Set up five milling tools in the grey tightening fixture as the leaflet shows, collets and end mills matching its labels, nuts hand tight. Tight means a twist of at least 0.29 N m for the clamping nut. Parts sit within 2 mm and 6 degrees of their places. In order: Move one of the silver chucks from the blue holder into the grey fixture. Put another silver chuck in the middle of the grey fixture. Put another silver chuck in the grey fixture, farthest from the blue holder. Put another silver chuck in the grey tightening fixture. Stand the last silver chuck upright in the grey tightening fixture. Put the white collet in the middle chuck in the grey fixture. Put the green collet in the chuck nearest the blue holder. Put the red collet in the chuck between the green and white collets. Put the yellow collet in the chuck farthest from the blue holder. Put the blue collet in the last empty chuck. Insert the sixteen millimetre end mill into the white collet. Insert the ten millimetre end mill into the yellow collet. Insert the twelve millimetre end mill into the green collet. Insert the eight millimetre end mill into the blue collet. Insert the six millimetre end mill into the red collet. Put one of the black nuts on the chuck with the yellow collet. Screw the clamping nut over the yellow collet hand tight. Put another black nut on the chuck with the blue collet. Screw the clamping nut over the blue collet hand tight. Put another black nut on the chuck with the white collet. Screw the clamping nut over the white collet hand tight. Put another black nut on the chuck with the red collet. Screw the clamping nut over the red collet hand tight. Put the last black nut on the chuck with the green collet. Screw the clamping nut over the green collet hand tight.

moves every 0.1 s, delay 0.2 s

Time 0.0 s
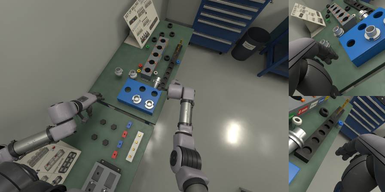C566 R546694346500600500541500591096t515488623i526605624m505606625r484606622l460602603e538630243 L434667308500600500459500409096t515512623i526395624m505394625r484394622l460398603e362608233 E524566

hold
R501500500
R504500500502502499500
R510500501504505499500
R517501500507508498500
R524500500510511497500
R530499499513513497500
R535496498517514496500
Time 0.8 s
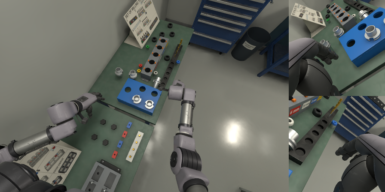C566 R552694347503600508548492587096t515488623i526605624m505606625r484606622l460602603e538633240 L435667308500600500459500409096t515512623i526395624m505394625r484394622l460398603e362608233 E524566

R540493495520514495500
R544489491523514494500
R550483486527512493500
R556476478530507490500
R561468467531499485500
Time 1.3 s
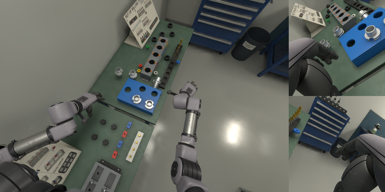C566 R576688345518588544567456560096t515488623i526605624m505606625r484606622l460602603e540641228 L434666308500600500459500409096t515512623i526395624m505394625r484394622l460398603e362607233 E524566

R557461457528490480500
R544458448522480476500
R523462444514472476500e535509432
R501471443505466479500
R483482441495462483500
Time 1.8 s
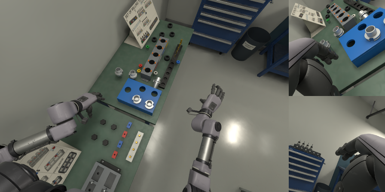C566 R600670326527554580537418543096t515488623i526606624m505606625r484606622l460602603e555650197 L435667308500600500459500409096t515512623i526395624m505394625r484394622l460398603e362607233 E524566

R473495438486462485500
R470506433478464487500
R472513430472469489500
R477516429469474489500
R483516429467478489500
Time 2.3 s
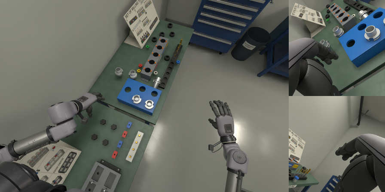C566 R587667289488572568474432568096t515488623i526606624m505606625r484606622l460602603e572643165 L435667308500600500459500409096t515512623i526395624m505394625r484394622l460398603e362607233 E524566

R491513434468484490500
R496509440471489490500
R499505447474492490500
R502502457479494491500
R503500468484496493500
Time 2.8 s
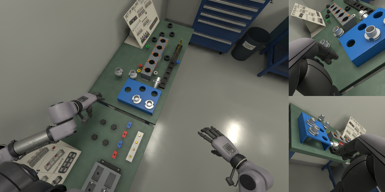C566 R582674256491597522446477581096t515488623i526605624m505606625r484606622l460602603e584630148 L434667308500600500459500409096t515512623i526395624m505394625r484394622l460398603e362608233 E524566

R503499478489498495500
R501499489494499497500
hold
hold
hold
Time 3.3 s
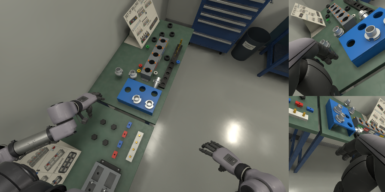C566 R583674243500600500441500581096t515488623i526606624m505606625r484606622l460602603e587625145 L434667308500600500459500409096t515512623i526395624m505394625r484394622l460398603e362608233 E524566

hold
hold
Rr501484501l501495502
Rr504456492l506472506
Rr505438465l512443490
Rr503452448l511442461
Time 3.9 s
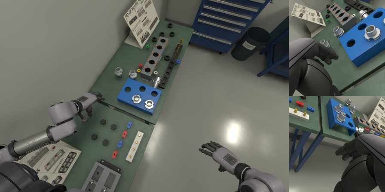C566 R583674243500600500441500581096t515488623i526606624m505606625r487574619l464584609e587625145 L434667308500600500459500409096t515512623i526395624m505394625r484394622l460398603e362608233 E524566

Rr501478457l506467454
Rl501493469
Rr500500492l499502488
Rt500501500i500499500m500499500r500501496l500500495
R500507499t500504501i500496501m500495500
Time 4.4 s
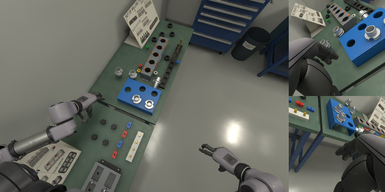C566 R583674243500600500441500581096t515488623i526606624m505606625r489539569l473538562e587625145 L434667308500600500459500409096t515512623i526395624m505394625r484394622l460398603e362608233 E524566

R500517499t500507501i499493501m500492500
R500523500t500509501i499493501m500490500
R500523501i499495500m500495500
R500515500t500505500i500496500m500495500
Rt500503500i500496500m500496500
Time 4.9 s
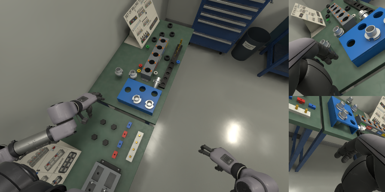C566 R583684243500600500441500581083t515498624i525596626m505596625r489540566l473537559e580631147 L434667308500600500459500409096t515512623i526395624m505394625r484394622l460398603e362608233 E524566

Rt500507501i500498500m500496500r500500499
R500500500t500501500i500501500m500499500r500500499
Ri500499500r500499500
Rr500500501 B500499502
B500497507
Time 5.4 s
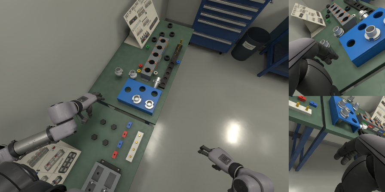C566 R583684243500600500441500581077t515502625i525594626m505593625r489540566l473537559e578632147 L434667308500600500459500409096t515512623i526395624m505394625r484394622l460398603e362608233 E524566

B500494513
B499492520
B499489525
B499486532
B500484537
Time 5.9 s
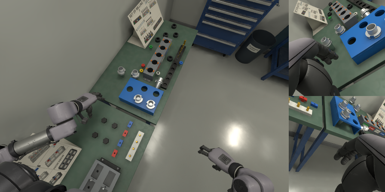C566 R583684244500600500439500579077t515501624i525593626m505593625r489540567l473537559e580633148 L433667306500600500461500408096t515512623i526395624m505394625r484394622l460398603e363608229 E524566

B500482543
B499479547
B499477553
R501500499 B499475557
B500473562
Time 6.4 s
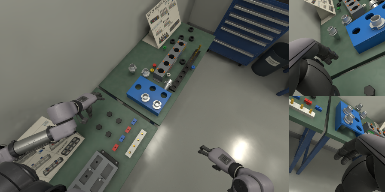C566 R583684248500600500436500577077t515501624i525593626m505593625r489540567l473537559e581633151 L430667305500600500465500406096t515512623i526395624m505394625r484394622l460398603e362608229 E524566

B500471567
B500469571
B500468574
B500466577
B500466579
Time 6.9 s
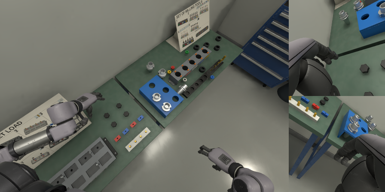C566 R581685249500600500434500575077t515501624i525593626m505593625r489540567l473537559e582634151 L428668301500600500467500406096t515512623i526395624m505394625r484394622l460398603e361608224 E524566

B500464583
B500463585
B500462587
B500463586
B501462588
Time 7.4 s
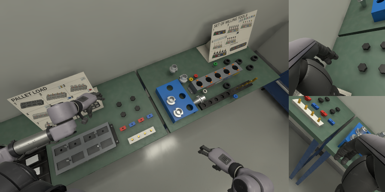C567 R583688244500600500436500577077t515501624i525593626m505593625r489540567l473537559e584637148 L430671299500600500465500406096t515512623i526395624m505394625r484394622l460398603e363611220 E524566

B501462588
B500462587
B500462586
B500463585
B500463586
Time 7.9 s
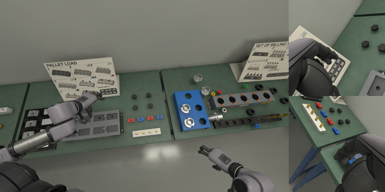C567 R583687244500600500436500577077t515501624i525593626m505593625r489540567l473537559e584635148 L430669300500600500465500406096t515512623i526395624m505394625r484394622l460398603e363610220 E524566

B500464584
B500465580
B500466578
B500468573
B500470571
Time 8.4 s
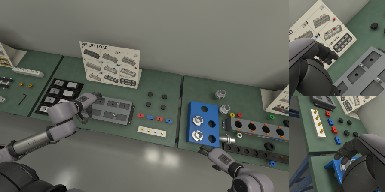C567 R585686249500600500434500575077t515501624i525593626m505593625r489540567l473537559e586634151 L431668300500600500468500405096t515512623i526395624m505394625r484394622l460398603e365609223 E524566

B500471567
B500472564
B499474559
B499476555
B499479550
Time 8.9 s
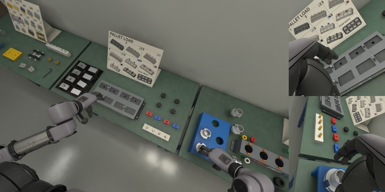C566 R582686247500600500437500578077t515501624i525593626m505593625r489540567l473537559e581634151 L430668305500600500464500407096t515512623i526395624m505394625r484394622l460398603e361609226 E524566

B500481545
B500483539
B500485534
B499488529
B499490522
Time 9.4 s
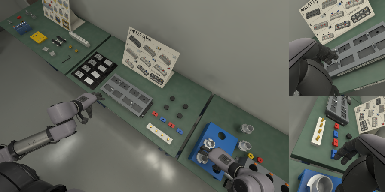C566 R585684238500600500439500580077t515501624i525593626m505593625r489540567l473537559e582633143 L435667301500600500461500408096t515512623i526395624m505394625r484394622l460398603e364608224 E524566

B499493516
B500496510
hold
hold
hold
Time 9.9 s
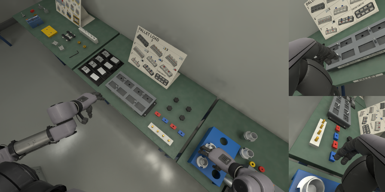C566 R581685244500600500441500581077t515501624i525593626m505593625r489540567l473537559e576633148 L433667309500600500459500409096t515512623i526395624m505394625r484394622l460398603e361608234 E524566

hold
E493499
E473498
E442496
E408493
E378491
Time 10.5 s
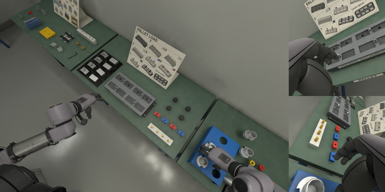C566 R581685244500600500440500580077t515501624i525593626m505593625r489540567l473537559e578633149 L432667308500600500460500408096t515512623i526395624m505394625r484394622l460398603e361608232 E521566

E358489
E350489
E352489
E368490
E393492
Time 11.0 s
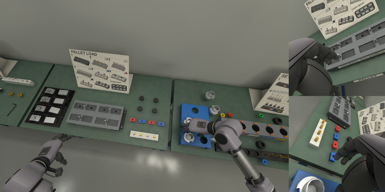C564 R566687285500600500407500537077t515501624i525593626m505593625r489540567l473537559e613635201 L405669261500600500514500401096t515512623i526395624m505394625r484394622l460398603e384611159 E482563

E428495
hold
hold
hold
hold
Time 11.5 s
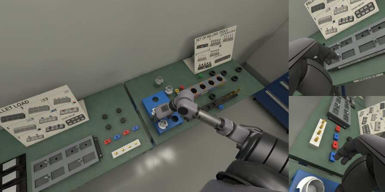C561 R524688313500600500403500477077t515501624i525593626m505593625r489540567l473537559e611636272 L407671201500600500569500427096t515512623i526395624m505394625r484394622l460398603e449612105 E455561

hold
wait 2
R507505498
R513511496
R515519496
R510525497t500502500i500499500m500498500
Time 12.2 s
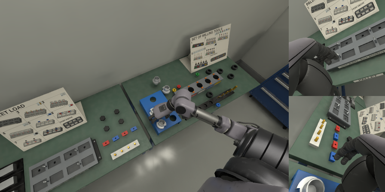C561 R524690313500600500404500473077t515501624i525593626m505593625r489540567l473537559e612635276 L408671198500600500571500430096t515512623i526395624m505394625r484394622l460398603e453612104 E455561

R504528498t500506500i500496500m500495500
R501529499t500509500i499492500m500491500
R500526500t500511500i499490500m500490500
R500521500t500511500i499489500m500489500
R500511500t500511500i499489500m500489500
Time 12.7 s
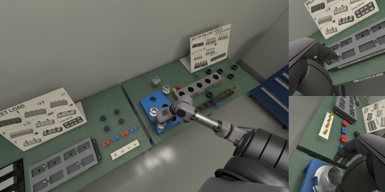C561 R527703313500600500404500473064t515507624i524587626m505586625r489540567l473537559e608640269 L408671198500600500571500430096t515512623i526395624m505394625r484394622l460398603e453612104 E455561

R501504500t500507500i500497500m500497500r500500499
Rt502526496i499490499m500490497r500500497l500500498
Rt504543489i499482497m500482495
Rt504545486i498478496m500479493r500500497l500500497
Rt505546485i498475495m500476493r500500497
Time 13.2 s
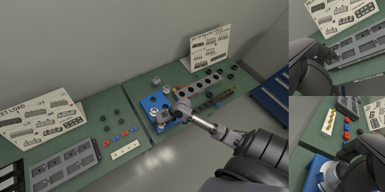C561 R527707313500600500404500473056t515512624i524583626m505582625r489540565l473537558e606641268 L408671198500600500571500430096t515512623i526395624m505394625r484394622l460398603e453612104 E455561

Rr500500497l500500498
Rr500500497l500500498
R500499500r500500497l500500498
R500496500
R500491500r500501497l500501498
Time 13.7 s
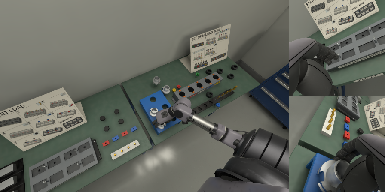C561 R527707313500600500404500473055t515513624i524583625m505582625r489540560l473537555e606641268 L408671198500600500571500430096t515512623i526395624m505394625r484394622l460398603e453612104 E455561

R500480500
R499469501
R499456502r500501499l500501498
R500450501
R500451501
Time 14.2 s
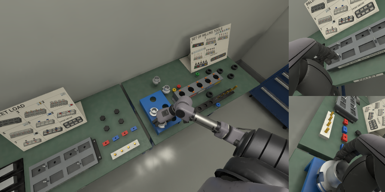C561 R527698313500600500404500473055t515513625i524583625m505582625r488541557l473538553e613635273 L408670198500600500571500430096t515512623i526395624m505394625r484394622l460398603e453612104 E455561

R500461501
R499470500
R499480500
R500490500
hold
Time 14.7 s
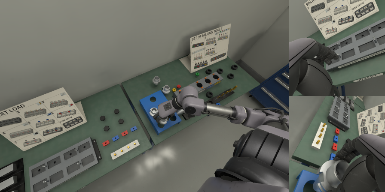C561 R527678313500600500404500473055t515513625i524583625m505582625r488542556l472539551e623615290 L408671198500600500571500430096t515512623i526395624m505394625r484394622l460398603e453612104 E455561

hold
hold
hold
R499498501
hold
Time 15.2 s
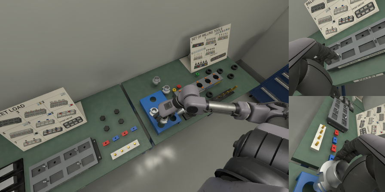C561 R527677313500600500404500473055t515513625i524583625m505582625r488542556l472539551e623614291 L408671198500600500571500430096t515512623i526395624m505394625r484394622l460398603e453612104 E455561

hold
R499497501
hold
hold
R499498500500501500500
R500499500500506500500
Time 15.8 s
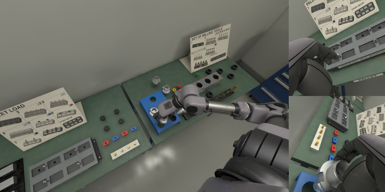C561 R527677313500600500404500473055t515513625i524583625m505582625r488542556l472539551e623614291 L408671198500600500571500430096t515512623i526395624m505394625r484394622l460398603e453612104 E455561

R500501500500512500500
R501501500500514500500
R500499500500510500500t506546484r500501499l500501500
hold
hold
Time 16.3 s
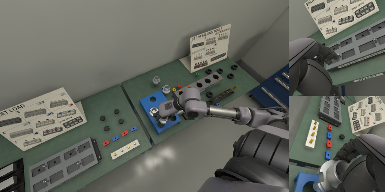C561 R527678313500600499401500490055t515513625i524583625m505582625r488542556l472539551e624617286 L408671198500600500571500430096t515512623i526395624m505394625r484394622l460398603e453612104 E455561

hold
hold
R499493500e501494501 L500496500e500496500
R499485500e501486501 L500488500e500488500
R499477500e502476503 L500479501e496476499
R500472501e503468508 L500474501e485461497
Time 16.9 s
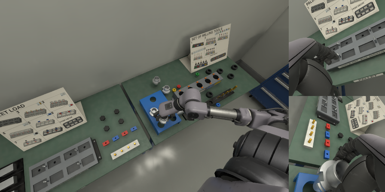C561 R527676312500600500400500490055t515513625i524583625m505582625r488543555l472540551e624615286 L408668198500600500571500430096t515512623i526395624m505394625r484394622l460398603e453609104 E455561

R500472501e503468508 L500474500e483459497
R499474501e502472505 L500477500e492468498
R500480500e500481498 L500482500e509489501
R500487500e498491492 L500489500e521507504
Le515509503
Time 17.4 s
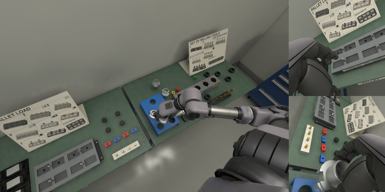C562 R528674310500600500400500491055t515513624i524583625m505582625r488543555l472540551e626611284 L408666197500600500570500429096t515512623i526395624m505394625r484394622l460398603e449604101 E455561

hold
R499497501
hold
hold
R501498503
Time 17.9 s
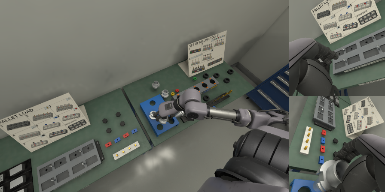C561 R529677312500600500400500491055t515513624i524583625m505582625r488543555l472540551e626615284 L409669198500600500571500429096t515512623i526395624m505394625r484394622l460398603e454610104 E455561

R505499507500500499500
R511502515499499497500
R517504524498499496500 L500500501
R523506532497499495500
R529507539497500495500
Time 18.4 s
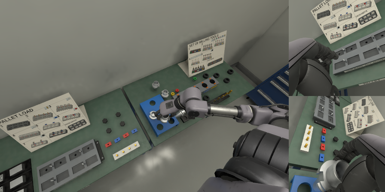C561 R532678316503600498401503490055t516513624i524583625m505582625r488543555l472540551e627606293 L409669198500600500571500429096t515512623i526395624m505394625r484394622l460398603e454610104 E455561

R532509543497501497500
R532508546498502498500
R532508546499503499500
R531508544500504500500
R532508545501505501500
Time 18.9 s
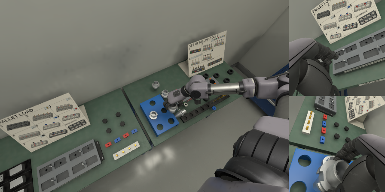C561 R548683337508599494401508491055t516513624i524583625m505582625r488543555l472540551e624588308 L409669198500600500571500429096t515512623i526395624m505394625r484394622l460398603e454610104 E455561

R531508545502506502500
R530507545503507503500
R527506541504507504500
R523507535504506503500
R517509526504505502500
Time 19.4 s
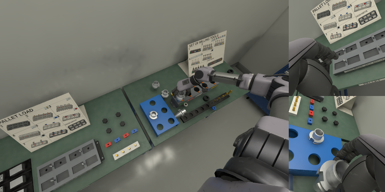C561 R564689360503600496400503502055t516513624i524583625m505582625r488543555l472540551e622597306 L409669198500600500571500429096t515512623i526395624m505394625r484394622l460398603e454610104 E455561

R511515516503503502500
R507523510
R502523505
R500517502
R500508501
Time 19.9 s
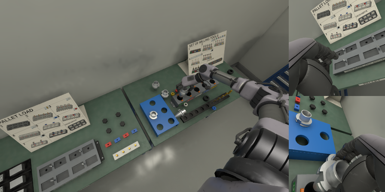C561 R571698370499600500400499508055t516513624i524583625m505582625r488543555l472540551e614612304 L409669198500600500571500429096t515512623i526395624m505394625r484394622l460398603e454610104 E455561

R500501501
hold
hold
hold
hold
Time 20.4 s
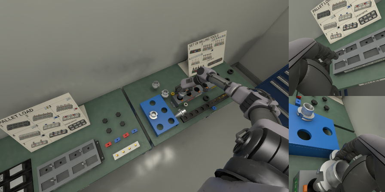C561 R571702371499600500400499508055t516513624i524583625m505582625r488543555l472540551e612615303 L409669198500600500571500429096t515512623i526395624m505394625r484394622l460398603e454610104 E455561

hold
R501496501
hold
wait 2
R501501502
R501507502499500499500
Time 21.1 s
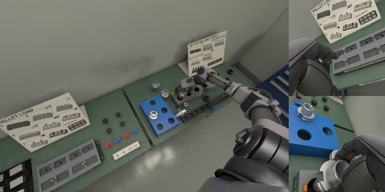C561 R571702371499600500400499508055t516513624i524583625m505582625r488543555l472540551e613614303 L409669198500600500571500429096t515512623i526395624m505394625r484394622l460398603e454610104 E455561

R500516502
R500523503499499499500
R500525502
R500522502t504545485
R501517501
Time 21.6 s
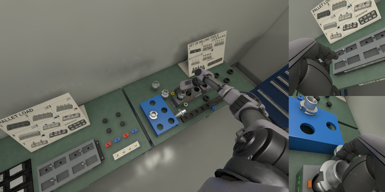C561 R571712371500600498400500507055t516513624i524583625m505582625r488543555l472540551e602623304 L409669198500600500571500429096t515512623i526395624m505394625r484394622l460398603e454610104 E455561

R501514501t503535491i499481497m500482495
R501511502t501513499i500494500m500494499
R500507501t501500500i500501500m500501500
R500502502t500499500
Ri500501500m500501500
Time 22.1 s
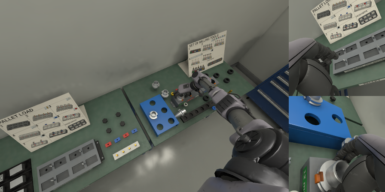C561 R571720371500600499400500507057t516511625i524584626m505582625r488543555l472540551e593627307 L409669198500600500571500429096t515512623i526395624m505394625r484394622l460398603e454610104 E455561

Rt499500500m500501500
Rt500498500i500503500m500503500
Rt500495499i501507500m500506500r500499503l500499502
Rt500492499i501509500m500508500r500499505l500498505
R500501499t499495500i501505500m500505500r500499506l501498506
R500501498t499499500i500501500m500501500r500499505l500499505
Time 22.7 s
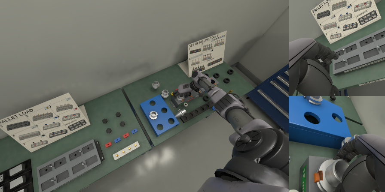C561 R571721371501600499400501507067t516507624i524590626m505588625r488542557l472539552e592627307 L409669198500600500571500429096t515512623i526395624m505394625r484394622l460398603e454610104 E455561

Ri500498500m500498500r500499505l500500504
Rt500502500i500497500r500499504l500500502
Ri500497500m500498500r500499503
Ri500497500
R500495500
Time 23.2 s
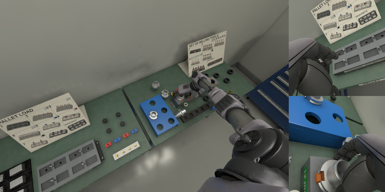C561 R571721371501600499400501507071t515505624i525591626m505590625r489541565l473538559e592627307 L409669198500600500571500429096t515512623i526395624m505394625r484394622l460398603e454610104 E455561

R500487501
R499482499500502500500t500496500i500503500m500504500
R496481497500505500500i500504500
R493481494500507500500
R492482494500507500500
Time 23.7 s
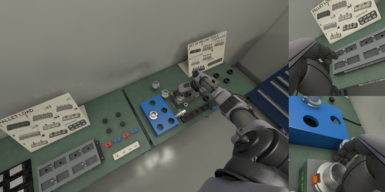C561 R571715371501600499400501509072t515503624i524590626m505591625r489540566l473538559e602624303 L409669198500600500571500429096t515512623i526395624m505394625r484394622l460398603e454610104 E455561

R490484493500507501500
R488490492500508501500
R486494490500509500500
R486495490501509500500
R485496489501509501500
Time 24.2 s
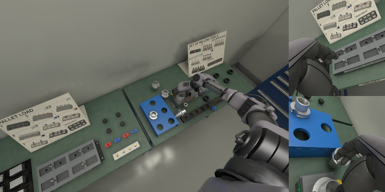C561 R566708367501600499403501523077t515501624i525593626m505593625r489540566l473538559e613619298 L409669198500600500571500429096t515512623i526395624m505394625r484394622l460398603e454610104 E455561

R483498488500510501500
R480499486500509500500
R480498486500509500500
R480498486500509500500
R480498486500509500500
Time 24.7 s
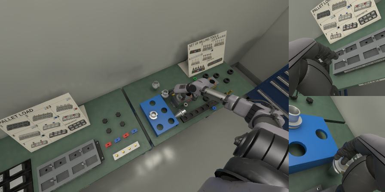C561 R556706360501600499409501541077t515501624i525593626m505593625r489540566l473538559e617621291 L409669198500600500571500429096t515512623i526395624m505394625r484394622l460398603e454610104 E455561

R479499486501510500500
R480499486501510501500
R475498482500511501500
R468497477500514500500
R461497473501518500500
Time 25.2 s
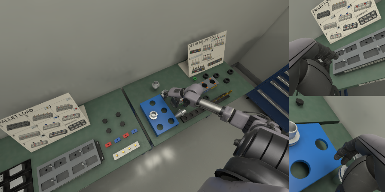C561 R546705353500600499416500555077t515501624i525593626m505593625r489540566l473538559e614630280 L409669198500600500571500429096t515512623i526395624m505394625r484394622l460398603e454610104 E455561

R459497472501519500500
R460497472501519499500
R461496473500518499500
R465497476500515500500
R476498484501510500500
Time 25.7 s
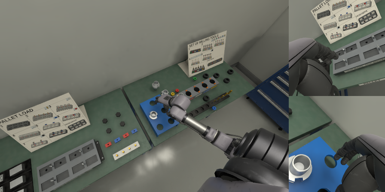C561 R524703337500600500441500581077t515501624i525593626m505593625r489540566l473538559e590649256 L409669198500600500571500429096t515512623i526395624m505394625r484394622l460398603e454610104 E455561

R487499491501506499500
hold
hold
hold
hold
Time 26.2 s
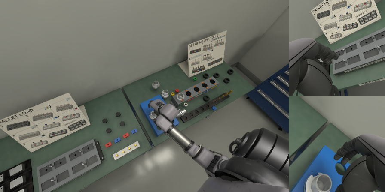C561 R517702333500600501450500587077t515501624i525593626m505593625r489540566l473538559e578652247 L409669198500600500571500429096t515512623i526395624m505394625r484394622l460398603e454610104 E455561

R500507500
R500515500
R500522499
R500525499t500503500i500499500m500498500
R500527500t500507500i500496500m500495500
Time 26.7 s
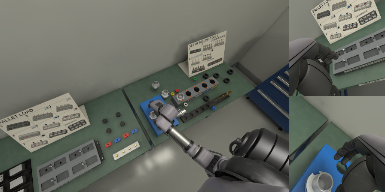C561 R517707333501600500450500586077t515501624i525593626m505593625r489540566l473538559e578652247 L409669198500600500571500429096t515512623i526395624m505394625r484394622l460398603e454610104 E455561

R500526500t500510500i499492500m500491500
R500523500t500511500i499490500m500490500
R500519500t500511500i499489500m500489500
R500510500t500511500i499489500m500489500
R501504499t501516499i500494500m500493499r500500499
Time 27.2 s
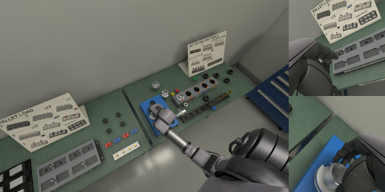C561 R517720333501600501450500586058t515511624i524584626m505584625r489540566l473538559e575653248 L409669198500600500571500429096t515512623i526395624m505394625r484394622l460398603e454610104 E455561

R501502499499501500500t503534493i499487498m500487496r500500497l500500497
Rt505548485i498480496m500480493
R501502499t505546486r500500497
Rt506547485i498476496m500477494r500500497l500500498
Rt506546485l500500498
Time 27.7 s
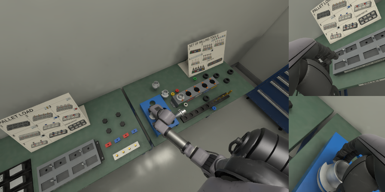C561 R517721333500600500450500587055t514513624i524583625m505582625r489540563l473538556e575653248 L409669198500600500571500429096t515512623i526395624m505394625r484394622l460398603e454610104 E455561

Rr500500497l500500498
R500500500
R500498500r500501497l500501498
R500494500
R500484500
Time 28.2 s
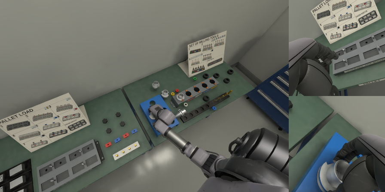C561 R517721333501600500450501587055t514513624i524583625m505582625r489540559l473538554e575653248 L409669198500600500571500429096t515512623i526395624m505394625r484394622l460398603e454610104 E455561

R500473501m500476493r500501498l500501498
R499462502
R499455502
R499456502
R500464501
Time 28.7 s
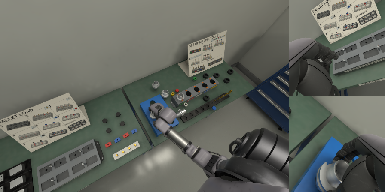C561 R517710332501600500450500587055t514513624i524583625m505582625r488542556l472540551e578652247 L409669198500600500571500429096t515512623i526395624m505394625r484394622l460398603e454610104 E455561

R500475500
R500483501
R499491501
hold
hold
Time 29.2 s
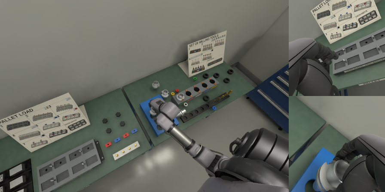C561 R517696332501600500450500587055t514513624i524583625m505582625r488542556l472540551e579652248 L409669198500600500571500429096t515512623i526395624m505394625r484394622l460398603e454610104 E455561

R500497501
hold
hold
R500497502
hold
hold
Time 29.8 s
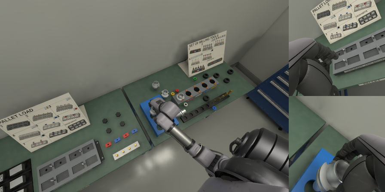C561 R517696333500600500450500587055t514513624i524583625m505582625r488542556l472540551e579652248 L409669198500600500571500429096t515512623i526395624m505394625r484394622l460398603e454610104 E455561

hold
B501499499
B507495491
B518486475
B529476458
B538468445
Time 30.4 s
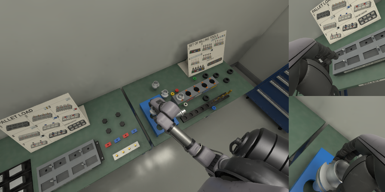C561 R518697334500600499452501587055t514513625i524583625m505582625r488542556l472540551e580652250 L408669201500600500570500428096t515512623i526395624m505394625r484394622l460398603e451610109 E455561

B543464439
B544463438
Rt507546484r500501500l500501500 B539467444
B530475457
B518485473
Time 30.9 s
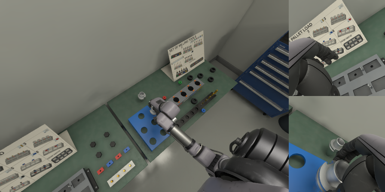C561 R518695342500600500454500589055t515513625i524583625m505582625r488542556l472540551e577651256 L404668212500600500568500426096t515512623i526395624m505394625r484394622l460398603e443609119 E455561

hold
hold
hold
Rt503546485
hold
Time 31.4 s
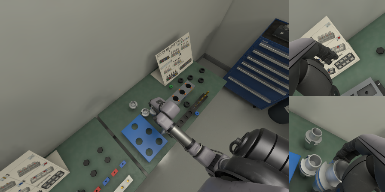C561 R518697331500600499451501587054t517513625i524583625m505582625r488543556l472540551e579653247 L409669197500600500570500429096t515512623i526395624m505394625r484394622l460398603e453611103 E455561

hold
R501492501500501500500
R503486503500503500500
R509481508500506500500
R516480515500508500500
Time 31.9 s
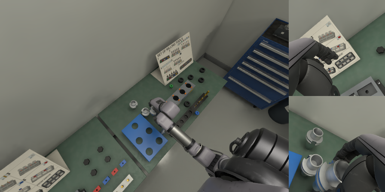C562 R518694331500600500451500587055t516513625i524583626m505582625r488543556l472540551e580651247 L409668196500600500571500429096t515512623i526395624m505394625r484394622l460398603e454609102 E455561

R527484523500510500500
R536489530500512500500
R542494534500513500500
R543496536501513500500
R544497536501512499500
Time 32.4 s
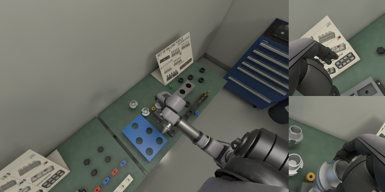C562 R531688341500600499467501595055t516513625i524583626m505582625r488543556l472540551e597645261 L409668196500600500571500429096t515512623i526395624m505394625r484394622l460398603e454609102 E455561

R543497535500512499500
R542498535500512500500
R540500533501512500500
R534507527501512500500
R525513521500511500500t503546485
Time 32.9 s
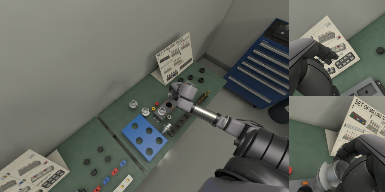C562 R554688360500600499490501599055t516513625i524583626m505582625r488543556l472540551e615628279 L409668196500600500571500429096t515512623i526395624m505394625r484394622l460398603e454609102 E455561

R516520513500509500500
R509524508501507499500
R503521502501504499500
R500514501
R500505501
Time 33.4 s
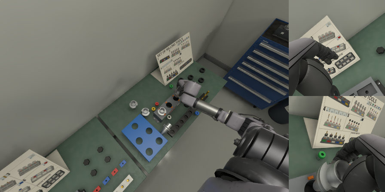C562 R564698368500600499507501600055t514513624i524583626m505582625r488543556l472540551e610633279 L409668196500600500571500429096t515512623i526395624m505394625r484394622l460398603e454609102 E455561

hold
R499497500500500500500
Rt506546485
R499498501
R499502501
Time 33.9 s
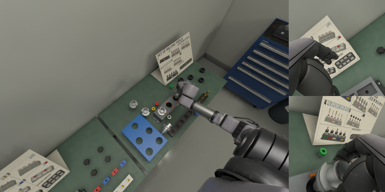C562 R564701368500600499507501600055t514513624i524583626m505582625r488543556l472540551e608634278 L409668196500600500571500429096t515512623i526395624m505394625r484394622l460398603e454609102 E455561

R499507500
R499516499
R500523499
R500525500
R500522500
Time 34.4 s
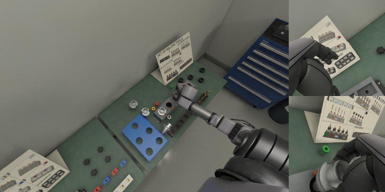C562 R564711368500600499507501600055t514513625i524583626m505582625r488543556l472540551e603638276 L409668196500600500571500429096t515512623i526395624m505394625r484394622l460398603e454609102 E455561

R500516501
R500514501t504535491i499481497m500482495
R500510501t501513499i500494500m500494499
R500507501t500499500i500501500m500500501
Rm500501500
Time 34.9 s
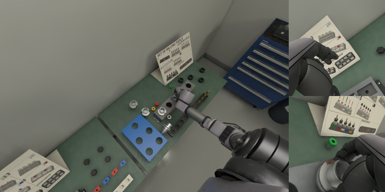C562 R564719368500600499507501600056t514512625i524583626m505583625r488543556l472540551e596642275 L409668196500600500571500429096t515512623i526395624m505394625r484394622l460398603e454609102 E455561

Rt500501500i500502500
Rt501501500m500502500
Rt501499500i500503500m500503500
Rt501496499i501506500m500506500r500499503l500499502
Rt501492499i501509500m500508499r500498506l501498505
R500501499t501495500i501506500m500505500r500497507l501497506
R501501498t500498501i500502500m500501500r500499506l500498505
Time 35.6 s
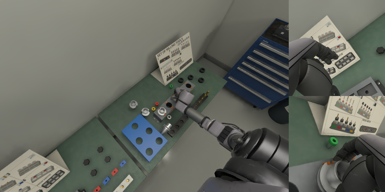C562 R563720368500600500507500600066t514507624i524589626m505588626r488542557l472540552e596642275 L409668196500600500571500429096t515512623i526395624m505394625r484394622l460398603e454609102 E455561

Rt500502501i500498500m500498500r500500504l500499504
Rt500502500i500497500r500500503
Ri500497500m500498500
Ri500497500
R500495500
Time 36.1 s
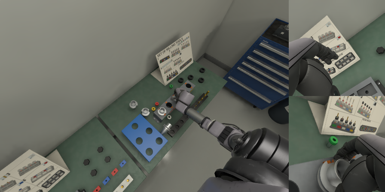C562 R564720367500600500507500600070t515505624i524590626m505589625r489540566l473537559e596642274 L409668196500600500571500429096t515512623i526395624m505394625r484394622l460398603e454609102 E455561

R500486500
R495476498500496500500t500496500i500504500m500504500
R486469493500490500500
R475471488500485500500
R465481483499483500500
R457491479499482501500
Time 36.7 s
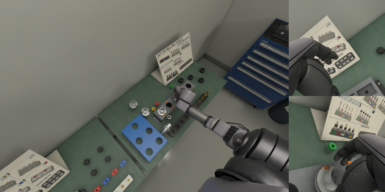C562 R558708365501600500494500600076t515501624i525593626m505592625r489540566l473537559e603639274 L409668196500600500571500429096t515512623i526395624m505394625r484394622l460398603e454609102 E455561

R451495476500481501500
R449497475500481500500
R450497476499482500500
R450497476499482501500
R450497476500482501500
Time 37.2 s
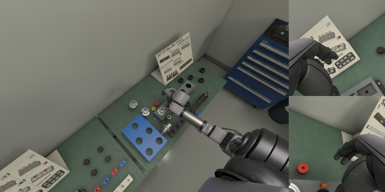C562 R536705354501600500464500593077t515501624i525593626m505593625r489540566l473537559e592646266 L409668196500600500571500429096t515512623i526395624m505394625r484394622l460398603e454609102 E455561

R451497476500482500500
R450497476500482500500
R458498480500485500500
R469499485499489500500
R482499491499493501500
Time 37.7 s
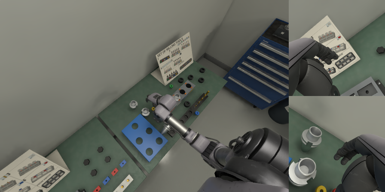C562 R510703341501600500436500577077t515501624i525593626m505593625r489540566l473537559e572652257 L409668196500600500571500429096t515512623i526395624m505394625r484394622l460398603e454609102 E455561

R493499496
hold
R500500500500500500500
hold
R500504500
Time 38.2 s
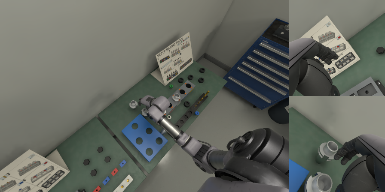C562 R503703338500600500430500571077t515501624i525593626m505593625r489540566l473537559e568653256 L409668196500600500571500429096t515512623i526395624m505394625r484394622l460398603e454609102 E455561

R501511500
R501518500
R500523500
R500525500t500504500i500497500m500497500
R500527500t500507500i499494500m500493500
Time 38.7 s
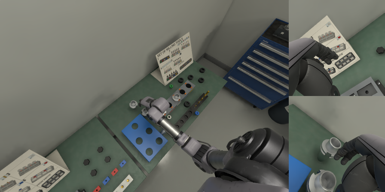C562 R503711338500600500430500571077t515501624i525593626m505593625r489540566l473537559e567653256 L409668196500600500571500429096t515512623i526395624m505394625r484394622l460398603e454609102 E455561

R500525500t500510500i499491500m500490500
R500521500t500511500i499490500m500489500
R500514500t500511500i499489500m500489500
Rt500499500i500501500m500499500
R501503499t501517498i500494499m500493498r500500499l500500499
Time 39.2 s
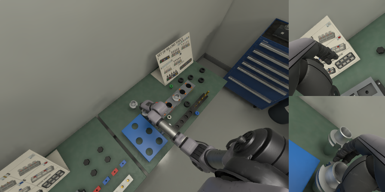C562 R503721338500600500430500571058t515510624i524583626m505583626r489540566l473537559e565653257 L409668196500600500571500429096t515512623i526395624m505394625r484394622l460398603e454609102 E455561

Rt502535493i499486498m500486496r500500497l500500498
Rt504546486i498478496m500478493l500500497
Rm500478494r500500497
Rt504546485i498476495m500476493r500500497l500500498
Rl500500498
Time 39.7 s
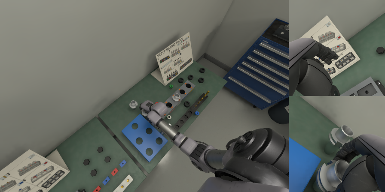C562 R503722338500600500430500571055t515513624i524582625m505582625r489540562l473537556e565653257 L409668196500600500571500429096t515512623i526395624m505394625r484394622l460398603e454609102 E455561

Ri498476496r500500497l500500498
R501498500
R501495500r500501497l500501498
R499487501500502500500
R497475503501505500500
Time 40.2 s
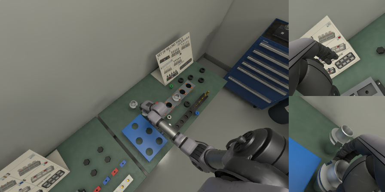C562 R503721338500600499430501571055t514513624i524582625m505583625r489540559l473537554e565653257 L409668196500600500571500429096t515512623i526395624m505394625r484394622l460398603e454609102 E455561

R492466508501509500500t506546485r500501498l500501498
R489461511500513500500
R485460514500516500500
R482460516500518500500
R480462517500518500500r500501500l500501499
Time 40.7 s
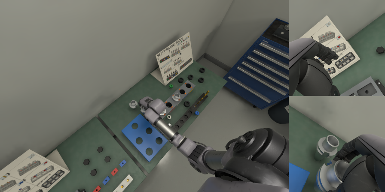C562 R500706341500600499444501583055t514513624i524582625m505582625r488542556l473539551e561653256 L409668196500600500571500429096t515512623i526395624m505394625r484394622l460398603e454609102 E455561

R480465517500516500500
R484471515501513500500
R489478510501509500500
R495487505500505500500
R497493503
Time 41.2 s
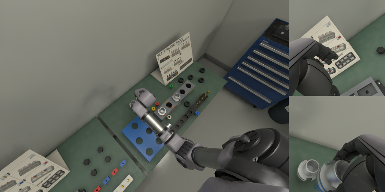C562 R491691348500600499468500595055t514513624i524582625m505582625r488543556l472540550e547652260 L409668196500600500571500429096t515512623i526395624m505394625r484394622l460398603e454609102 E455561

hold
hold
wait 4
Rt507546485
hold
hold
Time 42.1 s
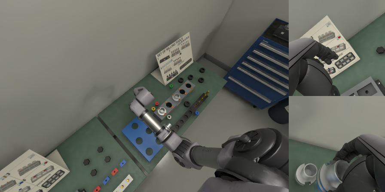C562 R490690349500600499469501595055t514513624i524582625m505582625r488543556l472540550e546651261 L409668196500600500571500429096t515512623i526395624m505394625r484394622l460398603e454609102 E455561

B501498497
B505492487
B510483473
B515474458
R501496504 B519466446
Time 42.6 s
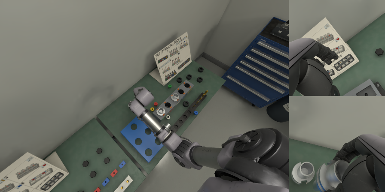C561 R495692353500600499472501596055t516513625i524582625m505582625r488543556l472540550e548653264 L409669203500600500568500427096t515512623i526395624m505394625r484394622l460398603e451611108 E455561

B523460436
B525456429
B526453425
B526452424
B526454426
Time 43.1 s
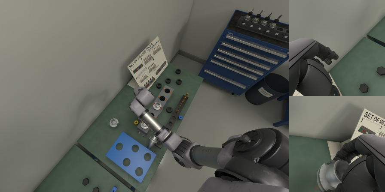C561 R497690359499600499474501597055t516513625i524582625m505582625r488543556l472540550e549651268 L409668210500600500567500426096t515512623i526395624m505394625r484394622l460398603e449609114 E455561

Rt504546485m500476494 B523458433
B520464442
B516472454
B512480467
B507488481
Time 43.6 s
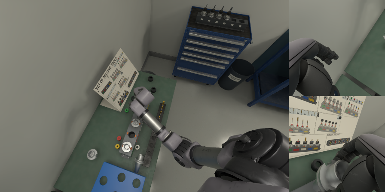C560 R492691361500600499473501596055t515513625i524582625m505582626r488543556l472540550e545652271 L406669211500600500568500427096t515512623i526395624m505394625r484394622l460398603e447610115 E455561

R499497500
hold
hold
hold
hold
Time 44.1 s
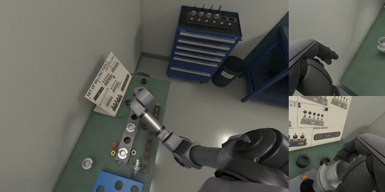C561 R491694352500600499469501595055t515513625i524582625m505582626r488543556l472540550e546655265 L410672199500600500571500429096t515512623i526395624m505394625r484394622l460398603e455613105 E455561

hold
R498502501
R496508501
R494516500500499500500
R494521500
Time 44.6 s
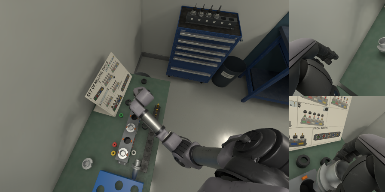C561 R490697353500600499469501595055t515513625i524582625m505582626r488543556l472540550e546655265 L410672200500600500571500429096t515512623i526395624m505394625r484394622l460398603e455613106 E455561

R496519500
R499512501
hold
R500499501
hold
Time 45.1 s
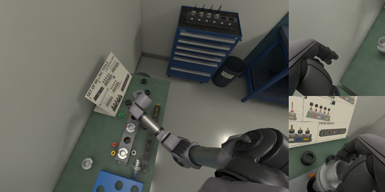C561 R489706353500600499468501595055t515513625i524582625m505582626r488543556l472540550e545655265 L410672200500600500571500429096t515512623i526395624m505394625r484394622l460398603e455613106 E455561

hold
R500502501
R499507501
R499516500501500499500
R499521500
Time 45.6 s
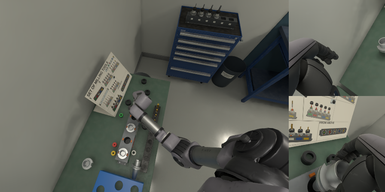C561 R489708353500600499468501595055t515513625i524582625m505582626r488543556l472540550e545655265 L410672200500600500571500429096t515512623i526395624m505394625r484394622l460398603e455613105 E455561

R499524500
R499521501
R500516501
R500514501t502536491i499482497m500481495
R500511501t501513499i500494500m500493499
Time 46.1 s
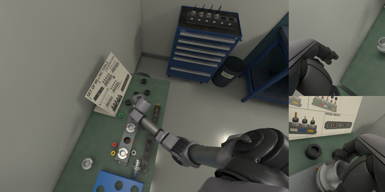C561 R488720352501600500468500595055t515513625i524582625m505582626r488543556l472540550e544654267 L410672200500600500571500429096t515512623i526395624m505394625r484394622l460398603e455613105 E455561

R500507501t500499500i500501500m500501500
R500502501
R500501500i500501500m500501500
Rt500501500i500501500m500501500
Rt500499500i500503500m500503500
Rt501496499i501507500m500506500r500499503l500499503
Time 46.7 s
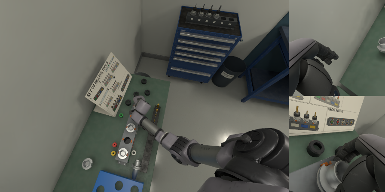C561 R487720352501600500468500595061t515508625i524584625m505584626r488543556l472540550e543650267 L409668199500600500571500430096t515512623i526395624m505394625r484394622l460398603e455610105 E455561

Rt501492499i501508500m500508500r500498506l501498505
R500501499t500495500m500505500r500497507l501498506
Rt500499501i500501500m500501500r500499506l500499505
Ri500499500m500498500r500500504l500500504
Rt500503500i500498500
Ri500497500r500500502
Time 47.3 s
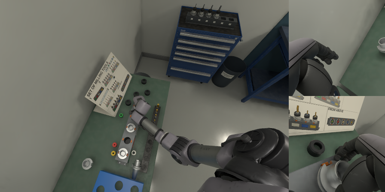C561 R487720352501600500468500595072t515503625i525591625m505590626r489540564l473538558e543650267 L409668199500600500571500430096t515512623i526395624m505394625r484394622l460398603e455610105 E455561

Rl500500501
R500495499
R500486499m500499499
R498478501500504500500t500496500i500504500m500503499
R494472504500510500500t500495500m500504500
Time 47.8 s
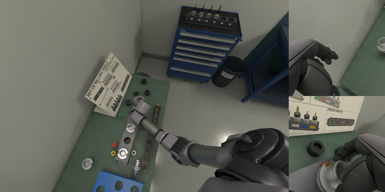C561 R487716352501600500468500595068t515505624i524588625m505589625r489540566l473538559e543651266 L409668199500600500571500430096t515512623i526395624m505394625r484394622l460398603e455609105 E455561

R488472507500515500500
R482476510500518500500
R482482510500517500500
R486488508500512500500
R492493504500507500500
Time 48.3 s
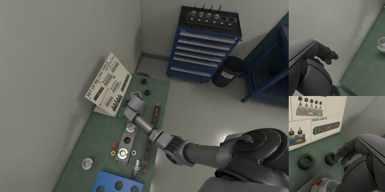C561 R480705355500600500493500600077t515501624i525592625m505593626r489540566l473538559e534648268 L409668199500600500571500430096t515512623i526395624m505394625r484394622l460398603e455610105 E455561

R496497502
hold
hold
hold
B498502504
B494508514
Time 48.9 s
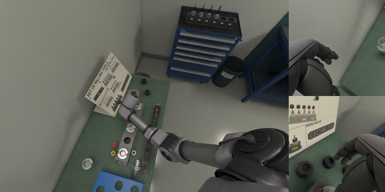C561 R478703357500600500499500600077t515501624i525592625m505593626r489540566l473538559e531646270 L409668199500600500571500430096t515512623i526395624m505394625r484394622l460398603e455609105 E455561

B489517528
B483525541
B476533554
B471538565
B469541571
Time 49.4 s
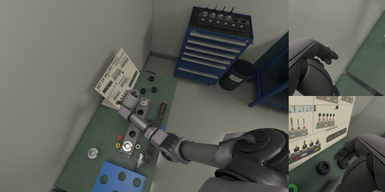C562 R469708347500600500495500600077t515501624i525592625m505593626r489540566l473538559e525652262 L407674187500600500574500433096t515512623i526395624m505394625r484394622l460398603e456615094 E455561

B467543575
B468542573
B468541573
B471538567
B475533558
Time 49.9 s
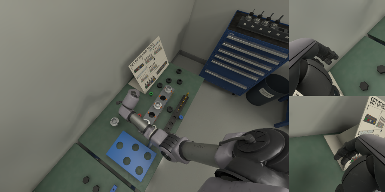C561 R470703346500600500494500600077t515501624i525592625m505593626r489540566l473538559e528647263 L410668185500600500575500433096t515512623i526395624m505394625r484394622l460398603e461610094 E455561

B481526545
B487518531
B493510516
hold
hold
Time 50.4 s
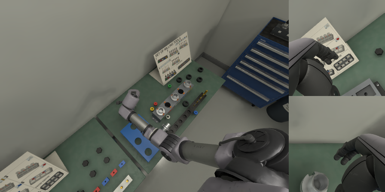C561 R478704353500600500500500600077t515501624i525592625m505593626r489540566l473538559e530648267 L409669196500600500571500429096t515512623i526395624m505394625r484394622l460398603e454611102 E455561

hold
hold
hold
hold
R500507500
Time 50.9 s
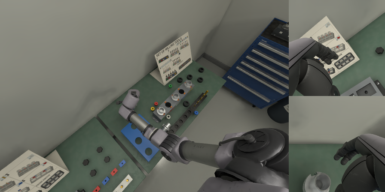C561 R479704355500600500500500600077t515501624i525592625m505593626r489540566l473538559e531648268 L409669198500600500570500429096t515512623i526395624m505394625r484394622l460398603e453611104 E455561

R500515500
R499522500
R499525500t500502500i500499500m500499500
R499527500t500506500i500495500m500495500
R500526500t500509500i499492500m500492500
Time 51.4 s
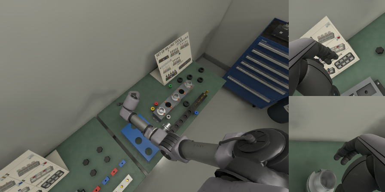C561 R479713355500600500500500600076t515501624i525592625m505593626r489540566l473538559e531647270 L409669198500600500570500429096t515512623i526395624m505394625r484394622l460398603e453611104 E455561

R499522500t500511500i499490500m500490500
R499518499t500511500i499489500m500489500
R500510499t500511500i499493500m500489500
Rt500508500i500497500m500497499r500500499
R501503498t501526496i499490499m500490497r500500497l500500498
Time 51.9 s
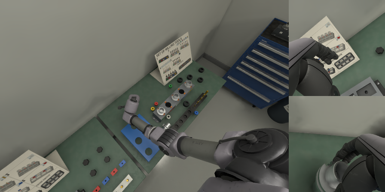C561 R479723356500600500500500600057t515510624i524582626m505582626r489540566l473538559e529645273 L409669198500600500570500429096t515512623i526395624m505394625r484394622l460398603e453611104 E455561

Rt503543489i499481497m500482494
Rt504546486i498478496m500478494r500500497l500500497
Rt504546485i498476495m500476493r500500497
Rt504546485l500500498
Rr500500497l500500498
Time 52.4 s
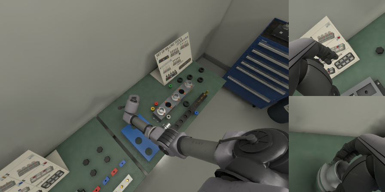C561 R479723355500600500501500600055t515512624i524582625m505582625r489540562l473538556e529645273 L409669198500600500570500429096t515512623i526395624m505394625r484394622l460398603e453611104 E455561

R501501499r500500497l500500498
R501498499
R501493499r500501497l500501498
R502484500
R504474502
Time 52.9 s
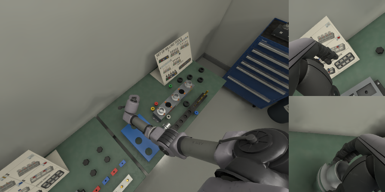C561 R479722355500600500500500600055t514512625i524582625m505582625r488541558l473538554e529646272 L409669198500600500570500429096t515512623i526395624m505394625r484394622l460398603e453611104 E455561

R513469503501501500500t506546485r500501499l500501498
R525469502500502500500
R538472501500503500500
R545477502
R551480502500502500500
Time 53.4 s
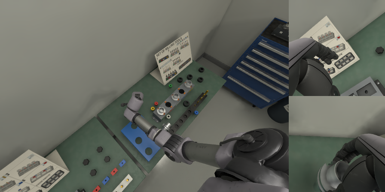C561 R489709355499600500503500600055t515512625i524582625m505582625r488542556l472539551e539650266 L409669198500600500570500429096t515512623i526395624m505394625r484394622l460398603e453611104 E455561

R553481502500502500500
R551481502500503500500
R550482501500503499500
R551482501500502499500
R551482501500502500500
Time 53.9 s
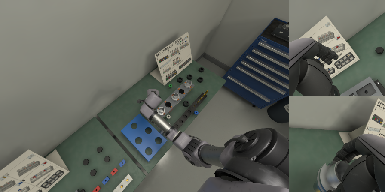C561 R517701355499600500507500600055t515512625i524582625m505582625r488542556l472540551e563654264 L409669198500600500570500429096t515512623i526395624m505394625r484394622l460398603e453610104 E455561

R550483502501502500500
R546486502500502500500
R538493501500502500500
R531499501500502499500
R520509500500502499500
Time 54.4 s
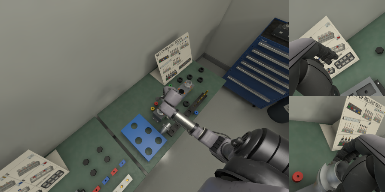C561 R541694355499600501511500599055t515512625i524582625m505582625r488542556l472540551e592648266 L409669198500600500570500429096t515512623i526395624m505394625r484394622l460398603e453610104 E455561

R511515501
R504516501
R501512501
R500505501
hold
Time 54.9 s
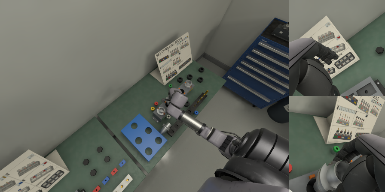C561 R547702355500600500513500599055t515512625i524582625m505582625r488542556l472540551e595647266 L409669198500600500570500429096t515512623i526395624m505394625r484394622l460398603e453611104 E455561

hold
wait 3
R500496503
hold
hold
hold
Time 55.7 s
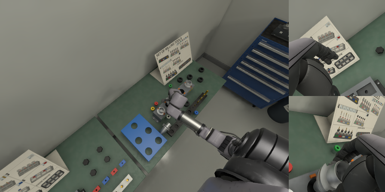C561 R547702355500600500513500599055t515512625i524582625m505582625r488542556l472540551e595647266 L409669198500600500570500429096t515512623i526395624m505394625r484394622l460398603e453611104 E455561

R500502500500501500500
R500508500
R500517499499501501500
R500523500
R500524500500501500500
R500522500
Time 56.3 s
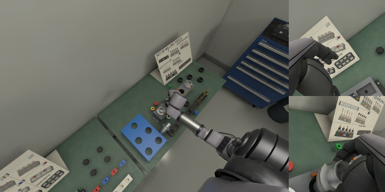C561 R547708355499600499514501599055t515512625i524582625m505582625r488542556l472540551e592648265 L409669198500600500570500429096t515512623i526395624m505394625r484394622l460398603e453611104 E455561

R500517501
R500514501t505536491i499482497m500482496r500501500l500501500
R500510501t501513499i500494500m500494499
R500508500t499500500i500501500m500501500r500499500l500499500
Rt499499500r500499500l500499500
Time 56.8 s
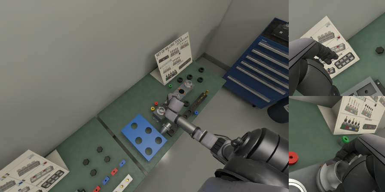C561 R547720355499600499514501599055t516512625i524582625m505582625r488543556l472540551e587650264 L409669198500600500570500429096t515512623i526395624m505394625r484394622l460398603e453611104 E455561

R500501500i500501500m500501500
Rt500501500i500501500m500501500
Rt500499500i500503500m500503500
Rt500495499i501506500m500506500r500499503l500499502
Rt500492499i501508500m500508500r500499505l500499505
R501501499t500495500i500505500m500505500r500498506
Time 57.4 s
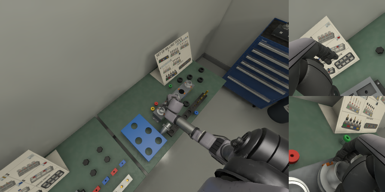C561 R547721355499600500515500599062t515508625i524585625m505585625r488542556l472539551e586650264 L409670198500600500570500429096t515512623i526395624m505394625r484394622l460398603e453611104 E455561

Rt500499500i500501500m500501500r500499506l500499505
Rt500502500i500498500r500500505l500499504
Rt500503500i500497500m500498500
Rm500497500
Rm500498500r500500501
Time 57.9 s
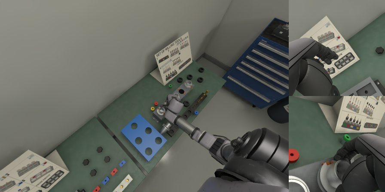C561 R547721355499600500515500599071t515504624i524590625m505591625r489540565l473537559e586650264 L409669198500600500570500429096t515512623i526395624m505394625r484394622l460398603e453611104 E455561

R500494500
R500482500
R500473500
R501471500
R500477500
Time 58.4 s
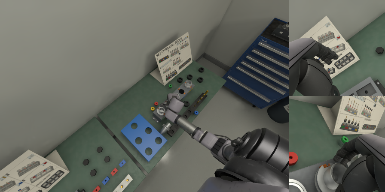C561 R547715355499600500515500599068t515505624i524588625m505589625r489540566l473537559e589649264 L409669198500600500570500429096t515512623i526395624m505394625r484394622l460398603e453611104 E455561

R500489500
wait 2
R500500500
Ri500501500m500499500
Rt500496501i500505501m500487496
Rt500490501i501511501m500466481
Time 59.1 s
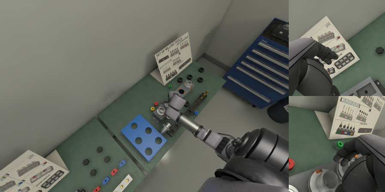C561 R547709355499600500515500599068t515505624i524588625m505588625r489540566l473537559e592648264 L409669198500600500570500429096t515512623i526395624m505394625r484394622l460398603e453611104 E455561

Rt500485499i501513499m500460463
Rt501487498i501510498m500470460
Rm500488472
hold
Rm500499494
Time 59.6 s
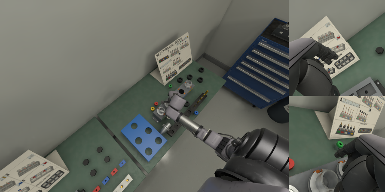C561 R547709355499600500515500599069t515489623i525601626m505544582r489540566l473537559e592648264 L409669198500600500570500429096t515512623i526395624m505394625r484394622l460398603e453611104 E455561

Rm500500495
R500498497500499500500t500503501i500498500
R500494490500497500500t500506501i500495500
R500493482500493500500t499510501i499492500
R499495477500488500500t500511501i500495499
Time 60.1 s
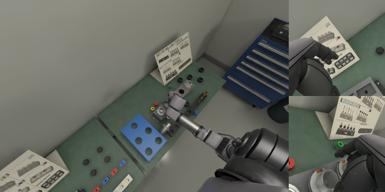C561 R547708353499600500513500599065t516491624i525597627m505544574r489540566l473537559e593648263 L409669198500600500570500429096t515512623i526395624m505394625r484394622l460398603e453611104 E455561

R499498470500483500500t500511500
R499499464500482500500t500511500i500496499
R499500460500482500500t499511500i499493500
R499501459500482500500t500511500i499490500
R499505462499482501500t500503500i499490500
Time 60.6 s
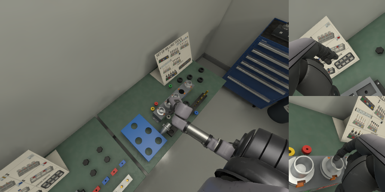C561 R547706336500600500484500599043t515508625i524588626m505544574r489540566l473537559e603644250 L409669198500600500570500429096t515512623i526395624m505394625r484394622l460398603e453611104 E455561

R499509466499481501500t500502500i499496500
R499515472500481500500t500501500i500497500
R499523479500482500500i500497500
R500525486499485501500t500502500
R500520493500489501500i500496499
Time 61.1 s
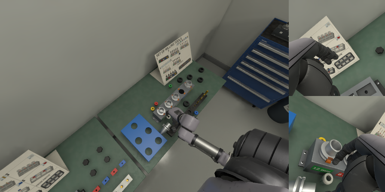C561 R546713320501600500452500588033t515513625i523579626m505544574r489540566l473537559e608640239 L409669198500600500570500429096t515512623i526395624m505394625r484394622l460398603e453611104 E455561

R500513498500493500500t500510499i499490498m500500498r500500498l500501499
R500506500t500502500i500501500m500500501r500499500l500500501
Rm500500501r500500501l500500501
Rm500500501r500500501l500500501
Rt500498500
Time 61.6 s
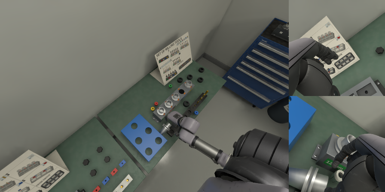C561 R546719318500600500443500582027t515518624i523575626m505544574r489540566l473537560e607641239 L409669198500600500570500429096t515512623i526395624m505394625r484394622l460398603e453611104 E455561

hold
hold
R499499500
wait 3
R501509499
R501518499
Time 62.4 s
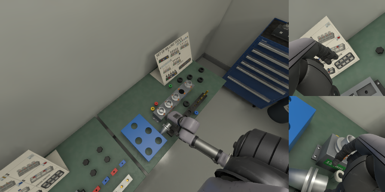C561 R546719318500600500443500582030t515516624i523577626m505544574r489540566l473538560e607641239 L409669198500600500570500429096t515512623i526395624m505394625r484394622l460398603e453611104 E455561

R500523499
R500524500
R500522500
R500518500
R500511500
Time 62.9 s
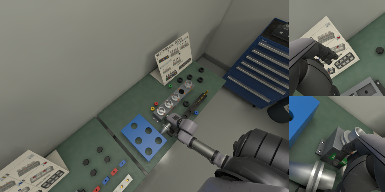C561 R546729318500600500443500582030t515516624i523577626m505544574r489540566l473538560e601644239 L409669198500600500570500429096t515512623i526395624m505394625r484394622l460398603e453611104 E455561

hold
hold
Rt500502500i500498500
Rt500506500i499494500
Rt500509500i499491500
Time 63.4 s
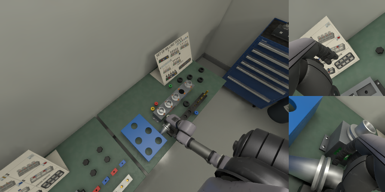C561 R546732318500600500443500582029t515516624i523577626m505544574r489540566l473538560e600645239 L409669198500600500570500429096t515512623i526395624m505394625r484394622l460398603e453611104 E455561

Rt500511500i499489500
Rt500506499i499492498
Rt502522494i498477492m500500497r500500497l500500498
Rt504538485i497463482
Rt506543481i497460479m500500497r500500497l500500497
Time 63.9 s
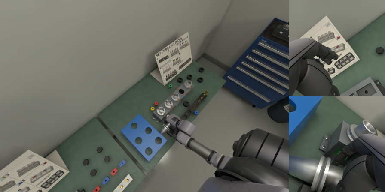C561 R546733318500600500443500582020t514522625i523570626m505544574r489540566l473538559e600645239 L409669198500600500570500429096t515512623i526395624m505394625r484394622l460398603e453611104 E455561

Rt506544480i496458478m500500497r500500497
Rm500500497r500500497l500500498
Rt508542481i496457478m500500497r500500497l500500498
Ri496456477m500500497r500500497l500500498
Rt510540482m500500497l500500498
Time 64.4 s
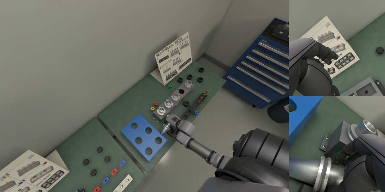C561 R546733318500600500443500582017t511526624i523571626m505544569r489540560l473538556e600645239 L409669198500600500570500429096t515512623i526395624m505394625r484394622l460398603e453611104 E455561

R501498500m500500497r500501497l500501498
R501494500
R501488500t511540482m500501497l500501498
R499478499r500501499l500501498
R496472497
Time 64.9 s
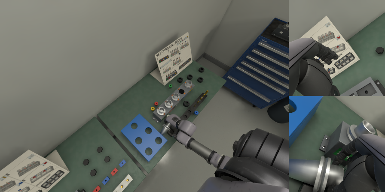C561 R546731317500600500443500582017t512525624i523571626m505544564r488541557l473539553e601644239 L409669198500600500570500429096t515512623i526395624m505394625r484394622l460398603e453611104 E455561

R491472492
R486475487
R481482482
R479489481
R483495485
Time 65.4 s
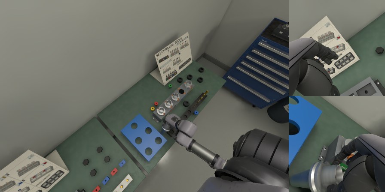C561 R541719312501600500443500582018t513525624i523571626m505545563r488542556l472539551e601643231 L409669198500600500570500429096t515512623i526395624m505394625r484394622l460398603e453611104 E455561

R488498490
R495500495
hold
Rt511541481r500501500l500501499
hold
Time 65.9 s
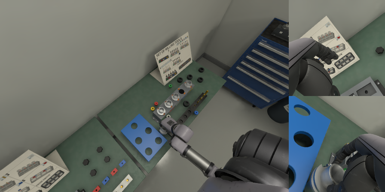C561 R536718307501600500443500582018t513525624i523571626m505545563r488542556l472539551e595644225 L409669198500600500570500429096t515512623i526395624m505394625r484394622l460398603e453611104 E455561

R499501499
R498501497
R497501494
R497502492
R497502490
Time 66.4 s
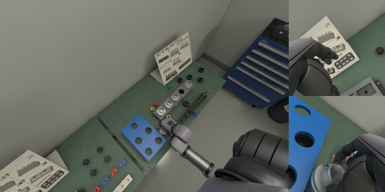C561 R535718306501600501443500582018t514526624i523572626m505545563r488543556l472540550e594644224 L409670199500600500570500429096t515512623i526395624m505394625r484394622l460398603e453611104 E455561

R497502492499500501500
hold
Rt511539482i497454476
R498502496
hold
R500503496
R502505496
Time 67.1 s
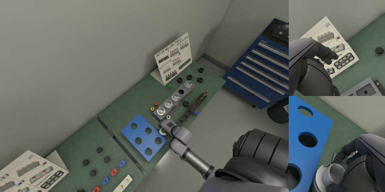C561 R535718304500600501443499582018t513526624i523572625m505545563r488543556l472540550e593643222 L409670198500600500570500429096t515512623i526395624m505394625r484394622l460398603e453611103 E455561

R504506495
R504507495
R503507496
hold
hold
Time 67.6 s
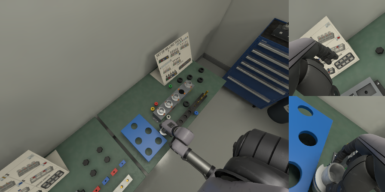C561 R536718304499600501443499582018t515526624i523572625m505545563r488543556l472540550e594643222 L409670198500600500570500429096t515512623i526395624m505394625r484394622l460398603e453611104 E455561

R502507496t505521494i498475493
Rt499500500i500499500
Rt500499500i500501500
R502506497i500501500
Rt501500500
Rt501499500i500501500
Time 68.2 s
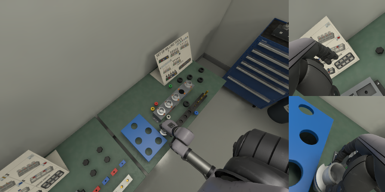C561 R536719304499600500443499582021t515524624i523574625m505545563r488543556l472540550e595643222 L409670198500600500570500429096t515512623i526395624m505394625r484394622l460398603e453611104 E455561

Rt500496500i500504500m500500501
Rt500493500i501505500m500499505r500498504l500499504
R501497498t500492500i501506500m500500506r500498506l501497505
R501488499t500491500i501509500m500500506r500498507l501498506
R500479500t500494500i501506500m500500506r500499505l500499505
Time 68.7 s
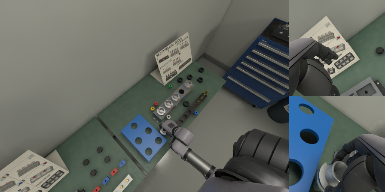C561 R536720303500600500443500582028t515519624i523579625m505544566r488542558l472540552e595643222 L409669198500600500570500429096t515512623i526395624m505394625r484394622l460398603e453611104 E455561

R500477500t500497500i500501500m500499505r500499504
R500482500i500497500l500500502
R500492500i500496500
Rm500500501l500500501
R500500500i500497500
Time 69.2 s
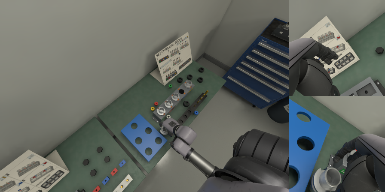C561 R536710303500600500443500582037t515512624i524584625m505543573r489540565l473538559e597641221 L409669198500600500570500429096t515512623i526395624m505394625r484394622l460398603e453611104 E455561

hold
Ri500500501m500500501
Rt500494501i501507502m500501512
Rt500486501i501514501m500509532
Rt500479500i502520499m500537547
Rt500482498m500559537
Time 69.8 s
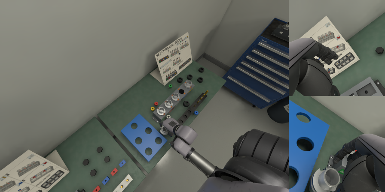C561 R536710303500600500443500582045t515506625i524588627m505544588r489540566l473538559e597641221 L409669198500600500570500429096t515512623i526395624m505394625r484394622l460398603e453611104 E455561

Rt500489498i501510498m500546518
Rm500529502
Rm500512499
hold
R500497501500502500500t500503501i500496501m500493500
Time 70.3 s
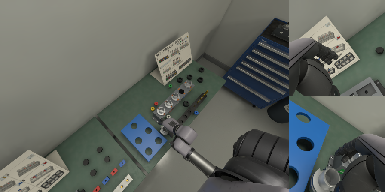C561 R536710303500600500443500582096t515488623i526605625m505604625r489540566l473538559e597641221 L409669198500600500570500429096t515512623i526395624m505394625r484394622l460398603e453611104 E455561

R500491503500506500500t500506501i499493501m500488500
R499487505500508500500t500509501i499490500m500488500
R499486505500509500500i500496500m500497500
R499489504500508500500t500505500i500496500m500498500
R500495502t500501500i500499500
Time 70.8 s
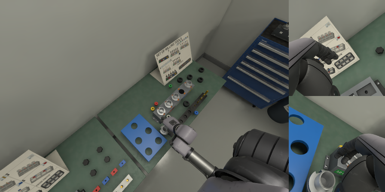C561 R536705305500600500452500588083t515497624i525595625m505594625r489540566l473538559e595641220 L409669198500600500570500429096t515512623i526395624m505394625r484394622l460398603e453611104 E455561

Rt500508501i500494500m500494500r500501499l500500499
Rt500502500i500499500m500499500r500500501l500499500
Rt500505500i500499500m500498500
R500504500t500499500i500501500m500502500r500500501l500500501
R500511500t500499500m500502500
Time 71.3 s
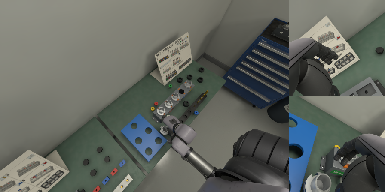C561 R536704305500600500455500589074t515503625i525592626m505591625r489540566l473537559e594642219 L409669198500600500570500429096t515512623i526395624m505394625r484394622l460398603e453611104 E455561

R499518500
R499523500
R500526500t500502500i500497500m500496500
R500527499t500506500i499494500m500492500
R500525499t500509500i499491500m500489500
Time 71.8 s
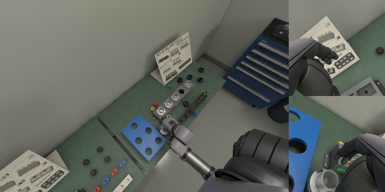C561 R536714306500600500455500589076t515501625i525592626m505592625r489540566l473538560e593643221 L409669198500600500570500429096t515512623i526395624m505394625r484394622l460398603e453611104 E455561

R500521500t500511500i499490500m500489500
R500514500t500510500i499489500m500489500
Rt500499500i500501500m500499500
Rt501516498i500494499m500493498r500500498l500500498
Rt503534493i499486498m500486496r500500497
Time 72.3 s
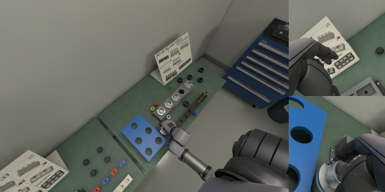C561 R536723306500600500455500589058t514509625i524582626m505581626r489540566l473538560e591644223 L409669198500600500570500429096t515512623i526395624m505394625r484394622l460398603e453611104 E455561

Rt504545487i498477496m500478493l500500497
R500501500r500500497
Rt505545486i498474495m500474493r500500497l500500498
Rl500500498
R500500500r500500497l500500498
R500498500
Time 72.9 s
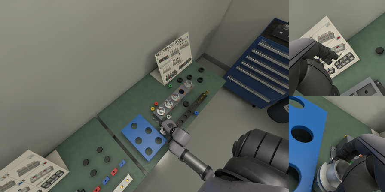C561 R536723305500600500455500589055t514512624i524582625m505582625r489540561l473538556e591644223 L409669198500600500570500429096t515512623i526395624m505394625r484394622l460398603e453611104 E455561

R500494500r500501497l500501498
R500484500
R499471501501501500500
R499459502501503500500t506546485r500501498l500501498
R499447501500506500500
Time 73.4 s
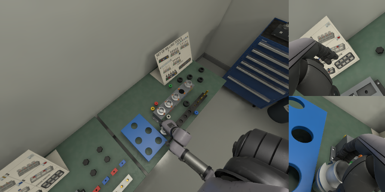C561 R536717305500600500455500590055t514512625i524582625m505581625r488541558l473539553e592643221 L409669198500600500570500429096t515512623i526395624m505394625r484394622l460398603e453611104 E455561

R501445504500507500500
R504451510500507500500
R508463517500506500500
R512471525500506500500
R517482533500507500500
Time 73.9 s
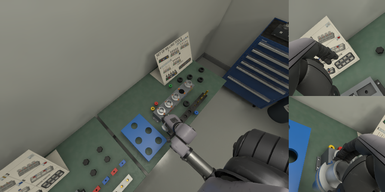C561 R537695308500600500465500594055t515512625i524582625m505581625r488542556l472539552e595642221 L409669198500600500570500429096t515512623i526395624m505394625r484394622l460398603e453611104 E455561

R521490542500507500500
R525494548501507500500
R526496551501507499500
R526498550500507499500
R526497551500508500500
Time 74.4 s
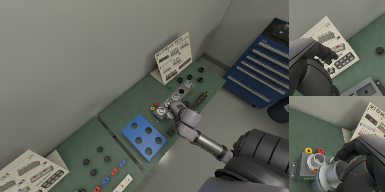C561 R549689330500600500478500598055t515512625i524582625m505581625r488542556l472539552e617635253 L409669198500600500570500429096t515512623i526395624m505394625r484394622l460398603e453611104 E455561

R527497551501508500500
R526497550501507500500
R525497549501507500500
R526496551501507500500
R525498550501507500500
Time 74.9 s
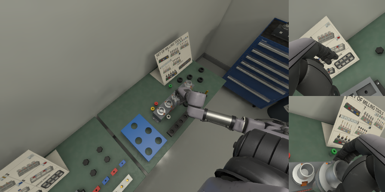C561 R562690354499600499490501600055t515512625i524582625m505581625r488542556l472539552e626618281 L409669198500600500570500429096t515512623i526395624m505394625r484394622l460398603e453611104 E455561

R525499549500507499500
R523503544500508499500
R519508537501507499500
R513517525501506500500
R508523514501505500500
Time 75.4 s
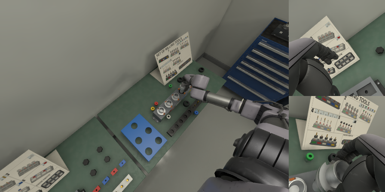C561 R576692381499600499505501600055t515512625i524582625m505581625r488542556l472539552e619619291 L409669198500600500570500429096t515512623i526395624m505394625r484394622l460398603e453611104 E455561

R503524506501503499500
R500518502
R499511500
hold
R500499500500500500500
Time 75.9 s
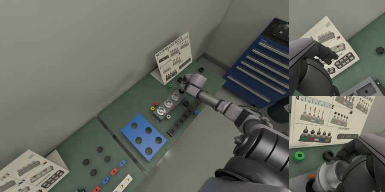C561 R578702385500600500510500599055t515512625i524582625m505581625r488542556l472539552e609630289 L409669198500600500570500429096t515512623i526395624m505394625r484394622l460398603e453611104 E455561

hold
hold
R500501502
R500507502
R500516502500499499500
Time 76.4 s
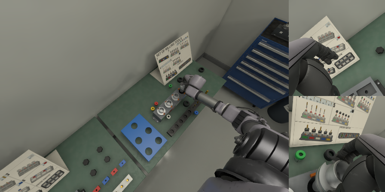C561 R578703385500600500510500599055t515512625i524582625m505581625r488542556l472539552e608631289 L409669198500600500570500429096t515512623i526395624m505394625r484394622l460398603e453611104 E455561

R500523502
R500525502
R500521501500499500500
R501516501
R500514501t503536492i499481498m500481495r500501500l500501499
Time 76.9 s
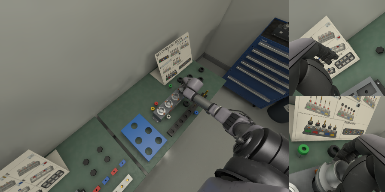C561 R578714385500600499509500600055t515512625i524582625m505581625r488542556l472539552e599637288 L409669198500600500570500429096t515512623i526395624m505394625r484394622l460398603e453611104 E455561

R500510501t501513499i500494500m500493499l500500499
R500508500t500499500i500501500m500500501r500499500l500499500
Rm500501500r500499500l500499501
R500501500t500501500i500501500
Rt500501500i500502500m500502500
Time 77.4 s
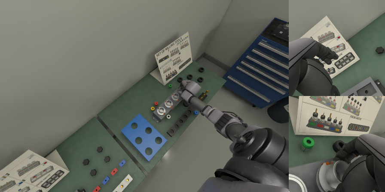C561 R578721385500600500508500600058t515508625i524582626m505581626r488542556l472539551e594639289 L409669198500600500570500429096t515512623i526395624m505394625r484394622l460398603e453611104 E455561

Rt500499500i500503500m500503500
Rt500496499i501506500m500506500r500499503l500500502
Rt500493499i501508500m500508499r500499505l500499505
R501500500t500496500m500505500r500499505
Rt500499500i500502500m500502500r500499506l500499505
R501500500t500502500i500499500m500499500r500500505
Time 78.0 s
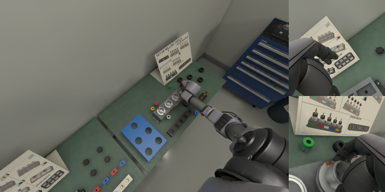C561 R578721385500600500508500600074t515502624i525591626m505590625r489541560l473538556e594639288 L409669198500600500570500429096t515512623i526395624m505394625r484394622l460398603e453611104 E455561

Rt500503500i500497500m500498500r500500504
Ri500497500l500500501
hold
R500496500
R500488500
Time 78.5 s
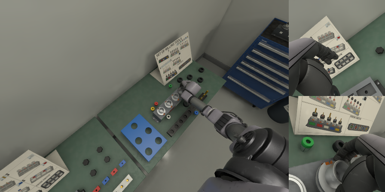C561 R578721385500600500508500600069t515505624i524589626m505588626r489540566l473538559e594639288 L409669198500600500570500429096t515512623i526395624m505394625r484394622l460398603e453611104 E455561

R500474500500503500500t500504500i500497500m500497500
R500460499500506500500t500507500i499494500m500493500
R496452493500510500500t500510500i499491500m500490500
R490454483500514500500t500505500i500496500m500495500
R483465472499515500500t500504500i500495500m500495500
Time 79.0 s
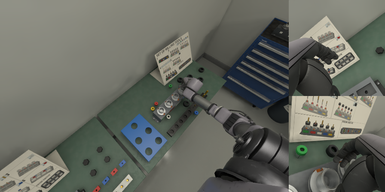C561 R578706384500600500517500599056t515511624i524583626m505582626r489540566l473538559e605633288 L409670198500600500570500429096t515512623i526395624m505394625r484394622l460398603e453611104 E455561

R477479461499515500500t500499500i500499500m500499500
R473492455499514500500t501509499i500495499m500494498r500500499l500500499
R471498452499513500500t500501500i500499500m500499500r500500501l500500501
R472500453500512500500t500503500i500498500m500498500l500500501
R473501453500512500500t500498501m500501501r500500501l500500501
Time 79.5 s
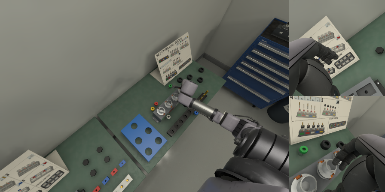C561 R566695364500600500542500591043t515518624i523577625m505576625r489540565l473538559e607637277 L409669198500600500570500429096t515512623i526395624m505394625r484394622l460398603e453611104 E455561

R473503453499512500500
R472504454499513500500
R473514457499514500500
R477528463499515500500
R485541474500515500500
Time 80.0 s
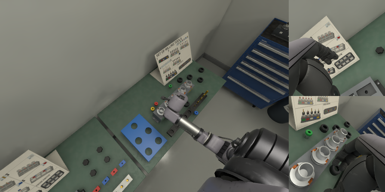C561 R552698341500600500561500579045t515516625i523577625m505576626r489540566l473538560e587651256 L409669198500600500570500429096t515512623i526395624m505394625r484394622l460398603e453611104 E455561

R492549487500514500500
R498546496500511500500
R499535500500508500500
R500521500
R500509500
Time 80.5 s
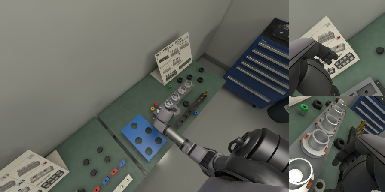C561 R547721334500600500578500562045t515516625i523577625m505576626r489540566l473538560e573654251 L409669198500600500570500429096t515512623i526395624m505394625r484394622l460398603e453611104 E455561

hold
hold
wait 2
R501506499503501503500
R502512498505501505500t500503500i500498500m500498500
R502519497504500505500t500507500i500495500m500494500
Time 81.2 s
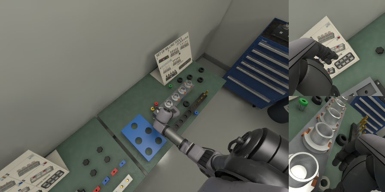C561 R547722334500600500578500562045t515516625i523577625m505576626r489540566l473538560e573654251 L409669198500600500570500429096t515512623i526395624m505394625r484394622l460398603e453611104 E455561

R500522499503500503500t500510500i499492500m500491500
R499521501i499490500
R499517501t500505500i500495500m500494500
R500509501t500505500i500495500m500495500
Rt500506498i500498499m500497499r500500499l500500499
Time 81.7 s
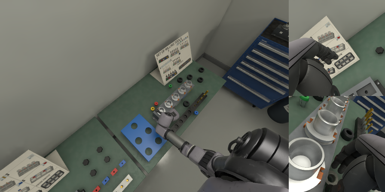C561 R547732333494600506579501562027t515526625i522568626m505568626r489540566l473538560e572654251 L409669198500600500570500429096t515512623i526395624m505394625r484394622l460398603e453611104 E455561

Rt501513496i500495498m500495497r500500497l500500497
R500501499t501519494i499492497m500493496
R500499500r500500497
R500492500m500492497r500500497l500500498
R500482500t501511497i500494499m500494498l500500498
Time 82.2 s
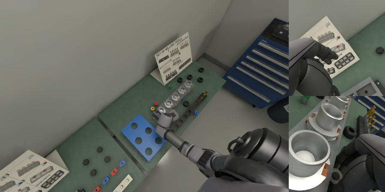C561 R547734333494600506579501562025t515527624i522567625m505567625r489540564l473538557e571654251 L409669198500600500570500429096t515512623i526395624m505394625r484394622l460398603e453611104 E455561

R500467500t502511497r500500497l500500498
R500455501r500500497l500500498
R499448501500498500500t502513497l500501498
R495449501500496500500t501515496i499492498m500493498r500501497l500501498
R483456502500494500500t501516496i499491498l500501498
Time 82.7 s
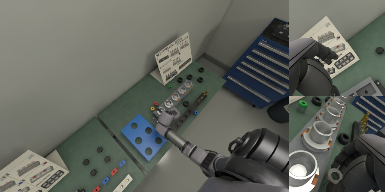C561 R547718333494600506578501562025t515527624i522567625m505567625r489540559l473538554e577653248 L409669198500600500570500429096t515512623i526395624m505394625r484394622l460398603e453611104 E455561

R472464504500493500500t501517496m500492498l500501498
R472477504500495500500m500492497r500501499
R479486504500496499500l500501499
R490494502
hold
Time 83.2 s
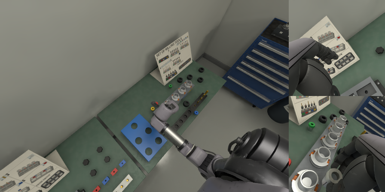C561 R537699335493600506572501569025t515527624i522567625m505567625r488542556l472539552e569654248 L409669198500600500570500429096t515512623i526395624m505394625r484394622l460398603e453611104 E455561

hold
R500500500
B500499500
B498494503
B495484508
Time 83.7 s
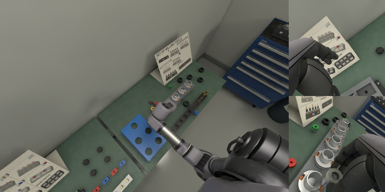C561 R536698335494600506571500570025t515527624i522567625m505567625r488542556l472540551e568654248 L409669198500600500570500429096t515512623i526395624m505394625r484394622l460398603e453611104 E455561

Rt503517495r500501499 B491472515
R502499501 B487461520
B484453525
B482445529
B481440531
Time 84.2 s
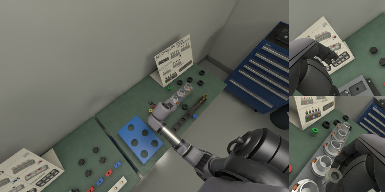C561 R539699342494600506569500572025t516527624i522567625m505566625r488543555l472540551e574655255 L416670202500600500572500431096t515512623i526395624m505394625r484394622l460398603e462611108 E455561

B479436533
B479436533
B480439532
R499500500500500501500 B482444530
B484448527
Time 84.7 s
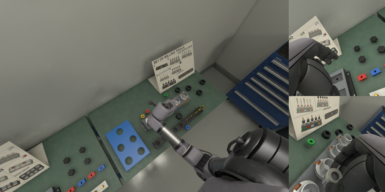C561 R536697341494600506569500572025t516527624i522567625m505566625r488543555l472540551e571653255 L414668201500600500572500431096t515512623i526395624m505394625r484394622l460398603e461609108 E455561

B486457523
R498499500 B489466518
B492477512
Rt501516495 B496489506
hold
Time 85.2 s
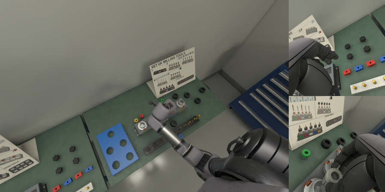C562 R538699334494600506571500571025t516527624i522567625m505566625r488543555l472540551e571655247 L412670197500600500570500429096t515512623i526395624m505394625r484394622l460398603e456611102 E455561

hold
hold
hold
hold
R497505497501500500500
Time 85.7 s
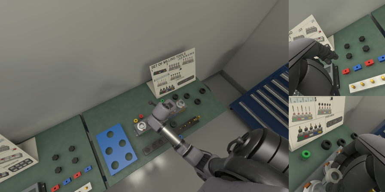C560 R534695341493600506570501572025t516527624i522567625m505566625r488543555l472540551e568651254 L410666201500600500572500430096t515512623i526395624m505394625r484394622l460398603e457607107 E455561

R494511494
R494517493501500500500
R496519495
R498518497501500501500
R499516499t500512497i499493498m500494498
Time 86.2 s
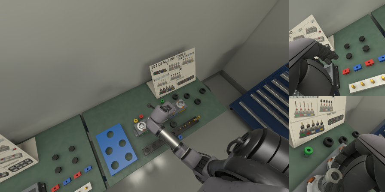C560 R531701338494600507570499572025t516527624i522567625m505566625r488543555l472540551e566651251 L410666201500600500572500430096t515512623i526395624m505394625r484394622l460398603e457607107 E455561

R500513500t500504499i500498499m500498499
R500511501t500499500i500501500m500501500
R500506501
R500503500500500500500i500501500m500501500
Rt500500499i500501500m500502501
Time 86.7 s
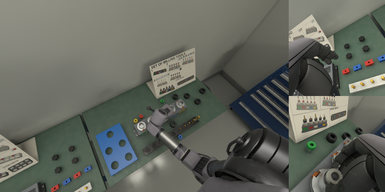C560 R531707338493599508570499572028t516525624i522568625m505566624r488543555l472540551e566651251 L410666201500600500572500430096t515512623i526395624m505394625r484394622l460398603e457607107 E455561

Rt500498500i500503500m500505501
Rt500496500i500504500m500507502
Rm500508502
R500501499t500498500r500500501
R500498500m500501500r500498505l500499504
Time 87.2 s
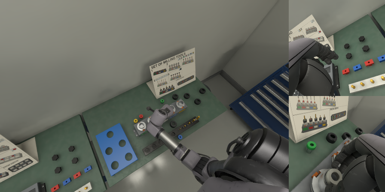C560 R531708338493599508570499572036t515522624i523572625m505573625r488543555l472540551e566651251 L410666201500600500572500430096t515512623i526395624m505394625r484394622l460398603e457607107 E455561

R500492500m500499500r500499505
R500484501500499500500t500498500i500502500m500500499r500499505l500499505
R501477505499494499500t500496500i500504500m500503500r500499505l500499504
R502476510499489499500r500499505l500499504
R502486517499485499500r500499504
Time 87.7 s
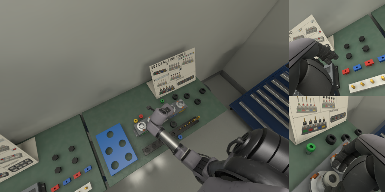C560 R531702339493600507567499574040t515520624i523575625m505574625r489541562l473539557e567651251 L410666201500600500572500430096t515512623i526395624m505394625r484394622l460398603e456607107 E455561

R503500522499483498500m500501500
R504509527499482498500
R504514530499482498500
R505518533499482498500
R504520534499482498500
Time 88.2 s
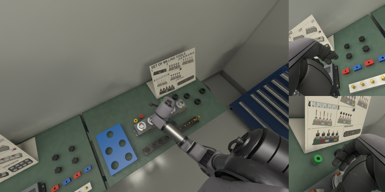C560 R533702351495600503542499591044t515517624i523577625m505577625r489540566l473538559e575650261 L410666201500600500572500430096t515512623i526395624m505394625r484394622l460398603e456607107 E455561

R505521534499482498500
R504520531500482499500
R503518527500483499500
R503517524500484498500
R502516519500489499500
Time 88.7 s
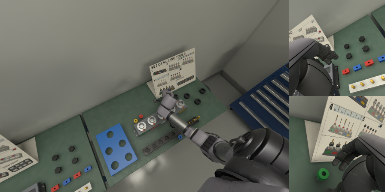C560 R535712367498600500510500599044t515517624i523577625m505577625r489540566l473538559e578648276 L410666201500600500572500430096t515512623i526395624m505394625r484394622l460398603e456607107 E455561

R502514512500494500500
R501509506500497500500
R500503502
hold
hold
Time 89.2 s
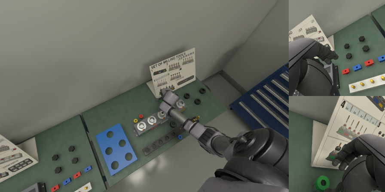C560 R536718373499600499498501600044t515517624i523577625m505577625r489540566l473538559e576647281 L410666201500600500572500430096t515512623i526395624m505394625r484394622l460398603e457607107 E455561

hold
hold
R499500499
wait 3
R499506500
R499514500t500502500i500498500m500498500
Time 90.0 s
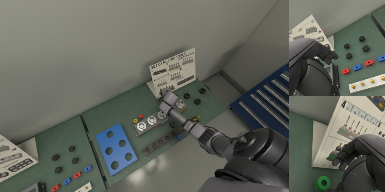C560 R535718373499600500498500600044t515517624i523577625m505577625r489540566l473538559e576647281 L410666201500600500572500430096t515512623i526395624m505394625r484394622l460398603e457607107 E455561

R500520499t500505500i500495500m500494500
R501522500t500508500i499492500m500491500
R501521500t500511500i499490500m500490500
R499515500t500503500i500498500m500499500
R500509499t500508498i500496499m500496498r500500498l500500499
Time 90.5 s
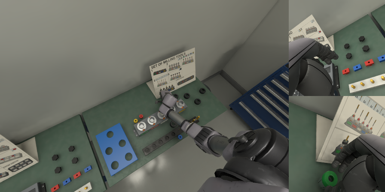C560 R535727373499600499498501600029t515525624i522569625m505568626r489540566l473538559e570647282 L410666201500600500572500430096t515512623i526395624m505394625r484394622l460398603e457607107 E455561

Rt500503499m500497499r500499500l500499500
Rt500509498i499493499m500493498r500500498l500500499
Rt501514496i499490498m500491497r500500497l500500497
Rt501516496m500491497
Rt502517496r500500497
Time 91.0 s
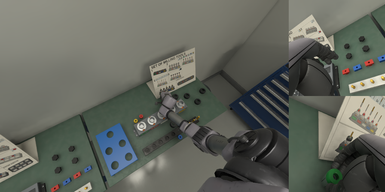C560 R535730373499600500498500600025t515526624i522566625m505566625r489540564l473538558e569647283 L410666201500600500572500430096t515512623i526395624m505394625r484394622l460398603e457607107 E455561

R500496500t501514497i499493498m500493498r500500497l500500498
R500488500500499500500t501511498i500495499m500494499l500500498
R499476500500495500500t501511497r500501497l500500498
R497466497500488500500m500494498r500501497l500501498
R493462492500483500500t501512497l500501498
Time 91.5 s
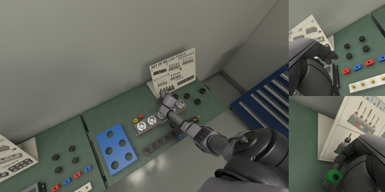C560 R535725373499600500496500600025t515526624i522566625m505567626r489540559l473538554e573647281 L410666201500600500572500430096t515512623i526395624m505394625r484394622l460398603e456607107 E455561

R489465486500481500500t502514496i499493498m500493497r500501498l500501498
R484470479500481500500t502515496i499492498m500492497
R480476473500480500500t502516496m500491497r500502499l500501499
R476481468499480500500
R474484465499481501500l500501499
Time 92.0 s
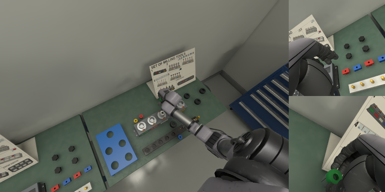C560 R529708364500600500464500593025t515527624i522566625m505566625r488542556l472539552e584646275 L410666201500600500572500430096t515512623i526395624m505394625r484394622l460398603e456607107 E455561

R473485464499481501500
R472485463499481501500
R472486464499481500500
R473486464499481500500
R472486462499480500500
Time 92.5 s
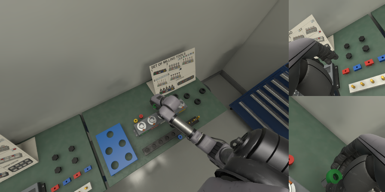C560 R514699343500600500432500573025t515527624i522566625m505566626r488543556l472540551e583648264 L410666201500600500572500430096t515512623i526395624m505394625r484394622l460398603e457607107 E455561

R472486463499481501500
R472487465499481501500
R474488466500481500500
R476493469500480500500
R479501473499481500500
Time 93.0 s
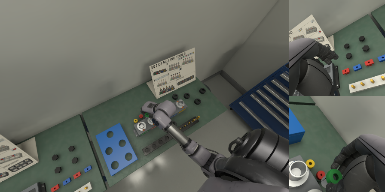C560 R500693324500600500411500545025t515527624i522566625m505566626r488543556l472540551e572650252 L410666201500600500572500430096t515512623i526395624m505394625r484394622l460398603e457607107 E455561

R485509481499484500500
R491515489499488501500
R497514495499493501500
R499507499
hold
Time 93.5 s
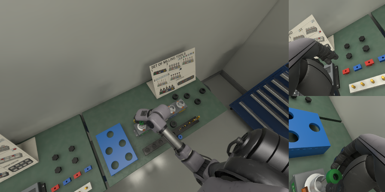C560 R495698317500600499403500525025t515527624i522566625m505566626r488543556l472540551e567650249 L410666201500600500572500430096t515512623i526395624m505394625r484394622l460398603e457607107 E455561

hold
hold
R501506500501500500500
R501512499502500500500
R501515498
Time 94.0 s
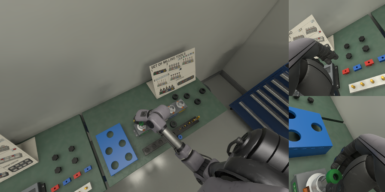C560 R495700317500600500403500524025t515527624i522566625m505566626r488543556l472540551e567650249 L410666201500600500572500430096t515512623i526395624m505394625r484394622l460398603e456607107 E455561

R500514499501500500500t501512497i500494498m500494497
R500514500t500504499i500498499m500498499
R500512500t500499500i500501500m500501500
hold
R500501500t500499500i500501500m500501500
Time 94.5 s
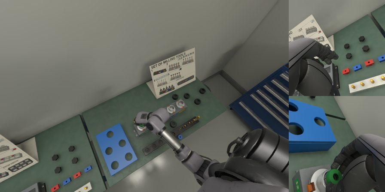C560 R495707316500600501403500524027t515526624i522567625m505567625r488543556l472540551e567650248 L410666201500600500572500430096t515512623i526395624m505394625r484394622l460398603e457607107 E455561

Ri500501500
R500501500t500497500i500503500m500504500
Rt500496500i500504500m500506500
hold
Rt500499500r500499503l500499502
R500494500m500501500r500498506l500499504
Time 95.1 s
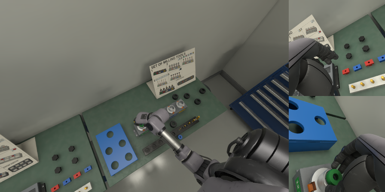C560 R495707316500600501403500524035t515522624i523571625m505572625r488543556l472540551e567650248 L410666201500600500572500430096t515512623i526395624m505394625r484394622l460398603e457607107 E455561

R500487501t500499500i500501500r500497507l500499505
R499485509500496500500t500496500i500505500m500503500r500498506l500499505
R498488520500491500500r500499504l500499504
R498502530499489500500r500500503l500499503
R498521534499489499500m500501500l500499502
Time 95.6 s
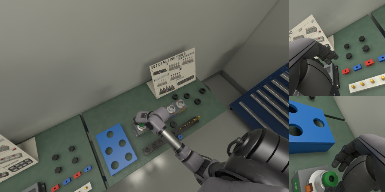C560 R494702320500600501402499518042t515518624i523576625m505576625r489540564l473538557e567651254 L410666201500600500572500430096t515512623i526395624m505394625r484394622l460398603e456607107 E455561

R498532536499489500500t500499500
R497533535500491500500l500500501
R498526527500493500500
R499517517500495500500
R500509509
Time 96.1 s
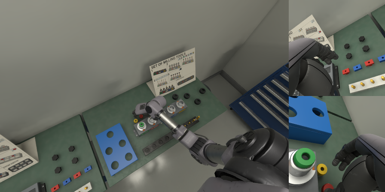C560 R493715337500600499400500500045t515517624i523577625m505577625r489540566l473538559e563649276 L410666201500600500572500430096t515512623i526395624m505394625r484394622l460398603e457607107 E455561

hold
hold
hold
R500507500
R500514500t500502500i500498500m500498500
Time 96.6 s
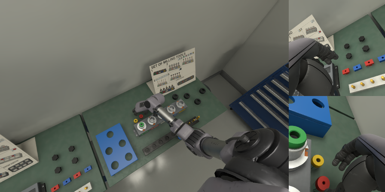C560 R493718340500600500400500498045t515517624i523577625m505577625r489540566l473538560e561648279 L410666201500600500572500430096t515512623i526395624m505394625r484394622l460398603e457607107 E455561

R500520500t500505500i500495500m500495500
R500522500t500509500i499492500m500491500
R500521500t500511500i499490500m500490500
R500515500t500502500i500498500m500499500
R501509499t501507498i500496499m500496498r500500498l500500498
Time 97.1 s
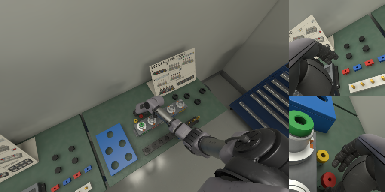C560 R493727340500600499400500498032t515523624i523571625m505570625r489540566l473538560e557648281 L410666201500600500572500430096t515512623i526395624m505394625r484394622l460398603e457607107 E455561

Rt501513496i500494498m500494497r500500497
Rt501516496i499492498m500492498l500500497
Ri499492498m500493498r500500497
R500498500m500493498r500500497l500500498
R500492500m500492497l500500498
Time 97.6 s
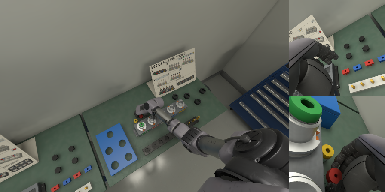C560 R493730339500600500400500499025t515528624i522567625m505567625r489540563l473538557e557648281 L410666201500600500572500430096t515512623i526395624m505394625r484394622l460398603e457607107 E455561

R500483501t502515496r500500497l500500498
R501470500
R504459498r500501497l500501498
R509453495
R515453491
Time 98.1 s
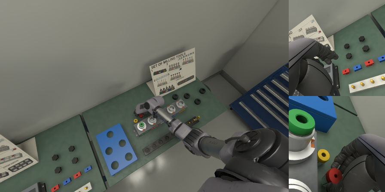C560 R493720339500600500400500499024t515528624i522567625m505567625r489540559l473538554e562648278 L410666201500600500572500430096t515512623i526395624m505394625r484394622l460398603e456607107 E455561

R522458486r500501499l500501498
R528464482
R534471479
R534481479r500501499l500501499
R524497485
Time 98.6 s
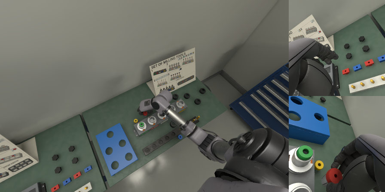C560 R504698333500600500400500499024t515528624i522567625m505567625r488542557l472539551e583647274 L410666201500600500572500430096t515512623i526395624m505394625r484394622l460398603e456607107 E455561

R510511493
R501511498499500500500
hold
R501500501
hold
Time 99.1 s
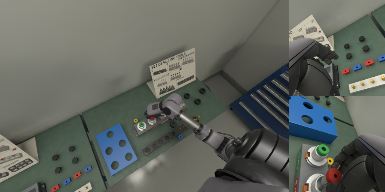C560 R513698327501600499400501499024t515528624i522567625m505566625r488543556l472540551e591644271 L410666201500600500572500430096t515512623i526395624m505394625r484394622l460398603e456607107 E455561

hold
hold
R501506501
R502512501500500501500
R501514500
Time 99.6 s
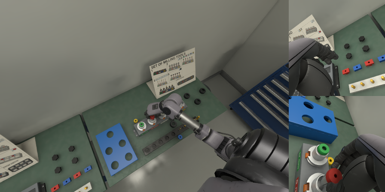C560 R513699328501600499400501499024t515528624i522567625m505566625r488543556l472540551e591644272 L410666201500600500572500430096t515512623i526395624m505394625r484394622l460398603e457607107 E455561

R501515500t501511497i500494498m500495498
R499514500t500504499i500498499m500498499
R500512500t500499500i500501500m500501500
R500506500
Rt500499500i500501500m500501500
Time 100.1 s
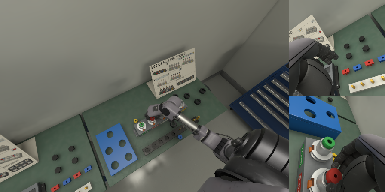C560 R513707328500600499400500499026t515527624i522568625m505567625r488543556l472540551e589645270 L410666201500600500572500430096t515512623i526395624m505394625r484394622l460398603e457607107 E455561

Ri500501500
Rt500498500i500503500m500504501
R500499500t500497500m500505501
R500492500t500498500m500505501
R498484500500499500500
R492479501500494500500t500495500i500504500m500504500r500498505l500499504
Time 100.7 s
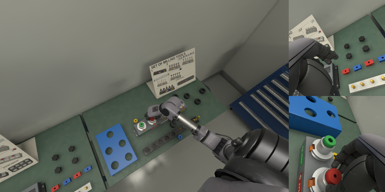C560 R513707328500600499400500499033t515523624i523571625m505571625r488543556l472540551e590645271 L410666201500600500572500430096t515512623i526395624m505394625r484394622l460398603e457607107 E455561

R483479502500488500500t500494500i500505500m500505500r500497506l501497505
R472493504500485500500m500504500r500498508l501498506
R464509504500483500500r500499506l500499505
R459522504500482500500r500500504
R457526505500482500500l500500502
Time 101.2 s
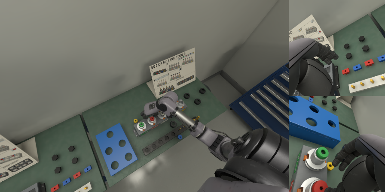C560 R505700329500600500402500481044t515518624i523576625m505577625r489540563l473538556e577648275 L410666201500600500572500430096t515512623i526395624m505394625r484394622l460398603e457607107 E455561

R460528504500483499500
R467528503500485499500
R478524501501489500500
R489518501501493500500
R497511500
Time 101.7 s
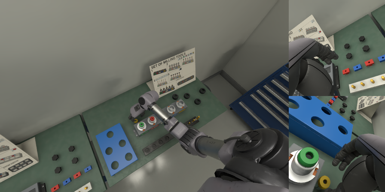C560 R485714330500600499412500452044t515517624i523576625m505577625r489540566l473538559e549646283 L410666201500600500572500430096t515512623i526395624m505394625r484394622l460398603e457607107 E455561

hold
hold
R500500500
hold
R500503500
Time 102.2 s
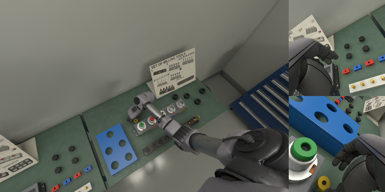C560 R483718330500600500414500449044t515517624i523576625m505577625r489540566l473538559e546646284 L410666201500600500572500430096t515512623i526395624m505394625r484394622l460398603e457607107 E455561

R500510500
R500517500t500503500i500497500m500497500
R500521500t500507500i499494500m500493500
R500521500t500510500i499491500m500490500
R500519500t500510500i499490500m500490500
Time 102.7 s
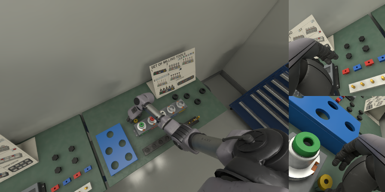C560 R483723330500600500414500449042t515519624i523575625m505575625r489540566l473538559e544645285 L410666201500600500572500430096t515512623i526395624m505394625r484394622l460398603e457607107 E455561

R500512501t501503500i500499500m500499500
R500505500t501508498i500497499m500497498r500500498l500500498
Rt502515496i500494498m500495497r500500497
Ri499493498m500494498l500500497
Rt501514496i499491498m500493498r500500497
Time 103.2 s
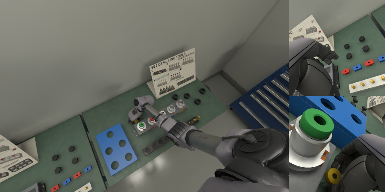C560 R483730331500600500414500449026t515527624i522568625m505567624r489540565l473538558e541643287 L410666201500600500572500430096t515512623i526395624m505394625r484394622l460398603e457607107 E455561

R500495500r500500497l500500498
R500486500t502514496l500500498
R500471501r500500497l500500498
R500455501
R504448502r500501497l500501498
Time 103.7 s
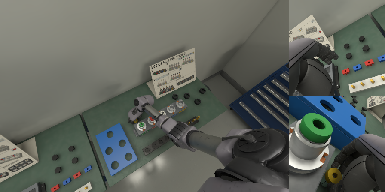C560 R483723330500600500414500449024t515528624i522568625m505566624r489540560l473538554e545645285 L410666201500600500572500430096t515512623i526395624m505394625r484394622l460398603e456607107 E455561

R511446504
R523454508
R537466513t501514496r500501499l500501498
R548479517
R554488519
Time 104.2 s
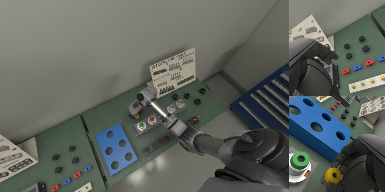C560 R490700333500600501414501449024t515528624i522568625m505566624r488541557l473539552e559647285 L410666201500600500572500430096t515512623i526395624m505394625r484394622l460398603e456607107 E455561

R555493520r500501499l500501500
R555494519
R555494519
R555494519
R555494519
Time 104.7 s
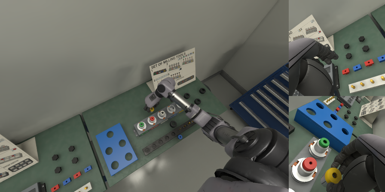C560 R518695343501600500414501449024t515528624i522568625m505566624r488543556l472540551e589637297 L410666201500600500572500430096t515512623i526395624m505394625r484394622l460398603e456607107 E455561

R555494519
R554494519
R554494518
R554497518499500499500
R553503518
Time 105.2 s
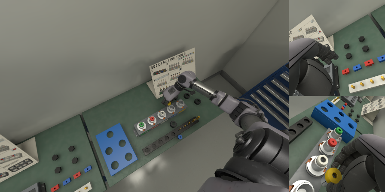C560 R546692353500600500414500449024t515528624i522568625m505566624r488543556l472540551e611616307 L410666201500600500572500430096t515512623i526395624m505394625r484394622l460398603e456607107 E455561

R542511515
R524519509
R509518503
R501510500
R500502500
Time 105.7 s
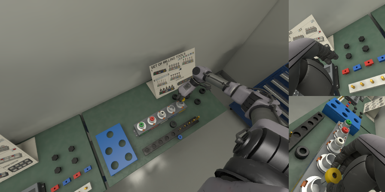C560 R567697361501600499414500449024t515528624i522568625m505566624r488543556l472540551e610614309 L410666201500600500572500430096t515512623i526395624m505394625r484394622l460398603e456607107 E455561

hold
hold
R502506502499500499500
R503512503497500499500
R500515501
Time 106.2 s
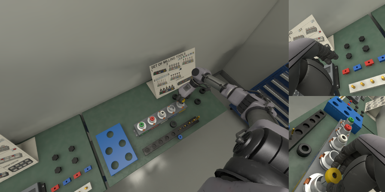C560 R567698361501600499414501449024t515528624i522568625m505566624r488543555l472540551e609615309 L410666201500600500572500430096t515512623i526395624m505394625r484394622l460398603e457607107 E455561

R499515500t501511497i499493498m500496499
R500514500t500504500i500498500m500499500
R500512500t500499500i500501500m500501500
R500507500
Ri500501500
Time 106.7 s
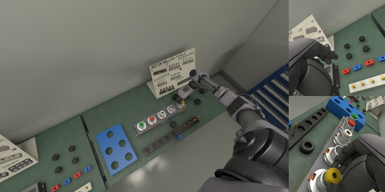C560 R568706361502600496414500449026t515527624i522568625m505567625r488543556l472540551e601622309 L410666201500600500572500430096t515512623i526395624m505394625r484394622l460398603e457607107 E455561

Rt500500499i500501500m500501500
Rt500498500i500502500m500503500
R501499500i500502500
R500493500m500503501
R500484499t500499500
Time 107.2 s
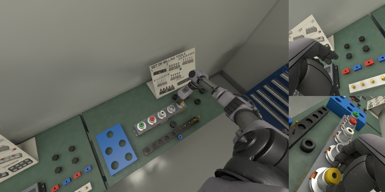C560 R568707361502600497414500449031t514525624i523571625m505569624r488543556l472540551e601622309 L410666201500600500572500430096t515512623i526395624m505394625r484394622l460398603e457607107 E455561

R500476490501498501500t500494500i500504500m500505500r500498504l500499503
R499474478501495501500t500493500i500505500m500506500r500497506l500499504
R497488463500494501500r500497507l500499504
R494504453500494501500r500499506l500499504
R494515448500494501500r500500504l500499504
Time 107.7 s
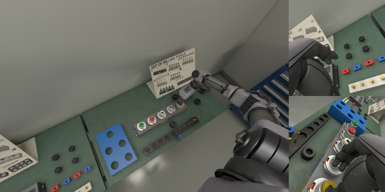C560 R567698353502600498417501444043t514518624i523576625m505576625r489540561l473539555e615611307 L410666201500600500572500430096t515512623i526395624m505394625r484394622l460398603e456607107 E455561

R495517450500494501500r500501503l500499503
R496517451500494501500l500499502
R495518451500495501500
R495518451500495501500
R495518451500494500500
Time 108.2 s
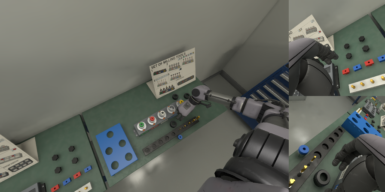C560 R565706327501600499423500436044t514517624i523577625m505577625r489540566l473538559e624611295 L410666201500600500572500430096t515512623i526395624m505394625r484394622l460398603e456607107 E455561

R496518453501494500500
R495519456501494501500
R497517467
R498513481500498500500
R500507493
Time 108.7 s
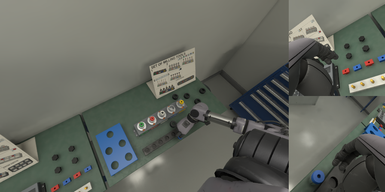C560 R563716303500600500430500429044t514517624i523577625m505577625r489540566l473537559e624621277 L410666201500600500572500430096t515512623i526395624m505394625r484394622l460398603e457607107 E455561

R499503498
hold
R500500500
R501501500
R501506500
R500513501t501501500i500498500m500499500
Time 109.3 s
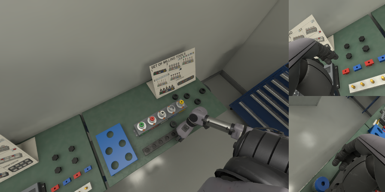C560 R563718301500600500431500428044t514517624i523577625m505577625r489540566l473537559e623623274 L410666201500600500572500430096t515512623i526395624m505394625r484394622l460398603e457607107 E455561

R500519501t501505500i500495500m500496500
R500522501t500508501i499492500m500492501
R501521501t500511501i499490500m500490501
R500516501t500501500i500499500m500499500
R500508500t501507498i500495499m500496498r500500499l500500499
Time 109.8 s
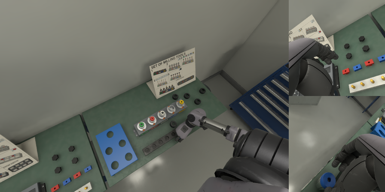C560 R563727302500600500430500428033t515523624i523570625m505571625r489540566l473537559e616630271 L410666201500600500572500430096t515512623i526395624m505394625r484394622l460398603e457607107 E455561

R500503500t501513496i499492498m500494497r500500497l500500497
Rt501518496i499490498m500491498
Rt501516496i499490498r500500497
R500498500t501511497i499493498m500497499r500500497l500500498
R500491500t502509498l500500498
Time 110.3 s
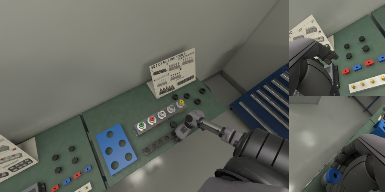C560 R563730302500600500431500428024t515528624i522567625m505566625r489540563l473537556e614632270 L410666201500600500572500430096t515512623i526395624m505394625r484394622l460398603e457607107 E455561

R500480501500501500500r500500497l500500498
R500467503500506500500r500501497l500501498
R500458506500512500500t501511497l500501498
R498457511500517500500t501513497i499492499m500496499r500501498l500501498
R495463517500519501500t501515496i499491498m500495498r500501498l500501498
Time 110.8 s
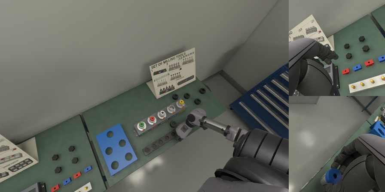C560 R563717303501600501425501434025t515527624i522567625m505566624r488541558l473538553e625621275 L410666201500600500572500430096t515512623i526395624m505394625r484394622l460398603e456607107 E455561

R491470525499520501500t501515496m500494498
R490474533499520501500t502516496i499489497m500493498r500501499l500501499
R489479540500520500500r500501499l500501499
R488483543501520500500
R487483545501520500500
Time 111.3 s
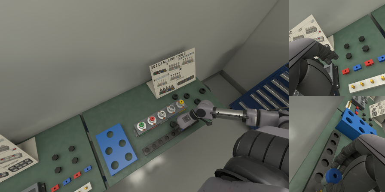C560 R560702315500600500408500462024t515527624i522567625m505566624r488542556l472539551e631600294 L410666201500600500572500430096t515512623i526395624m505394625r484394622l460398603e456607107 E455561

R488484544500519500500
R488485544500520500500
R489488541501520500500
R490495535501520500500
R492503531501519500500
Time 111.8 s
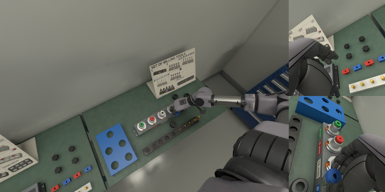C560 R553694338501600499400501498024t515527624i522567625m505565625r488543556l472540551e628598302 L410666201500600500572500430096t515512623i526395624m505394625r484394622l460398603e456607107 E455561

R494512520501515500500
R498517509501509500500
R500513502501505500500
hold
hold
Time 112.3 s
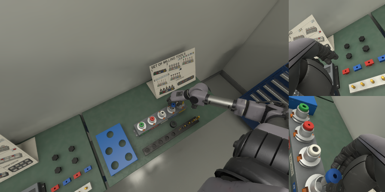C560 R549698349500600499403500524024t515527624i522567625m505566625r488543556l472540551e623612294 L410666201500600500572500430096t515512623i526395624m505394625r484394622l460398603e457607107 E455561

hold
R500506500499500501500
R501512501498500503500
R500515500498500502500
R500514500t501512497i499492498m500495498
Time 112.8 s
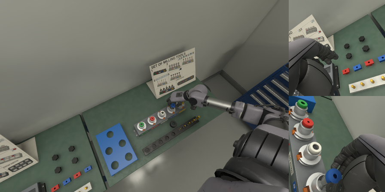C560 R549700350499600499403499525024t515527624i522567625m505566625r488543556l472540551e622615293 L410666201500600500572500430096t515512623i526395624m505394625r484394622l460398603e457607107 E455561

R500514500t500504499i500497499m500498499
R501511501t500499500i500501500m500501500
R500506500
R500502500i500501500m500501500
Rt500499500i500501500m500502500
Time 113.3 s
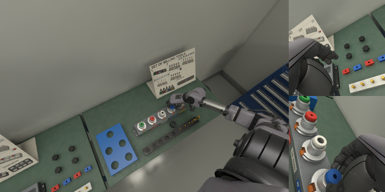C560 R550707350498600498403499525027t515526624i522568625m505566625r488543556l472540551e618621290 L410666201500600500572500430096t515512623i526395624m505394625r484394622l460398603e457607107 E455561

Rt500497500i500503500m500504501
Rt500496500i500505500m500506501
Ri500503500m500506501
R500499500t500502500i500497500m500502501r500497510l501498508
R500487500t500506500m500497500
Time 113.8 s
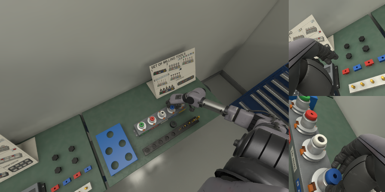C560 R550707350498600498403499525035t515522624i523573626m505571625r488543556l472540551e618621290 L410666201500600500572500430096t515512623i526395624m505394625r484394622l460398603e457607107 E455561

R500474500t500502500i500499500m500499500l500498507
R500478501t500501500i500499500m500498500r500500503
Rl500500501
R499500499
Rm500499500
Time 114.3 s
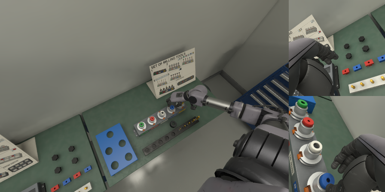C560 R550700350498600498403499525030t515525624i522569626m505570625r489540566l473537559e623613294 L410666201500600500572500430096t515512623i526395624m505394625r484394622l460398603e456607107 E455561

hold
B494497500
B483492500
B469485500
B458479500
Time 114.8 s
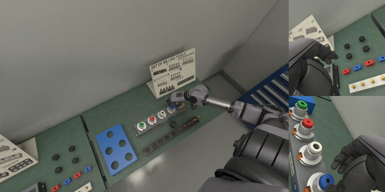C560 R550700349498600498403499525028t515525624i522569626m505568625r489540566l473538559e626613293 L411665201500600500572500430096t515512623i526395624m505394625r484394622l460398603e459607106 E455561

B451474500
B446472499
B446473499
B451475500
B458478500
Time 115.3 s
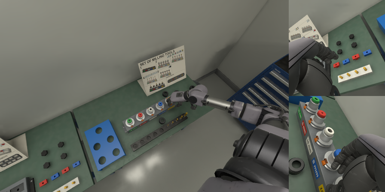C561 R557704343498600498404499527028t515525624i522568626m505568625r489540566l473538559e631617284 L414670197500600500570500429096t515512623i526395624m505394625r484394622l460398603e461611102 E455561

B468484500
B482491500
hold
hold
hold
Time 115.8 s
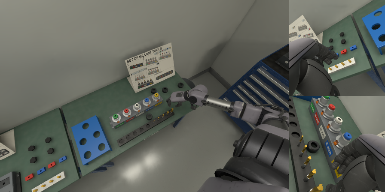C562 R555706344498600498404499527028t515525624i522568626m505568625r489540566l473538559e627619287 L412672198500600500570500429096t515512623i526395624m505394625r484394622l460398603e457613104 E455561

hold
hold
hold
R501503499500504500500
R502507499501508499500
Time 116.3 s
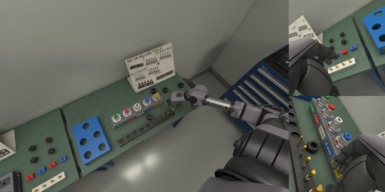C562 R554706344498600498404499527028t515525624i522568626m505568625r489540566l473538559e626619287 L411672199500600500570500429096t515512623i526395624m505394625r484394622l460398603e456613104 E455561

R503512497501512499500
R503514496501515499500
R503512497501513499500
R502509498502510499500
hold
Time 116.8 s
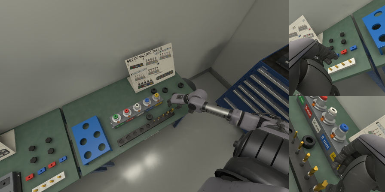C562 R556712343499600499412500547028t515525624i522568626m505568625r489540566l473538559e625626278 L411672199500600500570500429096t515512623i526395624m505394625r484394622l460398603e456613104 E455561

R501502499500502499500
hold
R500500500500500500500
R500501500
R500505500
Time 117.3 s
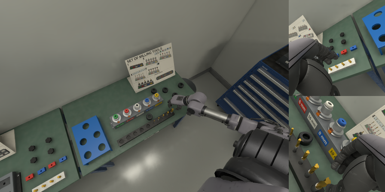C562 R556713343500600500414500550028t515525624i522568626m505568625r489540566l473538559e624628276 L411672199500600500570500429096t515512623i526395624m505394625r484394622l460398603e456613104 E455561

R500511500
R500517500
R501520501
R501519501
R500514501
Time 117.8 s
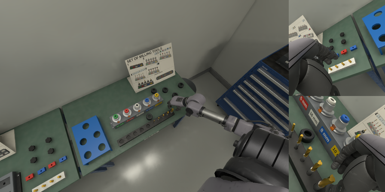C562 R556719343500600500414500550028t515525624i522568626m505568625r489540566l473538559e619633274 L411672199500600500570500429096t515512623i526395624m505394625r484394622l460398603e456613104 E455561

R500508500
hold
hold
Rt500502500i500497500m500498500
Rt500505500i499494500m500495500
Rm500495500
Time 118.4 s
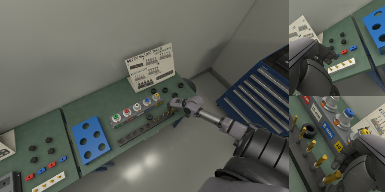C562 R556723343500600500414500550028t515525624i522568626m505568625r489540566l473538559e617636273 L411672199500600500570500429096t515512623i526395624m505394625r484394622l460398603e456613104 E455561

Rt500505500i499494500m500495500
Rt500504500i499494500m500495500
Rt500504500i499494500m500495500
Rt500504500i499493500m500495500
Rt500499500i500498499m500495500
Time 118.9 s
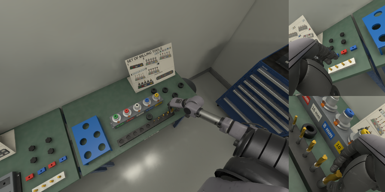C562 R556723343500600500414500550013t515532624i522560626m505561625r489540566l473538559e617636273 L411672199500600500570500429096t515512623i526395624m505394625r484394622l460398603e456613104 E455561

Rm500495500
Rt501500500m500495500
Rt501504499i500498499m500499499
Rt501509498i500496499m500499498r500500499l500500499
Rt501513497i499494499m500497498r500500497l500500497
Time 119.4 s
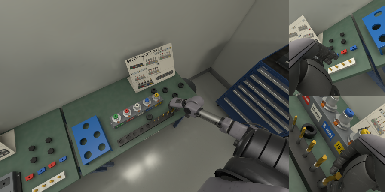C562 R556723343500600500414500550010t515530625i521557625m505554626r489540566l473538559e617636273 L411672199500600500570500429096t515512623i526395624m505394625r484394622l460398603e456613104 E455561

Rt500510498
Rt500508498r500500497
Rr500500497l500500498
Rl500500498
Rm500497498r500500497l500500498
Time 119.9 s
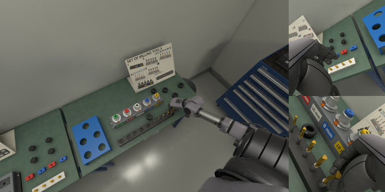C562 R556723343500600500414500550008t515533625i521557626m505555625r489540562l473538556e617636273 L411672199500600500570500429096t515512623i526395624m505394625r484394622l460398603e456613104 E455561

Rr500501497l500501498
R500499500
R500491500
R500480500r500501498l500501498
R498465502
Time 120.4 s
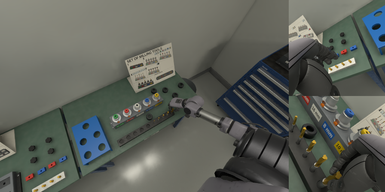C562 R556723343500600500414500550008t514533625i521557626m505555625r488541558l473539553e618635273 L411672199500600500570500429096t515512623i526395624m505394625r484394622l460398603e456613104 E455561

R493454502
R481452502t501510497i499493497m500496498r500501499l500501499
R469458501t502511496
R457469502t502512496m500495498
R451478503
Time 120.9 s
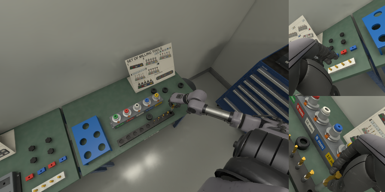C562 R551702344500600500414500550008t514533625i521556626m505555625r488542556l472540551e626624280 L411672199500600500570500429096t515512623i526395624m505394625r484394622l460398603e456613104 E455561

R446482504
R447483504
R447484504
R446484503
R446484503
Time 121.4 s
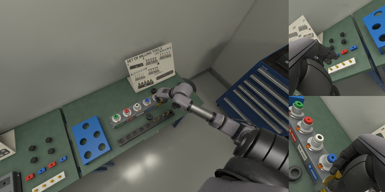C562 R522690346500600500414500550007t515533624i521557625m505555625r488543556l472540551e600645277 L411672199500600500570500429096t515512623i526395624m505394625r484394622l460398603e456613104 E455561

R447485504
R448491504
R450498503
R464508502
R484516501
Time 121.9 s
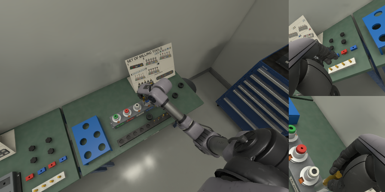C562 R494685348500600500413500550007t515533624i521557625m505555625r488543556l472540551e563654274 L411672199500600500570500429096t515512623i526395624m505394625r484394622l460398603e456613104 E455561

R497513500
R499505500
hold
hold
hold
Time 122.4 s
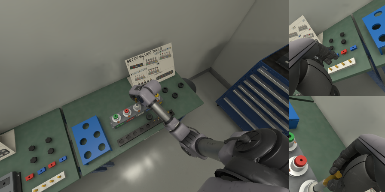C562 R489690348500600500413500550007t515533624i521557625m505555625r488543556l472540551e558654273 L411672199500600500570500429096t515512623i526395624m505394625r484394622l460398603e456613104 E455561

hold
hold
R500499501
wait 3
R501502500501500501500
R502504500501500502500
R502505499500500502500
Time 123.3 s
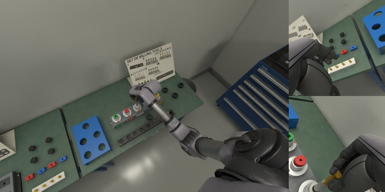C562 R490690348500600501414499550007t515533624i521557625m505555625r488543556l472540551e558654273 L411672199500600500570500429096t515512623i526395624m505394625r484394622l460398603e456613104 E455561

R501505500
R500504500
R500504500
hold
hold
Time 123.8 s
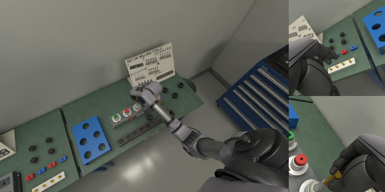C562 R490692348498600501414498550007t515533624i521557625m505555625r488543556l472540551e560655273 L411672199500600500570500429096t515512623i526395624m505394625r484394622l460398603e456613104 E455561

hold
R500505500
R500510500
R500515500
R500516501
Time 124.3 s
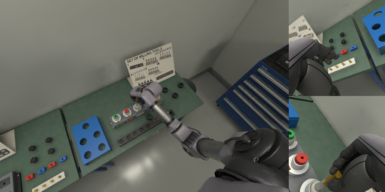C562 R490695348498600500414498550007t515533624i521557625m505555625r488543556l472540551e560655272 L411672199500600500570500429096t515512623i526395624m505394625r484394622l460398603e456613104 E455561

R500516500
R500512500
R500507500
hold
Rt501511497i499492498
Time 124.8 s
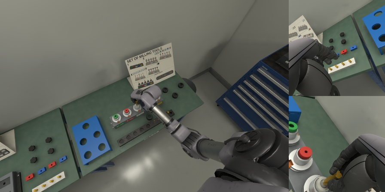C562 R490702348498600501414498550007t515533624i521557625m505555625r488543556l472540551e559655272 L411672199500600500570500429096t515512623i526395624m505394625r484394622l460398603e456613104 E455561

hold
Rt500508498i500494498m500497498
Rt500503499i500498499m500499499
Rt501500500i500501500m500501500
Rt500499500i500501500
Ri500501500m500501500
Rt500499500i500501500m500501500
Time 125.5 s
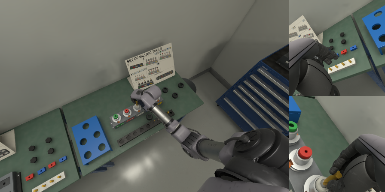C562 R490702348498600501414498550010t515532624i521558626m505556625r488543556l472540551e559655272 L411672199500600500570500429096t515512623i526395624m505394625r484394622l460398603e456613104 E455561

Rt500497500i500503500m500504500
Rt500493500i501509499m500510500r500499503l500499502
Rt500495500i501507499r500498506l500499504
Rt500498500m500506500r500497507l500499504
R500498500r500499506l500499505
R500491500t501499500i500502500m500502500r500500504l500499504
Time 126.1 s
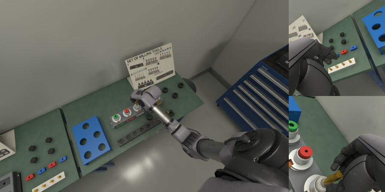C562 R490702348498600501414498550025t514526624i522566625m505566625r489541561l473539554e559655272 L411672199500600500570500429096t515512623i526395624m505394625r484394622l460398603e456613104 E455561

R502483499t501502500i500499500m500499500r500500503l500499504
R511476497t501505499i500499500
R522476493t501510498i500497499m500496499r500500499l500500499
R535493489500500499500t500501500i500499500m500499500r500500501l500500501
R543514487t499497501l500500501
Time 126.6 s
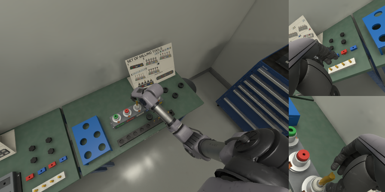C562 R495693347498600501414498550019t516531624i522565625m505565625r489540566l473538559e565655271 L411672199500600500570500429096t515512623i526395624m505394625r484394622l460398603e456613104 E455561

R546525486i500501501m500501501r500500501
R546527486
R545527486499500499500
R546527486
R546527486
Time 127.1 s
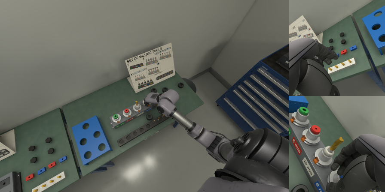C562 R518704339499600501414499550022t515528625i522566625m505565625r489540566l473538560e591651266 L411672199500600500570500429096t515512623i526395624m505394625r484394622l460398603e455613104 E455561

R544526487
R534520489
R522514493
R510507497
hold
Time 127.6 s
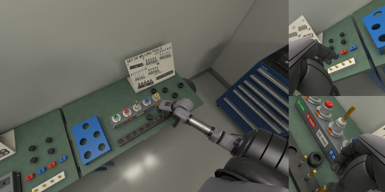C562 R538715333500600500414500550022t515528625i522566625m505565625r489540566l473538560e609644263 L411672199500600500570500429096t515512623i526395624m505394625r484394622l460398603e456613104 E455561

hold
hold
R500505500
R500511500
R500517500
R501520501
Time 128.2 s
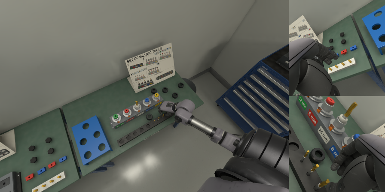C562 R538718333500600500414500550022t515528625i522566625m505565625r489540566l473538560e608644262 L411672199500600500570500429096t515512623i526395624m505394625r484394622l460398603e456613104 E455561

R502519500
R501515500
R500508500
hold
hold
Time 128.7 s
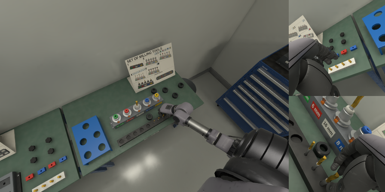C562 R539726333500600500414500550022t515528625i522566625m505565625r489540566l473538560e604647261 L411672199500600500570500429096t515512623i526395624m505394625r484394622l460398603e456613104 E455561

Rt500503500i500498500m500498500
Rt500506500i500495500m500495500
Rt500506500i499495500m500494500
Rt500506500i499494500m500494500
Rt500505500i499494500m500494500
Rt500505500i499494500m500494500
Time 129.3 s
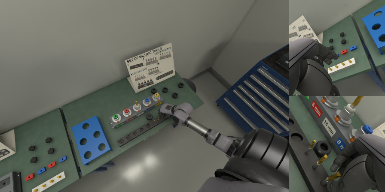C562 R539726333500600500414500550011t515534625i522560626m505559626r489540566l473538560e604647261 L411672199500600500570500429096t515512623i526395624m505394625r484394622l460398603e456613104 E455561

Rt500505500i499494500m500494500
Rt500502499i500498499m500499499
Rt501506497i500497498m500499498r500500498l500500498
Rt501507497i500497498m500499498r500500497
Rt501508498i500495499m500497499r500500497l500500497
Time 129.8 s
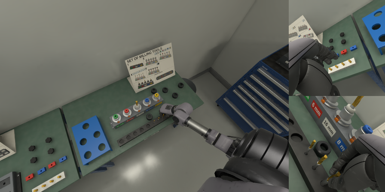C562 R539726333500600500414500550003t514537625i521556626m505554625r489540566l473538560e604647261 L411672199500600500570500429096t515512623i526395624m505394625r484394622l460398603e456613104 E455561

Rr500500497
Rr500500497l500500498
Ri500494498r500500497l500500498
hold
R500498500r500501498l500500498
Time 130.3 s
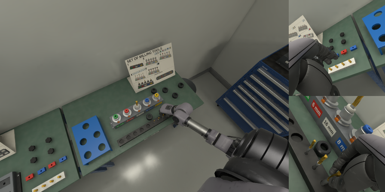C562 R539726333500600500414500550001t515539624i521556626m505553625r489540561l473538556e604647261 L411672199500600500570500429096t515512623i526395624m505394625r484394622l460398603e456613104 E455561

R500492500
R500484501
R500471504500499499500m500499500r500501499l500501499
R497460510500497500500
R494458520500495500500l500501499
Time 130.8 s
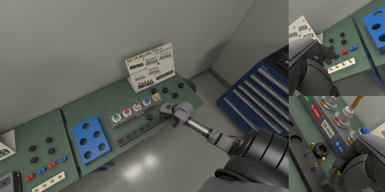C562 R539721333500600500414500550001t515538625i521556626m505553625r488541559l473538554e607645263 L411672199500600500570500429096t515512623i526395624m505394625r484394622l460398603e456613104 E455561

R491462529500493500500t502508498r500500499l500501499
R488465536500493500500
R488467540500493500500
R488470540499494500500
R487471540499494500500
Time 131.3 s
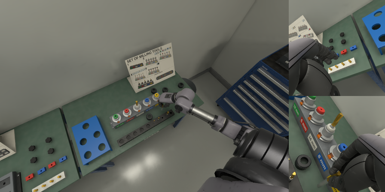C562 R534699349500600501408500540001t515539625i521556626m505553625r488542557l472540553e610637281 L411672199500600500570500429096t515512623i526395624m505394625r484394622l460398603e456613104 E455561

R487476541500493500500
R487483541501492501500
R491499528500493501500
R496512512500496500500
R499512502
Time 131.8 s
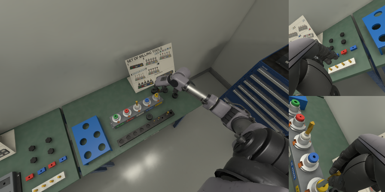C562 R528689368499600500404499529001t515539625i521556626m505553625r488542557l472540553e598636298 L411672199500600500570500429096t515512623i526395624m505394625r484394622l460398603e456613104 E455561

hold
hold
hold
R500503499501500502500
R501505499502500504500
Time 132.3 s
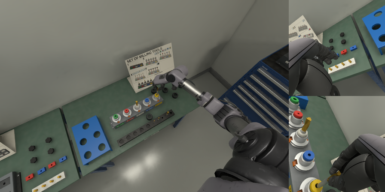C562 R528693370500600500404499527001t515539625i521556626m505553625r488542557l472540553e595637298 L411672199500600500570500429096t515512623i526395624m505394625r484394622l460398603e456613104 E455561

hold
R501501500
R499502500
R500504500
R500505500
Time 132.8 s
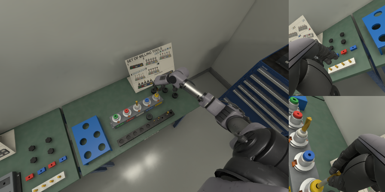C562 R528694370496600502404496527001t515539625i521556626m505553625r488542557l472540553e597637297 L411672199500600500570500429096t515512623i526395624m505394625r484394622l460398603e456613104 E455561

R500504500
hold
hold
Rt501507497i499493497
R500500500
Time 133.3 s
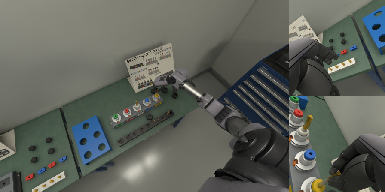C562 R528696369496600502404496527001t515539625i521556626m505553625r488542557l472540553e596638296 L411672199500600500570500429096t515512623i526395624m505394625r484394622l460398603e456613104 E455561

R500501500
R500505500
R500510500
R500514500
R500517500
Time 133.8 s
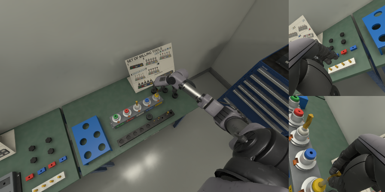C562 R528698369496600502404496527001t515538624i521556625m505553625r488542557l472540553e595638296 L411672199500600500570500429096t515512623i526395624m505394625r484394622l460398603e456613104 E455561

R500516500
R500513500
R500508500
hold
hold
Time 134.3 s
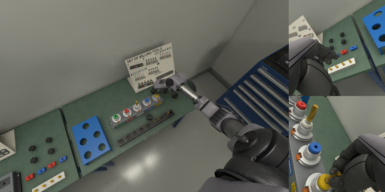C562 R528705370496600502404495527001t515539624i521556625m505553625r488542557l472540553e591641295 L411672199500600500570500429096t515512623i526395624m505394625r484394622l460398603e456613104 E455561

hold
Rt501505499i500495499
Rt500502500i500498500m500499500
Rt500499500i500500499m500501500
Ri500501500
Rm500502500
Rt500499500i500501500m500502500
Rt500497500i500503499m500504500
Rt500493500i501506499m500510500r500499502l500499502
Rt500495500i501507499m500510500r500499505l500499504
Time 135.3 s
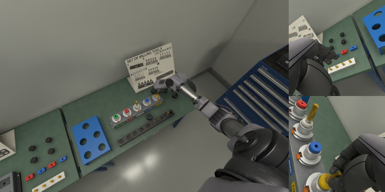C562 R528705370496600502404496527005t514537624i521558626m505555625r488542557l472540553e591641295 L411672199500600500570500429096t515512623i526395624m505394625r484394622l460398603e456613104 E455561

Ri500503500m500505500r500499506l500498505
R500498500t501499500r500499506l500499504
R500491500t501497500i500501500m500501500l500499503
R501484499i500501500
R505476492t500496500i500503500m500503500r500500501
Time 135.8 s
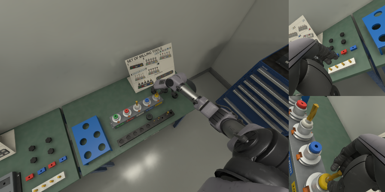C562 R528705369496600502404496527017t515531624i522564625m505564625r489540564l473538558e592640295 L411672199500600500570500429096t515512623i526395624m505394625r484394622l460398603e456613104 E455561

R511476483499500499500t500498500
R518494472
R521514464499499499500
R523527460499500499500
R524529461499500499500
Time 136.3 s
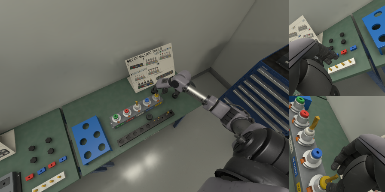C562 R533698361497600502404497527024t515528624i522567625m505567625r489540566l473537559e607635290 L411672199500600500570500429096t515512623i526395624m505394625r484394622l460398603e456613104 E455561

R523528464499500499500
R522527466499500499500
R516521473
R511514482
R505506492
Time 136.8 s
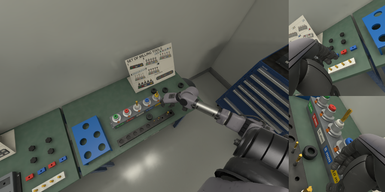C562 R545712341500600500404499527024t515528624i522567625m505567625r489540566l473537559e617634278 L411672199500600500570500429096t515512623i526395624m505394625r484394622l460398603e456613104 E455561

hold
hold
R500500500500500499500
hold
hold
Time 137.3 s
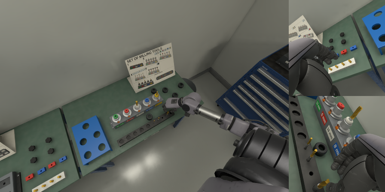C562 R547715338500600500404499527024t515528624i522567625m505567625r489540566l473537559e618634276 L411672199500600500570500429096t515512623i526395624m505394625r484394622l460398603e456613104 E455561

R500506501
R500512501
R500518500
R501520501
R501518501
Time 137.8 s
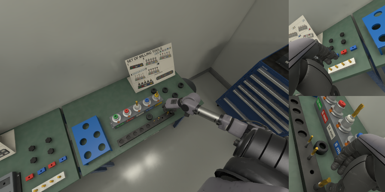C562 R547718338500600500404500527024t515528624i522567625m505567625r489540566l473537559e615637275 L411672199500600500570500429096t515512623i526395624m505394625r484394622l460398603e456613104 E455561

R500514501
R500508500
hold
hold
R500500500t500502500m500499500
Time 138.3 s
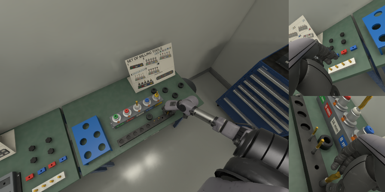C562 R547725338500600500404500527024t515528624i522567625m505567625r489540566l473537559e611640274 L411672199500600500570500429096t515512623i526395624m505394625r484394622l460398603e456613104 E455561

Rt500505500i500496500m500495500
hold
Rt500504500m500495500
Rt500504500i500496500m500495500
Ri500496500m500495500
Rt500504500i500496500m500495500
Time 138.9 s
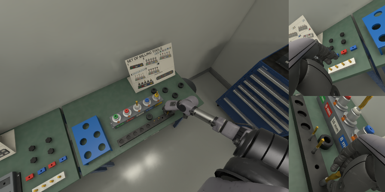C562 R547725338500600500404500527012t515534624i522561625m505559625r489540566l473537559e611640274 L411672199500600500570500429096t515512623i526395624m505394625r484394622l460398603e456613104 E455561

Rt500504500i500496500m500495500
Rt500504500i500496500m500495500
Rt500499500i500499500m500495500
Rt500503499i500499499m500499499
Rt501508497i500497499m500499498r500500498l500500499
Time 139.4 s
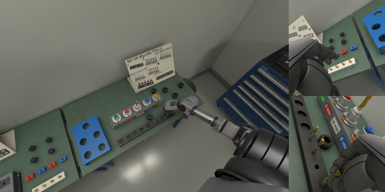C562 R547725338500600500404500527005t515536625i521558626m505553626r489540566l473537559e611640274 L411672199500600500570500429096t515512623i526395624m505394625r484394622l460398603e456613104 E455561

Rt501512496i500496499m500499498r500500497l500500497
Rt501508498i500497499
Ri500495498m500497499r500500497
Rr500500497l500500498
Rt501507498l500500498
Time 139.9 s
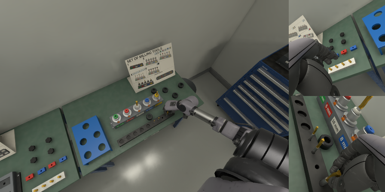C562 R547725338500600500404500527003t515538624i521559625m505554625r489540563l473537556e611640274 L411672199500600500570500429096t515512623i526395624m505394625r484394622l460398603e456613104 E455561

Rr500500497l500500498
Rl500501498
R500498500t501508497r500501497l500501498
R500491500t501509497i500494498l500501498
R499482500500499500500r500501498
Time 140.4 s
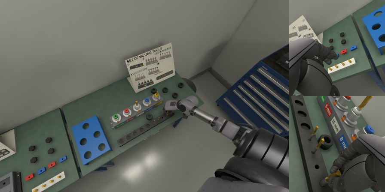C562 R547725338500600500404500527003t515538624i521558625m505553625r488541558l473538553e611640274 L411672199500600500570500429096t515512623i526395624m505394625r484394622l460398603e456613104 E455561

R493469500500496500500m500497498r500501499l500501499
R484460498500493500500t501509497m500496498r500501499l500501499
R469464497499491500500t501510497i499493498r500502499
R456472495499488500500l500501499
R449481494500488501500
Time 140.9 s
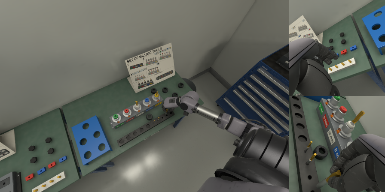C562 R541709338501600500402501518002t515538624i521558625m505553624r488542556l472539551e615635277 L412672199500600500570500429096t515512623i526395624m505394625r484394622l460398603e456613104 E455561

R447483494500488500500
R448484494500489500500
R446484494500489500500i499492497m500499500
R447485493500489500500
R448485493500489500500
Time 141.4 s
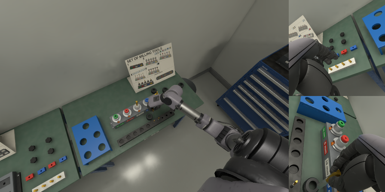C562 R510700334500600501400500495001t515539624i521559625m505552624r488543556l472540551e589650276 L411672199500600500570500429096t515512623i526395624m505394625r484394622l460398603e456613104 E455561

R447484494500489500500
R448484494499489500500
R448484494500489500500
R448485494500489500500
R447485494500489500500
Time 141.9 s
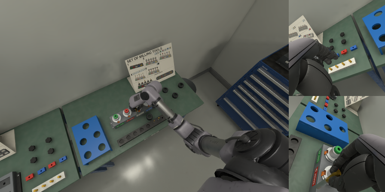C562 R486692331500600500403500476001t515539624i521559625m505552624r488543556l472540551e556653276 L411672199500600500570500429096t515512623i526395624m505394625r484394622l460398603e456613104 E455561

R447485494500489500500
R448491494500488500500
R452499494500487500500
R468509496501490500500
R484516498501494500500
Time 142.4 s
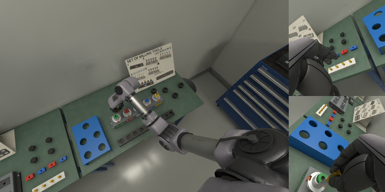C562 R456688328500600500411500454001t515539624i521559625m505552624r488543556l472540551e528644279 L411672199500600500570500429096t515512623i526395624m505394625r484394622l460398603e456613104 E455561

R497514499500497500500
hold
hold
hold
R501501501498500503500
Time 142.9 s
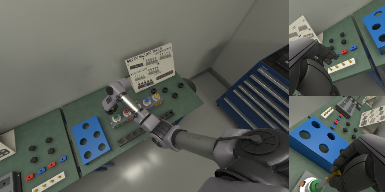C562 R454692328500600500413500450001t515539624i521559625m505552624r488543556l472540551e524642281 L411672199500600500570500429096t515512623i526395624m505394625r484394622l460398603e456613104 E455561

R501502502497500505500
R501502502498500504500
hold
R500500500
hold
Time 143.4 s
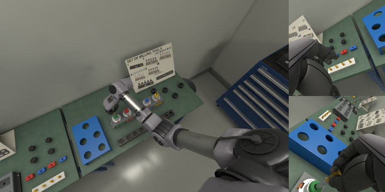C562 R454693328495600497414494450001t515539624i521559625m505552624r488543556l472540551e526642282 L411672199500600500570500429096t515512623i526395624m505394625r484394622l460398603e456613104 E455561

hold
R500501500499500500500
R501502500
R501503501
R500504500
R500504500
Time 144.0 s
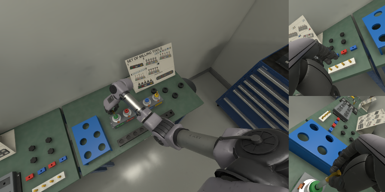C562 R454693328495600497414494450001t515539624i521559625m505552624r488543556l472540551e526642283 L411672199500600500570500429096t515512623i526395624m505394625r484394622l460398603e456613104 E455561

R500504500
hold
hold
Rt502509497i499491497m500499500
hold
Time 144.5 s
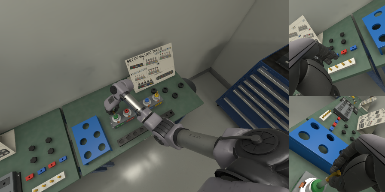C562 R454695328495600497414494450001t515539624i521559625m505552624r488543556l472540551e526642283 L411672199500600500570500429096t515512623i526395624m505394625r484394622l460398603e456613104 E455561

R500501500
R500505500
R500510500
R500514500
R500516500
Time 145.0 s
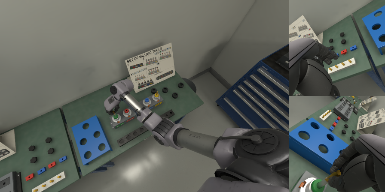C562 R454697328495600497414494450001t515539624i521558625m505552625r488543556l472540551e526642283 L411672199500600500570500429096t515512623i526395624m505394625r484394622l460398603e456613104 E455561

R500515500
R500512500
R500507500
hold
hold
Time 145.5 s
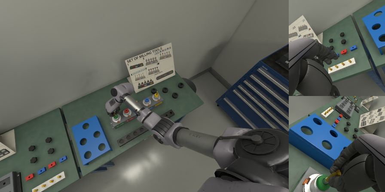C562 R454704328495600496414494450001t515539624i521559625m505552625r488543556l472540551e526641284 L411672199500600500570500429096t515512623i526395624m505394625r484394622l460398603e456613104 E455561

Rm500501500
Rt501507498i499493498
R500501500t500502499i500498499m500500501
Rt500499500i500501500m500499500
Rm500501500
Rt500499500i500501500
Rt500499500m500502500
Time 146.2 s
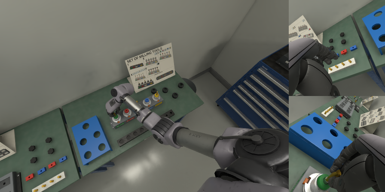C562 R454704328495600497414494450003t515538624i522560626m505552625r488543556l472540551e525641284 L411672199500600500570500429096t515512623i526395624m505394625r484394622l460398603e456613104 E455561

Rt500497500i500503500m500504500
Rt500493500i501506499m500511500r500499503l500499502
Ri501507499m500513500r500497506l500499504
Ri500503500m500509501r500497506l500499504
R500499500m500503501r500498506l500499505
R500492500t500497500i500500501m500501500r500500505l500499504
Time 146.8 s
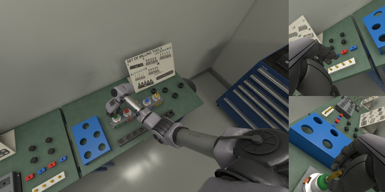C562 R454704328495600497414494450019t515531624i522567625m505564624r488541560l473539553e525641284 L411672199500600500570500429096t515512623i526395624m505394625r484394622l460398603e456613104 E455561

R500484500i500499500m500501500l500499504
R500479500m500501500r500500502
R500481500
R500488500499500500500
hold
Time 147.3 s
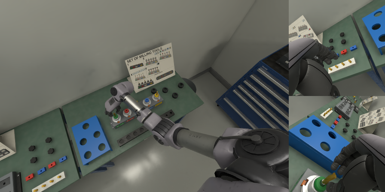C562 R454697328495600497414494450023t515528624i522566625m505566625r489540566l473538559e526642283 L411672199500600500570500429096t515512623i526395624m505394625r484394622l460398603e456613104 E455561

hold
hold
Rt500498501i500502501m500499500
Rt500490502i501512502m500493496
Rt500477502i503525502m500481478
Rt500467499i503532499m500479462
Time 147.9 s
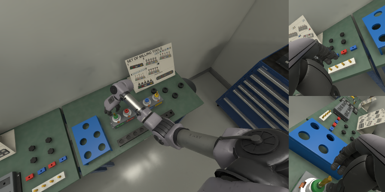C562 R454696328495600496414493450027t515525625i522570626m505564624r489540566l473538559e526642283 L411672199500600500570500429096t515512623i526395624m505394625r484394622l460398603e456613104 E455561

Rt500470497i502526497m500486461
Rm500497472
Rm500500487
Rt500497499m500500494
Ri500501500
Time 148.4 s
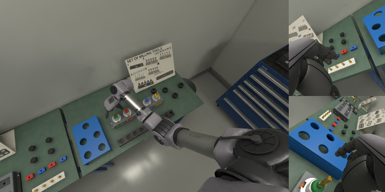C562 R454696328495600496414493450070t515489623i526604625m505544576r489540566l473538559e526642283 L411672199500600500570500429096t515512623i526395624m505394625r484394622l460398603e456613104 E455561

hold
R501500500t500506501i499496501
R507502500t500510501i499492501
R517505500500499500500t500512501i499490500
R532509500501497499500t500511501i499493499
R543512500501495499500t500511500
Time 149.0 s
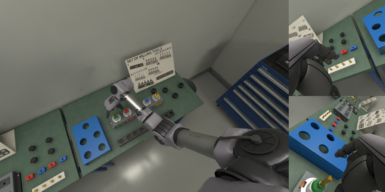C562 R456696328495600496414493450059t515495624i525596627m505544574r489540566l473538559e529644283 L411672199500600500570500429096t515512623i526395624m505394625r484394622l460398603e456613104 E455561

R550515500501495499500t500511500i500496499
R553516500500495499500t500512500i499493500
R552515500500495499500t500512500i499490500
R553515500501494499500t500511500i499489500
R552515500501494499500t500508500i499489500
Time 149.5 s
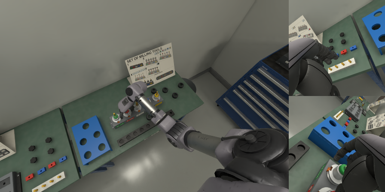C562 R483704328497600498418496442035t515514624i524585626m505544574r489540566l473538559e549651281 L411672199500600500570500429096t515512623i526395624m505394625r484394622l460398603e455613104 E455561

R552515500500495499500t500507500i499489500
R552515501500495499500t500507500i499489500
R553516501501495499500t500507500
R551515500501495499500t500502499i499495499m500500499
R549514500500495499500t500499500i500499500m500500499
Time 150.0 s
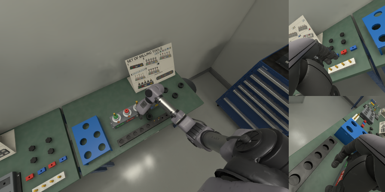C562 R511712328498600499425498434015t515526624i522568626m505544574r489540566l473538559e573651282 L411672199500600500570500429096t515512623i526395624m505394625r484394622l460398603e456613104 E455561

R538511500500496499500t500501500i500497500m500500501
R527508500501497499500i500498500m500500501
R513504500t501507498i500493498m500500498r500500498l500500499
Rt500501500i500499500m500500499r500500501l500500501
Rt500502500i500498500r500500501l500499500
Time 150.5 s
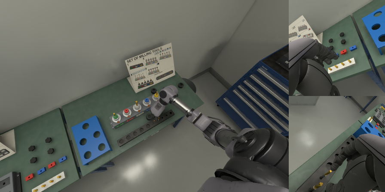C562 R529717328500600500429500430010t515529624i522563625m505544574r489540566l473538559e586648283 L411672199500600500570500429096t515512623i526395624m505394625r484394622l460398603e456613104 E455561

Rt500504499i500496499m500500499r500500499l500500499
Rt500500501i500501500m500500501r500500499l500499500
R500500500r500501500l500500501
R500503500r500500501l500500501
R500508500t500499500
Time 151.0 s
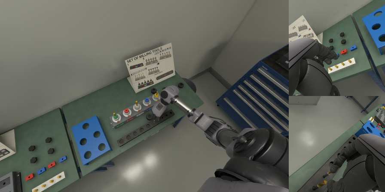C562 R529717328500600500429500430006t515531624i522561625m505543573r489540565l473537559e586648283 L411672199500600500570500429096t515512623i526395624m505394625r484394622l460398603e456613104 E455561

R500513501
R500518501
R501520501499500500500
R501518500
R500511501
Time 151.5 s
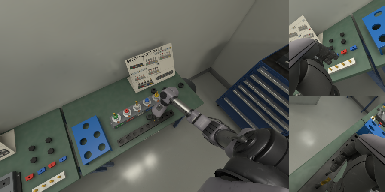C562 R529723328500600500429500430009t515530624i522563625m505543574r489540566l473537560e582649283 L411672199500600500570500429096t515512623i526395624m505394625r484394622l460398603e456613104 E455561

R500505500
hold
hold
hold
Rt500503500i500499501
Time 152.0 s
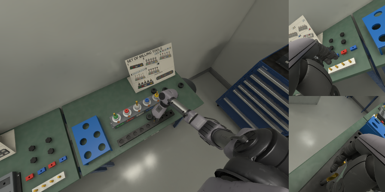C562 R529727329500600499429499430008t515530624i522563625m505543574r489540566l473537560e580650283 L411672199500600500570500429096t515512623i526395624m505394625r484394622l460398603e456613104 E455561

Rt500505500i500497500
Rt500505500i500496500
Rt500505500i500495500
Rt500504500i500496500
Rt500504500i500495500
Rt500504500i500495500
Rt500501500
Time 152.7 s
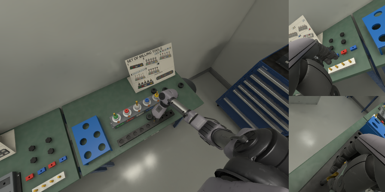C562 R529727329500600499429499430000t515537624i521558626m505543574r489540566l473537560e580650283 L411672199500600500570500429096t515512623i526395624m505394625r484394622l460398603e456613104 E455561

Rt501504498i500496498m500500499r500500499l500500499
Rt501506497i500495497m500500497r500500497l500500498
Rt501509498i500494498l500500497
Rt501508498m500500497r500500497
Rt501507499m500500497r500500497l500500498
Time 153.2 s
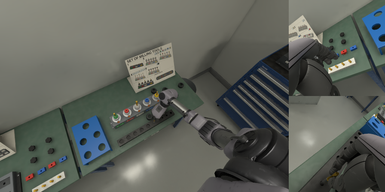C562 R529727329500600499429499430000t515538624i521556625m505544572r489540564l473537558e580650283 L411672199500600500570500429096t515512623i526395624m505394625r484394622l460398603e456613104 E455561

Ri499493497m500500497l500500498
Rt501505499i499494498m500500497r500501498l500501498
R500497500
R500490500
R499478501t502505498
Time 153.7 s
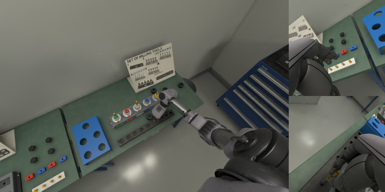C562 R529727329500600499429499430000t514538625i521556626m505544568r489541560l473538555e580650283 L411672199500600500570500429096t515512623i526395624m505394625r484394622l460398603e456613104 E455561

R497465503m500500501
R493456506
R488452508
R484453510
R483455511
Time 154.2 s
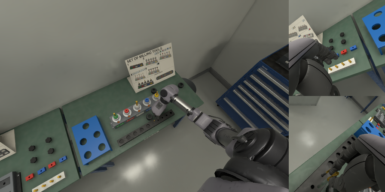C562 R527711330500600500429500430000t515538624i521555626m505544568r488541560l473538554e587647286 L411672199500600500570500429096t515512623i526395624m505394625r484394622l460398603e456613104 E455561

R485460511t502506499
R489471508t502507498i499493497m500500499
R493483505t502506499i500494498
Rt502505499
Ri500495498
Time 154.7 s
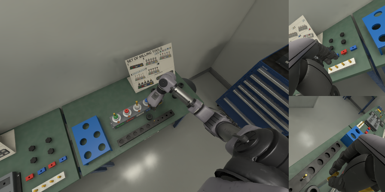C562 R520691335500600500429500430000t515538625i521555626m505544568r488541560l473538554e585644293 L411672199500600500570500429096t515512623i526395624m505394625r484394622l460398603e456613104 E455561

hold
R500500500t502506498m500500501
B501497503
B501487513
B502472527
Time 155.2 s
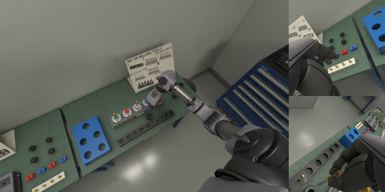C562 R519690335500600499429499430000t515538625i521556626m505544568r488541560l473538554e585644294 L411672199500600500570500429096t515512623i526395624m505394625r484394622l460398603e456613104 E455561

B503457541
B505447551
B506443555
B505444553
B504450547
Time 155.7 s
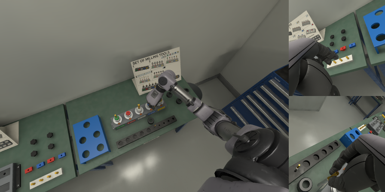C561 R515688338500600499433500425000t515539624i521556626m505544568r488541560l473538554e583641299 L416669194500600500575500433096t515512623i526395624m505394625r484394622l460398603e466610103 E455561

B503461537
B502477523
B501492509
hold
hold
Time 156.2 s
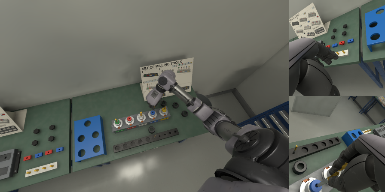C561 R515688336500600499429500429000t515539624i521556626m505544568r488541560l473538554e580641294 L408670198500600500571500429096t515512623i526395624m505394625r484394622l460398603e453611104 E455561

hold
hold
hold
R500507499
R500513498
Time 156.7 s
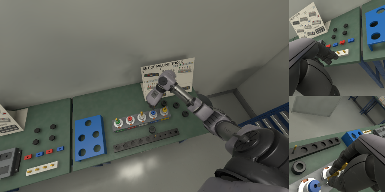C561 R515688335500600499429499430000t515539624i521556626m505544568r488541560l473538554e581641293 L407669198500600500570500429096t515512623i526395624m505394625r484394622l460398603e451611104 E455561

R500511498
hold
hold
hold
R499502500499500501500
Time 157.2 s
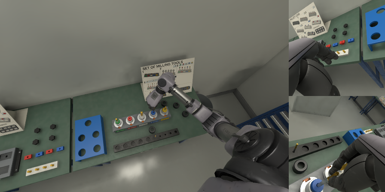C561 R515692334500600499429499430000t515539624i521556626m505544568r488541560l473538554e579642291 L407669198500600500570500429096t515512623i526395624m505394625r484394622l460398603e451611104 E455561

R499503500498500503500
R499503500
hold
R499502500
R500503500
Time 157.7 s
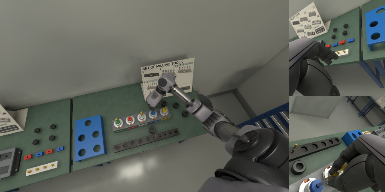C561 R515693334497600497429496430000t515539624i521556626m505544568r488541560l473538554e580642291 L407669198500600500570500429096t515512623i526395624m505394625r484394622l460398603e451611104 E455561

R500505500
R500505500
hold
hold
hold
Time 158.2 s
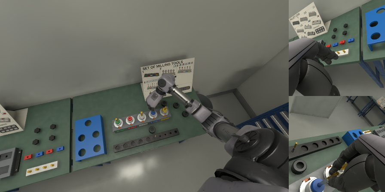C561 R515695334497600498429496430000t515539624i521556626m505544568r488541560l473538554e579643291 L407669198500600500570500429096t515512623i526395624m505394625r484394622l460398603e451611104 E455561

hold
hold
R500500499
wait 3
R500505500
R500511500
R500515500
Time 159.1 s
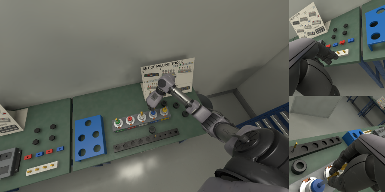C561 R515695334497600498429496430000t515539624i521556626m505544568r488541560l473538554e578643291 L407669198500600500570500429096t515512623i526395624m505394625r484394622l460398603e451611104 E455561

R500517500
R500515500
R500512500
R501507500
hold
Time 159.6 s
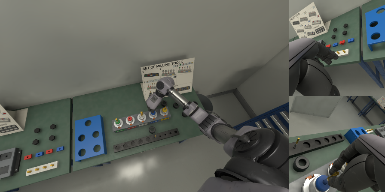C561 R515703334497600497429496430000t515538624i521556626m505544568r488541560l473538554e575645289 L407669198500600500570500429096t515512623i526395624m505394625r484394622l460398603e451611104 E455561

hold
R500501500
hold
hold
R500502499
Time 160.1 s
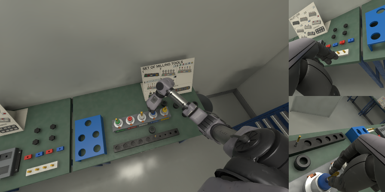C561 R515704334497600498429496430000t515539624i521556626m505544568r488541560l473538554e575645289 L407669198500600500570500429096t515512623i526395624m505394625r484394622l460398603e451611104 E455561

R500504500
R500504500
hold
hold
Rt502504499i500496499
Rt501501500i500499500
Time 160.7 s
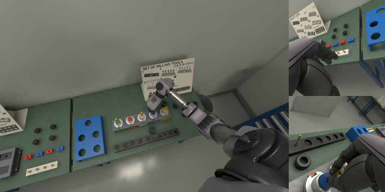C561 R515705334497600498429496430000t515539624i521556626m505544568r488541560l473538554e574645289 L407669198500600500570500429096t515512623i526395624m505394625r484394622l460398603e451611104 E455561

Rt500499500i500501500
hold
Rt500499500i500501500
Rt500499500i500501500
Rt500497500i500503500
Rt500495500i501504500m500500502r500500502l500500502
Rm500500504r500499504l500499503
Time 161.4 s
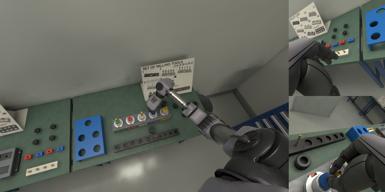C561 R515705334497600498429496430000t515536625i521558626m505544568r488541560l473538554e574645289 L407669198500600500570500429096t515512623i526395624m505394625r484394622l460398603e451611104 E455561

Rm500500504r500499504l500499504
Rm500500504r500499503
Rr500500502l500500502
R500499500t500499500
R500491500t500497500i500502500r500500501
R500482498500501500500t500499500i500501500
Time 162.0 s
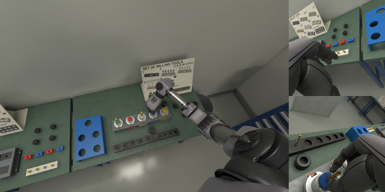C561 R515705334497600498429496430005t515532625i522561626m505543574r489540565l473537559e574645289 L407669198500600500570500429096t515512623i526395624m505394625r484394622l460398603e451611104 E455561

R501474490500503500500t500499500i500501500
R502474479500506499500
R502493466500508499500
R502516456500509499500
R502530451500509499500
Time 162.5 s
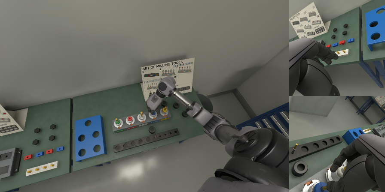C561 R515695328498600499425498434008t515530625i522562626m505543574r489540566l473537559e584644284 L407669198500600500570500429096t515512623i526395624m505394625r484394622l460398603e451611104 E455561

R502532454501508499500
R503532455501508499500
R503530457500507500500
R502524466500506500500
R501516478501504499500
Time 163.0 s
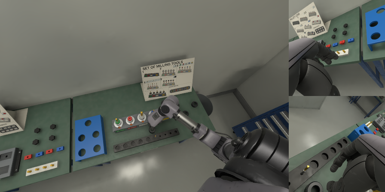C561 R516710304500600499415499447008t515530625i522562626m505543574r489540566l473538559e587650257 L407669198500600500570500429096t515512623i526395624m505394625r484394622l460398603e451611104 E455561

R500507490
hold
hold
hold
R500505500
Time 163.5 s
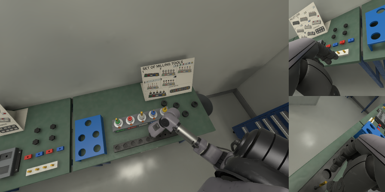C561 R517716296500600500413500451008t515530625i522562626m505543574r489540566l473538559e586651250 L407669198500600500570500429096t515512623i526395624m505394625r484394622l460398603e451611104 E455561

R501511500
R501517501
R500520501500500501500
R500518501
R501514501
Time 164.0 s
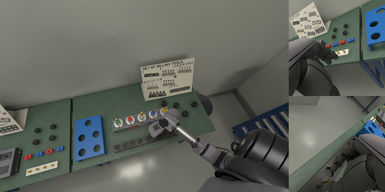C561 R517721296500600500413500451008t515530625i522562626m505543574r489540566l473538559e584651251 L407669198500600500570500429096t515512623i526395624m505394625r484394622l460398603e451611104 E455561

R500508501
hold
hold
hold
R501500500
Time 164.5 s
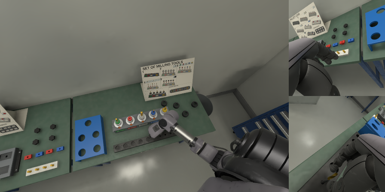C561 R517726296500600500413500451008t515530625i522562626m505543574r489540566l473538559e582652251 L407669198500600500570500429096t515512623i526395624m505394625r484394622l460398603e451611104 E455561

hold
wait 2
Rt500504500i500496500
Rt500506500i499494500
hold
Rt500505500i499494500
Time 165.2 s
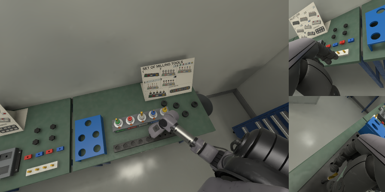C561 R517726296500600500413500451005t515532625i522561626m505543574r489540566l473538559e583651251 L407669198500600500570500429096t515512623i526395624m505394625r484394622l460398603e451611104 E455561

Rt500505500i499494500
Rt500505500i499494500
R500500499t500502499i500496499
Rt501505498i500494497m500500498r500500499l500500499
Rm500500497r500500497l500500498
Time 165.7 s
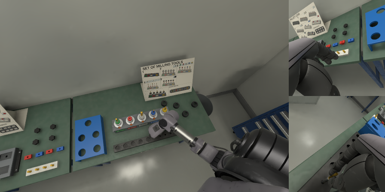C561 R517726296500600500413500451000t515538625i521554627m505543574r489540566l473538559e583651251 L407669198500600500570500429096t515512623i526395624m505394625r484394622l460398603e451611104 E455561

Ri500498498m500500497l500500497
Rm500500497r500500497
R500496500
R500488500m500500498r500501498l500501499
R498477502
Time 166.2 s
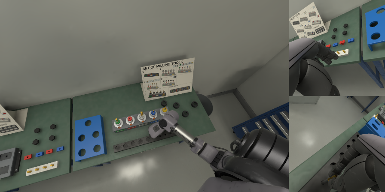C561 R517725296500600500413500451000t514536625i521551626m505544570r489540562l473537556e583651251 L407669198500600500570500429096t515512623i526395624m505394625r484394622l460398603e451611104 E455561

R494464504
R485459509
R475462515
R466468520
R463473523
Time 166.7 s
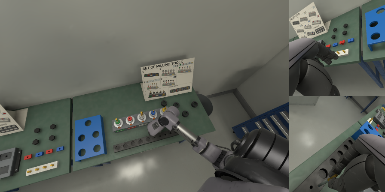C561 R511708300499600500413500451000t514536625i521551626m505544569r489541561l473538556e582652253 L407669198500600500570500429096t515512623i526395624m505394625r484394622l460398603e451611104 E455561

R461475524
R461476523
R460476523
R460476523
R460480524
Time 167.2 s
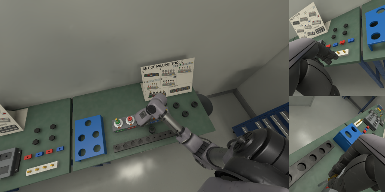C561 R493696311500600500413500451000t514536625i521551626m505544569r489541561l473538556e559654264 L407669198500600500570500429096t515512623i526395624m505394625r484394622l460398603e451611104 E455561

R458485525
R466496520
R482509510
R495514503
R500509500
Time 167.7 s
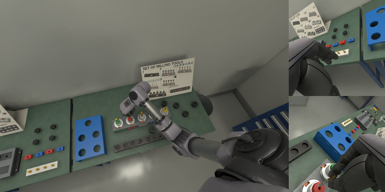C561 R473689323500600500413500451000t514536625i521551626m505544569r489541561l473538556e540650274 L407669199500600500570500429096t515512623i526395624m505394625r484394622l460398603e451611104 E455561

hold
hold
R500500500
R500501501
R499503501
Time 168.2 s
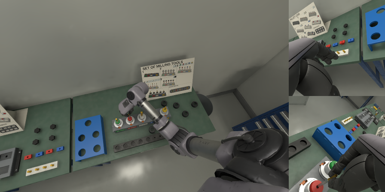C561 R473693323500600500413500451000t514536625i521551626m505544569r489541561l473538556e540650274 L407669198500600500570500429096t515512623i526395624m505394625r484394622l460398603e451611104 E455561

R499504501
R499505501
R500505501
R501505500
hold
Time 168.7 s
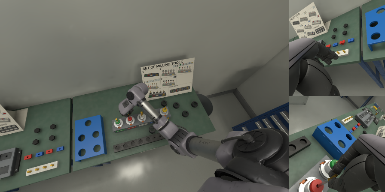C561 R473695323500600500413500451000t514536625i521551626m505544569r489541561l473538556e540649274 L407669198500600500570500429096t515512623i526395624m505394625r484394622l460398603e451611104 E455561

R500502500
hold
hold
hold
R500504500
R500510500
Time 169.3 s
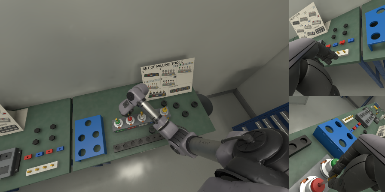C561 R473696323500600500413500451000t514536625i521551626m505544569r489541561l473538556e540649274 L407669198500600500570500429096t515512623i526395624m505394625r484394622l460398603e451611104 E455561

R500515499499500499500
R500517499
R500516500500500500500
R500513500
R500507500
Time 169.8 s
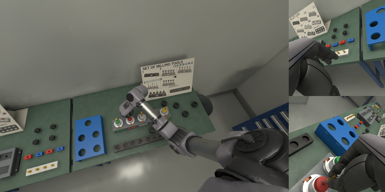C561 R473702323500600499413500451000t514536625i521551626m505544569r489541561l473538556e539649274 L407669198500600500570500429096t515512623i526395624m505394625r484394622l460398603e451611104 E455561

R500502500
hold
hold
R500503500
R500504500
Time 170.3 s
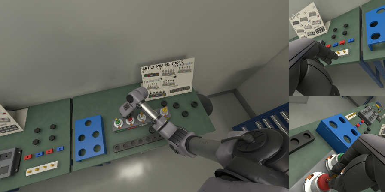C561 R473705323500600499413500451000t514536625i521551626m505544569r489541561l473538556e539649274 L407669198500600500570500429096t515512623i526395624m505394625r484394622l460398603e451611104 E455561

R500504500
hold
hold
hold
Rt501503499i500499500
Rt501500500i500501500
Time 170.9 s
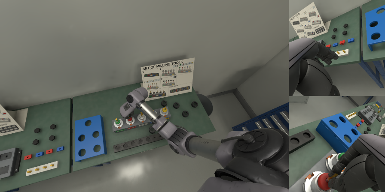C561 R472706323500600499413500451000t514536625i521551626m505544569r489541561l473538556e539649275 L407669198500600500570500429096t515512623i526395624m505394625r484394622l460398603e451611104 E455561

Rt500499500
Ri500501500
Rt500499500i500502501
Rt500499500i500503501
Rt501495499i501508501
Rt501493499i501516500m500500503r500499503l500500502
Rt501496500i501510500m500500504r500499504l500499503
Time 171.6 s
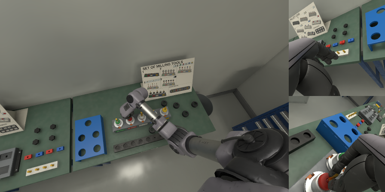C561 R473706323500600499413500451000t513533625i521553626m505544569r489541561l473538556e539649275 L407669198500600500570500429096t515512623i526395624m505394625r484394622l460398603e451611104 E455561

Rt501500500i501504498m500500504l500499503
Rt501503500i500499499m500500503r500500502
Rt501503500r500500502l500500501
R500494500t500501500i500502500
R500485500t500499500i500502500
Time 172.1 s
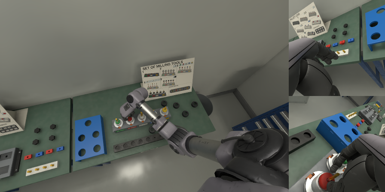C561 R473706323500600499413500451006t515531624i522561626m505543574r489540565l473537559e539649275 L407669198500600500570500429096t515512623i526395624m505394625r484394622l460398603e451611104 E455561

R500479500t500499500
R500477500
R500482500
R500491500
hold
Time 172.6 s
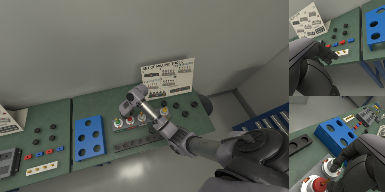C561 R473697323500600500413500451008t515530624i522563626m505543574r489540566l473538559e540649274 L407669198500600500570500429096t515512623i526395624m505394625r484394622l460398603e451611104 E455561

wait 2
Rt500499500i500502501m500500501
Rt500490502i501513503m500501512
Rt500475502i502526502m500515535
Rt500464499i503536498m500537546
Rt500467497i503530496m500557537
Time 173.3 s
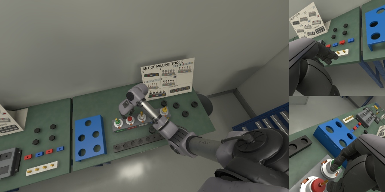C561 R473696323500600499413500451017t515525626i523571628m505543581r489540566l473538559e540649274 L407669198500600500570500429096t515512623i526395624m505394625r484394622l460398603e451611104 E455561

Rm500543518
Rm500527502
Rm500512499
hold
hold
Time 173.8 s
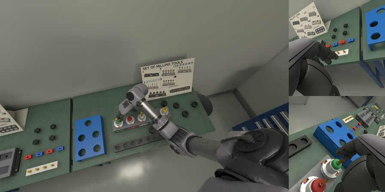C561 R473696323500600499413500451096t515488623i526606624m505601626r489540566l473538559e540649274 L407669198500600500570500429096t515512623i526395624m505394625r484394622l460398603e451611104 E455561

R501492501500502500500t500507502i500498501m500497500
R504485503500505500500t500510501i499495501m500493500
R515486510500510500500t500513501i499492501m500490500
R527494516500515500500t500512500i499490500m500489500
R536504522500517500500t500510500i499490500m500489500
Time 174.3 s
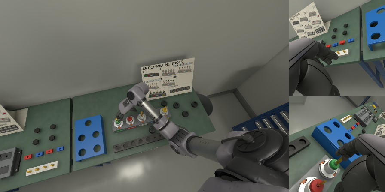C561 R474692324500600500411500455091t515496625i526602625m505601625r489540566l473538559e544650275 L407669198500600500570500429096t515512623i526395624m505394625r484394622l460398603e451611104 E455561

R541512525500517500500t500504500i499490500m500490500
R543516527500516500500t500503500i500495500m500495500
R543517527500515500500i500496500m500497500
R542518526500515500500t500505500i500501500r500500499
R542518526501516500500t500501500i500499500r500501500
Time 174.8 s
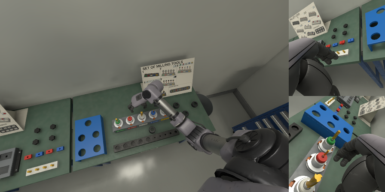C561 R494696337500600499401500484066t515506624i524588626m505587625r489540566l473538559e568649280 L407669198500600500570500429096t515512623i526395624m505394625r484394622l460398603e451610104 E455561

R543518526501516500500t500502500i500499500m500499500r500500499
R543517526500515500500t500499500i500498500r500500501
R542518527500515500500t500499500
R542518527501516500500
R542519526501516500500
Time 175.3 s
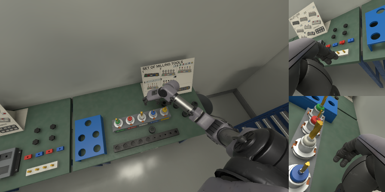C561 R517705351500600499401500512062t515509624i524586626m505586625r489540566l473538559e587643285 L407669198500600500570500429096t515512623i526395624m505394625r484394622l460398603e451611104 E455561

R540521524501516500500
R535527522501517500500
R527531516500516500500
R516529510500513500500
R506522504501508499500
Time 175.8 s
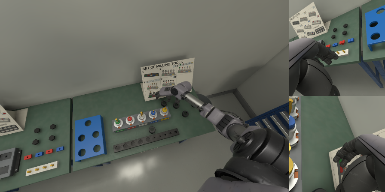C561 R537718363500600500409500541063t515508624i524586626m505586625r489540567l473538559e592639288 L407669198500600500570500429096t515512623i526395624m505394625r484394622l460398603e451611104 E455561

R500513500
R499505499501501500500
hold
R500500500500500500500
R500501500
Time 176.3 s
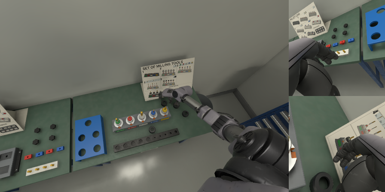C561 R540725365500600500414500551063t515508624i524586626m505586625r489540567l473538559e589641287 L407669199500600500570500429096t515512623i526395624m505394625r484394622l460398603e451611104 E455561

R500506500
R500514500t500501500i500499500m500498500
R499521500t500505500i500495500m500495500
R500523500t500508500i499492500m500492500
R500522499t500511500i499490500m500490500
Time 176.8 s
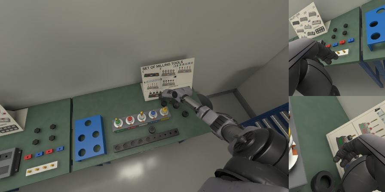C561 R540731365500600500414500551060t515509624i524585626m505584625r489540567l473538559e585642288 L407669198500600500570500429096t515512623i526395624m505394625r484394622l460398603e451611104 E455561

R500518499t500509500i500495500m500495500
R500510500t500503500i500495500m500495500
Rt500503499i500498499m500498499r500500499
Rt501512498i499493499m500494498r500500497l500500498
R501501499t502521495i499490498m500490497
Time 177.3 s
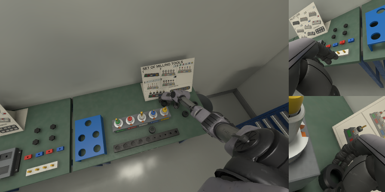C561 R540738365500600500414500550045t515516625i523577626m505576626r489540567l473538559e579643291 L407669198500600500570500429096t515512623i526395624m505394625r484394622l460398603e451611104 E455561

Rt502522495i499489498r500500497l500500497
Rt502523495i499488498m500488497r500500497
R500496500i499487498r500500497l500500498
R500487500r500500497l500500498
R500471500500498500500r500500497l500500498
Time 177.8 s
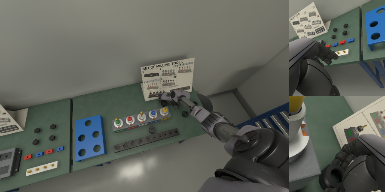C561 R540738365500600500414500551042t515518624i523576625m505576625r489540562l473538556e579643290 L407669198500600500570500429096t515512623i526395624m505394625r484394622l460398603e451611104 E455561

R501456500500496500500
R500447497500494500500i499488498r500501497l500501498
R498445490500493500500
R496448481500493500500
R495450473500494501500r500501499l500501498
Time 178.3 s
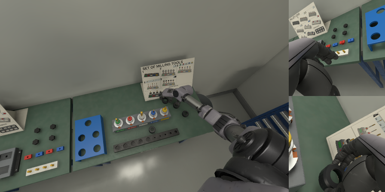C561 R540718364500600501411500545042t515518624i523576625m505575625r488541558l473538553e597638287 L407669198500600500570500429096t515512623i526395624m505394625r484394622l460398603e451611104 E455561

R495454468499494501500
R494457464499493500500
R493468463499492500500
R493487465499492501500
R495506474499493501500
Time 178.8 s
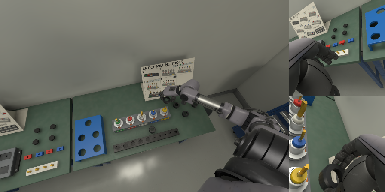C561 R538693348501600501406500534042t515518624i523576625m505575625r488542556l472539551e618622286 L407669198500600500570500429096t515512623i526395624m505394625r484394622l460398603e451611104 E455561

R498522487
R499528497
R499526500
R500517500
hold
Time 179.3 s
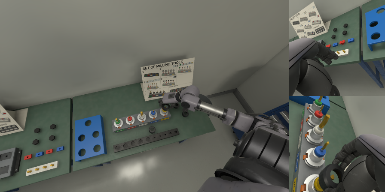C561 R536700339500600500404500526042t515518624i523575625m505575625r488542556l472539551e614630279 L407669198500600500570500429096t515512623i526395624m505394625r484394622l460398603e451611104 E455561

hold
hold
R500500500
R500501500
R500505501
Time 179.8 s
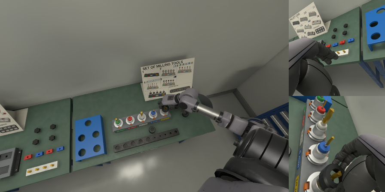C561 R536704339500600500404500526042t515518624i523575625m505575625r488542556l472539551e613631278 L407669198500600500570500429096t515512623i526395624m505394625r484394622l460398603e451611104 E455561

R499509501499500499500
R499511500
R499510500
R500508500
R500507500
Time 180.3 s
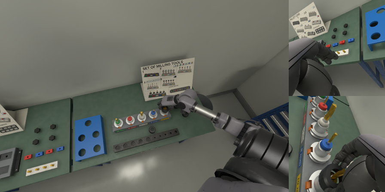C561 R536708339501600499404501526042t515518624i523575625m505575625r488542556l472539551e609634276 L407669198500600500570500429096t515512623i526395624m505394625r484394622l460398603e451611104 E455561

R500504500
hold
hold
R501501500501509500500t501520496i499490498m500491498r500501499l500501500
R501501500501521500500t501517497i499491499m500492499
R501501500501535500500t501515498i499492499m500493499
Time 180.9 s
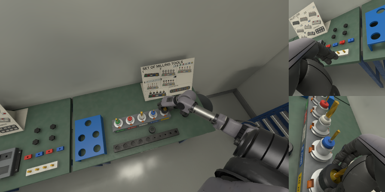C561 R536710339500600500405500531042t515518624i523575625m505575625r488542556l472540551e608636274 L407669198500600500570500429096t515512623i526395624m505394625r484394622l460398603e451611104 E455561

R501502500500547500500t501514498i500493499
R500502500500553500500t501513498m500494498
R500502500500555499500
R501502499501556499500t501513498i500494499
R501501499501555499500t501512498
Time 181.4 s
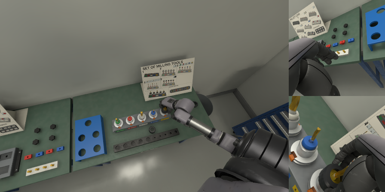C561 R536710339499600499448501586043t515517624i523575625m505575625r488543555l472540551e597646255 L407669198500600500570500429096t515512623i526395624m505394625r484394622l460398603e451611104 E455561

R501501499501555499500m500495499
R501502500500557499500
R501501500500557499500
R501502499500554499500t501510499i500495500m500496500
R500502499500544499500t500504500i500498500m500498500
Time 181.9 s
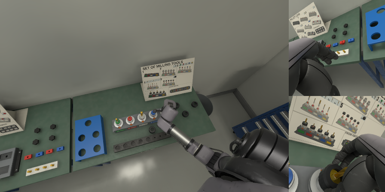C561 R536710339499600500545501589043t515517624i523575625m505575625r488543555l472540551e571654252 L407669198500600500570500429096t515512623i526395624m505394625r484394622l460398603e451611104 E455561

R500501499499530499500t501500500i500501500m500501500
R501501499499507499500t501500500
R501502499500487499500t501500500i500501500m500501500
R501501499500467499500t500499500i500501500m500501500
R500501500500452500500t500497500i500503500m500503500
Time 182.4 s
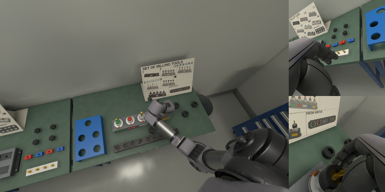C561 R536710339500600500579500561046t515516624i523577625m505577625r488543555l472540551e562655256 L407669198500600500570500429096t515512623i526395624m505394625r484394622l460398603e451611104 E455561

R500500500500445500500t500496500i500504500m500504500
R501499500500443500500t500497500m500503500r500499501l500500501
R501499500500443501500t500499500i500501500r500499505l500499504
R501499500500443502500r500498508l500499504
R500499500500444502500t500501500r500498508l500499504
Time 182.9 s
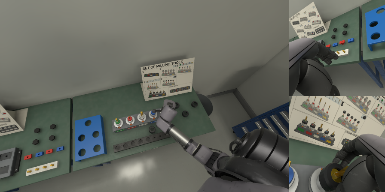C561 R536710339501600499506501600054t515512624i524581625m505581625r488542556l472540551e586651250 L407669198500600500570500429096t515512623i526395624m505394625r484394622l460398603e451610104 E455561

R500498501500444501500l500499504
R500498501500445501500r500499503l500499504
R500499501500445501500l500499503
R500499501499445501500r500500501
R500499501498446501500
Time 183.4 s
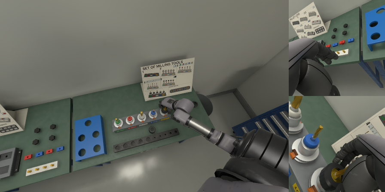C561 R536711339502600500418501557053t515513624i524581625m505581625r489540565l473538558e606639268 L407669198500600500570500429096t515512623i526395624m505394625r484394622l460398603e451611104 E455561

R500498501499445501500
R499498500499444501500t500501500i500499500m500499500
R499498500498443501500t500504500i500496500m500496500
R499498500498443500500t500505500i500495500m500495500
R499498500498453500500t500505500i500495500m500495500
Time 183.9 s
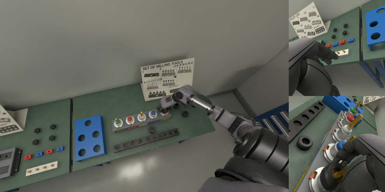C561 R536711339500600501412501452051t515514624i523580625m505579625r489540566l473538559e597637289 L407669198500600500570500429096t515512623i526395624m505394625r484394622l460398603e451611104 E455561

R499499500499466499500t500504500i500495500m500501500
R500499500499487499500i500499500m500499500
R500499500499508499500t500507499i500497499m500497499r500500498l500500499
R501500500500530499500t500512498i500495499m500494499r500500497l500500497
R500500500500546500500
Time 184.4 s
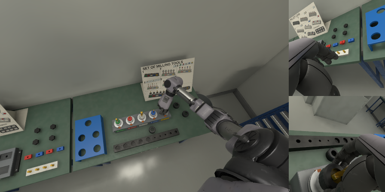C561 R536710339500600500443500418046t515516625i523577626m505577625r489540566l473538559e584640293 L407669198500600500570500429096t515512623i526395624m505394625r484394622l460398603e451611104 E455561

R501500500500555501500t501512498i499493499m500494499r500500497
R500500500500557501500r500500497l500500498
R500500500500557500500l500500498
R500500500501556501500t502511498r500500497l500500498
R500500500501555501500l500501498
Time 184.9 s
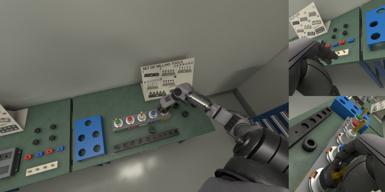C561 R536710339501600499400501500043t514518624i523577625m505576625r489540561l473538555e606635282 L407669198500600500570500429096t515512623i526395624m505394625r484394622l460398603e451611104 E455561

R500500500501554500500
R500500500501555500500r500501498l500501498
R500500499502556500500
R500500500502557499500
R500500500501558499500r500501499l500501499
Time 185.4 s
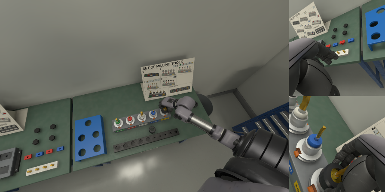C561 R536710339499600499438501578043t515518624i523577625m505576625r488541558l473539553e600645257 L407669198500600500570500429096t515512623i526395624m505394625r484394622l460398603e451611104 E455561

R500499500501557499500
R500499500500558499500
R500500500500558499500r500501499
R500500500500556498500
R500499500500550498500t500506500i500497500m500498500
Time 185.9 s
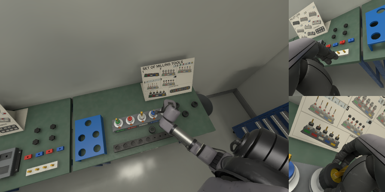C561 R536710339498600499536501593043t515518624i523576625m505576625r488542556l472540551e573654251 L407669198500600500570500429096t515512623i526395624m505394625r484394622l460398603e451611104 E455561

R500499500500538498500t500501500i500501500m500501500r500499501
Rt501500500
R500499500499496499500t501500500i500501500m500501500
R501500500499475500500t501499500i500501500m500501500
R501500500500457500500i500501500
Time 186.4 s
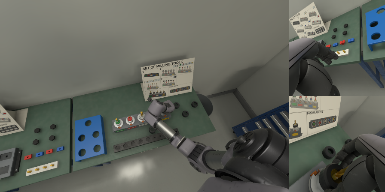C561 R536710339500600500584500555046t515516624i523578625m505577625r488542557l472540551e561655257 L407669198500600500570500429096t515512623i526395624m505394625r484394622l460398603e451611104 E455561

R501500499500446500500t500497500i500503500m500503500
R501500499500443500500i500502500
R500499500501444501500m500503500r500499503l500499503
R500499500500443501500r500499505l500498505
R501499500500442501500t499500500r500499506l501498506
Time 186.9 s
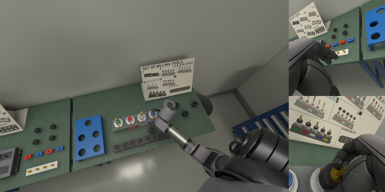C561 R536711339501600499515501599052t516513624i524580625m505580625r488541557l472540551e583651250 L407669198500600500570500429096t515512623i526395624m505394625r484394622l460398603e451611104 E455561

R500499501500443501500r500500506
R500499501500443501500r500500504l500500503
R500499501499445502500i500501500l500500502
R501499501499446501500r500500501
R500499501499446501500
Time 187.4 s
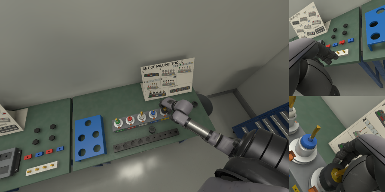C561 R536711339502600500422501563053t515513624i524580625m505581625r489540565l473538558e606640266 L407669198500600500570500429096t515512623i526395624m505394625r484394622l460398603e451611104 E455561

R499498500499445501500
R499498500499443501500
R499498500498443501500t500503500i500497500m500497500
R499499500498443501500t500505500i500495500m500495500
R499499501498447500500t500505500m500495500
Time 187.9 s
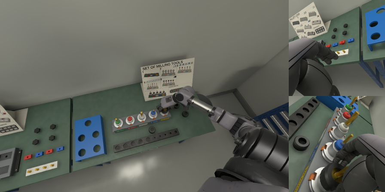C561 R536711339501600502405501470053t515513624i524581625m505581625r489540566l473538559e599636287 L407669198500600500570500429096t515512623i526395624m505394625r484394622l460398603e451611104 E455561

R499499500499460500500t500504500i500495500m500495500
R499499500499474499500t500501500i500499500m500499500
R500499500499488499500t500507499i500498500m500498499r500500499l500500499
R500499500499496499500t501511498i500496499m500497498r500500497l500500497
Rt500512498i500495499m500496498
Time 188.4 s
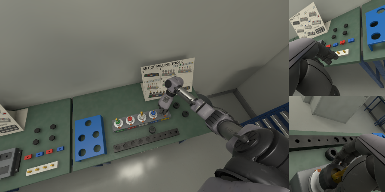C561 R536710339499600500448500414046t515516625i523577625m505576626r489540566l473538559e581641294 L407669198500600500570500429096t515512623i526395624m505394625r484394622l460398603e451611104 E455561

Rt501512498i500493499m500494499r500500497
R500499499500504500500r500500497l500500498
R500499499500512500500l500500498
R501500500500525500500r500500497l500500498
R500500500501541500500i500495500r500501497l500501498
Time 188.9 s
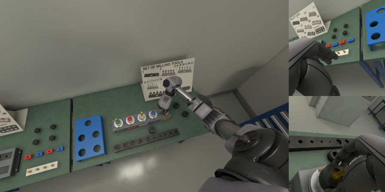C561 R536710339500600500446500416044t514517624i523576625m505575625r489540561l473538556e582640293 L407669198500600500570500429096t515512623i526395624m505394625r484394622l460398603e451611104 E455561

R501500500501552500500
R501500500500557501500r500501498l500501498
R501500500500557501500
R501500500501555500500
R500500499501555500500r500501499l500501499
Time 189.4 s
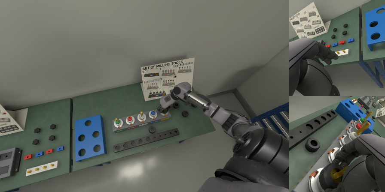C561 R536711339501600499400501492044t514518624i523577626m505576625r488542557l473539552e605635283 L407669198500600500570500429096t515512623i526395624m505394625r484394622l460398603e451611104 E455561

R500500499501555501500
R500500500501555501500
R500500500501556500500
R500500500501556499500
R500500500501556499500
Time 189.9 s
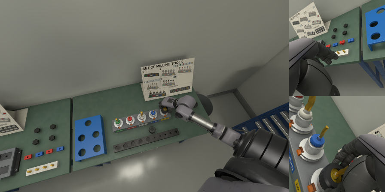C561 R536711339499600499432501573044t515518624i523577626m505576625r488543556l472540551e601644259 L407669198500600500570500429096t515512623i526395624m505394625r484394622l460398603e451611104 E455561

R500500500501558498500
R500500500501558498500
R500500500501557499500
R500500500500557499500
R500500500500554499500t501508499i500496499m500496499
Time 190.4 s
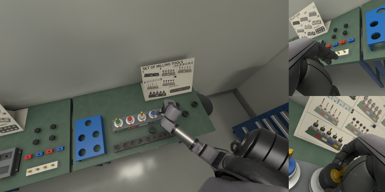C561 R536711339499600500529501596044t515518624i523577626m505576625r488543556l472540551e575653250 L407669198500600500570500429096t515512623i526395624m505394625r484394622l460398603e451611104 E455561

R500499500500543498500t500503500i500499500m500499500
R500499500500526498500t501500500i500501500m500501500
R500500500499504499500t501500500
R500500500499483500500t501500500i500501500m500501500
R501500500500463500500t500499500i500501500m500501500
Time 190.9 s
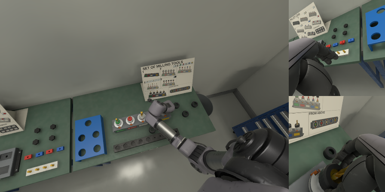C561 R536711339500600500583500556046t515516624i523578626m505577625r488543556l472540551e561655257 L407669198500600500570500429096t515512623i526395624m505394625r484394622l460398603e451611104 E455561

R501500500500450500500t499497500i500504500m500504500
R501500499500445500500t499496500m500504500
R500499500500443501500t500497500m500503500r500499502l500499502
R500499500500442501500t500499500r500499505l500499504
R501499500500442501500i500499500r500498506l500499505
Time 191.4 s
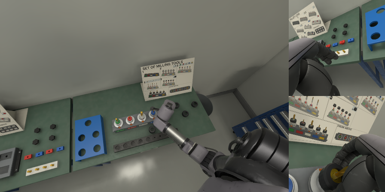C561 R536711339501600499524501597053t515513624i524581626m505581625r488543556l472540551e581652250 L407669198500600500570500429096t515512623i526395624m505394625r484394622l460398603e451611104 E455561

R500499500500442501500r500498506l500499505
R500499500500442501500r500499505l500499504
R500499501500444502500
R501499501500445502500
R501499501499445501500r500500501l500500501
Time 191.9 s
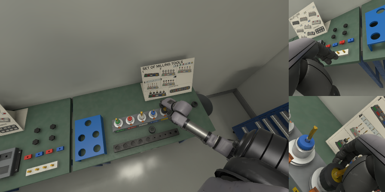C561 R536711339502600500428501570054t515512624i524581626m505581625r489540565l473538558e604641264 L407669198500600500570500429096t515512623i526395624m505394625r484394622l460398603e451611104 E455561

R500499501499445501500
R498498501499444501500
R499498500499443501500t500502500i500499500m500498500
R499498500498444500500t500505500i500495500m500495500
R499499500498445500500m500495500
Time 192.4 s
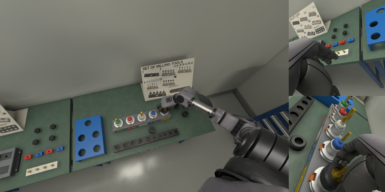C561 R536711339501600502403501477054t515512624i524581626m505581625r489540566l473538560e600636286 L407669198500600500570500429096t515512623i526395624m505394625r484394622l460398603e451611104 E455561

R498499500498454500500t500505500i500495500m500495500
R500499500499469500500t500504500i500499500m500499500
R500499499499491499500i500498499m500499499
R500500499499512499500t500508499i500495499m500497499r500500498l500500498
R501500500500533499500t501512498i500494499m500495499r500500497
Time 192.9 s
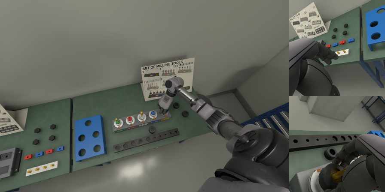C561 R536711339499600500444500417046t515516625i523577626m505577625r489540566l473538560e582641293 L407669198500600500570500429096t515512623i526395624m505394625r484394622l460398603e451611104 E455561

R501500500500548500500l500500497
R501500500500555500500t502512498i499493499m500494499r500500497
R500500499500557501500r500500497l500500498
R500501499501557501500l500500498
R501500499501556501500r500500497l500500498
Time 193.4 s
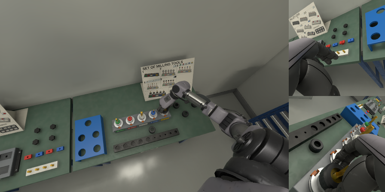C561 R536711339501600500401501484044t514518624i523576625m505576625r489540562l473538556e603635284 L407669198500600500570500429096t515512623i526395624m505394625r484394622l460398603e451611104 E455561

R500500499501555501500
R500500499501554500500r500501497l500501498
R500500499501555500500
R500500499501557500500
R500500500501557499500r500501499l500501498
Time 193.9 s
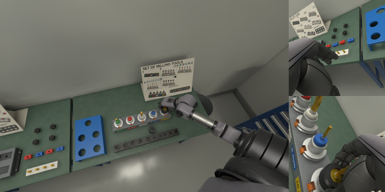C561 R536711339500600499426501567044t514518624i523576625m505576625r488541558l473538554e602643261 L407669198500600500570500429096t515512623i526395624m505394625r484394622l460398603e451611104 E455561

R500500500501558499500
R500500500501558499500
R500500500501558499500r500501499l500501499
R500500500500557499500
R500500500500558499500t501511499m500495499
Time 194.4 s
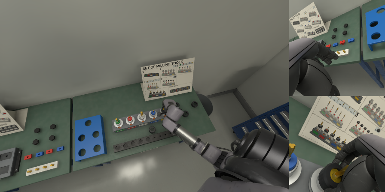C561 R536711339499600499519501598044t515517624i523576625m505576625r488542557l472540551e578653250 L407669198500600500570500429096t515512623i526395624m505394625r484394622l460398603e451611104 E455561

R500500500500549498500t501505500i500497500m500498500
R500500500500534498500t500501500i500501500m500501500r500499501l500499500
R500500500500512499500t501500500
R500500500500491500500t501500500i500501500m500501500
R500500500499470500500t501499500i500501500m500501500
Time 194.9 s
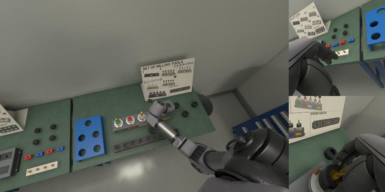C561 R536711339500600500585500553046t514516625i523577625m505576625r488542556l472540551e561655258 L407669198500600500570500429096t515512623i526395624m505394625r484394622l460398603e451611104 E455561

R500500500500454500500t500498500i500502500m500502500
R501500499500445500500t500496500i500504500m500504500
R501500499500444500500t500497500i500503500
R500499500500443501500t500499500r500499503l500499503
R500499500500443501500r500499505l500499504
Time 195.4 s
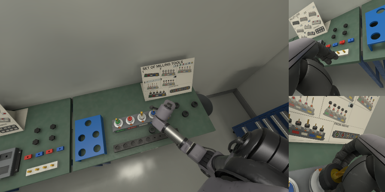C561 R536711339501600499521501598053t515512625i524581625m505580625r488542557l472539551e579652250 L407669198500600500570500429096t515512623i526395624m505394625r484394622l460398603e451611104 E455561

R500499500501443501500r500499506l501498505
R500499501500443502500r500499506l500499505
R501499501499443501500l500500504
R500498501500445501500l500500503
R500499500499447501500r500500501
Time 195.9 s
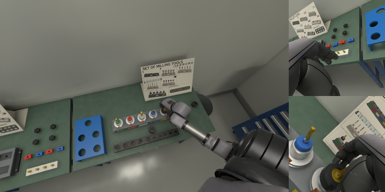C561 R536711339501600500433501575053t515512625i524581625m505581625r489540564l473537557e603642262 L407669198500600500570500429096t515512623i526395624m505394625r484394622l460398603e451611104 E455561

R500500500499445501500
R499498502499445501500
R499498501498445501500
R499498500498443501500t500504500i500497500m500496500
R499498500498443501500t500505500i500495500m500495500
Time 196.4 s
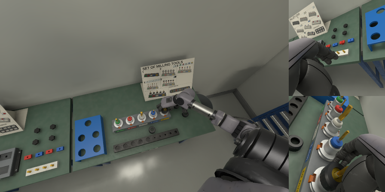C561 R536711339501600502401501486053t515512625i524581625m505581625r489540566l473537559e602636285 L407669198500600500570500429096t515512623i526395624m505394625r484394622l460398603e451611104 E455561

R499499500498451500500m500495500
R499499500499462499500t500504500i500495500m500499500
R500499499499477499500t500501500i500499500m500499500
Rt500506499i500498500m500497499r500500499l500500499
Rt500511498i500496499m500495498r500500497l500500498
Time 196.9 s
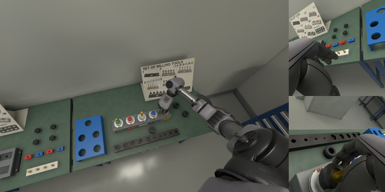C561 R536711339499600501445500416046t515516625i523577625m505577626r489540566l473537559e581641293 L407669198500600500570500429096t515512623i526395624m505394625r484394622l460398603e451611104 E455561

Rt500513498i500495499m500495498l500500497
Rt500513498i500494499m500494499r500500497
R499499500500505500500r500500497l500500498
R499499500500514500500l500500498
R500500500500528500500r500500497l500500498
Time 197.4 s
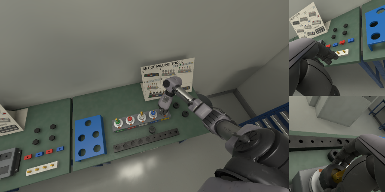C561 R536711339500600500445500417044t515517624i523576625m505576625r489540561l473537556e581641293 L407669198500600500570500429096t515512623i526395624m505394625r484394622l460398603e451611104 E455561

R500500501500544500500
R500500501500553500500r500501497l500501498
R500500500501556500500
R500500500501556501500
R501500500501556501500r500501499l500501498
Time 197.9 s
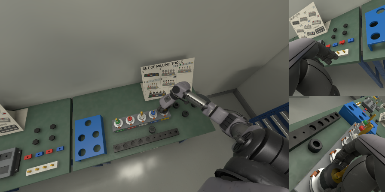C561 R536711339501600499403501476044t515517624i523576625m505576625r488541558l473538553e601636285 L407669198500600500570500429096t515512623i526395624m505394625r484394622l460398603e451611104 E455561

R501500501501555501500
R500500501501554500500
R500500500502555499500r500501499l500501499
R501500500502556499500
R501500500501556499500
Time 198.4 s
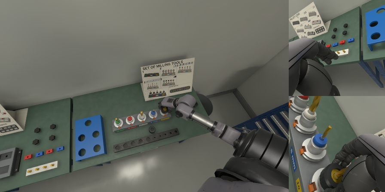C561 R536711339500600499428501569044t515518624i523576625m505576625r488542557l472539551e603642263 L407669198500600500570500429096t515512623i526395624m505394625r484394622l460398603e451611104 E455561

R501500501501558499500
R501500501501557498500
R501500500501556498500
R501500500500556498500
R501500500500556499500
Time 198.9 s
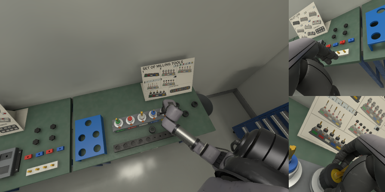C561 R535711339499600500532500595044t515518624i523576625m505576625r488542556l472540551e579652249 L407669198500600500570500429096t515512623i526395624m505394625r484394622l460398603e451611104 E455561

R501500500500552499500t500507499i500496500m500496499
R501500500500540499500t500501500i500499500m500499500
R501499500499522499500t500499500i500501500m500501500
R501500499499499499500
R501500499500479499500i500502500m500502500
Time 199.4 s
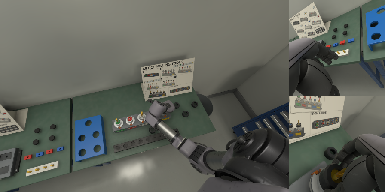C561 R536711339500600500584500554046t515516625i523577625m505577626r488542556l472540551e560655258 L407669198500600500570500429096t515512623i526395624m505394625r484394622l460398603e451611104 E455561

R501500499500460500500t500500499i500502500
R500500500500448500500t500497500i500504500m500504500
R501500500500442500500i500503500
R500499501500442501500i500501500r500500501l500500501
R500499501500442501500r500499505l500499504
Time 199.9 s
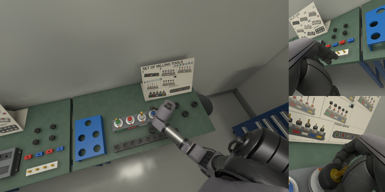C561 R536711339501600499530500596052t515513624i524581625m505581626r488542556l472540551e576653250 L407669198500600500570500429096t515512623i526395624m505394625r484394622l460398603e451611104 E455561

R500499500500442501500l501498506
R500499500500442502500r500499505l501498506
R500498501500442502500r500499505l500499504
R499498501500444502500r500499505l500500503
R499498500500445501500
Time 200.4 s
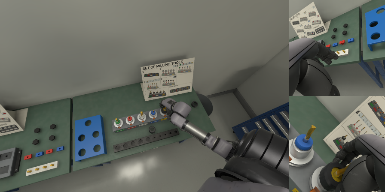C561 R536712339502600500433501574054t515512624i524580625m505581626r489541562l473538557e602643260 L407669198500600500570500429096t515512623i526395624m505394625r484394622l460398603e451611104 E455561

R500499500499445501500
R499498501499445501500
R499497501499443501500
R499498500498444501500t500502500i500498500m500498500
R499498501498442501500t500505500i500495500m500495500
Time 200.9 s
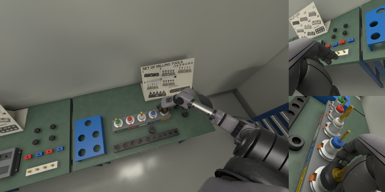C561 R536711339501600501403502474054t515512624i524580625m505581625r489540566l473538559e603636283 L407669198500600500570500429096t515512623i526395624m505394625r484394622l460398603e451611104 E455561

R498498501498445501500m500495500
R498498500499458500500t500505500i500495500m500495500
R500499500499474500500t500504500i500501500m500496500
R500500500499495500500t500503500i500499500m500499500
R500500500500516499500t499507499i500497500m500497499r500500498l500500499
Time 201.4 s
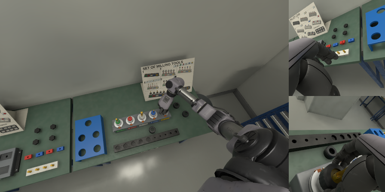C561 R536711339499600500445500416046t516516625i523577625m505577626r489540566l473538559e582641293 L407669198500600500570500429096t515512623i526395624m505394625r484394622l460398603e451611104 E455561

R500500500500537499500t499512498i500494499m500494498r500500497l500500497
R500500500500551500500t501511498
R500500500501557501500t502512498i499493499m500493498r500500497
R500500500501557501500m500492498r500500497l500500498
R500500500501556501500l500500498
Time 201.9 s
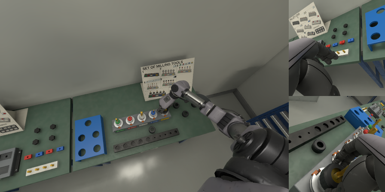C561 R536711339501600500405501468043t515518624i523576625m505576625r489540563l473538556e599636286 L407669198500600500570500429096t515512623i526395624m505394625r484394622l460398603e451611104 E455561

R500500500501556501500r500500497l500500498
R500500500501555501500l500501498
R500500500501555501500
R500500500502555500500r500501498l500501498
R500500500502556499500
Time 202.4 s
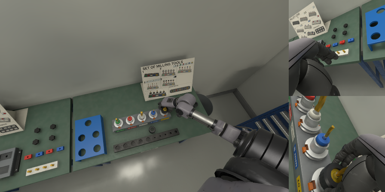C561 R536711339500600498422501563043t516518624i523576625m505576625r489540559l473539553e605641265 L407669198500600500570500429096t515512623i526395624m505394625r484394622l460398603e451611104 E455561

R500500500501558499500
R500500500501557499500m500493499r500501499l500501499
R501500500501557499500
R501500500501557499500
R500500500501558499500
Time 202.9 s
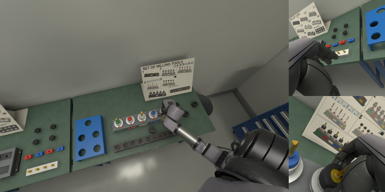C561 R536711339499600499524501597043t516517624i523576625m505575625r488542556l472540551e582652250 L407669198500600500570500429096t515512623i526395624m505394625r484394622l460398603e451611104 E455561

R500500500500555499500t500510499i500495500m500495499r500501499
R500499500500545499500t500504500i500498500m500498500r500501500
R500499500499530498500t501500500i500501500m500501500r500499500
R501500499499507499500t501500500r500499501
R500500500499487499500t501500500i500501500m500501500
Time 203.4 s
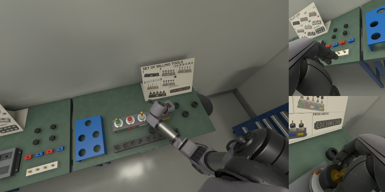C561 R536711339500600500584500555045t515516625i523576626m505576626r488543556l472540551e561655258 L407669198500600500570500429096t515512623i526395624m505394625r484394622l460398603e451611104 E455561

R501500499500467500500t500499500i500501500m500501500
R500500500500452500500t500498500i500503500m500503500
R501501499500444500500t499496500i500504500m500504500
R501500500500442501500t500497500r500500501l500500501
R500499500500443501500t499499500i500501500r500499504l500499504
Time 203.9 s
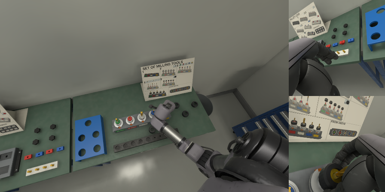C561 R536712339501600499537500593051t516514625i523580626m505579626r488542557l472540551e574653250 L407669198500600500570500429096t515512623i526395624m505394625r484394622l460398603e451611104 E455561

R500499500500443501500r500498506
R500499500500442502500r500498506l500499505
R501499501500443502500r500499505l500499504
R500499501500443501500l500499504
R499498501500446501500
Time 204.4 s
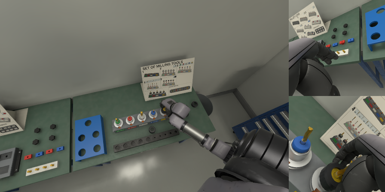C561 R536712339501600500438501578053t515513625i524581626m505581626r489540564l473538557e600644259 L407669198500600500570500429096t515512623i526395624m505394625r484394622l460398603e451611104 E455561

R500499500499446501500r500500501
R500499501499446501500
R499498501498446501500
R499497500498444501500m500498500
R499498500498442501500t500504500i500496500m500495500
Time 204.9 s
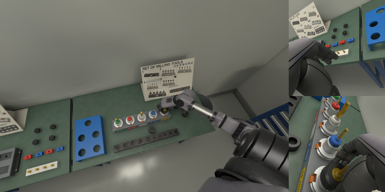C561 R536712339502600501400502493053t515513625i524581626m505581626r489540566l473538560e604636282 L407669198500600500570500429096t515512623i526395624m505394625r484394622l460398603e451611104 E455561

R499499500499443501500t500505500i500495500m500494500
R498499500498453500500i500495500m500498500
R499499500498465500500t500504500i500495500
R500499500499480499500i500498500m500497499
Rt500507499i500497499m500495498r500501498l500500498
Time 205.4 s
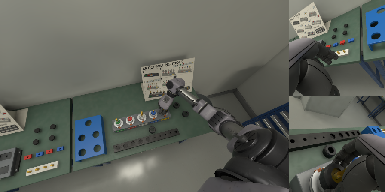C561 R536711339499600500443500418046t515516625i523577626m505577626r489540566l473538560e582641293 L407669198500600500570500429096t515512623i526395624m505394625r484394622l460398603e451611104 E455561

Rt500512498i500495499m500493498r500500497
Rl500500497
Rt500512498i500494499m500493499r500500497
R500499500500506500500r500500497l500500498
R500499500500516500500l500500498
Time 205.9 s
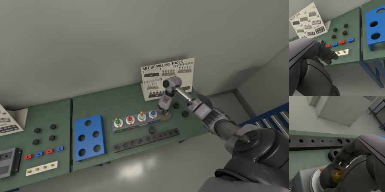C561 R536711339500600500449500414044t515518625i523576625m505576625r489540563l473538557e580641294 L407669198500600500570500429096t515512623i526395624m505394625r484394622l460398603e451611104 E455561

R500500500500532500500r500500497l500500498
R500500501500547500500
R500499500501554501500r500501497l500501498
R501500500501556501500
R501500501501556501500
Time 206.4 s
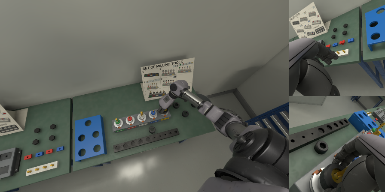C561 R536711339501600500408501461043t515517624i523576625m505576626r489540558l473538554e598637287 L407669198500600500570500429096t515512623i526395624m505394625r484394622l460398603e451611104 E455561

R501500501501555501500r500501499l500501498
R501500500501555500500
R500499500501555500500
R501500500501554500500t501511498i500493499m500492498r500501499l500501499
R501500500502556499500
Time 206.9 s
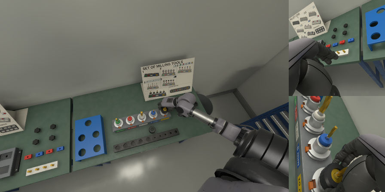C561 R536711339500600499423501564043t515518624i523576625m505576626r488542557l472540551e605640267 L407669198500600500570500429096t515512623i526395624m505394625r484394622l460398603e451611104 E455561

R501500500501557499500
R501500500501557499500
R501500500501557498500
R501500500501557498500
R501500500500557498500
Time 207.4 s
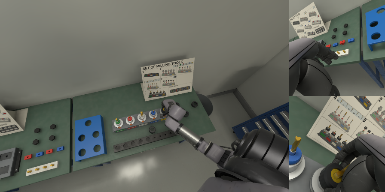C561 R536712339499600500515501599043t515518624i523576625m505576626r488543556l472540551e584651250 L407669198500600500570500429096t515512623i526395624m505394625r484394622l460398603e451611104 E455561

R501499500500558498500
R501499500500549499500t500506499i500497499m500497499
R501499499500536499500t500501500i500501500m500501500
Rt500499500
R500499500499496499500i500501500m500501500
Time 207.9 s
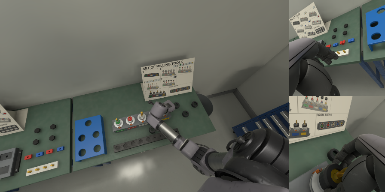C561 R536712339499600501583500556045t515516624i523576625m505576625r488543556l472540551e561655257 L407669198500600500570500429096t515512623i526395624m505394625r484394622l460398603e451611104 E455561

R500500500499475499500i500501500m500501500
R500501500500459500500t500499500i500501500m500502500
R501500499500449500500t500497500i500504500m500504500
R501500500500446500500i500503500
R500499501500446501500r500499502l500499501
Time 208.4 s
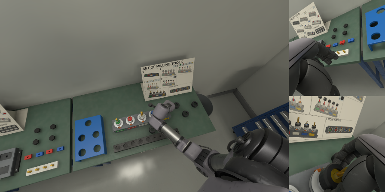C561 R536712339501600499547500588049t515514624i523579625m505579626r488543556l472540551e571654251 L407669198500600500570500429096t515512623i526395624m505394625r484394622l460398603e451611104 E455561

R500499500500445501500r500499505l500499504
R500499500500445502500r500499505
R500499500500445502500r500499506l500499505
R500499501500445501500r500499505l500499504
R500499500500446501500r500499504l500499504
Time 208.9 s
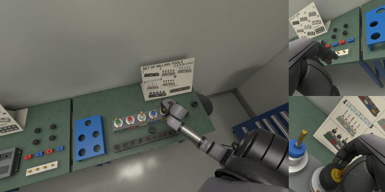C561 R536712339501600499453501588054t515512624i524581625m505581626r488541561l473539555e596646255 L407669198500600500570500429096t515512623i526395624m505394625r484394622l460398603e451611104 E455561

R500498500500446502500l500499503
R500498501499446502500r500500501
R500498501499446501500r500500501
R499498501499446501500
R499499500499445501500t500504500i500496500m500496500
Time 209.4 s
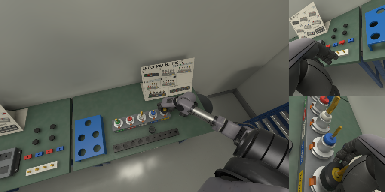C561 R536712339501600501401501511054t515512624i524581625m505581626r489540565l473538559e606636278 L407669199500600500570500429096t515512623i526395624m505394625r484394622l460398603e451611104 E455561

R498498501499446501500t500505500i500495500m500495500
R498498500498452501500m500495500
R499499500498464500500t499504500i500501500m500499500
Rt500501500i500500501m500499499
R500500500500504500500t500506499i500497500m500497499r500500499l500500499
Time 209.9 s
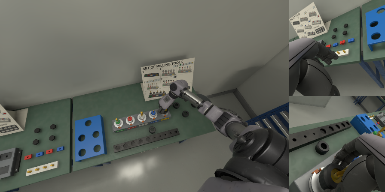C561 R536711339500600500430500429047t516516625i523578625m505577626r489540566l473538559e588639291 L407669198500600500570500429096t515512623i526395624m505394625r484394622l460398603e451611104 E455561

R500500500500524500500t500510498i500494499m500494498r500500497l500500497
R501500500500541499500t500511498m500494499
R500500500500551500500t501512499i500495500m500493499r500500497
R500500500500554501500i500494500r500500497l500500498
R500500500501555501500l500500498
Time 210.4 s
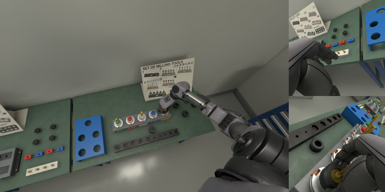C561 R536712339501600500402501481044t515518624i523577625m505577625r489540562l473538557e600636286 L407669198500600500570500429096t515512623i526395624m505394625r484394622l460398603e451611104 E455561

R500500500501555500500r500500497l500500498
R500500500501554500500r500501497l500500498
R500500500501553500500
R500500500502553500500r500501497l500501498
R500500500502555500500
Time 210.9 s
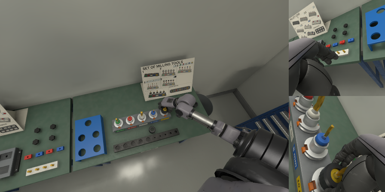C561 R536711339500600498423501564044t515518625i523576626m505576625r488541558l473538554e604641264 L407669198500600500570500429096t515512623i526395624m505394625r484394622l460398603e451611104 E455561

R500500500501554499500
R500500500501554499500t501511498r500501499l500501499
R501500500501554499500
R501500500501555499500
R501500500500555498500
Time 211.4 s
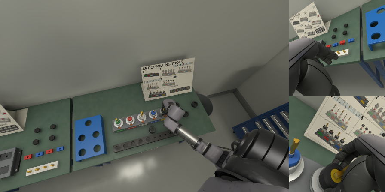C561 R536712339499600499510501599044t515518624i523576626m505576625r488542556l472539552e582652250 L407669198500600500570500429096t515512623i526395624m505394625r484394622l460398603e451611104 E455561

R500500500500554498500
R500500500500547499500t502506499i500497499m500497499
R500499501500535499500t502500500i500499500m500501500
R499499501i500501500m500502500
R498499502500499499500t503500500i500501500
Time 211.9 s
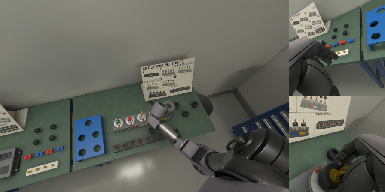C561 R536712339500600500584500554045t512516624i523577626m505575625r488542556l472539552e561655257 L407669198500600500570500429096t515512623i526395624m505394625r484394622l460398603e451611104 E455561

R500500500499482499500t502500500i500501500m500502500
R500500500499468500500t501499500i500502500m500502500
R501500500500460500500t501496500i500504500m500505500
R501500500500458500500m500504500
R500500500500463501500t500498500m500502500r500499503l500499502
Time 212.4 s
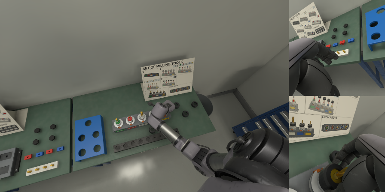C561 R536712339500600500558500582050t515514624i523579626m505579625r488542556l472539552e568654252 L407669198500600500570500429096t515512623i526395624m505394625r484394622l460398603e451611104 E455561

R500500500501472501500r500498506l500499504
R500500500501484501500r500498507l500498505
R500500499500493500500t500501500r500499506l500499505
R500500500500498500500r500500504
Rr500500503l500500502
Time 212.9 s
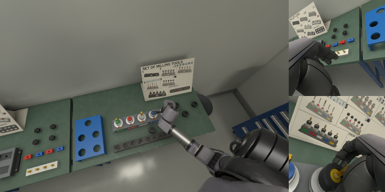C561 R536712339500600500518500598054t515512624i524581626m505581625r489540563l473538557e579652249 L407669198500600500570500429096t515512623i526395624m505394625r484394622l460398603e451611104 E455561

Rl500500501
Rl500500501
R499500501
Rt500504500i500497500m500497500
Rt500505500i500495500m500495500
Rt500505500m500495500
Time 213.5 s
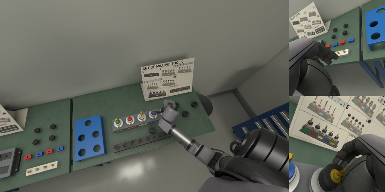C561 R535712339500600500518500598052t515513624i524581626m505580625r489540566l473538559e579652249 L407669198500600500570500429096t515512623i526395624m505394625r484394622l460398603e451611104 E455561

Rt500499500i500495500m500495500
Ri499495500m500495500
Rt500501500i500499500m500499500
Rt501518497i499492498m500493497r500500499l500500499
Rt503535491i499484496m500485495r500500497l500500497
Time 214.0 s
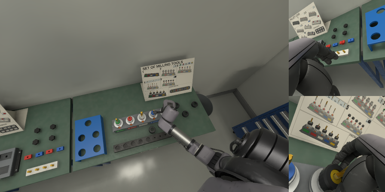C561 R536712339500600500518500598046t515514624i523575626m505575626r489540566l473538559e579652249 L407669198500600500570500429096t515512623i526395624m505394625r484394622l460398603e451611104 E455561

Rt504545484i498477494m500479492
Rr500500497
R500499500500504500500t505544484i498476493m500477492r500500497l500500498
R500499500500510500500l500500498
R500499500500515500500r500500497l500500498
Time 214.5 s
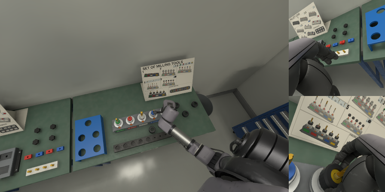C561 R535712339500600500520500598041t514518624i523574625m505574625r489540562l473538556e579652249 L407669198500600500570500429096t515512623i526395624m505394625r484394622l460398603e451611104 E455561

R500500500500517500500t507544483r500501497l500501498
R501500500500518500500
R501499500500519500500t510544483m500477491r500501498l500501498
R501499499500515500500
Rt512544483r500501498l500501498
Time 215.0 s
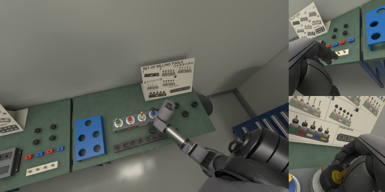C561 R535712339500600500548500588041t510518624i523573625m505574625r488541558l473539553e571654251 L407669198500600500570500429096t515512623i526395624m505394625r484394622l460398603e451611104 E455561

hold
hold
R501500499499509500500t513544483r500501499l500501499
R501500499499516500500
R501499499500513499500
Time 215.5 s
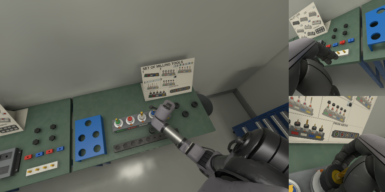C561 R535712339500600500556500583041t510518624i523574625m505575625r488542556l472540551e569654252 L407669198500600500570500429096t515512623i526395624m505394625r484394622l460398603e451611104 E455561

Rt514544483
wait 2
Rt508524495i499488498m500488497
Rt499500500i500499500m500499500
Ri500501500m500501500
Rt500499500
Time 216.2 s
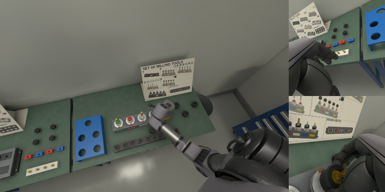C561 R535712340500600500563500577042t510518624i523574625m505575626r488543555l472540550e566654253 L407669198500600500570500429096t515512623i526395624m505394625r484394622l460398603e451611104 E455561

R500500499i500500499m500501500
Rt501500500i500501500
Rt501496500i500504500m500505500r500500501
Rt504492499i501508500m500507499r500498505l500499504
Rt504495500m500506500r500499505
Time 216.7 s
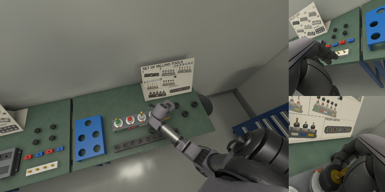C561 R535712339501600500565500576050t510514624i523579625m505579626r488543556l472540551e566654253 L407669198500600500570500429096t515512623i526395624m505394625r484394622l460398603e451611104 E455561

Rt504499500i500503500m500502500r500499505l500499504
R500496500t502499500i500503500m500503500r500499505l500499504
R500488500t501498500i500503500m500503500r500499505l500499504
R503475502500497500500i500502500r500499504l500499504
R507462505500492500500m500501500
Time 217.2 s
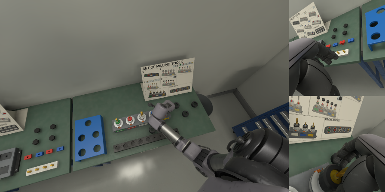C561 R535708339500600500564500577062t515509624i524586625m505586625r489541565l473538558e566654253 L407669198500600500570500429096t515512623i526395624m505394625r484394622l460398603e451611104 E455561

R517461513500488500500
R529471521499485500500
R539482528499484500500
R543492531500485500500
R542504530500485500500
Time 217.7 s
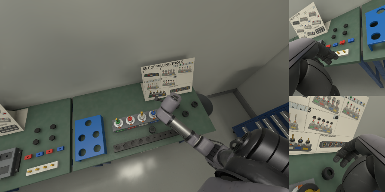C561 R549693349500600500544500590063t515508624i524586625m505586625r489540566l473538559e587650262 L407669199500600500570500429096t515512623i526395624m505394625r484394622l460398603e451610104 E455561

R540517528500484500500
R530530521500484501500
R518542513501484501500
R509551506501485500500
R503553501501486500500
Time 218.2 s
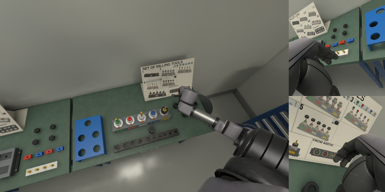C561 R564705360500600499519501598063t515508624i524586625m505586625r489540566l473538559e608637272 L407670198500600500570500429096t515512623i526395624m505394625r484394622l460398603e451611104 E455561

R500546499501489500500
R499534498500492501500
R498520499500495501500
R499508500
R500503499
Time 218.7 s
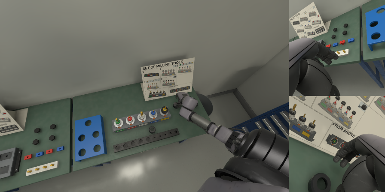C561 R565725360500600500501500600063t515508624i524586625m505586625r489540566l473538559e599643270 L407669198500600500570500429096t515512623i526395624m505394625r484394622l460398603e451611104 E455561

hold
hold
R499507500
R500515500t500503500i500498500m500498500
R500521500t500507500i499494500m500495500
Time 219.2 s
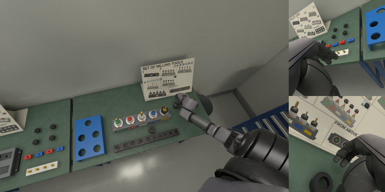C561 R565726360500600500501500600063t515508624i524586625m505586625r489540566l473538559e598643269 L407669198500600500570500429096t515512623i526395624m505394625r484394622l460398603e451611104 E455561

R500524499t500510500i499491500m500491500
R499523499t500511500i499489500m500490500
R500518499t501502500i500499500m500499500
R501510500t501508499i500497500m500497499r500500499l500500499
Rt502517497i499493499m500493498r500500497l500500497
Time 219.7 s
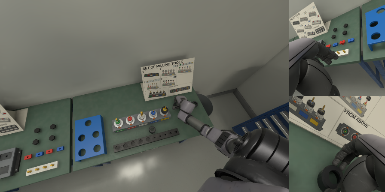C561 R565737360500600500500500600045t514517624i523577625m505577626r489540566l473538559e590647271 L407669198500600500570500429096t515512623i526395624m505394625r484394622l460398603e451611104 E455561

Rt501522495i499488498m500489497
R500500500t501521496r500500497
R500499500t501522495i499487498m500489497r500500497l500500498
R500491500500499499500l500500498
R500480501500498499500r500500497l500500498
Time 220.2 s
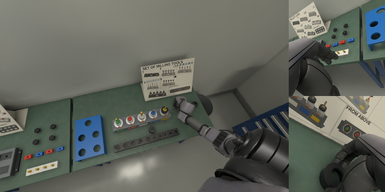C561 R565738360500600500501500600042t514519624i523577625m505577625r489540562l473538556e589647271 L407669198500600500570500429096t515512623i526395624m505394625r484394622l460398603e451611104 E455561

R501464502500493500500t503522495r500501497l500501498
R501451501500487500500
R500444500500483500500r500501498l500501498
R497444499500483501500
R490447496499482501500r500501498l500501498
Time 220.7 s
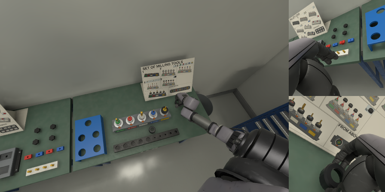C561 R565719360501600500485500599042t514519624i523576625m505576625r488541558l473539553e606638271 L407669198500600500570500429096t515512623i526395624m505394625r484394622l460398603e451611104 E455561

R482454490499481500500
R469463484499480500500
R461472479499481500500
R455479476499483501500
R453484475499483501500
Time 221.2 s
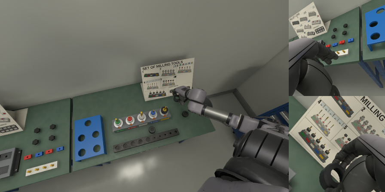C561 R553697354501600500452500588042t514519624i523576625m505576625r488542556l472540551e620624277 L407669198500600500570500429096t515512623i526395624m505394625r484394622l460398603e451611104 E455561

R451486475499483500500
R451485475499483500500
R452486475499482500500
R456491477500482500500
R462504480500482501500
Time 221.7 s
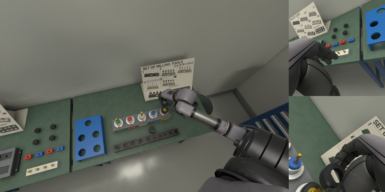C561 R528689340501600499427501569042t514519624i523576625m505576625r488542556l472540551e606639269 L407669198500600500570500429096t515512623i526395624m505394625r484394622l460398603e451611104 E455561

R470517484499483501500
R483526491499489500500
R493528497
R500527499
R501522500
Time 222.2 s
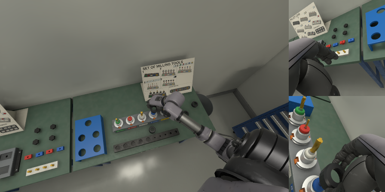C561 R515698334501600499414501551042t514519624i523576625m505576625r488542556l472540551e589649262 L407669198500600500570500429096t515512623i526395624m505394625r484394622l460398603e451611104 E455561

R501511501
R500503501
R500500500
hold
R500500500
R500505500499500500500
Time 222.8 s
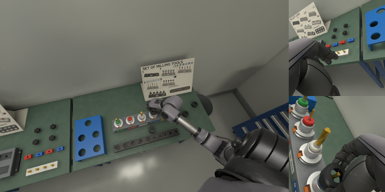C561 R515704334501600499414501551042t514519624i523576625m505576625r488542556l472540551e587649261 L407669198500600500570500429096t515512623i526395624m505394625r484394622l460398603e451611104 E455561

R499510500498500500500
R499511500498500500500
R500509500
R500508500
R500508500
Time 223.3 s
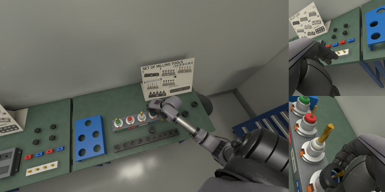C561 R515708334501600497414502551042t514519624i523576625m505576625r488542556l472540551e586650261 L407669198500600500570500429096t515512623i526395624m505394625r484394622l460398603e451611104 E455561

hold
hold
R500501500502509500500t503521496i499489499m500491499r500501500
R500501499503520500500t503518496i499491498m500493499
R500502499503534500500t502517497i499492499m500494499
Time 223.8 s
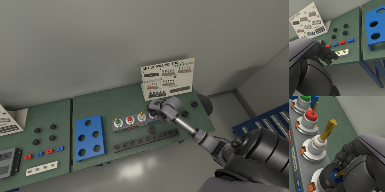C561 R515710334500600498418501558042t515518624i523576625m505576625r488543556l472540551e585651259 L407669198500600500570500429096t515512623i526395624m505394625r484394622l460398603e451611104 E455561

R500502500501545499500t503515498m500494499
R500502499500552499500t502514498i499493499m500495499
R500502500501553499500t502513498
R500502499501552499500t501513498m500496499
R500502499501553499500i499494499
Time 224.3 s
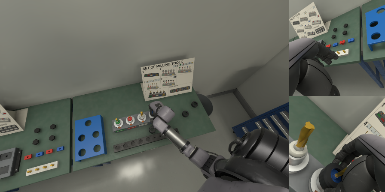C561 R515710334500600499479501598043t516518624i523576625m505576625r488543556l472540551e568654245 L407669198500600500570500429096t515512623i526395624m505394625r484394622l460398603e451611104 E455561

R501502500501553499500t501512498
R501502500500553499500
R501502500500553499500
R501502499500553499500
R501501499500553499500
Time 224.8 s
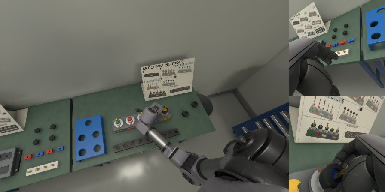C561 R515710334499600500568501573043t515518624i523576625m505576625r488543556l472540551e547654250 L407669198500600500570500429096t515512623i526395624m505394625r484394622l460398603e451611104 E455561

R501502499499551499500t501509499i500496500m500497500
R501502499499540499500t500503500i500498500m500499500
R501501499499527499500t500499500i500501500m500501500
R501502499499506499500
R501502499499485499500t501499500i500501500m500501500
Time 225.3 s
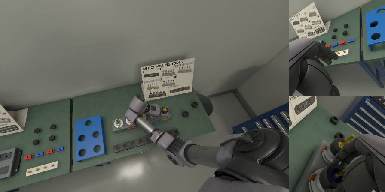C561 R515710334499600500600501504046t514517624i523577625m505577625r488543556l472540551e535650266 L407669198500600500570500429096t515512623i526395624m505394625r484394622l460398603e451611104 E455561

R501501499500464500500i500501500m500501500
R501500499500451500500t500497500i500503500m500503500
R501500499500444500500
R501500500501443500500
R501500500501443500500r500498504l500499504
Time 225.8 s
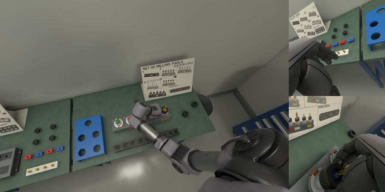C561 R515711334500600499570501572052t515514624i524580625m505580625r488543556l472540551e544653253 L407669198500600500570500429096t515512623i526395624m505394625r484394622l460398603e451611104 E455561

R501500499501444501500r500499505l501498505
R500499500501442501500r500499505l501498506
R501499500501442501500r500499505l500499504
R501499501500443501500r500499505l500500503
R500498501500443501500r500499504l500500502
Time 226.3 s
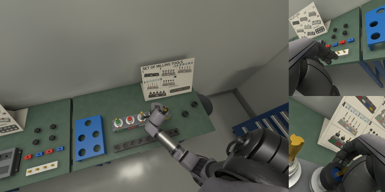C561 R515711333501600500484501599053t515513624i524581625m505581625r488542562l473538557e566654244 L407669198500600500570500429096t515512623i526395624m505394625r484394622l460398603e451611104 E455561

R500498501500443501500r500499502
R500499500500442501500
R500499500499443501500
R499498501499443501500t500502500i500498500m500498500
R499498501498443501500t500505500i500495500m500495500
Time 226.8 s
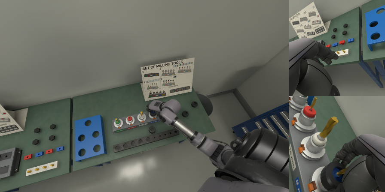C561 R515711333502600501407501537053t515513624i524581625m505581625r489540566l473538559e586650263 L407669198500600500570500429096t515512623i526395624m505394625r484394622l460398603e451611104 E455561

R500498500498444501500
R500498500498456502500t500505500i500495500m500495500
R500499500499472501500t500501500i500499500m500499500
R500499500499493500500t500505500i500498500m500499500l500500499
R500500500499515500500t500510499i500496500m500497499r500500497l500500497
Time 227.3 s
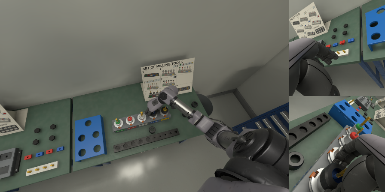C561 R515711334500600501410500455045t515516624i523577625m505576625r489540566l473538559e580646282 L407669198500600500570500429096t515512623i526395624m505394625r484394622l460398603e451611104 E455561

R501500500500536500500t500512498i500495499m500496498
R500500500500549500500t501511498m500495498r500500497
R500500500500555500500t501511498i499492499m500493499r500500497l500500498
R500500500501556500500l500500498
R500500500501558500500r500500497l500500498
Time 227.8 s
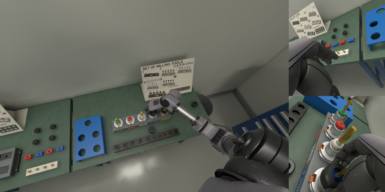C561 R515711334501600499402501517044t514518624i523577625m505577625r489540562l473538556e587648269 L407669198500600500570500429096t515512623i526395624m505394625r484394622l460398603e451611104 E455561

R500500500501558500500r500501497l500501498
R500500500501556500500
R500500499501556499500t502512498r500501498l500501498
R500500500501557498500
R500500500501557498500r500501498l500501498
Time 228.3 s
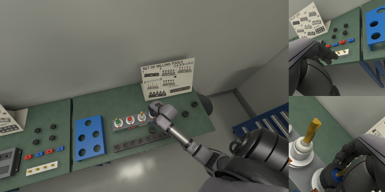C561 R515711334499600499466501594043t515518624i523577626m505576625r488541558l473539553e572654246 L407669198500600500570500429096t515512623i526395624m505394625r484394622l460398603e451611104 E455561

R500500499500557499500
R500500499500557499500
R500500499500558498500
R500500499500557498500
R501500500499558499500t500511499r500501500l500501500
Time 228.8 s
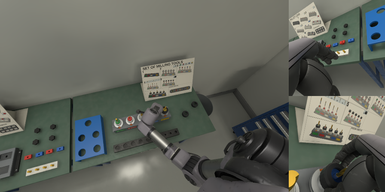C561 R515711334499600500563500578043t516518624i523577626m505576625r488542556l472540551e549654249 L407669198500600500570500429096t515512623i526395624m505394625r484394622l460398603e451611104 E455561

R501500499499554499500t500509499i500494499m500495499
R501499499499544499500t500503500i500498500m500499500
R500499499499528499500t501501500i500501500m500501500r500499500l500499500
R500500499498506499500t501500500i500501500m500501500
R500500499499485500500t501500500i500501500m500501500
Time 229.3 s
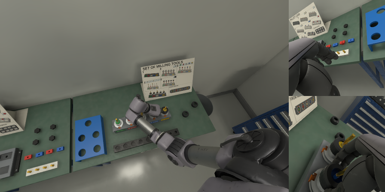C561 R515711334500600501600500504046t515516625i523577626m505577626r488542556l472540551e535650266 L407669198500600500570500429096t515512623i526395624m505394625r484394622l460398603e451611104 E455561

R500500499500464500500t500499500i500501500m500502500
R500501499500450500500t500497500i500503500m500504500
R500501499500445500500t500497500i500504500
R501500500500444500500
R501499500501442500500t500499500i500501500r500499503l500499503
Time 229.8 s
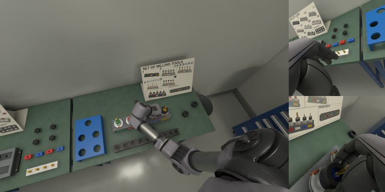C561 R515711334500600499570501571052t516513625i524581626m505581626r488542556l472539551e544653253 L407669198500600500570500429096t515512623i526395624m505394625r484394622l460398603e451611104 E455561

R501499500501442500500t499500500r500499505l500499504
R500499500501443501500i500499500r500499505l500499505
R500499501500443501500r500499506l500499505
R500499501500442501500r500499505
R500499501500443501500l500500503
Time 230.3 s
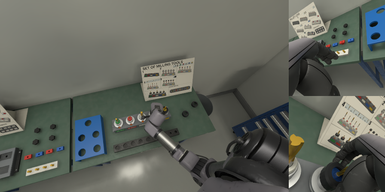C561 R515711333501600499484501599053t515513625i524581626m505581626r489540562l473538557e566654244 L407669198500600500570500429096t515512623i526395624m505394625r484394622l460398603e451611104 E455561

R500499500500443502500r500500502
R500499500500442502500l500500501
R500499501499442501500
R500499501499443501500t500502500i500498500m500498500
R499498501499442501500t500505500i500495500m500495500
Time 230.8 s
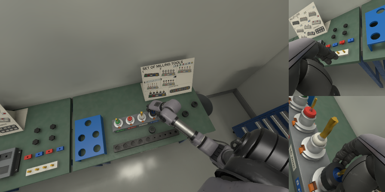C561 R515711333501600501404501527053t515513625i524581626m505581626r489540566l473538560e586650263 L407669198500600500570500429096t515512623i526395624m505394625r484394622l460398603e451611104 E455561

R500498501499445501500m500494500
R499498501499456501500t500505500i500495500m500494500
R500499500498469501500t500501500i500499500m500499500
R500499499498484500500t500506499i500497499m500498499r500500499l500500499
R500499500499495500500t500511498i500496499m500496498r500500497l500500497
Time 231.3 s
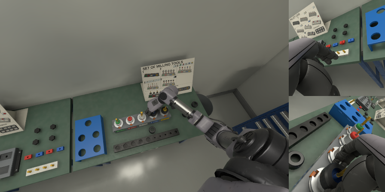C561 R515711334500600501411500454046t515516625i523577626m505576626r489540566l473538560e580646282 L407669198500600500570500429096t515512623i526395624m505394625r484394622l460398603e451611104 E455561

Rt500513498i500495499m500495498
Rr500500497
Ri500494499m500494498r500500497l500500498
Rm500494499l500500498
Rr500500497l500500498
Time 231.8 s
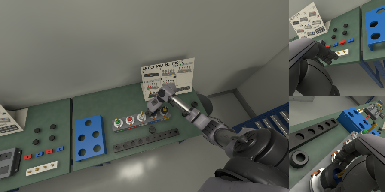C561 R515711334500600500413500450044t516517624i523576625m505576625r489540562l473538556e579646283 L407669198500600500570500429096t515512623i526395624m505394625r484394622l460398603e451611104 E455561

R499499501r500501497l500500498
hold
Rt499512498r500501498l500501498
hold
hold
R499499501500510500500r500501499l500501498
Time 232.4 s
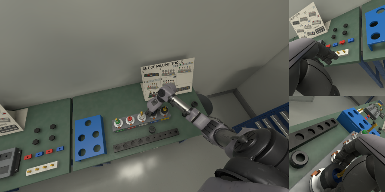C561 R515711334500600500413500451044t515517624i523576625m505576625r488541557l473538553e579646283 L407669198500600500570500429096t515512623i526395624m505394625r484394622l460398603e451611104 E455561

R499499501500521500500
R499500500501536500500
R499500501501549500500
R500499501501556500500
R500499501501557500500
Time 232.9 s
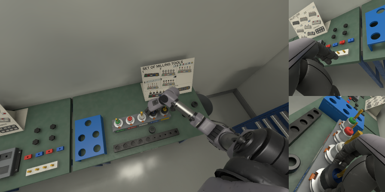C561 R515711333501600500400501497044t514517624i523576625m505576625r488542556l472539551e586647274 L407669198500600500570500429096t515512623i526395624m505394625r484394622l460398603e451611104 E455561

R500500501501556500500
R500500501501556500500
R501499501501556500500
R501500500501556499500
R501500500500557498500
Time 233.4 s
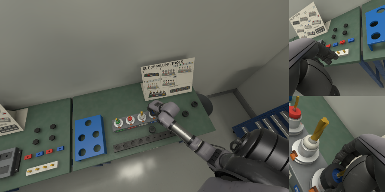C561 R515711334499600499447500585044t514517624i523576625m505576626r488542556l472539551e576653249 L407669198500600500570500429096t515512623i526395624m505394625r484394622l460398603e451611104 E455561

R501500500500557498500
R501500500500556499500t502512498m500493498r500501499l500501500
R501500500500558499500
R501500500500558498500
R501500499499557498500
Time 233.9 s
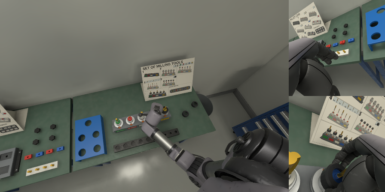C561 R515711334498600500546501589044t515518624i523576625m505576625r488543556l472540551e553654246 L407669198500600500570500429096t515512623i526395624m505394625r484394622l460398603e451611104 E455561

R501499499499558499500
R501499499499555499500t501509499i500495500m500495499
R501499499499544499500t500503500i500498500m500498500
R500499499498528499500t500499500i500501500m500501500
R500499499498506499500
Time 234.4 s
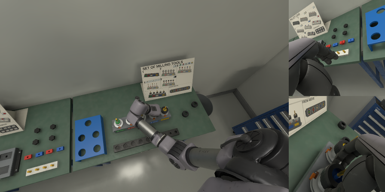C561 R515711334499600502599500513044t515517624i523576625m505577626r488543556l472540551e536651264 L407669199500600500570500429096t515512623i526395624m505394625r484394622l460398603e451611104 E455561

R500500500499484500500t500499500i500501500m500501500
R500501499499464500500i500501500m500501500
R500501499499451500500t500497500i500503500m500503500
R501501499500445500500i500502500
R501500500501443500500
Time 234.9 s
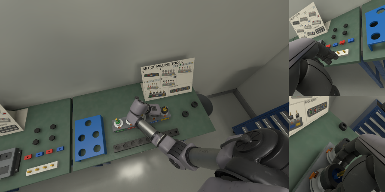C561 R515711334500600499588500547049t515515624i523579625m505579626r488543556l472540551e541652257 L407669198500600500570500429096t515512623i526395624m505394625r484394622l460398603e451611104 E455561

R501500500501444500500r500498504l500498504
R501500500500444501500t500499500r500497506l500499504
R501500500500443501500i500501500r500497507l500499504
R501499500501443501500r500499506l500499505
R501499500501442501500r500500504
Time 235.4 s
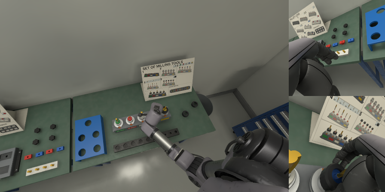C561 R515711334501600499506501600053t515513624i523580625m505581626r489540561l473539555e561654244 L407669198500600500570500429096t515512623i526395624m505394625r484394622l460398603e451611104 E455561

R500500500500443501500r500500503l500499503
R500500501500443501500
R500499501499444501500r500500501l500500501
R500499500499442501500
R500499500499442501500t500502500i500498500m500498500
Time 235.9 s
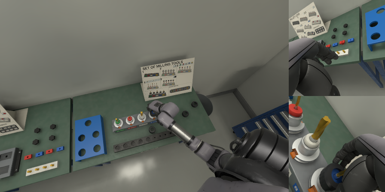C561 R515711334501600501417501555053t515513624i524581625m505581626r489540566l473538559e583651257 L407669198500600500570500429096t515512623i526395624m505394625r484394622l460398603e451611104 E455561

R500499500499443501500t500505500i500495500m500494500
R500498501498445501500
R499498501498456501500t500505500i500495500m500494500
R499498501498471501500t500501500i500499500m500499500
R500499499499494500500t500505499i500498500m500498499r500500499l500500499
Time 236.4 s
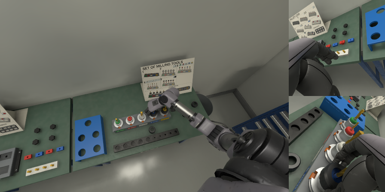C561 R515711334500600501407501463046t515516625i523577625m505576626r489540566l473538559e581647281 L407669199500600500570500429096t515512623i526395624m505394625r484394622l460398603e451611104 E455561

R500500500499515500500t500510498i500496499m500496498r500500497l500500497
R501501499500535500500t500513498i500495499m500495498
R500500500500549500500t501511499r500500497
R500500499500556500500t502512499i500494500m500494499r500500497l500500498
R500500500500557501500l500500498
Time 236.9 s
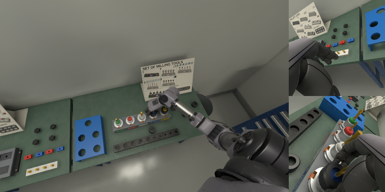C561 R515711334501600500400501497044t514517624i523576625m505575625r489540563l473538557e586647274 L407669198500600500570500429096t515512623i526395624m505394625r484394622l460398603e451611104 E455561

R499500500501558501500r500500497l500500498
R499500499501557500500r500501497l500500498
R499500499501557499500
R499501499501557499500r500501498l500501498
R499500500501557499500
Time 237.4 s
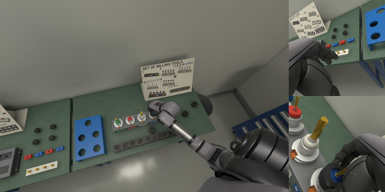C561 R515711334499600499447501585043t514517625i523576626m505575625r488541558l473538554e576653249 L407669198500600500570500429096t515512623i526395624m505394625r484394622l460398603e451611104 E455561

R498500500501557499500r500501498l500501498
R498500500501557499500
R498500500500556499500
R498500500500557499500t503512498r500501499l500501499
R498500501500557499500
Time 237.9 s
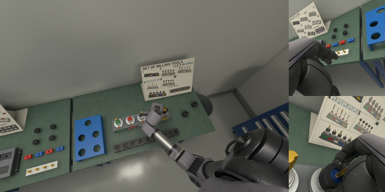C561 R515711334499600500546501589043t514517625i523576626m505575625r488542556l473539551e553654246 L407669198500600500570500429096t515512623i526395624m505394625r484394622l460398603e451611104 E455561

R499500501499557499500
R499500501499556499500t503509499i500496499m500496499
R499500501499544499500t501503500i500499500m500499500
R499499501499529499500t500499500i500501500m500501500
R499499501499506499500
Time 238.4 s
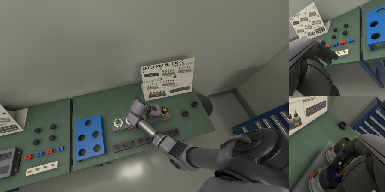C561 R515711334499600501600500509045t513517624i523577626m505576625r488543555l472540551e536651264 L407669198500600500570500429096t515512623i526395624m505394625r484394622l460398603e451611104 E455561

R500500500499485499500t500499500i500501500
R500501499499465500500t500499500i500501500m500500499
R500501500499451500500t500497500i500503500m500502500
R500500499500444500500t500495500i500504500m500504500
R500500500501444500500t500497500m500504500
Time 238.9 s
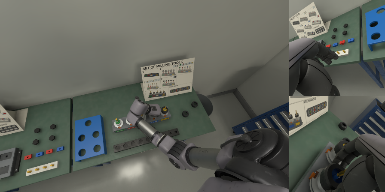C561 R515711334500600499588500547048t513515624i523578626m505578625r488543555l472540551e541653257 L407669198500600500570500429096t515512623i526395624m505394625r484394622l460398603e451611104 E455561

R500500500501443500500t501499500r500498504l500498504
R501500500500444501500t501501500r500499505l501498505
R501500499500443501500r500499505l500498507
R501500500500442501500t501501500i500499500m500499500r500499506
R500499500500443501500r500499505l500500503
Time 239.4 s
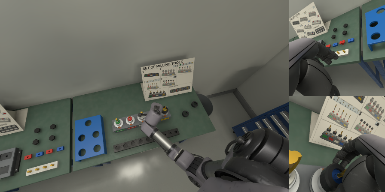C561 R515711334501600499505501600054t514512624i524581626m505581625r488541560l473538556e561654244 L407669198500600500570500429096t515512623i526395624m505394625r484394622l460398603e451611104 E455561

R500499501500442501500r500499504l500500502
R500500500500443501500
R500500500499444501500r500500501
R500499500499444501500
R500499501499443501500t500502500i500498500m500498500
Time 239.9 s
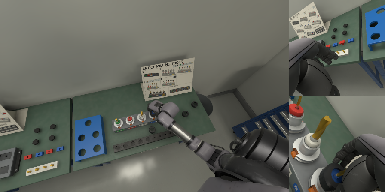C561 R515712334502600501411501546053t515513624i524581626m505581625r489540566l473537559e583651257 L407669198500600500570500429096t515512623i526395624m505394625r484394622l460398603e451611104 E455561

R500499501498443501500t500505500i500495500m500495500
R500499500498444501500i500495500
R500498500498457501500t500505500i500495500m500495500
R500498500498470501500t500501500i500499500m500499500
R500499500498484500500t500506499i500497499m500499499r500500499l500500499
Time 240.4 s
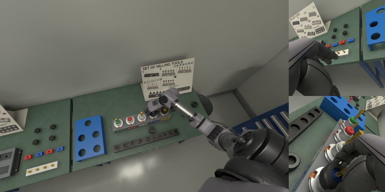C561 R515711334500600502407501463046t515516625i523577626m505576625r489540566l473537559e582647280 L407669198500600500570500429096t515512623i526395624m505394625r484394622l460398603e451611104 E455561

Rt500510499i500495499m500497499r500500497l500500497
Rt500512498i500493499m500496499
Ri499493499m500495499r500500497
R500499500500502500500t501512498i499492499m500495499r500500497l500500498
R500500500500510500500l500500498
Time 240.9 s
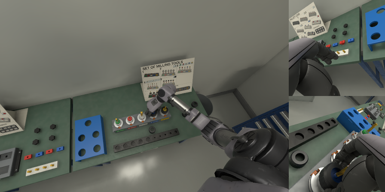C561 R515711334500600500413500451044t515517624i523576625m505575625r489540563l473537557e578646283 L407669198500600500570500429096t515512623i526395624m505394625r484394622l460398603e451611104 E455561

R500500500500520500500r500500497l500500498
R500500500500536500500r500501497l500500498
R500500500500549500500
R500500500501555500500r500501498l500501498
R500500500501557500500
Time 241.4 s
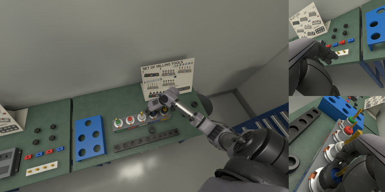C561 R515711334501600499400501498043t514517624i523576625m505575625r488541558l473537554e586647274 L407669198500600500570500429096t515512623i526395624m505394625r484394622l460398603e451611104 E455561

R500500499501557500500r500501498l500501498
R500500500501557500500
R499500500501556499500
R499500500501557499500r500501500l500501499
R499500500501557499500
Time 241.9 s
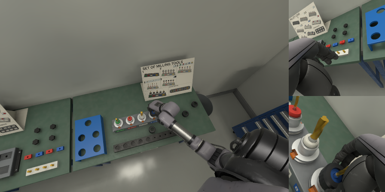C561 R515711334500600499447501585043t514517624i523576625m505575625r488542556l473539551e576653249 L407669198500600500570500429096t515512623i526395624m505394625r484394622l460398603e451611104 E455561

R499500500501556499500
R499500500501557498500
R499500500500558498500
R499500500500557499500
R499500500500556499500t504512498i499494499l500501500
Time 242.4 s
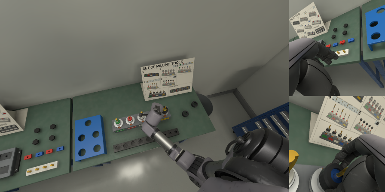C561 R515711334499600500546501589043t514517624i523576625m505575625r488543556l472540551e553654246 L407669198500600500570500429096t515512623i526395624m505394625r484394622l460398603e451611104 E455561

R499500501499557499500
R499499501499554499500t503509499i500495499m500496499
R499499501499544499500t501503500i500498500m500499500
R499499501499529499500t499500500i500501500m500501500l500499500
R499499501498506499500t500499500
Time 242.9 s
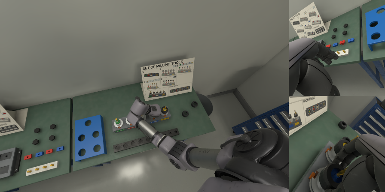C561 R515712334499600501599501513044t514517624i523576625m505575625r488543556l472540551e536651264 L407669198500600500570500429096t515512623i526395624m505394625r484394622l460398603e451611104 E455561

R499500500498485499500t500499500i500501500m500501500
R500500499499465500500i500501500
R500500499500451500500t500497500i500503500m500502500
R500500499500444500500t500497500m500503500
R500501499500444500500
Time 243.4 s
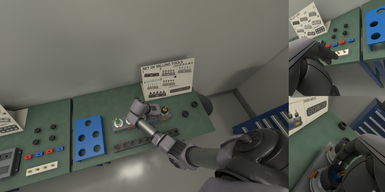C561 R515711334500600499588500547048t513515624i523578625m505578625r488543556l472539551e541653257 L407669198500600500570500429096t515512623i526395624m505394625r484394622l460398603e451611104 E455561

R501500500501443500500t501499500i500501500r500499503l500499503
R501500500501443500500r500498506l500499504
R501500500500443501500t501500500r500497507l500499505
R500500500500444501500t501500500r500498506l500499505
R501500500500443501500r500499504l500499504
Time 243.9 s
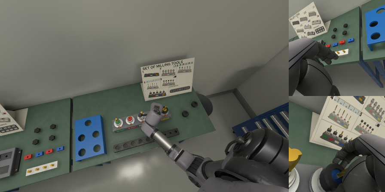C561 R515711334501600499505501600053t514513624i524580625m505581625r489541562l473538555e561654244 L407669198500600500570500429096t515512623i526395624m505394625r484394622l460398603e451611104 E455561

R501500500500443501500l500500503
R500499501499444501500l500500502
R500500500499443501500r500500501
R500500500499443501500
R500500500498443501500t500502500i500498500m500498500
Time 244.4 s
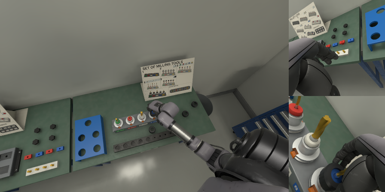C561 R515712334501600501416501555053t515513624i524581625m505581625r489540566l473538559e583651258 L407669198500600500570500429096t515512623i526395624m505394625r484394622l460398603e451611104 E455561

R500499501498442501500t500505500i500495500m500495500
R500498501498446501500t500505500
R500498500498456501500t500505500i500495500m500495500
R499498500498471501500t500500501i500499500m500500501
R500499499499493500500t500505500i500498500m500499500r500500499l500500499
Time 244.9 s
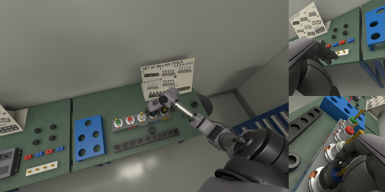C561 R515711334500600501409500459046t515516624i523577626m505576625r489540566l473538560e581647281 L407669198500600500570500429096t515512623i526395624m505394625r484394622l460398603e451611104 E455561

R500500499499515500500t500510499i500496499m500497499r500500497l500500497
R501501499499536500500t501513498i500494499m500495498
R500501499499549500500t502511498r500500497
R500501499500555500500t503512498i499492499m500493499r500500497l500500498
R500500499501557500500m500494499l500500498
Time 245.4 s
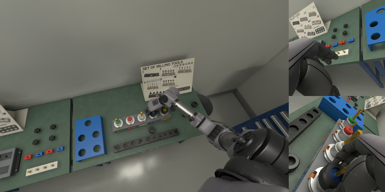C561 R515711334501600500400501497044t514517624i523576625m505575625r489540563l473538557e586647274 L407669198500600500570500429096t515512623i526395624m505394625r484394622l460398603e451611104 E455561

R499500499501558500500r500500497l500500498
R499500499501558501500r500501497l500500498
R499500499501557500500
R499500499501558500500t502513498i499494499r500501498l500501498
R498500499501557499500
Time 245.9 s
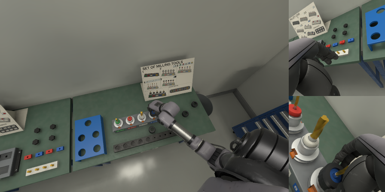C561 R515711334500600499447501585043t515517624i523576625m505575625r488541559l473538554e576653249 L407669198500600500570500429096t515512623i526395624m505394625r484394622l460398603e451611104 E455561

R498500499501557499500r500501498l500501498
R498500500501557499500
R498500500501558500500
R498500501500558500500t504513498r500501499l500501499
R498500501500557499500
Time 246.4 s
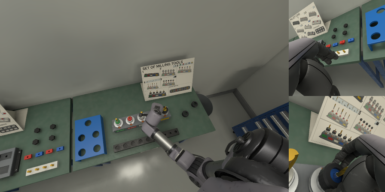C561 R515712334499600500546500589043t514517624i523576625m505575625r488542556l473539551e553654246 L407669198500600500570500429096t515512623i526395624m505394625r484394622l460398603e451611104 E455561

R498500501500558499500
R498500501500554499500t503510499i500495499m500496499
R499499502500545499500t501503500i500498500m500499500
R499499502499528499500t500499500i500500501m500500501
R499499501499507500500t500499500i500501500m500501500
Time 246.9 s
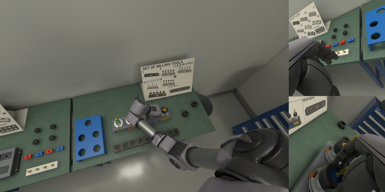C561 R515712333500600500599500514044t514517624i523576625m505575625r488543556l472540551e536651264 L407669198500600500570500429096t515512623i526395624m505394625r484394622l460398603e451611104 E455561

R499500501500486500500t501499500
R500501500500465500500t500499500i500501499m500500499
R500501500500451500500t500497500i500503500m500502500
R500500499500445500500m500503500
R500500500500444500500
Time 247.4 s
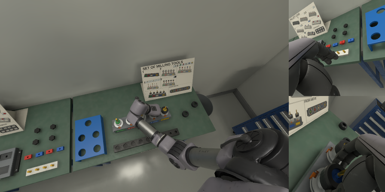C561 R515712334500600499588500547049t514514624i523578625m505578625r488543556l472540551e541653257 L407669198500600500570500429096t515512623i526395624m505394625r484394622l460398603e451611104 E455561

R500500500500442500500m500502500r500498505l500499504
R501500500501443501500t501500500r500497506l501498505
R501500500501443501500r500498508l501498506
R501499500500443501500r500499506l500499505
R500499500500444501500r500500504
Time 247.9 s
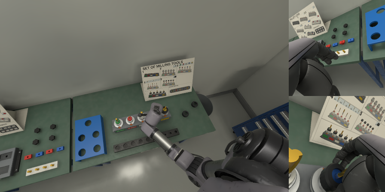C561 R515712334501600499504501600053t514513624i524580625m505580625r489540562l473538556e561654244 L407669198500600500570500429096t515512623i526395624m505394625r484394622l460398603e451611104 E455561

R500499500500444502500l500500502
R500500500500443502500
R500499501499443501500
R500499500499443501500
R500499500498444501500t500502500i500498500m500498500
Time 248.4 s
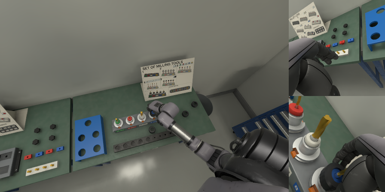C561 R515712334501600501416501554053t515513624i524580625m505580625r489540566l473537559e583651258 L407669198500600500570500429096t515512623i526395624m505394625r484394622l460398603e451611104 E455561

R500499500498443501500t500505500i500495500m500495500
R499498501498444501500t500505500m500495500
R500498501498456501500t500505500i500495500m500495500
R500499500498470501500t500501500i500499500m500499500
R500499500499485500500t500505499i500498499m500498499
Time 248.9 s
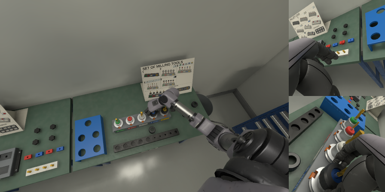C561 R515712334500600501407501463046t515516624i523577625m505576625r489540566l473537559e581647281 L407669198500600500570500429096t515512623i526395624m505394625r484394622l460398603e451611104 E455561

R500499500499495500500t500510499i500496500m500496499r500500497l500500498
Rt500512498i500494499m500495498
Rr500500497l500500497
R500500500500501500500t500512498i499493499m500493498r500500497
R500500500500509500500m500494499l500500498
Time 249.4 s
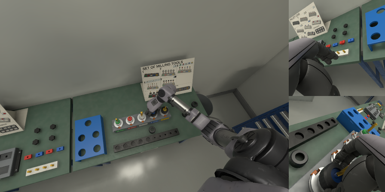C561 R515712334500600500413500451044t515517624i523576625m505575625r489540563l473537557e578646283 L407669198500600500570500429096t515512623i526395624m505394625r484394622l460398603e451611104 E455561

R500500500500521500500r500500497l500500498
R500500500500537500500
R500500500500550500500r500501497l500501498
R500500500500554500500
R500500500501557500500
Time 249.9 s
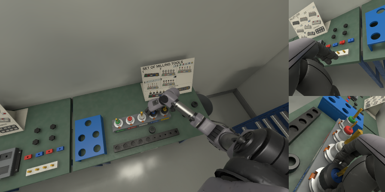C561 R515712334500600499400500508043t514517624i523576625m505575625r488541558l473538554e586647274 L407669198500600500570500429096t515512623i526395624m505394625r484394622l460398603e451611104 E455561

R500500500501557500500t502512498r500501499l500501498
R500500500501558500500
R500500500501556499500
R499500499501557499500r500501499l500501499
R499500500501557499500
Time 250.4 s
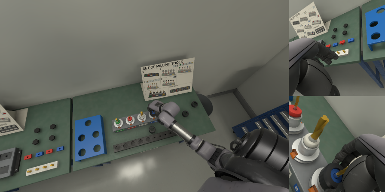C561 R515712334499600499447500585043t515517624i523576625m505575625r488542557l472539552e576653249 L407669198500600500570500429096t515512623i526395624m505394625r484394622l460398603e451611104 E455561

R499500500501558498500
R499500500500557498500
R499500500500556499500
R499500500500558499500
R499500500499557499500
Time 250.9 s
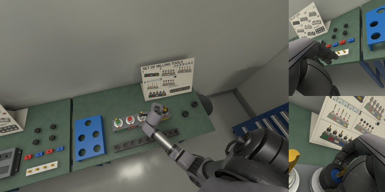C561 R515712334499600500546501589043t514517624i523576625m505575625r488543556l472540551e553654246 L407669198500600500570500429096t515512623i526395624m505394625r484394622l460398603e451611104 E455561

R499500500499557499500
R499500500499555499500t503509499i500495499m500495499
R499499500499544498500t501503500i500499500m500498500
R500499500498528499500t500499500i500501500m500501500
R500500500498506500500
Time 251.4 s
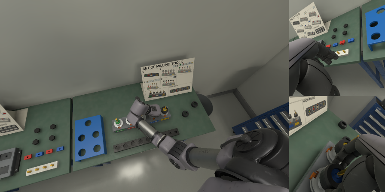C561 R515712334500600501599500513044t514517624i523576625m505576625r488543556l472540551e536651264 L407669198500600500570500429096t515512623i526395624m505394625r484394622l460398603e451611104 E455561

R500500500499486500500t500499500i500501500m500501500
R500500499499465499500t500499500i500501500
R500500499499451499500t500497500i500503500m500503500
R500501499500445500500t500496500i500503500
R500501499500443500500t500498500
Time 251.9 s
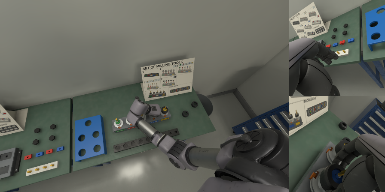C561 R515712334500600499584500555050t513514624i523579625m505579626r488543556l472540551e540652257 L407669198500600500570500429096t515512623i526395624m505394625r484394622l460398603e451611104 E455561

R501500499500443500500t501499500m500501500r500499504l500499503
R501499500501444501500r500499505l500499504
R501500500501443501500r500499505l500499504
R500500500500444501500r500499505l500499505
R500500500500443501500r500499505l500499504
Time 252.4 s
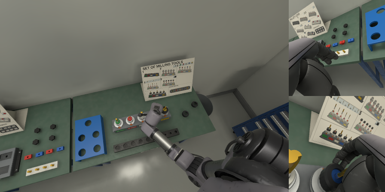C561 R515712334501600500507500600053t514512624i524580625m505580626r488541561l473539555e561654244 L407669198500600500570500429096t515512623i526395624m505394625r484394622l460398603e451611104 E455561

R501500500500443501500t501501500r500499504l500499504
R501500500500443501500
R500499501500443501500t500502500i500498500m500498500
R500499500499443501500t500505500i500495500m500494500
R500499500498447501500t500505500
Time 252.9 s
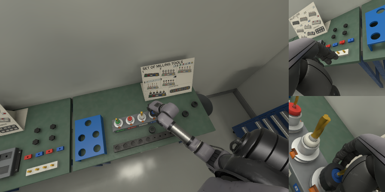C561 R515712334501600501418500557052t515513624i523580625m505580626r489540566l473538560e583651257 L407669198500600500570500429096t515512623i526395624m505394625r484394622l460398603e451611104 E455561

R499499500499456501500t500505500i500495500m500495500
R500499500499471501500t500501500i500499500m500499499
R500500499498494501500t500506500i500497500m500497499r500500499l500500499
R500500500498515500500t500511498i500496499m500496498r500500497l500500497
R500500499499535500500t500512498i500494499m500495499
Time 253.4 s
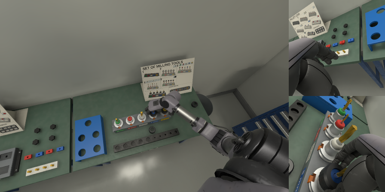C561 R515712334500600501400500500046t515516624i523577626m505576625r489540566l473538560e587647273 L407669198500600500570500429096t515512623i526395624m505394625r484394622l460398603e451611104 E455561

R500501499500548500500t501512498i499493499m500493499r500500497
R500500499501554500500r500500497l500500498
R500500500501556500500t502511499l500500498
R500500500501557500500r500500497l500500498
R499500499501557499500r500501497l500500498
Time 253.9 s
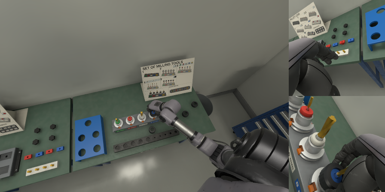C561 R515712334500600499432500573044t514517624i523576625m505575626r489540561l473538556e580652253 L407669198500600500570500429096t515512623i526395624m505394625r484394622l460398603e451611104 E455561

R499500499501557499500
R499500500501557499500t502512498r500501498l500501498
R499500500500556499500
R499500500500556499500
R499500500500558499500r500501499l500501498
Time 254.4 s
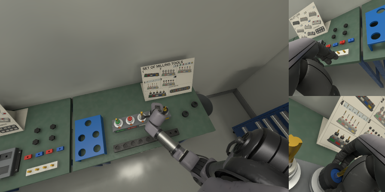C561 R515712334499600499527501596044t514517624i523576625m505575626r488541557l473538553e557654245 L407669198500600500570500429096t515512623i526395624m505394625r484394622l460398603e451611104 E455561

R499500500500557499500
R499500500500557499500
R499500500500555499500t502509499i500496499m500495499l500501500
R499499500499543499500t501503500i500499500m500498500l500500501
R499499500499529499500t501500500i500501500m500501500
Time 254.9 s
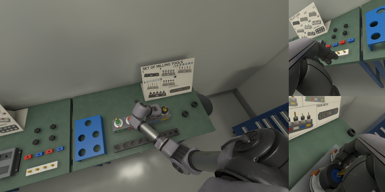C561 R515712334499600501596500527044t514517624i523576625m505575626r488542556l472539551e538652261 L407669198500600500570500429096t515512623i526395624m505394625r484394622l460398603e451611104 E455561

R500499500499509500500t501499500
R500500500499491500500t501499500i500501500
R500500500499474500500t500499500i500501500m500500499
R499500500500464500500t500497500i500503500m500503500
R500500499500458500500t500496500i500503500m500504500
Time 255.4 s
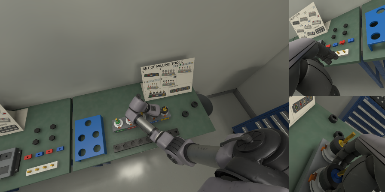C561 R515712334500600500598500521048t514515624i523578625m505577626r488542556l472539552e537651263 L407669198500600500570500429096t515512623i526395624m505394625r484394622l460398603e451611104 E455561

R500501499500459500500t500497500i500503500
R501500500501468500500t501499500m500502500r500499503l500499502
R500500500501478500500t501501500r500498506l500499504
R500500500501489500500r500498507l500498505
R500500500500496500500r500499506l500499505
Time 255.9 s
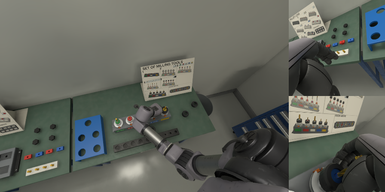C561 R515712334500600500567500574054t514512624i524581625m505581626r488541559l473538554e547654250 L407669198500600500570500429096t515512623i526395624m505394625r484394622l460398603e451611104 E455561

hold
Rr500500502l500500502
hold
Rr500500501l500500501
hold
R501501500
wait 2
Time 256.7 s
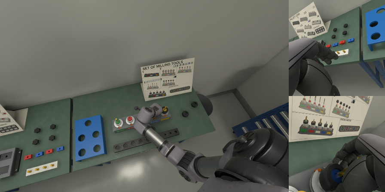C561 R515712334500600500565500576053t515513624i524581625m505581626r489540566l473537560e548654250 L407669198500600500570500429096t515512623i526395624m505394625r484394622l460398603e451611104 E455561

hold
R499500501
Rt500502500i500498500m500498500
R499500501t500505500i500495500m500494500
hold
Rt500505500i500495500m500494500
Rt500499500i500495500m500499500
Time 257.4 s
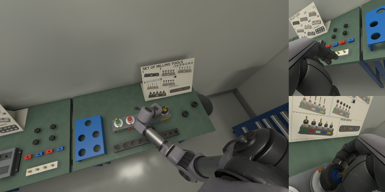C561 R515712334500600500565500576048t515515624i523578626m505578626r489540566l473537560e547654250 L407669198500600500570500429096t515512623i526395624m505394625r484394622l460398603e451611104 E455561

Ri499495500
Rt501516497i499493498m500491497r500500499l500500499
Rt503534491i499486496m500483494r500500497l500500497
R499500500500501500500t505546483i498479494m500478491
R500499500500507500500t505544484m500478492r500500497
R500499500500514500500t505544484i498478494m500477492r500500497l500500498
R500499500500517500500l500500498
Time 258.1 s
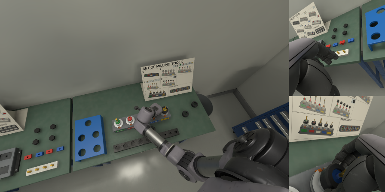C561 R515712334500600500566500575042t514518624i523574625m505575625r489540563l473538557e547654251 L407669198500600500570500429096t515512623i526395624m505394625r484394622l460398603e451611104 E455561

R500499500500518500500i498478494r500500497l500500498
R501499499500518500500t509544483m500476491r500501497l500500498
R501499499500517500500
R501499499500511500500t511544483r500501498l500501498
hold
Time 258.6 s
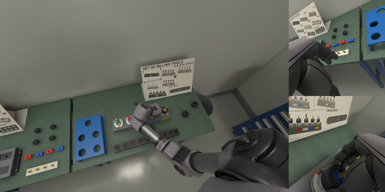C561 R515712334500600500585500552041t510518624i523573625m505575625r488541559l473538554e541653256 L407669199500600500570500429096t515512623i526395624m505394625r484394622l460398603e451611104 E455561

Rt512544483r500501498l500501498
hold
R500499499500502499500
R500499499500509499500t512544483r500501499l500501499
R500499499499515500500
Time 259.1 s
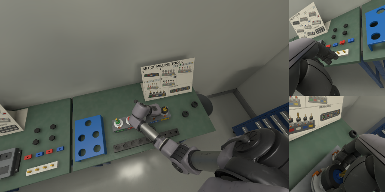C561 R515712334500600500588500547041t511518624i523573625m505575625r488542556l473539551e541652257 L407669198500600500570500429096t515512623i526395624m505394625r484394622l460398603e451611104 E455561

R501499499499512500500
hold
hold
Rt513544483i498478494l500501500
Rt511534490i498483496m500482494
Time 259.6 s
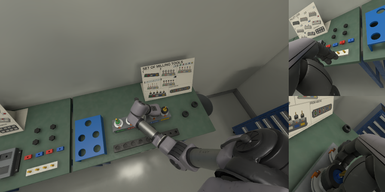C561 R515712334500600500594500535041t511518624i523574625m505575625r488543555l472540551e539652260 L407669198500600500570500429096t515512623i526395624m505394625r484394622l460398603e451611104 E455561

Rt504512498i499494499m500493498l500500501
Rt500499500i500501500m500500501l500499500
Rm500501500
Ri500501500
Rt500501500m500501500
Rt500498500i500502500m500503500
Rt502494500i501507500m500507500r500499503l500499502
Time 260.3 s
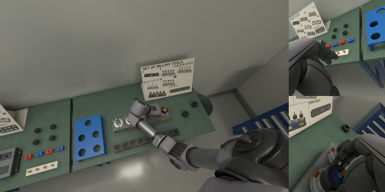C561 R515712334500600500594500534046t510515624i523576625m505577626r488543555l472539551e538652260 L407669198500600500570500429096t515512623i526395624m505394625r484394622l460398603e451611104 E455561

Rt504493500i501509500r500497506l500499504
Rt504497500i501506500m500503499r500498507l500499506
R500499500i500502500r500498506l500499505
R500491500t501498500i500503500m500503500r500500505l500499504
R501480500i500502500m500503500r500500503l500500503
R507466501500497500500i500501500r500500502l500500502
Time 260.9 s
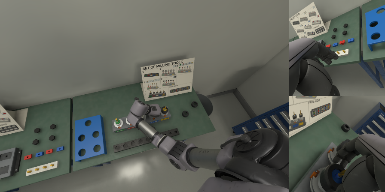C561 R515711334500600499594500534059t515510624i524584625m505583625r489540563l473538557e538652260 L407669198500600500570500429096t515512623i526395624m505394625r484394622l460398603e451611104 E455561

R516457502500495500500
R532465504500493500500
R547477506500492500500
R556490507500493500500
R556497507500493500500
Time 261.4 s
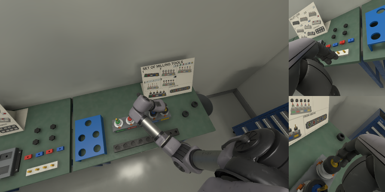C561 R524695335500600500591500541063t515508624i524586625m505586625r489540566l473538559e551654258 L407669198500600500570500429096t515512623i526395624m505394625r484394622l460398603e451611104 E455561

R558500507500493499500
R557500507500494499500
R558500507500494500500
R558500507500493500500
R555507507500493500500
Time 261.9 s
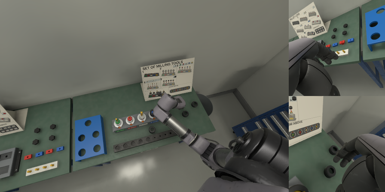C561 R554693339500600500585500552063t515508624i524586625m505586625r489540566l473538559e587650261 L407669198500600500570500429096t515512623i526395624m505394625r484394622l460398603e451610104 E455561

R549517506500493500500
R537533504500492500500
R522546502500492500500
R509555500500493500500
R502553500501494500500
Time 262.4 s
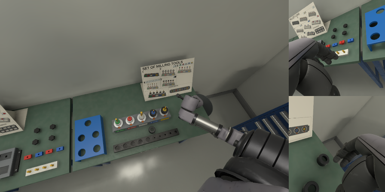C561 R579703342500600500577500564063t515508624i524586625m505586625r489540566l473538559e610637263 L407670198500600500570500429096t515512623i526395624m505394625r484394622l460398603e451611104 E455561

R499544500501495500500
R499530499501496500500
R499514500
hold
R499500500500500500500
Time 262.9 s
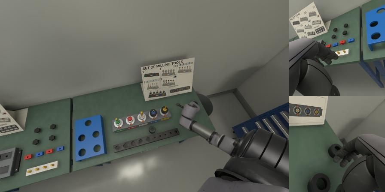C561 R581725342500600500571500570063t515508624i524586625m505586625r489540566l473538559e601644259 L407669198500600500570500429096t515512623i526395624m505394625r484394622l460398603e451611104 E455561

hold
R499502500
R499507500
R500514500t500503500i500498500m500498500
R500521499t500507500i499495500m500495500
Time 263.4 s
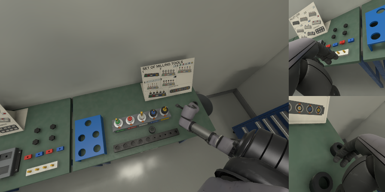C561 R581727342500600500571500571063t515508624i524586625m505586625r489540566l473538559e600644259 L407669198500600500570500429096t515512623i526395624m505394625r484394622l460398603e451611104 E455561

R499524500t500510500i499492500m500492500
R499523500t500511500i499490500m500490500
R500518500t500502500i500499500m500499500
R500510500t501506500i500497500m500498500r500500499l500500499
R500504499t501507499m500498499r500500497l500500498
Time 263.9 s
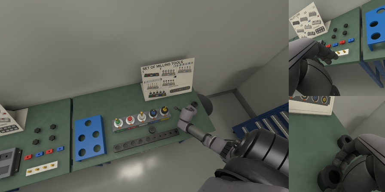C561 R581737342500600500571500571046t514517624i523578625m505578625r489540566l473538559e593648260 L407669198500600500570500429096t515512623i526395624m505394625r484394622l460398603e451611104 E455561

Rt501509499i500495499m500495499l500500497
Rt501510499i499493499m500494499r500500497
R500499500t501511498i499492499m500494499r500501497l500500498
R500491500t501512498m500494499l500501498
R499481501500498500500t501514497i499492499m500493498r500501498
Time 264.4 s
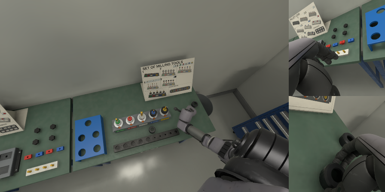C561 R581738342500600500571500570044t515518624i523577625m505577625r489540562l473538556e592648260 L407669198500600500570500429096t515512623i526395624m505394625r484394622l460398603e451611104 E455561

R497468503500491500500t501516497i499491499r500501498l500501498
R492459505500485500500
R489459505500482500500t501518497i499490499m500492499r500501498l500501498
R485461506500480501500
R484462507499480500500t502520496i499488498m500491498
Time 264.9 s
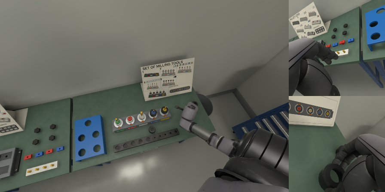C561 R577720343500600500554500584043t514519624i523577626m505576625r488542558l472539553e604642258 L407669198500600500570500429096t515512623i526395624m505394625r484394622l460398603e451611104 E455561

R483461509499480500500
R482460509500480500500t503522495i499487498m500489497r500500499l500500499
R483460509500481501500
R483460509499481501500
R483461509499481500500r500501499l500501499
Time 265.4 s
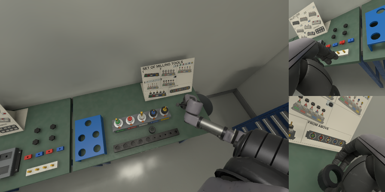C561 R568699347500600500520500598042t514519624i523577626m505576625r488542557l472539552e617631265 L407669198500600500570500429096t515512623i526395624m505394625r484394622l460398603e451611104 E455561

R485469506500485500500
R490480503500490500500
R495491502
hold
R499499500500500501500
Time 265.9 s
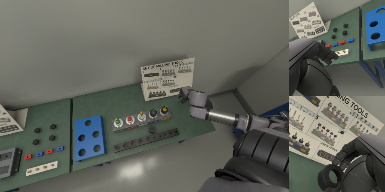C561 R562688350500600499501501600042t514519624i523577626m505576625r488543556l472540551e626617277 L407669198500600500570500429096t515512623i526395624m505394625r484394622l460398603e451611104 E455561

hold
hold
R500500500 B500502501
B502509508
B504522520
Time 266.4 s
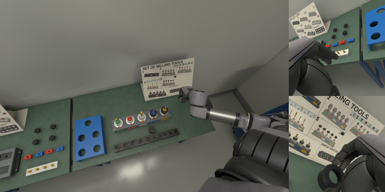C561 R562688350500600499500501600042t514519624i523577626m505576625r488543556l472540551e626617278 L407669198500600500570500429096t515512623i526395624m505394625r484394622l460398603e451611104 E455561

B506538535
B507550547
B508556552
B508557553
B507554550
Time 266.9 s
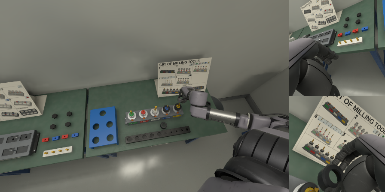C562 R552684347500600499496501600042t514519624i523577626m505576625r488543556l472540551e619613278 L404666188500600500574500432096t515512623i526395624m505394625r484394622l460398603e453607095 E455561

B506544541
B505530529
B502513513
hold
hold
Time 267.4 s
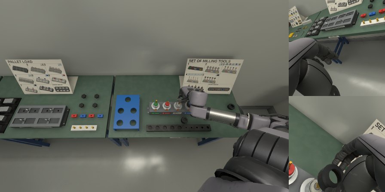C561 R561690350500600499500501600042t515519624i523577626m505576625r488543556l472540551e626619278 L407671197500600500571500429096t515512623i526395624m505394625r484394622l460398603e453612103 E455561

hold
hold
hold
R501502501
R501506502
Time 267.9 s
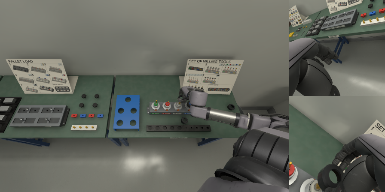C562 R565688348500600499502501600042t515519624i523577626m505576625r488543556l472540551e628617275 L408670198500600500570500428096t515512623i526395624m505394625r484394622l460398603e452611103 E455561

R501514501
R500522500
R500526500
R500527500
R500522500
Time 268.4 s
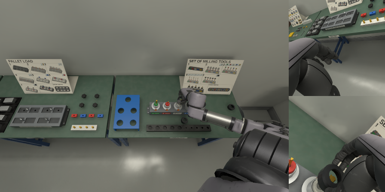C562 R565697348500600499501501600042t515519624i523577626m505576625r488543556l472540551e622627269 L408670198500600500570500428096t515512623i526395624m505394625r484394622l460398603e452611103 E455561

R500517499
R500509500
hold
hold
hold
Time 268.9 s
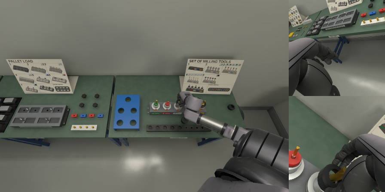C562 R565704348500600499501501600042t515519624i523577626m505576625r488543556l472540551e617633264 L408670198500600500570500428096t515512623i526395624m505394625r484394622l460398603e452611103 E455561

hold
hold
R501499501
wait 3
R501503499499500500500
R501506499
R500508499
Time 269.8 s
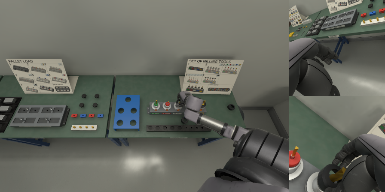C562 R565705348500600499501501600042t515519624i523577626m505576625r488543556l472540551e617633265 L408670198500600500570500428096t515512623i526395624m505394625r484394622l460398603e452611103 E455561

R500508500
R500507501
R500506501
hold
hold
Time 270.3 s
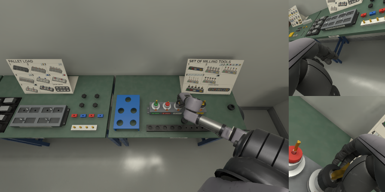C562 R565709348500600498501502600042t515519624i523576626m505576625r488543556l472540551e614635263 L408670198500600500570500428096t515512623i526395624m505394625r484394622l460398603e452611103 E455561

R500501499500509500500t502521495i499489498m500491498r500500499
R500501499501520500500t502519496i499490498m500493498
R500501500501535499500t502516497i500491499
R501501500501546499500t502515497m500494498
R501501500500552500500t501514498i500492499m500495499
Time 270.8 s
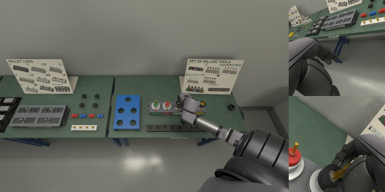C562 R565709348499600500521500598042t514519624i523577625m505576625r488543556l472540551e607641261 L408670198500600500570500428096t515512623i526395624m505394625r484394622l460398603e452611103 E455561

R501501500500553500500i500493499
R500501500500553499500t501513498
R500501499499551498500t501510498i500495499m500497499
R501501499499541499500t501503500i500499500m500499500
R501501499499526499500t501500500i500501500m500501500
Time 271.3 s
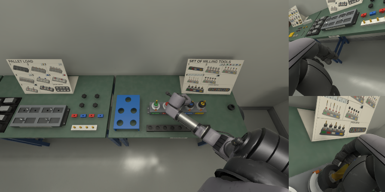C562 R565709349499600501591501541043t514518624i523576625m505576625r488543555l472540551e583650270 L408670198500600500570500428096t515512623i526395624m505394625r484394622l460398603e452611103 E455561

R501501499499505499500t500499500
R501501499499485499500i500501500m500501500
R501501499500465500500t500499500i500501500m500501500
R501501500500451500500t500498500i500503500m500503500
R501500500500444500500t500496500i500504500m500504500
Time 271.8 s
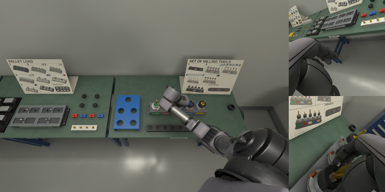C562 R565709348500600500596500528047t514515624i523578626m505577625r488543555l472540551e584650269 L408670198500600500570500428096t515512623i526395624m505394625r484394622l460398603e452611103 E455561

R500499501501443501500t500497500i500503500m500502500
R499499500501443501500i500501500m500501500r500499503l500499503
R500499499500441501500t501500500r500499505l501498505
R500499500500443501500r500499505l501498506
R500498500500444501500r500499505l500498505
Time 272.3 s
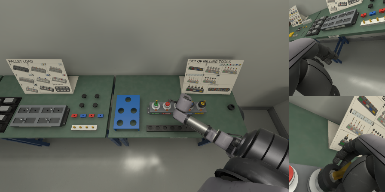C562 R566710348501600499528500596054t514512624i524582626m505580625r488543557l472540553e610639261 L408670198500600500570500428096t515512623i526395624m505394625r484394622l460398603e451611103 E455561

R499498500500449502500r500499505
R499498501500456502500r500499504l500500502
R500499501500460501500r500499503l500500501
R501499500500463501500
R500499501500466501500
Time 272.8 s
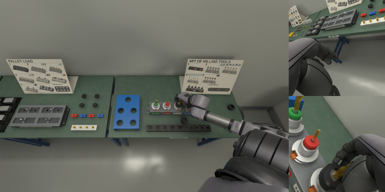C562 R566710348501600500435501576054t515512624i524581626m505580625r489541565l473538559e624622273 L408670198500600500570500428096t515512623i526395624m505394625r484394622l460398603e451611103 E455561

R500499501500466500500
R499499501499465500500
R499498500499465501500
R498498500499462501500t500501500i500499500
R498498501499456501500t500504500i500496500m500496500
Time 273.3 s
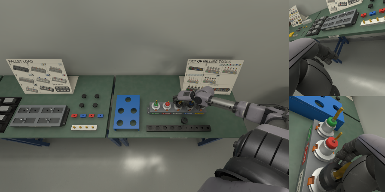C562 R566710348501600500405501530054t515512624i524581626m505581625r489540566l473538559e624614288 L408670198500600500570500428096t515512623i526395624m505394625r484394622l460398603e452611103 E455561

R498499501499449500500t500505500i500495500m500495500
R498498500499453501500t500505500i500495500m500495500
R499499499499467500500t500504500i500495500m500501500
R500499499499488500500t500503500i500499500m500499500
R500500500499508500500t500507499i500498499m500497499r500500498l500500499
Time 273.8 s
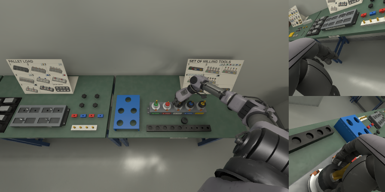C562 R566709348499600500411500454046t515516624i523577626m505576625r489540566l473538559e609624296 L408670198500600500570500428096t515512623i526395624m505394625r484394622l460398603e452611103 E455561

R501500501500529499500t500512498i500496499m500494499r500500497l500500497
R500500500500546499500
R500500500500548500500t501511498i499493499m500494499r500500497
R500500500501544501500m500493499r500500497l500500498
R500500500501538500500l500500498
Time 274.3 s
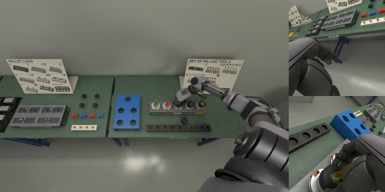C562 R566710348501600499400501501044t514518624i523576625m505577625r489540563l473538556e620616291 L408670198500600500570500428096t515512623i526395624m505394625r484394622l460398603e451611103 E455561

R501500500501536500500r500500497l500500498
R501500500501534500500l500501498
R501500500501534500500
R500500500501534500500r500501498l500501498
R500500500501537500500
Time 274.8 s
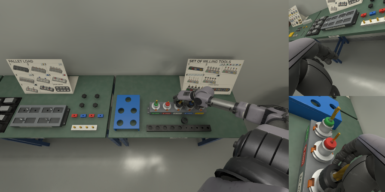C562 R566710348500600499418501557043t515518624i523576625m505577625r489540559l473538554e626618279 L408670198500600500570500428096t515512623i526395624m505394625r484394622l460398603e452611103 E455561

R500500500501538500500
R501500500501542499500r500501499l500501499
R501500500501548499500
R501500500501555499500
R501500500500556499500
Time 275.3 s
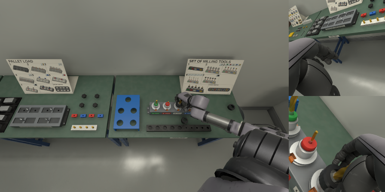C562 R565710348500600499475501597043t515518624i523576625m505577625r488542557l472539552e617632264 L408670198500600500570500428096t515512623i526395624m505394625r484394622l460398603e452611103 E455561

R501500500500558499500
R501500500500557499500
R501500499500557499500
R501500499499557498500
R501500498499552498500t500507499i500496500m500496499
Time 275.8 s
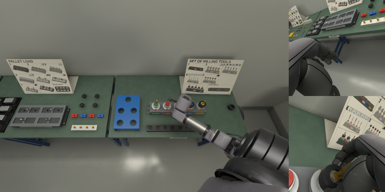C562 R565710349498600501569501572043t516518624i523576625m505576625r488542556l472540551e592648264 L408670198500600500570500428096t515512623i526395624m505394625r484394622l460398603e452611103 E455561

R500499499499539499500t500501500i500499500m500499500
R500499498499522499500t499500500i500501500m500501500
R500500499499499499500t500499500m500501500
R500500499499479500500i500501500m500501500
R501500499500460500500t500499500i500501500m500502500
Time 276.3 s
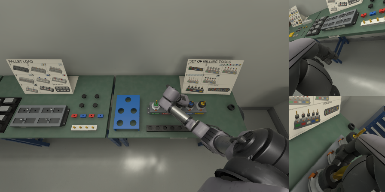C562 R565710348500600500599500515047t516516624i523578625m505577626r488542556l472540551e579650273 L408670198500600500570500428096t515512623i526395624m505394625r484394622l460398603e452611103 E455561

R501500500500447500500t500497500i500503500m500504500
R500500500500443500500m500503500
R500499501500443501500
R500499500500443501500r500499504l500499504
R500499500501443501500t499500500r500498506l501498505
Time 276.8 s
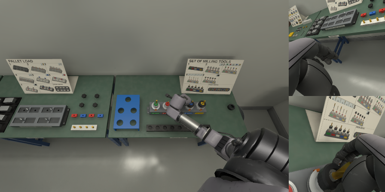C562 R565710348501600499560500580052t516513624i524581625m505581626r488542556l472540551e600645262 L408670198500600500570500428096t515512623i526395624m505394625r484394622l460398603e451611103 E455561

R499499500500443502500r500498507l501498506
R500499500500445502500r500499505l500499504
R500499500500450502500r500500504l500500503
R500499500500456501500
R500499501500460501500
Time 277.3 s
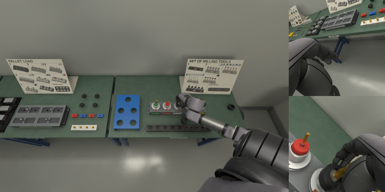C562 R566710348501600500464501593053t515513624i524581625m505581626r489540564l473537558e622627268 L408670198500600500570500428096t515512623i526395624m505394625r484394622l460398603e451611103 E455561

R501499502500463501500
R501499502500466501500
R500499501499467500500
R500499500499465500500
R499498501499464501500
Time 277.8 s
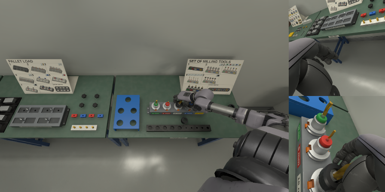C562 R566710348500600500413500549053t515513624i524581625m505581626r489540566l473538559e625615283 L408670198500600500570500428096t515512623i526395624m505394625r484394622l460398603e452611103 E455561

R498498501499461501500t500502500i500498500m500498500
R498498501499454500500t500505500i500495500m500495500
R499499500499449500500m500495500
R499499500499456501500t500504500i500495500m500494500
R499499500499470500500t500501500i500499500m500499499
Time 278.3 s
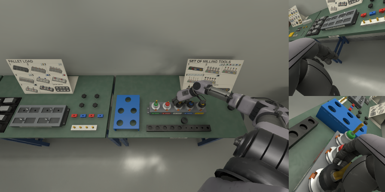C562 R566710348501600501402501478047t515516624i523578625m505578626r489540566l473538559e614621294 L408670198500600500570500428096t515512623i526395624m505394625r484394622l460398603e452611103 E455561

R499499500499484500500t500506499i500498500m500498499r500500499l500500499
Rt500511499i500497500m500496499r500500497l500500497
Rt500513498i500495499m500496499
Rt499513498i500495499m500495499r500500497
R499499500500502500500i500494499m500494499r500500497l500500498
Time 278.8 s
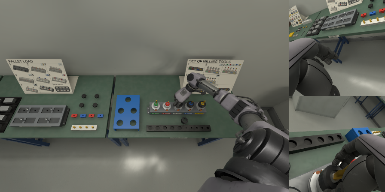C562 R566710348500600500417500444044t516517624i523576625m505576625r489540564l473538557e606626297 L408670198500600500570500428096t515512623i526395624m505394625r484394622l460398603e452611103 E455561

R499499500500510500500l500500498
R499500501500520500500m500495499r500500497l500500498
R500500501500536500500i500496499r500501497l500501498
R500500501501548500500
R500500501501547500500t501513498r500501498l500501498
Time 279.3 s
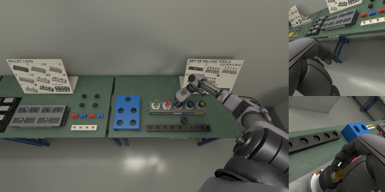C562 R566710348500600500404500471044t514517624i523575625m505576625r489540559l473538554e614621294 L408670198500600500570500428096t515512623i526395624m505394625r484394622l460398603e451611103 E455561

R500500501500540500500
R501500501500537500500i500494500m500493499r500501498l500501498
R501500501501536500500
R500500500501534500500
R500500500501533500500
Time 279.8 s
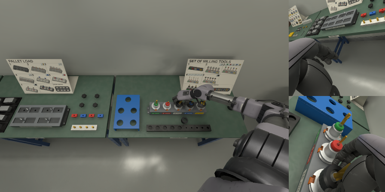C562 R566710348500600499411501545044t515518624i523576625m505577626r488542556l472539551e625615284 L408670198500600500570500428096t515512623i526395624m505394625r484394622l460398603e452611103 E455561

R500500500501535500500
R501500500501538500500
R501500501501539500500
R501500501500544499500
R501500501500551499500
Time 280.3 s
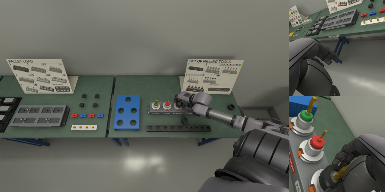C562 R565710348499600500455500589044t514518624i523576626m505577626r488542556l472539551e622627268 L408670198500600500570500428096t515512623i526395624m505394625r484394622l460398603e452611103 E455561

R502500500500556499500
R502500500500557499500
R502500500500557499500
R501500500500558499500
R501500499499557499500
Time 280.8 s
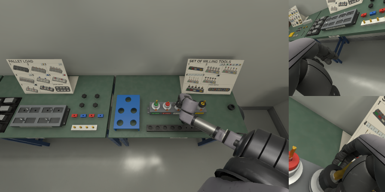C562 R565710349499600501550500587044t515518624i523576626m505576626r488542556l472539551e601644261 L408670198500600500570500428096t515512623i526395624m505394625r484394622l460398603e452611103 E455561

R501500499499557499500t500511499m500494498r500501500l500501500
R501500499499548499500t500505499i500497499m500497499
R501500498499534499500t500501500i500501500m500501500r500499500l500499500
R501500498499514499500t500499500r500499500l500499500
R500500499499493500500i500501500m500501500
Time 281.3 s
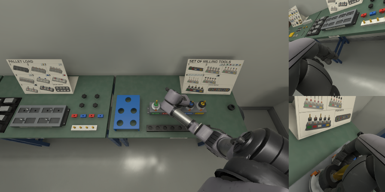C562 R565710349500600501598500520044t515517624i523576625m505576626r488543556l472540551e580650273 L408670198500600500570500428096t515512623i526395624m505394625r484394622l460398603e452611103 E455561

R500500500499472500500i500501500m500501500
R501500500500455500500t500499500i500502500m500502500
R501500500500447500500t500496500i500504500m500504500
R501500500500442500500
R500499501501441501500t500498500r500499502l500500502
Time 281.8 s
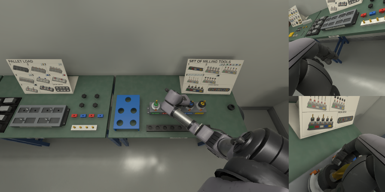C562 R566710348500600500584500554049t516515624i523579626m505579626r488542556l472539551e590649265 L408670198500600500570500428096t515512623i526395624m505394625r484394622l460398603e451611103 E455561

R499499500501442501500i500500499r500499505l500499504
R499499499500442501500i500499500r500500506l500499506
R499499500500442501500m500499500r500499506l500499505
R500499500500446502500r500499505l500499504
R500499500500454502500
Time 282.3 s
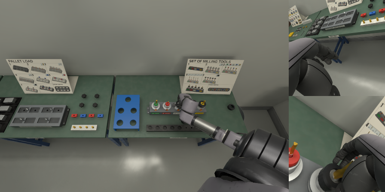C562 R565710348501600500495501600054t515512624i524581625m505582626r488541561l473538556e617633264 L408670198500600500570500428096t515512623i526395624m505394625r484394622l460398603e451611103 E455561

R500498500500458501500r500500502
R500499501500461501500l500500501
R500499501500465501500
R500499501500466501500
R500499501499466500500
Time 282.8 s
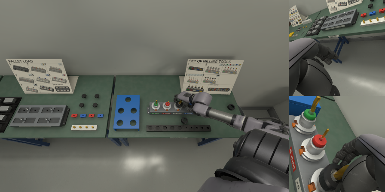C562 R566710348501600500425500566053t515512624i524581626m505581626r489540566l473537559e625619278 L408670198500600500570500428096t515512623i526395624m505394625r484394622l460398603e452611103 E455561

R499498501499464500500
R498498501499463501500
R499498501499459501500t500503500i500497500m500496500
R499498500499452501500t500505500i500495500m500494500
R498498500499451501500i500495500
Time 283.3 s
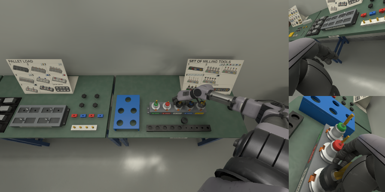C562 R566710348501600500400501500052t516513624i523580626m505580626r489540566l473537560e620617291 L408670198500600500570500428096t515512623i526395624m505394625r484394622l460398603e452611103 E455561

R499499500499461500500t499505500i500495500m500500499
R500499500499478500500t500502500i500499500m500498499
R500499500500500500500t500507499i500498499m500496499r500500499l500500499
R500500501500521499500t500511498i500496499m500493499r500500497l500500497
R500500501500540499500t500512498
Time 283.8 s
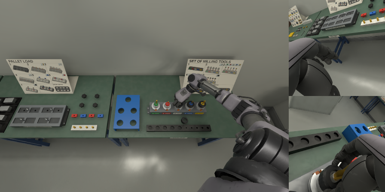C562 R566710348499600500413499451045t516516625i523576625m505576625r489540566l473537559e608624296 L408670198500600500570500428096t515512623i526395624m505394625r484394622l460398603e452611103 E455561

R500500501500549500500t500512498i500494499m500493498r500500497
R500500501501546500500r500500497l500500498
R501500501501540500500m500492498l500500498
R501500501501537500500r500500497l500500498
R501500501501535500500r500501497l500500498
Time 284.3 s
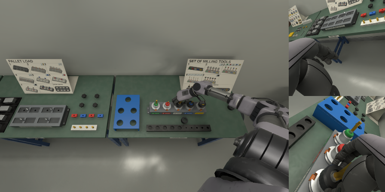C562 R565710348501600499401501517043t515517624i523575625m505576625r489540561l473537556e623615288 L408670198500600500570500428096t515512623i526395624m505394625r484394622l460398603e451611103 E455561

R501500500501534500500
R501500500501534500500t501511499r500501498l500501498
R501500500501535500500
R501500500501538500500r500501498l500501498
R501500500501540499500
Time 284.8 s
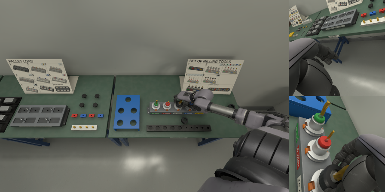C562 R565710348500600499436501577043t515518624i523575625m505576625r488541557l473538553e624623273 L408670198500600500570500428096t515512623i526395624m505394625r484394622l460398603e452611103 E455561

R501500500501546499500
R501500500501552499500r500501500l500501499
R501500500501557499500
R502500500500558499500
R501500499500558499500
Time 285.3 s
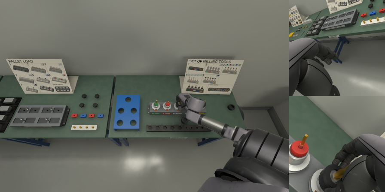C562 R565710348499600500506500600043t515518625i523576625m505577625r488543556l472539551e610639261 L408670198500600500570500428096t515512623i526395624m505394625r484394622l460398603e452611103 E455561

R501500499499557499500
R501500499499556499500
R501500499499556499500t500509499i500495500m500494499l500501500
R500500498499546498500t500504500i500498500m500498500
R500500498499531498500t499500500i500501500m500501500l500499500
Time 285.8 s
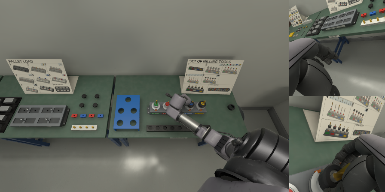C562 R565710349499600501589501546043t516517625i523575625m505576625r488543556l472540551e584650269 L408670198500600500570500428096t515512623i526395624m505394625r484394622l460398603e452611103 E455561

R500500498499508499500t500499500l500499500
R500500499499486500500i500501500m500501500
R501501499499466500500t500499500i500501500m500501500
R500500500500452500500t500498500i500503500m500503500
R500500500500445500500t500496500i500504500m500504500
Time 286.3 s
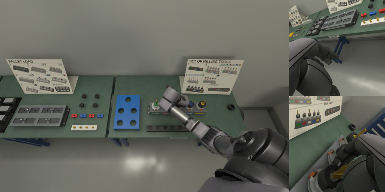C562 R565710348500600500596500527047t516516625i523578625m505577625r488543556l472539551e583650269 L408670198500600500570500428096t515512623i526395624m505394625r484394622l460398603e452611103 E455561

R500499500500442500500t500497500i500503500m500503500
R501499500500442501500i500501500m500501500r500498504l500499504
R500499500501443501500r500499505l501498505
R500499500500442501500t499500500r500499505l501498505
R499499500500443502500r500499505l500499505
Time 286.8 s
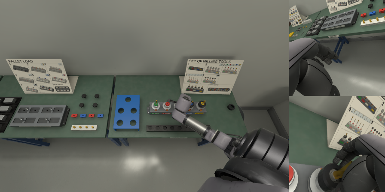C562 R566710348501600499530500595054t516512625i524581625m505581626r488542558l473539553e608640261 L408670198500600500570500428096t515512623i526395624m505394625r484394622l460398603e451611103 E455561

R500499501500449502500r500499505
R500499501500455501500r500499504
R500499501500459501500
R500499501500462501500l500500501
R501499501500465501500
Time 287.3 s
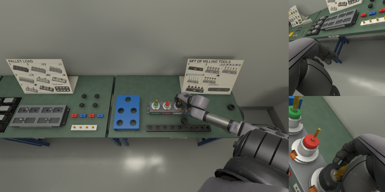C562 R566710348501600500442501581054t515512625i524581625m505581626r489540566l473537559e624624272 L408670198500600500570500428096t515512623i526395624m505394625r484394622l460398603e451611103 E455561

R500499501499466501500
R500498501499466500500
R499498501499464500500
R499498500499463501500m500499500
R498498501499458501500t500504500i500496500m500496500
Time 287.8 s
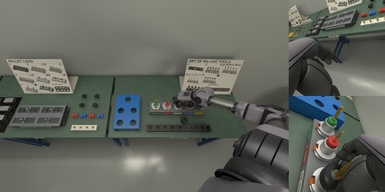C562 R566710348501600500405501531054t515512625i524581625m505581626r489540566l473537560e623615288 L408670198500600500570500428096t515512623i526395624m505394625r484394622l460398603e452611103 E455561

R498498501499450501500t500505500i500495500m500495500
R498498500499453501500i500495500m500495500
R499499500499464500500t500505500i500495500m500500499
R500500500499479499500t500503499i500499500m500499499
Rt500507499i500498500m500496499r500500498l500501498
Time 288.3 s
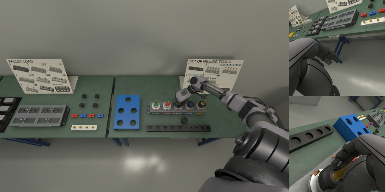C562 R566710348499600501410500455046t515515625i523577625m505576626r489540566l473537560e608624296 L408670198500600500570500428096t515512623i526395624m505394625r484394622l460398603e452611103 E455561

R500499500500498500500t500511498i500496499m500494499r500500497l500500497
Rt500511498
Rt500513498i500494499m500494499r500500497l500500498
R499499500500506500500r500500497l500500498
R499499500500515500500l500500498
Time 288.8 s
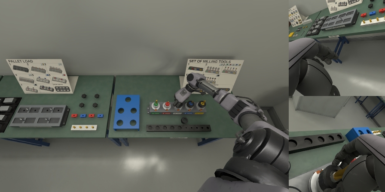C562 R566710348500600500417500444044t516517624i523575625m505576625r489540563l473537557e606626296 L408670198500600500570500428096t515512623i526395624m505394625r484394622l460398603e452611103 E455561

R500500501500530500500t500512498m500494499r500500497l500500498
R500500501500545500500
R501500501500549500500r500501497l500501498
R501500501500543500500
R501500501501539500500
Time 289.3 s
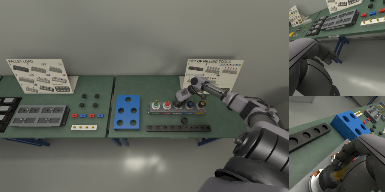C562 R566710348501600500400500491043t514517624i523575625m505576625r489540559l473537554e619617291 L408670198500600500570500428096t515512623i526395624m505394625r484394622l460398603e451611103 E455561

R501500500501536500500m500493498r500501498l500501498
R501500500501535500500
R501500500501534500500
R501500500501534500500
R501500500501536499500t502511498r500501500l500501500
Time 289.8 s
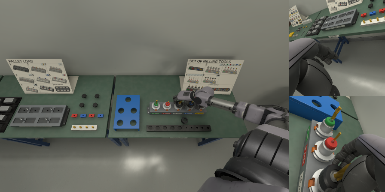C562 R565710348500600499417500556043t514518624i523576625m505576625r488542556l472539551e625619279 L408670198500600500570500428096t515512623i526395624m505394625r484394622l460398603e452611103 E455561

R501500500501539499500
R501500500501541499500
R501500500501548499500
R501500500501555499500
R501500500500556499500
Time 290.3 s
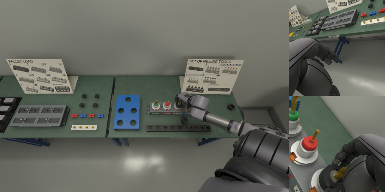C562 R565710348499600500482500598043t515518624i523576625m505577625r488543556l472540551e618632264 L408670198500600500570500428096t515512623i526395624m505394625r484394622l460398603e452611103 E455561

R501500500500558499500
R501500500499557498500
R501500499499558498500
R501500499499558498500
R501499499499553498500t500507499i500496499m500495499
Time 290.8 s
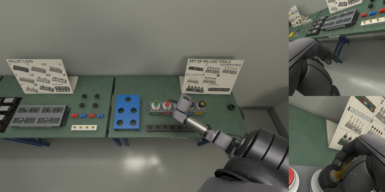C562 R565710349498600501576501565043t516518624i523576625m505576625r488543556l472540551e592648264 L408670198500600500570500428096t515512623i526395624m505394625r484394622l460398603e452611103 E455561

R500499499499540499500t500502500i500499500m500499500
R500499498499524499500t499500500i500501500m500501500
R500499498499502499500t500499500i500501500m500501500
R500500499499481500500i500501500m500502500
R501501499499461500500t500499500i500501500
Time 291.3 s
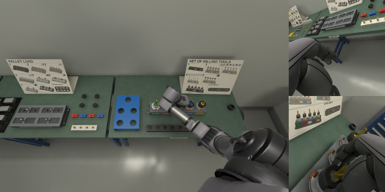C562 R565710348500600501599500512046t515516624i523577625m505577625r488543556l472540551e579650273 L408670198500600500570500428096t515512623i526395624m505394625r484394622l460398603e452611103 E455561

R501500500500448500500t500497500i500503500m500503500
R500500500500443500500i500503500
R500499500500444500500r500499502l500499501
R500499500500443500500r500499505l500499504
R501499500501442501500r500499505l501498505
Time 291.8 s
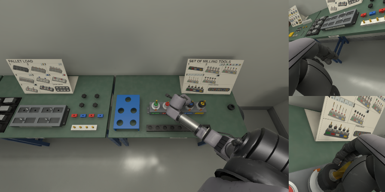C562 R565710348500600499561500579052t516513624i524580625m505580625r488543556l472540551e599645261 L408670198500600500570500428096t515512623i526395624m505394625r484394622l460398603e451611103 E455561

R500500500500442502500r500499505l500498505
R500499500500444501500r500499505l500499504
R500499500500452501500r500499504l500500503
R500499500500458501500r500499503
R500499501500461501500l500500501
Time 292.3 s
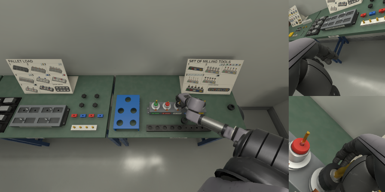C562 R565710348501600500465501594053t516513624i524581625m505581625r489541564l473537558e621628267 L408670198500600500570500428096t515512623i526395624m505394625r484394622l460398603e451611103 E455561

R501499502500464501500
R501499501499466501500
R501499501499466500500
R500499501499465500500
R499499501499464500500
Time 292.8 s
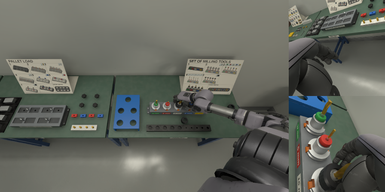C562 R566711348501600500411501546053t516513624i524581625m505581625r489540566l473538559e625616283 L408670198500600500570500428096t515512623i526395624m505394625r484394622l460398603e452611103 E455561

R498498500499463501500t499501500i500499500m500499500
R499498500499457501500t499505500i500495500m500496500
R499499501499450501500m500495500
R498499500499454501500t500505500i500495500m500495500
R499499499499467500500t501500500i500500501m500499500
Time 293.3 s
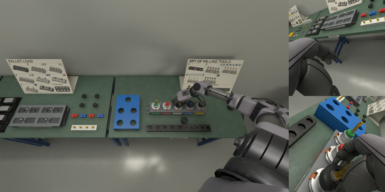C562 R566710349500600501404500473047t515516624i523578625m505578625r489540566l473538559e614621293 L408670198500600500570500428096t515512623i526395624m505394625r484394622l460398603e452611103 E455561

R500499500499490499500t500505500i500499500m500499500
R500500500499511499500t500510499i500497499m500498499r500500498l500500498
R501500500500531500500t500513498i500495499m500496499r500500497
R500500500500546500500m500496499l500500497
R500500500500548500500t502512498i499494499m500493498r500500497
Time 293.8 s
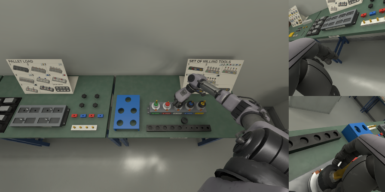C562 R566710348500600500408500460044t514517625i523576625m505576625r489540565l473538558e613622294 L408670198500600500570500428096t515512623i526395624m505394625r484394622l460398603e452611103 E455561

R500500500500544500500i499493499r500500497l500500498
R500500500501539500500l500500498
R500500500501537501500m500494499r500501497l500500498
R500500500501535501500
R500500500501534500500r500501497l500501498
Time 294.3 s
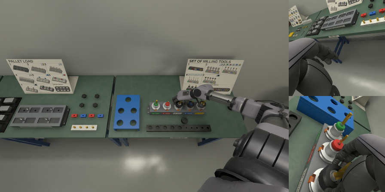C562 R566710348501600499410501543043t515518624i523576625m505576625r489540560l473538554e625616284 L408670198500600500570500428096t515512623i526395624m505394625r484394622l460398603e452611103 E455561

R500500500501534500500
R500500500501536500500
R500500500501539500500t502511498r500501499l500501498
R500500500501544500500
R500500500501550499500
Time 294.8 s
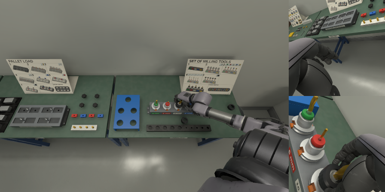C562 R566710348500600499448501585043t515518624i523576625m505576625r488541557l473539553e622627269 L408670198500600500570500428096t515512623i526395624m505394625r484394622l460398603e452611103 E455561

R500500500501556499500
R500500500501558499500
R500500500500558499500
R500500500500557499500
R501500500500558499500
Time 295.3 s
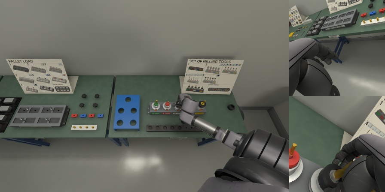C562 R565710348499600500547501588043t516518624i523576625m505576625r488542556l472539551e601644261 L408670198500600500570500428096t515512623i526395624m505394625r484394622l460398603e452611103 E455561

R500500499500558499500
R500499499499550499500t500506500i500497500m500497500
R500499499499538499500t500501500i500501500m500501500
Rt500499500
R500500499499496499500i500501500m500501500
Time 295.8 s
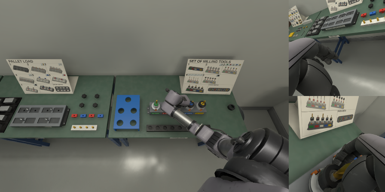C562 R565710349499600501598501522044t516517624i523576625m505576625r488542556l472539551e580650272 L408670198500600500570500428096t515512623i526395624m505394625r484394622l460398603e452611103 E455561

R501500499499474499500t500499500i500501500m500501500
R500500500500457500500i500501500m500502500
R500500500500447500500t500497500i500503500m500503500
R501500500500443500500
R501500500500442500500r500499502l500499502
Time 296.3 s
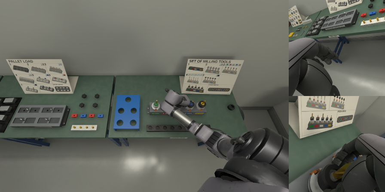C562 R565711348500600500585500553048t516515624i523579625m505578625r488542556l472539551e590649265 L408670198500600500570500428096t515512623i526395624m505394625r484394622l460398603e452611103 E455561

R500499500500444501500m500501500r500499505l500499504
R499499500500442501500t499500500r500498506l500498505
R500499500500443502500r500499506l500499505
R500499500500448502500r500499505l500500504
R500499500500454502500l500500503
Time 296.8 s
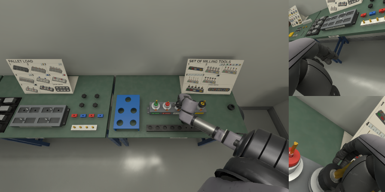C562 R566711348501600499497501600053t515513624i524581625m505581625r489541562l473538555e616634263 L408670198500600500570500428096t515512623i526395624m505394625r484394622l460398603e451611103 E455561

R500499501500459501500l500500502
R501499501500461501500r500500501
R501499501500465501500
R500499501500466501500
R500499501500466500500
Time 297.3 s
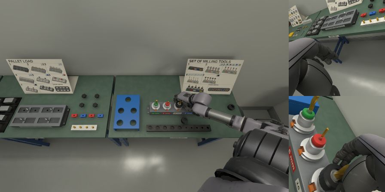C562 R566711348501600500427500568053t515513624i524581625m505581625r489540566l473537559e625620277 L408670198500600500570500428096t515512623i526395624m505394625r484394622l460398603e452611103 E455561

R500499501499464500500
R499499500499463500500
R498498501499459501500t500503500i500497500m500498500
R499498501499452500500t500505500i500495500m500495500
R499498500499450500500t500505500
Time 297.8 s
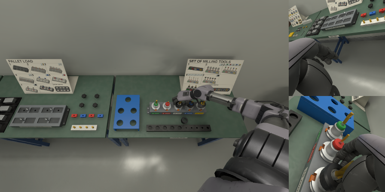C562 R566711348501600501401501510053t515513624i524581625m505581625r489540566l473537559e620617290 L408670198500600500570500428096t515512623i526395624m505394625r484394622l460398603e452611103 E455561

R499498500499459501500t500504500i500495500m500495500
R499499500498472500500t500502500i500499500m500499500
R499499500499486499500t500507499i500498499m500498499r500500499l500500499
Rt500511498i500496499m500497498r500500497l500500497
Rt500512498m500496499
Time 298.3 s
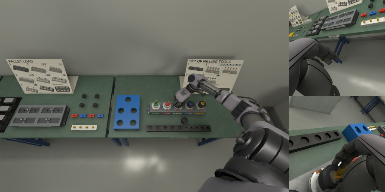C562 R565710348500600500417500445046t516516625i523577625m505576626r489540566l473537559e606626296 L408670198500600500570500428096t515512623i526395624m505394625r484394622l460398603e452611103 E455561

Rt500512498i500495500m500494499r500500497
R500500500499503500500r500500497l500500498
R500500500500511500500l500500498
R500500500500523500500r500500497l500500498
R500500500500539500500r500501497l500501498
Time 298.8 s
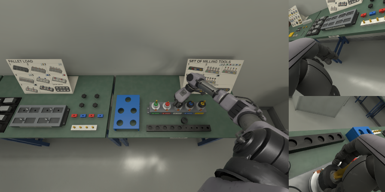C562 R566710348500600499415500447043t515517624i523576625m505576625r489540561l473538556e607625296 L408670198500600500570500428096t515512623i526395624m505394625r484394622l460398603e452611103 E455561

R500500500501549500500
R500500500501548500500r500501497l500501498
R501500500501541500500
R501500500501538500500
R501500500501535500500i500494499r500501499l500501499
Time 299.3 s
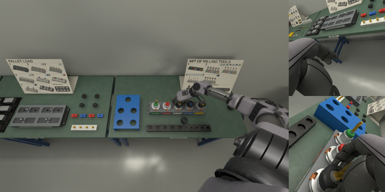C562 R566711348501600499401501517043t514518624i523576625m505576625r488541557l473539553e623615288 L408670198500600500570500428096t515512623i526395624m505394625r484394622l460398603e451611103 E455561

R500500500501534500500
R500500500501533500500
R500500500501535500500
R501500501501537499500
R501500500501540499500
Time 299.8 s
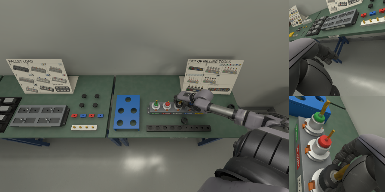C562 R565710348500600499431500572043t514518624i523576625m505577625r488542556l472540552e624623273 L408670198500600500570500428096t515512623i526395624m505394625r484394622l460398603e452611103 E455561

R501501500501546499500
R501500501501553499500
R501500500500556499500
R501500500500558499500
R501500500500558498500
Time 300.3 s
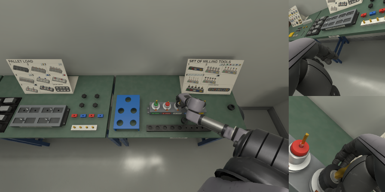C562 R565711348499600500506500600044t515518624i523576625m505577625r488542556l472540551e610639261 L408670198500600500570500428096t515512623i526395624m505394625r484394622l460398603e452611103 E455561

R501500500499557498500
R501500499499557499500
R501500499499557499500t501509499i500495500m500495499r500501500l500501499
R501500499499545498500t500503500i500498500m500498500l500501500
R501500499499529498500t499500500i500501500m500501500r500499500l500499500
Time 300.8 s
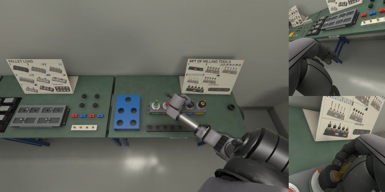C562 R565711349498600501589501545043t515518624i523576625m505576625r488542556l472540551e584650269 L408670198500600500570500428096t515512623i526395624m505394625r484394622l460398603e452611103 E455561

R500500498499507499500r500499500l500499501
R500500499499487500500t500500499i500501500m500502500
R501500499499466500500i500501500
R501500500500452500500t500497500i500503500m500503500
R501500500500445500500t500497500m500503500
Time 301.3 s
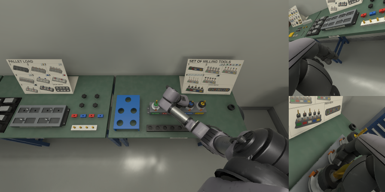C562 R565711348500600500596500526047t515516624i523578625m505578625r488542556l472539552e583650269 L408670198500600500570500428096t515512623i526395624m505394625r484394622l460398603e452611103 E455561

R500499500500443500500
R500499500501443501500r500499504l500499503
R500499500501442501500r500499505l500499505
R500499500500442501500r500499505l500498505
R499499500500444501500r500499506l500499504
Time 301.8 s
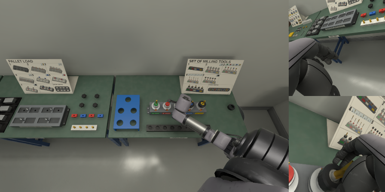C562 R566711348501600500530500595053t515513624i524581625m505581625r488541558l473539553e608640261 L408670198500600500570500428096t515512623i526395624m505394625r484394622l460398603e451611103 E455561

R499499500500449502500r500499505l500500503
R500499500500455502500l500500502
R500498501500460501500r500500502
R500499501500463501500
R500499501500465501500
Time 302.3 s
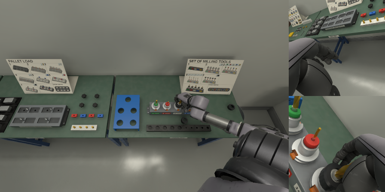C562 R566711348501600500443500582053t515513624i524581625m505581625r489540565l473538559e623624272 L408670198500600500570500428096t515512623i526395624m505394625r484394622l460398603e451611103 E455561

R500499501500466500500
R500499501499465500500
R499498501499463500500
R498497501499462501500t500501501
R499498501499457501500t500504501i500496500m500496500
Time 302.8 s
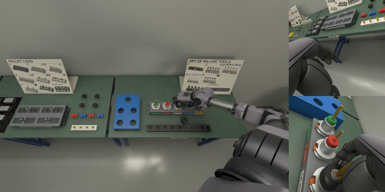C562 R566711348501600500405501532053t515513624i524581625m505581625r489540566l473537559e623616287 L408670198500600500570500428096t515512623i526395624m505394625r484394622l460398603e452611103 E455561

R499499501499449501500t500505500i500495500m500495500
R498498501499453501500t500505500i500495500m500495500
R499499500499464500500t500504500i500501500m500501500
R500499500499484499500i500499500m500499500
R499499500500506499500t499508499i500497500m500497499r500500498l500500498
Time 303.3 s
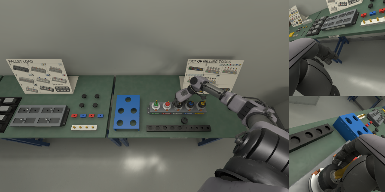C562 R566711348499600500410500456046t516516625i523577625m505577626r489540566l473537559e608625296 L408670198500600500570500428096t515512623i526395624m505394625r484394622l460398603e452611103 E455561

R499500500500527500500t500512498i500494499m500494498r500500497
R500500500500544500500l500500497
R500500500500549500500t502513498i500494499m500494499r500500497
R500500500501544500500m500493499r500500497l500500498
R500500500501540501500l500500498
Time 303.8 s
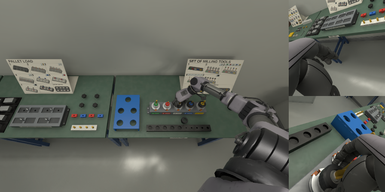C562 R566711348501600499400501491044t514518624i523576625m505577625r489540563l473538557e619618291 L408670198500600500570500428096t515512623i526395624m505394625r484394622l460398603e451611103 E455561

R500500500501537501500t502512498r500500497l500500498
R500500500501535500500
R500500500501534500500r500501497l500501498
R500499500501535501500
R500499500501536500500
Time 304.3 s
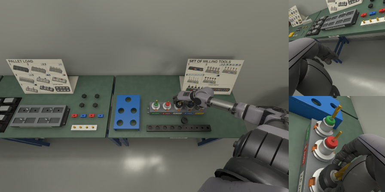C562 R566711348501600499418501557043t515518624i523576625m505577625r489540559l473538554e625620278 L408670198500600500570500428096t515512623i526395624m505394625r484394622l460398603e452611103 E455561

R500500500501538500500r500501498l500501498
R500500500501542499500
R500500500501549499500
R500500500501554499500
R501500500501557499500
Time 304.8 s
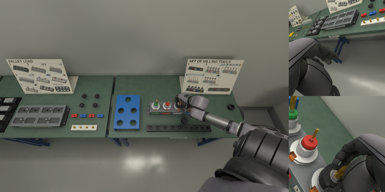C562 R565711348500600499474501597043t516519624i523577625m505577625r488542556l472539551e617633264 L408670198500600500570500428096t515512623i526395624m505394625r484394622l460398603e452611103 E455561

R501500500500558499500
R501500500500558499500
R501500500500559499500
R501500500499557499500
R501499499499553499500t500507499i500496499m500496499r500501500l500501500
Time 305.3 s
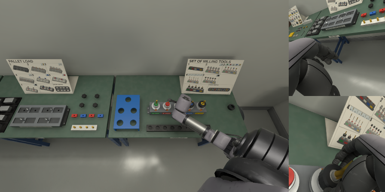C562 R565711348499600501569501572044t516518624i523577625m505577625r488542556l472539551e592648264 L408670198500600500570500428096t515512623i526395624m505394625r484394622l460398603e452611103 E455561

R500499499499540498500t500502500i500499500m500499500r500501500l500501500
R500499499499523498500t501500500i500501500m500501500r500499500l500499500
R500499499499503499500i500501500r500499500l500499500
R501500500500485500500t501500500i500501500m500502500
R501500500500470500500t500499500i500501500m500502500
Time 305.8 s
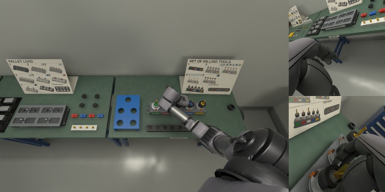C562 R565711348500600500599500511046t516516625i523577625m505577625r488542556l472539551e579650273 L408670198500600500570500428096t515512623i526395624m505394625r484394622l460398603e452611103 E455561

R500500500500461500500t499497500i500504500m500504500
R500500499500457500500t499497500m500503500
R500500500500461500500i500502500r500500502l500500501
R500499500500470500500t499499500r500499505l500499504
R500499500501481501500r500499505l500499506
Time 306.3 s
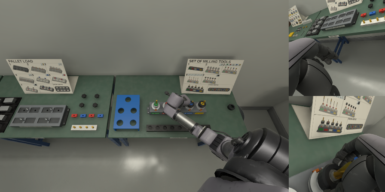C562 R565711348500600500576500565053t516513625i524581625m505581625r488541556l473539551e592648263 L408670198500600500570500428096t515512623i526395624m505394625r484394622l460398603e451611103 E455561

R500500500501490501500r500499506
Rr500499505l500500504
Rr500500504l500500503
hold
R500500500r500500501
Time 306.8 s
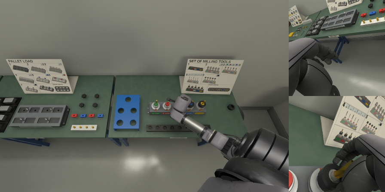C562 R566711348500600500558500581054t515513625i524581625m505581625r489540564l473538558e597646261 L408670198500600500570500428096t515512623i526395624m505394625r484394622l460398603e452611103 E455561

R498500501r500500501
R498500502t500503500i500497500m500497500
Rt500505500i500495500m500495500
Rm500495500
Rt500504500i500495500m500495500
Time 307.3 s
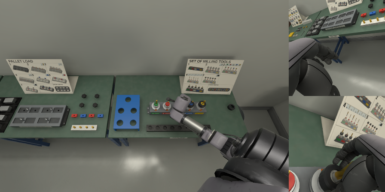C562 R565711349500600500558500581049t515515625i523579625m505579625r489540566l473538559e597646262 L408670198500600500570500428096t515512623i526395624m505394625r484394622l460398603e452611103 E455561

Rt500499500i500495500m500500499
Rt500504499i500498500m500498499
Rt501522495i499491498m500490497r500500498l500500498
Rt503538488i499483496m500482495r500500497
R500500500500503500500t504544484i498478495m500478493l500500497
R500499500500509500500i498479495r500500497
R500499500500515500500t505543483i498477494m500477492r500500497l500500498
R500500500499518500500l500500498
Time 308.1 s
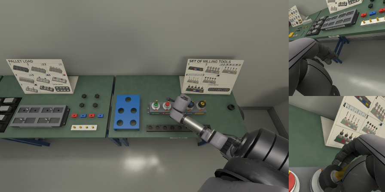C562 R565711349500600501561500579041t514519624i523575625m505576625r489540563l473538557e595647262 L408670198500600500570500428096t515512623i526395624m505394625r484394622l460398603e452611103 E455561

R500500499499517500500r500500497l500500498
R500500499500517500500
R500500499500515500500t507543483m500476492r500501497l500501498
R500499499500509500500
hold
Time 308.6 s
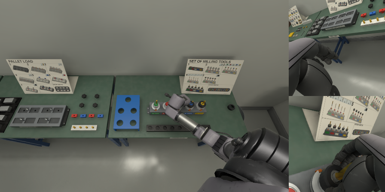C562 R565711349500600501582500557041t513520624i523575625m505576625r489540559l473538554e587649265 L408670198500600500570500428096t515512623i526395624m505394625r484394622l460398603e452611103 E455561

Rt508543483r500501499l500501498
hold
R500500499499503500500
R500500499499510500500t508543483r500501499l500501499
R500500499500514500500
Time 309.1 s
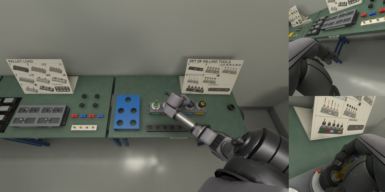C562 R565711349500600500585500552041t514519624i523575625m505576625r488542557l472540551e586650266 L408670198500600500570500428096t515512623i526395624m505394625r484394622l460398603e452611103 E455561

R500500499500510500500
hold
hold
R500500499500508500500
R500500499500515500500
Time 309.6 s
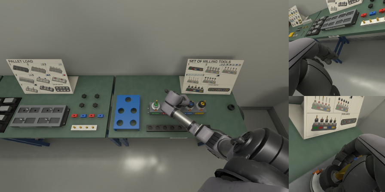C562 R565711349500600500591500541041t513519624i523575625m505576625r488543556l472540550e583650268 L408670198500600500570500428096t515512623i526395624m505394625r484394622l460398603e452611103 E455561

R500500498499512500500t510543483
R500500498499505500500
hold
hold
Rt508534489i498482495m500481494
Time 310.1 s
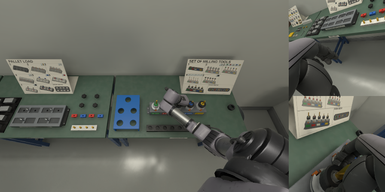C562 R565711349500600500596500529042t513519624i523575625m505577625r488543556l472540550e581650271 L408670198500600500570500428096t515512623i526395624m505394625r484394622l460398603e452611103 E455561

Rt503512498i499494499m500493499
Rt500499500i500501500m500500501
Rm500501500
Ri500501500
Rt501500500m500501499
Rt500498500i500502500m500502500
Rt501493500i501506500m500506500r500499503l500499502
Rt501493500i501508500m500507500r500499505l501498505
Rt501496500i500505500m500504500r500499505l501498506
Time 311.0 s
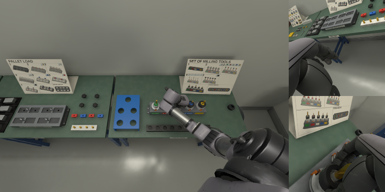C562 R565711349500600500596500528048t513516624i523579625m505580626r488543556l472540551e580650271 L408670198500600500570500428096t515512623i526395624m505394625r484394622l460398603e452611103 E455561

Rt501499500i500501500m500500499r500499506l500498506
R501499500t501501500i500497500m500498500r500499505l500499504
R502499499500499500500m500497500r500499504
R502500499500491500500l500500501
R501501499500480500500l500500501
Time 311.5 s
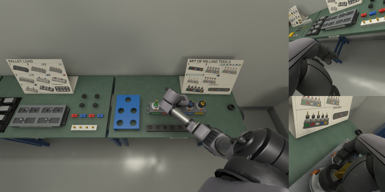C562 R565711349500600500596500528057t515511624i524583625m505584625r489541564l473537558e581650271 L408670198500600500570500428096t515512623i526395624m505394625r484394622l460398603e452611103 E455561

R501501499500465500500
R500500500500455500500t500501500i500499500m500499500
R500499500500460500500t500504500i500498500m500498500
R500499500501470501500t500501500i500499500m500499500
R499500500501485501500
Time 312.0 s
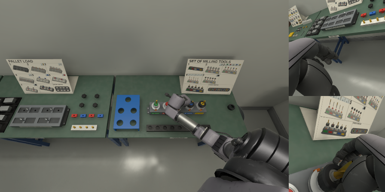C562 R566711348501600499564500577054t515513624i524581625m505581625r489540566l473537560e595647262 L408670198500600500570500428096t515512623i526395624m505394625r484394622l460398603e451611103 E455561

R499500500500495501500
hold
hold
Rt500501500i500498500m500498500
Rt500505500i500495500m500495500
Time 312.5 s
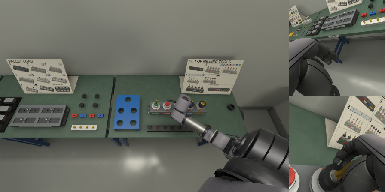C562 R565711348500600500553500585053t515513624i524581625m505581625r489540566l473537560e599646261 L408670198500600500570500428096t515512623i526395624m505394625r484394622l460398603e452611103 E455561

Rm500495500
Rt500504500i500495500m500495500
Rt500499500i500499500m500499500
Rt501516498i499492499m500492498r500500499l500500499
Rt503533491i499484497m500484495r500500497l500500497
Rt504544484i498477494m500478492
R500500500500501500500r500500497
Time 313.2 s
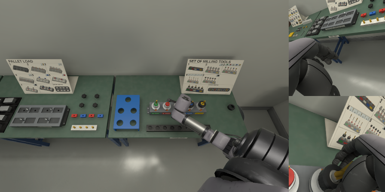C562 R565711348500600500553500585044t515518624i523577626m505576625r489540565l473537559e599646261 L408670198500600500570500428096t515512623i526395624m505394625r484394622l460398603e452611103 E455561

R500500500500507500500t505543483i498475493m500476491r500500497l500500498
R500500500500513500500l500500498
R501500500500517500500r500500497l500500498
R501500499500518500500i498476494r500501497l500500498
R501500499500518499500t511544483l500501498
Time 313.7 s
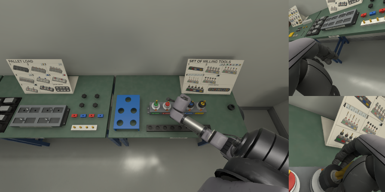C562 R565711349500600500563500578041t511520624i523576625m505576625r489540560l473537555e594647262 L408670198500600500570500428096t515512623i526395624m505394625r484394622l460398603e452611103 E455561

R502500498499517499500
R502500498499512500500t515544482r500501498l500501498
hold
hold
Rt516544482r500501499l500501499
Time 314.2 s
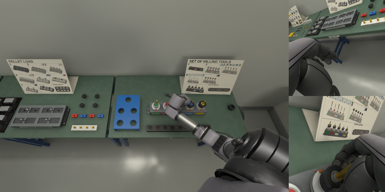C562 R565711349499600500580500561041t508519624i523575625m505576625r488542557l473539552e589649265 L408670198500600500570500428096t515512623i526395624m505394625r484394622l460398603e452611103 E455561

Rt513534489i498483496m500481494
Rt504512498i499494499m500493498
Rt499500500i500501500m500501500r500499501l500499501
Rt499500500
Rt499500500i500501500m500501500
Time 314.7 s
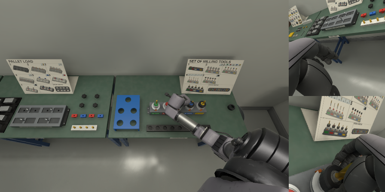C562 R565711349500600500580500560044t509518624i523576625m505577625r488543556l472539551e589649265 L408670198500600500570500428096t515512623i526395624m505394625r484394622l460398603e452611103 E455561

Rt500500499m500501500
Rt500498500i500502500m500503500
Rt502493500i501506500m500506500r500499502l500500502
Rt505493500i501509500m500506500r500499505l500499504
Rt505496500i501505500m500503500r500499505l500499505
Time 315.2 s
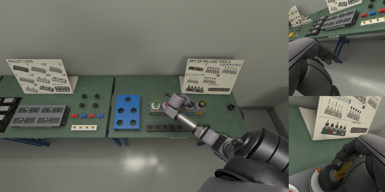C562 R565711348500600500581500559054t509513624i524581625m505582625r488541558l473538553e589649265 L408670198500600500570500428096t515512623i526395624m505394625r484394622l460398603e452611103 E455561

R500498500t504499500m500502500r500499506l500499505
R500492500t502497501i500503500m500504500r500499505
R501485499500501500500i500502500m500503500
R506479491500505500500t501498500i500501500m500501500
R513478480500510500500i500499500m500499500
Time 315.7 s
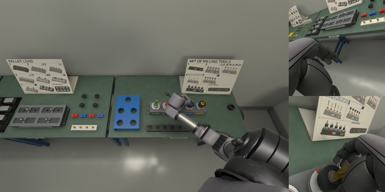C562 R565708348500600500581500559064t514508625i524587625m505587625r489540565l473537559e590648265 L408670198500600500570500428096t515512623i526395624m505394625r484394622l460398603e452611103 E455561

R519492469500512500500
R523508464500512499500l500500501
R522524464499512500500
R520532469499512500500
R515540478500512500500
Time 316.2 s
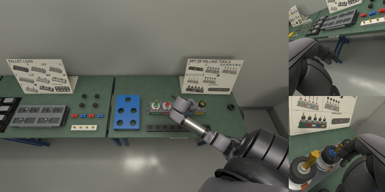C562 R576709331500600500592500539063t515508624i524586625m505586625r489540566l473537560e599646256 L408670198500600500570500428096t515512623i526395624m505394625r484394622l460398603e451611103 E455561

R509542486500511500500
R503534494500509500500
R501523498500506500500
R500511500
hold
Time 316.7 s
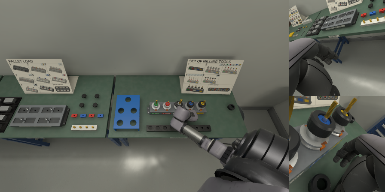C562 R579725326500600500597500525063t515508624i524586625m505586625r489540566l473537560e593649253 L408670198500600500570500428096t515512623i526395624m505394625r484394622l460398603e452611103 E455561

hold
hold
R500507500
R500515500t500502500i500499500m500498500
R499521500t500506500i500495500m500495500
R499523500t500509500i499492500m500492500
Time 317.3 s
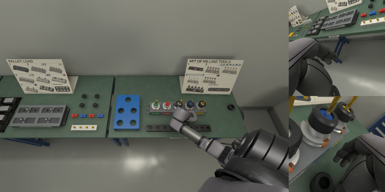C562 R579729326500600500597500524063t515508624i524586625m505586625r489540566l473537560e591650253 L408670198500600500570500428096t515512623i526395624m505394625r484394622l460398603e452611103 E455561

R500523499t500511500i499490500m500490500
R500519500500500500500t500501500i500499500m500499500
R500510500t501508499i500496499m500496499r500500499l500501498
Rt501516497i500493499m500493498r500500497l500500497
Rt502523495i499489498m500488497
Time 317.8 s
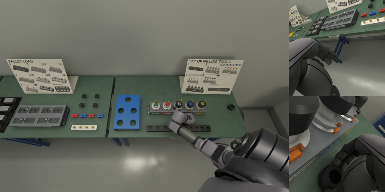C562 R579739326500600500597500524047t515516624i523578626m505578626r489540566l473537560e585651255 L408670198500600500570500428096t515512623i526395624m505394625r484394622l460398603e452611103 E455561

Rr500500497l500500498
Rt502522495i499488498m500488497r500500497l500500498
Rl500500498
R500498500r500500497l500500498
R500491500500499500500r500501497l500500498
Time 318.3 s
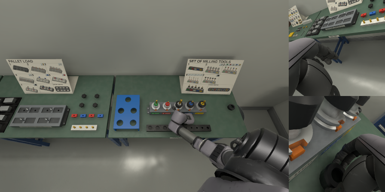C562 R579739326500600500597500524042t515519624i523576625m505577625r489540561l473538556e585651255 L408670198500600500570500428096t515512623i526395624m505394625r484394622l460398603e452611103 E455561

R500482500500498500500
R500470501500492500500r500501498l500501498
R500460501500485500500
R501455500500481500500
R501454500500480500500r500501499l500501499
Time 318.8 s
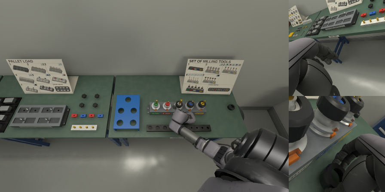C562 R578729326500600500595500532042t515519624i523576625m505576625r488541557l473538553e594649251 L408670198500600500570500428096t515512623i526395624m505394625r484394622l460398603e451611103 E455561

R500454501500481500500
R498457502500481500500
R494461504500481500500r500501499l500501499
R489465507500481500500
R483471511500481500500
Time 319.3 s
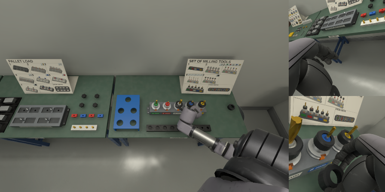C562 R578705327500600500577500564042t515519624i523576625m505576625r488542556l472539552e611639249 L408670198500600500570500428096t515512623i526395624m505394625r484394622l460398603e451611103 E455561

R478476515500481500500
R472482518499481500500
R467487521499481500500
R463489524500481501500
R462491524501481501500
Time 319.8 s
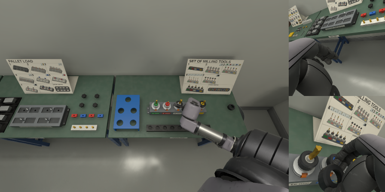C562 R567692334501600500550500586042t515519624i523576625m505576625r488543555l472540551e612638255 L408670198500600500570500428096t515512623i526395624m505394625r484394622l460398603e452611103 E455561

R465493522500481501500
R469497520500481500500
R474505517501481500500
R478515514500482501500
R487524508500487501500
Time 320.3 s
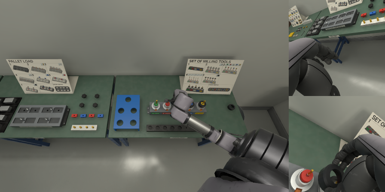C562 R549689346500600500517500598042t515519624i523576625m505576625r488543555l472540551e601645262 L408670198500600500570500428096t515512623i526395624m505394625r484394622l460398603e452611103 E455561

R495529504500493500500
R500528500
R500523499
R501512500
R500504500
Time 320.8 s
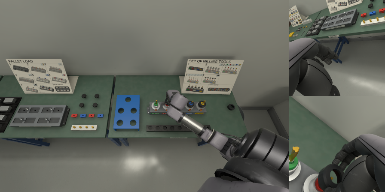C562 R544702349500600499501501600042t515519624i523576625m505576625r488543555l472540551e595647260 L408670198500600500570500428096t515512623i526395624m505394625r484394622l460398603e452611103 E455561

hold
hold
R499503500500500497500
R498507500500500493500
R498509499500500494500
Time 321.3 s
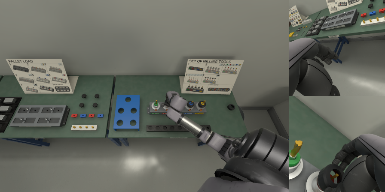C562 R544704349501600499501501600042t515519624i523576625m505576625r488543555l472540551e593648260 L408670198500600500570500428096t515512623i526395624m505394625r484394622l460398603e452611103 E455561

R500508499
R501508500
R500507501
R500504500
hold
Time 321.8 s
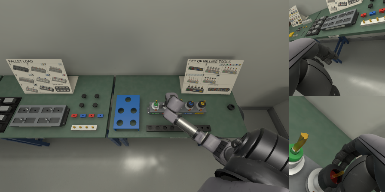C562 R544709349507600499501501600042t515519624i523576625m505576625r488543555l472540551e589650259 L408670198500600500570500428096t515512623i526395624m505394625r484394622l460398603e452611103 E455561

hold
R501502500501500504500t501519496i500492499m500492498
R502502500501501507500t501517497i500493499
R502501500501508506500t501516498m500494499
R501501500500516502500t501514498i500494500
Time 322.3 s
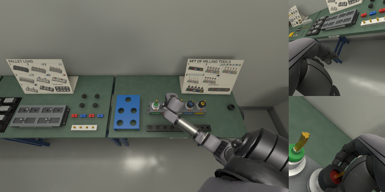C562 R544709349502600500502500600043t515518624i523576625m505576625r488543555l472540551e591649259 L408670198500600500570500428096t515512623i526395624m505394625r484394622l460398603e452611103 E455561

R501502500500528500500t501514498m500495499
R501502500500538500500t501513498i500495500
R501502500500542500500i500495499
R501502500500544499500t502512498
R501502499500544499500m500495499
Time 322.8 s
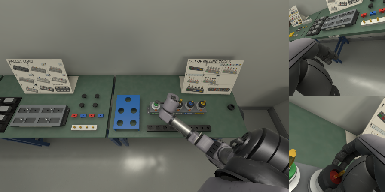C562 R544709349499600500558500581043t514518624i523576625m505576625r488543555l472540551e578653260 L408670198500600500570500428096t515512623i526395624m505394625r484394622l460398603e452611103 E455561

R501502499500543499500t502509499i500497500m500496500
R501502499500534499500t500503500i500499500m500499500
R501502499499521499500t499500500i500500501m500501500
R501502499499503500500t500499500i500501500
R501502499500484500500t500499500m500501500
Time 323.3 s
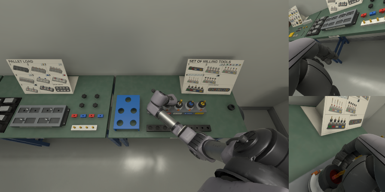C562 R544709349500600501593500538045t514517624i523577626m505577625r488543555l472540551e563653269 L408670198500600500570500428096t515512623i526395624m505394625r484394622l460398603e452611103 E455561

R501502499500465500500t500499500i500501499m500501500
R501501500500451500500t500497500i500503500m500503500
R501500500500445500500t500497500i500503500m500503500
R500500499500442500500m500502500
R500500500501443501500r500498504l500499503
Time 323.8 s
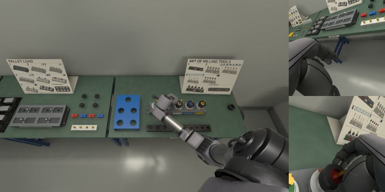C562 R544710349501600499542500591052t514513624i524580626m505580625r488543555l472540551e578653260 L408670198500600500570500428096t515512623i526395624m505394625r484394622l460398603e451611103 E455561

R500500500501443501500t501499500r500497506l500499504
R501499500500443501500t501500500r500497507l500499504
R500499500500443501500r500499506l500499505
R500499501500447502500r500500504
R500500501499450502500r500501503l500499504
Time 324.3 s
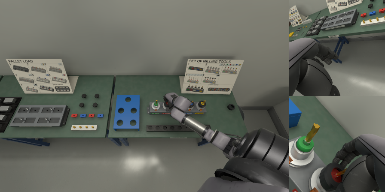C562 R544710349501600500452501588053t515513624i524581626m505581625r489539563l473539556e603643264 L408670198500600500570500428096t515512623i526395624m505394625r484394622l460398603e451611103 E455561

R500500501499451501500
R500499501499453501500r500500501
R500499500499452501500
R499498500499448501500
R499498500499444501500t500503500i500498500m500498500
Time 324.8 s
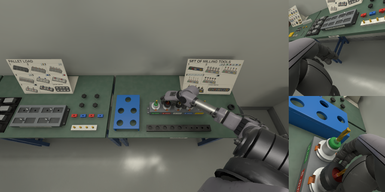C562 R545711349501600501400501509053t515513624i524581626m505581625r489540566l473538560e609632283 L408670198500600500570500428096t515512623i526395624m505394625r484394622l460398603e452611103 E455561

R498498501499443501500t500505500i500495500m500495500
R498499500498447500500
R498499499498459500500t500504500i500495500m500495500
R500499499499476499500t500502500i500499500m500499500
R500499499499498499500t500507499i500498499m500499499r500500499l500500499
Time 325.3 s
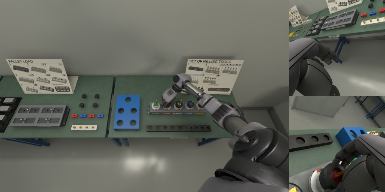C562 R544711349499600500429500430046t515516624i523577626m505576625r489540566l473538560e587636297 L408670198500600500570500428096t515512623i526395624m505394625r484394622l460398603e452611103 E455561

R500500500499519499500t500511498i500496499m500497499r500500497l500500497
R501500500500538500500t501512498i500495499m500496499
R500500500500551500500t502512498i500494499m500494499r500500497
R500500499500557500500r500500497l500500498
R500500499500556500500l500500498
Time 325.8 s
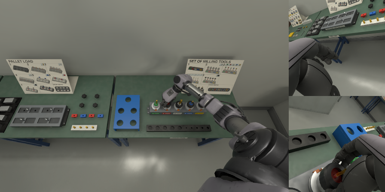C562 R544711349501600500405501468044t514518624i523577625m505576625r489540563l473538557e599634292 L408670198500600500570500428096t515512623i526395624m505394625r484394622l460398603e451611103 E455561

R501500499501554501500t502511499r500500497l500500498
R500500499501550501500r500501497l500500498
R500500499501548501500
R499500499501547501500r500501498l500501498
R499500499501549500500
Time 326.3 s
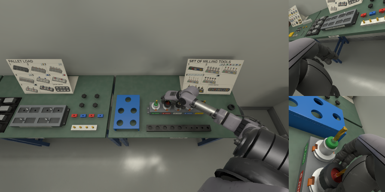C562 R544711349500600499419501558044t514518624i523577625m505576625r488541558l473538554e610636274 L408670198500600500570500428096t515512623i526395624m505394625r484394622l460398603e452611103 E455561

R499500499501553499500r500501498l500501498
R499500499501556499500
R499500500501557499500
R499500500501558499500r500501499l500501499
R500500500501557499500
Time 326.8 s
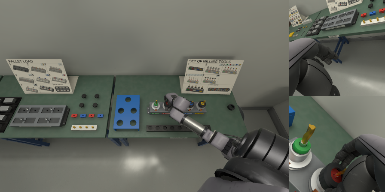C562 R544711349499600499501501600044t514518624i523577625m505576625r488542556l473539552e592649259 L408670198500600500570500428096t515512623i526395624m505394625r484394622l460398603e452611103 E455561

R500500500501558499500
R499500500500558499500
R499500500500551499500t501506499i500497500m500497499
R500499500500538499500t500501500i500499500m500499500
R500499500500520499500t501500500i500501500m500501500
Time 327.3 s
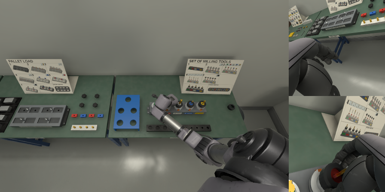C562 R544711349499600501585501553044t514517624i523577625m505576625r488543555l472540551e567653266 L408670198500600500570500428096t515512623i526395624m505394625r484394622l460398603e452611103 E455561

R500500500499499499500t500499500i500501500
R500500500499477499500i500501500m500501500
R500500500500458500500t500499500i500501500m500501500
R501500500500447500500t500497500i500503500m500504500
R501500499500443500500i500502500
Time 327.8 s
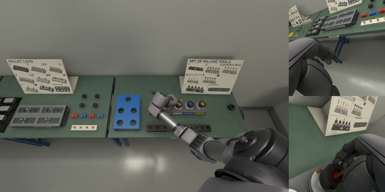C562 R544711349500600500569500572048t514515624i523578625m505578625r488543555l472540551e569654264 L408670198500600500570500428096t515512623i526395624m505394625r484394622l460398603e452611103 E455561

R500499500501443501500r500499503l500499503
R500499500501442501500t501499500r500499505l500499504
R501499500500442501500r500499506l500499504
R500499500500444501500r500499506l500499505
R500499500500444501500r500499505l500499504
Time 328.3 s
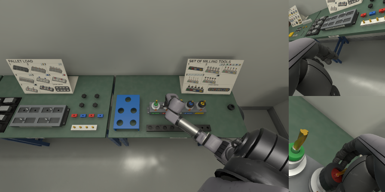C562 R544711349501600500484501599053t515513624i524580625m505581625r488542560l473539554e596647260 L408670198500600500570500428096t515512623i526395624m505394625r484394622l460398603e451611103 E455561

R500499500500449501500r500499504l500499504
R500499501499451501500i500501500
R500499501499452501500
R500499501499452501500
R500499500499450501500
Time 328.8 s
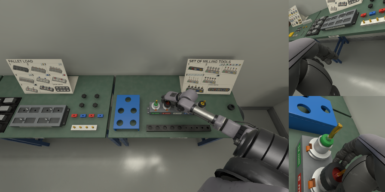C562 R544711349501600501407501537053t515513624i524581625m505581625r489540566l473537560e610635277 L408670198500600500570500428096t515512623i526395624m505394625r484394622l460398603e452611103 E455561

R499498500499446501500
R499498501498444501500t500504500i500496500m500496500
R499498500498443501500t500505500i500495500m500495500
R498498499498451500500t500505500i500495500m500495500
R499499499499464500500t500504500i500501500m500495500
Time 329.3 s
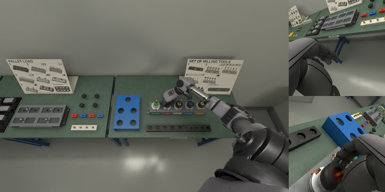C562 R544711349500600501412500452048t515515625i523578625m505578625r489540566l473537560e594635294 L408670198500600500570500428096t515512623i526395624m505394625r484394622l460398603e452611103 E455561

R499499500499478499500t500502500i500500501m500499500
Rt499507499i500498500m500498499r500500499l500500499
R499500500t499511498i500494499m500496498r500500497l500500497
Rt499512498
Rt500513498i500494499m500494499r500500497
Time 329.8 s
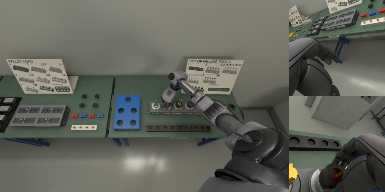C562 R544711349500600500435500424045t516517624i523577625m505576625r489540565l473537558e583636299 L408670198500600500570500428096t515512623i526395624m505394625r484394622l460398603e452611103 E455561

R499500500500506500500r500500497l500500498
R500500500500515500500l500500498
R500500500500530501500i500495500r500500497l500500498
R500500500500545501500r500501497l500500498
R500500500500553500500
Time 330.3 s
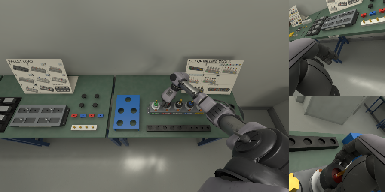C562 R544711349500600500419500441044t515517624i523576625m505576625r489540560l473537555e590635296 L408670198500600500570500428096t515512623i526395624m505394625r484394622l460398603e451611103 E455561

R500500500501557500500r500501498l500501498
R500501500501555500500
R500501500501551501500r500501498l500501498
R500500500501549501500
R500500500502547500500
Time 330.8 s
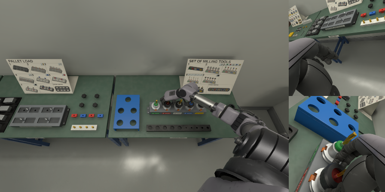C562 R544711349501600499406501534044t515517624i523576625m505576625r488542557l473538552e610633281 L408670198500600500570500428096t515512623i526395624m505394625r484394622l460398603e451611103 E455561

R500500500502547500500l500501499
R500500500501550500500
R500501501501555499500
R500501501501557498500
R500500500501558498500
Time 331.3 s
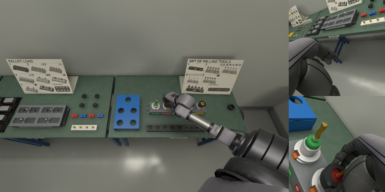C562 R544711349499600499468500595044t514518624i523576626m505577625r488542556l472539551e600645262 L408670198500600500570500428096t515512623i526395624m505394625r484394622l460398603e452611103 E455561

R501500500500557499500
R501500500500558499500
R501500500500557498500t503512498r500501500l500501500
R501500500499557498500t502510499m500494499
R501500499499546498500t501504500i500498500m500498500r500501500
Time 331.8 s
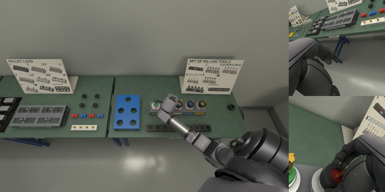C562 R544711349498600501566501575044t515518624i523576626m505577625r488543556l472540551e574653261 L408670198500600500570500428096t515512623i526395624m505394625r484394622l460398603e452611103 E455561

R500500499499532498500t499500500i500501500m500501500r500499500l500499500
R500500499499511498500t499500500
R500500499499489499500t499499500i500501500m500501500
R501500499499468499500i500501500m500501500
R501500500500453500500t500498500i500502500m500503500
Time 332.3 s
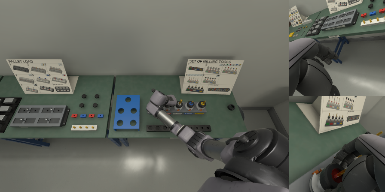C562 R544711349500600500587500549047t514516625i523578626m505578626r488542556l472539551e564653268 L408670198500600500570500428096t515512623i526395624m505394625r484394622l460398603e452611103 E455561

R501500500500445500500t500497500i500503500
R501500499500442500500
R500499500501443501500r500499504l500499503
R500499500501443501500t501499500r500498506l500499504
R500499500500442501500r500498508l500500506
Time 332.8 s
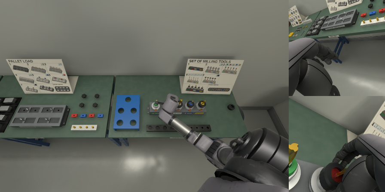C562 R544711349501600500517500599053t514513625i524581626m505581626r488542557l473539551e587651258 L408670198500600500570500428096t515512623i526395624m505394625r484394622l460398603e451611103 E455561

R500499501500443501500l500499505
R501499501500446501500r500500504l500499504
R501499501500451501500
R500499501499453501500
R500499501499453501500r500500501l500500501
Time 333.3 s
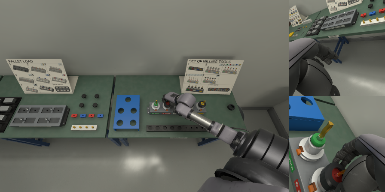C562 R544712349501600501421500561053t515513625i524581626m505581626r489540565l473537559e608638270 L408670198500600500570500428096t515512623i526395624m505394625r484394622l460398603e451611103 E455561

R500499501499452501500
R500499501499448501500
R499498500499445501500t500502500i500498500m500498500
R498497501499443501500t500505500i500495500m500495500
R498498500498444500500m500495500
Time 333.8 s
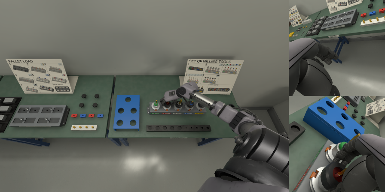C562 R545711349500600501404500473052t515513625i524580626m505580626r489540566l473538559e603633289 L408670198500600500570500428096t515512623i526395624m505394625r484394622l460398603e452611103 E455561

R498499500498456500500t500505500i500495500m500495500
R499499499499472499500t500500499i500499500m500499500
R500500499499493499500t500505499i500498499m500498499r500500499
R500500500499514499500t500510498i500496499m500496498r500500497l500500498
R501500500500535500500t500513498i500495499m500495498
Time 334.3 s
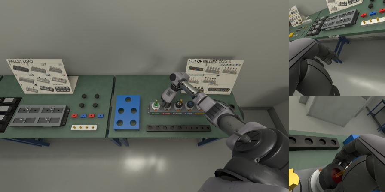C562 R544711349500600500430500429046t516515624i523576626m505576626r489540566l473538559e585636298 L408670198500600500570500428096t515512623i526395624m505394625r484394622l460398603e452611103 E455561

R501500500500550500500r500500497l500500497
R501500499500556500500t502512499i499494499m500494499r500500497
R500500499500557500500t503511499l500500498
R500500499501553501500r500500497l500500498
R500500499501550501500r500501497l500500498
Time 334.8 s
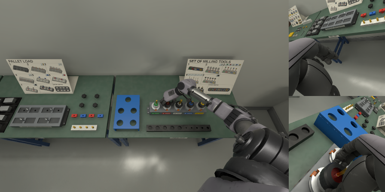C562 R544711349501600499401501514043t515517624i523576625m505575625r489540561l473538556e606633287 L408670198500600500570500428096t515512623i526395624m505394625r484394622l460398603e451611103 E455561

R500500499501548501500
R500500499501547501500r500501497l500501498
R499500499501549500500
R499500499501552500500
R499500499501555500500r500501499l500501498
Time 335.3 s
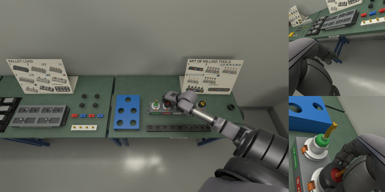C562 R544711349500600499448501586043t515518624i523576625m505576625r488541557l473538553e606640267 L408670198500600500570500428096t515512623i526395624m505394625r484394622l460398603e452611103 E455561

R499500499501556499500
R499500500501558499500
R499500500501558499500
R499500500500558499500
R499500500500558499500
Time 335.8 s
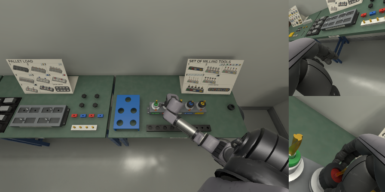C562 R544711349499600500547501588043t515518624i523576625m505575625r488542556l472539551e582652259 L408670198500600500570500428096t515512623i526395624m505394625r484394622l460398603e452611103 E455561

R499499500500553499500t501507499i500496500m500496499l500501500
R499499500500541498500t501502500i500499500m500499500l500501500
R499499500500525498500t500499500i500501500m500501500l500499500
R500499500500502499500l500499500
R500500500499481500500t501499500i500501500m500501500
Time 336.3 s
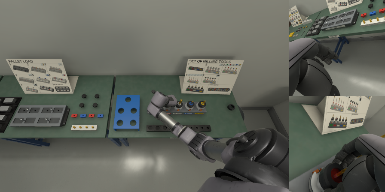C562 R544711349500600501593500538046t515516624i523578625m505577625r488542556l472539551e563653269 L408670198500600500570500428096t515512623i526395624m505394625r484394622l460398603e452611103 E455561

R501500500499462500500i500501500
R500500500500449500500t500496500i500503500m500503500
R501500499501443500500m500503500
R500500500500443500500
R500500500500443501500t500499500r500498505l500499504
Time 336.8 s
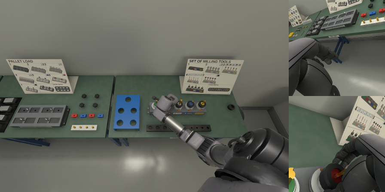C562 R544712349500600500547500588052t516513624i524580625m505580625r488542556l473539551e578653259 L408670198500600500570500428096t515512623i526395624m505394625r484394622l460398603e451611103 E455561

R500499500500444501500r500497506
R501499499500443501500r500498507l500498505
R500499501500444502500r500500505l500500505
R500499501500448502500r500500504l500500504
R501499501499452501500
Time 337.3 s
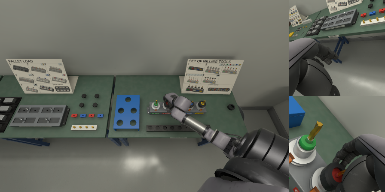C562 R544712349501600500441500580054t515512624i524581625m505581625r489540564l473537558e603642265 L408670198500600500570500428096t515512623i526395624m505394625r484394622l460398603e451611103 E455561

R501500500499453501500
R500499501499453501500
R500499501499450500500
R499498501499447500500
R499498500498445501500t500503500i500497500m500497500
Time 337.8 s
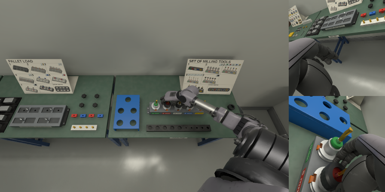C562 R545712349501600501401501514054t515512624i524581625m505581625r489540566l473538559e608633284 L408670198500600500570500428096t515512623i526395624m505394625r484394622l460398603e452611103 E455561

R499498500498443501500t500505500i500495500m500495500
R498499500498448501500m500495500
R498499499498461500500t499505500i500495500m500499500
R500499499498476499500t500501500i500499500m500499500
R501499499499489499500t500506499i500498500m500498499r500501499
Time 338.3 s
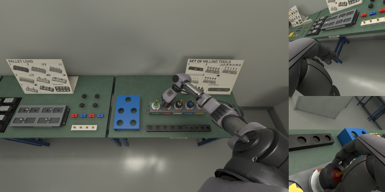C562 R544712349499600501428500431046t516515625i523577625m505576625r489540566l473538559e586636298 L408670198500600500570500428096t515512623i526395624m505394625r484394622l460398603e452611103 E455561

R499499500t500510499i500497500m500495499r500500497l500500497
Rt500512498i500496499m500495498
Ri500496499r500500497
Rt500512498i500494499m500493499r500500497l500500498
R499499500500501500500l500500498
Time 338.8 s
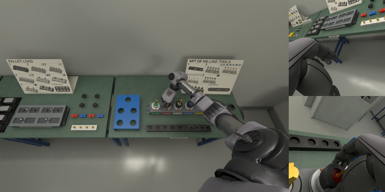C562 R544711349500600500435500424044t516517624i523576625m505576625r489540562l473538556e582636299 L408670198500600500570500428096t515512623i526395624m505394625r484394622l460398603e452611103 E455561

R500500500500509500500r500500497l500500498
R500500500500519500500l500501498
R500500500500534500500t500513498r500501497l500501498
R500500500500548500500
R500500500500555500500r500501498l500501498
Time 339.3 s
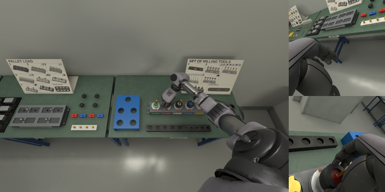C562 R544711349500600500416500445043t515517624i523575625m505575625r489540558l473538553e591635296 L408670198500600500570500428096t515512623i526395624m505394625r484394622l460398603e451611103 E455561

R501500500501557500500
R501501500501554500500
R501500500501550501500t502512498r500502499l500501499
R500500500501548501500
R500500500501547500500
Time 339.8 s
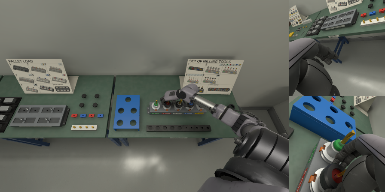C562 R544711349500600499408501539043t514517624i523575625m505576626r488542556l472540551e610634279 L408670198500600500570500428096t515512623i526395624m505394625r484394622l460398603e451611103 E455561

R500500500501548499500
R500500500501552499500
R500500500501555499500
R500500500501556498500
R500500500501558498500
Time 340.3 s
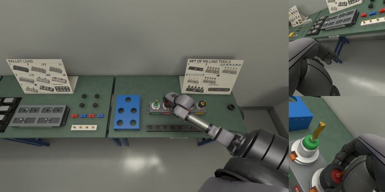C562 R544711349498600499474501596043t515517624i523576625m505576626r488543556l472540551e599645261 L408670198500600500570500428096t515512623i526395624m505394625r484394622l460398603e452611103 E455561

R500500500500558498500
R500500499500558499500
R500500499500558498500
R500500499499555498500t501508499i500496500m500495499
R500500499499543498500t500502500i500499500m500499500
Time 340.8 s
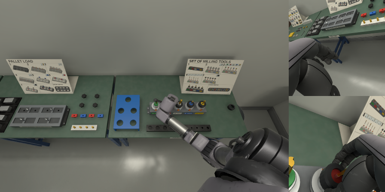C562 R544712349498600501570500572043t515517624i523576625m505576626r488543556l472540551e572653262 L408670198500600500570500428096t515512623i526395624m505394625r484394622l460398603e452611103 E455561

R500499499499527499500t500499500i500501500m500501500
R500500499499504499500
R500500499499483499500t500499500i500501500m500501500
R501500499499463499500t500499500i500501500m500501500
R500500500500450500500t500496500i500503500m500503500
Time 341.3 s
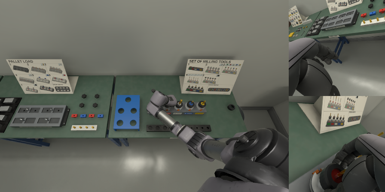C562 R544712349500600500588500548047t515516624i523578625m505578626r488543556l472540551e565653267 L408670198500600500570500428096t515512623i526395624m505394625r484394622l460398603e452611103 E455561

R501500500500445500500i500503500m500503500
R501500499500443500500t500498500i500502500m500503500r500499502l500499502
R500500500500443501500r500498506l501498505
R500500500500443501500r500497507l501497506
R501499500500443501500r500498506l500499505
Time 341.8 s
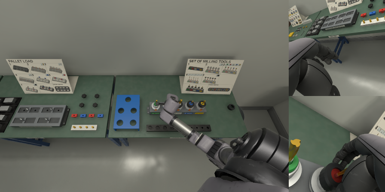C562 R544712349501600499510501599054t515512624i524581625m505581626r488542558l473539553e588650258 L408670198500600500570500428096t515512623i526395624m505394625r484394622l460398603e451611103 E455561

R501499500500444502500m500500499r500499504l500500504
R500499501500446502500r500500503
R500499501500451501500
R500499501499452501500
R501499501499453500500
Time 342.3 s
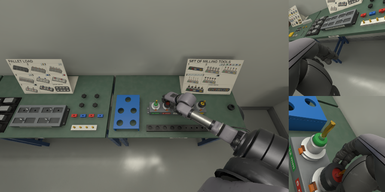C562 R544712349501600501423500564053t515513624i524581625m505581625r489540565l473538559e608638271 L408670198500600500570500428096t515512623i526395624m505394625r484394622l460398603e451611103 E455561

R501499501499450500500
R500499500499448501500
R498498501498445501500t500503500i500497500m500498500
R499498501498443501500t500505500i500495500m500495500
R498498500498447500500t500505500
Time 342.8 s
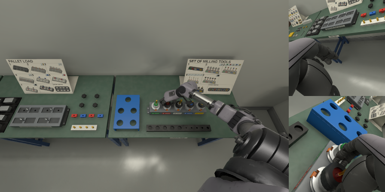C562 R545712349501600501403501477053t515513624i523580625m505581625r489540566l473538559e601633290 L408670198500600500570500428096t515512623i526395624m505394625r484394622l460398603e452611103 E455561

R499499499499459500500t500504500i500495500m500495500
R500499499499478499500t500501500i500499500m500501500
R500500499499500499500t500505500i500498500m500499500
R500500500499521499500t500510498i500496499m500497499r500500497l500500497
R501500500499540500500t500512498i500495499m500495499
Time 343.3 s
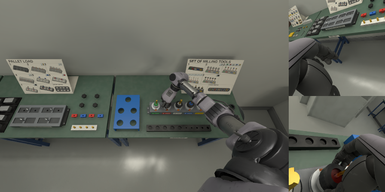C562 R544712349500600500429500430046t515516625i523577626m505577625r489540566l473538559e585636298 L408670198500600500570500428096t515512623i526395624m505394625r484394622l460398603e452611103 E455561

R501500500500552500500r500500497
R500500499500556500500t502512498i499493499m500495499r500500497l500500498
R500500499501555501500t502511499l500500498
R500500499501552501500r500500497l500500498
R500500499501549501500
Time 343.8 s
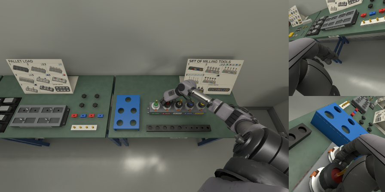C562 R544712349501600500402501519043t514518624i523577625m505576625r489540561l473538555e607633285 L408670198500600500570500428096t515512623i526395624m505394625r484394622l460398603e451611103 E455561

R500500499501548501500t503511498r500501497l500501498
R500500499501548501500
R499500499501550500500
R499500499501553499500r500501498l500501498
R499500500501556499500
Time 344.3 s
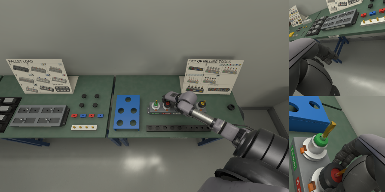C562 R544712349500600499445501584043t515518624i523577625m505576625r488541557l473539553e605641266 L408670198500600500570500428096t515512623i526395624m505394625r484394622l460398603e452611103 E455561

R499500500501558499500
R499500500501557499500
R499500500501557499500
R499500500500558499500
R499500500500557499500
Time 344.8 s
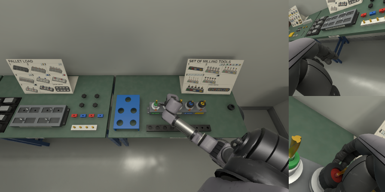C562 R544712349499600500543500590044t515518624i523577625m505576625r488542556l472540551e580652259 L408670198500600500570500428096t515512623i526395624m505394625r484394622l460398603e452611103 E455561

R499500500500551499500t501506500i500496500m500498500r500501500
R499499500500537499500t500501500i500501500m500501500r500500501
Rt500499500r500499500
R500500500499496499500i500501500m500501500r500499500
R500500500499475499500t501499500i500501500
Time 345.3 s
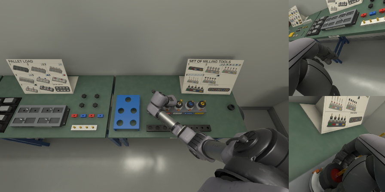C562 R544712349499600501592500538046t515517624i523578625m505577625r488542556l472540551e563653269 L408670198500600500570500428096t515512623i526395624m505394625r484394622l460398603e452611103 E455561

R501500500500457500500t501499500i500501500m500501500
R501500500500448500500t500497500i500502500m500503500
R501500499500443500500
R500500500500442500500r500500501l500499501
R500500500500443501500r500499505l500499504
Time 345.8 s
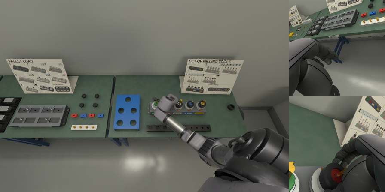C562 R544712349501600499542500591051t515514624i523580625m505580625r488541556l472540551e580652259 L408670198500600500570500428096t515512623i526395624m505394625r484394622l460398603e451611103 E455561

R500499500500444501500r500500507l500499504
R501499500500443502500r500500507l500499505
R501499500500446502500r500499505l500499505
R501499501500450501500r500499503
R500499501500451501500
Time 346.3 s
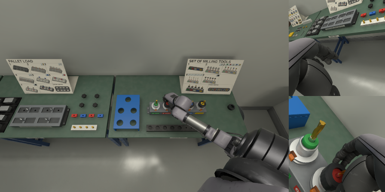C562 R544712349501600500437500577052t515513624i524580625m505581625r489540565l473538558e604642265 L408670198500600500570500428096t515512623i526395624m505394625r484394622l460398603e451611103 E455561

R500499501499452501500r500500501l500500501
R500499501499452500500
R500499500498450500500
R499499500498446501500t500501500i500499500
R499498501498444501500t500504500i500496500m500496500
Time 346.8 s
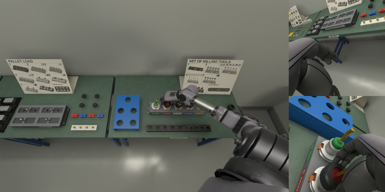C562 R545712349502600501400502509052t515513624i524580625m505581625r489540566l473538559e607633285 L408670198500600500570500428096t515512623i526395624m505394625r484394622l460398603e452611103 E455561

R499498500498442501500t500505500i500495500m500495500
R498498499498451500500t500505500i500495500
R499499499498465500500t500504500i500501500m500500501
R500499499499481499500i500499500m500499500
R499499500499492499500t500509499i500497499m500497499r500500497l500500498
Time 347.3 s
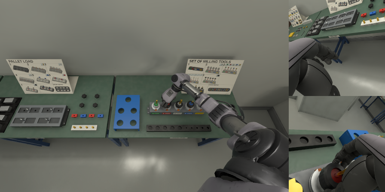C562 R544712349499600500432500427046t516516624i523578626m505577626r489540566l473538559e585636298 L408670198500600500570500428096t515512623i526395624m505394625r484394622l460398603e452611103 E455561

R499500499t500512498i500494499m500495498
Rr500500497l500500497
Rt500512498i500494499m500495499r500500497
R499500500500507500500l500500498
R500500500500517500500r500500497l500500498
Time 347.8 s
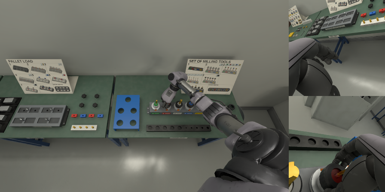C562 R544712349500600500435500424044t515517624i523576625m505576625r489540562l473538557e582637299 L408670198500600500570500428096t515512623i526395624m505394625r484394622l460398603e452611103 E455561

R500500500500532500500r500500497l500500498
R500500500500546500500
R500500500500554501500r500501497l500501498
R500500500501556501500
R500500500501554500500
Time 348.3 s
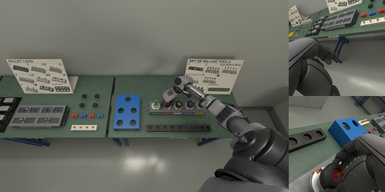C562 R544712349501600499402501478044t515517624i523576625m505576625r489540558l473538554e600634291 L408670198500600500570500428096t515512623i526395624m505394625r484394622l460398603e451611103 E455561

R500500500501550501500t502512498r500501499l500501498
R500500500501548501500
R500500500501548500500
R499500500501548500500
R499500500502551499500
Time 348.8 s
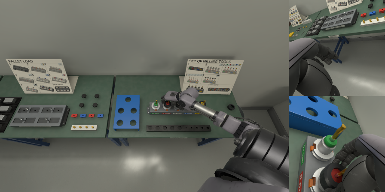C562 R544712349500600498423501564044t515518624i523577625m505576625r488542556l472539551e608637272 L408670198500600500570500428096t515512623i526395624m505394625r484394622l460398603e452611103 E455561

R500500500501555499500
R500500500501557499500
R500500500501557499500
R500500500501558498500
R500500500500557498500
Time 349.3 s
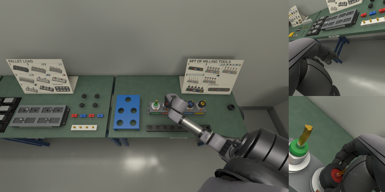C562 R544712349498600500522501598044t515518624i523577625m505576625r488542556l472539551e589650258 L408670198500600500570500428096t515512623i526395624m505394625r484394622l460398603e452611103 E455561

R500500500500557498500
R500500500500556498500t502509499i499495500m500496499r500501500l500501500
R500499500499544498500t501504500i500498500m500498500
R500499500499531499500t499500500i500501500m500501500r500499500l500499500
R500500500499508499500t500499500r500499500l500499500
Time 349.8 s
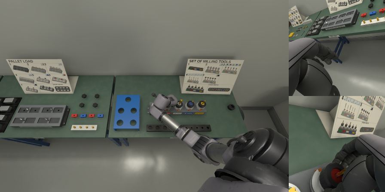C562 R544712349499600501588500547045t515517624i523577625m505577625r488543556l472540551e565653267 L408670198500600500570500428096t515512623i526395624m505394625r484394622l460398603e452611103 E455561

R500500500499487499500i500501500m500501500
R501500499500466499500t501499500i500501500m500501500
R501500500500452499500t500497500i500503500m500503500
R501500499500446500500i500502500m500503500
R500500500500443500500i500501500m500502500
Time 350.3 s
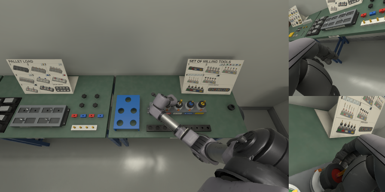C562 R544712349500600500561500579050t515514624i523580625m505580625r488542556l472539551e571654262 L408670198500600500570500428096t515512623i526395624m505394625r484394622l460398603e452611103 E455561

R501500500500443500500r500499505l500499504
R501499500500443501500r500499506
R501499500500442501500r500500507l500499505
R500499500500443501500r500500505l500499505
R500499500500446501500r500499504
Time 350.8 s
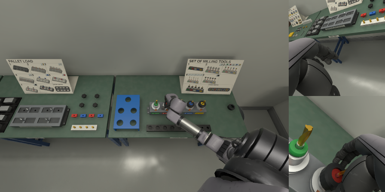C562 R544712349501600500474501596052t515513624i524580625m505581625r489541562l473538555e597646261 L408670198500600500570500428096t515512623i526395624m505394625r484394622l460398603e451611103 E455561

R501499501500450501500
R501500501499451501500i500501500
R500499501499453501500
R500499501499452501500
R500499501499448500500
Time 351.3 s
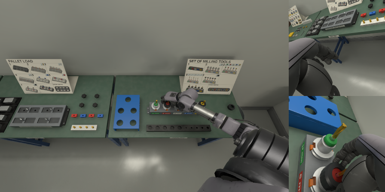C562 R544712349501600501407501538053t515513624i524581625m505581625r489540566l473537559e609634279 L408670198500600500570500428096t515512623i526395624m505394625r484394622l460398603e451611103 E455561

R499498501498444501500t500502500i500498500m500498500
R499498500498443501500t500505500i500495500m500495500
R499498500498445500500m500495500
R499499499499457500500t500505500i500495500m500495500
R499499499499474500500t500501500i500499500m500499500
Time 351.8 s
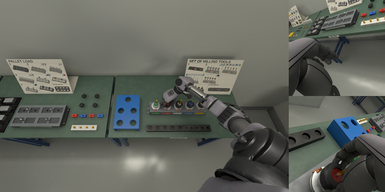C562 R544712349500600501422500438046t515516624i523577625m505577625r489540566l473537559e591636296 L408670198500600500570500428096t515512623i526395624m505394625r484394622l460398603e452611103 E455561

R500500499499496499500t500506499i500499500m500498499r500501499
R500500500499517499500t500511499i500497500m500497499r500500497l500500498
R501500499499537499500t500513498m500496498
R500500499500550500500i500494499m500494499r500500497l500500497
R500501499500556501500t502512498m500493499r500500497
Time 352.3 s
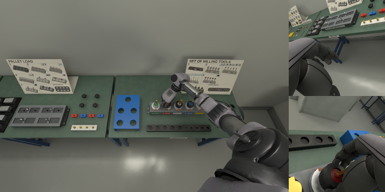C562 R544712349501600500414501449044t514518624i523577625m505576625r489540563l473537558e592635295 L408670198500600500570500428096t515512623i526395624m505394625r484394622l460398603e452611103 E455561

R500501499500557501500l500500498
R500500499500553501500r500500497l500500498
R500500499501549501500
R499500499501548501500r500501497l500501498
R499500499501548500500
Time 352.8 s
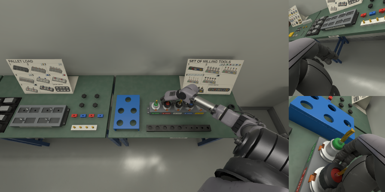C562 R544712349500600499409501541043t514518624i523577625m505576625r489540559l473537554e609634279 L408670198500600500570500428096t515512623i526395624m505394625r484394622l460398603e451611103 E455561

R499500499501550500500
R499500499501553500500r500501499l500501498
R499500500501555500500
R499500500501558499500
R499500500501557499500t503512498r500501499l500501499
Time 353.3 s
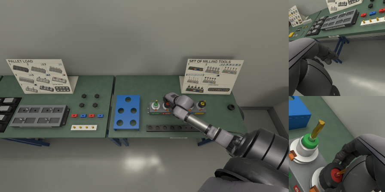C562 R544712349499600499478501598043t514518624i523577625m505576625r488542557l473539552e597646261 L408670198500600500570500428096t515512623i526395624m505394625r484394622l460398603e452611103 E455561

R499500500501558499500
R499500500500558499500
R499500500500557499500
R499500500500553499500t501507499i500496500m500496499
R499499500500541499500t500501500i500499500m500499500
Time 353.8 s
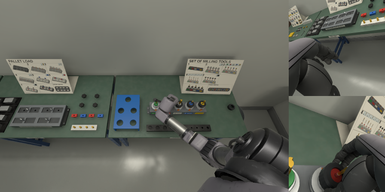C562 R544712349499600500573501569043t515518624i523577625m505575625r488542556l472540551e571653263 L408670198500600500570500428096t515512623i526395624m505394625r484394622l460398603e452611103 E455561

R500499500499524499500t500499500i500501500m500501500
R500500500499503499500m500501500
R500500500500485499500i500501500m500501500
R500500500500470499500t500499500i500501500m500501500
R500500500500461500500t500497500i500503500m500504500
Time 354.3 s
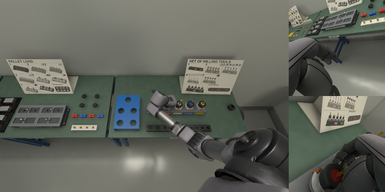C562 R544712349500600500589500546047t515516624i523578625m505577626r488542556l472540551e564653267 L408670198500600500570500428096t515512623i526395624m505394625r484394622l460398603e452611103 E455561

R501500500500457500500t500496500i500503500
R501500500500455500500t500503500i500497500m500496500r500498510l501498509
R500500500500457501500t500506500i500495500
R500500500500460501500t500506500
R500499500500469501500t500501500i500500501m500499499
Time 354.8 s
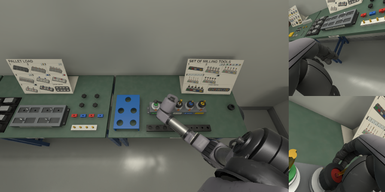C562 R544712349501600500533500594046t515516624i523578625m505577626r489540563l473538558e582652259 L408670198500600500570500428096t515512623i526395624m505394625r484394622l460398603e451611103 E455561

R500499500500481501500t499505500i500498500m500497499l500500499
R500500500500491501500t500509498i500496499m500495498r500500497l500500497
Rt500512498i500494499m500494499
Rr500500497l500500497
Rm500493499r500500497
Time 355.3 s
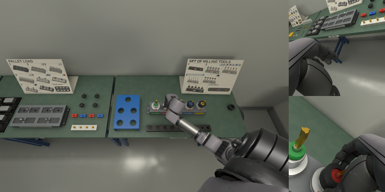C562 R544712349500600500502500600044t516517624i523577625m505576625r489541564l473538557e591649258 L408670198500600500570500428096t515512623i526395624m505394625r484394622l460398603e452611103 E455561

R500500500500502500500t499511498l500500498
R500500500500509500500r500500497l500500498
R500500500500519500500
R500500500500531500500t501512498r500501497l500501498
R501500500500540499500
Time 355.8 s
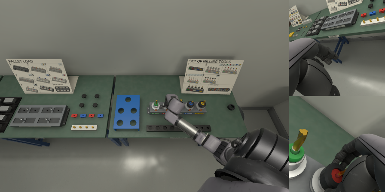C562 R544712349499600500516500599044t514517624i523576625m505576626r489541560l473538554e587651258 L408670198500600500570500428096t515512623i526395624m505394625r484394622l460398603e452611103 E455561

R500500500500543499500
R500500500500543499500r500501498l500501498
R500500500500544500500
R500500500500539500500t502507500i500497500m500496499r500500499l500500499
R500499500499530499500t500501500i500499500m500499500r500499501l500499501
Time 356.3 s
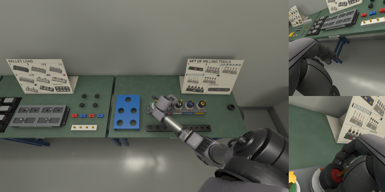C562 R544712349500600501580500560043t513518624i523576625m505576626r488542556l472539551e568654264 L408670198500600500570500428096t515512623i526395624m505394625r484394622l460398603e452611103 E455561

R500499499499517499500t501500500i500501500m500501500
R500500500499500500500t501499500
R500501500500484500500i500501500m500501500
R500500500500470500500t501499500i500501500m500501500
R500500500500461500500t500497500i500503500m500504500
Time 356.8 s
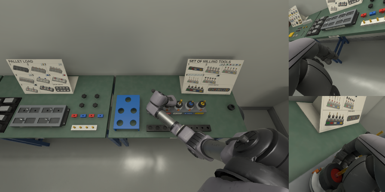C562 R544712349500600500589500545047t513516624i523578626m505577626r488541557l473538552e564653268 L408670198500600500570500428096t515512623i526395624m505394625r484394622l460398603e452611103 E455561

R501500500500458500500
R500500500500461500500t500498500r500500502l500500502
R500500500500471501500t501499500r500499505l500499504
R500499500501480501500r500499506l500499505
Rr500499506l500500504
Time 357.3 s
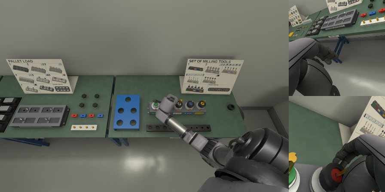C562 R544712349501600500540500592053t514513624i524581626m505581626r489541560l473538555e579653259 L408670198500600500570500428096t515512623i526395624m505394625r484394622l460398603e451611103 E455561

R500500500500497501500l500500503
hold
R500500500r500500501
Rr500500501l500500501
R498500500
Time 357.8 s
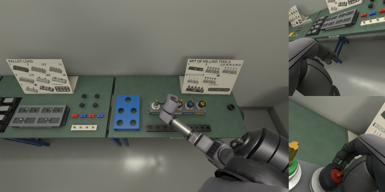C562 R544712349500600500535500594053t514513624i524581626m505581626r489540565l473537559e582652258 L408670198500600500570500428096t515512623i526395624m505394625r484394622l460398603e452611103 E455561

Rt501503500i500497500m500497500
Rt501505500i500495500m500494500
hold
Rt500504500i499495499m500494499
Rt500504500i500497500m500497499
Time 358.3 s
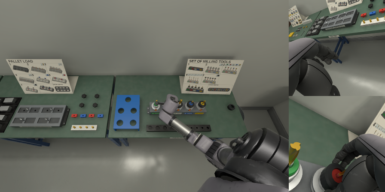C562 R544712349500600500535500594046t515516624i523577626m505577626r489540566l473538560e581652258 L408670198500600500570500428096t515512623i526395624m505394625r484394622l460398603e452611103 E455561

Rt501522496i499489499m500489497r500500498l500500498
Rt503537488i499482496m500482493r500500497
Rt505544484i498478494m500478492l500500497
R500500500500503500500t505542484i498478494r500500497
R500500500500509500500t505543483i498476494m500476492r500500497l500500498
R500500500500515500500t506543483l500500498
R500500500500518499500r500500497l500500498
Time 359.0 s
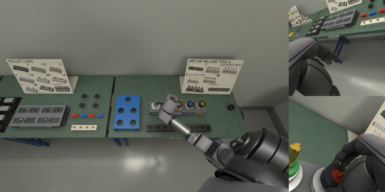C562 R544712349499600500540500592041t513519624i523575625m505576625r489540562l473538556e580652259 L408670198500600500570500428096t515512623i526395624m505394625r484394622l460398603e452611103 E455561

R501500500500518499500
R501500499500518500500t509543483m500475491r500501497l500501498
R501500499500516500500
R501500499
Rt512544483r500501499l500501498
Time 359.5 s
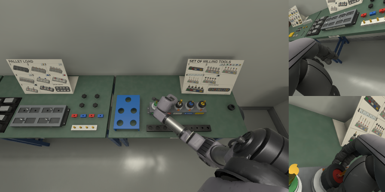C562 R543712349499600501566500575042t511519624i523575626m505577626r488541558l473538553e572654262 L408670198500600500570500428096t515512623i526395624m505394625r484394622l460398603e452611103 E455561

hold
hold
R501500498500509500500t511544482r500501499l500501499
R501500498500516500500
R501500499499513499500
hold
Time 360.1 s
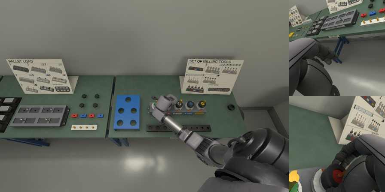C562 R543712349499600501572500569041t513520624i523575626m505577626r488542556l472540551e569654263 L408670198500600500570500428096t515512623i526395624m505394625r484394622l460398603e452611103 E455561

hold
R502500497500502500500
hold
hold
R502500498500509500500
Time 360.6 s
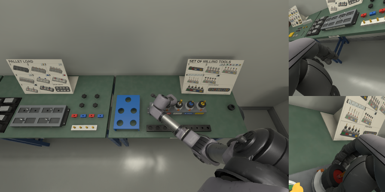C562 R543712349500600501577500564041t513520624i523575626m505577626r488543556l472540551e568654264 L408670198500600500570500428096t515512623i526395624m505394625r484394622l460398603e452611103 E455561

R502500498500516500500t512544482
R501500498499513499500
hold
hold
Rt509534489i498483496m500480494
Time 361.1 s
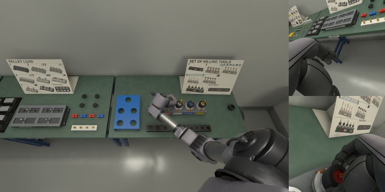C562 R543712350500600501584500554041t513520624i523574626m505577626r488543556l472540551e565653266 L408670198500600500570500428096t515512623i526395624m505394625r484394622l460398603e452611103 E455561

Rt503512498i499494499m500493499
Rt500499500i500501500m500501500
hold
hold
Rt500500499i500500499m500501500
Rt500498500i500502500m500503500
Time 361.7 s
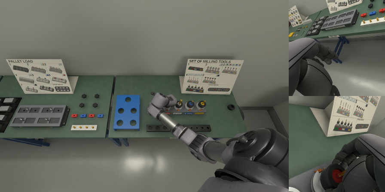C562 R544712349500600500585499552046t513517624i523577626m505579626r488543556l472540551e565653266 L408670198500600500570500428096t515512623i526395624m505394625r484394622l460398603e452611103 E455561

Rt500493500i501506500m500506500r500499503l500499502
Rt501493500i501508500m500506499r500498506l501498505
R500500500t501496500i500505500m500503499r500497507l501498506
R500498500r500499506l500499505
R500489500t501497500i500503500m500503500r500500504l500500504
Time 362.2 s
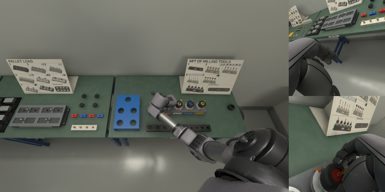C562 R544712349500600500585500552059t514511624i524584625m505585625r489540561l473538555e565653266 L408670198500600500570500428096t515512623i526395624m505394625r484394622l460398603e452611103 E455561

R500477500i500502500m500503500r500500503
R500463501i500501500m500501500
R500455500m500499500r500500501
R500459500
R500470500
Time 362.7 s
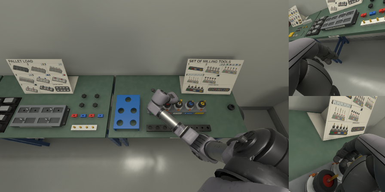C562 R544698349500600500585500552064t515508624i524586625m505587625r489540566l473538559e567653267 L408670198500600500570500428096t515512623i526395624m505394625r484394622l460398603e452611103 E455561

R500484500
R500495500
hold
hold
B500499499
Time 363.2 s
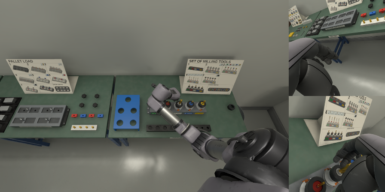C562 R544690349500600500585500552063t515508624i524586625m505586625r489540566l473538559e568653269 L408670198500600500570500428096t515512623i526395624m505394625r484394622l460398603e452611103 E455561

B501495492
B503486480
B505476464
B507467451
B509461440
B509456433
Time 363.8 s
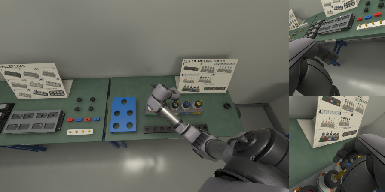C561 R552688350500600500587500550063t515508624i524586626m505586625r489540566l473538559e577651270 L412668203500600500568500426096t515512623i526395624m505394625r484394622l460398603e452610110 E455561

B510452426
B510451425
B509451425
B509454430
B508459438
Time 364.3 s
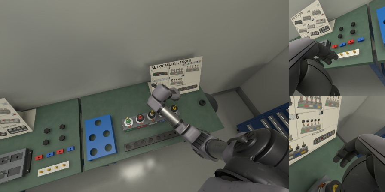C561 R550692353500600500587500549063t515508624i524586626m505586625r489540566l473538559e575655273 L409672207500600500567500426096t515512623i526395624m505394625r484394622l460398603e448613115 E455561

B507467450
B505475461
B503485477
B502495491
hold
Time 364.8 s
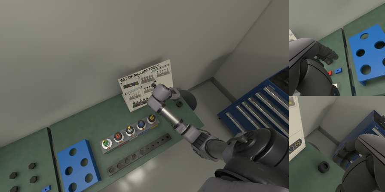C561 R549689353500600500585500552063t515508624i524586626m505586625r489540566l473538559e573652272 L413669202500600500569500428096t515512623i526395624m505394625r484394622l460398603e456611107 E455561

R499501499
hold
hold
hold
R500501500
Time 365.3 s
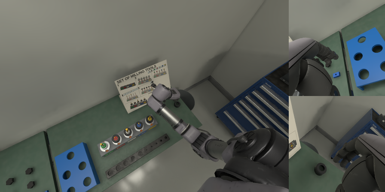C561 R541691349500600500585500553063t515508624i524586626m505586625r489540566l473538559e566653269 L407671196500600500571500429096t515512623i526395624m505394625r484394622l460398603e452612102 E455561

R503505502500497500500
R507510503500494500500
R514518506500489500500
R519524508500485500500
R522528509500483500500
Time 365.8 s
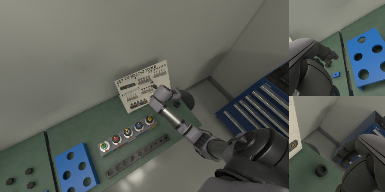C561 R545696351501600500578500563063t515508624i524586626m505586625r489540566l473538559e571653268 L407671196500600500571500429096t515512623i526395624m505394625r484394622l460398603e452612102 E455561

R522529510500482500500
R522530510501481501500
R522530510501482501500
R522530510500482500500
R521530511500482500500
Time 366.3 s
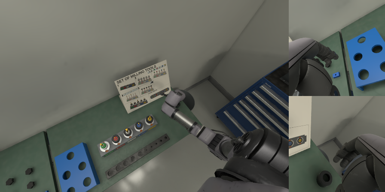C561 R555710356500600500556500583063t515508624i524586626m505586625r489540566l473538559e587650267 L407671196500600500571500429096t515512623i526395624m505394625r484394622l460398603e452612102 E455561

R522529510501482501500
R521528509501483501500
R516521507501486500500
R509513505500491500500
R505507502500496501500
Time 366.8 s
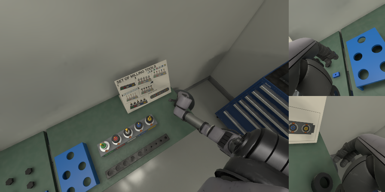C561 R566725361501600500529500596063t515508624i524586626m505586625r489540566l473538559e594646269 L407671196500600500571500429096t515512623i526395624m505394625r484394622l460398603e452612102 E455561

hold
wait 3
R500500500
R499500500
hold
hold
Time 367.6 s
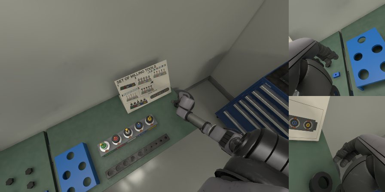C561 R567727361500600500525500597063t515508624i524586626m505586625r489540566l473538559e595646270 L407671196500600500571500429096t515512623i526395624m505394625r484394622l460398603e452612102 E455561

hold
R499507499
R499515499
R499522500
R500525501
R500523500
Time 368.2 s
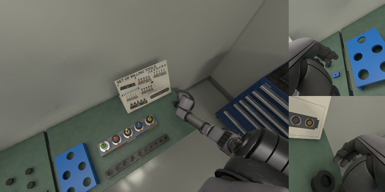C561 R567732361500600500525500597063t515508624i524586626m505586625r489540566l473538559e591648270 L407671196500600500571500429096t515512623i526395624m505394625r484394622l460398603e452612102 E455561

R500518499
R499510499
hold
hold
Rt500502500i500499500m500498500
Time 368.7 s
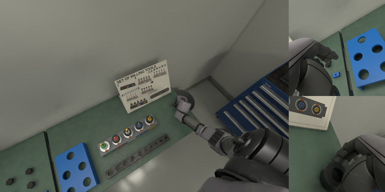C561 R566740361500600500525500597063t515508624i524586626m505586625r489540566l473538559e585649271 L407671196500600500571500429096t515512623i526395624m505394625r484394622l460398603e452612102 E455561

R501500500t500506500i500495500m500495500
Rt500509500i499492500m500492500
Rt500511500i499490500m500490500
Rt500501500i500499500m500499500
Rt500507499i500497499m500497499r500500498l500500499
Rt501515497i500494499m500494498r500500497l500500497
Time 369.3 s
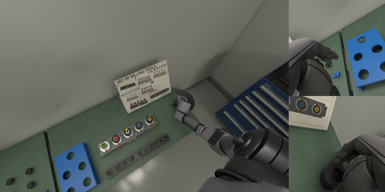C561 R567740361500600500525500597046t515517624i523578626m505577625r489540566l473538559e585649271 L407671196500600500571500429096t515512623i526395624m505394625r484394622l460398603e452612102 E455561

Rt502523495i499488498m500488497
Rr500500497
Rt502521495i499488498m500488497r500500497l500500498
Rl500500498
Rr500500497l500500498
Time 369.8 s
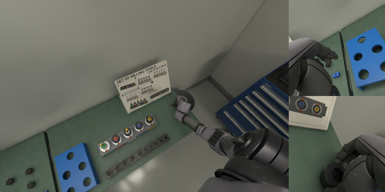C561 R567740361500600500525500597043t515519624i523577625m505577625r489540562l473538556e585649271 L407671196500600500571500429096t515512623i526395624m505394625r484394622l460398603e452612102 E455561

Rl500501498
R500498500
R500492500r500501498l500501498
R500483501
R500469502
R500457501r500501498l500501499
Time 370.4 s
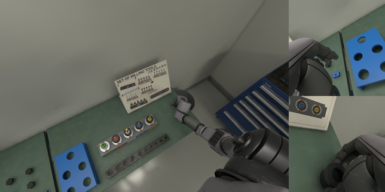C561 R566738361500600500525500597042t515519624i523577625m505576625r488541558l473539553e587649271 L407671196500600500571500429096t515512623i526395624m505394625r484394622l460398603e452612102 E455561

R500450500
R500448500
R500450500
R500450500
R500449501
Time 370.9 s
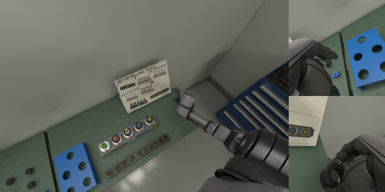C561 R566714361500600501525500597042t515519624i523577625m505576625r488542556l472540551e604641271 L407671196500600500571500429096t515512623i526395624m505394625r484394622l460398603e452612102 E455561

R500452501
R500462501
R500476500
R499488500
hold
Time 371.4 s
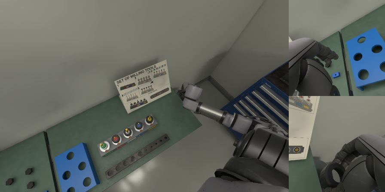C561 R567692361500600500525500597042t515519624i523577625m505576625r488542556l472540551e618626279 L407671196500600500571500429096t515512623i526395624m505394625r484394622l460398603e452612102 E455561

hold
hold
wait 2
B499502503
B498506510
B496512521
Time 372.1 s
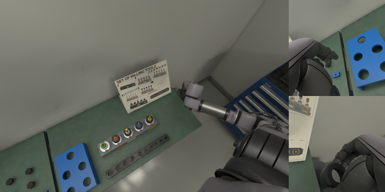C561 R566690361500600500525500597042t515519624i523577625m505576625r488542556l472540551e618625280 L407671196500600500571500429096t515512623i526395624m505394625r484394622l460398603e452612101 E455561

B493518534
B491523545
B489528554
B487533562
R500500499t501521495r500501500 B485536568
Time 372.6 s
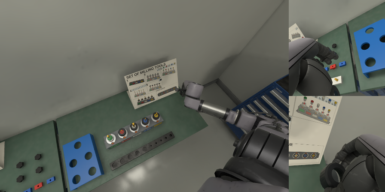C561 R557690361500600500522500598042t515519624i523577625m505576625r488542556l472540551e610625282 L405671190500600500573500432096t515512623i526395624m505394625r484394622l460398603e455612094 E455561

B483539573
B482541579
B482542581
B482541579
B482541579
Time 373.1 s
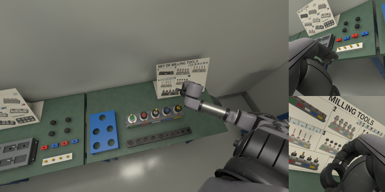C561 R549686359500600500516500599042t515519624i523577625m505577625r488543556l472540551e608622283 L405667180500600500577500436096t515512623i526395624m505394625r484394622l460398603e459608090 E455561

B483540576
B485536569
B486534565
B488529556
B490525547
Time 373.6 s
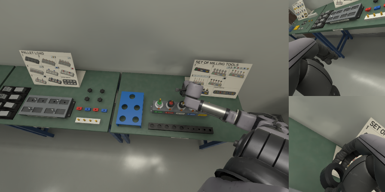C561 R560689359500600500521500598042t515519624i523577625m505577625r488543556l472540551e613625281 L409670187500600500574500433096t515512623i526395624m505394625r484394622l460398603e460611091 E455561

B493519536
B495513525
B497507514
hold
hold
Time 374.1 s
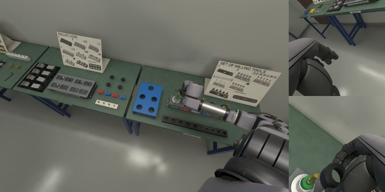C561 R563691360500600500523500597042t515519624i523577625m505577625r488543556l472540551e617626281 L408671192500600500572500431096t515512623i526395624m505394625r484394622l460398603e454613099 E455561

hold
hold
hold
R499499501500497500500
R498500501500494500500
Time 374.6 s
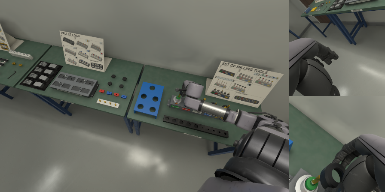C561 R568688362500600500525500597042t515519624i523577625m505577625r488543556l472540551e621623282 L410669196500600500571500430096t515512623i526395624m505394625r484394622l460398603e456610102 E455561

R497500502500489500500
R496500502499485501500
R496499503499483501500
R495500503500482501500
R496502502500482501500
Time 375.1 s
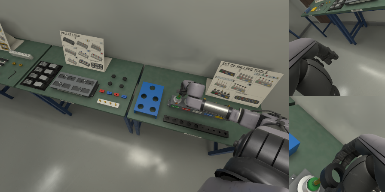C562 R567690361499600499509501600042t515519624i523577625m505577625r488543556l472540551e623619281 L407671198500600500569500428096t515512623i526395624m505394625r484394622l460398603e450612103 E455561

R497504502499482500500
R498509502499486500500
R499515501500490501500t503521495
R500522499500495501500
R501526500
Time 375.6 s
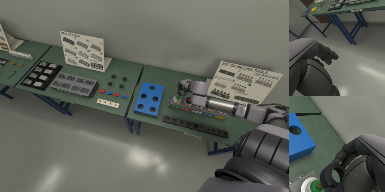C562 R566693362499600498479502598042t515519624i523577625m505577625r488543556l472540551e624617282 L407671198500600500569500428096t515512623i526395624m505394625r484394622l460398603e450612103 E455561

R499526500
R499520500
R500510500
hold
R500500500
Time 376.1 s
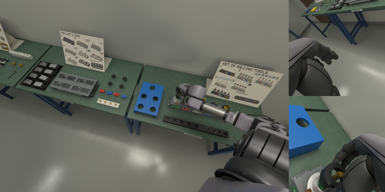C562 R566705362499600498477502597042t515519624i523577625m505576625r488543556l472540551e617629276 L407671198500600500569500428096t515512623i526395624m505394625r484394622l460398603e450612103 E455561

hold
R500501500
R501505501
R501510501
R500512500
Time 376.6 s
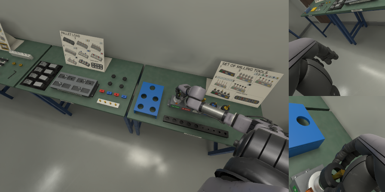C562 R566706362499600498477502597042t515519624i523577625m505576625r488543556l472540551e616630275 L407671198500600500569500428096t515512623i526395624m505394625r484394622l460398603e450612103 E455561

R500510500
R500508500
R500507500
R500504500
hold
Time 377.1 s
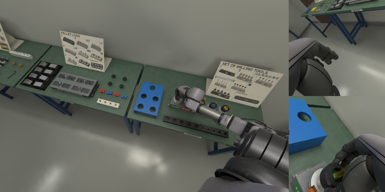C562 R566711362499600498477502597042t515519624i523577625m505576625r488543556l472540551e613634274 L407671198500600500569500428096t515512623i526395624m505394625r484394622l460398603e450612103 E455561

Rt501522496
hold
R500501500500502500500t501520496i499490499m500490498
R500501500501510499500t501518496i500491499m500492498
R500502499502520499500t501516497i500493499m500493499
R500502499501536499500t501515497m500494499
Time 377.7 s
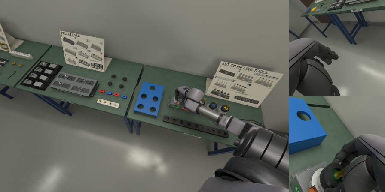C562 R566712362499600499482501598043t515518624i523576625m505576625r488543556l472540551e611635273 L407671198500600500569500428096t515512623i526395624m505394625r484394622l460398603e450612103 E455561

R501502500500549499500t501513498i500494499
R501502500500557499500
R501502499500558499500t501512498m500494499
R501502499500557499500i500495500m500495499
R501502499500557499500
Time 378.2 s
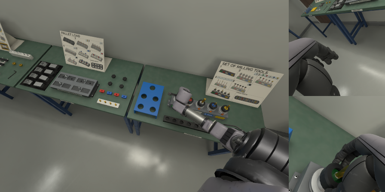C562 R566712362499600500562500578043t514518624i523576625m505576625r488543556l472540551e592647272 L407671198500600500569500428096t515512623i526395624m505394625r484394622l460398603e451612103 E455561

R501502499499558499500
R501502498499555499500t501509499i500496499m500496499
R501502498499544499500t500503500i500499500m500499500
R501502498499529499500t501500500i500501500m500501500
R501502498499506499500t500499500
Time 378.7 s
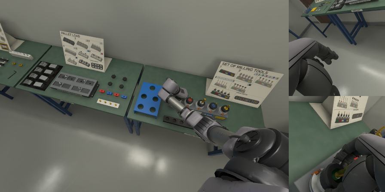C561 R565710364500600501600501497044t514517624i523577625m505576625r488543556l472540551e570645290 L410669196500600500571500430096t515512623i526395624m505394625r484394622l460398603e456610102 E455561

R500501498499486500500i500501500m500501500
R501501499500465500500t500499500i500501500m500501500
R501500500500451500500t500497500i500503500m500503500
R501500499500445500500t500497500
R500500500501443500500i500502500r500499502l500499502
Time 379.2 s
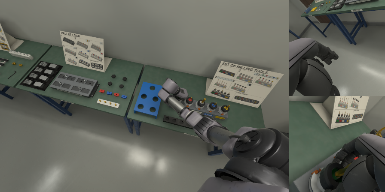C562 R566713362500600499592500539050t515514624i523580625m505579625r488543556l472540551e576649281 L407671198500600500569500428096t515512623i526395624m505394625r484394622l460398603e450612103 E455561

R500500500501443501500m500501500r500499505l500499504
R500500500500442501500r500499505l501498505
R500499500500442501500r500499505l500498505
R500499500500444501500r500499505l500499504
R500499500500446501500r500499505
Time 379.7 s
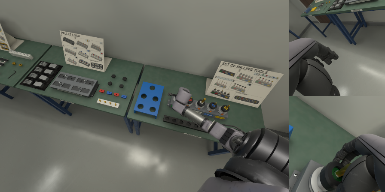C562 R566713362501600499524500597053t515513624i524581625m505580625r488541561l473538557e602643270 L407671198500600500569500428096t515512623i526395624m505394625r484394622l460398603e450612103 E455561

R500498501500451502500r500499503
R500498501500456502500l500500501
R501499501500461501500
R501500501500465501500
R500499501500466501500
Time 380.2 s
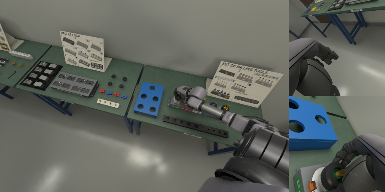C562 R566713362501600500441501581053t515513624i524581625m505580625r489540566l473538559e616629278 L407671198500600500569500428096t515512623i526395624m505394625r484394622l460398603e450612103 E455561

R500499501499465501500
R500499501499465500500
R499498501499462500500t500502500i500498500m500498500
R499498501499455500500t500505500i500495500m500495500
R499498500499451501500
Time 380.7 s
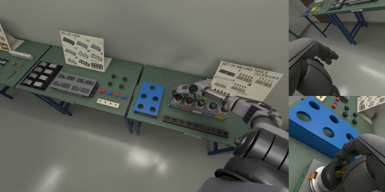C562 R567713362502600501402501521051t515513624i523580625m505580625r489540566l473538560e614623292 L407671198500600500569500428096t515512623i526395624m505394625r484394622l460398603e450612103 E455561

R498498499498458502500t500505500i500499500m500501500
R499499499498473501500t501500500i500499500m500499500
R499499500499496500500t500505500i500498500m500498500l500500499
R499499500499517499500t501509499i500495499m500495499r500500497l500500497
R501500500499537499500t500512498i500495499m500495499
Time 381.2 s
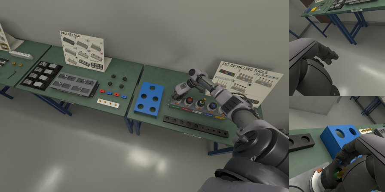C562 R566713362499600501403500474047t515516624i523577625m505577625r489540566l473538559e599627301 L407671198500600500569500428096t515512623i526395624m505394625r484394622l460398603e450612103 E455561

R501501500500549500500t502511498i500495499r500500497
R500500499500547501500t502511498i499493499m500494499r500500497l500500498
R500500499501540501500m500493499l500500498
R500500499501536500500r500500497l500500498
R500500499500535500500r500501497l500500498
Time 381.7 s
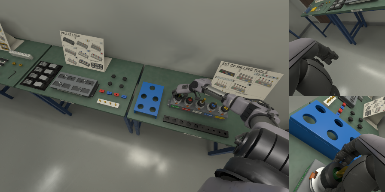C562 R566713362501600500411501545044t515518624i523577625m505576625r489540561l473538555e616623289 L407671198500600500569500428096t515512623i526395624m505394625r484394622l460398603e450612103 E455561

R500500499500535501500
R499500500501535501500r500501498l500501498
R499500499501538500500
R499500500501543499500r500501498l500501498
R500500500501549499500
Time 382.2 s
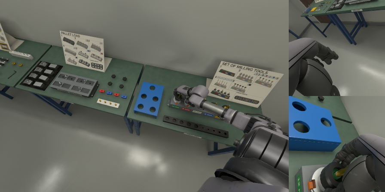C562 R566713362500600499456501590044t515518624i523577625m505577625r488541557l473538553e615631276 L407671198500600500569500428096t515512623i526395624m505394625r484394622l460398603e450612103 E455561

R500500500501554500500
R500500500501556500500r500501499l500501499
R500500500500556499500
R500500500500557499500
R500500500500558499500
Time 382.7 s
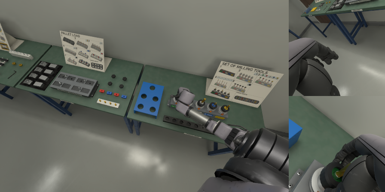C562 R566713362499600500547500588044t515518624i523577625m505576625r488543556l472540551e596645271 L407671198500600500569500428096t515512623i526395624m505394625r484394622l460398603e451612103 E455561

R500500500500558499500
R500499500499557499500
R500499499499554499500t501508499i500496500m500497499
R500499499499542499500t500502500i500499500m500499500
R500499499499526499500t501500500i500501500m500501500
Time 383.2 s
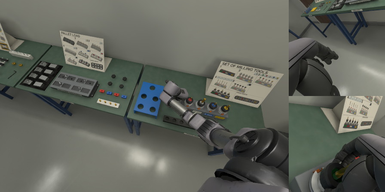C562 R566713362499600501600501507044t515517624i523576625m505575625r488543555l472540551e571648285 L407671198500600500569500428096t515512623i526395624m505394625r484394622l460398603e451612103 E455561

R500499499499502499500t500499500i500501500
R500500500500481500500i500501500m500501500
R501501500500461500500t500499500i500501500m500501500
R501500500500449500500t500497500i500503500m500503500
R500500499500443500500i500502500
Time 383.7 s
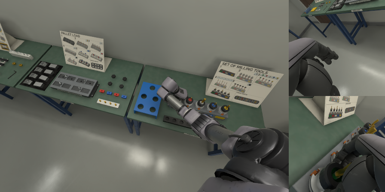C562 R566713362500600500599500513047t516515624i523578625m505577625r488543555l472540551e572648284 L407671198500600500569500428096t515512623i526395624m505394625r484394622l460398603e450612103 E455561

R500500500500442500500m500503500r500499502l500499502
R500500500500442500500r500499505l500499504
R500499500500443501500r500499506l500499505
R500499500500443502500i500501500r500499505l500499505
R500499500500445502500t499500500r500499505l500499504
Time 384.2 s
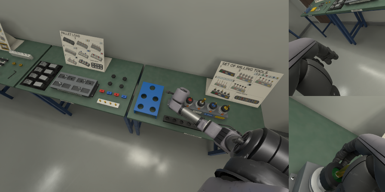C562 R566713362501600499538500592053t516513624i523580625m505581625r488542560l473539554e597645271 L407671198500600500569500428096t515512623i526395624m505394625r484394622l460398603e450612103 E455561

R500499500500448501500r500499504l500499503
R500499500501452501500r500499503
R500499501500457502500l500500501
R501500501500463501500l500500501
R501499501500466501500
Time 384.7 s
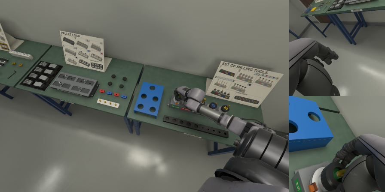C562 R566713362501600500450501586053t515513624i524581625m505581625r489540565l473538559e615631276 L407671198500600500569500428096t515512623i526395624m505394625r484394622l460398603e450612103 E455561

R501500500499465501500
R500499501499465500500
R499498501499464500500
R499498501499462501500t500503500i500497500m500497500
R500498502499453501500t500505500i500495500m500495500
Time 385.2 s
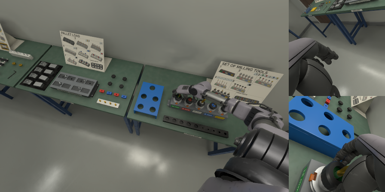C562 R566713362502600500408501540053t515513624i524581625m505581625r489540566l473538560e615623289 L407671198500600500569500428096t515512623i526395624m505394625r484394622l460398603e450612103 E455561

R499498501499452501500t500505500m500495500
R498499499498461501500t500504500i500499500m500500499
R499499498498475500500t501500500m500499500
R499499499499488500500t500504500i500498500m500497500l500500499
R499499500499496500500t500509499i500495500m500494500r500500497l500500498
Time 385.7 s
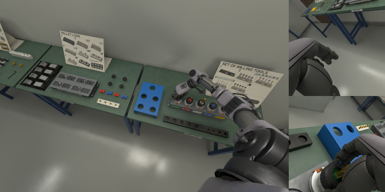C562 R566713362500600500404500471047t515516624i523578625m505578625r489540566l473538560e598627301 L407671198500600500569500428096t515512623i526395624m505394625r484394622l460398603e450612103 E455561

Rt500512498i500494499m500494498l500500497
R499500500r500500497
R499500500500504500500t500513498i500495499m500493498r500500497l500500498
R499500500500513500500m500494499l500500498
R500500501501525500500r500500497l500500498
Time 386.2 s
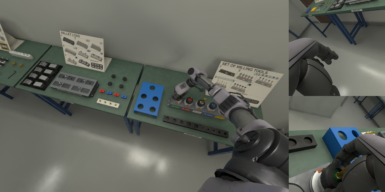C562 R566713362500600500404500472044t515517624i523576625m505576625r489540561l473538556e597628302 L407671198500600500569500428096t515512623i526395624m505394625r484394622l460398603e450612103 E455561

R501500501501541499500t501513498r500501497l500500498
R501500500500549500500
R501500500500545501500r500501498l500501498
R501501500501539500500
R501501500501536500500t502511499m500492499r500501498l500501498
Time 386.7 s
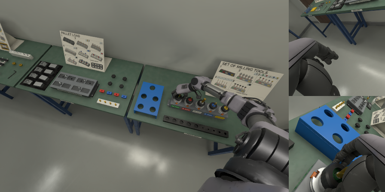C562 R566713362500600499409501542044t515518624i523577625m505577625r488541558l473538553e614623291 L407671198500600500569500428096t515512623i526395624m505394625r484394622l460398603e450612103 E455561

R501500500501535500500
R501500500501534500500
R500501500501535500500m500492498r500501500l500501499
R501501500501538499500
R501501500501543499500
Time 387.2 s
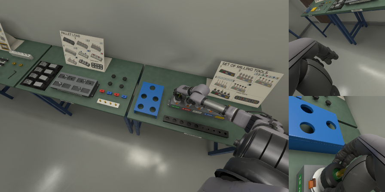C562 R566713362499600499446500584044t516518625i523577625m505577626r488542556l473539551e616630278 L407671198500600500569500428096t515512623i526395624m505394625r484394622l460398603e450612103 E455561

R501501500500546499500
R501501500500552499500
R502501500500555499500
R502501500500558499500
R502501500500558498500
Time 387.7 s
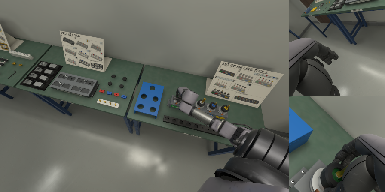C562 R566713362498600500530501596044t516518625i523577625m505577626r488543556l472540551e601643270 L407671198500600500569500428096t515512623i526395624m505394625r484394622l460398603e450612103 E455561

R501501499499558498500
R501500499499557498500
R501500499499558499500t499512498l500501500
R501500498498552499500t500508499i500497500m500496499
R501500498498539499500t500501500i500499500m500499500l500499500
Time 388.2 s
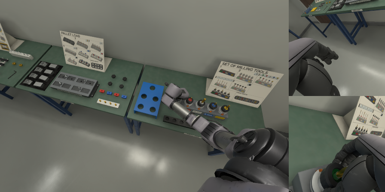C562 R566713362499600501599501512044t516517625i523576625m505576625r488543556l472540551e574648282 L407671198500600500569500428096t515512623i526395624m505394625r484394622l460398603e451612103 E455561

R500500498499522499500t501500500i500501500m500501500l500499500
R500500498499499499500t500499500i500501500
R500500499499478499500i500502500m500501500
R501501500500459500500t500499500m500501500
R501501500500449500500t500497500i500504500m500504500
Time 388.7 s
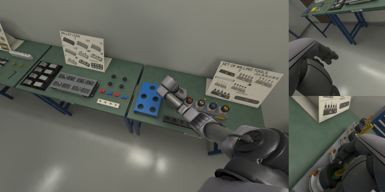C562 R566713362500600500600500500047t517515625i523578625m505577626r488543556l472539551e569647287 L407671198500600500569500428096t515512623i526395624m505394625r484394622l460398603e450612103 E455561

R501500500500444500500i500503500
R500499500501443500500i500501500
R500499500501442501500t499499500r500498504l500499504
R500500500500442501500r500499505l500499505
R499499500500442501500r500499505l500500506
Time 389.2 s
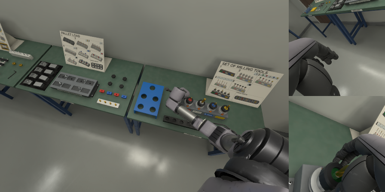C562 R566713362501600499547500588053t516512625i524581625m505581626r488542558l473539553e592647272 L407671198500600500569500428096t515512623i526395624m505394625r484394622l460398603e450612103 E455561

R499499500500444501500r500499506l500499505
R500499500500447502500
R500498501500452502500
R500498501500458502500
R500499501500462501500r500500501
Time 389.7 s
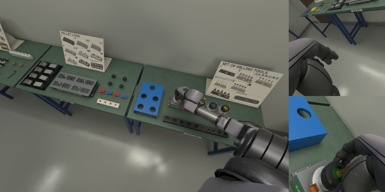C562 R566713362501600499462501593054t516512625i524580625m505581626r489540565l473537559e613633274 L407671198500600500569500428096t515512623i526395624m505394625r484394622l460398603e450612103 E455561

R501500501500465501500t499501500
R500499501500465501500
R500498501500465500500
R499498501499465500500
R499499501499461501500t500503500i500497500m500497500
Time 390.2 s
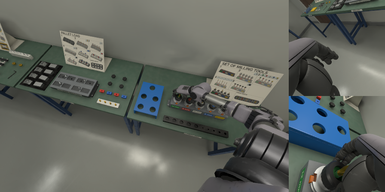C562 R567713362501600501413501550053t515513625i524580625m505581626r489540566l473537559e616624287 L407671198500600500569500428096t515512623i526395624m505394625r484394622l460398603e450612103 E455561

R499499501499452501500t500505500i500499500m500495500
R498498500499452501500m500495500
R498498499499460501500t500505500i500501500m500500499
R499498499499479500500t500502499i500499500m500499499
R499499500499503500500t500507499i500496500m500497499r500500499l500500499
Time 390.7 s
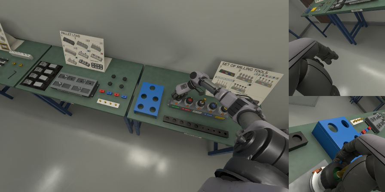C562 R566713362500600501403500477047t515516625i523580625m505578626r489540566l473537559e600627300 L407671198500600500569500428096t515512623i526395624m505394625r484394622l460398603e450612103 E455561

R500500501499524499500t500511498i500494500m500494499r500500497l500500497
R501500501500542499500t501512498
R500500500500548500500t502512498i500495499m500493499r500500497
R500500499500544501500m500492499r500500497l500500498
R500500499501538501500i500494499l500500498
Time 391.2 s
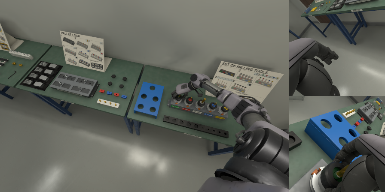C562 R566713362501600499405501530044t515519624i523577625m505577625r489540562l473537556e612624293 L407671198500600500569500428096t515512623i526395624m505394625r484394622l460398603e450612103 E455561

R500500499501536501500r500500497l500500498
R500500500501535500500r500501497l500501498
R499500500501535500500
R499499500501537500500r500501497l500501498
R500499500501540500500
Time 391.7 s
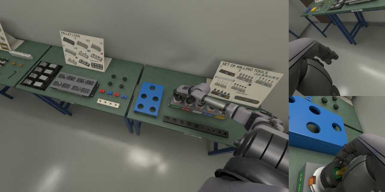C562 R566713362500600499437501578043t515519624i523577625m505577625r488541558l473538553e616628280 L407671198500600500569500428096t515512623i526395624m505394625r484394622l460398603e450612103 E455561

R500500500501543500500
R500500500501548500500r500501499l500501499
R500500500501553499500
R500500500500557499500
R500499500500557499500
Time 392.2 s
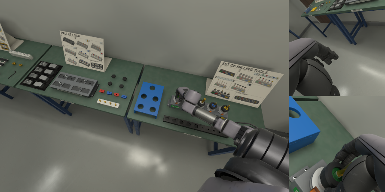C562 R566713362499600500514500599043t515519624i523577625m505577625r488542556l472539551e604641270 L407671198500600500569500428096t515512623i526395624m505394625r484394622l460398603e450612103 E455561

R501500500500558499500
R501500500500557499500
R501499500499557499500
R501499500499557499500
R500499499499551498500t500506499i500498500m500497499
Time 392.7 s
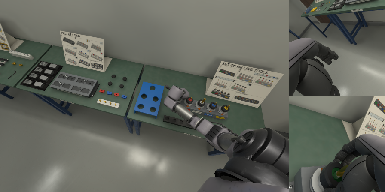C562 R566713362499600501596501529043t516518624i523576625m505576625r488543556l472540551e578649279 L407671198500600500569500428096t515512623i526395624m505394625r484394622l460398603e451612103 E455561

R500499499499537498500t500501500i500501500m500501500
Rt500499500
R501499500500495500500i500501500m500501500
R501500500500474500500i500501500m500501500
R501500500500457500500t500499500i500502500m500502500
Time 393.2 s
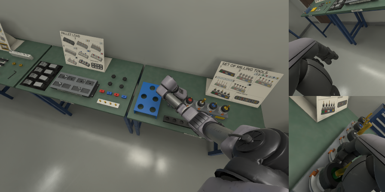C561 R565711364500600500600500493047t516516624i523578625m505577625r488543556l472540551e568644291 L410669196500600500571500430096t515512623i526395624m505394625r484394622l460398603e456610102 E455561

R500501499500447500500t500498500i500503500m500504500
R501500499500443500500i500502500m500503500
R500500500500442500500
R500499500500442501500t499499500r500499504l500499503
R499499500500442501500r500499505l500498505
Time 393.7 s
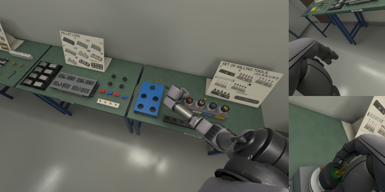C562 R566713362501600499569500572052t516514624i524580625m505581625r488543556l472540551e588648273 L407671198500600500569500428096t515512623i526395624m505394625r484394622l460398603e450612103 E455561

R500499500500441501500r500500506l500498506
R499499500500445502500r500499505l500499505
R500499500501449502500r500499505
R499499500501454502500l500500502
R500499500500458501500r500499502
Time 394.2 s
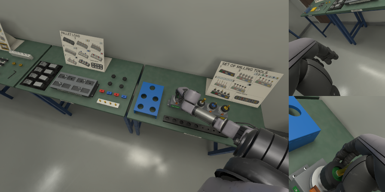C562 R566713362501600499476501597053t515513624i524580625m505581625r489541564l473537558e611636273 L407671198500600500569500428096t515512623i526395624m505394625r484394622l460398603e450612103 E455561

R500498501500463501500
R500499501500464501500
R500499501500464501500
R500499501500464500500
R499498500499465500500
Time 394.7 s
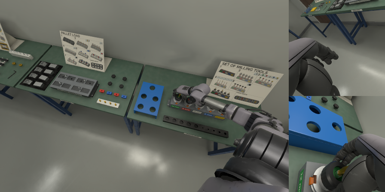C562 R567714362501600500416500554053t515513624i524581625m505581625r489540566l473537559e617625285 L407671198500600500569500428096t515512623i526395624m505394625r484394622l460398603e450612103 E455561

R498499500499459501500t500504500i500496500m500496500
R499498501499450501500t500505500i500495500m500495500
R498498501499452501500t500505500m500499500
R498498499499464501500t500504500i500501500m500501500
R499499498499479500500i500499500m500498500
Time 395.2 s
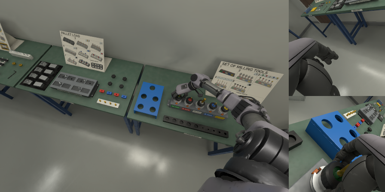C562 R566713362500600501401500486046t515517625i523578625m505578626r489540566l473537559e603627299 L407671198500600500569500428096t515512623i526395624m505394625r484394622l460398603e450612103 E455561

Rt500507499i500497500m500495499r500500498l500500498
Rt500511498i500494499m500493498r500500497
Rl500500497
Rt500513498i500495500m500493499r500500497
Rm500494499r500500497l500500498
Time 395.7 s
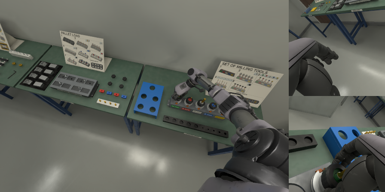C562 R566713362500600500405500468043t516518624i523575625m505577625r489540563l473537556e597628302 L407671198500600500569500428096t515512623i526395624m505394625r484394622l460398603e450612103 E455561

R499499501500502500500l500500498
R499500501500510500500t500512498i500496499r500500497l500500498
R500500501501521500500
R501500501501538500500r500501497l500501498
R501500501501548500500
R501500501500546500500
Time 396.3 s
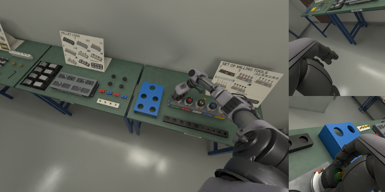C562 R566713362501600500400501499043t515518624i523576625m505577625r489540558l473538554e606626297 L407671198500600500569500428096t515512623i526395624m505394625r484394622l460398603e450612103 E455561

R501500501501540501500r500501499l500501498
R501500501501537500500
R501500501501536500500
R501500501501536500500r500501499l500501499
R501500500501536500500
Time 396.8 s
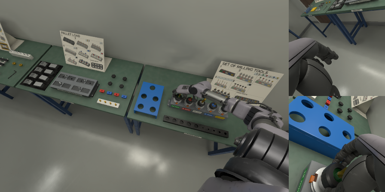C562 R566713362501600499421501562043t515519624i523576625m505577625r488542557l472539551e617626283 L407671198500600500569500428096t515512623i526395624m505394625r484394622l460398603e450612103 E455561

R501500500501538500500
R501500500501543500500
R501500501500546499500
R502500501500551499500
R502500500500555499500
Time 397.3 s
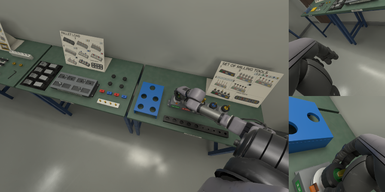C562 R566713362499600500481500598043t515519624i523577625m505578625r488543556l472540550e609637272 L407671198500600500569500428096t515512623i526395624m505394625r484394622l460398603e450612103 E455561

R502500500500557499500
R502500500500557499500
R502500499500557499500
R502500499499557499500
R502500499499557499500
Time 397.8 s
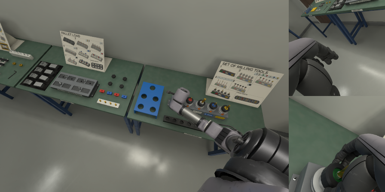C562 R566713362499600501572500569043t516519624i523577625m505578625r488543556l472540550e585649275 L407671198500600500569500428096t515512623i526395624m505394625r484394622l460398603e451612103 E455561

R501500498499553499500t499507499i500496500m500495499
R501500497499541499500t500502500i500499500m500499500
R501500498499523499500t500501500i500501500m500501500
R501500498499501499500t500500499i500502500
R500500500499480500500t500500499m500502500
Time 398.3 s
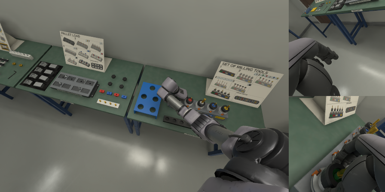C561 R565711364500600501600500490045t516517625i523576625m505577625r488543556l472540550e568644292 L410669196500600500571500430096t515512623i526395624m505394625r484394622l460398603e456610102 E455561

R501500499500461500500i500501500m500502500
R500500500500448500500t500498500i500503500m500504500
R501500499500443500500t500498501m500502500
R500500501500442501500t500498501
R500499501501443501500t500498500r500499502l500499502
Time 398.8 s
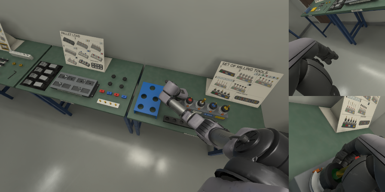C562 R566714362501600499590500543050t516515624i523579625m505581625r488543556l472540550e581649277 L407671198500600500569500428096t515512623i526395624m505394625r484394622l460398603e450612103 E455561

R499499500501442501500t499499500r500499505l500499504
R499499500500442501500r500499506l500499505
R499498500500443501500r500499506l500499505
R499498500501447502500r500499505l500499504
R499498500501451502500r500499504l500499504
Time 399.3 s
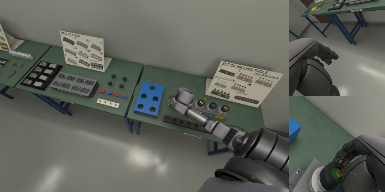C562 R566714362502600499500501600053t515513624i524581625m505581625r489541562l473539556e606639271 L407671198500600500569500428096t515512623i526395624m505394625r484394622l460398603e450612103 E455561

R499498500500457502500
R499498501500461501500
R500499501500463501500
R500498501500463501500
R499498501500464501500
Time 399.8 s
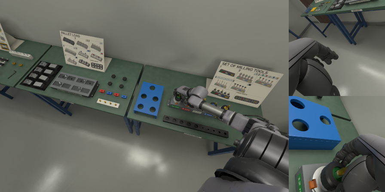C562 R566714362501600499435501576053t515513624i524581625m505581625r489540566l473538560e616627281 L407671198500600500569500428096t515512623i526395624m505394625r484394622l460398603e450612103 E455561

R498498501500464501500
R498498501500461500500t500503500i500497500m500497500
R499498501500452500500t500505500i500495500m500495500
R498498501500450501500m500495500
R498498500499461502500t500504500i500501500m500500499
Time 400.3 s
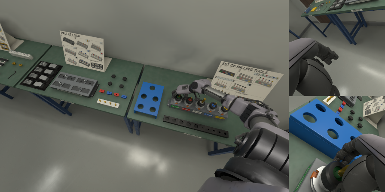C562 R567714362502600500402502518051t515514625i523580625m505580625r489540566l473538560e608625295 L407671198500600500569500428096t515512623i526395624m505394625r484394622l460398603e450612103 E455561

R499498499499477501500t499500500i500499500m500499500
R500499500500499500500t500504500i500498500m500498500l500500499
R500500501500521499500t500509499i500495500m500495500r500500497l500500498
R501501500500540499500t500512498i500494499m500494498l500500497
R501501500500549499500t501511498r500500497
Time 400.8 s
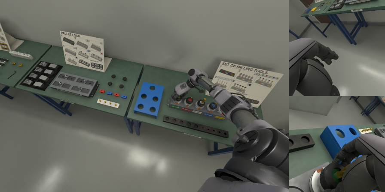C562 R566713362500600500401500485045t515517625i523577625m505576625r489540565l473538559e602627299 L407671198500600500569500428096t515512623i526395624m505394625r484394622l460398603e450612103 E455561

R500500499501545500500t501511498i499492499m500493498r500500497l500500498
R500500499501539501500l500500498
R500500500501536501500m500493499r500500497l500500498
R500500500501535500500t502511498r500501497l500500498
R499500500502535500500
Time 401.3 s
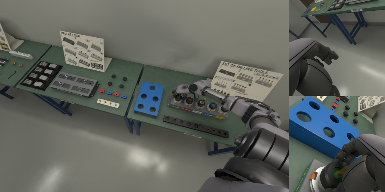C562 R566714362501600499416501554043t514518624i523577625m505576625r489540561l473538555e616625286 L407671198500600500569500428096t515512623i526395624m505394625r484394622l460398603e450612103 E455561

R499500500502535500500r500501497l500501498
R499500499501539500500
R500500500501543500500
R500500500501548500500i499493499r500501499l500501498
R499500500501552499500
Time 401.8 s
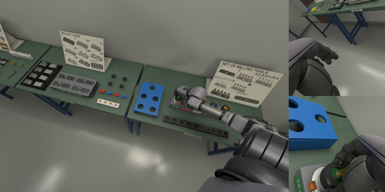C562 R566713362500600499468501595043t515518624i523577625m505576625r488541557l473539553e611635273 L407671198500600500569500428096t515512623i526395624m505394625r484394622l460398603e450612103 E455561

R499500500501556499500
R500500500501558499500
R500500500500558499500
R500500500499557499500
R500499500499556499500
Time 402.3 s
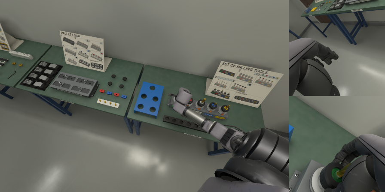C562 R566714362499600500560500580043t515517624i523576625m505575625r488542556l472539551e589648273 L407671198500600500569500428096t515512623i526395624m505394625r484394622l460398603e451612103 E455561

R499499500500557499500
R499499500500551499500t501507500i500497500m500497500
R499499500499540499500t500501500i500499500m500499500
R500499500499520499500t500499500i500501500m500501500
R500500500499497499500
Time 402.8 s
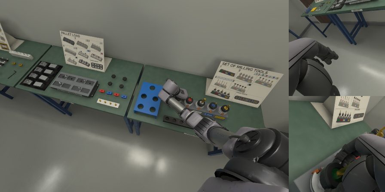C562 R566714362499600501600501496044t515517624i523576625m505575625r488542556l472539551e568646289 L407671198500600500569500428096t515512623i526395624m505394625r484394622l460398603e450612103 E455561

R500500500499476500500t501499500i500501500m500501500
R500500500500459500500i500501500m500501500
R500500500500448500500t500497500i500503500m500503500
R500500499500444500500t500497500
R500500500500443501500t500498500m500503500r500499502l500500501
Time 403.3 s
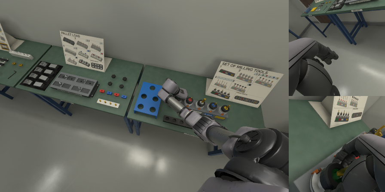C562 R566714362500600500596500528048t515515624i523578625m505577625r488542556l472539551e577649279 L407671198500600500569500428096t515512623i526395624m505394625r484394622l460398603e450612103 E455561

R501500500500443501500r500499505l500499504
R501500500501443501500r500498506l501498505
R500499500501443501500r500498506l500498505
R500499500500445501500r500499505l500499505
R500499501500450502500
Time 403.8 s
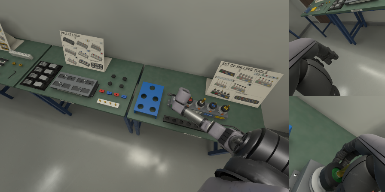C562 R566714362501600500514500599053t515512624i524580625m505581625r489540562l473537556e603642270 L407671198500600500569500428096t515512623i526395624m505394625r484394622l460398603e450612103 E455561

R500499501500454502500r500500502
R501499500500458501500r500500501
R501499501500463501500
R500500501499465501500
R500499501499465500500
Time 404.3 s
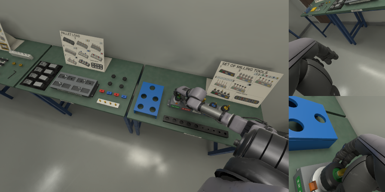C562 R566714362501600500443500582053t515512624i524580625m505581625r489540566l473537559e616629279 L407671198500600500569500428096t515512623i526395624m505394625r484394622l460398603e450612103 E455561

R500499501499465500500
R500499501499464501500
R499498501499459501500t500504500i500497500m500496500
R499498501499452501500t500505500i500495500m500495500
R498498501499452501500t500505500m500495500
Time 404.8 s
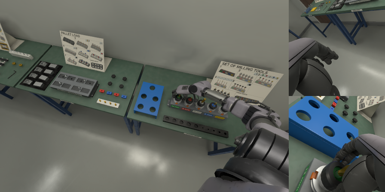C562 R566714362501600501405501531053t515512624i524580625m505581625r489540566l473537559e612624292 L407671198500600500569500428096t515512623i526395624m505394625r484394622l460398603e450612103 E455561

R498498499498463501500t500504500i500500499m500500499
R500499498498477500500t500502500i500499500m500499500
R500499499499490500500t500506499i500497500m500497499r500500499l500500499
Rt500510499i500494500m500494499r500500497l500500497
Rt500511498
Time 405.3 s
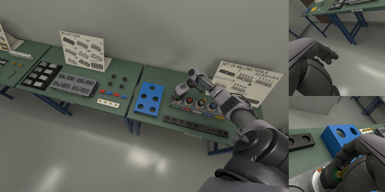C562 R566714362500600500405500468046t515517624i523578625m505577625r489540566l473537559e596628302 L407671198500600500569500428096t515512623i526395624m505394625r484394622l460398603e450612103 E455561

Rt500512498i500494499m500493498r500500497
Rr500500497l500500498
Rl500500498
R500500501t501512498m500494499r500500497l500500498
Rr500501497l500501498
hold
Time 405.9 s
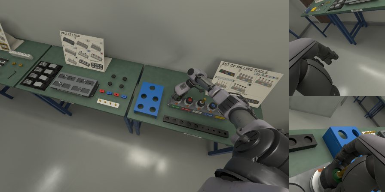C562 R566714362500600500405500468043t515517624i523576625m505576625r489540560l473537555e596628302 L407671198500600500569500428096t515512623i526395624m505394625r484394622l460398603e450612103 E455561

hold
R500499501500509500500r500501498l500501498
R501500501500521500500
R501500501500537499500
R501500501500548499500r500502499l500501499
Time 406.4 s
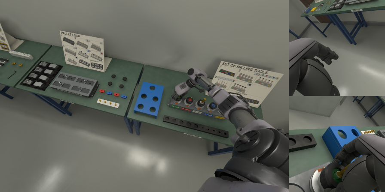C562 R566714362500600500403500476043t515518624i523576625m505576625r488541557l473539552e600627300 L407671198500600500569500428096t515512623i526395624m505394625r484394622l460398603e450612103 E455561

R501500500501547500500
R501500500501541501500
R501500500501537501500
R501500500501536500500
R501500500501536500500
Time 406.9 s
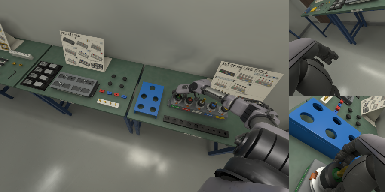C562 R566714362500600499413501549043t516518624i523576625m505576625r488543555l472540551e616624287 L407671198500600500569500428096t515512623i526395624m505394625r484394622l460398603e450612103 E455561

R500500500501536500500
R500500500501538499500
R501500500501542499500
R501500501501545500500
R501500501500551499500
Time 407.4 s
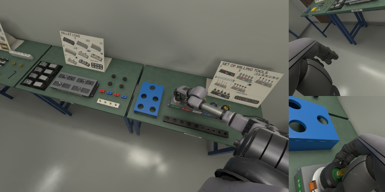C562 R566714362500600499463501593043t515518624i523576625m505576625r488543555l472540551e612634273 L407671198500600500569500428096t515512623i526395624m505394625r484394622l460398603e450612103 E455561

R501500501500556499500
R501500500500558499500
R501500500500558499500
R501500500500557499500
R501500500500556499500
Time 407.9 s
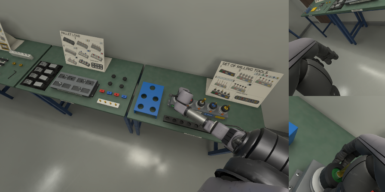C562 R566714362499600500555501583043t516518624i523576625m505576625r488543555l472540551e590647272 L407671198500600500569500428096t515512623i526395624m505394625r484394622l460398603e451612103 E455561

R501500500499557499500
R501500500499554499500t500508499i500496500m500496499
R501499500499542499500t500503500i500499500m500499500
R501499499499525500500t501500500i500501500m500501500
R500500499499504500500t501500500i500501500
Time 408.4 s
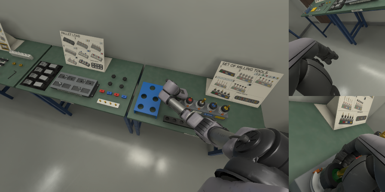C562 R566714362500600501600500499044t515517624i523576625m505575625r488543555l472540551e568647288 L407671198500600500569500428096t515512623i526395624m505394625r484394622l460398603e450612103 E455561

R500500500500483500500t501500500i500502500m500501500
R501501500500463500500t500499500m500502500
R501501500500450500500t500497500i500504500m500504500
R500500499500444500500i500503500
R500499499500443500500
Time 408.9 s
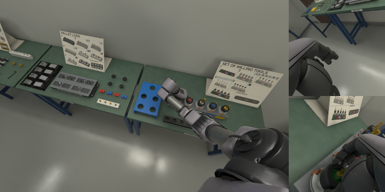C562 R566714362500600500598500522049t516514624i523578625m505578625r488543555l472540551e576649281 L407671198500600500569500428096t515512623i526395624m505394625r484394622l460398603e450612103 E455561

R500500500501442501500m500501500r500498503l500499503
R500500500501443501500t499500500r500497506l501498505
R500499500500442501500r500498507l501498505
R499499500500444501500r500499506l500499505
R499499500500447502500r500499505
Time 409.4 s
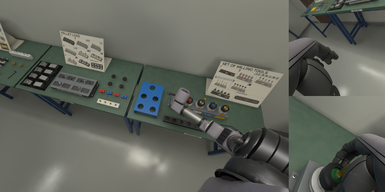C562 R566714362501600500532500595053t515512624i524580625m505581625r488541560l473538555e602643270 L407671198500600500569500428096t515512623i526395624m505394625r484394622l460398603e450612103 E455561

R500499500500452502500l500500503
R500498501500456501500r500500502
R500499501500461501500
R500499500500464501500
R501499500500464501500
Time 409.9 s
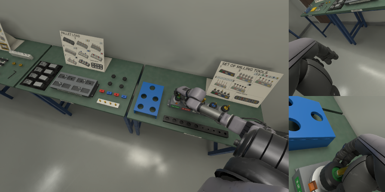C562 R566714362501600500441501581053t515512624i524580625m505581625r489540566l473537559e615630278 L407671198500600500569500428096t515512623i526395624m505394625r484394622l460398603e450612103 E455561

R500499501500465501500
R499498501499465501500
R499499500499461500500t500503500i500497500m500497500
R499499501499453500500t500505500i500495500m500495500
R498498501499450501500t500505500i500499500m500495500
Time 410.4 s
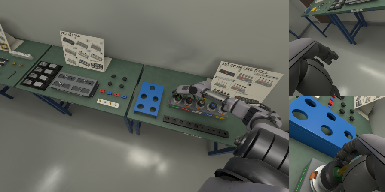C562 R567714362501600500404501528053t515513624i524581625m505581625r489540566l473537560e613624292 L407671198500600500569500428096t515512623i526395624m505394625r484394622l460398603e450612103 E455561

R498498499499459502500t500505500i500501500m500501500
R499499498499476501500t501500500i500499500m500499500
R500500499499498500500t500504500i500497500m500497499r500500499l500500499
R500500501499519499500t500508499i500494500m500494499r500500497l500500498
R501501500500539499500t500512498i500494499m500494498l500500497
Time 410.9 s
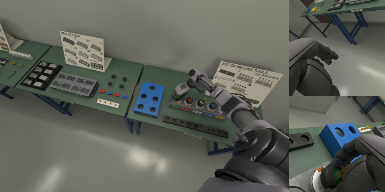C562 R566714362499600501404500472047t516516625i523579625m505578626r489540566l473537560e598628301 L407671198500600500569500428096t515512623i526395624m505394625r484394622l460398603e450612103 E455561

R501500500500548500500r500500497
R501500499500546501500t502511498i499493499m500493498r500500497l500500498
R500500500501540501500m500492499l500500498
R500500500501537500500r500500497l500500498
R500500500501536500500r500501497l500500498
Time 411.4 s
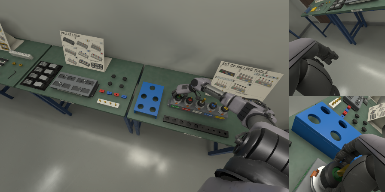C562 R566714362501600499411501546043t515519624i523578625m505577625r489540561l473538556e615624289 L407671198500600500569500428096t515512623i526395624m505394625r484394622l460398603e450612103 E455561

R500500500501535500500
R499500500501536500500r500501497l500501498
R499500500501539500500
R500500500501542500500
R500500500501546500500r500501499l500501498
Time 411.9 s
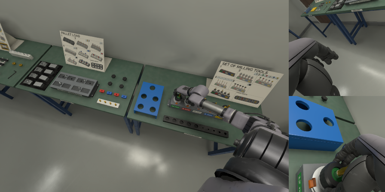C562 R566714362500600499452501588043t516518624i523577625m505576625r488541557l473538553e613633275 L407671198500600500569500428096t515512623i526395624m505394625r484394622l460398603e450612103 E455561

R500500500501553499500
R500500500501557499500
R500500501501556499500
R500499501500557499500
R500499500500558499500
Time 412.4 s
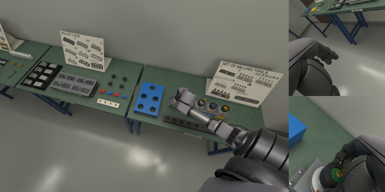C562 R566714362499600500540501592043t516518624i523577625m505575625r488542556l472539551e595646271 L407671198500600500569500428096t515512623i526395624m505394625r484394622l460398603e451612103 E455561

R500499500500557499500
R500500500500557499500
R500499501499552499500t501507499i500497500m500497499l500501500
R500499500499541499500t502502500i500500501m500499500l500501500
R501499501499524499500t503500500i500501500m500501500l500499500
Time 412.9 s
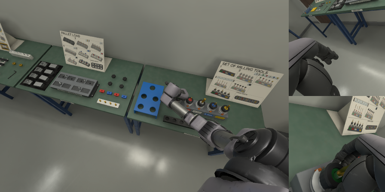C562 R566714362499600501599501514044t513517624i523576625m505575625r488542556l472539551e570648285 L407671198500600500569500428096t515512623i526395624m505394625r484394622l460398603e451612103 E455561

R501499500499503499500t503499500m500501500l500499500
R500500500499486500500i500501499m500501500
R500501500500471500500t501500500i500502500m500502500
R500500500500461500500t500497500i500504500m500504500
R501500499500458500500i500503500
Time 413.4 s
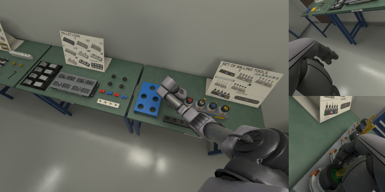C562 R566714362500600500600500507048t515515624i523578625m505577625r488542556l473539551e570647286 L407671198500600500569500428096t515512623i526395624m505394625r484394622l460398603e450612103 E455561

R501500500500462500500t500497500
R500500500500471500500t500499500m500502500r500499504l500499504
R499500500501481501500t500501500m500501500r500499505l500499505
R499500500501491501500r500500506l500500506
Rr500499505l500500505
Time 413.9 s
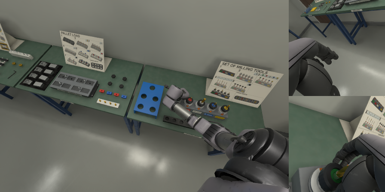C562 R566714362501600499581500559054t515512624i524581625m505581625r488542558l473538553e584649275 L407671198500600500569500428096t515512623i526395624m505394625r484394622l460398603e450612103 E455561

Rr500499505
Rl500499502
hold
R500500501
R500500502t500503500i500497500m500497500
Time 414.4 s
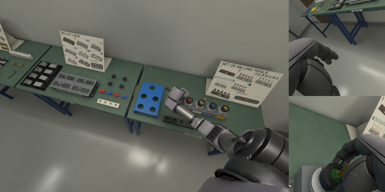C562 R566714362500600500578500563053t515513624i524581625m505581625r489540566l473537559e584649275 L407671198500600500569500428096t515512623i526395624m505394625r484394622l460398603e450612103 E455561

Rt500505500i500495500m500495500
Rt500505500m500495500
Rt500499500i500495500m500495500
Rt500499500i500495500m500495500
Rt500501500i500501500m500499500
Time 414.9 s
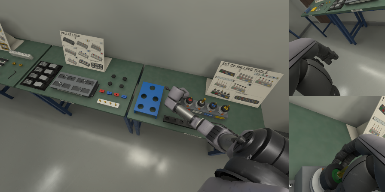C562 R566714362500600500578500563046t515515624i523576625m505576626r489541566l473537559e584649275 L407671198500600500569500428096t515512623i526395624m505394625r484394622l460398603e450612103 E455561

R499500500t501516498i500495499m500495498r500500499l500500499
Rt502533492i499487497m500487495r500500497l500500498
Rt504546484i498478494m500479492l500500497
Rt505543484i498478494r500500497
R501499501500503500500t505544484i498476494m500477492r500500497l500500498
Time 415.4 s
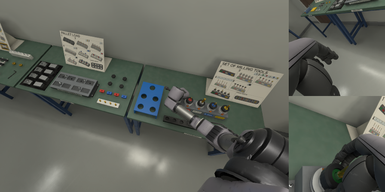C562 R566714362500600500578500563042t514518624i523575625m505574625r489541563l473537557e584649275 L407671198500600500569500428096t515512623i526395624m505394625r484394622l460398603e450612103 E455561

R501499501500509500500l500500498
R501499500500515500500t506544483m500477491r500500497l500500498
R500500499500517500500
R501500499500518499500t510545483r500501497l500501498
R501500499499518499500
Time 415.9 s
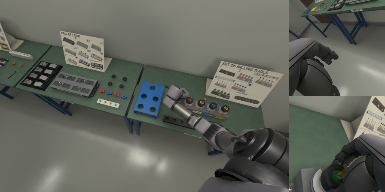C562 R566714363500600501588500548041t511518624i523573625m505574625r489541559l473537554e580649278 L407671198500600500569500428096t515512623i526395624m505394625r484394622l460398603e450612103 E455561

R501500499499515500500
R500500499500509500500t512545482r500501498l500501498
hold
hold
R501500499499509500500
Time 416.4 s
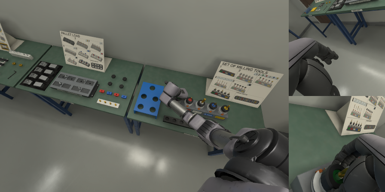C561 R565712365500600501594500533041t510518624i523573625m505574625r488542556l472539551e576647283 L410669196500600500571500430096t515512623i526395624m505394625r484394622l460398603e456610102 E455561

R501500499499516500500t514545482r500501500l500501499
R500499499500513500500
hold
hold
Rt515545482
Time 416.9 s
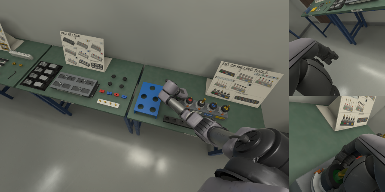C561 R565712365500600501598500520041t510517624i523573625m505574625r488543556l472540550e573646286 L410669196500600500571500430096t515512623i526395624m505394625r484394622l460398603e456610102 E455561

Rt512535490i498483496m500482494
Rt504513498i499494499m500494498
Rt499500500i500501500m500501500
Rt500499500
hold
Rt501500500i500501500m500501500
Rt500498500i500502500m500503500
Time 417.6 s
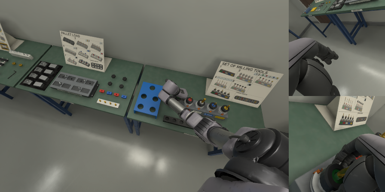C562 R566714362500600500599500516046t510515624i523576625m505576626r488543556l472540550e572648284 L407671198500600500569500428096t515512623i526395624m505394625r484394622l460398603e450612103 E455561

Rt502494500i501507500m500507500r500499503l500499503
Rt504494500i501508500m500507500r500497506l500499504
Rt504498500i500505500m500504500r500497507l500499505
R500499500t503500500i500502500r500498506l500499505
R500492500t501498500i500503500m500503500r500500504l500499504
R500482500500499500500t501499500i500502500m500502500r500500503l500499503
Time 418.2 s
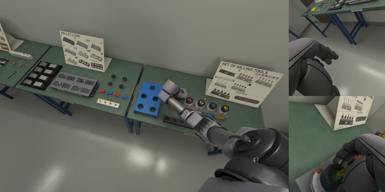C562 R566714363500600500599500516059t514510624i524583626m505583626r489540562l473539555e572648284 L407671198500600500569500428096t515512623i526395624m505394625r484394622l460398603e450612103 E455561

R499469497500495500500t500496500i500505500m500505500l500499502
R496461493500490500500t500495500m500504500
R492465484499485500500t500496500l500500501
R487472476499482500500
R482479468499481500500
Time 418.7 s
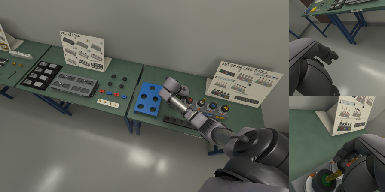C562 R565700361500600501597500526068t514506624i524588626m505588626r489540566l473537559e581648280 L407671198500600500569500428096t515512623i526395624m505394625r484394622l460398603e450612103 E455561

R479483463500481500500
R478486461500481500500
R477487460499481500500
R476487459499481500500
R478488460500483500500
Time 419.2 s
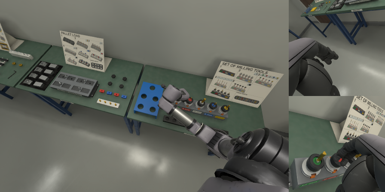C562 R554689343500600501582499557069t515505624i524589626m505589626r489540566l473538560e582652261 L407671198500600500569500428096t515512623i526395624m505394625r484394622l460398603e450612103 E455561

R483491469500487500500
R488494480500491500500
R494497490500495501500
hold
hold
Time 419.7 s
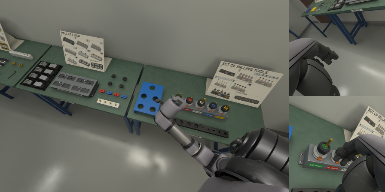C562 R545684327500600501566499575069t515505624i524589626m505589626r489540566l473538560e576654244 L407671198500600500569500428096t515512623i526395624m505394625r484394622l460398603e450612103 E455561

hold
hold
hold
hold
hold
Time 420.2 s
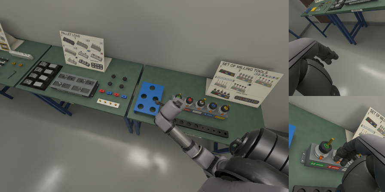C562 R545684327500600501566500575069t515505624i524589626m505589626r489540566l473538560e576654243 L407671198500600500569500428096t515512623i526395624m505394625r484394622l460398603e450612103 E455561

hold
hold
hold
hold
hold
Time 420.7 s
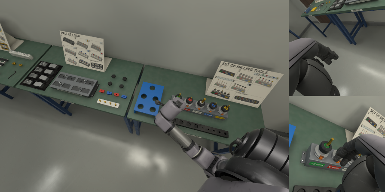C562 R545684327500600500566500575069t515505624i524589626m505589626r489540566l473538560e576654243 L407671198500600500569500428096t515512623i526395624m505394625r484394622l460398603e450612103 E455561

done
